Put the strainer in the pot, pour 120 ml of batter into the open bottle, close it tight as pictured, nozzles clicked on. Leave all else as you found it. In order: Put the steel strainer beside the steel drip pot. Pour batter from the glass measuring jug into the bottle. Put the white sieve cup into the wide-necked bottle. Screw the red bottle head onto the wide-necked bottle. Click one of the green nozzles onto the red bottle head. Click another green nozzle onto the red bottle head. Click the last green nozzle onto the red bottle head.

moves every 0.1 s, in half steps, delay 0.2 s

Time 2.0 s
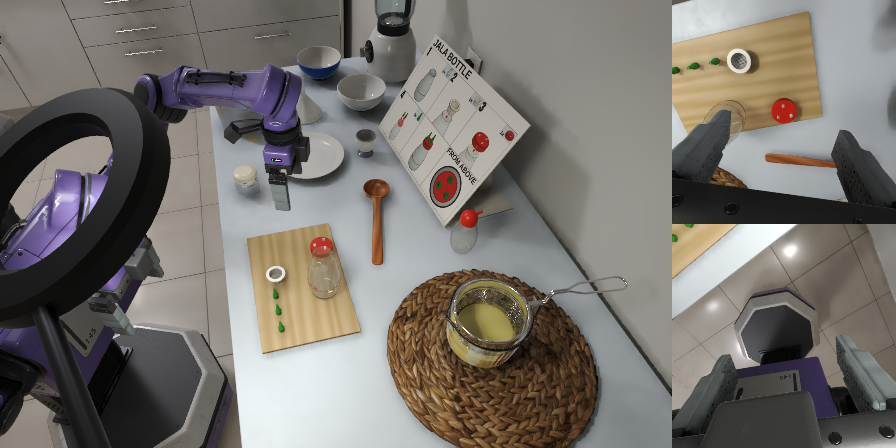C549 R420654343500600500485500401094e372634283 L472660412500600500515500599094e405634453

hold
R502504496497502495500
R506512488490506490500
R512524479485512482500
R520534469477516475500
R522540462474518467500
R524542458471520462500e491510477
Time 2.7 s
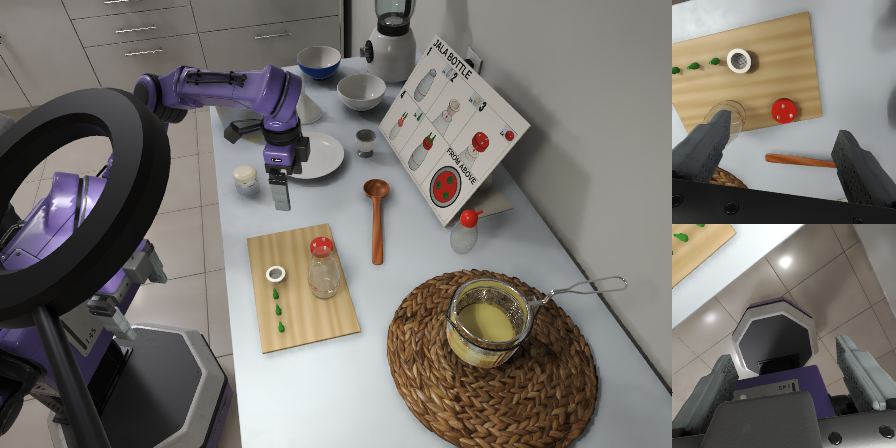C549 R422657340508599493479494402094e371634282 L472660412500600500515500599094e405634453

R524542458471520459500e493512476
R524542458471522459500e494512477
R524542458474520460500
R524540461476520458500
R522534465478516462500
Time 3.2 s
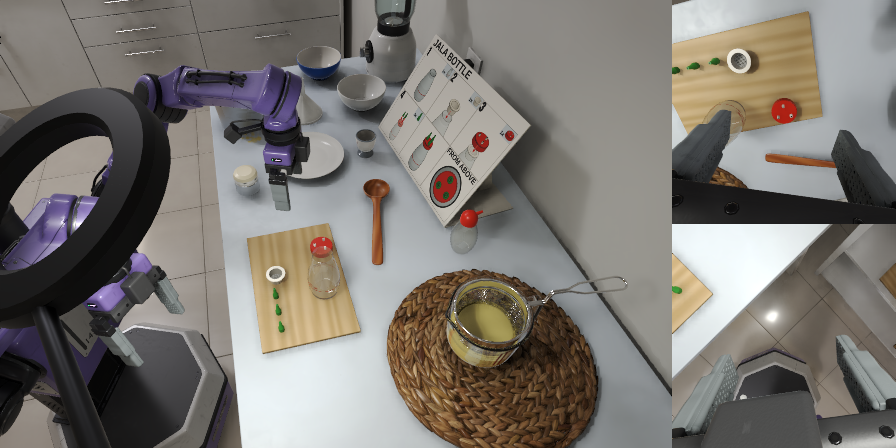C549 R427666332531590471462483409094e370636277 L472660412500600500515500599094e405634453

R516526471483512468500
R511518480488508479500
hold
hold
R502502499499500498500
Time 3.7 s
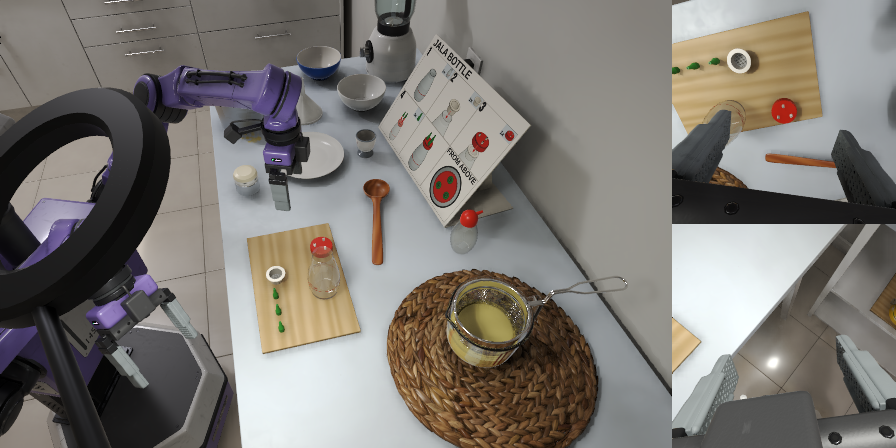C549 R430671326545578458451482414094e368637275 L472660412500600500515500599094e405634453

hold
R500500500
R500500500
L500498500
L500494500
R500502500e507494495 L500488500e500488500
Re508488494 L500482500e500482500
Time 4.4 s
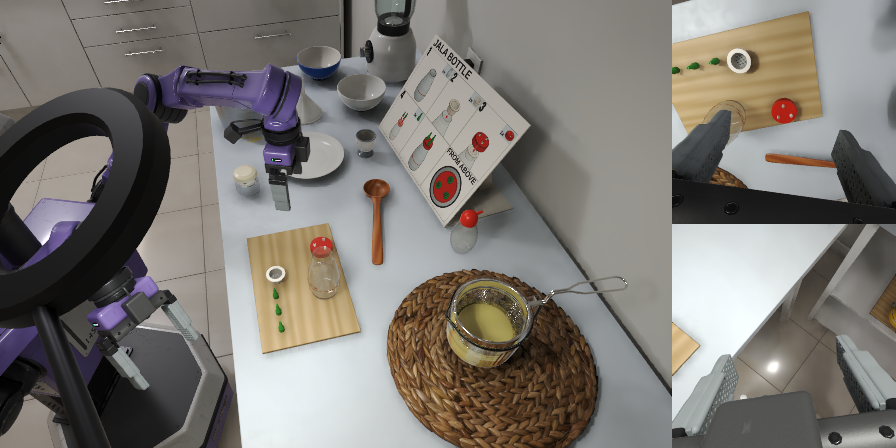C549 R430671326546578457451482415094e368637275 L472660412500600500515500599094e405634452

Re510484493 L500478500e500474503
Re508480494 L500474500e500472503
Re510478493 L500470500e501468502
Re511474495 L500464500e500464500
Re513470494 L500460500e500460500
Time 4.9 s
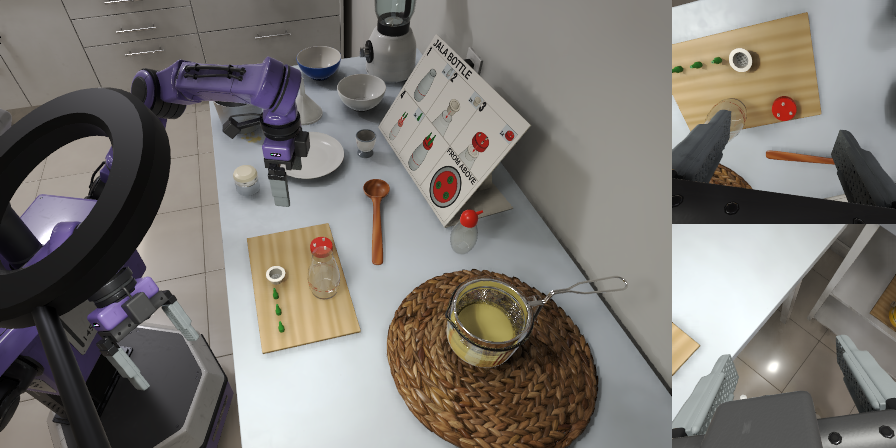C549 R431671326546578457451482415094e370634274 L472656412500600500515500599094e405629453

Re513468494 L500456500e500456500
Re515464494 L500452500e500452500
Re517462493 L500448500e500448500
Re518460495 L500446500e500444500
Re520460493 L500444500e500444500
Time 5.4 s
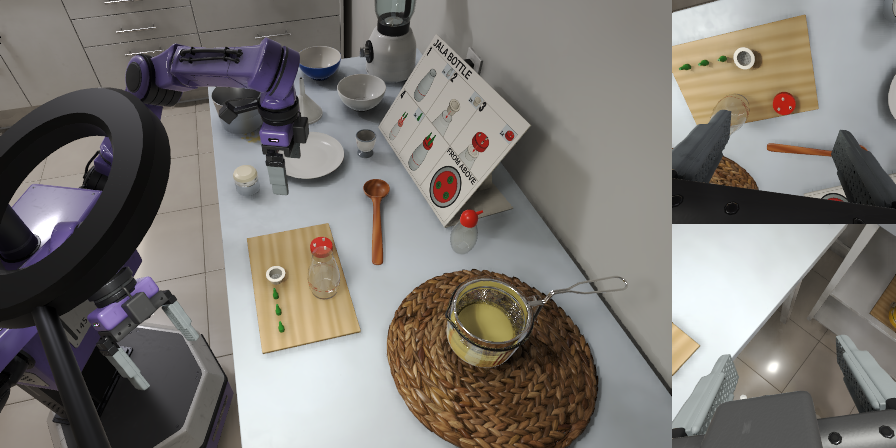C549 R431671326546578457451482415094e373627273 L472647412500600500515500599094e405620452

Re520460493 L499442498e500444500
Re521460495 L499440498e499444498
Re519460496 L500438500e499442498
Re520458498 L500438500e500442497
Re522458499 L498438501e499442498
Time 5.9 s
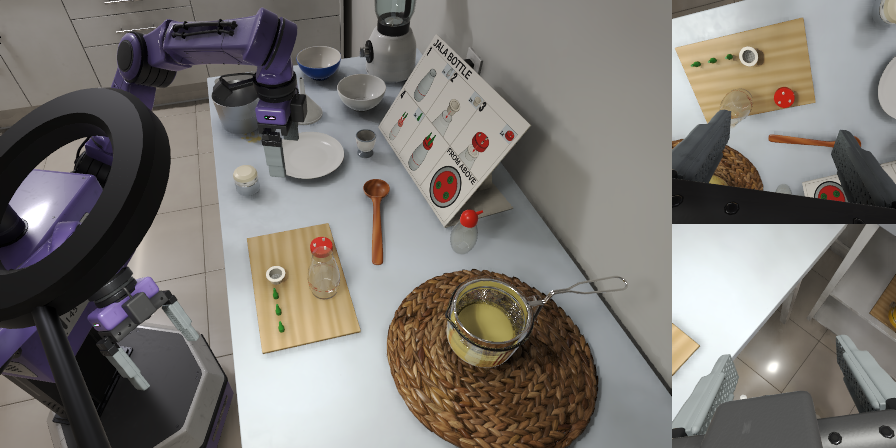C549 R431671326546578457451482415094e377619272 L472636411500600500515500599094e405609452

Re522460499 L500438500e500442497
Re524460500 L500440500e499442498
Re524460500 L500440500e499442498
Re526460502 L500444500e500442500
Re526462502 L500444500e500442503
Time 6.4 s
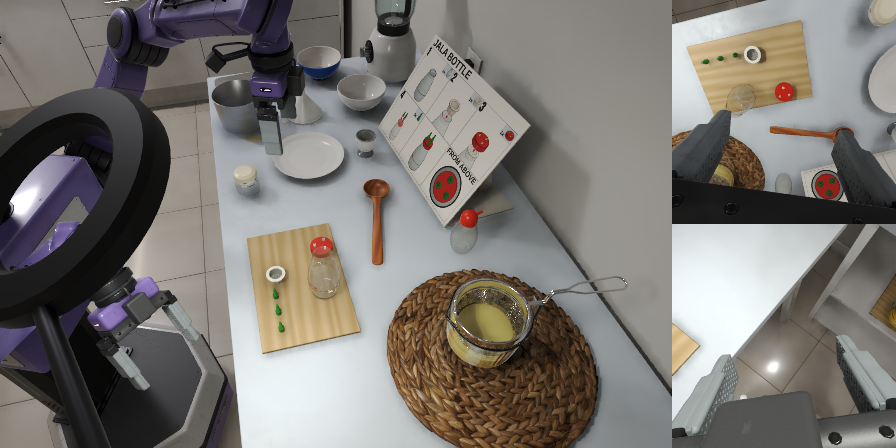C549 R431671326546578457451482415094e381611271 L472623412500600500515500599094e405597452

Re527462503 L500448500e501444504
Re527464503 L500450500e500444507
R497500500e524466503 L500456500e499448506
Re521470502 L500458500e500454503
Re518476505 L500462500e498462501
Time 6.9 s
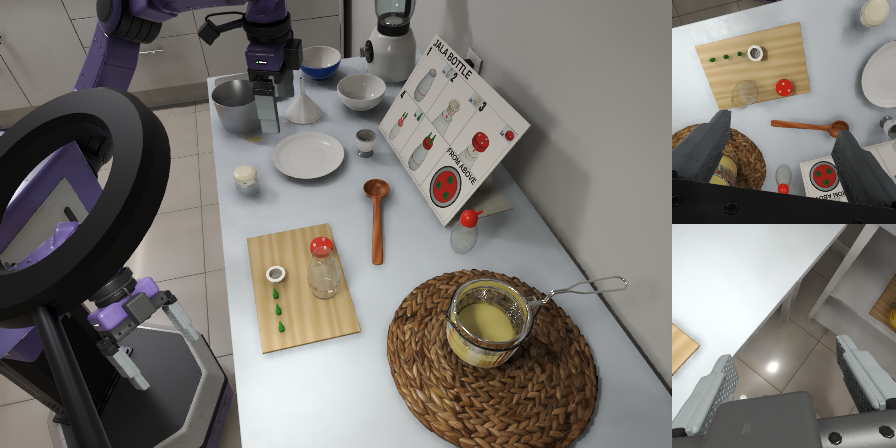C549 R431671326546578457451482415094e386603272 L472613412500600500515500599094e405586452

R500498500e515480504 L498466501e500468500
Re512484504 L500472500e500474500
L500478500e500478500
L500482500e500482500
L500488500
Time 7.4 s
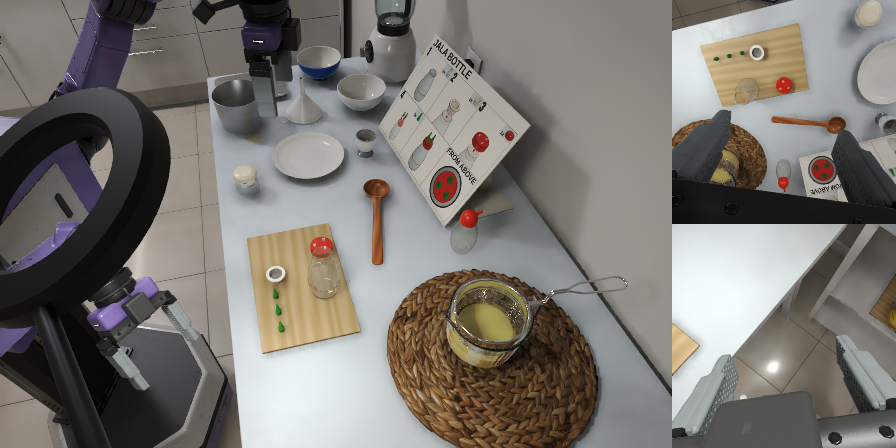C549 R430671326546578457451482415094e390599273 L472606412500600500515500599094e405579453

hold
hold
hold
L501518504508484501500
L502538510518466502500
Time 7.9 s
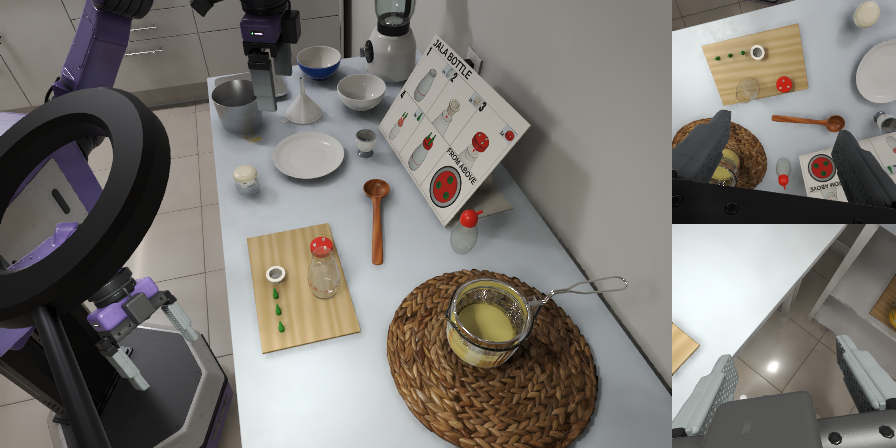C549 R430671326546578457451482415094e390598273 L472604412500600500515500599094e405578453

L506566515532444500500
L507582517540430498500
L507580520539432497500e503494456
L504566517534442496500e505498462
L504542512521464495500e504500478
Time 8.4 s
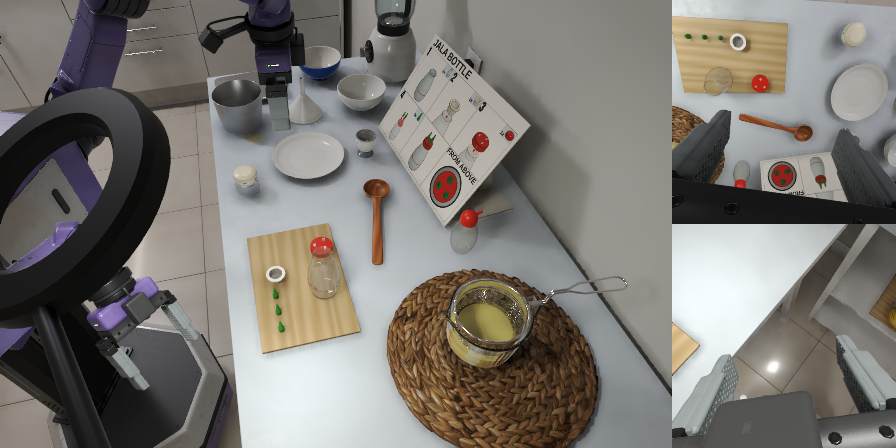C549 R431671326546578457451482415094e390598273 L473616414496598519480480596094e405576446

hold
hold
hold
hold
R513492498501496512500 L511508488498522501500
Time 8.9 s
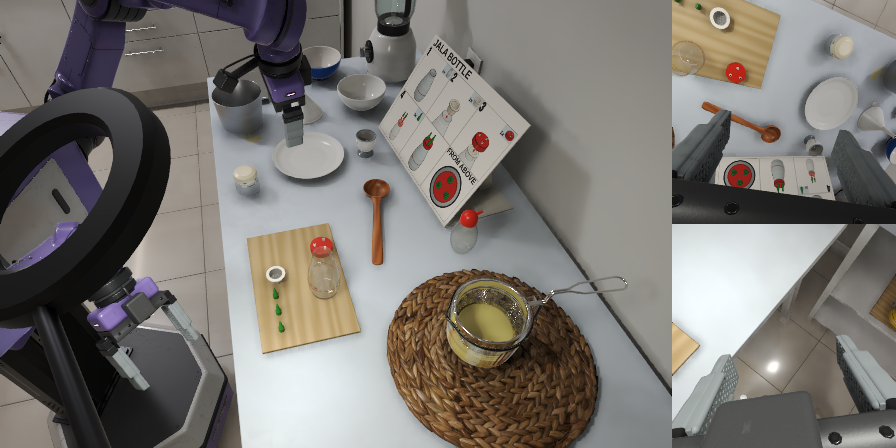C549 R431671326546578457451482415094e390598273 L474621416495596528465472589094e405576444

R529486496500490524500 L523518477497550502500
R549478493503482542500 L540532462495584503500
R564472489505476553500e511538480 L552542449498608504500e549540524
R575466489508470560500e518538487 L560548443502624503500e556548524
R578464489511466561500e526534502 L562548439507630503500e558554520
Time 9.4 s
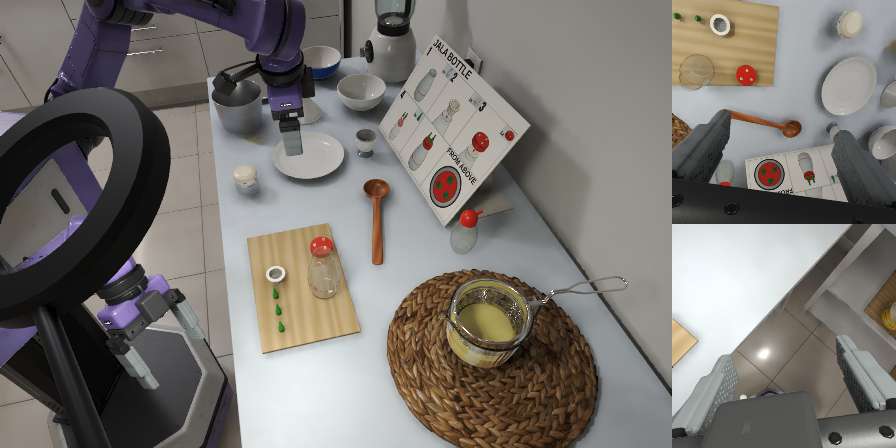C549 R437668325534586461462474411094e390602270 L479625411503596526501474596094e410580445

R578464489514464561500e533526516 L562548439512632499500e555556512
R576462490517464559500e540522528 L564548438516634498500e552558508
R576460490521464558500e546518541 L564548438522634497500e550560501
R578458489523464557500e551514555 L564548438528632498500e548560495
R578458489526464555500e554512567 L563548436535630495500e545560491
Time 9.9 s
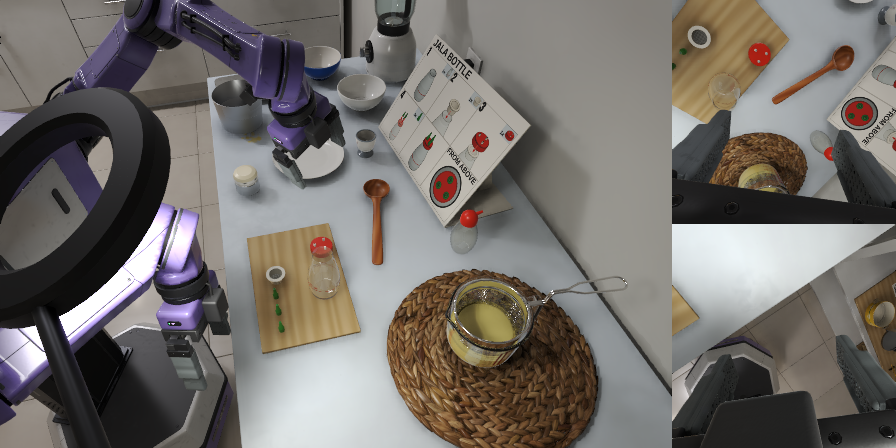C549 R452661323502597474496474403094e397607273 L492635399525594522576467556094e421591447

R576460490529464551500 L563548436539628492500e541560486
R563466492527470542500 L563548436545628491500e537560483
R550472494522476531500 L563546436549626490500e535560480
R531480495515486518500 L561546437555622488500e532558475
L560546436561620486500e526554472
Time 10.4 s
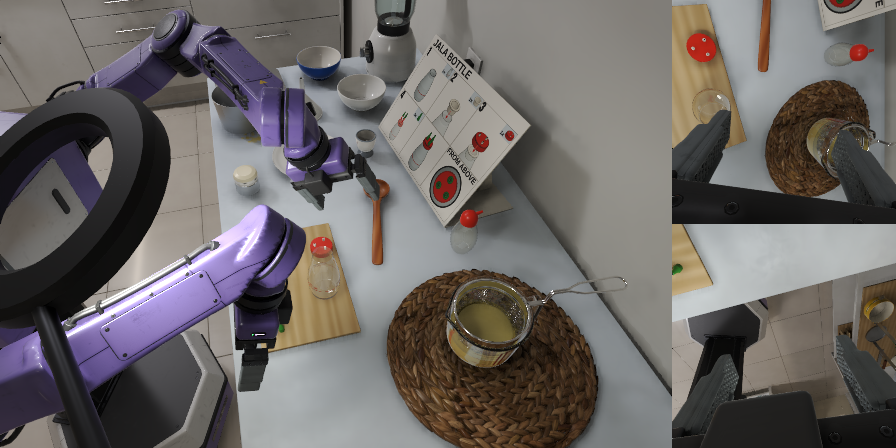C549 R466653321472595489524496403094e408609289 L504645386545588516586462466094e429603444

L560546436566616483500e523552467
Re499494506 L558544437568610482500e520546469
R500500500 L551536447560594485500e515540470
L539528458550572487500e510530476
L524518476532546490500
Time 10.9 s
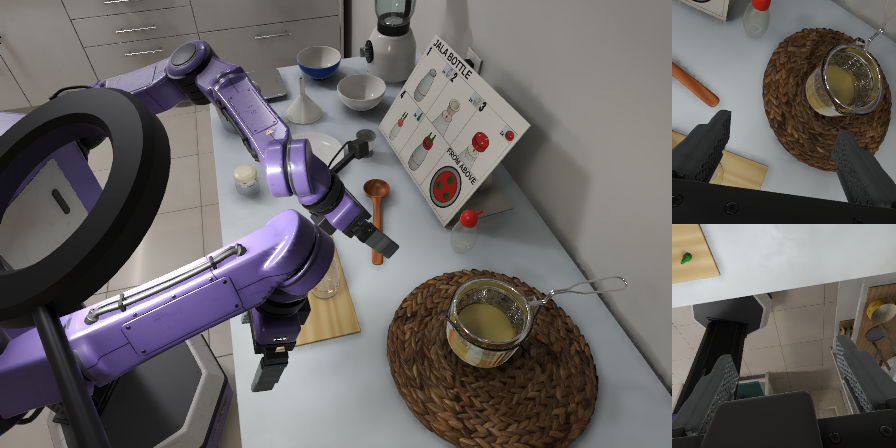C549 R468652321469595492527500404094e409609292 L516654374563577509530487406094e434613438

hold
hold
hold
hold
hold
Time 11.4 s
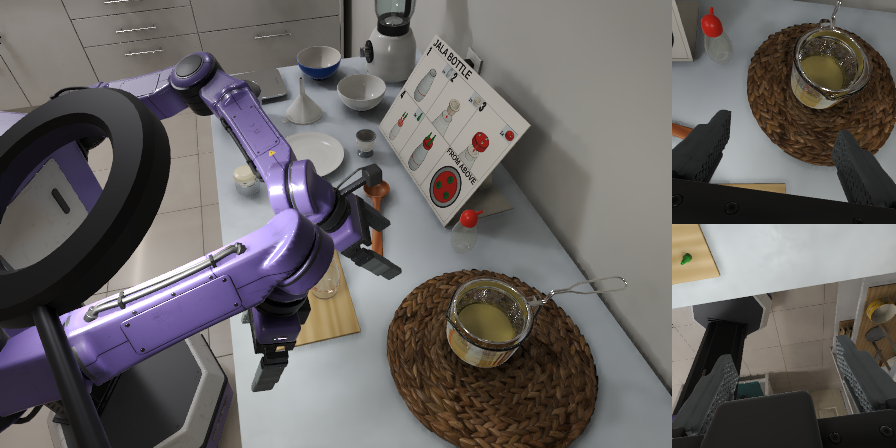C549 R468652321469595491527500404094e409609292 L519656371568573507510500401094e435616436

B503500500
B511500501
L502500499 B522500502
B534500503
B544500503
B553500504
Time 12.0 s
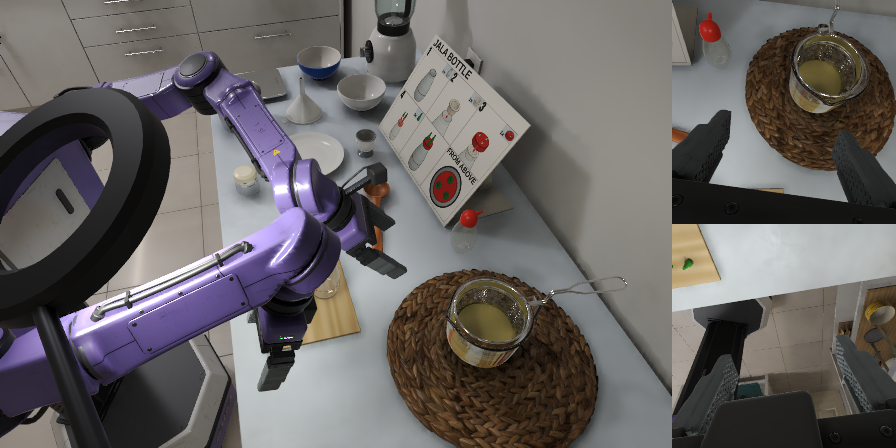C549 R474651321469595491527500404094e418609291 L525655370568573507511500401094e443616435

B560500505
B565500505
B567500505
B567500506
L500500500 B565501506
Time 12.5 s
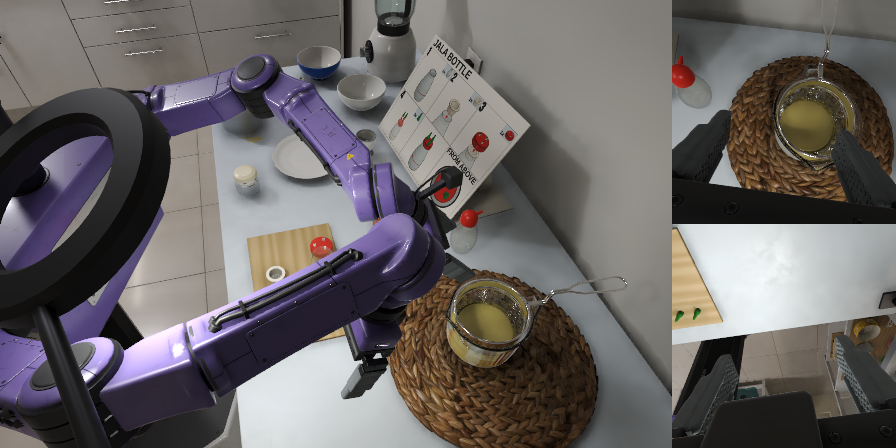C549 R505652318469595491529500404094e451609288 L556656368568573508512500401094e473616432

B561501505
B555500503
B546500502
B536500503
B525500502
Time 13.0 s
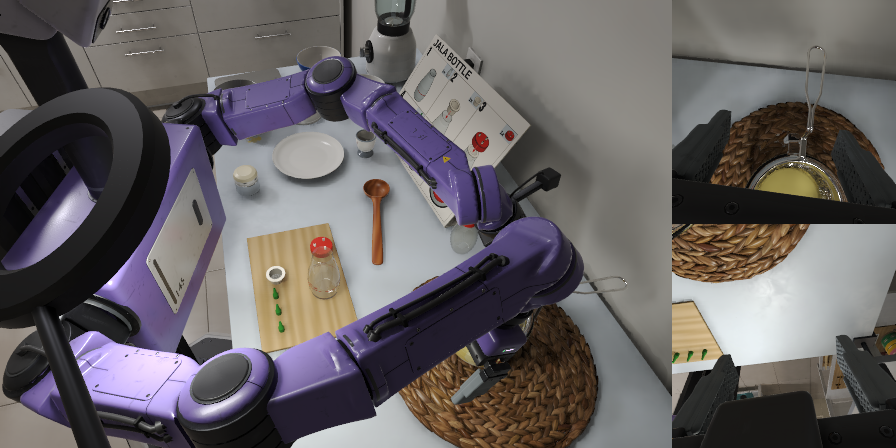C549 R539652316469595490530500405094e483609285 L588657368567573509514500401094e503616430

B513500501
hold
hold
hold
hold
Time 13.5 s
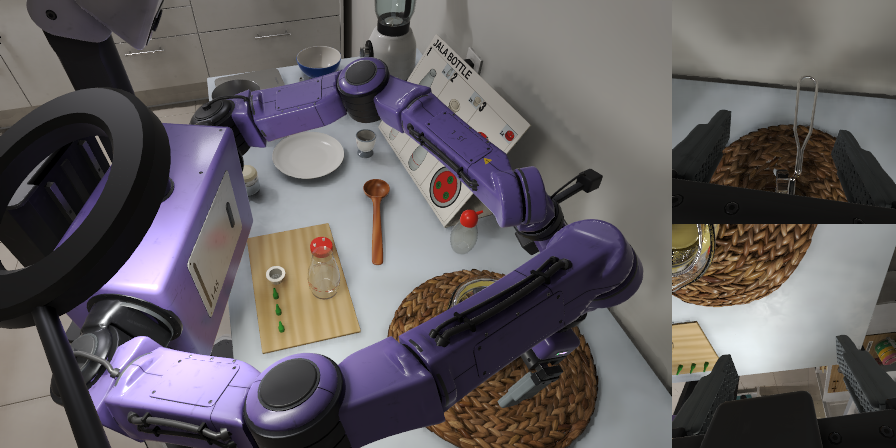C549 R548652316469595490531500405094e490609285 L597656368567573510514500401094e509616430

hold
hold
hold
hold
hold
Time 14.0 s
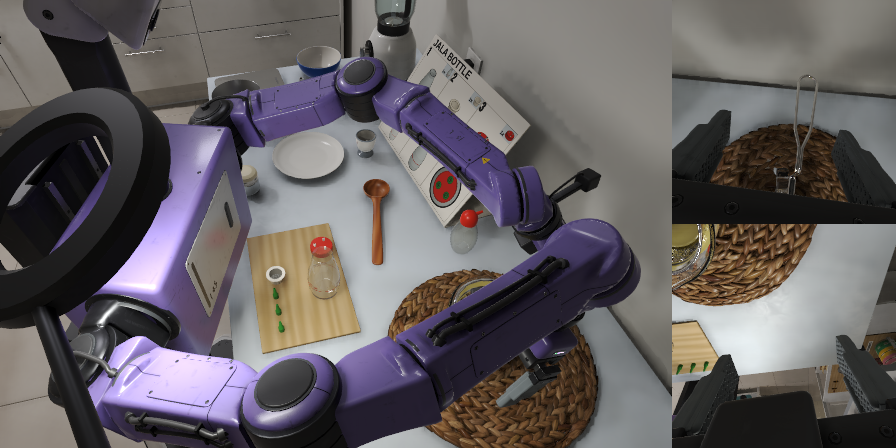C549 R548652316469595490531500405094e490609285 L597656368567573510514500401094e509616430

L499502498500500500460
L490514490500500500460
L478530479500500500460
L465552464500500500479
L456570455500498500500
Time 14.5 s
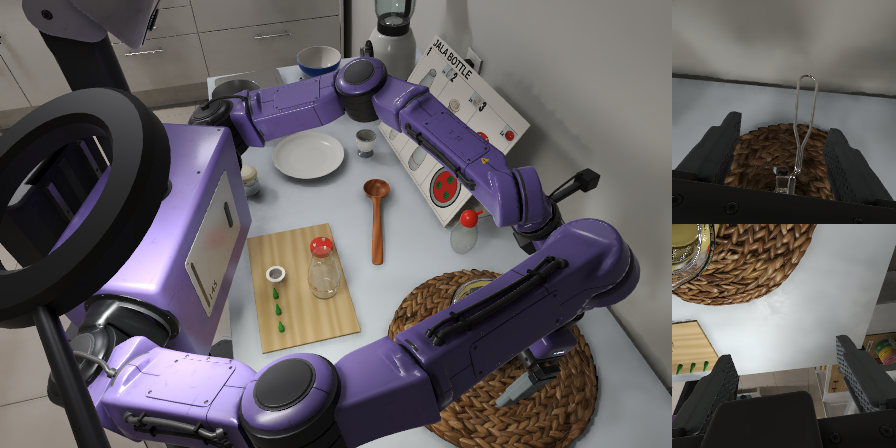C549 R548652316469595490531500405094e490609285 L596657367568573510514500401052e509616429

L467580457e508528473
L487580468e508534473
L510568483e508540477
L521552495
L519532499
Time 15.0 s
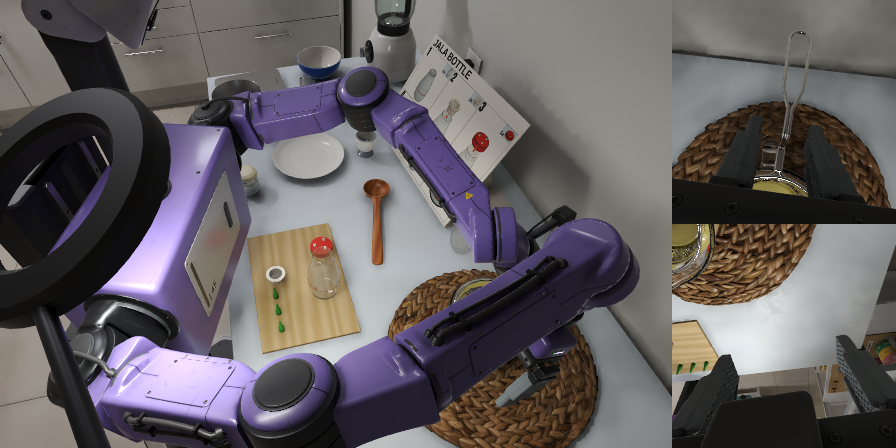C549 R548652316469595490531500405094e490609285 L590671359567573510515500401040e511621424

hold
L503504500
L500500500500500500460
hold
hold
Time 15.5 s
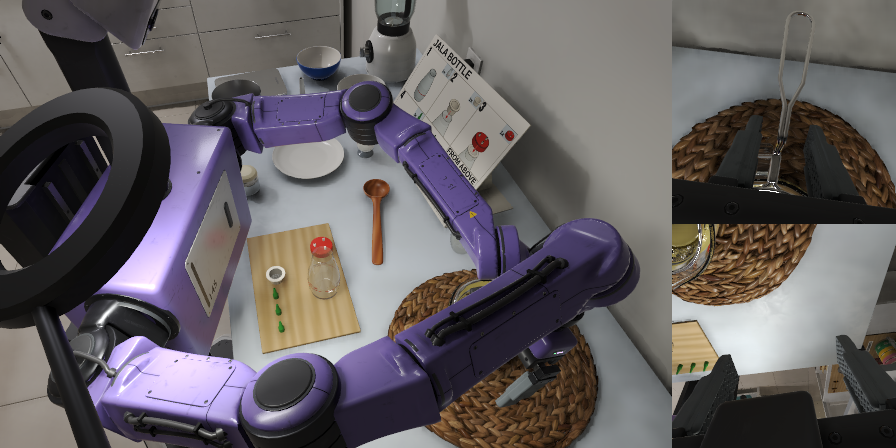C549 R548652316469595490531500405094e490609285 L593677359567573510515500401040e511623423

hold
hold
hold
L500476500
L500454500
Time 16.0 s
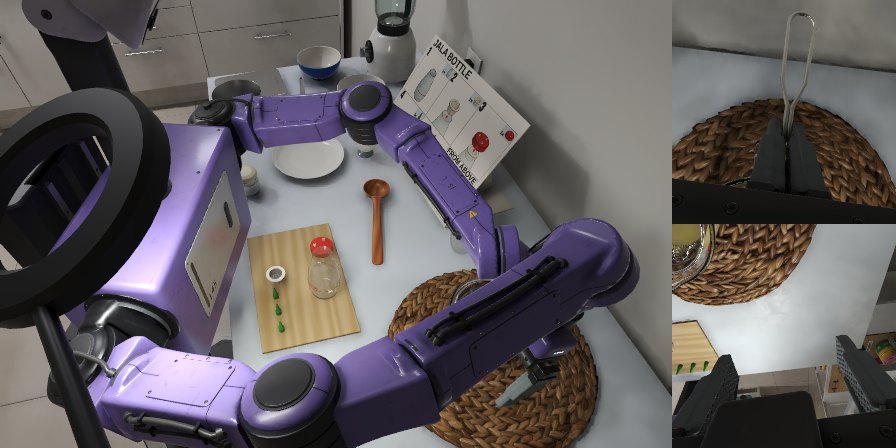C549 R548652316469595490531500405094e490609285 L593677359567573510515500401008e511623423

L500426500
L498414501e492468503
L500404500e492468499
L498404501
L498402504500502500500
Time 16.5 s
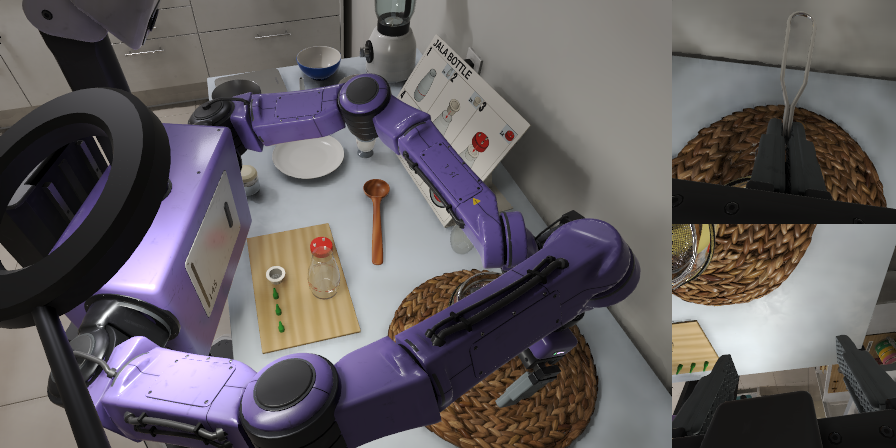C549 R548652316469595490531500405094e490609285 L593666359567573510515500401008e510618423

L491404511500506500500
L474416533500514500500e488462560
L455434558500524500500e485470611
L438458583500534500500e478484653
L427478598500540500500e466498671
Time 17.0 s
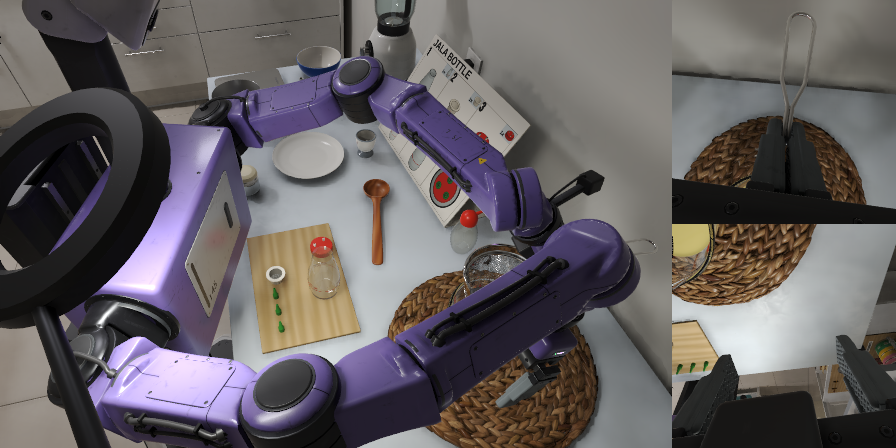C549 R548652316469595490531500405094e490609285 L591647361568573507511500401008e508610431

L420490605500544500500e454514674
L416496606501546502500e441528669
L415496604500546503500
L413498605500546503500
L413496605500546503500
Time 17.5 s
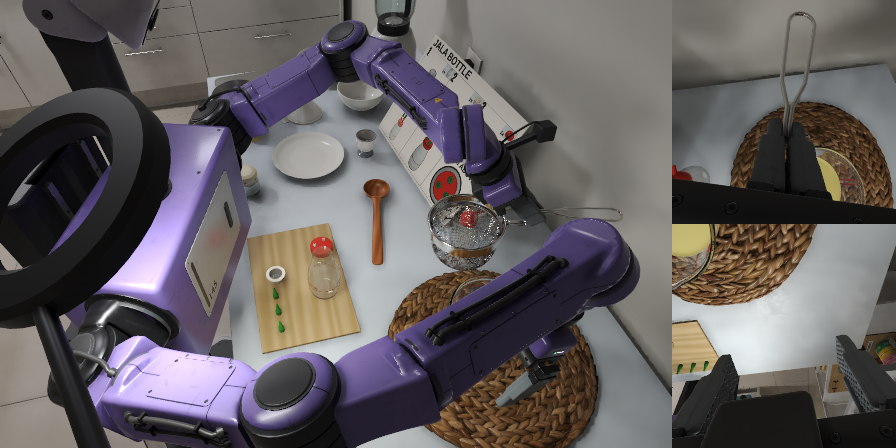C549 R548652316469595490531500405094e490609285 L577643381568573488482500402008e498613464

L413498605501546502500
L415496604500546500500
L417498600500544500500
L429498587500538500500
L445500568501528502500
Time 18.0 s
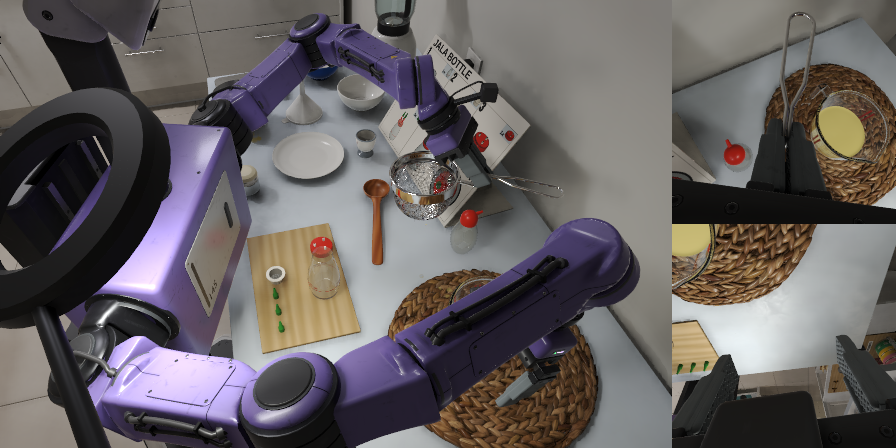C549 R548652316469595490531500405094e490609285 L559642402560573467452500412008e478623489

L467500540501518502500
L484500519
hold
hold
L498500501
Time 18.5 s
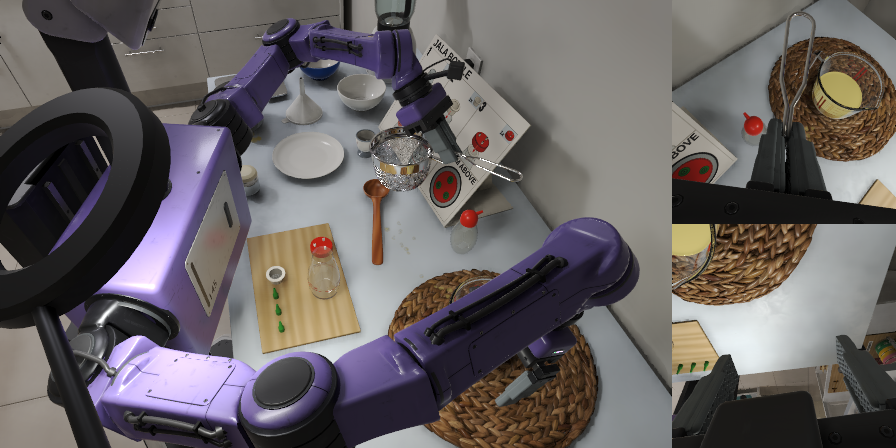C549 R548652316469595490531500405094e490609285 L551642413554573458439500421008e468627495

hold
hold
hold
hold
hold
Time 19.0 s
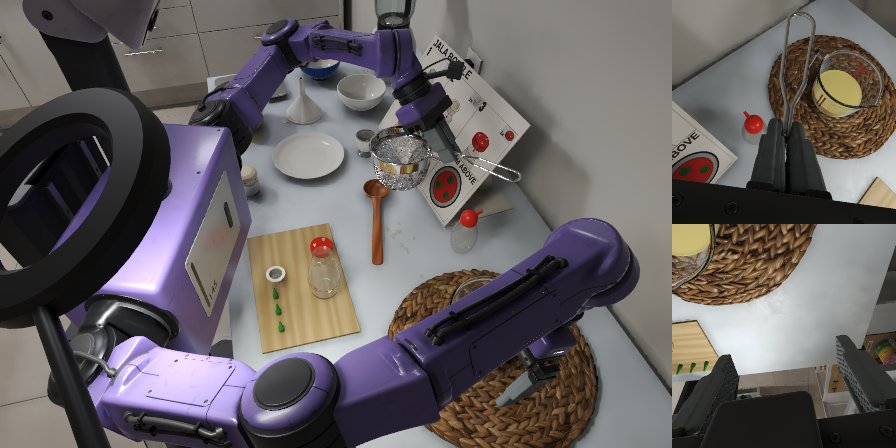C549 R548652316469595490531500405094e490609285 L551642413554573458439500421008e467628495

hold
hold
hold
hold
hold
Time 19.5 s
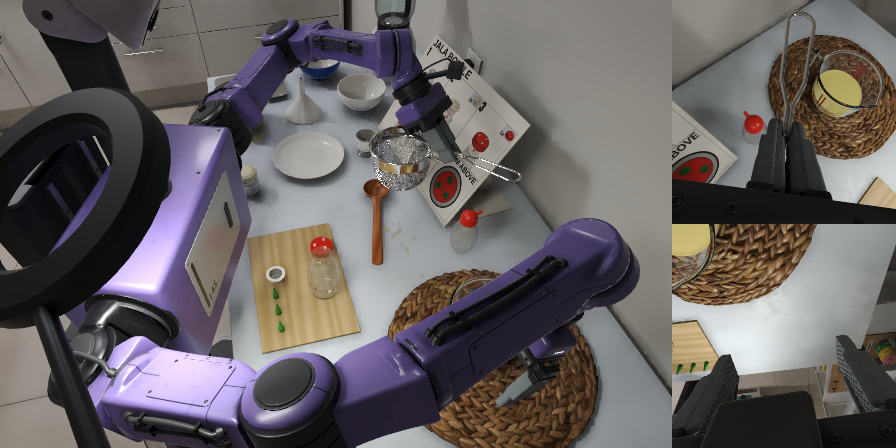C549 R548652316469595490531500405094e490609285 L551642413554573458439500421008e467628495

hold
hold
B500500502
B500500509
B500500521
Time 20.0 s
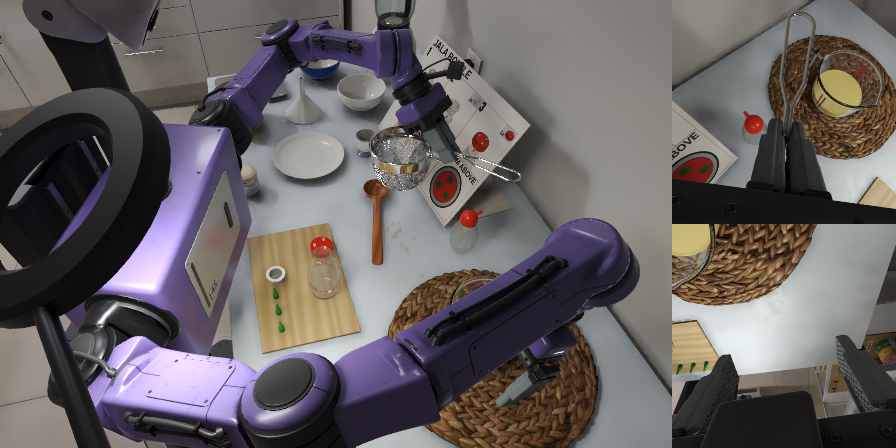C549 R548652316469595490531500405094e490609285 L551642413554573458439500421008e467628495

B500500533
R501498504 L498500504 B500500544
B500500553
R500500503 L497498502 B500500562
L497498502 B500500569
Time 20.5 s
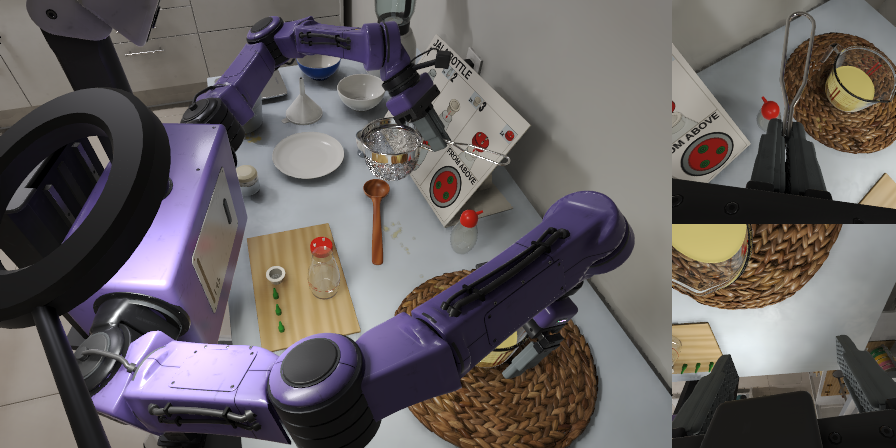C549 R553652331470595487541500409094e500609295 L545642427558573464448500415008e451628501

B500500575
R500498503 B500500578
B500500580
B500500580
B500500579
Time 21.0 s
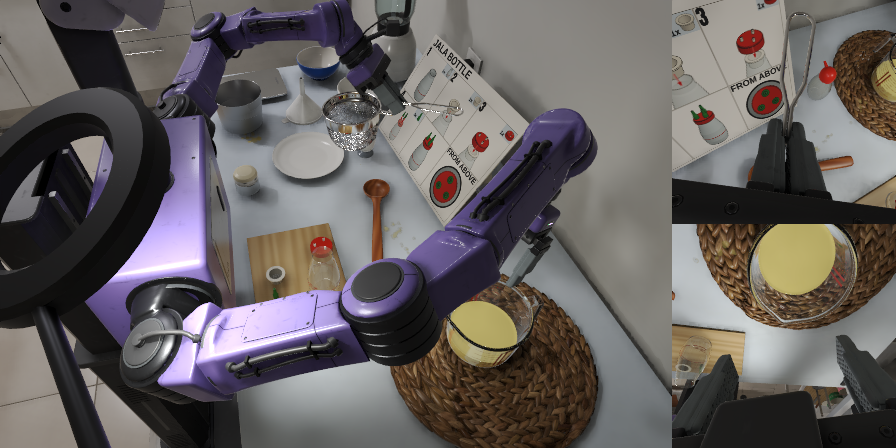C549 R558652369475595479564500423094e517609322 L525642460565573481472500404008e413628506

R499500498 B500500576
B500500571
B500500564
B500500556
R500500497 B500500547
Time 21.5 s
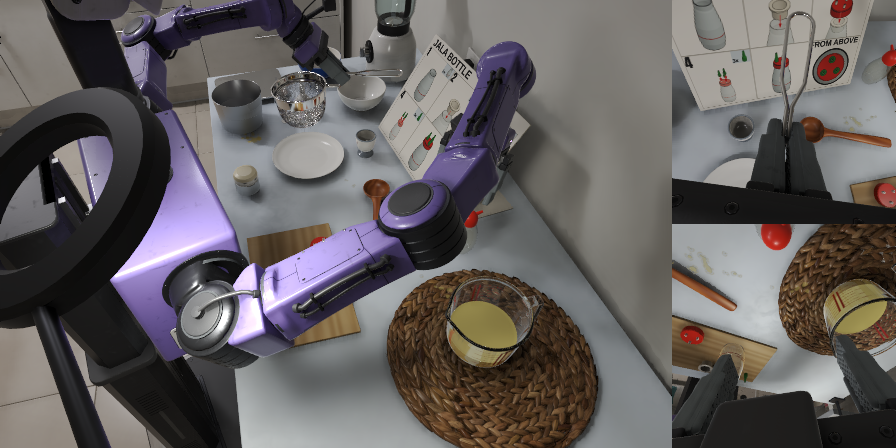C549 R552652409482595473583500444094e526609351 L496642487568573500499500400008e377628500

B500500537
L502500499 B500500525
R502500496 L503500498 B500500513
L505500497
hold
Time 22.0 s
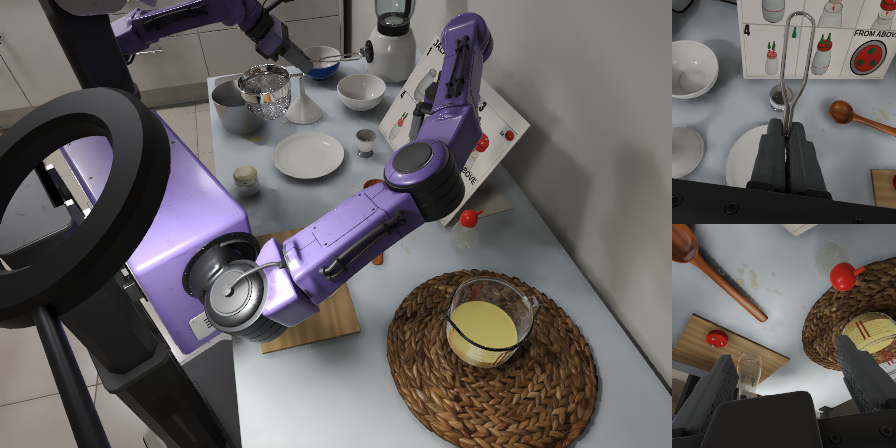C549 R545652427486595471590500456094e527609364 L478642497568573509514500401008e361628494

R500500497
hold
hold
hold
hold
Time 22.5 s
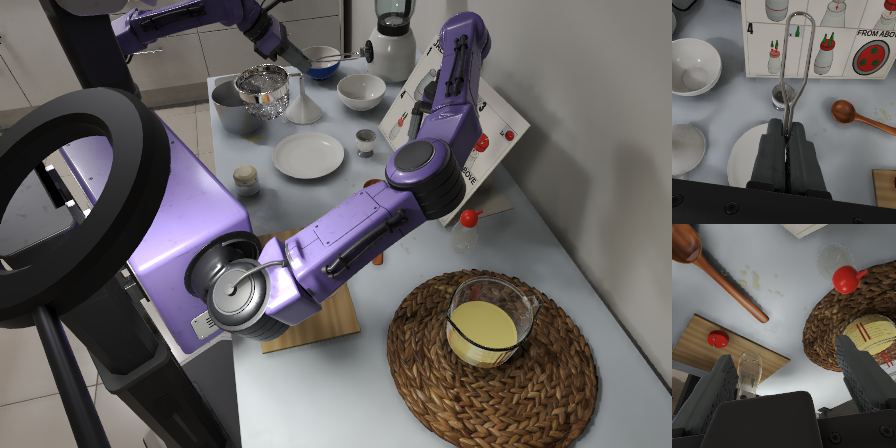C549 R546652427486595471590500456094e528609364 L478642497568573510514500401008e361628494

R512506479500508500466e507492478 L481504518500492500500
R527512454500516500500e515490455 L460508540500482500500
R545518424501526502500e527494424 L431514568498470501500
R558524402501532502500e535504407 L412518587500462503500
R568528388501538502500e537512396 L399520600500458503500
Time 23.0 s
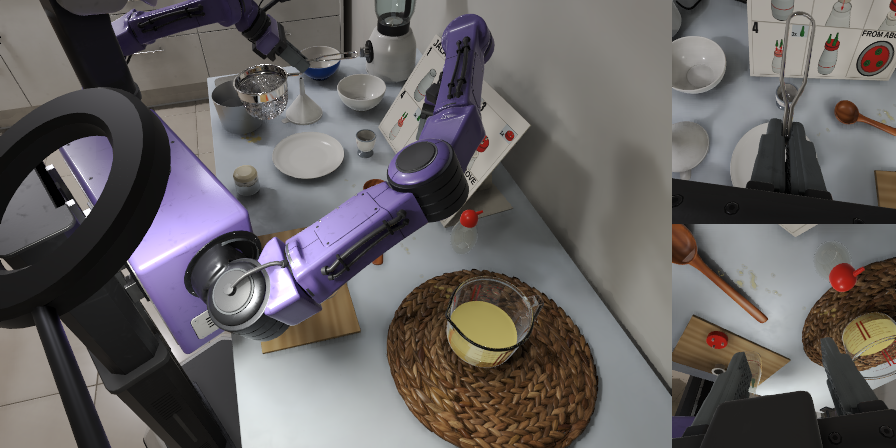C549 R548653423484595472587500452060e530608358 L475643500567573513519500402008e357630493

R571532382500540503500e531518395 L394524607500456503500
R571534382498542504500e522520399 L392524608500454503500
R571534382498542504500e516520408 L394524607500454503500
R571536382498542504500e512524413 L408520592500460503500
R571536382496540505500e508528421 L426516572500468503500
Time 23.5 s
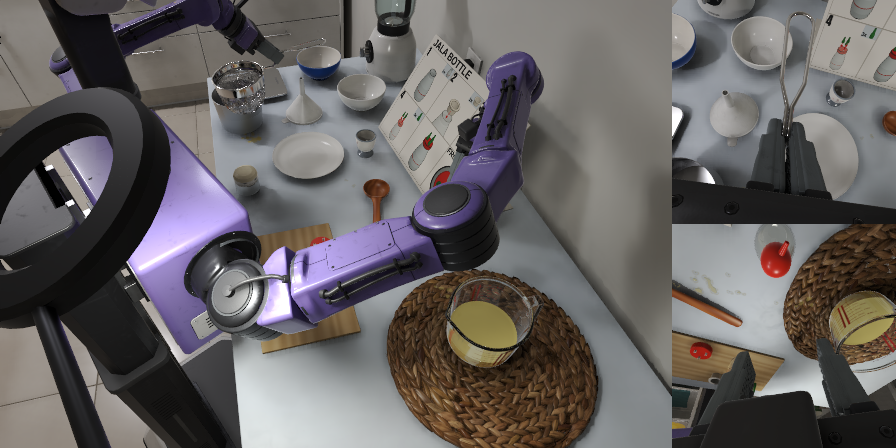C549 R562659401476594477572502430060e536611338 L455647520560574531547500411008e345637485

R571538382496540505500 L453510545500480503500
R571540382495540506500 L476504522
R571540382493540505500
R569540386493540505500
R558534402493534505500e502526474
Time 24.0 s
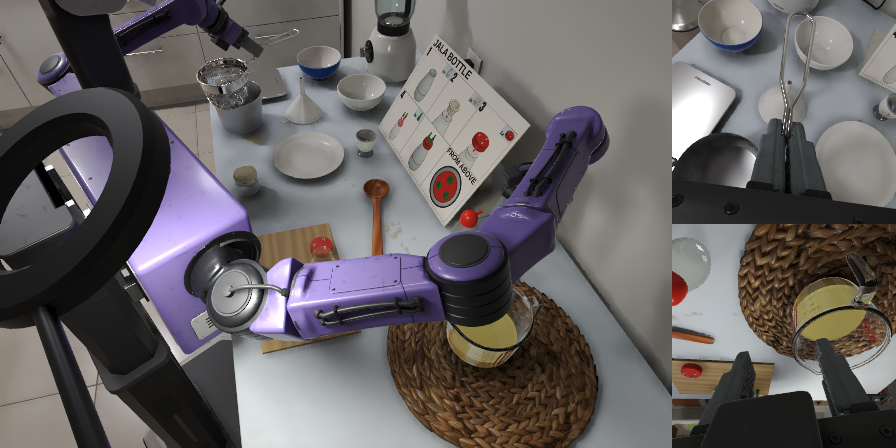C549 R576667378467593484549502413060e537616324 L443650532553575541561500421008e341639482

R545526424495526503500e504524485
R528516453497516502500
hold
hold
R500500497
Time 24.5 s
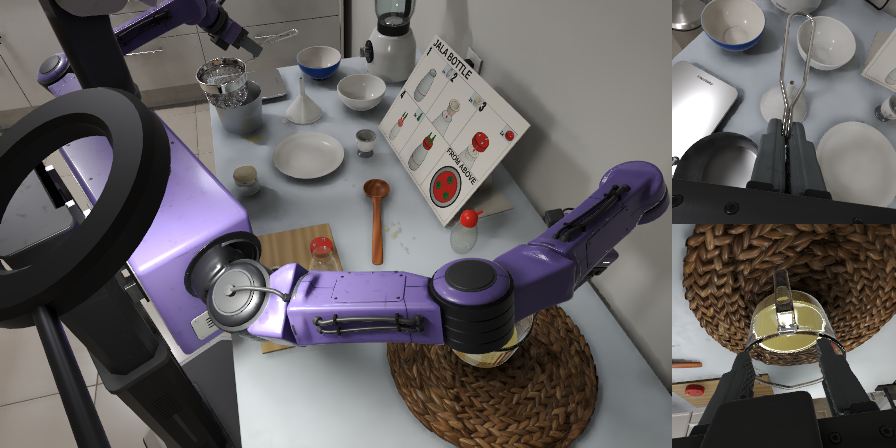C549 R586672361461591488530501405060e538620321 L443650532553575541561500421008e341639482

hold
hold
R506520501 L501502526
R510542503500500497500 L500506556
R516572506 L502514596
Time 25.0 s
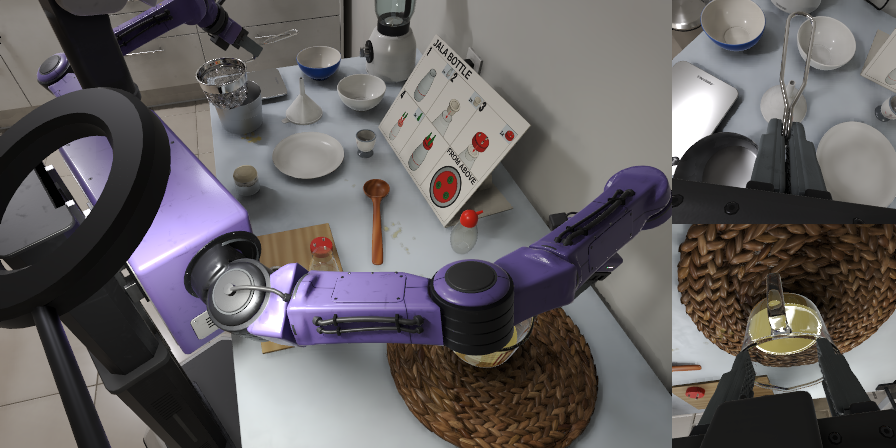C549 R586673361461591488530500405060e538620321 L443650532553575541561500421008e341639482

R519592506502502496500 L503522618
R510600503 L502544611
R497600500e506544491 L501568588502498499500
R484588494500500497500 L500590552
R478574493 L497600524
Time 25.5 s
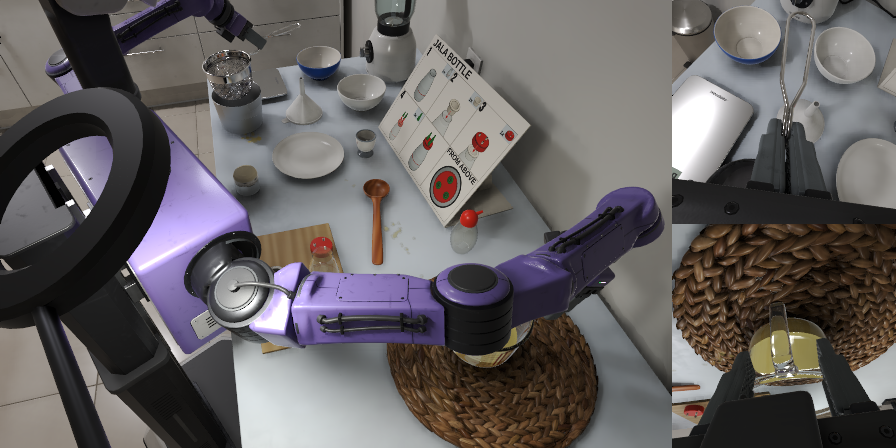C549 R589688362462592489529500404060e539627322 L444655551553575540561500421008e346637486

R480556492 L497602507
R482542495 L498596501
R489526495 L499580498
L499558498
L498534497
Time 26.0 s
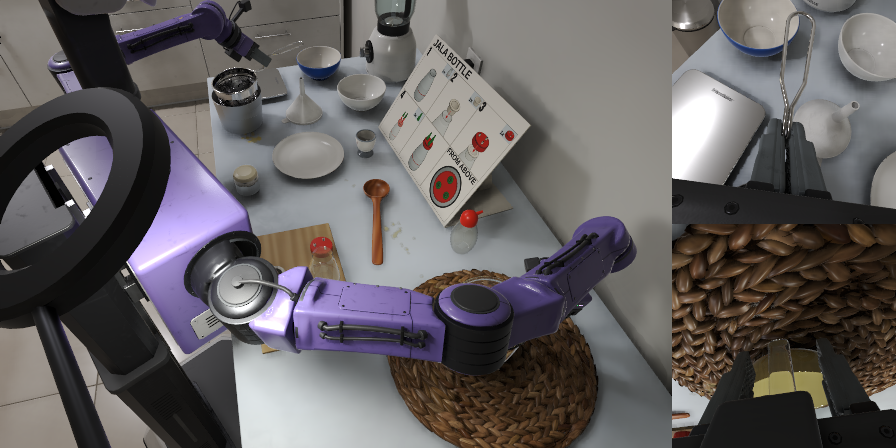C549 R585701360463592489529500404060e539631318 L444674556553574541562500421008e346638486

hold
L499504498
R500500500500500500460
R500500500500500500460
R500500500500500500461
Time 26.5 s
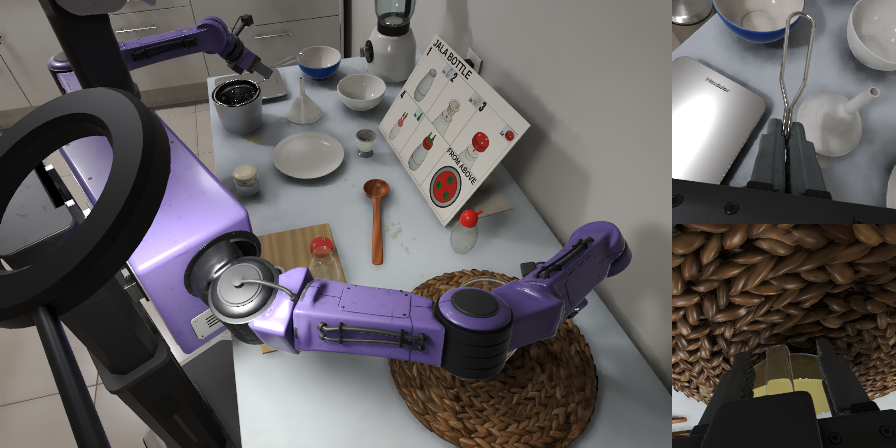C549 R585702360463592489529500404055e539631318 L444680555553574541562500421008e345638486

hold
L500500500500500500537
hold
hold
hold
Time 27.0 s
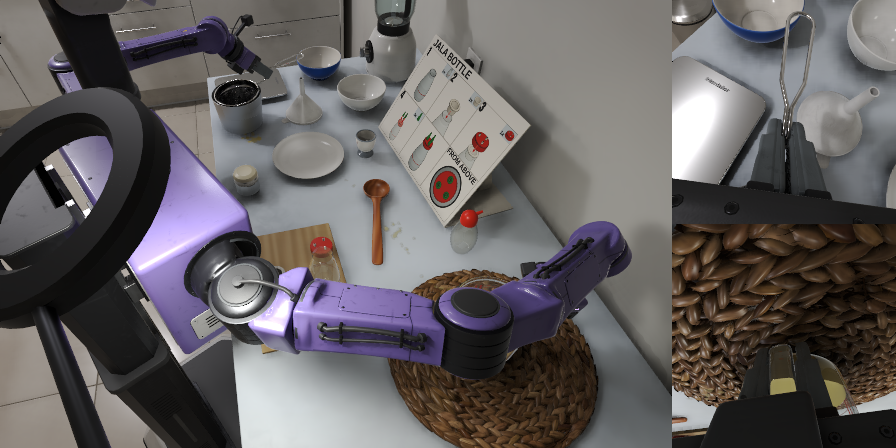C549 R585702360463592489529500404023e539632318 L444680555553574541562500421031e345638486

hold
hold
hold
hold
L490478492
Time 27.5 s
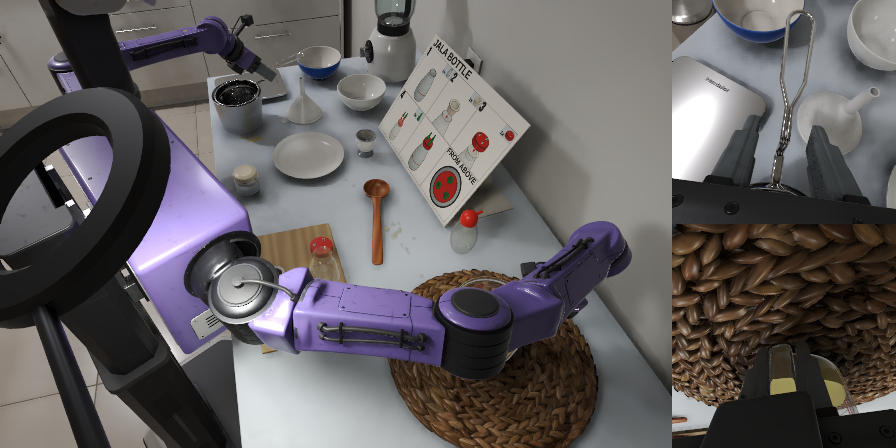C549 R585702360463592489529500404023e539632318 L444680555553574541562500421045e345638486

L478454483500500500540
L464424467500500500540
L463404450496498501540
L477408423486494500517
L502422398474488501500
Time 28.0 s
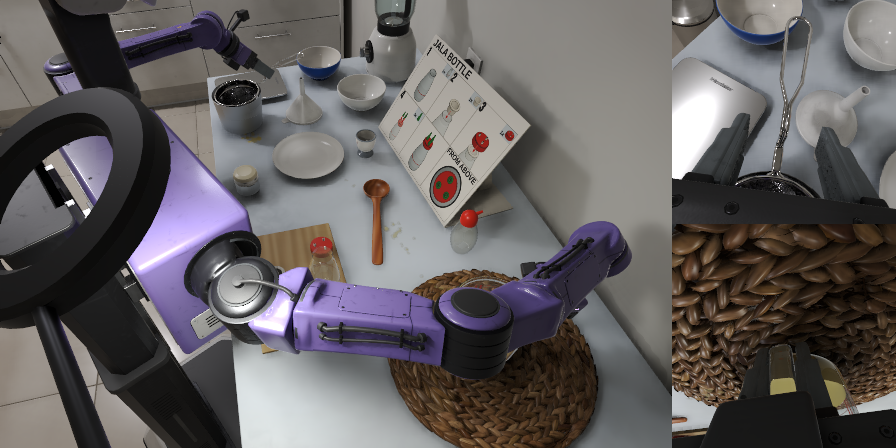C549 R585702360463592489529500404023e539632318 L440673552553574541562500421087e341640482

L524440381467484501500
L538452370461482503500
L544458364459480504500
L544464361460480506500
L546468360460478509500
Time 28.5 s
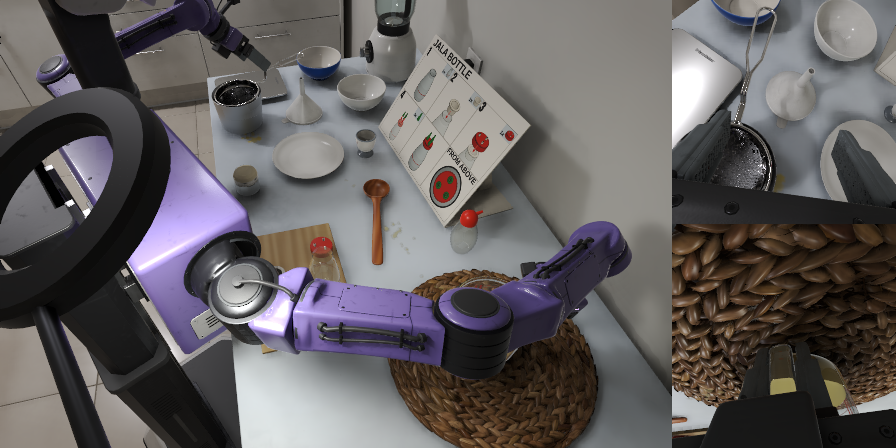C549 R585702360463592489529500404023e539632318 L442658531549581531569486429094e342638483

L546474360460478509500
L546480357460476509500
L546484357461476510500
L547490355462476512500
L547496355462476512500e573462534
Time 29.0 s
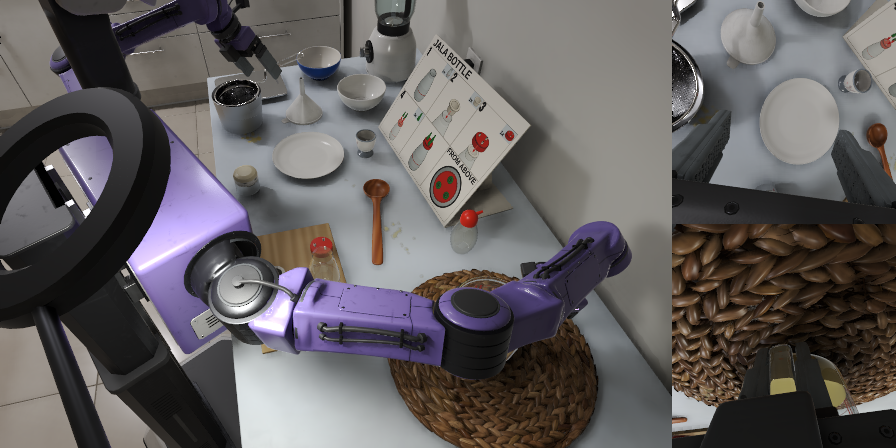C549 R585702360463592489529500404023e539631318 L451653504542590515580472446094e351632490

L545502356463474514500e579462532
L545508356463474514500
L545514356464474515500
L545518356464474515500
L545526356464474518500
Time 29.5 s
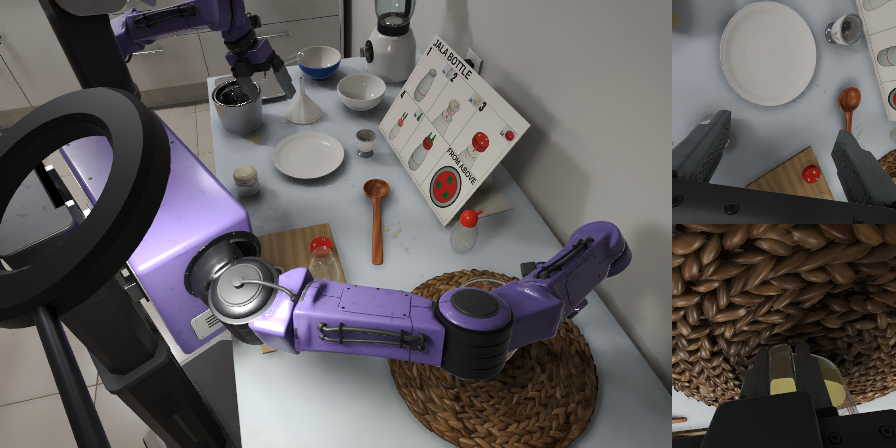C549 R585702360463592489529500404023e539631318 L461652475533594499590469469094e367624496

L545530358465474520500
L543538360466474521500e609472506
L543542360468474520500
L541546361469474522500
L542546362470474524500
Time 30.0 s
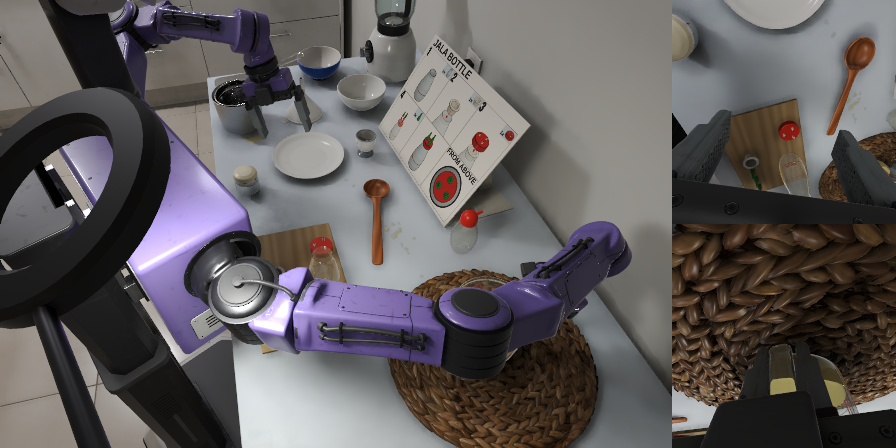C549 R585702360463592489529500404023e539632318 L470658447522596482597476493094e387617498

L542548365470474524500e620490479
L541548371471474525500e618502476
L534542388475478520500
L525534411480484517500
L517522444488490511500
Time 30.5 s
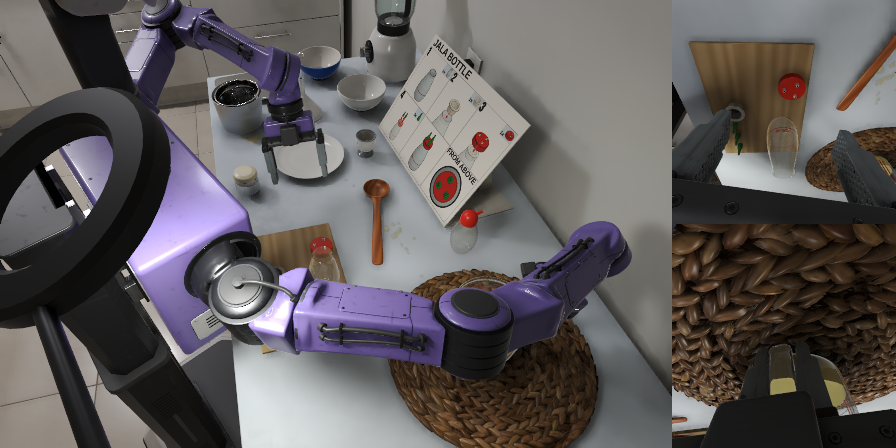C549 R585702360463592489529500404023e539632318 L478667421511593466599493513094e411614494

L509512471
hold
hold
hold
R497496500500500503500
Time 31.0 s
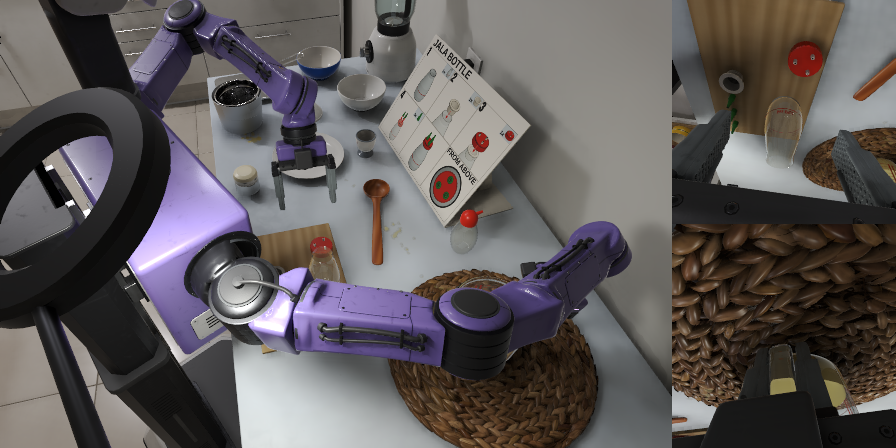C549 R585702360463592489529500404023e539632318 L481671412507592461598500519094e417615492

R497490500497500507500
R494474499
R497456500
R497436502
R490422502
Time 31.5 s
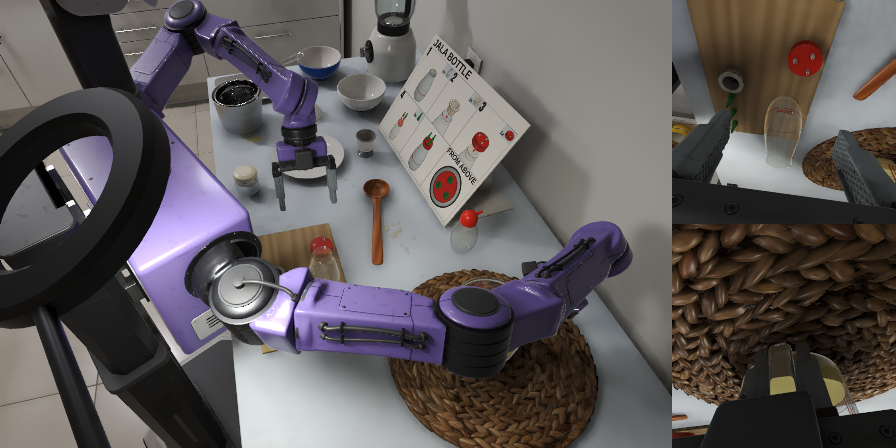C549 R584701360462592488529500404023e539631318 L481671412507592460598500519094e417615492

R475410510499504498500
R459414519499506491500e483468458
R439424528500510483500
R421436534499512478500
R413442539500512476500
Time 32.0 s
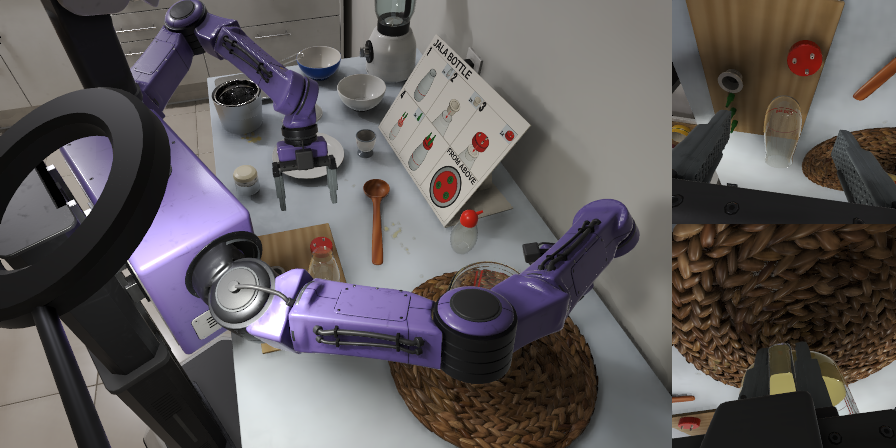C549 R581687362467594489527498404023e536625311 L481671412507592460598501519094e417615492

R407444541499512474500
R407444541499512474500
R407444541499512474500
R407446541500514476500e488488484
R408446540499514474500e493484493
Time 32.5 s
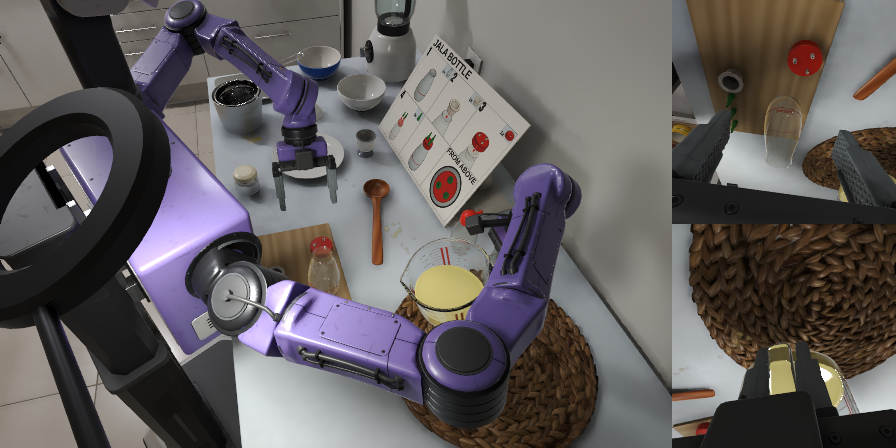C549 R565677370490599492517494402023e531622299 L481671412507592460598500519094e417615492

R410448539499512474500e496476505
R413448537500512476500e496466512
R421454534499510478500e498462518
R432460528499510481500e499460523
R446468521498506487500e499464520
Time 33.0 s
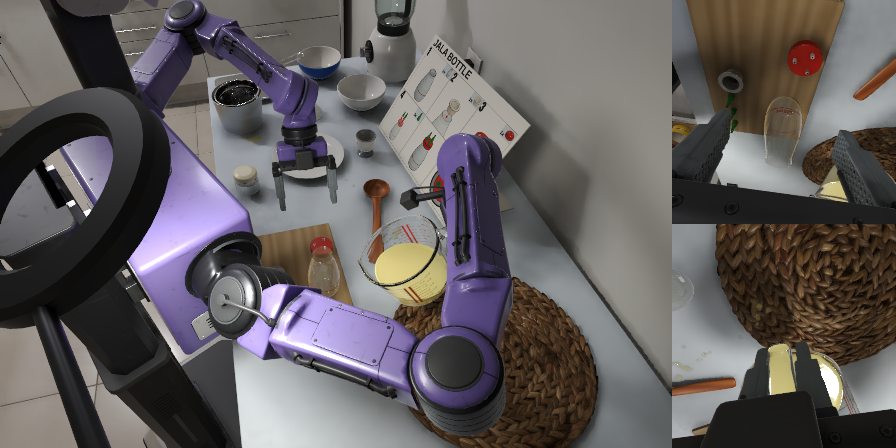C549 R548668377511599493506492401023e529618299 L481671412507592460598500519094e417615492

R460474516499504491500e498468518
R474482508
hold
hold
R496494501
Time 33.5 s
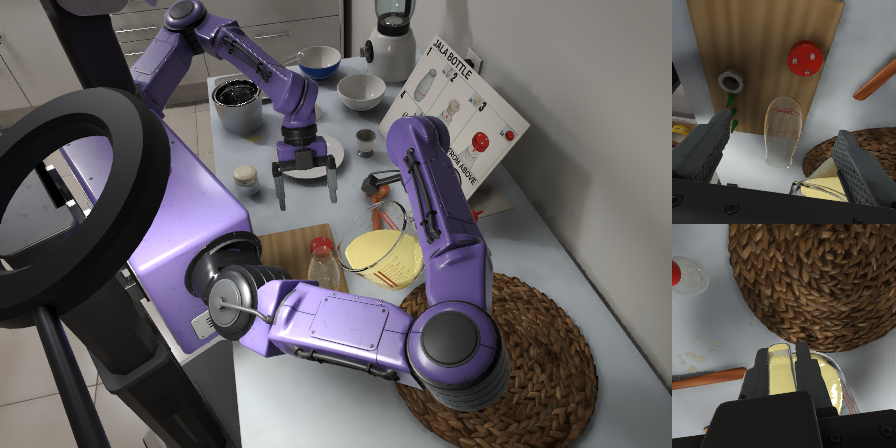C549 R539664381522597492501491400023e529612302 L481671412507592460598500519094e417615492

R496494501500502507500
hold
hold
R497492500500500507500
hold
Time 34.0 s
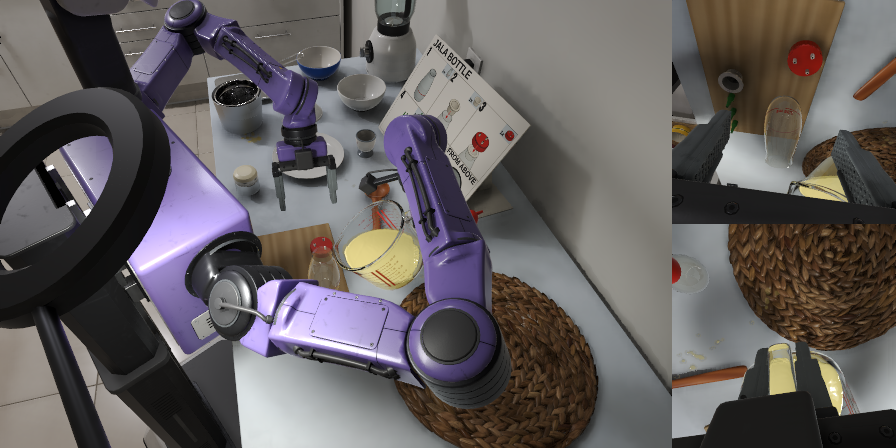C549 R538664381521597492501491400023e529612302 L481671412507592460598500519094e417615492

hold
R496494501
R496494501
R496494501499500506500
hold
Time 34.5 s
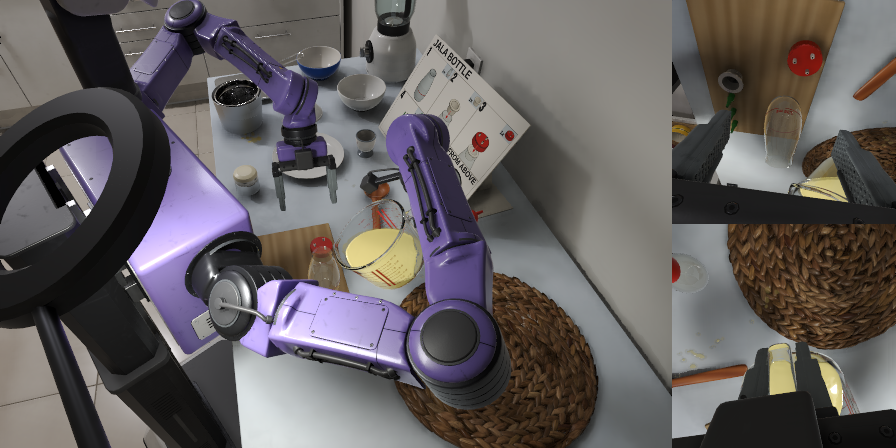C549 R539664381520598492501492400023e529612302 L481671412507592460598500519094e417615492

hold
hold
hold
hold
hold
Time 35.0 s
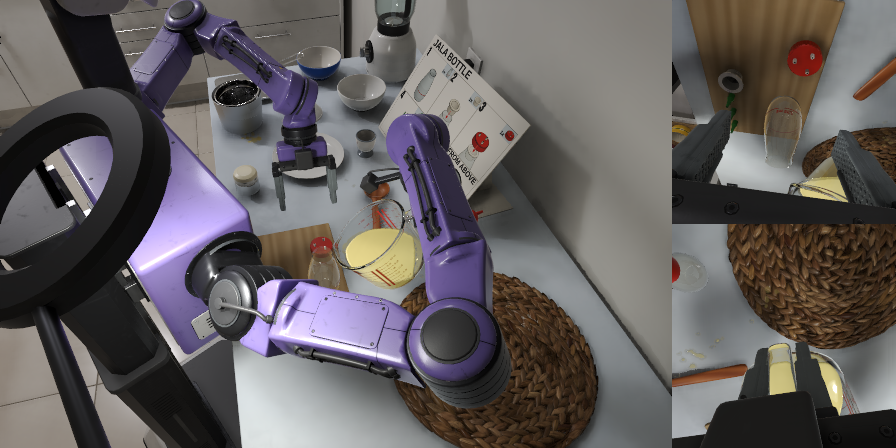C549 R539664381520598492501491400023e529612302 L481671412507592460598500519094e417615492

hold
hold
R490490500498500501500
R483488500498500497500
R477484502498500494500
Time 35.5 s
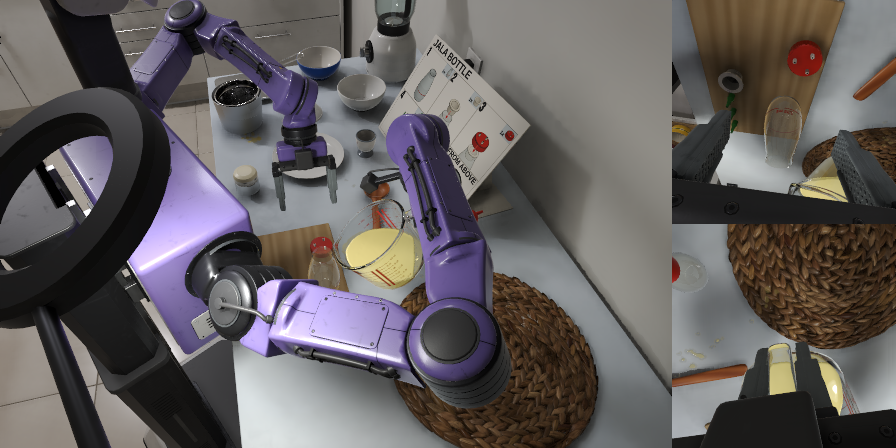C549 R539664381520598492501491400023e529612302 L481671412507592460598500519094e417615492

R472484502499500491500
R472484502499500491500
R472484502497498492500
R474484501497498492500
R477484502498500494500
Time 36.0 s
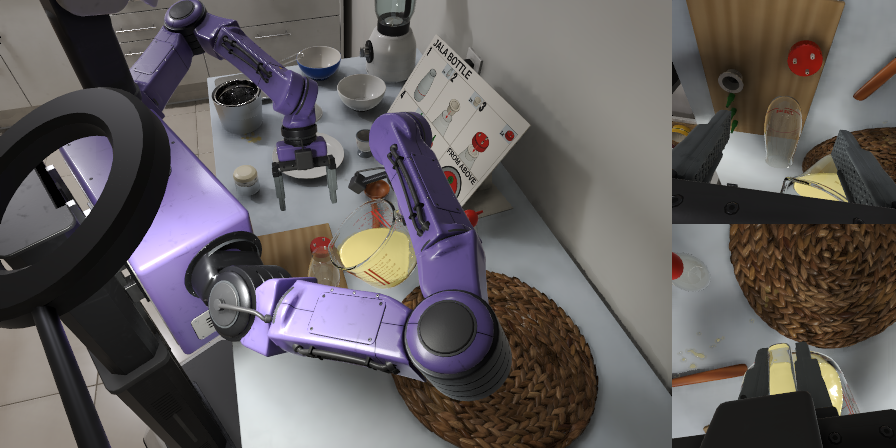C549 R535662382528595491500490400023e528609304 L481671412507592460598500519094e417615492

R481484501498500494500
R487482502498500497500
R490482500498500497500
R493482500499500496500
R493482500499500496500
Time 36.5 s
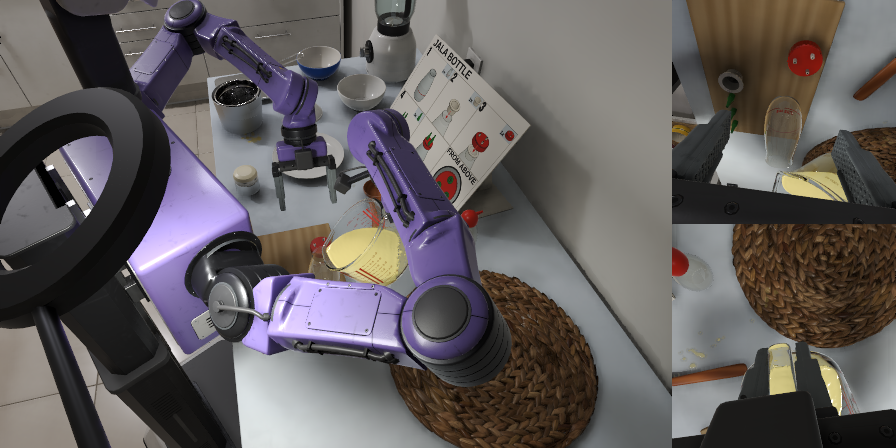C549 R531660382535593489500489401023e527605306 L481671412507592460598500519094e417615492

R493484500499500496500
R493486500
hold
R496490501498500501500
hold
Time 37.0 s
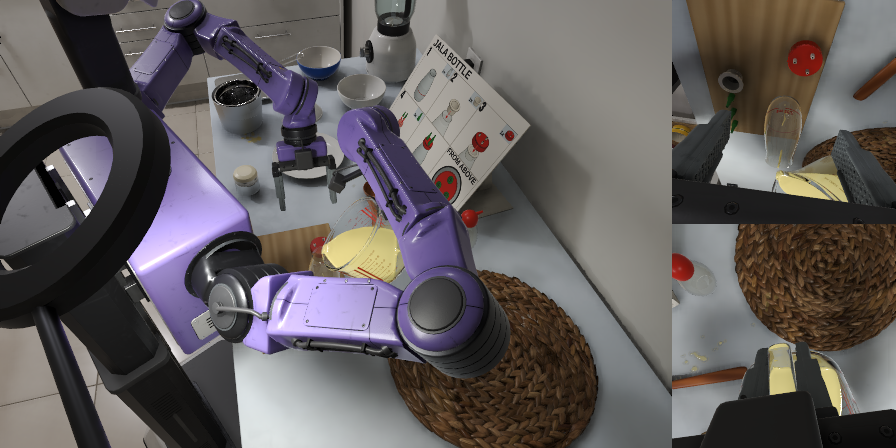C549 R531658382540591489499489401023e527603306 L481671412507592460598500519094e417615492

hold
hold
hold
hold
R496492501
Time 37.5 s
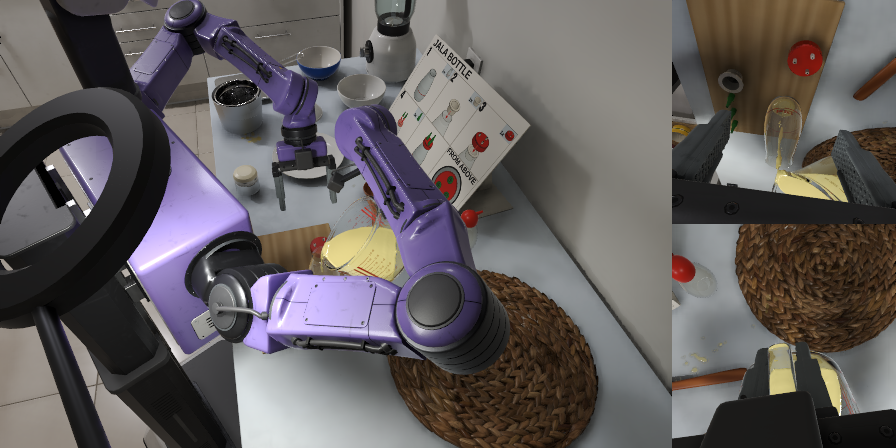C549 R530658382541591489499488401023e526602307 L481671412507592460598500519094e417615492

R496492501500500503500
hold
hold
hold
hold
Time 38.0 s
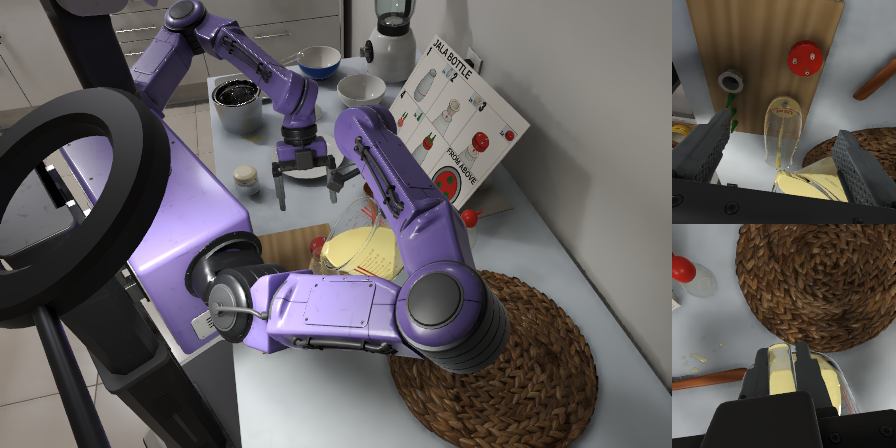C549 R530657382541590489499488401023e526602307 L481671412507592460598500519094e417615492

R494494499
L497498500
R493494500
hold
hold
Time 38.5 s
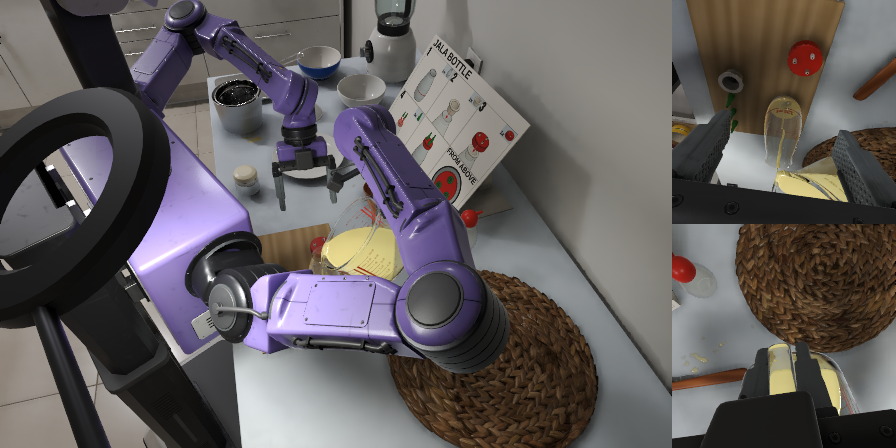C549 R530657382541590489499488401023e526602307 L481671412507592460598500519094e417615492

hold
hold
hold
R494490499498500501500
R494488499500500500500
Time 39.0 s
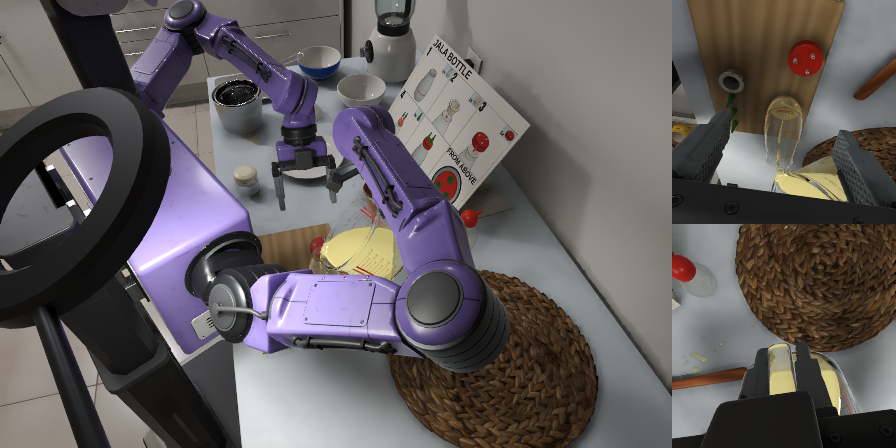C549 R530657382541590489499488401023e526602307 L481671412507592460598500519094e417615492

R493486500499500498500
hold
hold
hold
hold
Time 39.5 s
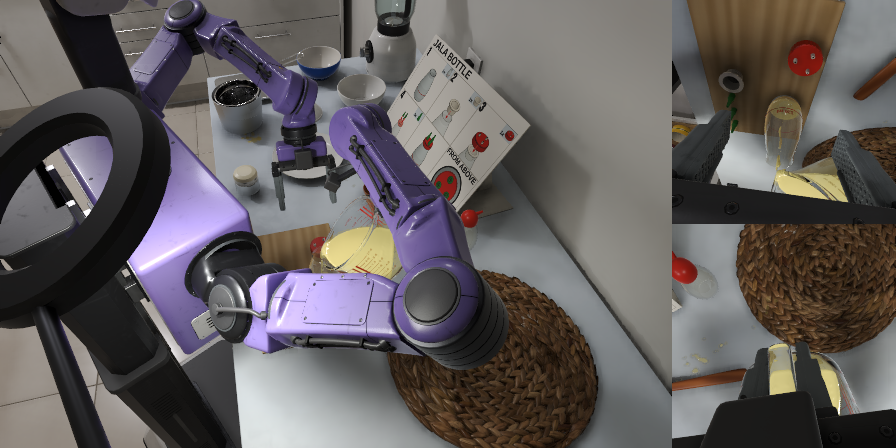C549 R530656382543589488499488401023e526601307 L481671412507592460598500519094e417615492

R496492501500500503500
hold
hold
R496492501501500502500
hold
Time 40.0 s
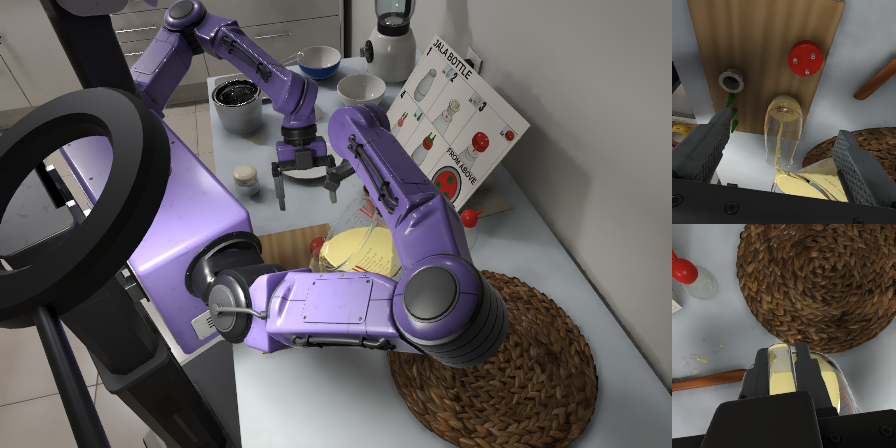C549 R529656382544589488498488401023e525600308 L481671412507592460598500519094e417615492

hold
R494492499500500503500
hold
hold
R496494501498500501500
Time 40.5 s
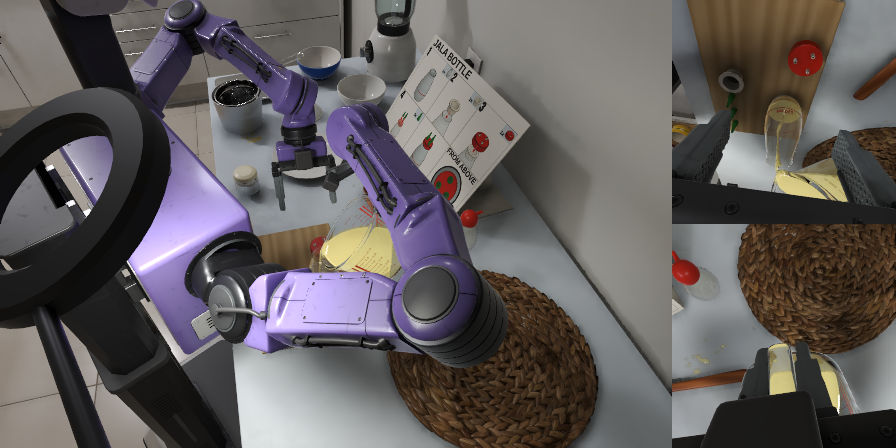C549 R529656382545589489498488401023e525600307 L481671412507592460598500519094e417615492

hold
R496492501
hold
hold
hold
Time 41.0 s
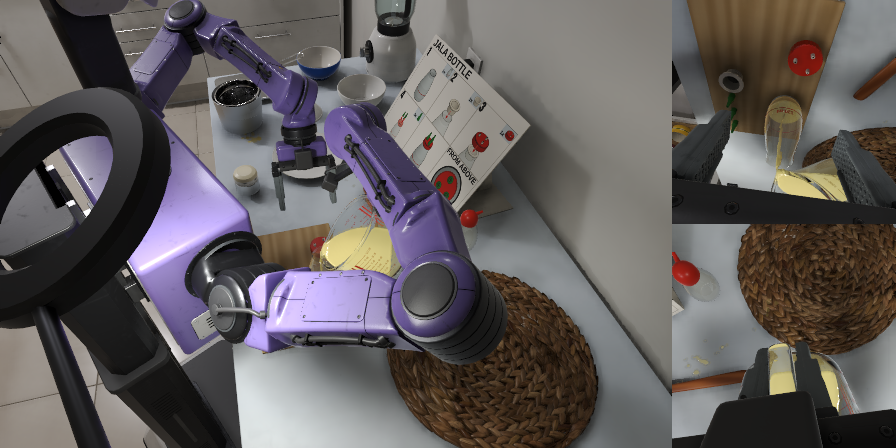C549 R529656382546588488498488401023e525599308 L481671412507592460598500519094e417615492

hold
R496494501500500503500
hold
hold
R496492501
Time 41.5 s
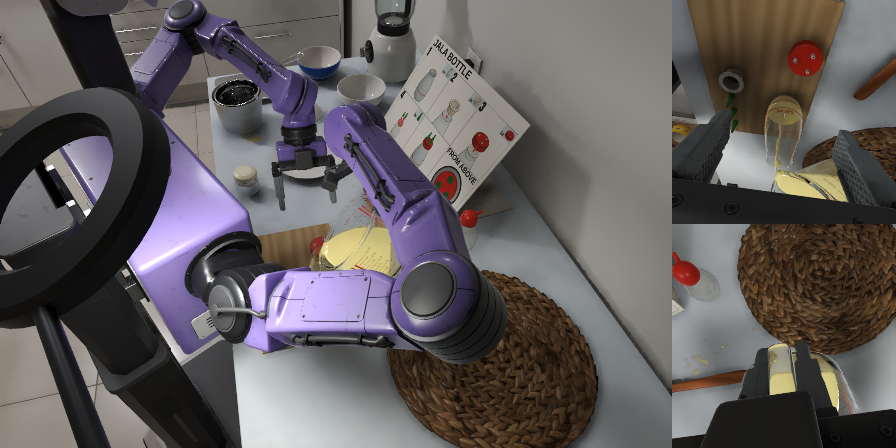C549 R529655382546588488498488401023e525599308 L481671412507592460598500519094e417615492

R496492501500500503500e503504500
hold
R494492499500500500500
hold
hold
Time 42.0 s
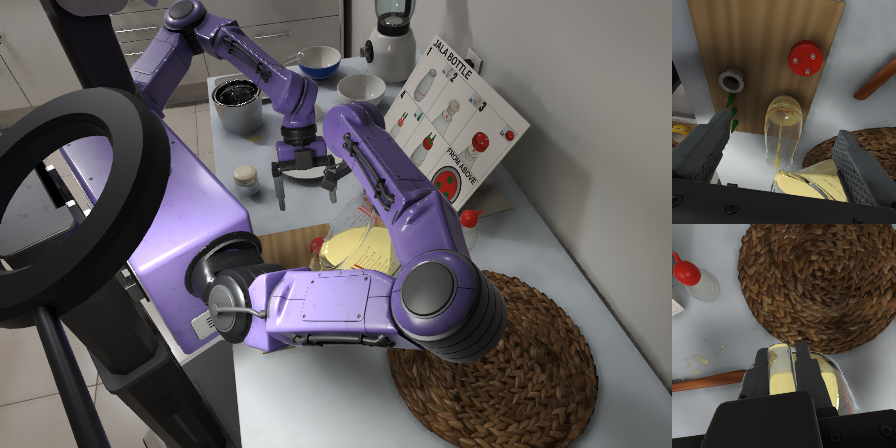C549 R529655382546588488498488401023e525600308 L481671412507592460598500519094e417615492

hold
hold
hold
R496492501
hold
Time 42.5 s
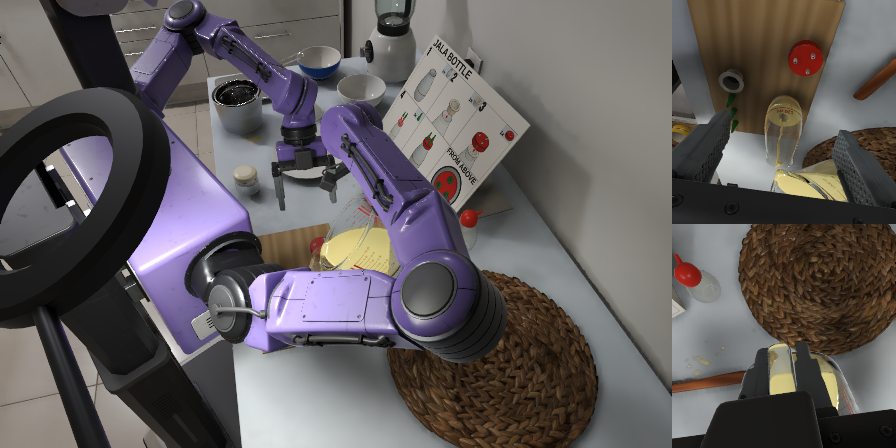C549 R529655382547587488498488401023e525599308 L481671412507592460598500519094e417615492

hold
R497494500498500501500
hold
hold
hold
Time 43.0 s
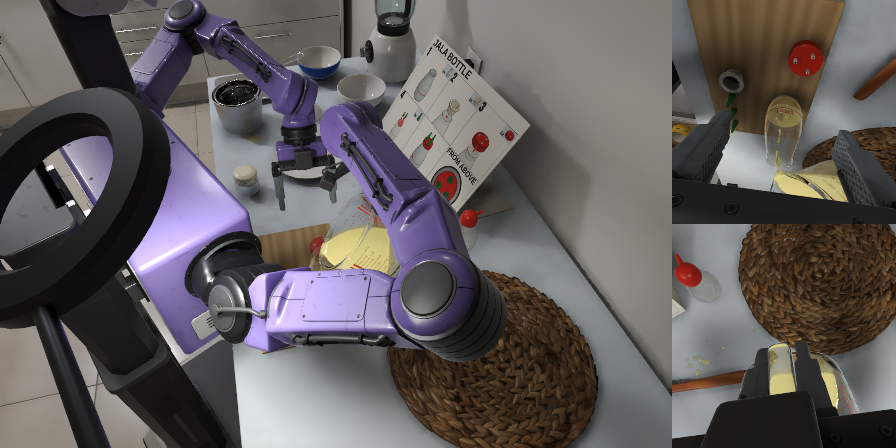C549 R529654382548587488498488401023e525599308 L481671412507592460598500519094e417615492

R496494501
hold
hold
hold
hold
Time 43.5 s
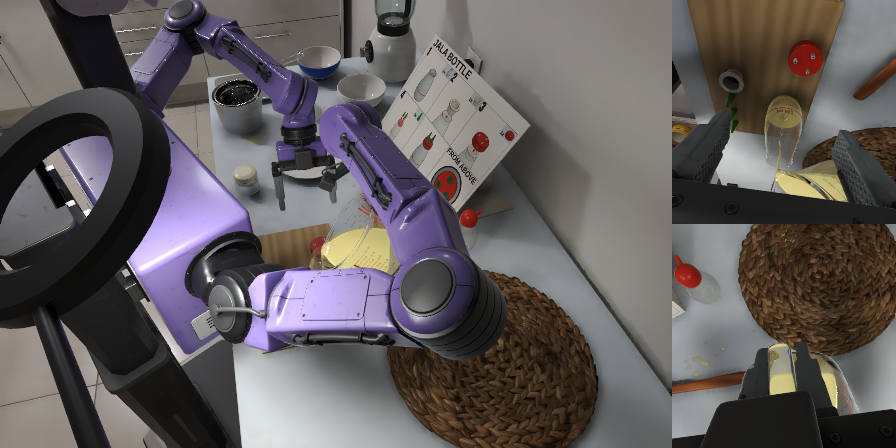C549 R529654382548587488498487401023e525599309 L481671412507592460598500519094e417615492

hold
hold
R496494501
hold
hold
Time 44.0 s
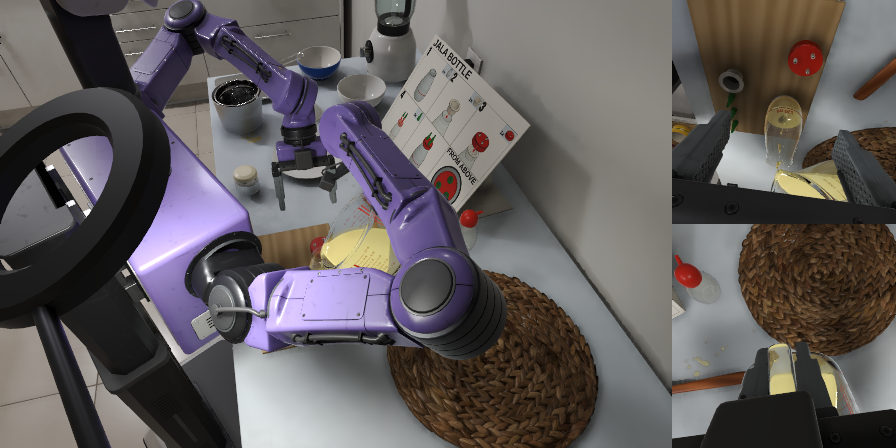C549 R529654382548587488498487401023e525599309 L481671412507592460598500519094e417615492

hold
hold
hold
hold
hold
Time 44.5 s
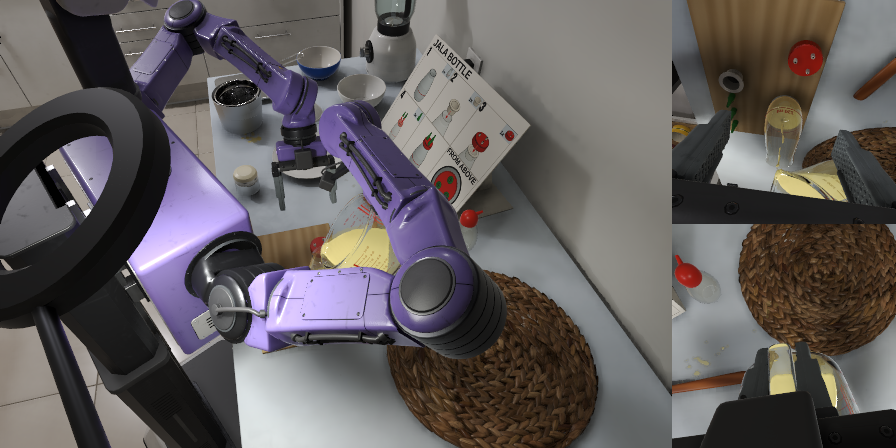C549 R528654382548587488498487401023e525599309 L481671412507592460598500519094e417615492

hold
hold
hold
hold
R497496500501500504500
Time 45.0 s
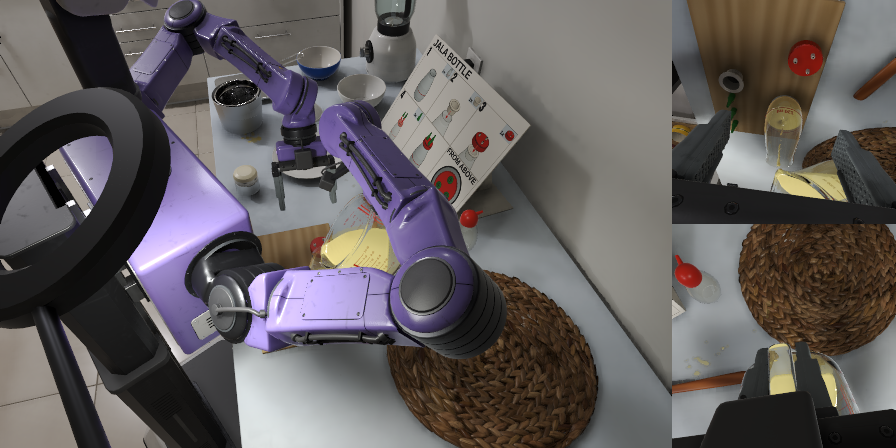C549 R528654382548587488498487401023e525599309 L481671412507592460598500519094e417615492

R502504499501500509500
R506514498502500516500
R506518498501500519500
R506518498501500519500
R507518500502500520500
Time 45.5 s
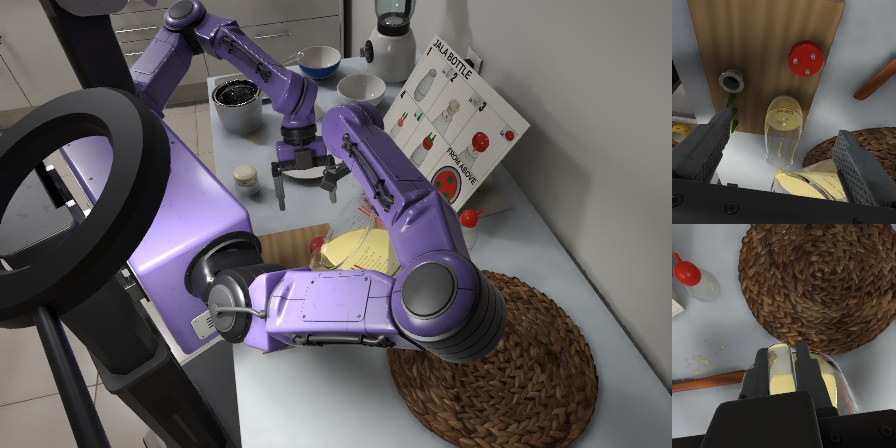C549 R529656382544589489499488401023e526601307 L481671412507592460598500519094e417615492

R509520499503500522500
R516518498503502525500
R522516497503502525500
R527510496502500523500
R527508496503500522500
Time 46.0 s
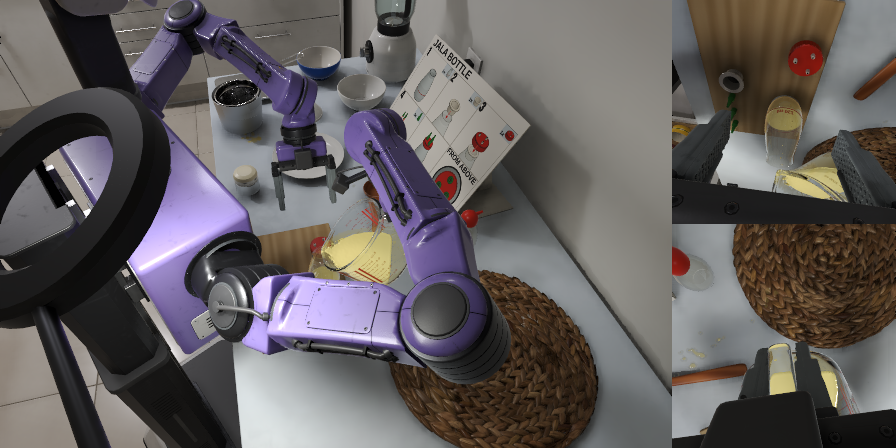C549 R532661382532594490500489401023e528607304 L481671412507592460598500519094e417615492

R522504497502500520500
R518502497503500518500
hold
hold
hold
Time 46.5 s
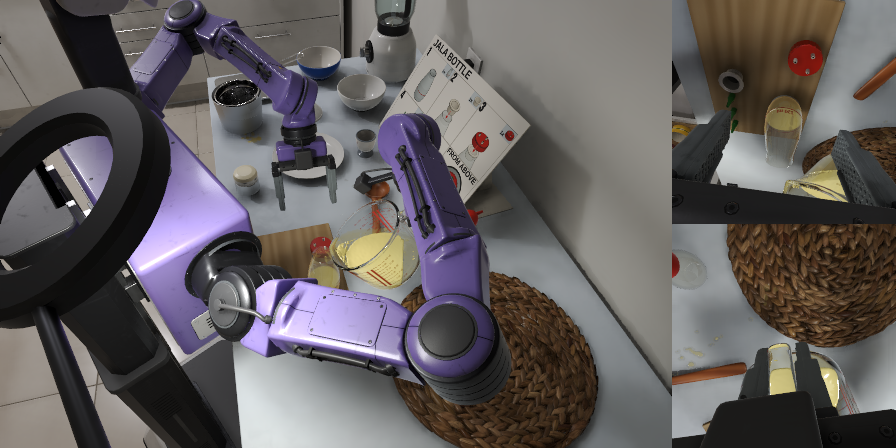C549 R537664381521597491501491400023e529611302 L481671412507592460598500519094e417615492

hold
R497496500
hold
R493492500498500501500
R487486502498500497500
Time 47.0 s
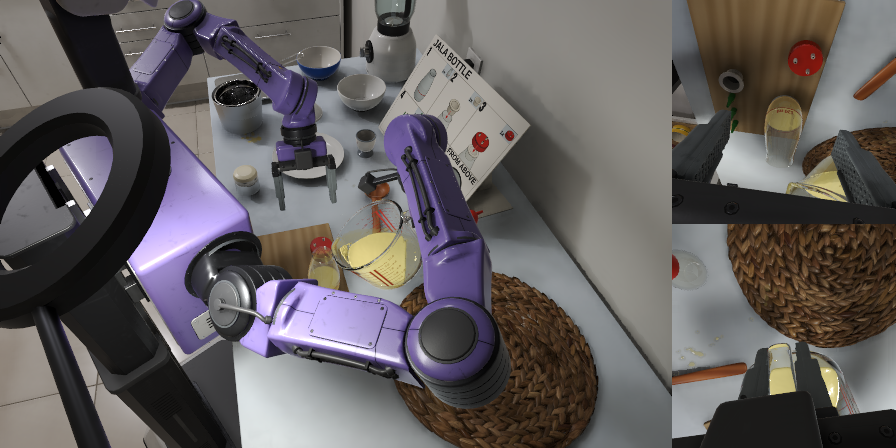C549 R538664381520598492501491400023e529612302 L481671412507592460598500519094e417615492

R481480501497500492500
R480478502498500490500e499486508
R477476502498500490500
R480478502499500488500
R478478503499500488500
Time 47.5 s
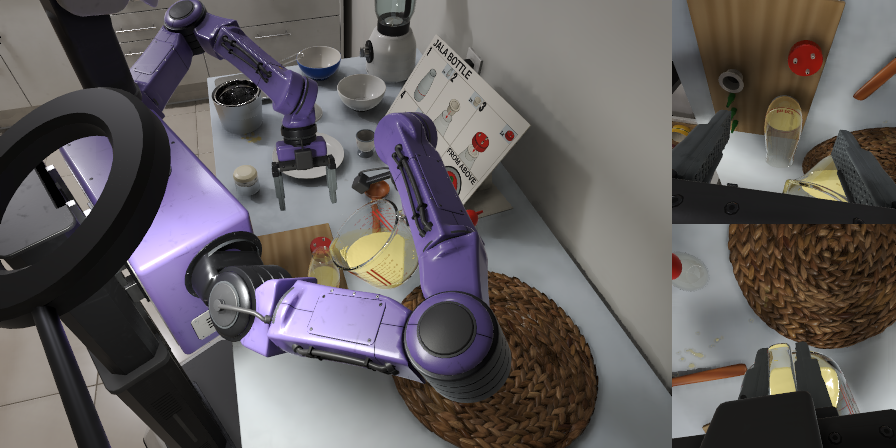C549 R536662381527596491501490400023e528609303 L481671412507592460598500519094e417615492

R480478502498500487500
R477476502496500488500
R477478502496500488500
R478478501498500490500
R481480501498500490500
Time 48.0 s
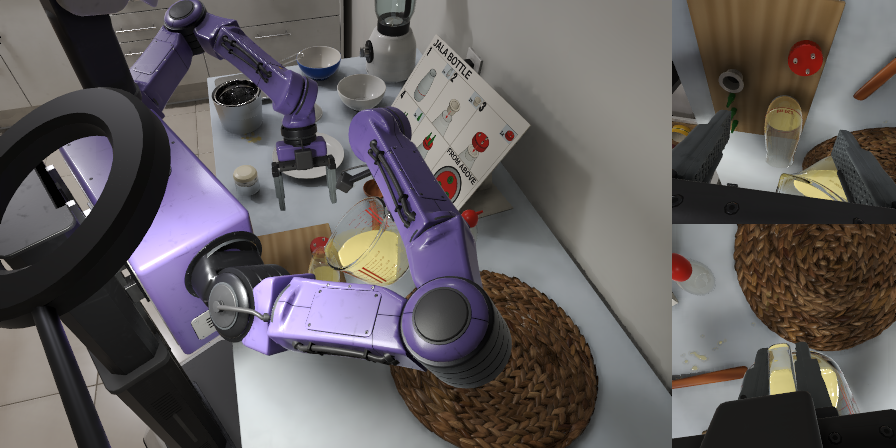C549 R532658382537592490499489401023e527604306 L481671412507592460598500519094e417615492

R484480502499500491500
R487482502498500494500
R490484502498500494500
R491484501
R493486500499500496500
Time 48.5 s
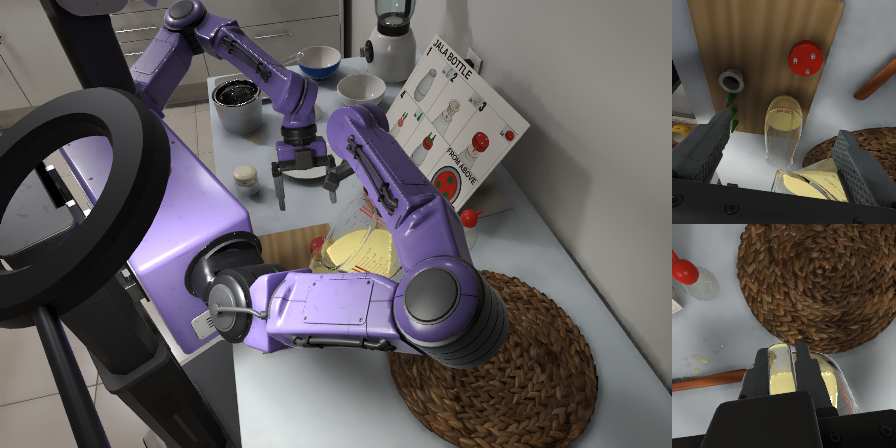C549 R529656382545588489498488401023e525600308 L481671412507592460598500519094e417615492

hold
hold
hold
R500502500499500508500
R504510499500500514500
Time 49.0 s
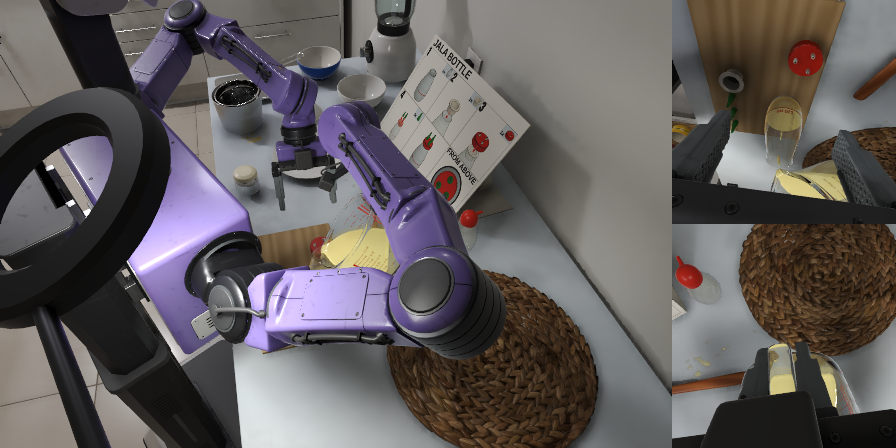C549 R528654382548587488498488401023e525598308 L481671412507592460598500519094e417615492

R506518498501500519500
R507518500503500518500
R509520499502500520500e514534485
R510520498502500523500e514538485
R515520497503500525500
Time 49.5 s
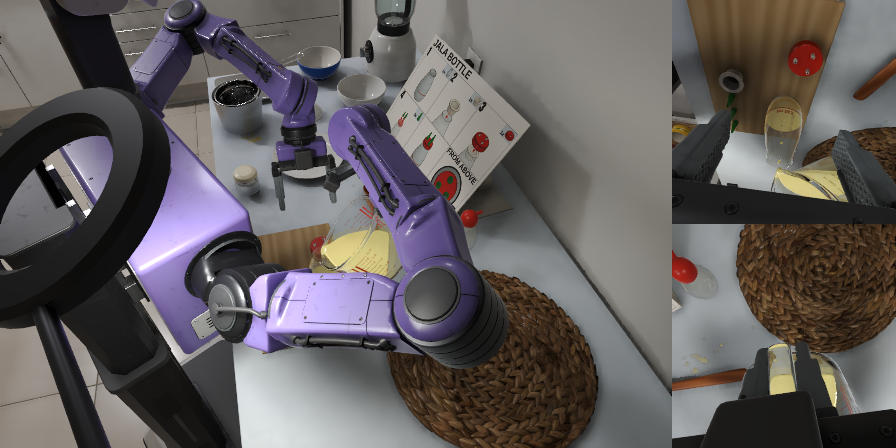C549 R530658382542590489499488401023e527602307 L481671412507592460598500519094e417615492

R522516497503500525500
R525512497503500525500
R527508496503500525500
R522508497502502520500
R519504499503502518500
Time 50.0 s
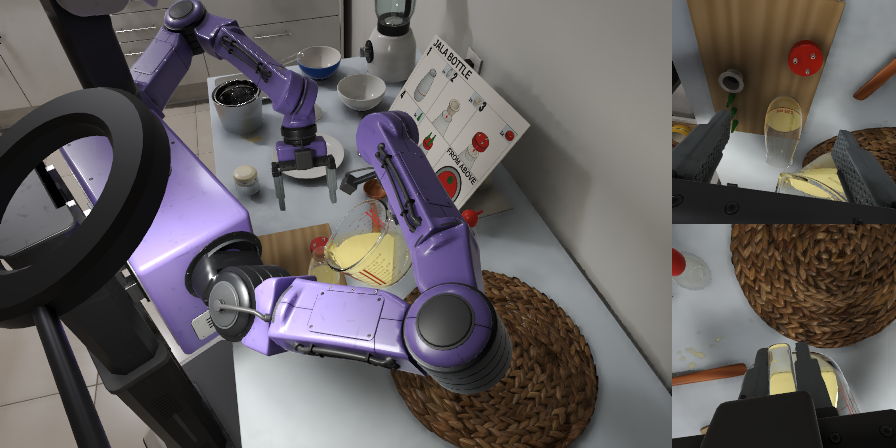C549 R534662382528596490501490401023e529610303 L481671412507592460598500519094e417615492

R512502499
hold
hold
R497494500499500506500
hold
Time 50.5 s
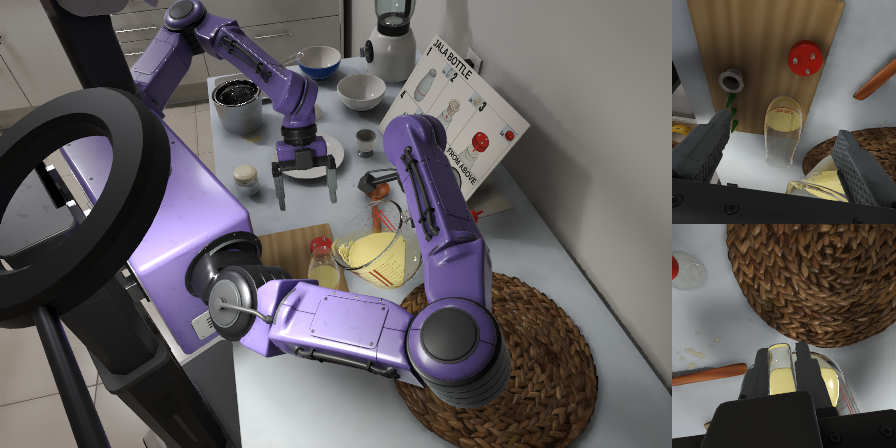C549 R538664381520598492501491400023e529612302 L481671412507592460598500519094e417615492

hold
hold
hold
hold
hold
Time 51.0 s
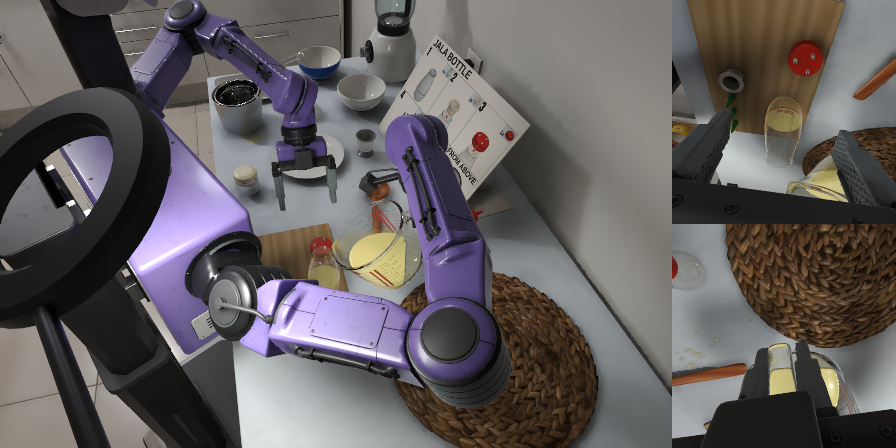C549 R538664381520598491501491400023e529612302 L481671412507592460598500519094e417615492

hold
R507500495500498510500 L496500505502504499500
R520508491500496514500 L494500512503510498500
R536518482499494520500 L493500517505516497500
R552524476502492523500 L491500521507520495500
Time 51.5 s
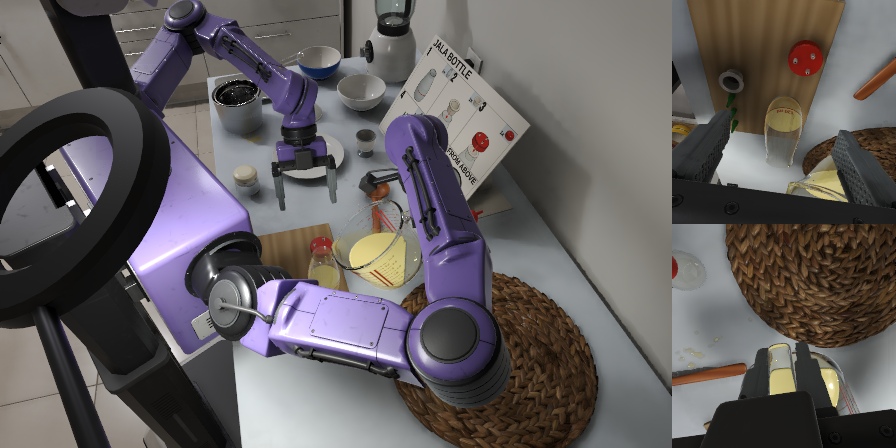C549 R538664381518598491501491400023e529613302 L481671412507592461598500518094e417615492

R564532469501490529500 L492500523508522497500
R573536465500490532500 L490500524508522497500
R580542464500488534500 L490500524508522497500
R583544461500488534500 L491500526508522497500
R583544461501488536500e512526511 L490500527508524497500
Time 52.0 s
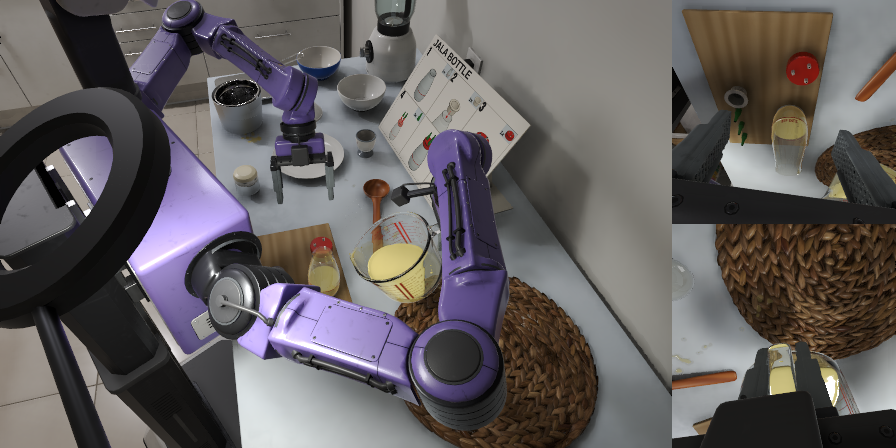C549 R550671376503600492510492401023e530620298 L479671416504593464600497504094e415616493

R584542460500488534500 L490500524508524497500
R584542460501488536500 L488500525508524497500e495512506
R586542462500488534500 L490500524506522498500
R583542461500488534500 L488500525506522498500
R581542462500488534500 L488500525506522498500
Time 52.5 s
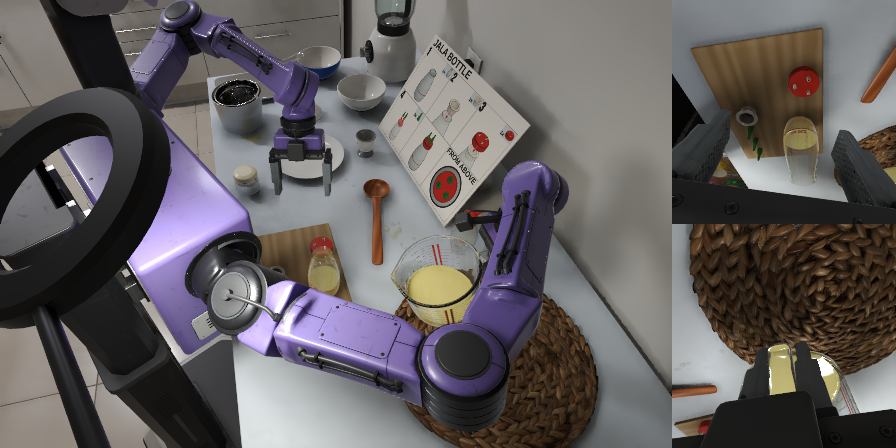C549 R568681368481598491520495402023e533624303 L478671421501595469599495488094e414617494

R570548468499488530500 L488500525506524498500
R554552476499490523500 L490500524506524498500
R531556485 L490500524506524498500
R513554494500498510500 L488500525506524498500
R500544497 L488498525507524500500
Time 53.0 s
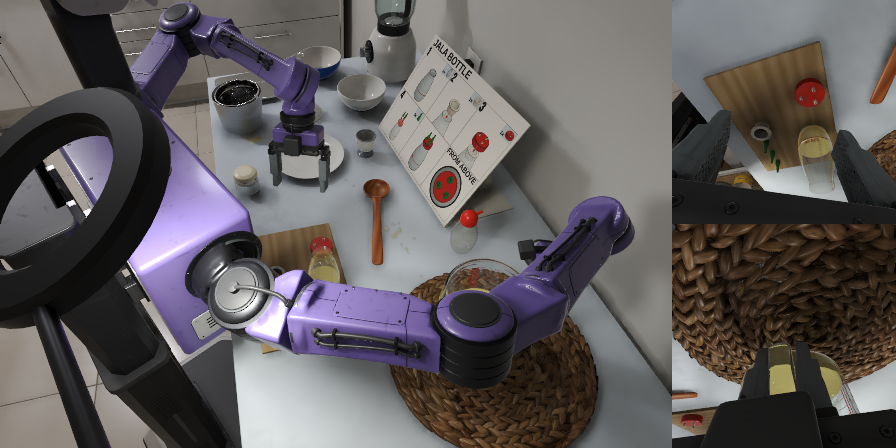C549 R583692361463592489529500404023e538627316 L476671426497596473596495472094e412618495

R496534498e502524510 L488498525507524500500
R497524500e503518505 L488500525506522501500
R497518500e501514504 L488500525504522499500e493506505
R494510499e502506506 L488500525504524499500e491510501
R496512501499500498537e498504501 L488502525504524499500e493514500
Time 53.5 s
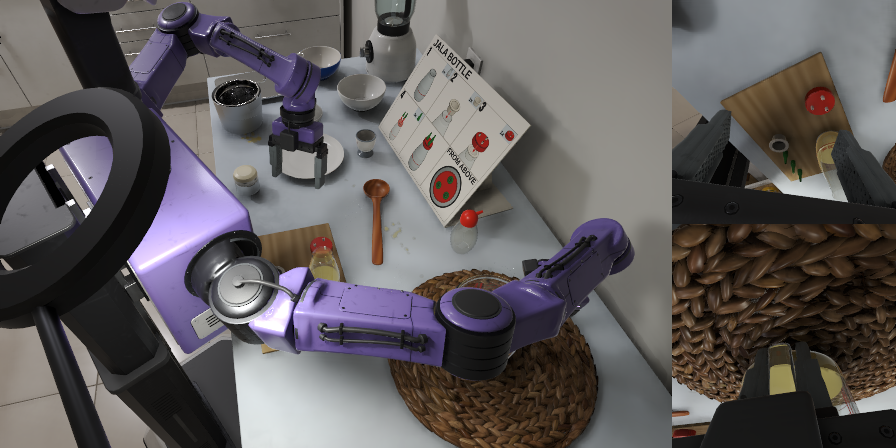C549 R585701360462592490529501404023e539631318 L474671431493597478590496456094e411617495

L491498526506524501500e496508501
L493498525506524501500
L492498523506524501500
L493500525506522501500
L492500523503520500500
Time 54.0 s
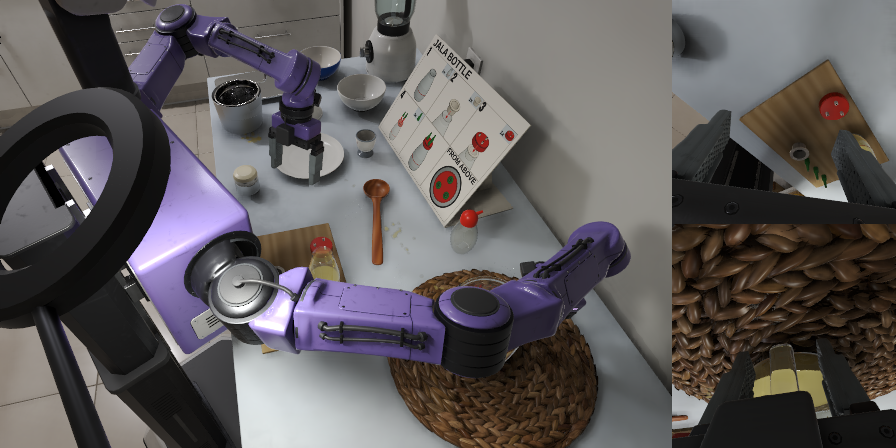C549 R584703360462592489529501404060e539632318 L472671436490598482581498442094e410619496

L493500517503516500500
hold
L498500504
hold
hold
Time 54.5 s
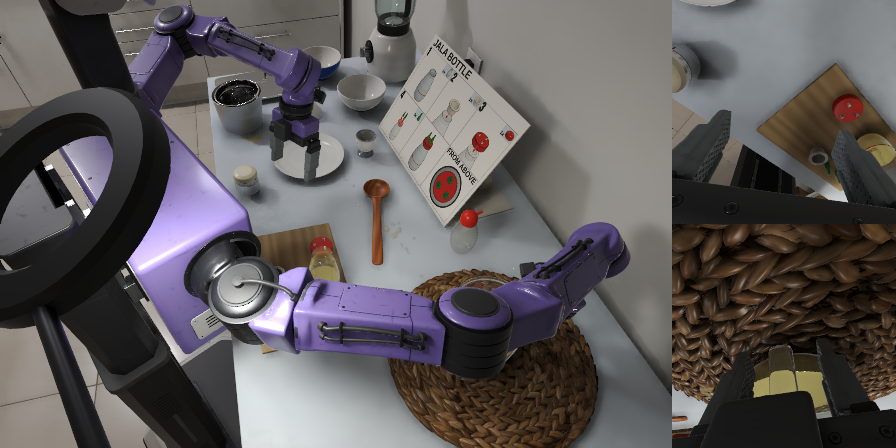C549 R584703360462592489529501404060e539632318 L471671440488598486574499433094e409620496

hold
hold
R500498500
hold
R501498502
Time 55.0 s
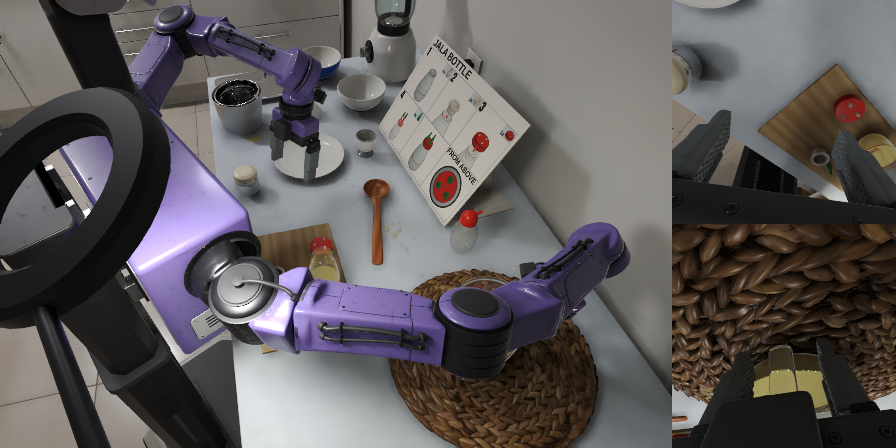C549 R584703360462592489529501404060e539632318 L471671440488598486574500432094e409620496

hold
hold
hold
R510476503
R519450506
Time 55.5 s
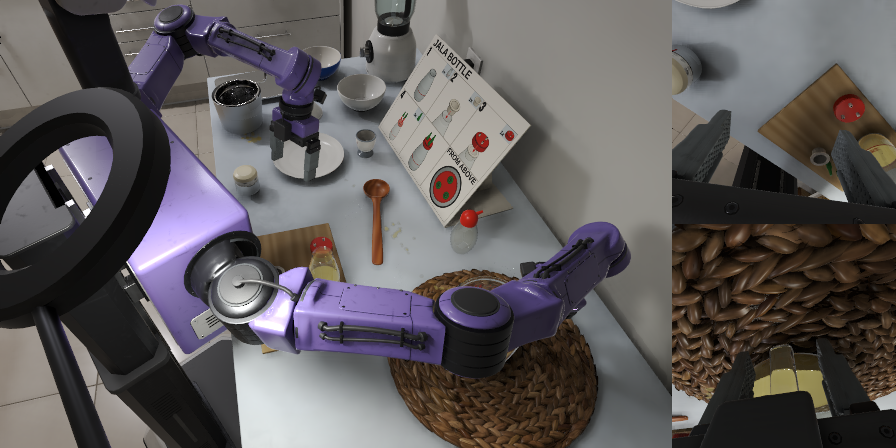C549 R584703361462592489529501404060e539632319 L471671440488598486574500432094e409620496

R530412508
R533386509
R525368507e499456530
R512360506498498501534e493450525
R491370519497494500500e495448521
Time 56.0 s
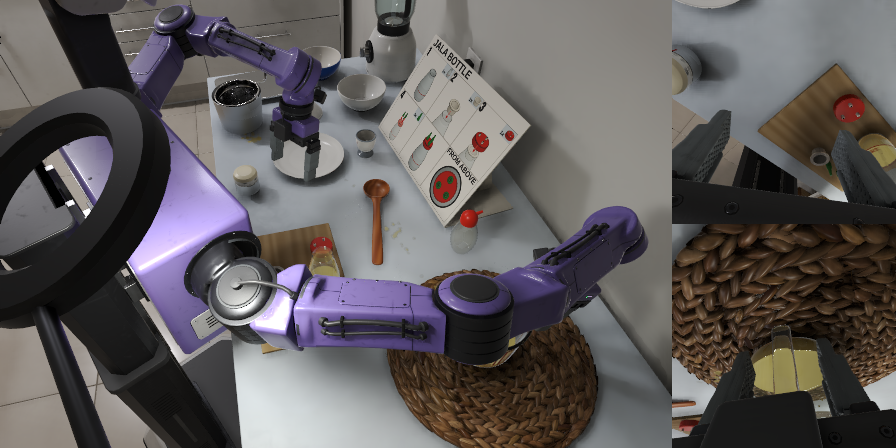C549 R589689362462592489529501404060e539626324 L471671440488598486574500432094e409620496

R472388540496486501500e488448521
R447424567497476502500e490456524
R427458591495470503500e493466532
R416482603495466506500e494476541
R411492609495464506500e495480552
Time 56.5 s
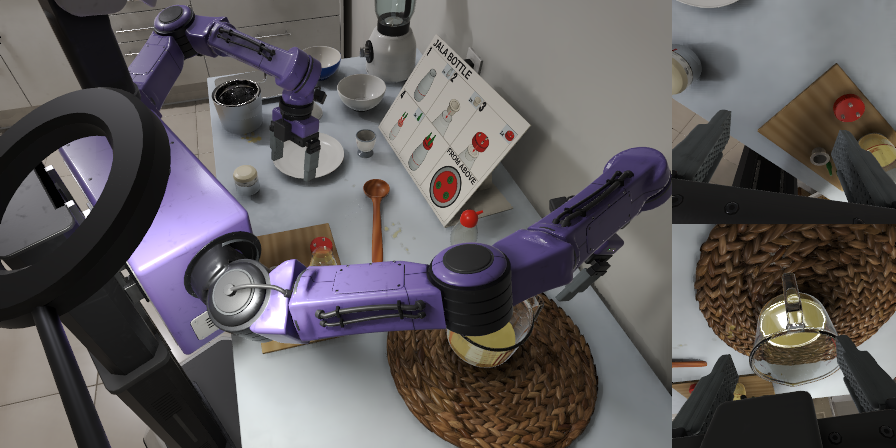C549 R585667369463592485537500407094e538616328 L471671440487598486574500432094e409620496

R408496609494462509500e494482565
R408496609494462509500e491484575
R409496611494462509500e487486585
R414496607495464511500e482490589
R425496592497470510500e480488583
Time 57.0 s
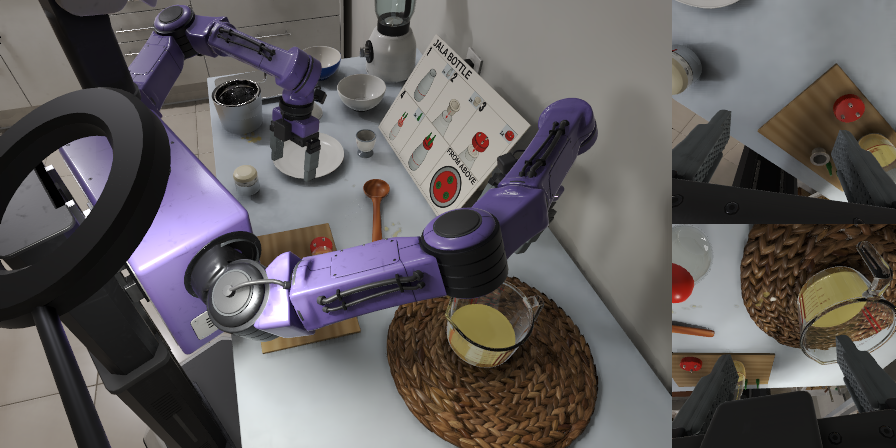C549 R567665391465589471560498420094e536613341 L471671440488598486574500432094e409620496

R442496570497478507500e478484569
R462498544498486504500
hold
hold
hold
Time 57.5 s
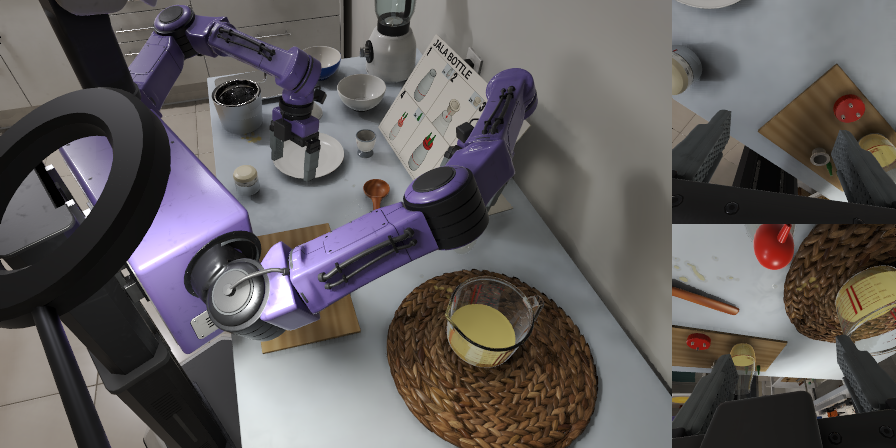C549 R554664406466586463573499432094e532610354 L471671440488598486574500432094e409620496

hold
B499500499
B493500491
B481500477
R498498494 B467501459
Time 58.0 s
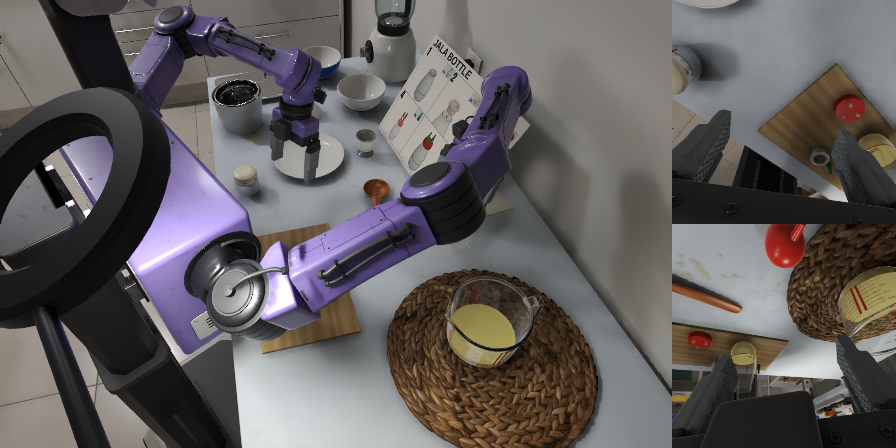C549 R554664406466586462573499432094e531610352 L471671440487598486574499432094e409620495

L496496491 B456502445
R495494489 L496496491502502499500 B448503435
B444504431
B444504431
B448503437
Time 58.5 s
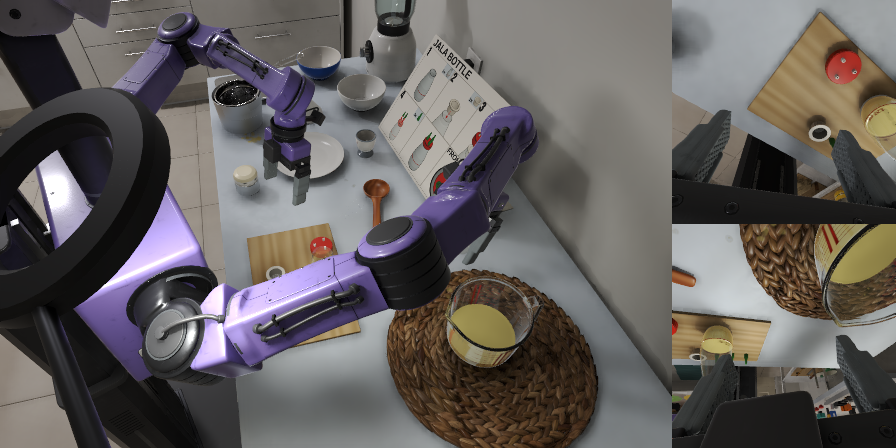C549 R541664368460586469560499420094e506610316 L466671416485598488560500420094e416620481

B455502447
B465502459
R503502505 B479501474
L503502505
R507504507
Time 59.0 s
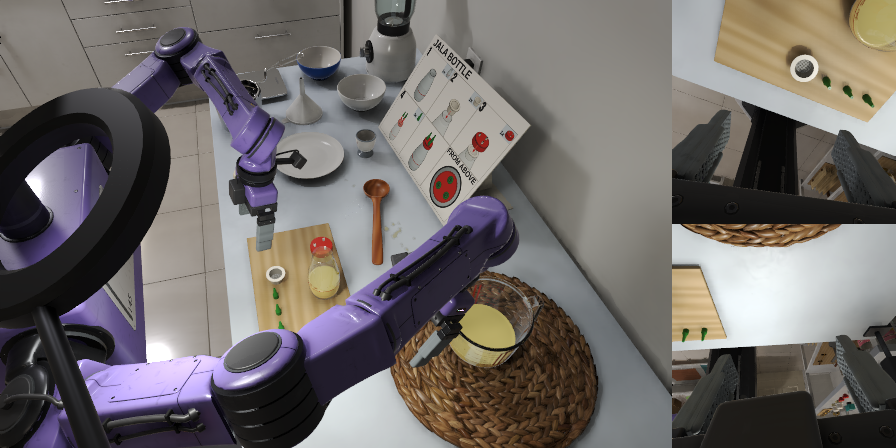C549 R518664329455587478542499409094e478610288 L454671392483598492542500409094e419620467

hold
hold
hold
hold
hold
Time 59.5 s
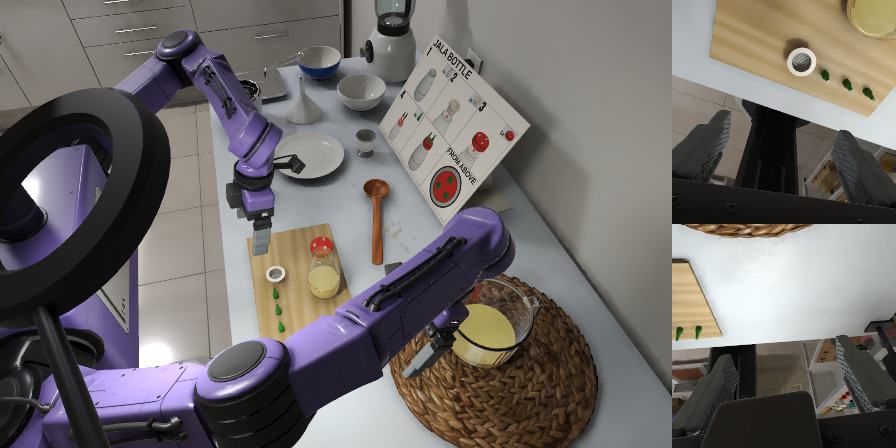C549 R518664330455586478542499409094e478610289 L454671392483598492542499409094e418620467

hold
hold
hold
L509514499504488495481
L519532499509476491500
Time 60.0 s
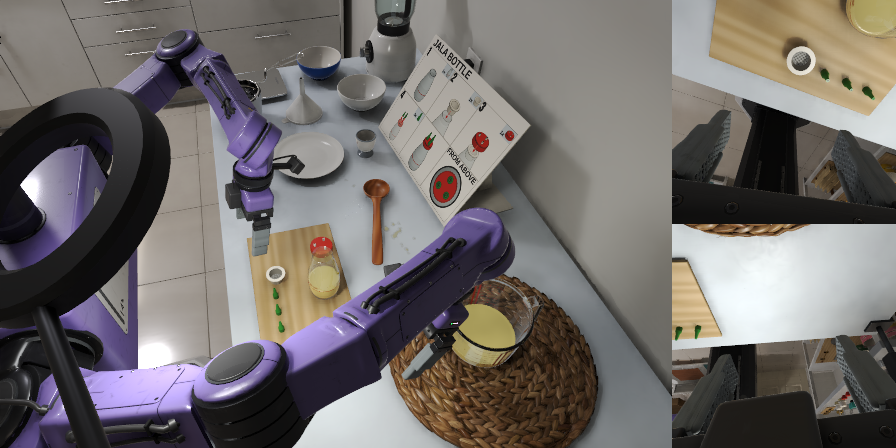C549 R518664329455586478542499409094e478610289 L454671392483598492542500409094e418620467

L532556497513460484500
L539568497517450478500
L538566495515450477500
L532554497512460482500e518510487
L520534498506474488500
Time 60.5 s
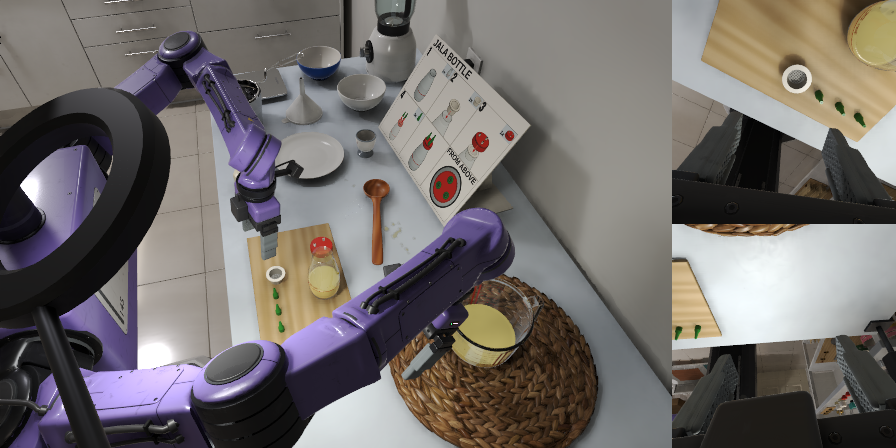C549 R518664329455586478542499409094e478610289 L459680392493600496560502420075e421620465

hold
hold
hold
hold
L500526500502500499487
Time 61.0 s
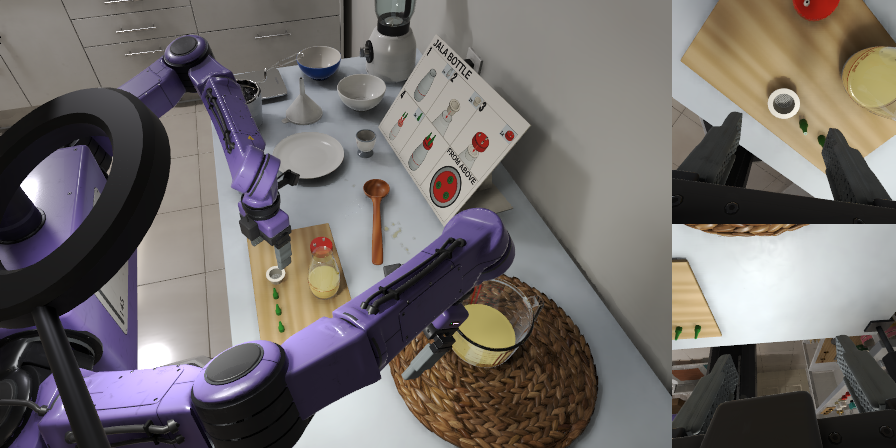C549 R518664329455586478542499409094e478610289 L462686391500600500572500430075e422621464

L503554500
L501578502e510544503
L501586502499500498500e510552500
L500580500e507548503
L500568500e506540501
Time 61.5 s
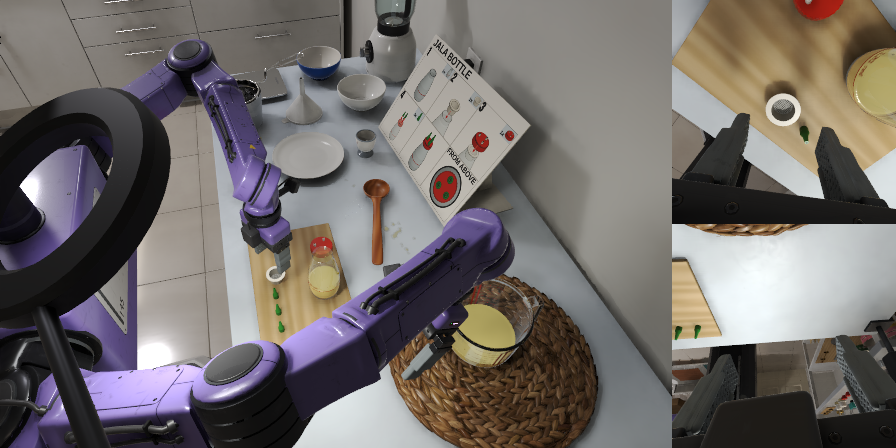C549 R518664329455586478542499409094e478610289 L463694391500600501572501430062e424627464

L499544498e504526499
L499524498
hold
L500502500500500500474
hold
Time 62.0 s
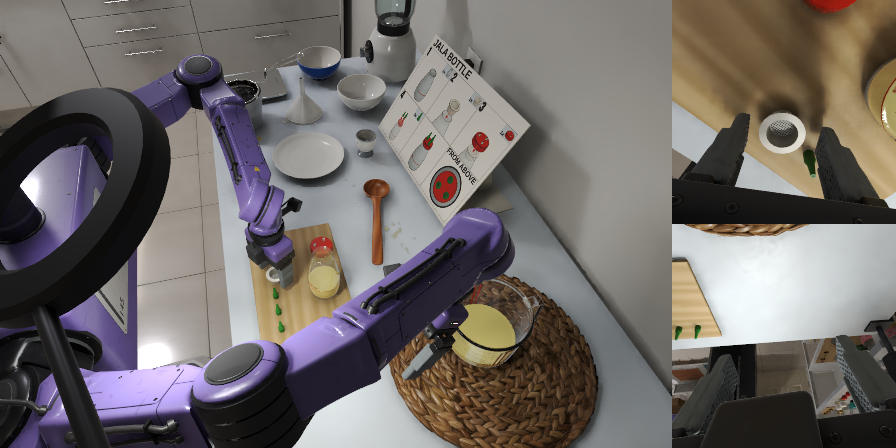C549 R518664329455586478542499409094e478610289 L463705391500600500572500430062e425632464

hold
hold
hold
hold
hold
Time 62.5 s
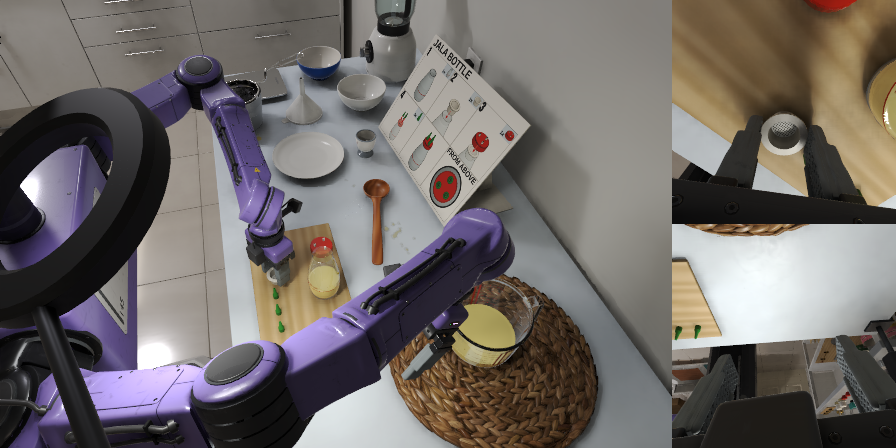C549 R518664329455586478542499409094e478610289 L463705391500600500572500430041e425632464

hold
hold
hold
R490502514502510503500 L500476500500486500500
R482504530506522505500 L500450500500468500500
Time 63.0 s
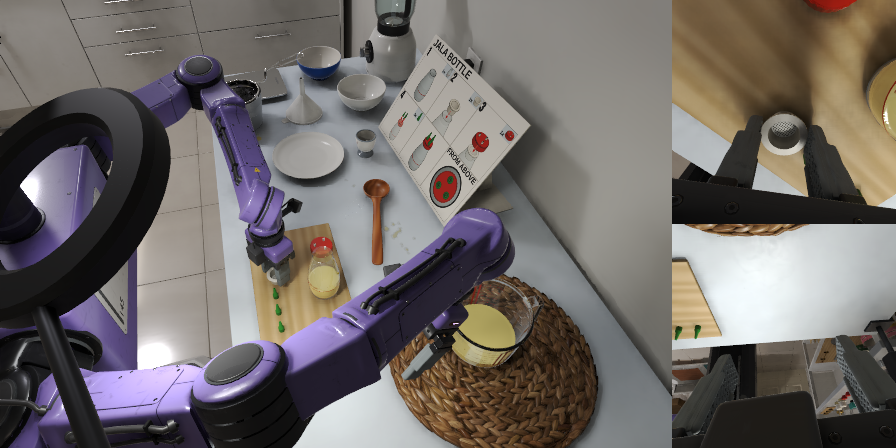C549 R518664329455586478542499409094e478610289 L463705391500600500572500430041e425632464

R469508549511536512500 L500412500500440500500e489436498
R462512564513548515500 L502388499500418500500e485418493
R456516573514554520500 L509372496500400500500e484404484
R457520577513558522500 L524372493501388502500e486396473
R458524579513558525500 L548386485500378503500e498402455
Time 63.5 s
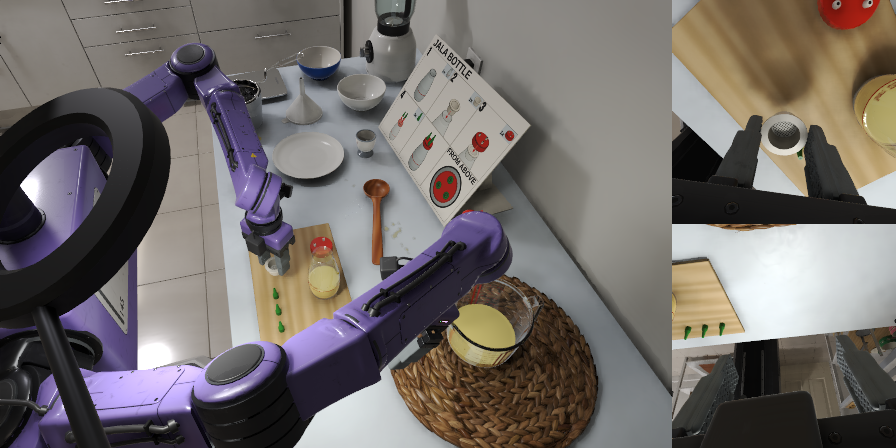C549 R513666337446584493523506403094e478611288 L463691391501600500591499458041e422620464

R462530578514558530500 L573406478498374501500e512414438
R465534576513556532500 L600434471498376501500e529434423
R469538574511554534500 L613460469500386500500e541454415
R472542571513554535500 L605480472499406498500e541474420
R474544570511552536500 L584492477500430497500e534486434
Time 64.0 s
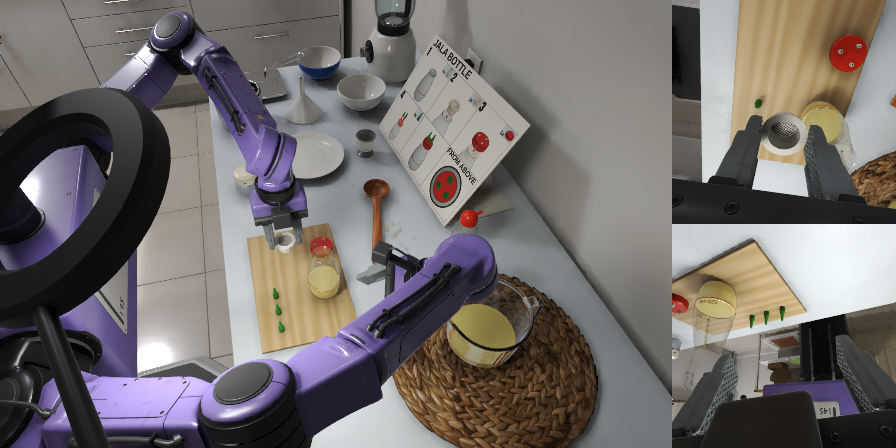C549 R505671353435572523482515403094e479616285 L475671388500600500592500539041e426603451

R477546568510550539500 L554498486500458497500
R478546567510548542500
R480550565509546545500 L509500499499492498500
R483548563509544545500
R486542554508536539500 L500500500
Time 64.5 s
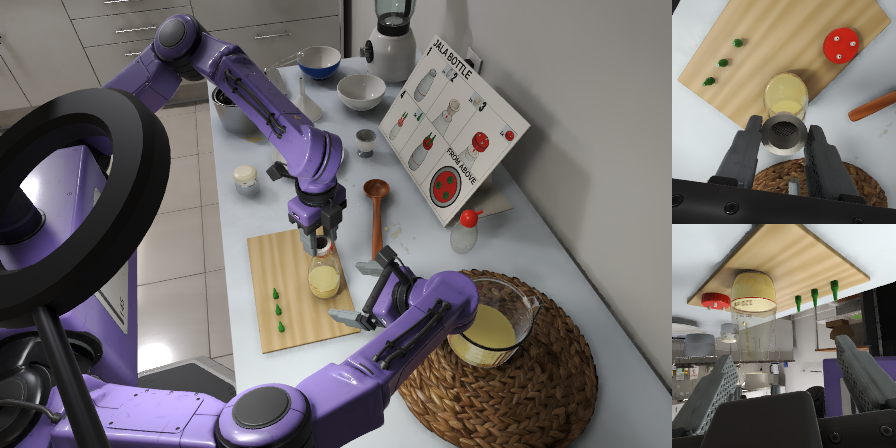C549 R500680366431551551447511416094e481626283 L489670384500600500570500571041e430602443

R490532541506528530500
R493520525504518519500
L500500500
hold
hold
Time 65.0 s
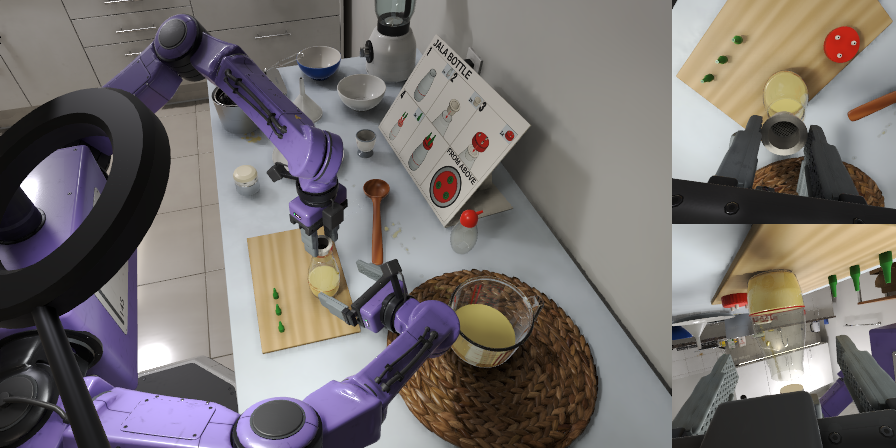C549 R497687375434533567429500429094e482633283 L489670384500600500569500572041e430602443

hold
L500514503
R500500500 L498530504
L498538504
L498538504
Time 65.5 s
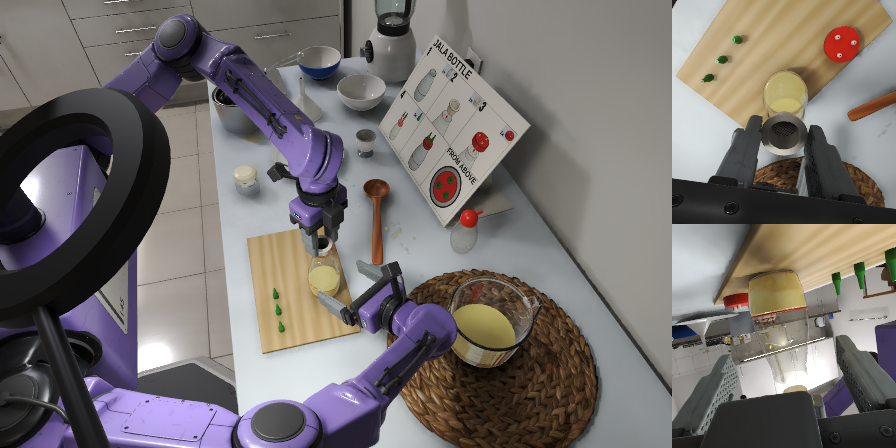C549 R497687376434532568428500430094e482633283 L489671384500600500569500572041e430602443

L498534501
R500500500 L498532501500500500521
L500522500
hold
hold
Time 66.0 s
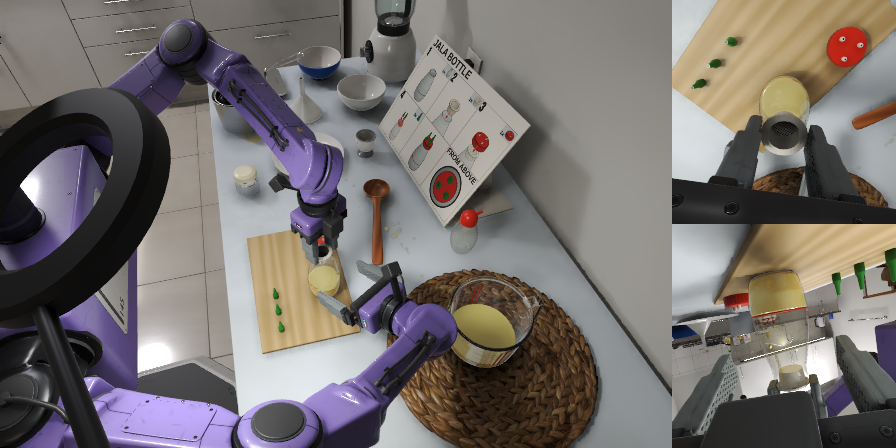C549 R497688376434533568428500430094e482633283 L489678385500600500569500572062e431605443

hold
hold
L500478503500496500500e495496503
L500460510500488500510e487486506
L498452538500472500500e473476521
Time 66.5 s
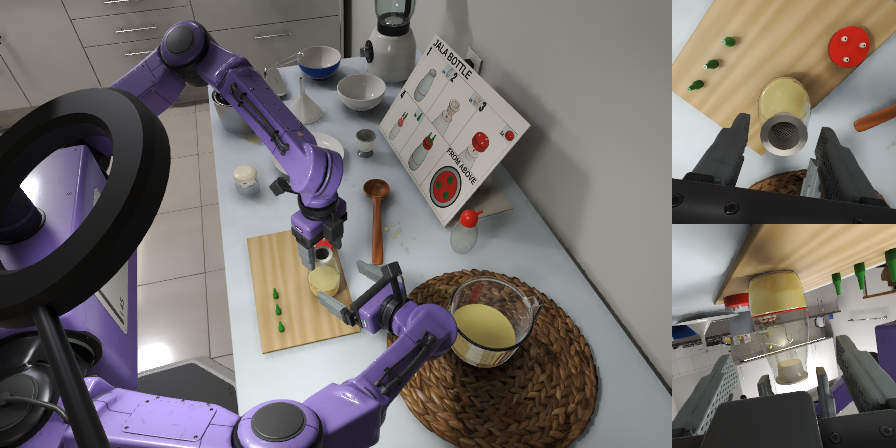C549 R497688376434533568428500430094e482634283 L489679385500600500569500572062e431605444

L494460571500456500500e460474538
L489478603500444500500e449478556
L488498619500438500500e445488561
L490532615501432502500e455500554
L492562596501430502500e471512542
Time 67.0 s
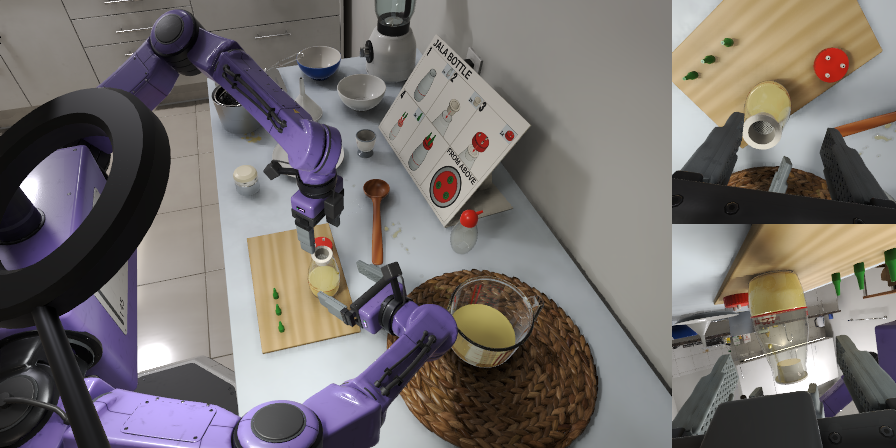C549 R497688375434532568428500430094e482633283 L488672396501600500550500587072e424601451

L495574562501440502500
L497568534500454500500
L498546514
L498524504500488500500
hold
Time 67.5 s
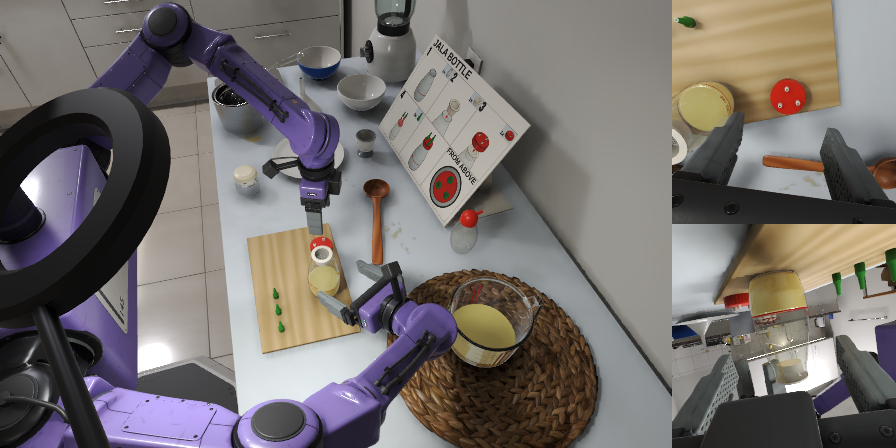C549 R498688376434533568428500430094e482633283 L487683412500600500510500599072e421603457

L500502500
hold
hold
L500520500
L500542500
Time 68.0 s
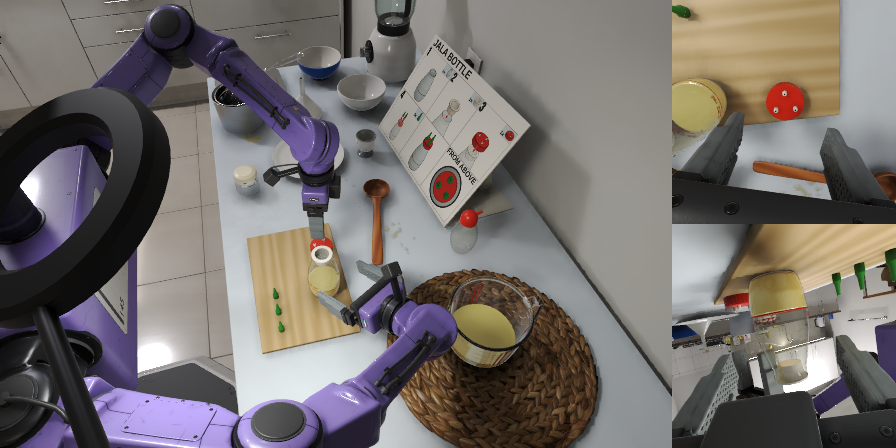C549 R497688376434533568428500430094e482633283 L486685412500600500507500600072e421603457

L498570501e518530502
L500586503e523540501
L500588503e523542501
L498578501e522538499
L500564500
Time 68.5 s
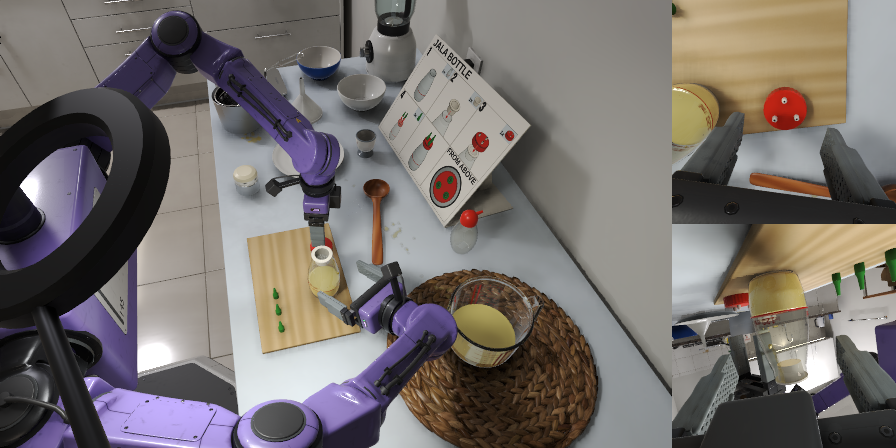C549 R497688376434533568428500430094e482634283 L486696412500600500507500600072e424609457

L499552498
L500534500
hold
hold
L498502501500498500460
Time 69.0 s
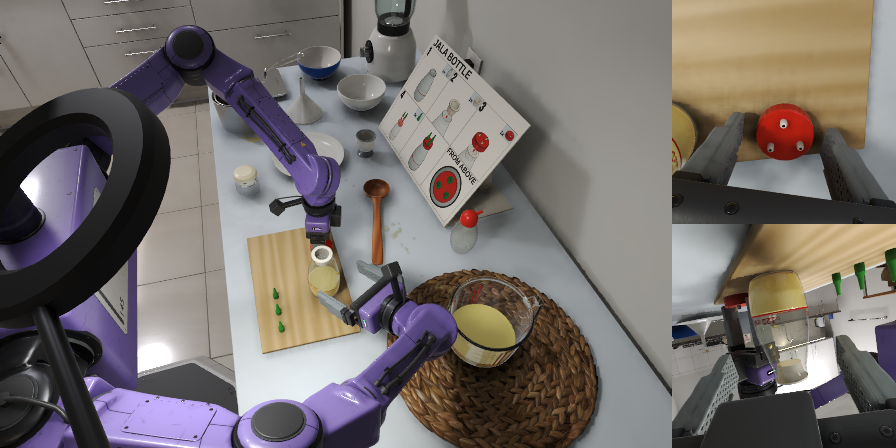C549 R498688376434533568428500430094e482633283 L486707412500600500508500600072e427613456

L500500500500500500460
L500500500500500500460
L500500500500500500490
L500500500500500500490
L500500500500500500490
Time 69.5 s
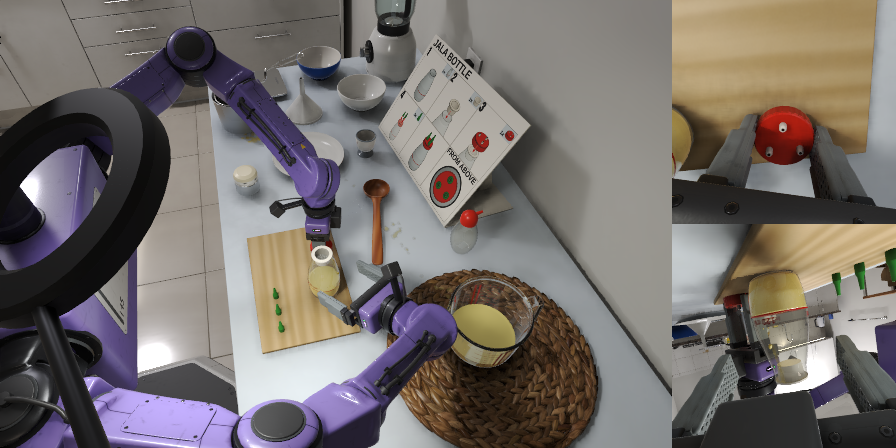C549 R497688376434533568428500430094e482633283 L486708412500600500507500600049e427613456

hold
hold
hold
hold
R489518512 L500478500500482500500
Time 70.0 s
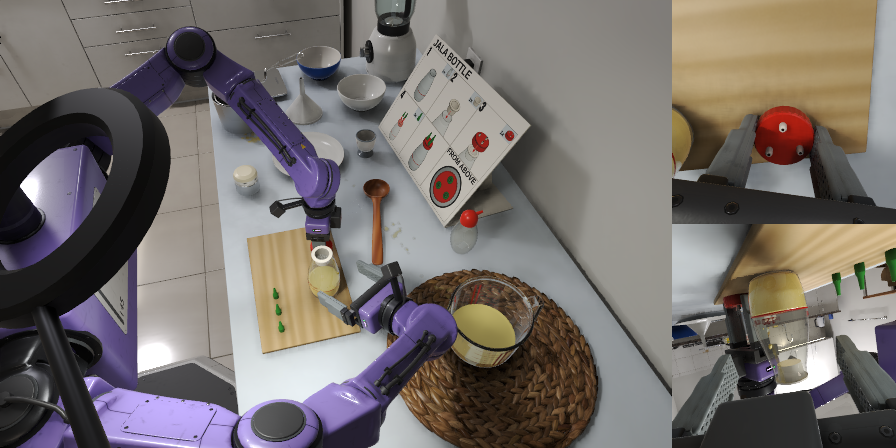C549 R497688376434533568428500430094e482633283 L486708412500600500507500600050e427613456

R478534525502500499500 L500452500500462500500
R465546537e503528518 L500416500500430500500e478442489
R458544544 L497392500500404500500e470426482
R456536546 L499376498500386500500e463414475
R458528542 L499372496500378500500e462410463
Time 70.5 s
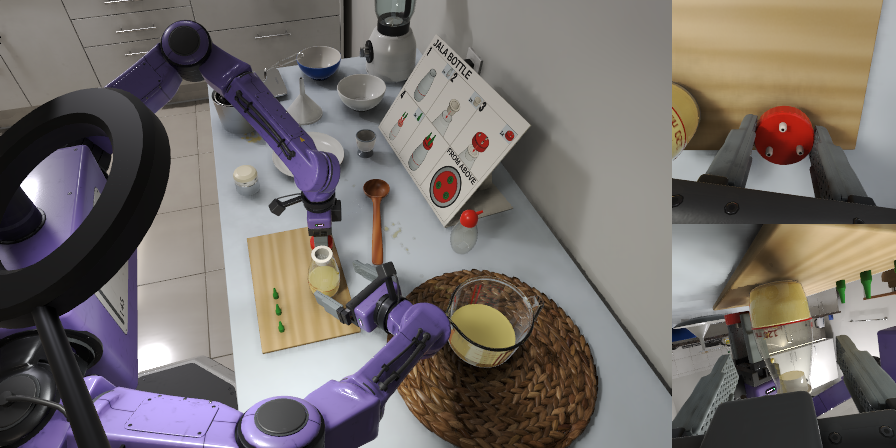C549 R494693379434532568428500430094e482637286 L487700412500600500483500599050e424606455

R463520538 L499378488501376502500e464412452
R467516533 L500388476500374503500e469418439
R477510523 L502408457500374503500e479426425
R488506511500502500460 L502426437500374500500e487434412
R497502502500500500460 L503450417500376500500e496444397
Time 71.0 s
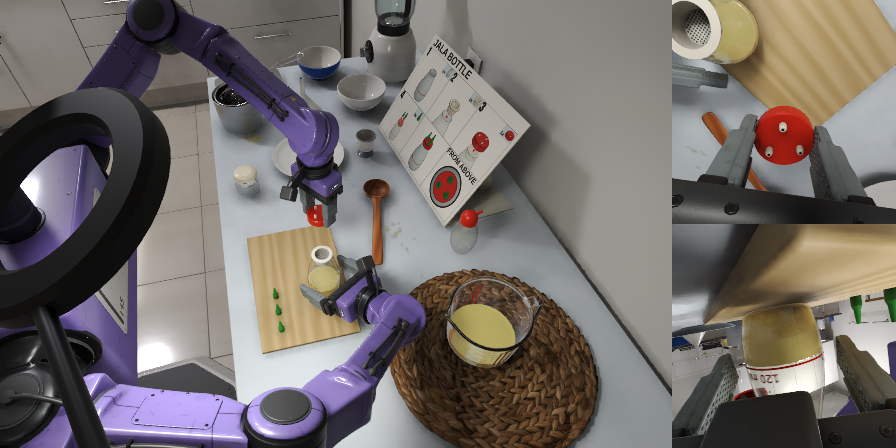C549 R486698388434532568429501430094e483639289 L486676410500600500415500553050e417588445

R500502500500500500460 L502470403500380500500e500456390
R500500500500500500490 L503486407500398500500e505470399
R500500500500500500490 L502496423500422500500e503478410
R500500500500500500490 L501498450500452500500e501486438
hold
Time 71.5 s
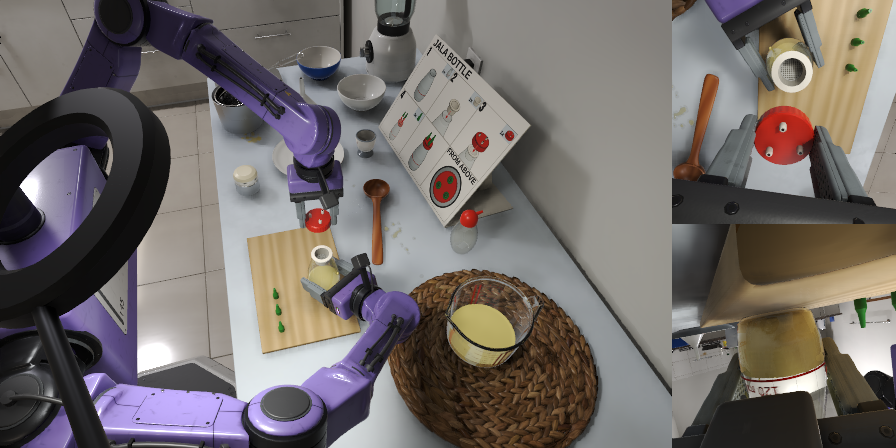C549 R485698388434532568428501430067e483639289 L487667393500600501403500474050e417580425

L501500492499490498500
hold
L500500500
hold
hold
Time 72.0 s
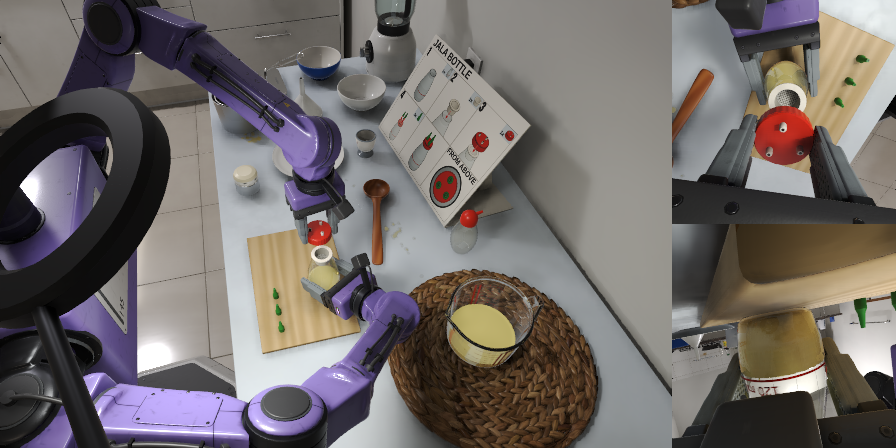C549 R485698388434532568428500430067e483639289 L487667389500600500409500459049e417579420

hold
L501514492e506502481
L506530484e511506468
L508542480501500502500e518512463
L506544481
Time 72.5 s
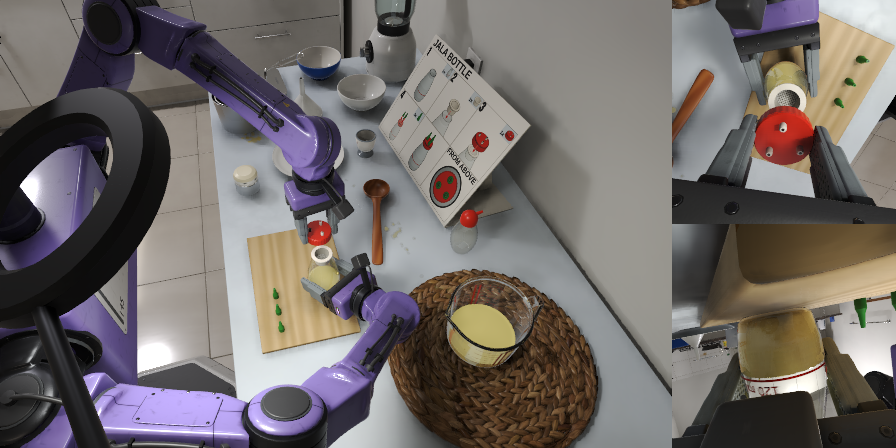C549 R485698388434532568428500430067e483639289 L487668388500600500409500460049e418579418

L504542488
L501538494
L500534497
L500526500500508500500
L500518500500544500500
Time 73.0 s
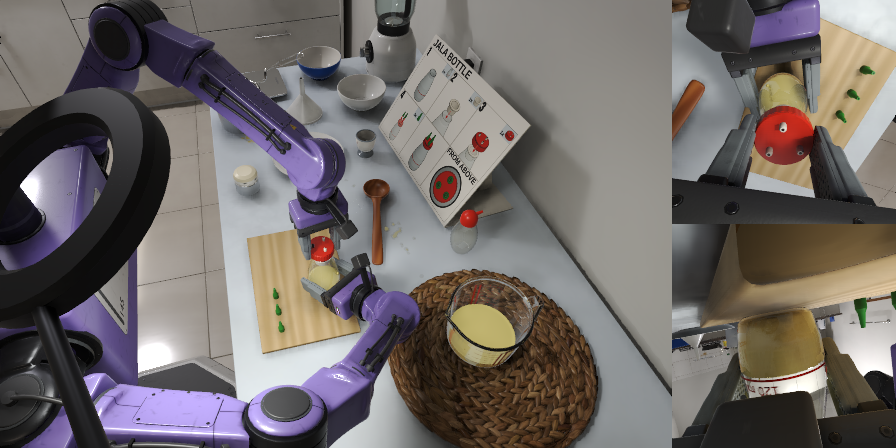C549 R485698388434532568428500430067e483639289 L488677385499600500409500459049e421581414

L500512500498586501500e517518545
L498508501498620501500e521526561
L500508500498636501500e523532567
L500508500498640501500e523536567
L499508498498642501500e523540564
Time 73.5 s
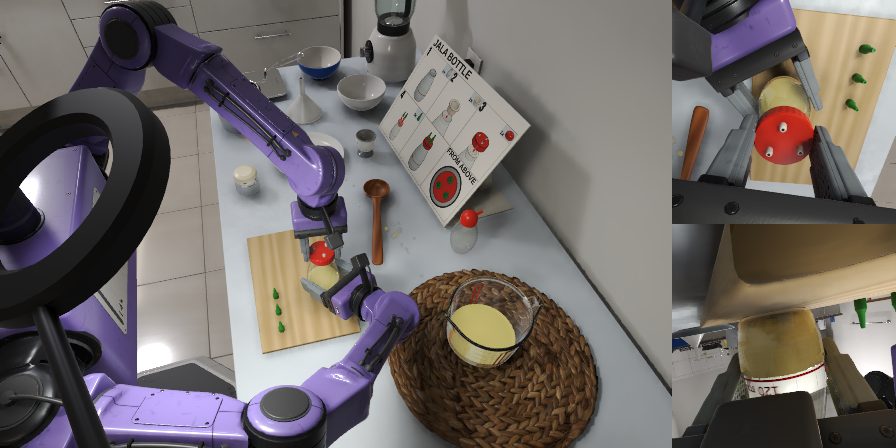C549 R485698388434532568428501430067e483639289 L489678385500600501400500504049e424585421

L499508498498642501500e522544563
L499508498498644501500e521548558
L499508498498644501500e522552555
L499508498500642503500e521554551
L499508498500642503500e521554547
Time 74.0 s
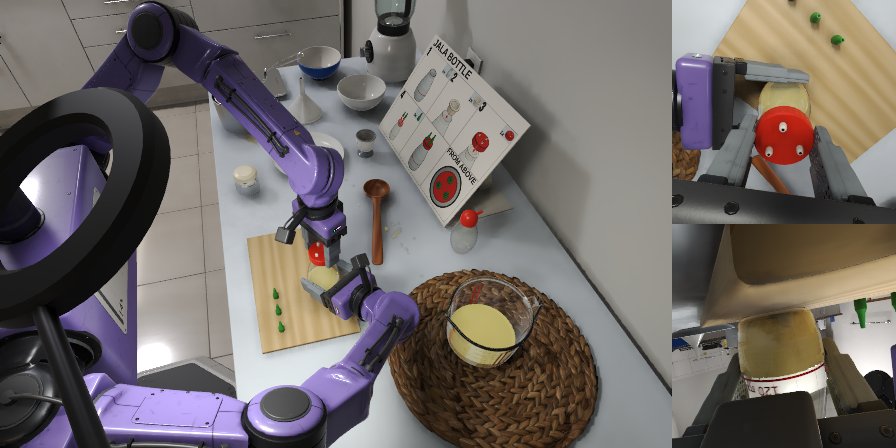C549 R485698388434532568428501430067e483639289 L489678385501600501448500585049e428592433

L499508498498642501500e519556545
L499508498498644501500e517556542
L497508500498644501500e517556537
L497508500498642501500e516558533
L497508500500642503500e514558530
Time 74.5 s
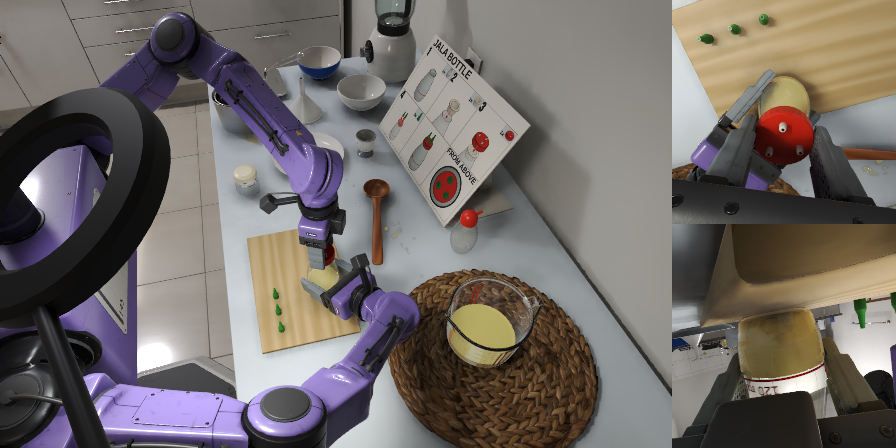C549 R485698388434532568428501430067e483639289 L489679385501600501542499591049e431602442

L497508500500642503500e514558527
L497508500498644501500e513556522
L497508500498644501500e512556521
L497508500498644501500e511558519
L497508500498642501500e512558514
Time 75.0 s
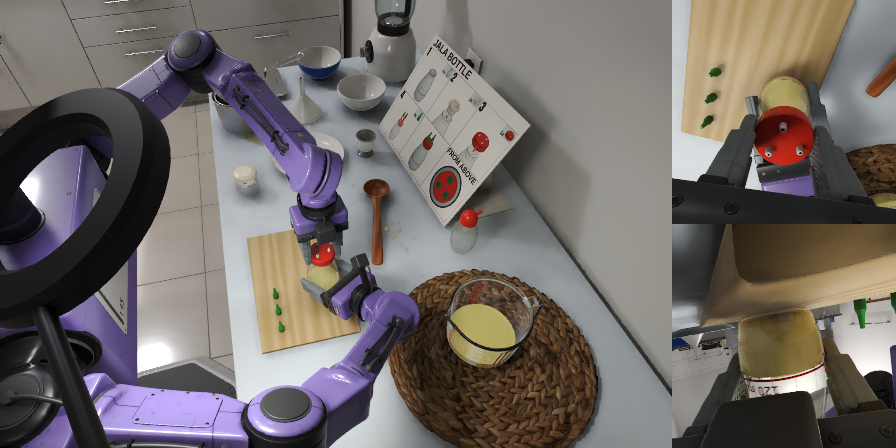C549 R485698388434533568428501430067e483639289 L489679385500600501599500515049e433613447

L497508500498642501500e509556513
L497508500498642501500e508558511
L497508500498644501500e509558509
L498508501498644501500e507558507
L498508501498644501500e506556505
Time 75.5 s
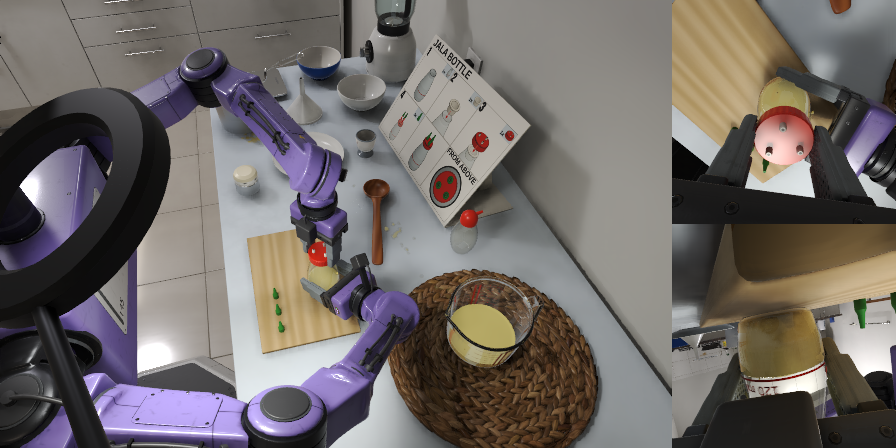C549 R485698388434533568428501430067e483639289 L488679385500600501567500426049e435623450

L498508501498642501500e505556504
L498508501498642501500e506558501
L498508501498642501500e504558499
L498508501498644501500e505558494
L498508501498644501500e502554496
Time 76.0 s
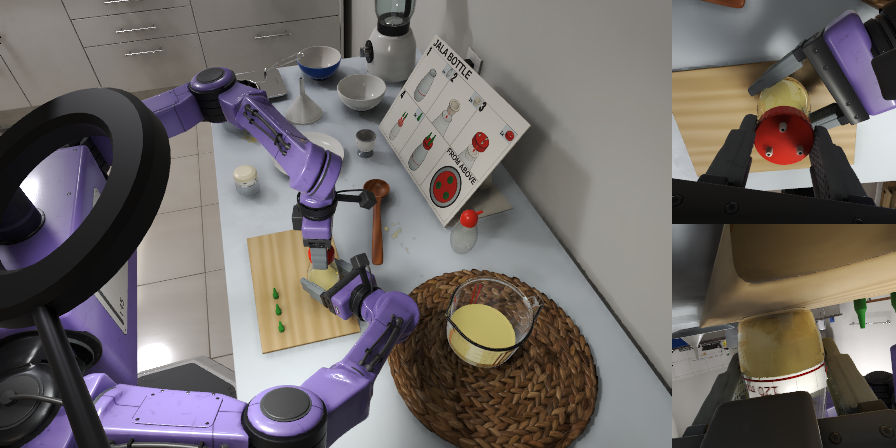C549 R485698388434533568428501430067e483639289 L488679385500600500476501403049e436634450

L498508501498644501500e503562490
L498508501498642501500e504568485
L500508500500636503500e501566484
L500508500500600503500
hold
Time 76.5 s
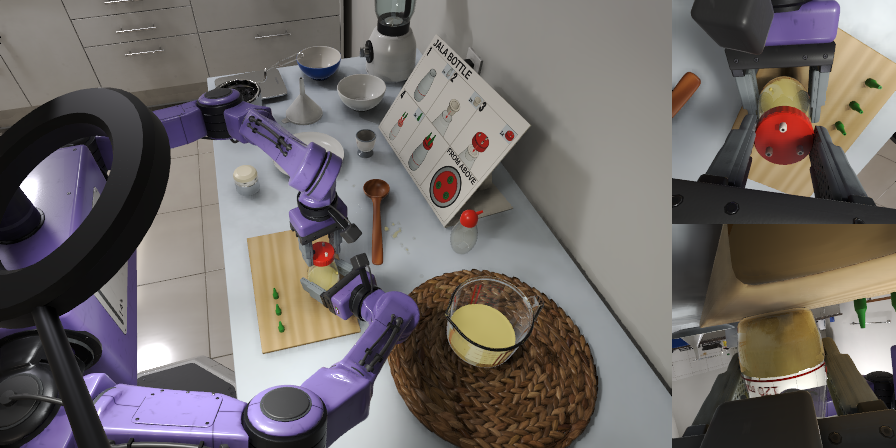C549 R485698388434532568428501430067e483639289 L488679385500600500406501467049e437645448

L498508501
hold
hold
hold
L498508501498500501517
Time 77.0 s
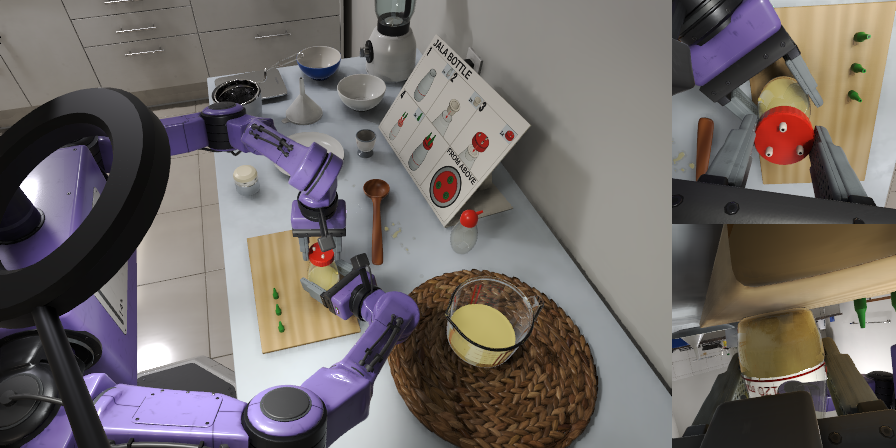C549 R485698388434532568428501430067e483639289 L489679385500600500400500500049e437648447

hold
hold
hold
hold
hold
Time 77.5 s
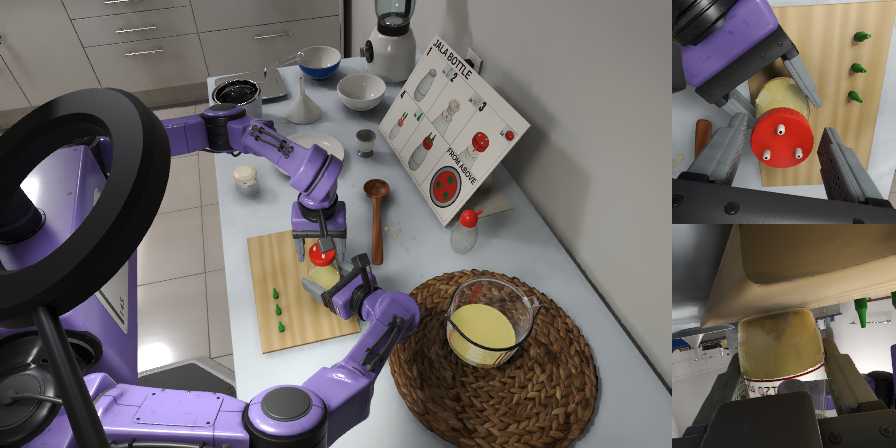C549 R485698389434532568428500430067e483639289 L488680385500600500400500500066e437649447

L500498500501476502500
L499494498503434500500
L499492498503394500500e501452509
L499494498502370499500e500450510
L500496500500360500500
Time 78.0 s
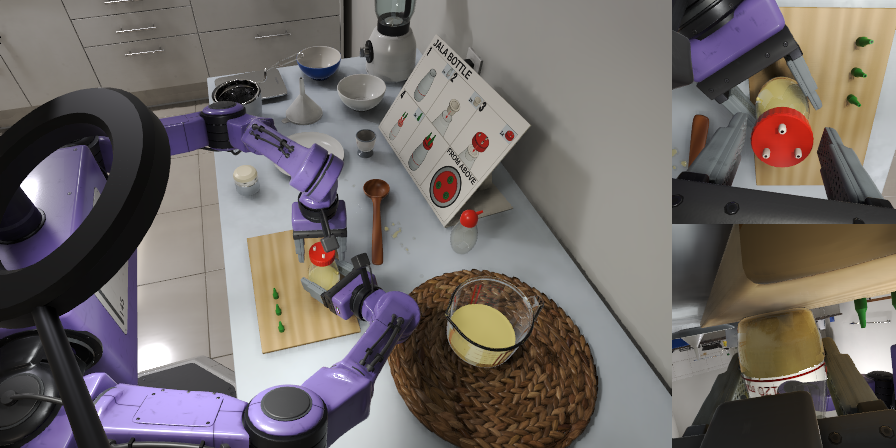C549 R485698388434532568428501430067e483639289 L488680385499600500402499481066e437644448

L500498500500358500500e494452512
L501498502500356500500
L500500500502356499500e495452506
L500500500502356499500
L500500500502356499500e494450502
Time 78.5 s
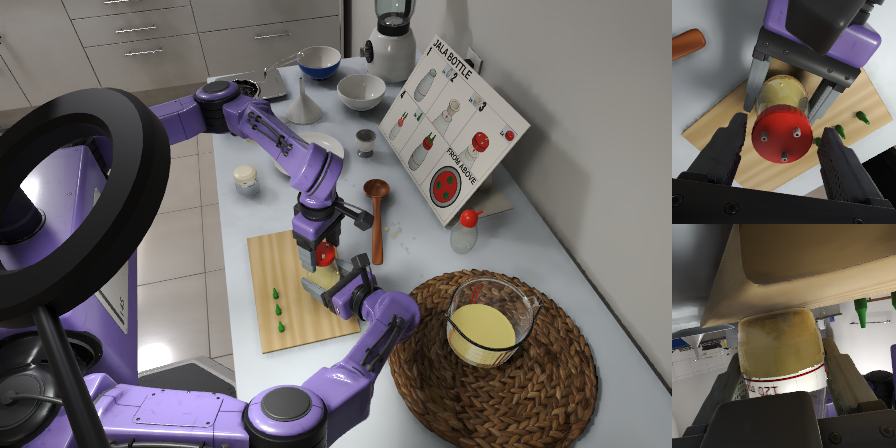C549 R485698388434532568428501430067e483639289 L488679385499600500460500408066e436634450

L500500500500358500500
L500498500500358500500e493450497
L500498500500358500500
L500498500500356500500e493450493
L500500500500356500500
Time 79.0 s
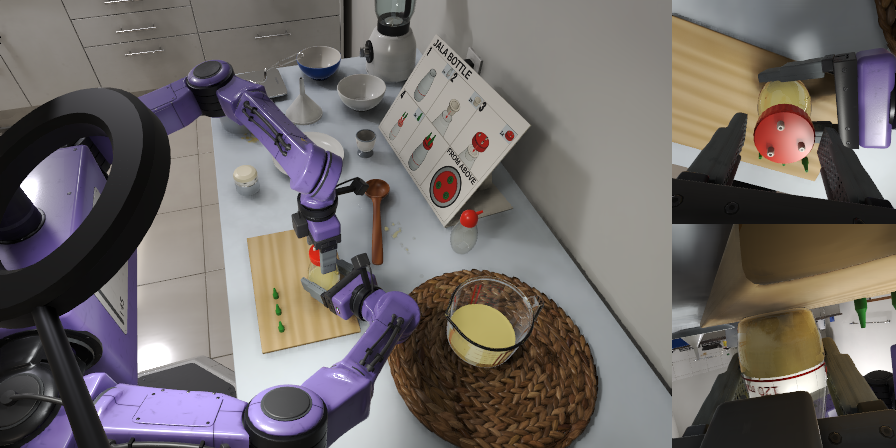C549 R485698388434532568428501430067e483639289 L488679385500600500556500417066e435624450

L500500500500356500500e492452489
L500500500502356499500
L500500500501356502500e490450483
L500498500501356502500
L500498500500358500500e489450478
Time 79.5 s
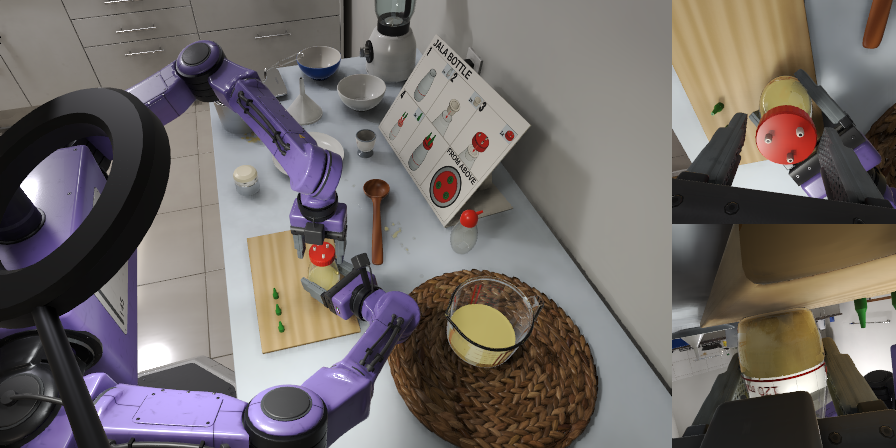C549 R485698388434532568428501430067e483639289 L488679385500600500600500502066e433613447

L500498500502358499500
L498500501500358500500e487450475
L501500502500356500500
L500500500500356500500e487452468
L500498500500356500500
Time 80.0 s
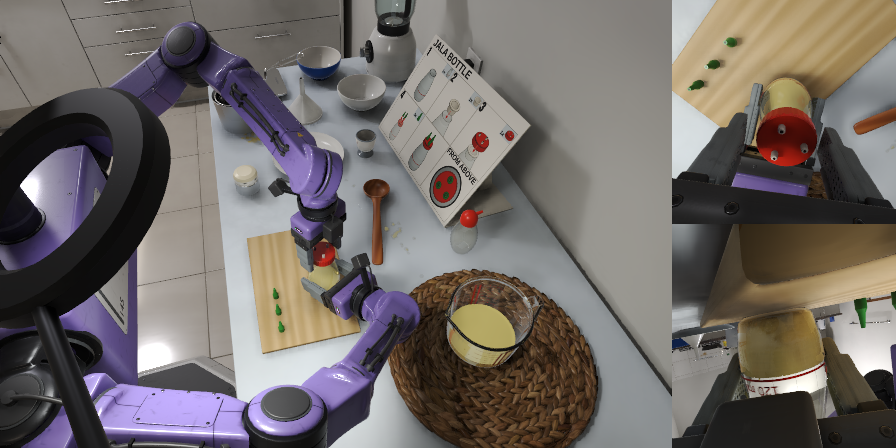C549 R485698388434532568428501430067e483639289 L488679385500600500552500585066e431602442

L500498500500356500500e484452460
L500498500500358500500
L501500502500358500500e484456453
L501500502500358500500
L500500500500356500500e484460445
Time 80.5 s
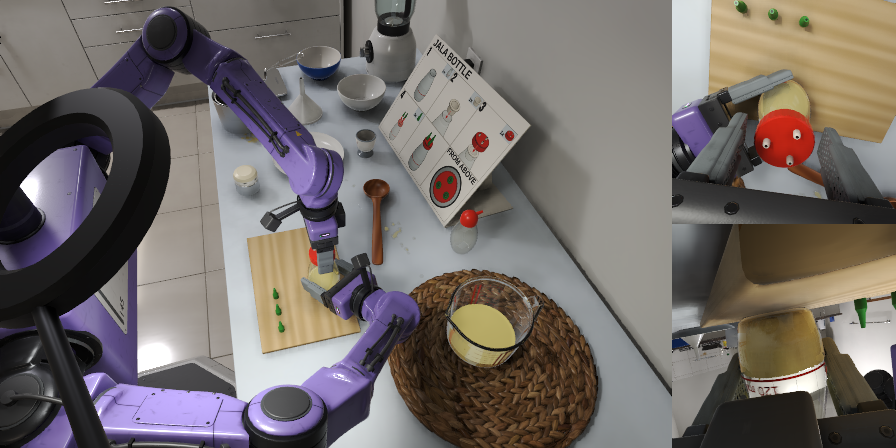C549 R485698388434532568428501430067e483639289 L488679385500600500456500590066e428592433

L500498500502356499500
L500498500503356500500e482466439
L500498500500358500500
L500500500500358500500
L500500500500382500460
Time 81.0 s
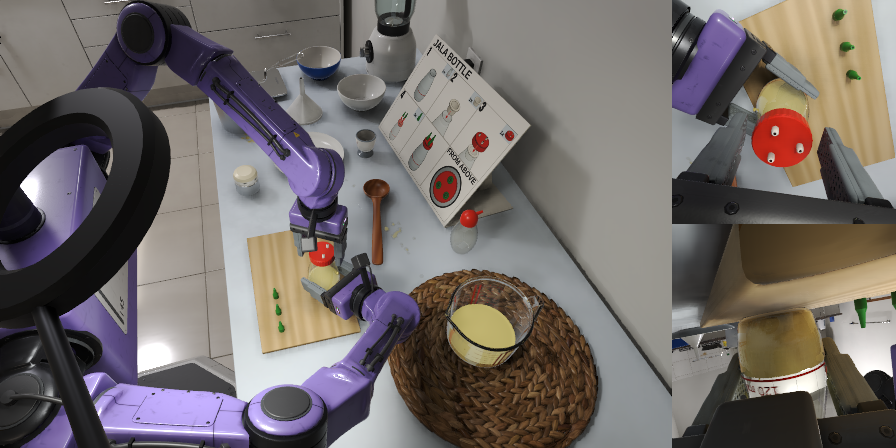C549 R485698388434532568428501430067e483639289 L488679385500600501401500511066e424585421

L500500500500422500460
L500500500500462500460
L498500501500488500490
L498500501500498500490
L498500501500502500490
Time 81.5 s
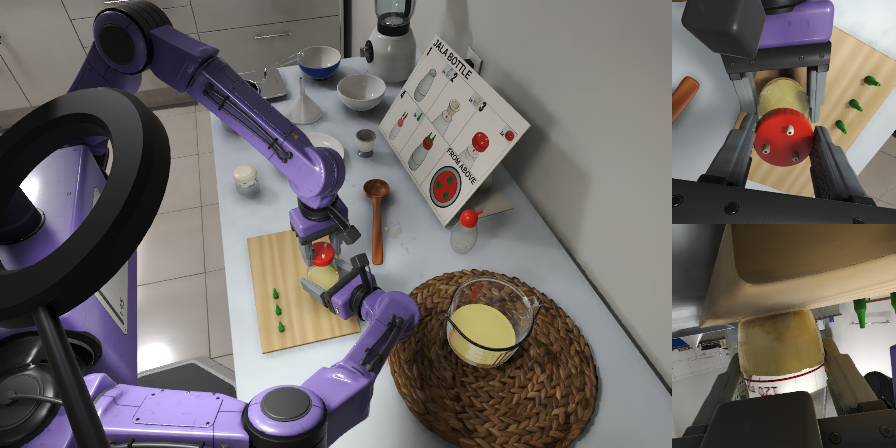C549 R485698388434532568429501430067e483639289 L488679385500600500413500450050e422582413

hold
hold
hold
hold
L497500500500546500500
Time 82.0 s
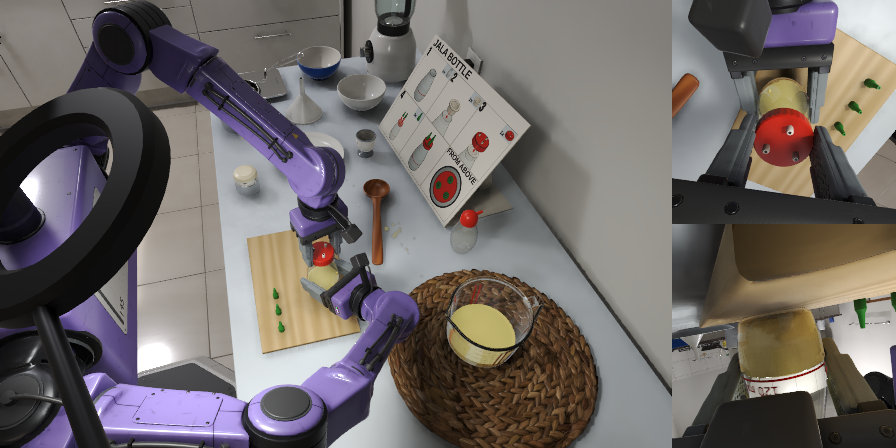C549 R485698388434533568429501430067e483639289 L488679385500600500414500450050e422582413

L497500500500592500500
L497500500500630500500
L500500500500644500500e520528567
L500500500498650501500
L500500500498650501500
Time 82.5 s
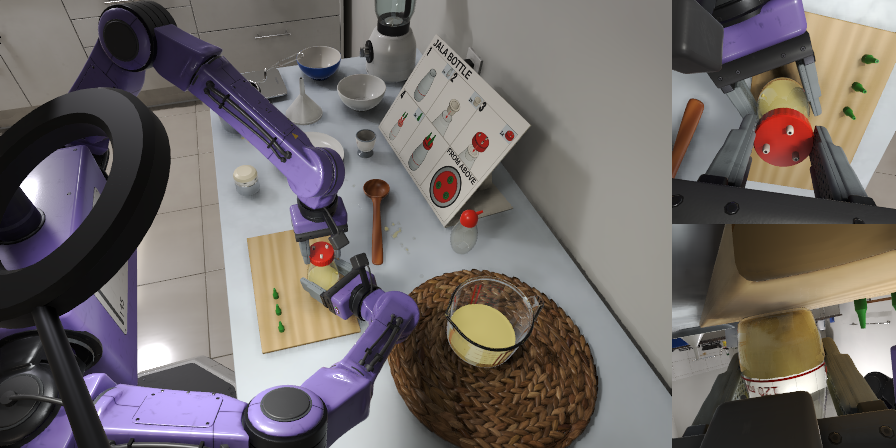C549 R485698389434533568428501430067e483639289 L488679385500600500400500494050e424584420

L500500500498650501500e521544568
L500500500498650501500
L500500500498648501500e519550562
L500500500497648500500
L500500500496648501500e516554555
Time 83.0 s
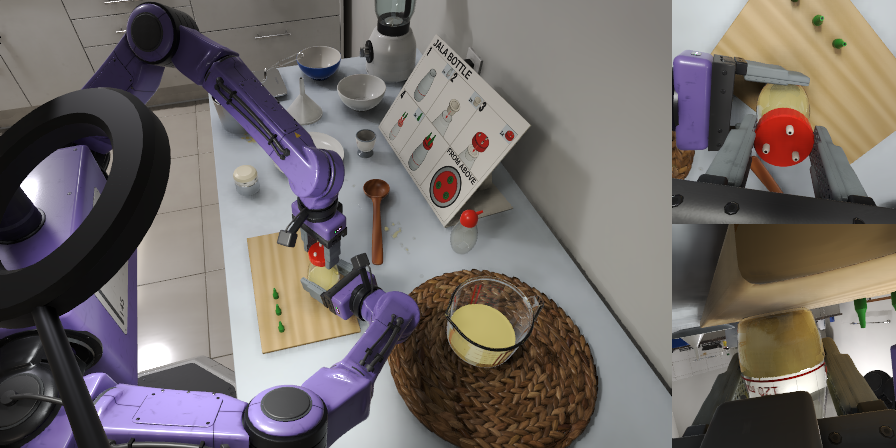C549 R485698388434532568428501430067e483639289 L488679385500600501445499583050e428592432

L499500498497648502500e516556550
L499500498497648502500
L499500498497648502500e516558540
L499500498497648502500
L499500498497648502500e514560534
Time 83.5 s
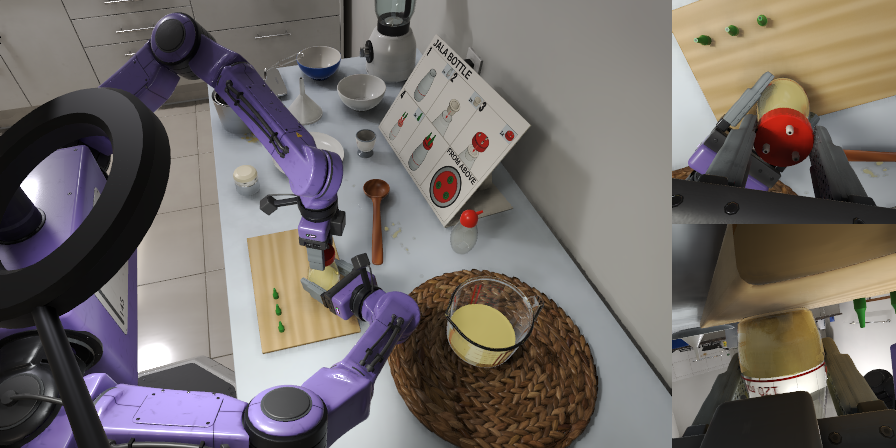C549 R485698388434532568428500430067e483639289 L488680385500600501543499590050e431602442

L499500498497648502500
L498500497497648502500e513562525
L498500497498648504500
L496500498498648504500e509560520
L496500498500648503500
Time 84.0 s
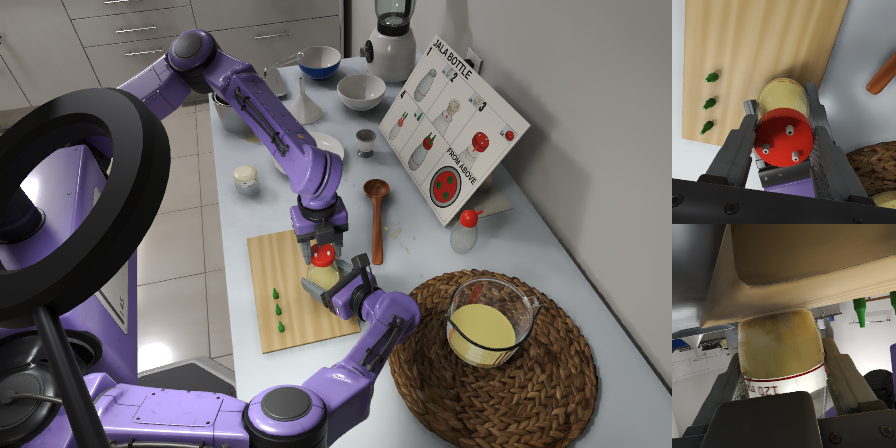C549 R485698388434532568428500430067e483639289 L489680385501600501600499509050e433614447

L496500498498648501500e509558513
L496500498498648501500
L496500498500648503500e509558506
L496500498500648503500
L497500500500648503500e507556503
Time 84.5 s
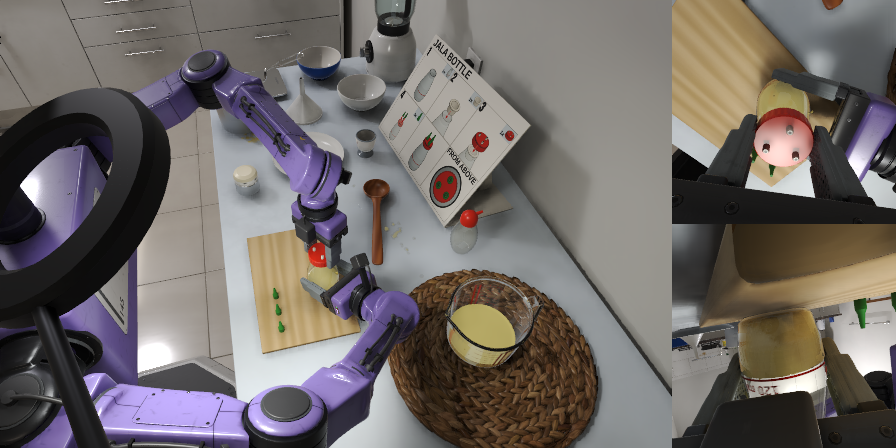C549 R485698389434533568429501430067e483639289 L489680385501600501559500420050e435625450

L497500500498648501500
L497500500498648501500e504556499
L497500500498648501500
L497500500500648500500e506556491
L499500498500648500500
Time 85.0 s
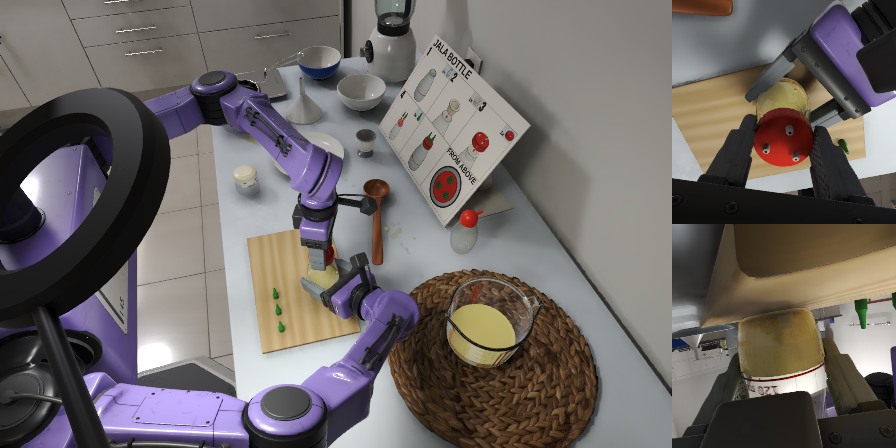C549 R485698389434533568429501430067e483639289 L489680385500600500462500408050e436636450

L499500498500642500500e504554488
R500500497 L497500500500604500500
L496500498500564500500
L498500497
hold
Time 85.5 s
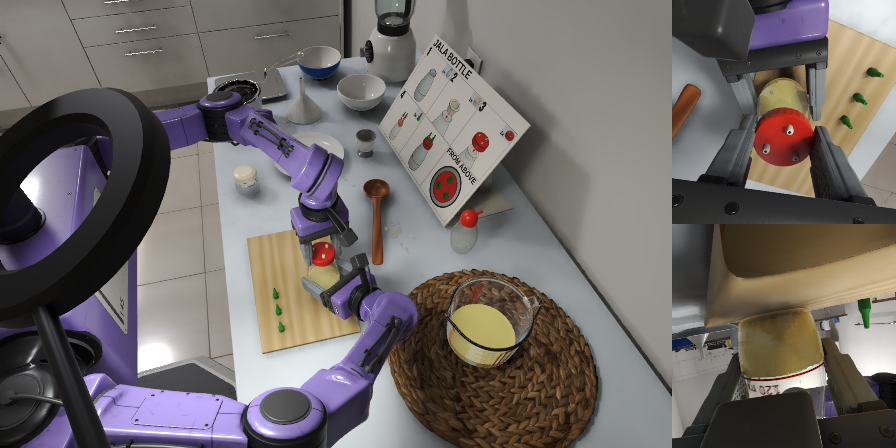C549 R486698389436533570426501432067e483639288 L489680385500600500405500470050e437644449

hold
hold
L499500498500504500500
L498500501500500500516
hold
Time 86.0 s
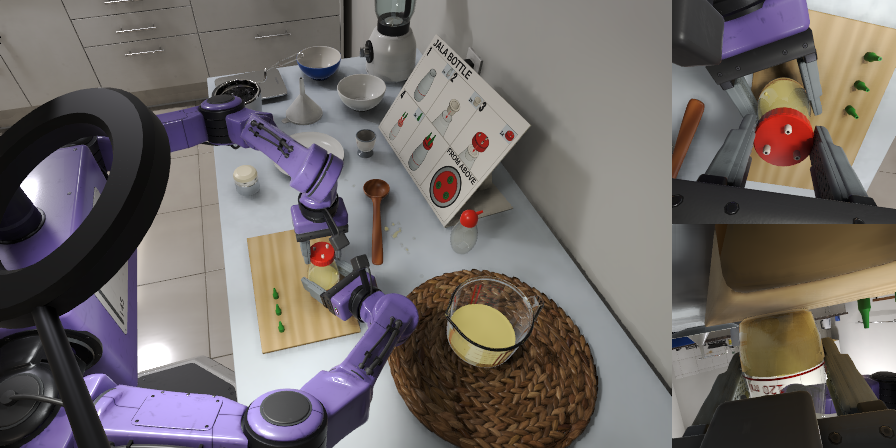C549 R486698389436532570426501432067e483639288 L489680385500600501403500476050e437644448

hold
hold
L500496500
L500476500
L500450500
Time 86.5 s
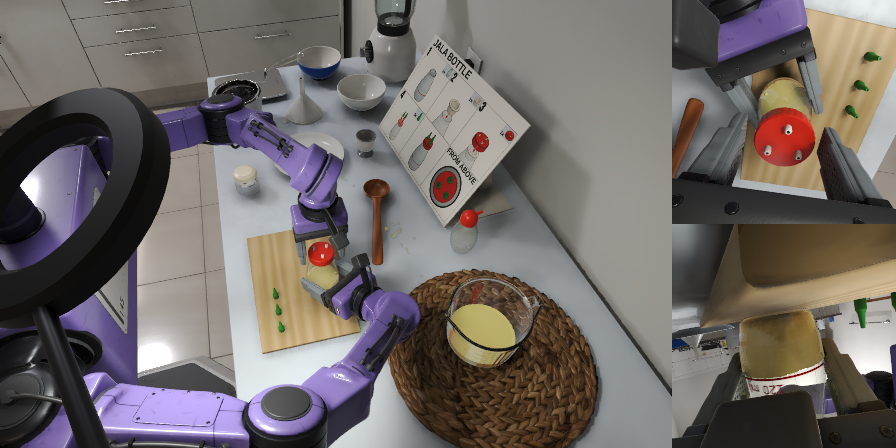C549 R485698388434532568429501430067e483639289 L488680386500600501403500476066e437644448

L493426497500494500500
R500500500500500500510 L482416495500484500460
R500500500500500500506 L450428489500470500460e489434515
L416452481500456500460e480444527
L388490476500442500500
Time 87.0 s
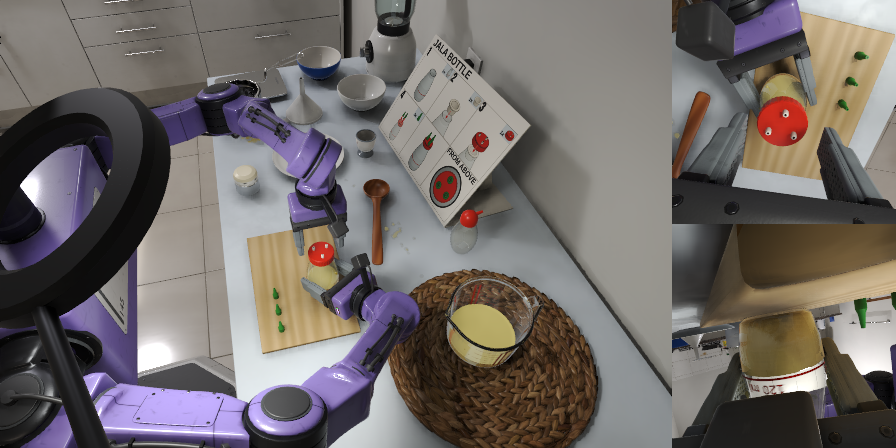C549 R485698388434532568428501430077e483639289 L487669385500600501404500472066e437633449

L379526475500434503500
L397568479500430503500
R500500500500500500460 L425600484500432503482e486530525
R500500500500500500460 L456604490500444503500
R500500500500500500490 L477590495498458501500
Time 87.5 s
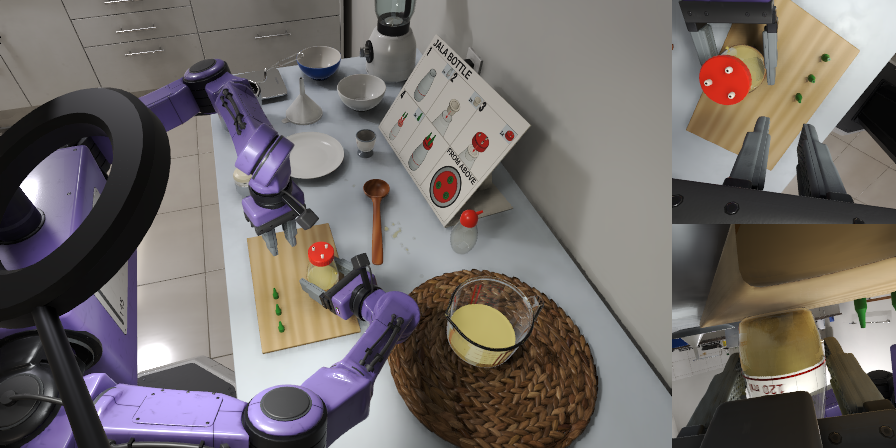C549 R485698388434532568428501430067e483639290 L467671381501600501424501436025e432629456

R500500500500502500490 L490558497498474501500
R500500500500500500490
hold
hold
hold
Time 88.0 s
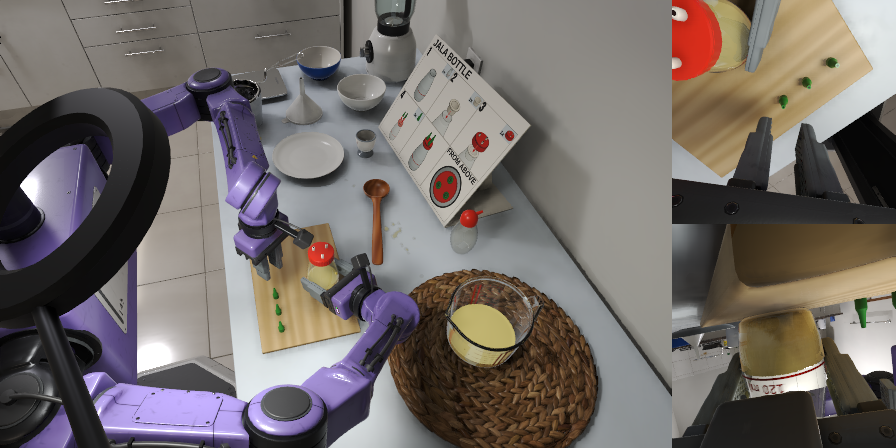C549 R485698389434532568428501430067e483639289 L463685380499600500441500419024e431635457

hold
L498520501
L497542502
L495570503e495552503
L496586505500500497500
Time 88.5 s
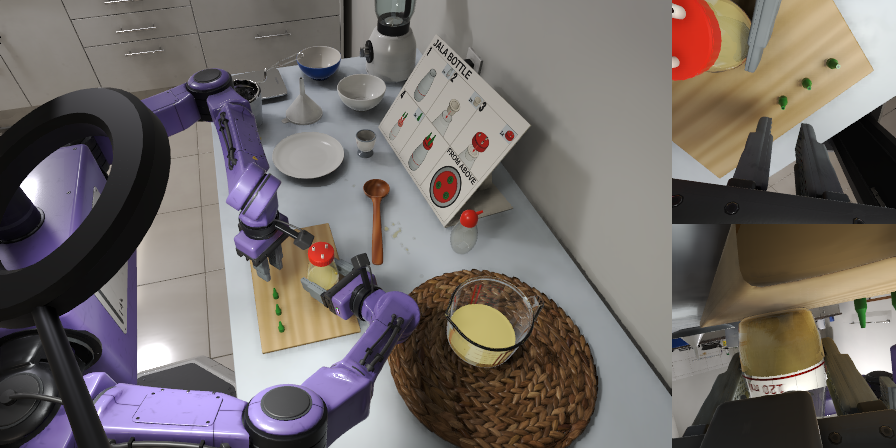C549 R485698388434532568428501430067e483639290 L463686380500600500441500419024e431636457

L498588504
L498580501
L498566501
L500552500
L498536501
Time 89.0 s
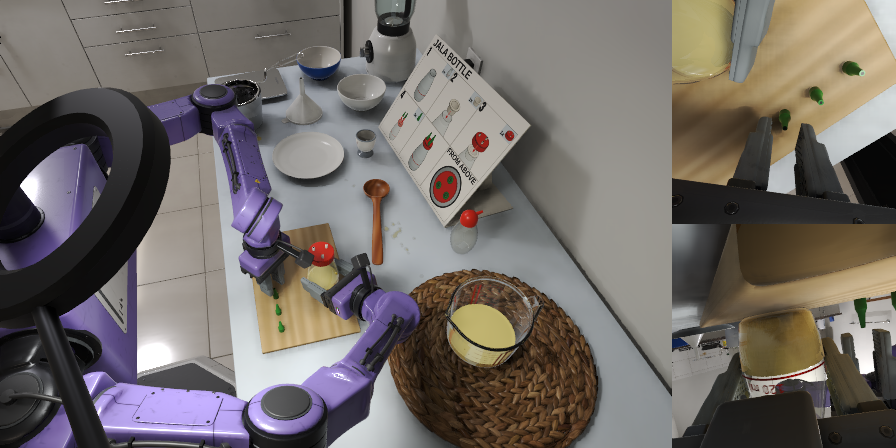C549 R485698388434532568428501430067e483639290 L463702380500600500441500419024e430647458

L500518500e497518500
hold
L500500500500500500476
hold
L500500500
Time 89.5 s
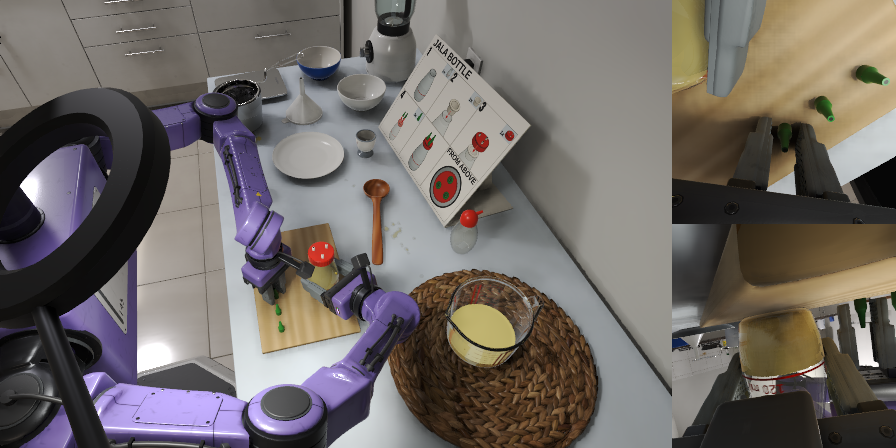C549 R485698388434532568429501430067e483639289 L462708380500600500441501419024e429650458

hold
hold
hold
L500480500500498500500
L500456500500494500500
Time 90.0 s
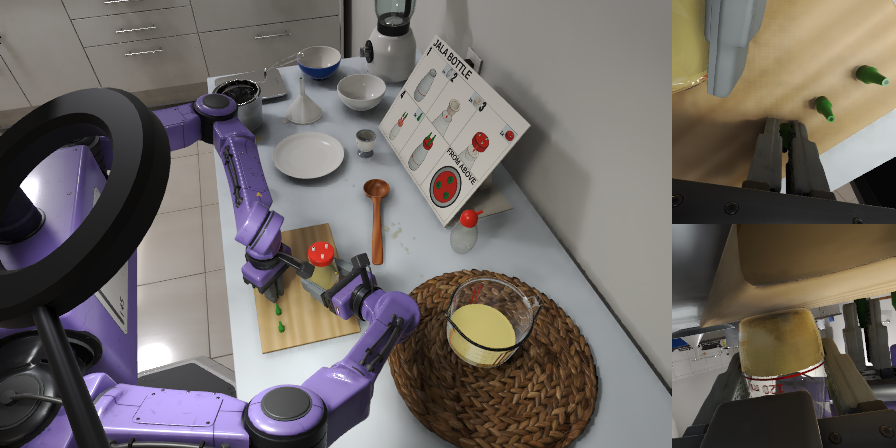C549 R485698388434532568429501430067e483639289 L462708380500600500441500419011e429650458

L500418500500486500500
L500390500500476500500e506424505
L500368500500470500500e503408500
L503358500501466502500e502398496
L518358505501460502500e500398490
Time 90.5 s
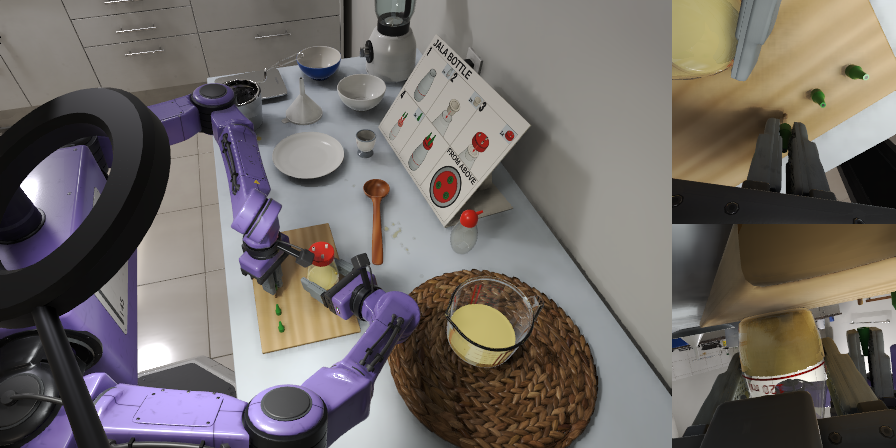C549 R485698389434532568429501430067e483639289 L463695381501600500448501414011e430639458

L541366510501456502500
L575396520498456501500
L600428527498458501500
L603462528500464500500
L589482525502472499500e515494477
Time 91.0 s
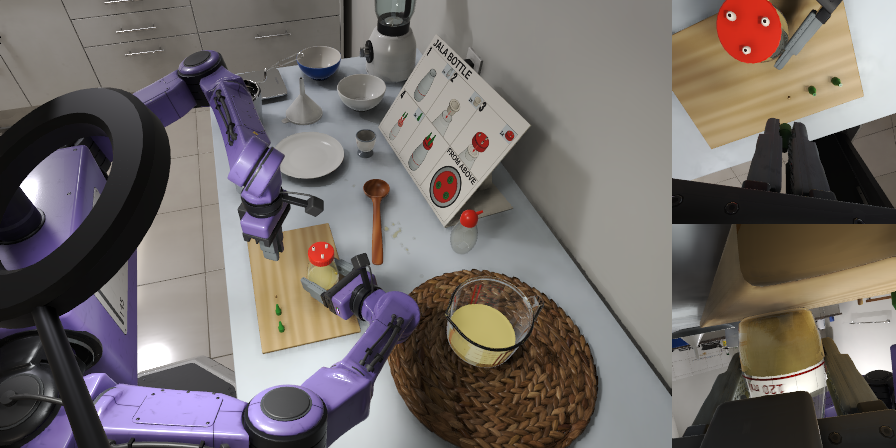C549 R485698388434532568428501430067e483639289 L470669382500600500474500403011e431622455

L559494517500484497500
hold
hold
hold
hold
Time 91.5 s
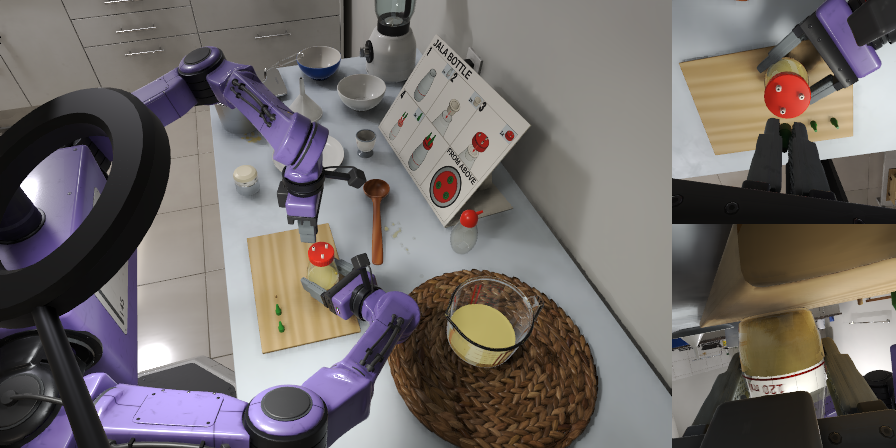C549 R485698388434532568429501430067e483639289 L484666386500600500489500401011e433621452

L500518500
L498536501
L500546503
L498544501
L500538500
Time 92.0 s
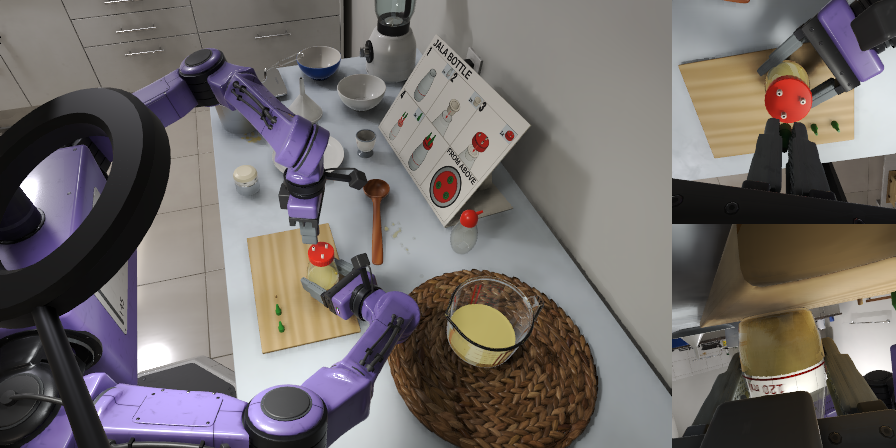C549 R485698388434532568428501430067e483639290 L484669387501600500489500401011e433624453

L500532500
L500528500
L500526500
hold
hold
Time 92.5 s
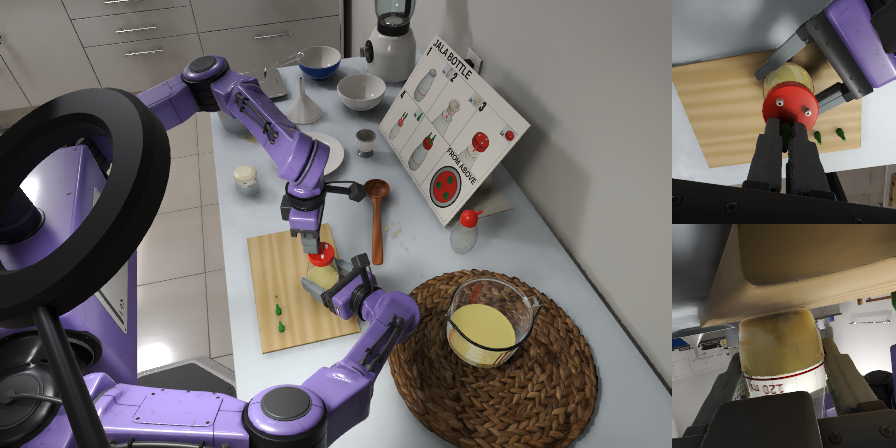C549 R485698388434532568428501430067e483639290 L484675387501600500489500401011e433626454

L500504500
L500496500
Le500502500
L500494500
hold
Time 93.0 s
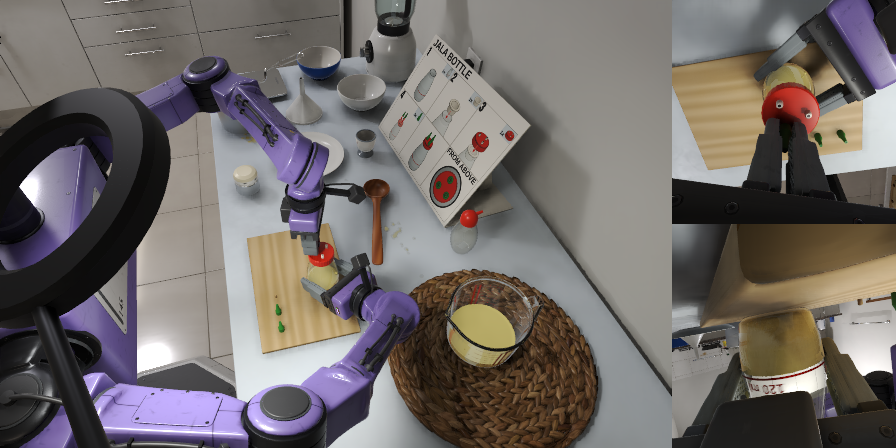C549 R485698388434532568428501430067e483639289 L484676387501600500489500401011e433626453

hold
L500496500
hold
L500498500
L500500500
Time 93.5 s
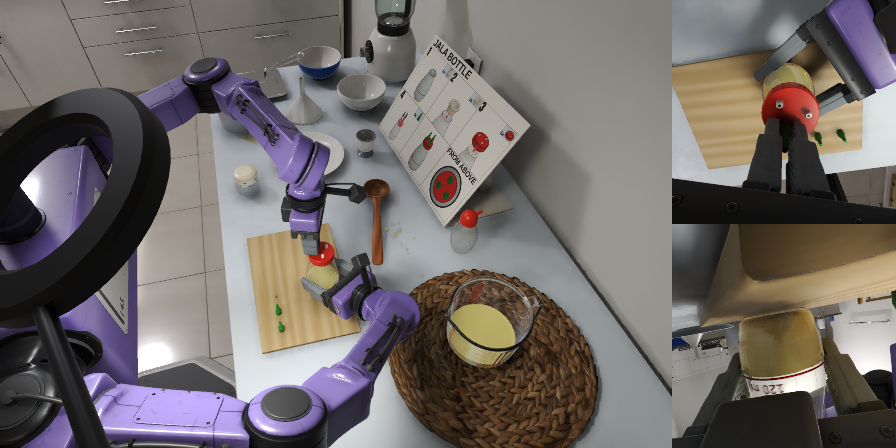C549 R485698389434532568429501430067e483639289 L484676387500600500489500401011e433627453

L500500500500500500510
L500500500500500500509
hold
hold
L500488500
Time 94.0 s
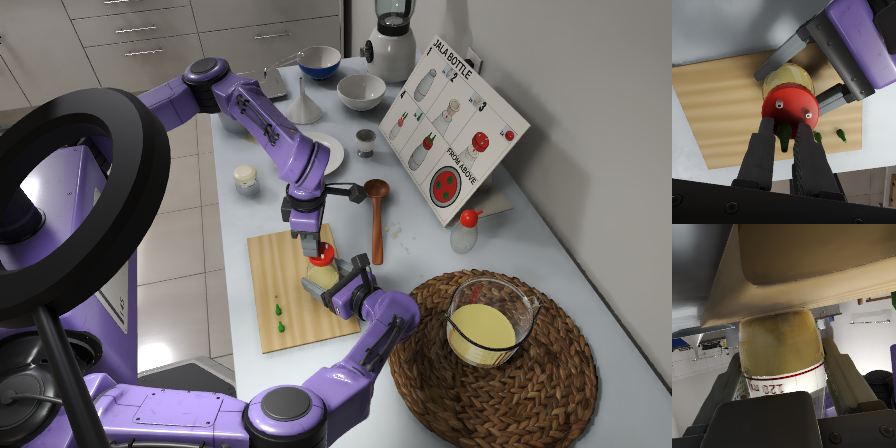C549 R485698388434532568428501430067e483639289 L484676387501600500489500401020e433627453

L500466500
L499440498500494500500
L496422498500486500500e494452492
L484424484500466500504
L463438465501438502500
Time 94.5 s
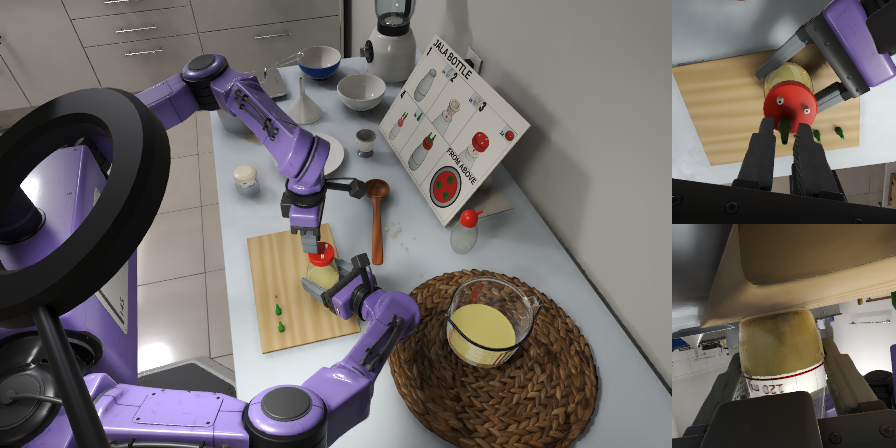C549 R485698388434532568428501430067e483639289 L484670387501600500491500400020e433622453

L438464443501410502500
L422488428501392502500e486426473
L420518429500382500500e488438472
L429550437498376501500e492452471
L449580455498374501500e499468474
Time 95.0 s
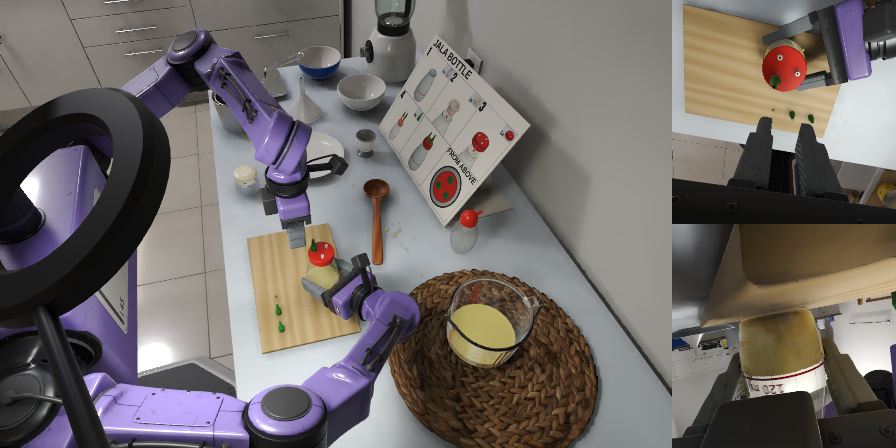C549 R485698388434532568429501430067e483639290 L474661378500600501541500409024e430608448

L468606471498376501500e506484474
L482610485498388501500e511496478
L491596494500410500500e512502482
L497568500500438500500
L497538500500466500500
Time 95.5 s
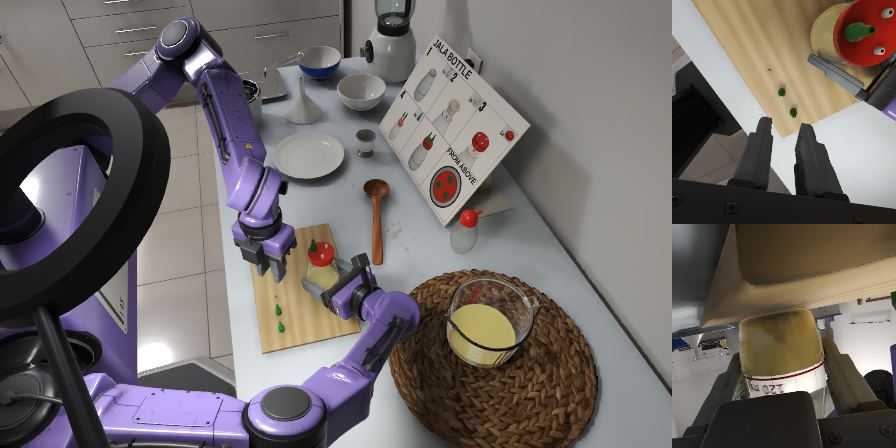C549 R485698388434532568429501430067e483639289 L466678370500600500595500469024e431604443

hold
L500506500
hold
hold
L500520500
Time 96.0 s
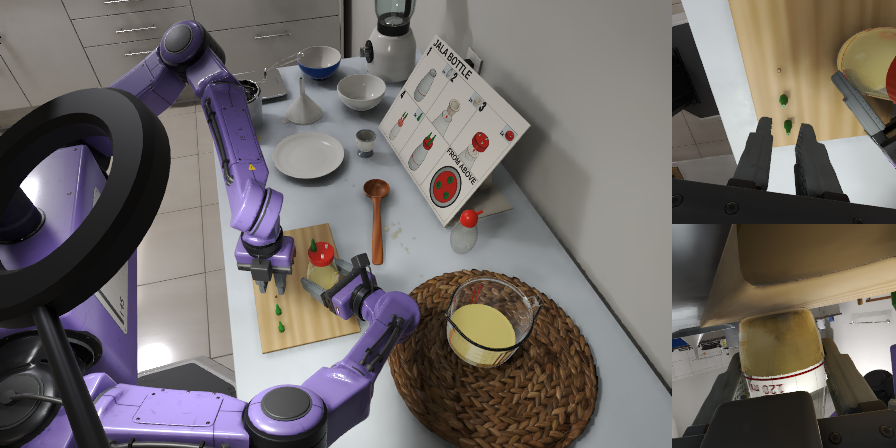C549 R485698388434532568428501430067e483639289 L466685370500600500599500489024e432604442

L499542498
L498570497
L499586496e524544493
L499588498
L499578498
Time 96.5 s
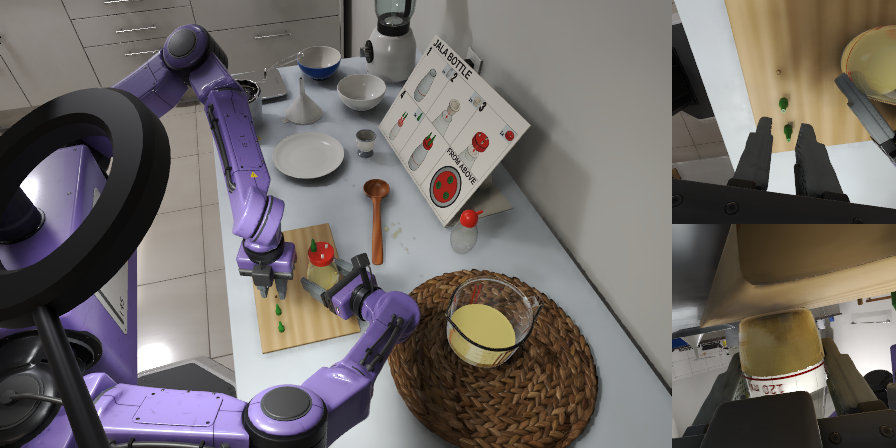C549 R485698388434532568428501430067e483639289 L466692370500600500599500489024e435608441

L499566498
L499554498499500498500
L500536500
hold
hold
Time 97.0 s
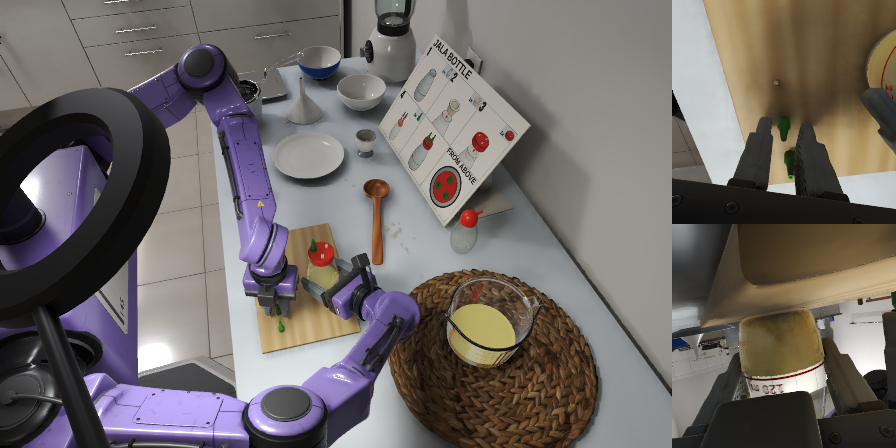C549 R485698388434532568428501430067e483639289 L466707369500600500599500489024e438615439

L498500501500500500476
hold
hold
L500500500
hold
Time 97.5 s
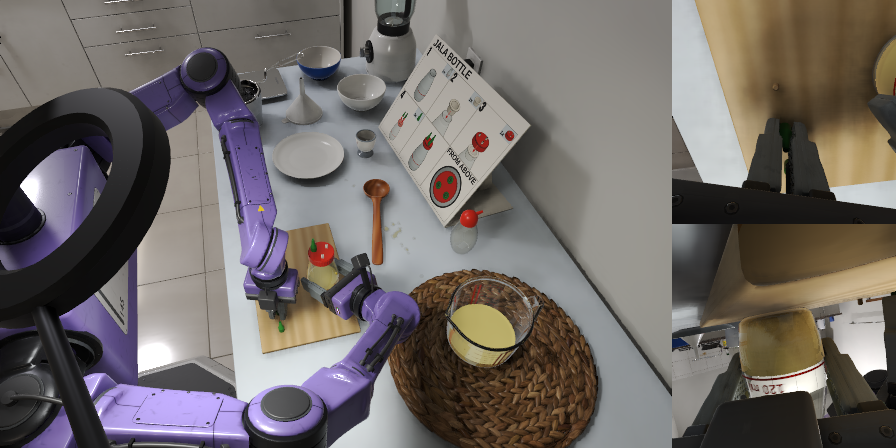C549 R485698388434532568428501430067e483639289 L466708369500600500599500490011e438615439

hold
L500484500
L500462500500496500500e491484509
L500432500500490500500
L500406500500484500500
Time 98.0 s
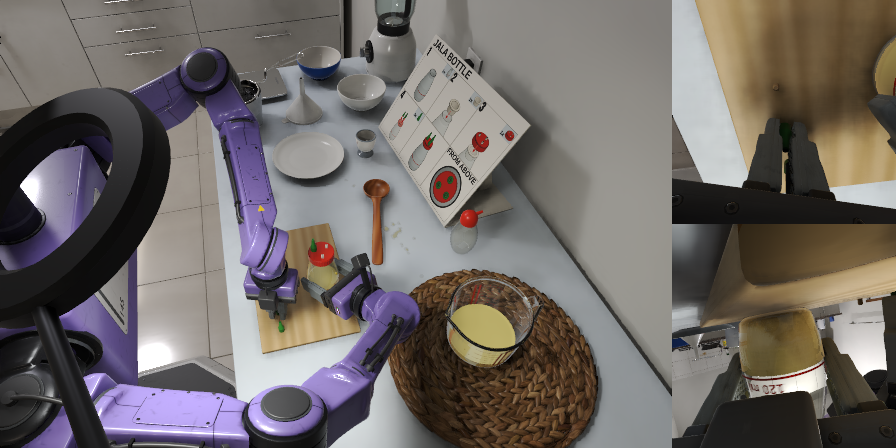C549 R485698388434532568429501430067e483639289 L466707369500600500599500490011e438614439

L500386500500480500500e467438509
L503376500500478500500e463434507
L511372505501474502500e460436506
L522372511500470503500e462442502
L546388524500468503500e470456499
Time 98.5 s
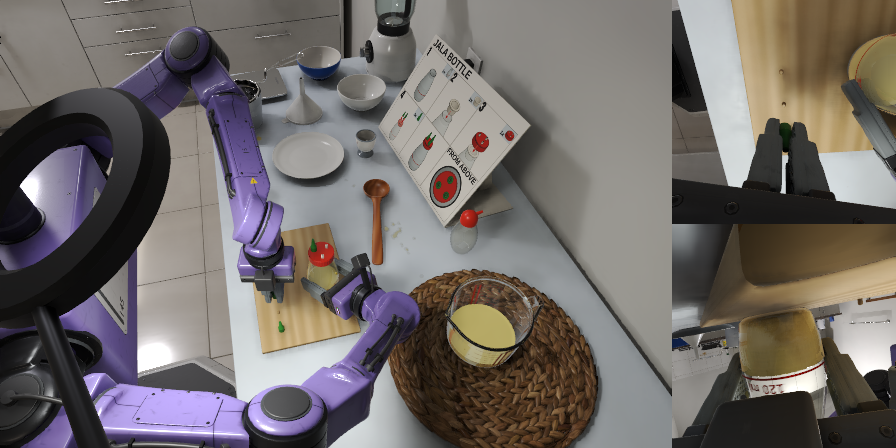C549 R485698388434532568429501430067e483639290 L466687369501600500600499501011e431602441

L570406534500468500500e480470497
L593438545500468500500e497490492
L603464549500472500500e509506489
L594484546500476500500e516514488
L574494539500482500500e515514490
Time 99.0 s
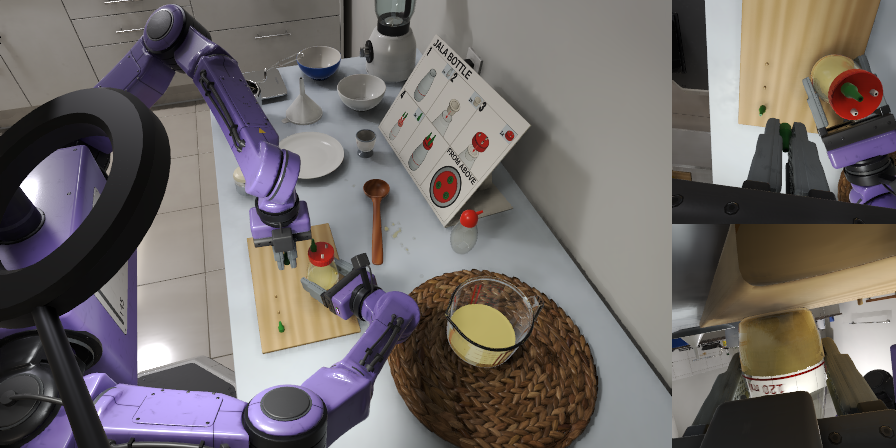C549 R485698388434532568428501430067e483639289 L478667375500600500597500523011e428597441

L546498524e510510493
hold
hold
hold
hold
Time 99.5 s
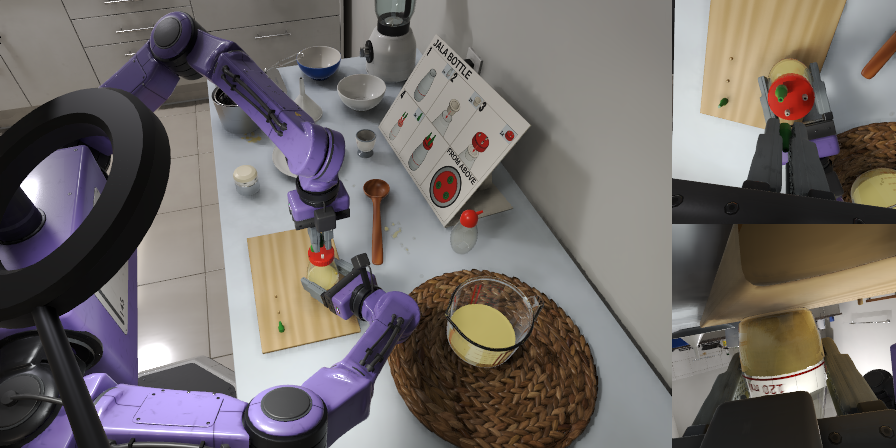C549 R485698388434532568428501430067e483639289 L489666381500600499595501533011e430599439

L500518500
L500536500
L501546502
L501544502
L500536500
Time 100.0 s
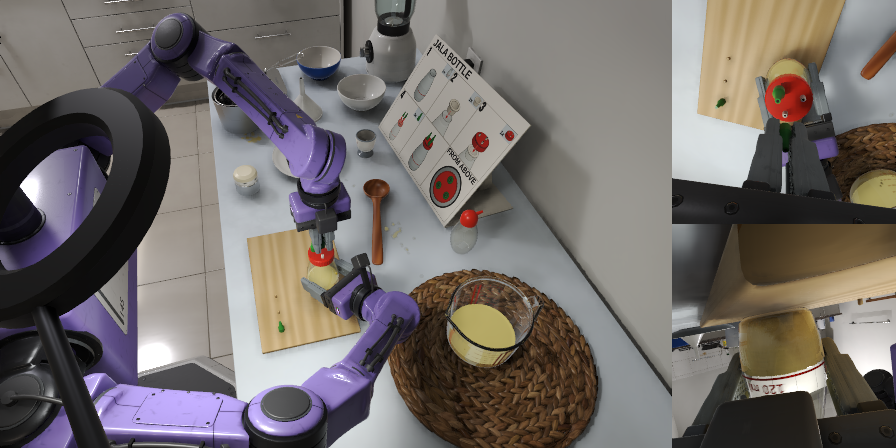C549 R485698388434532568428501430067e483639289 L490669381500600499595501532011e431601439

L500530500
L500526500
L500526500
L500524500
Le505512504
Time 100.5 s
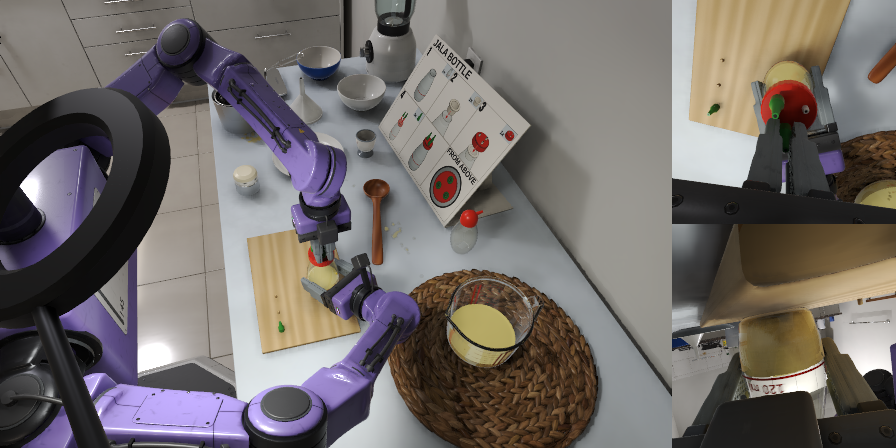C549 R485698388434532568428501430067e483639290 L490675381500600499595500533011e432602439

L500504500
L498496501
L500494500500500500500
hold
hold
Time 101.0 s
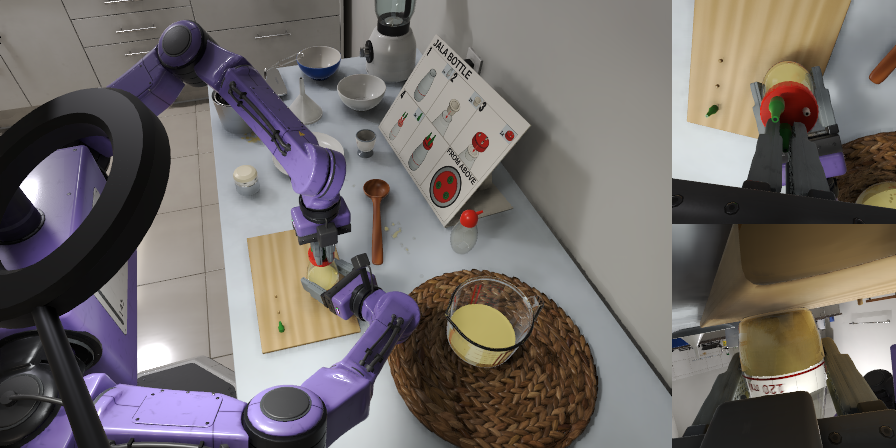C549 R485698388434532568428501430067e483639289 L490676381500600500595500532011e432603440

L500496500
hold
hold
L500498500
L500500500502500499510
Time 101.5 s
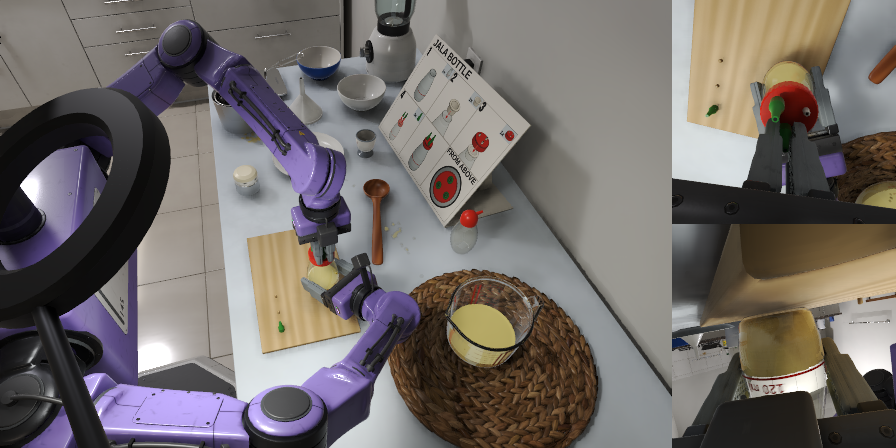C549 R485698388434532568428501430067e483639289 L490676381500600500595500532011e432603440

L500500500502500499509
hold
hold
L500498500
L500478500
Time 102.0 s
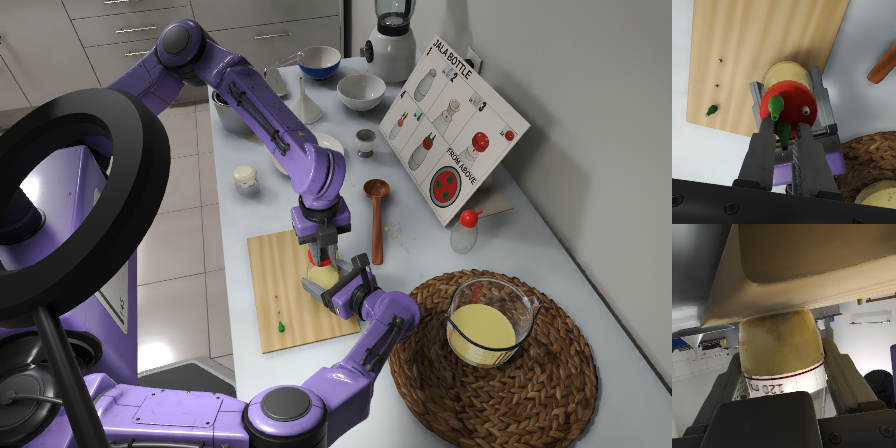C549 R485698388434532568428501430067e483639289 L490676381500600500595499532020e432602439

L499454498
L496430498500496500500e486474498
L489418491500492500504
L469428470500482500500
L446448448500470500500
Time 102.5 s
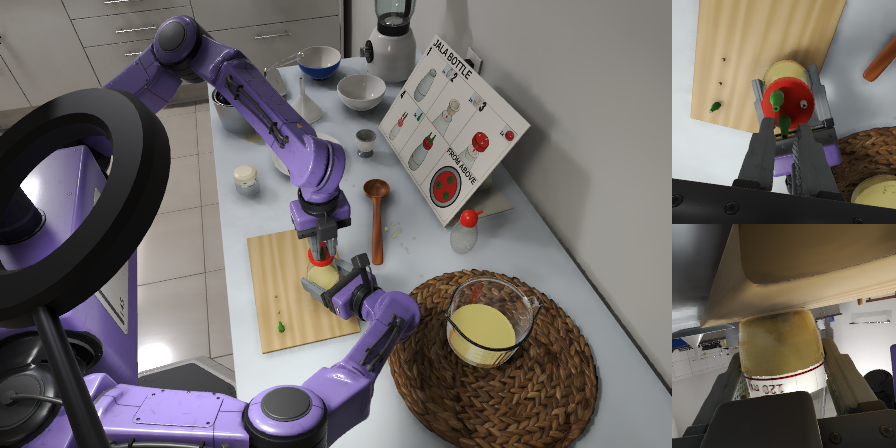C549 R485698388434532568428501430067e483639289 L489669381501600500594499533022e430599439

L424476427500462500500
L411500416501458502500e478454459
L415534421500452503500
L424568431500450503500
L445598450498450501500
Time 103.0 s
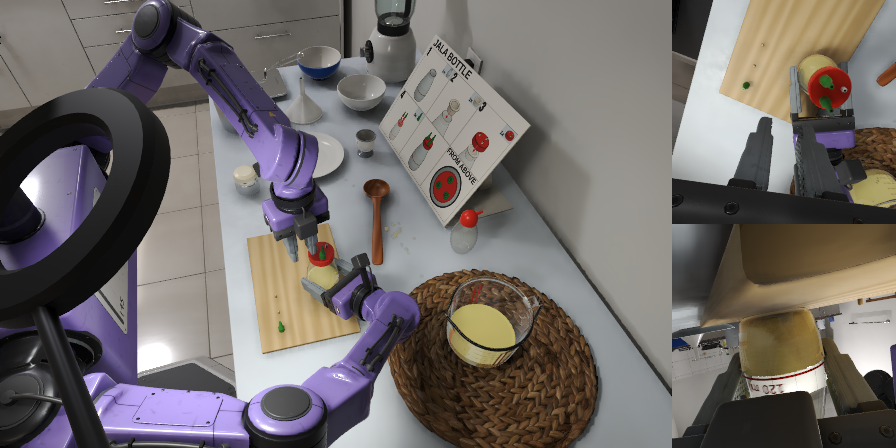C549 R485698388434532568429501430067e483639290 L477661369501600501585499553024e425589432

L465614468500452500500e520508459
L481606484500462500500
L493586493500472500500
L496554498497484500500
hold
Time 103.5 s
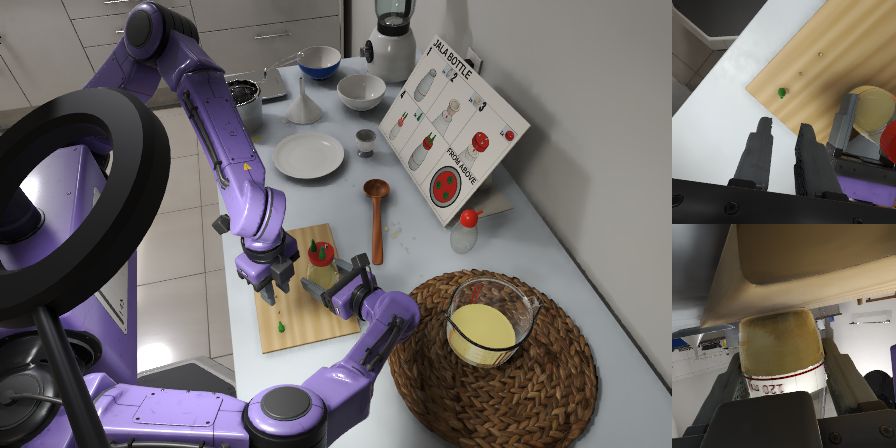C549 R485698388434532568429501430067e483639290 L468680360500600501563499577024e428590424

hold
L501502502500498500500
hold
hold
hold
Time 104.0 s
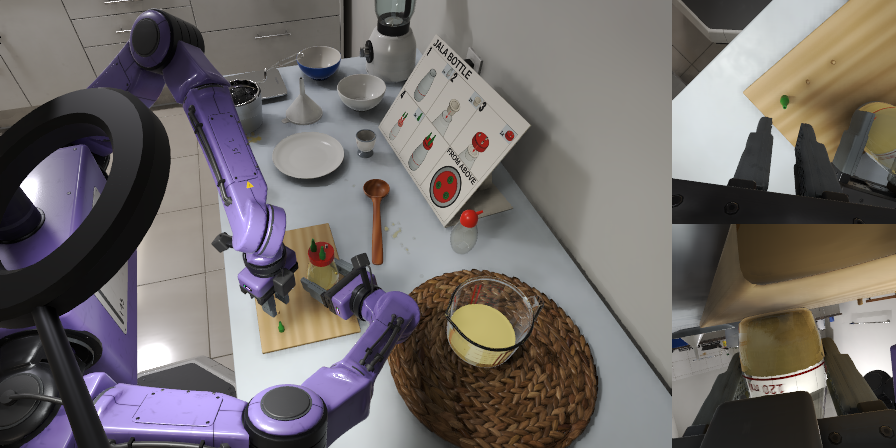C549 R485698388434532568428501430067e483639290 L468685360500600500559500581024e429590423

L500518500
L502542499
L503570498
L503588498e532540483
L503586498
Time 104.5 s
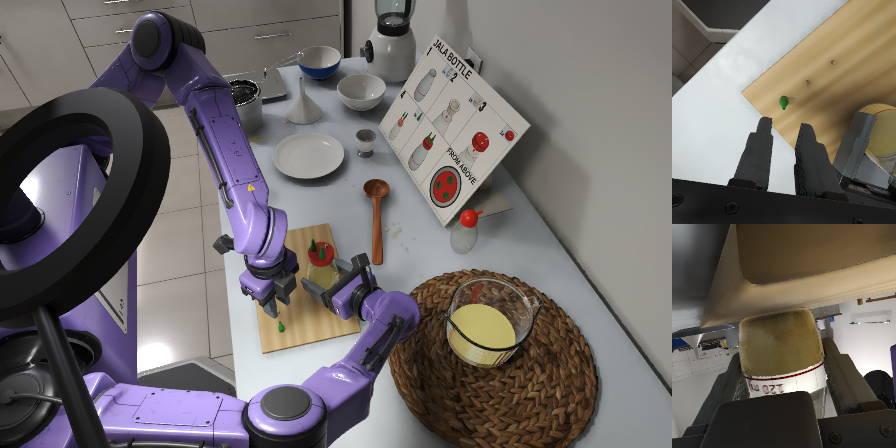C549 R485698388434532568428501430067e483639290 L468689360500600500559500581024e431592422

L502578499
L500564500
L500552500
L500534500
L500518500
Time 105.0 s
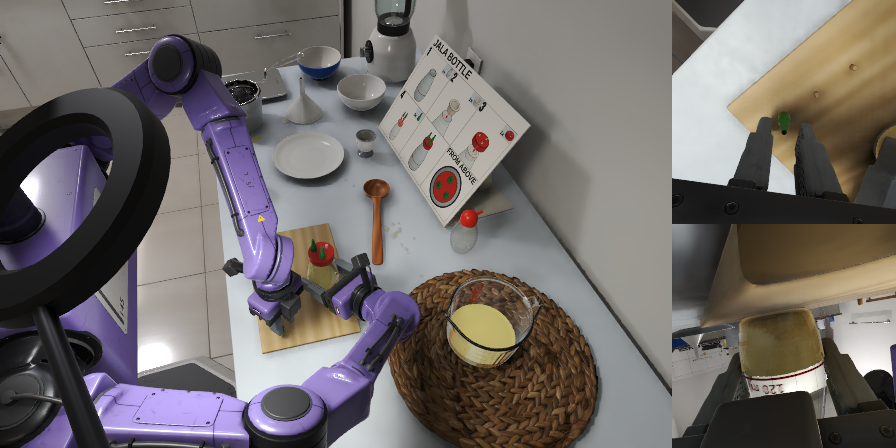C549 R485698388434532568428501430067e483639289 L469705360500600500559500581024e436599418

hold
L498502501500500500476
hold
L500500500
hold
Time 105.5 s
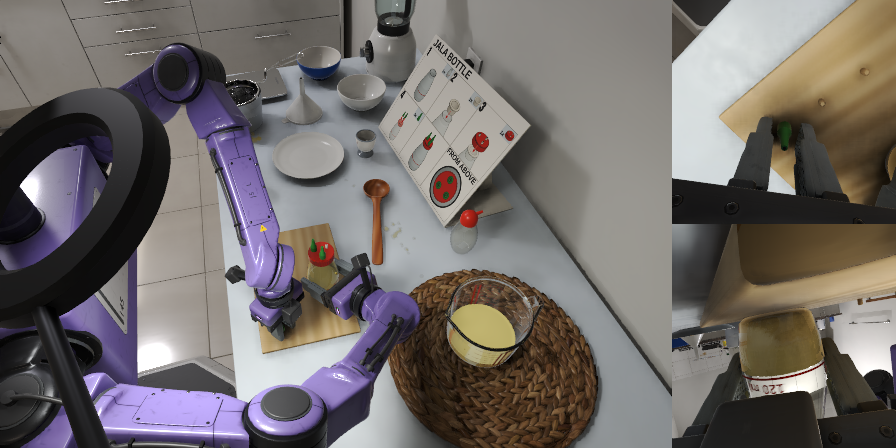C549 R485698388434532568428501430067e483639289 L469708360500600500559500581012e437600417

hold
hold
L500480500500496500500
L500456500500490500500
L500420500500472500500e470456514
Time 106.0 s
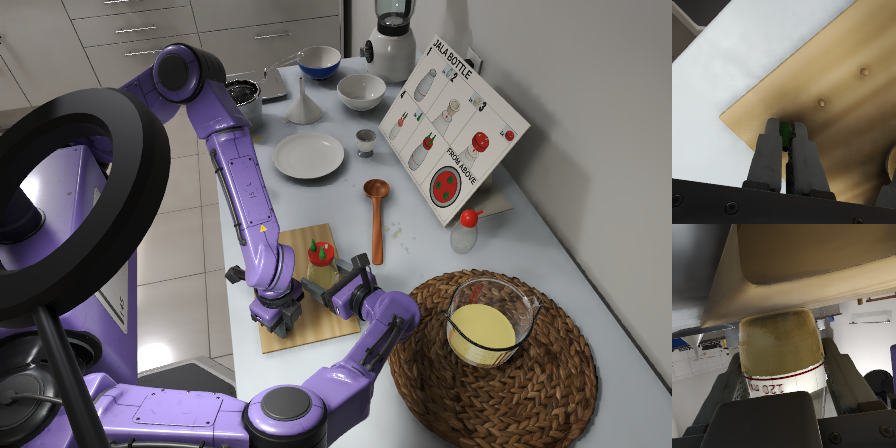C549 R485698388434532568428501430067e483639289 L469708360500600500559500581011e437600417

L500392500500452500500e456440514
L503372505500436500500e444430510
L509362513500426500500e435426509
L522364528500416500500e435432509
L538374547501408502500e440444508
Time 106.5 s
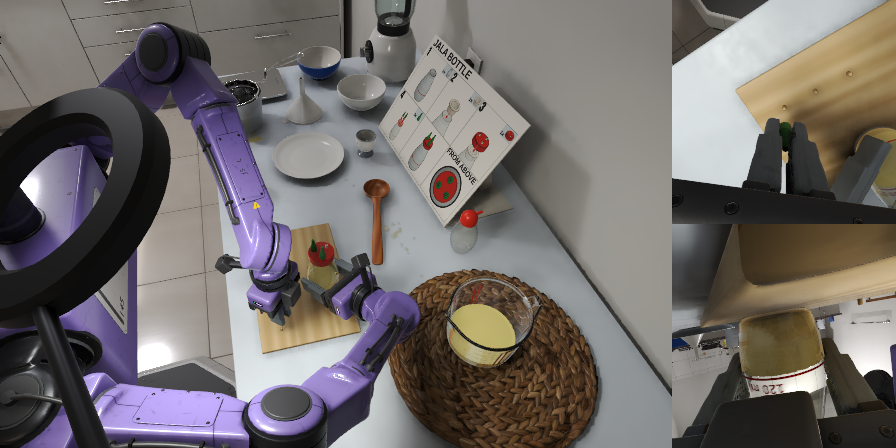C549 R485698388434532568429501430067e483639290 L469690360501600500535500594011e428588419

L558398569500404503500e454460511
L572424589498404501500e469476512
L584452602500410500500e488492514
L587474605500420500500
L577490595502436499500
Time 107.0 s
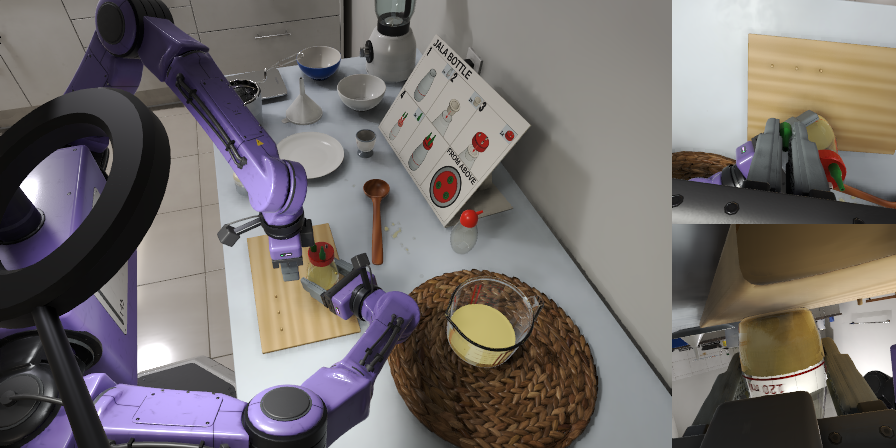C549 R485698388434532568429501430067e483639289 L479668372500600500473500596011e419581422

L560496575502452499500
L538500547502470499500
L519500523
hold
hold
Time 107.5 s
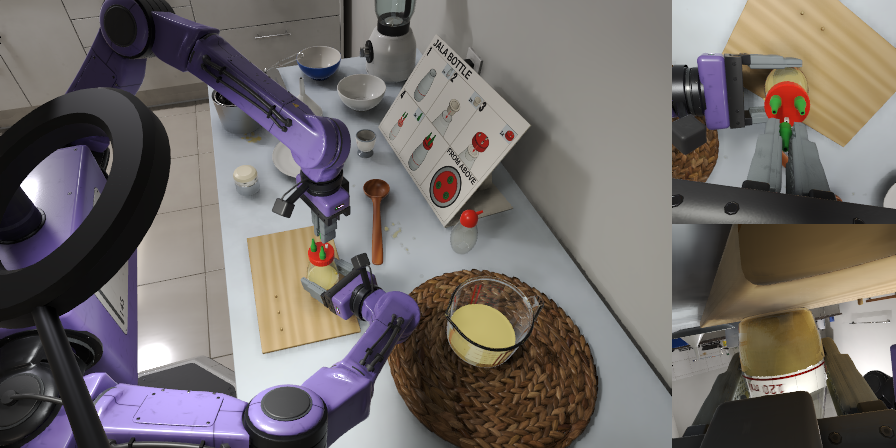C549 R485698389434532568428501430067e483639289 L492666388500600500438500579011e421582423

hold
L500518500
L500534503
L498546504
L500544503
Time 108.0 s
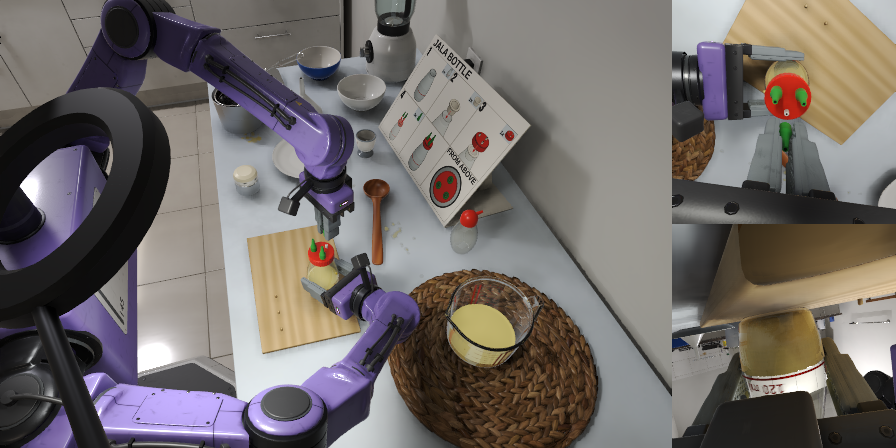C549 R485698388434532568428501430067e483639289 L492667389500600500437500578011e422583423

L500536503
L500530500
L500526500
L500526500e510510503
L500524500e508510504
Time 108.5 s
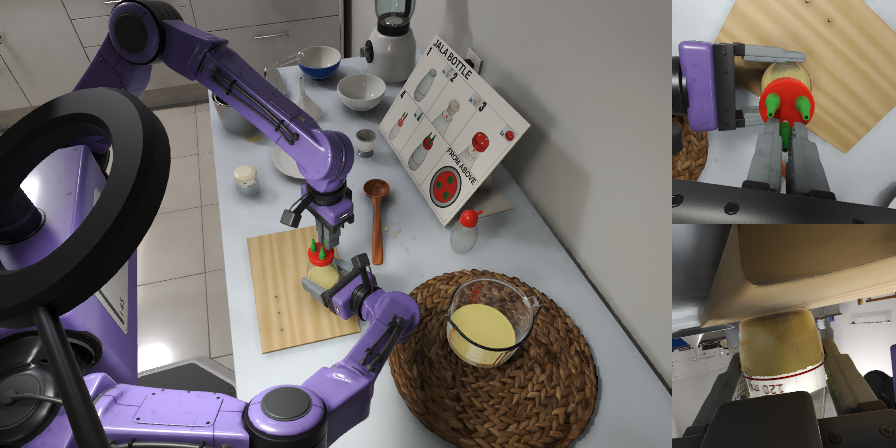C549 R485698388434532568428500430067e483639290 L492675389500600500438500578011e424585423

L500518500
L500504500
L500496500
L501494502
hold
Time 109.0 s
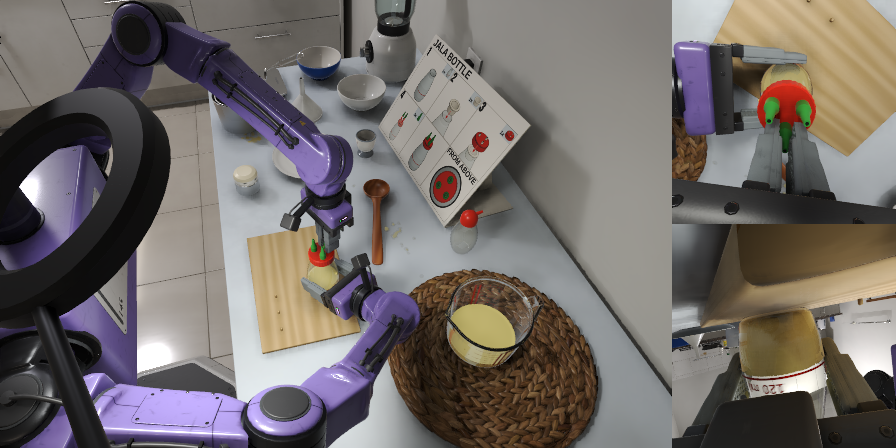C549 R485698388434532568428501430067e483639289 L492676389500600500438500578011e424585423

hold
hold
L500498500
R499502498500500500527 L500500500500500500510
L500500500500500500509
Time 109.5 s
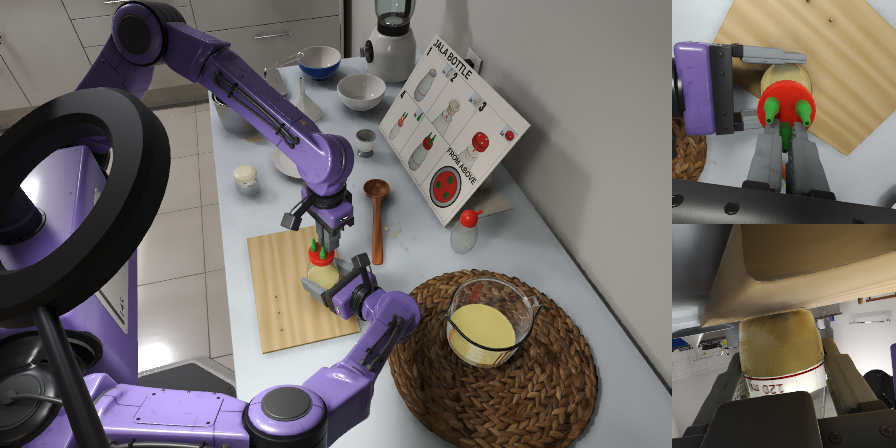C549 R485698389434532568428500430067e483639289 L492676389500600500438500578011e424585423

hold
hold
L500498500
L500480500
L500460500
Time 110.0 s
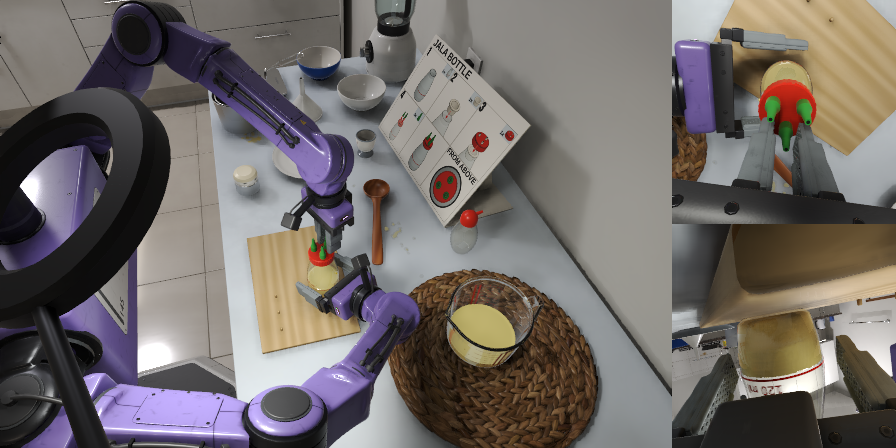C549 R485698388434532568428500430094e483639289 L492676389500600500438500578020e424585423

L499436498
R502498499 L496422498500500500540
R515492487 L489408491e470474502
R531484471 L478404483e466470500
R547476455 L476414480e466472497
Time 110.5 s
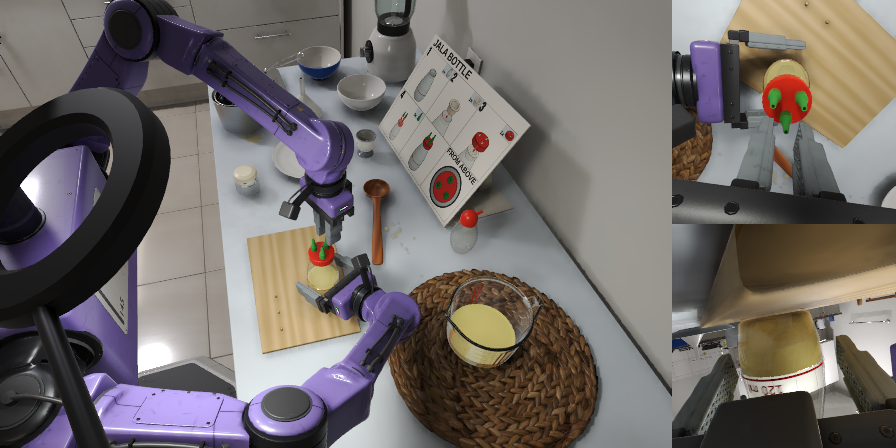C549 R485698388434532568429500430094e483639289 L492666389500600500437500578050e420582423

R555468446 L477432482e472478495
R561450440 L484458487
R563434441
R555430446
R543440457 L500498500
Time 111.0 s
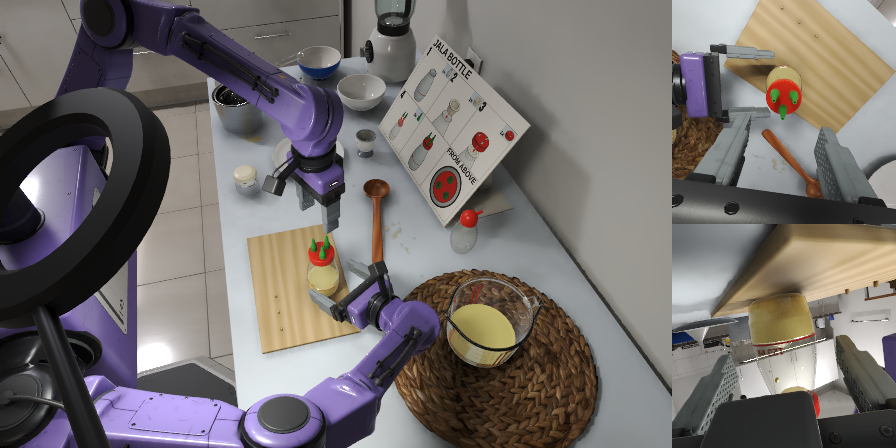C549 R495692379434532568428500430094e482636284 L488651386500600500438500578060e415577423

R526460474
hold
hold
hold
hold
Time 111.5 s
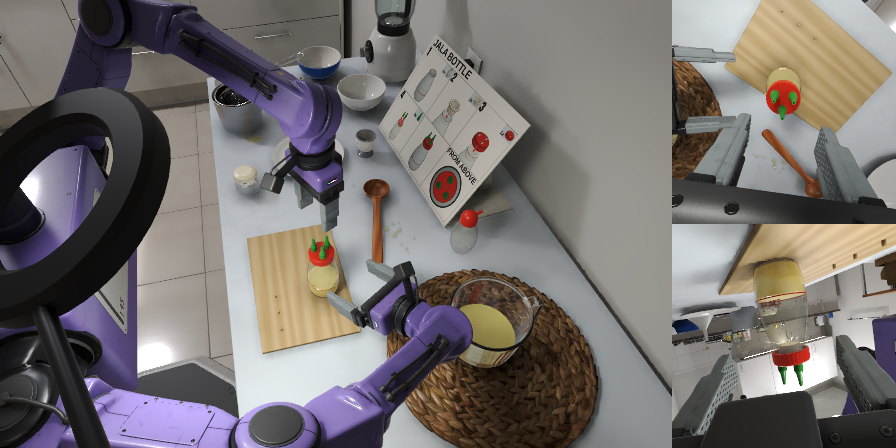C549 R502683372434532568428500430094e482633282 L488651386500600500438500578060e415577423

hold
R499500498
hold
hold
hold
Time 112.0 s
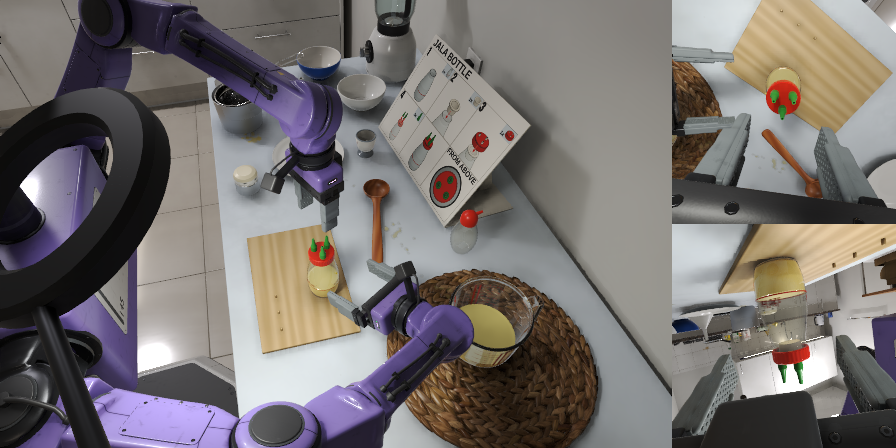C549 R502682372434532568428500430094e482633282 L488651386500600500438500578060e415577423

hold
hold
hold
hold
hold
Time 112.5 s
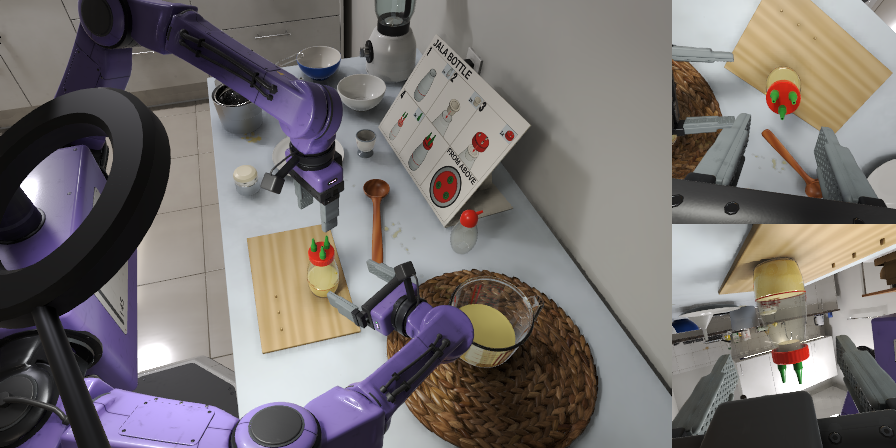C549 R502682372434532568428500430094e482633282 L488651386500600500438500578060e415577423

hold
hold
hold
hold
hold
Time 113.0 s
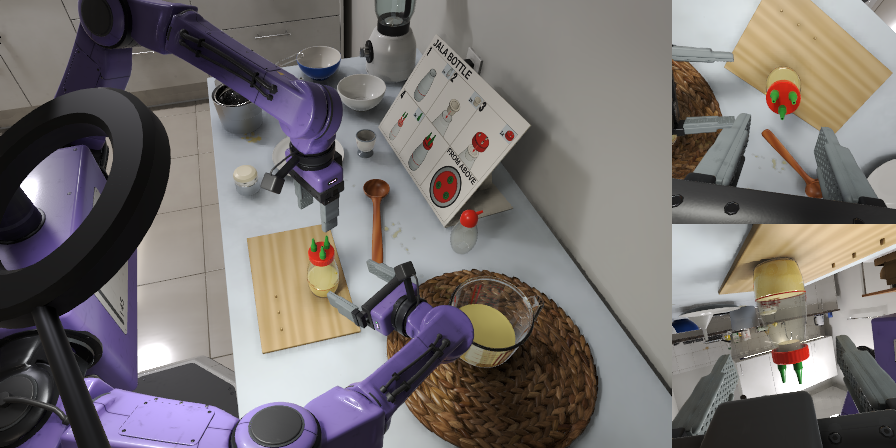C549 R502682372434532568428500430094e482633282 L488651386500600500438500578060e415577423

done
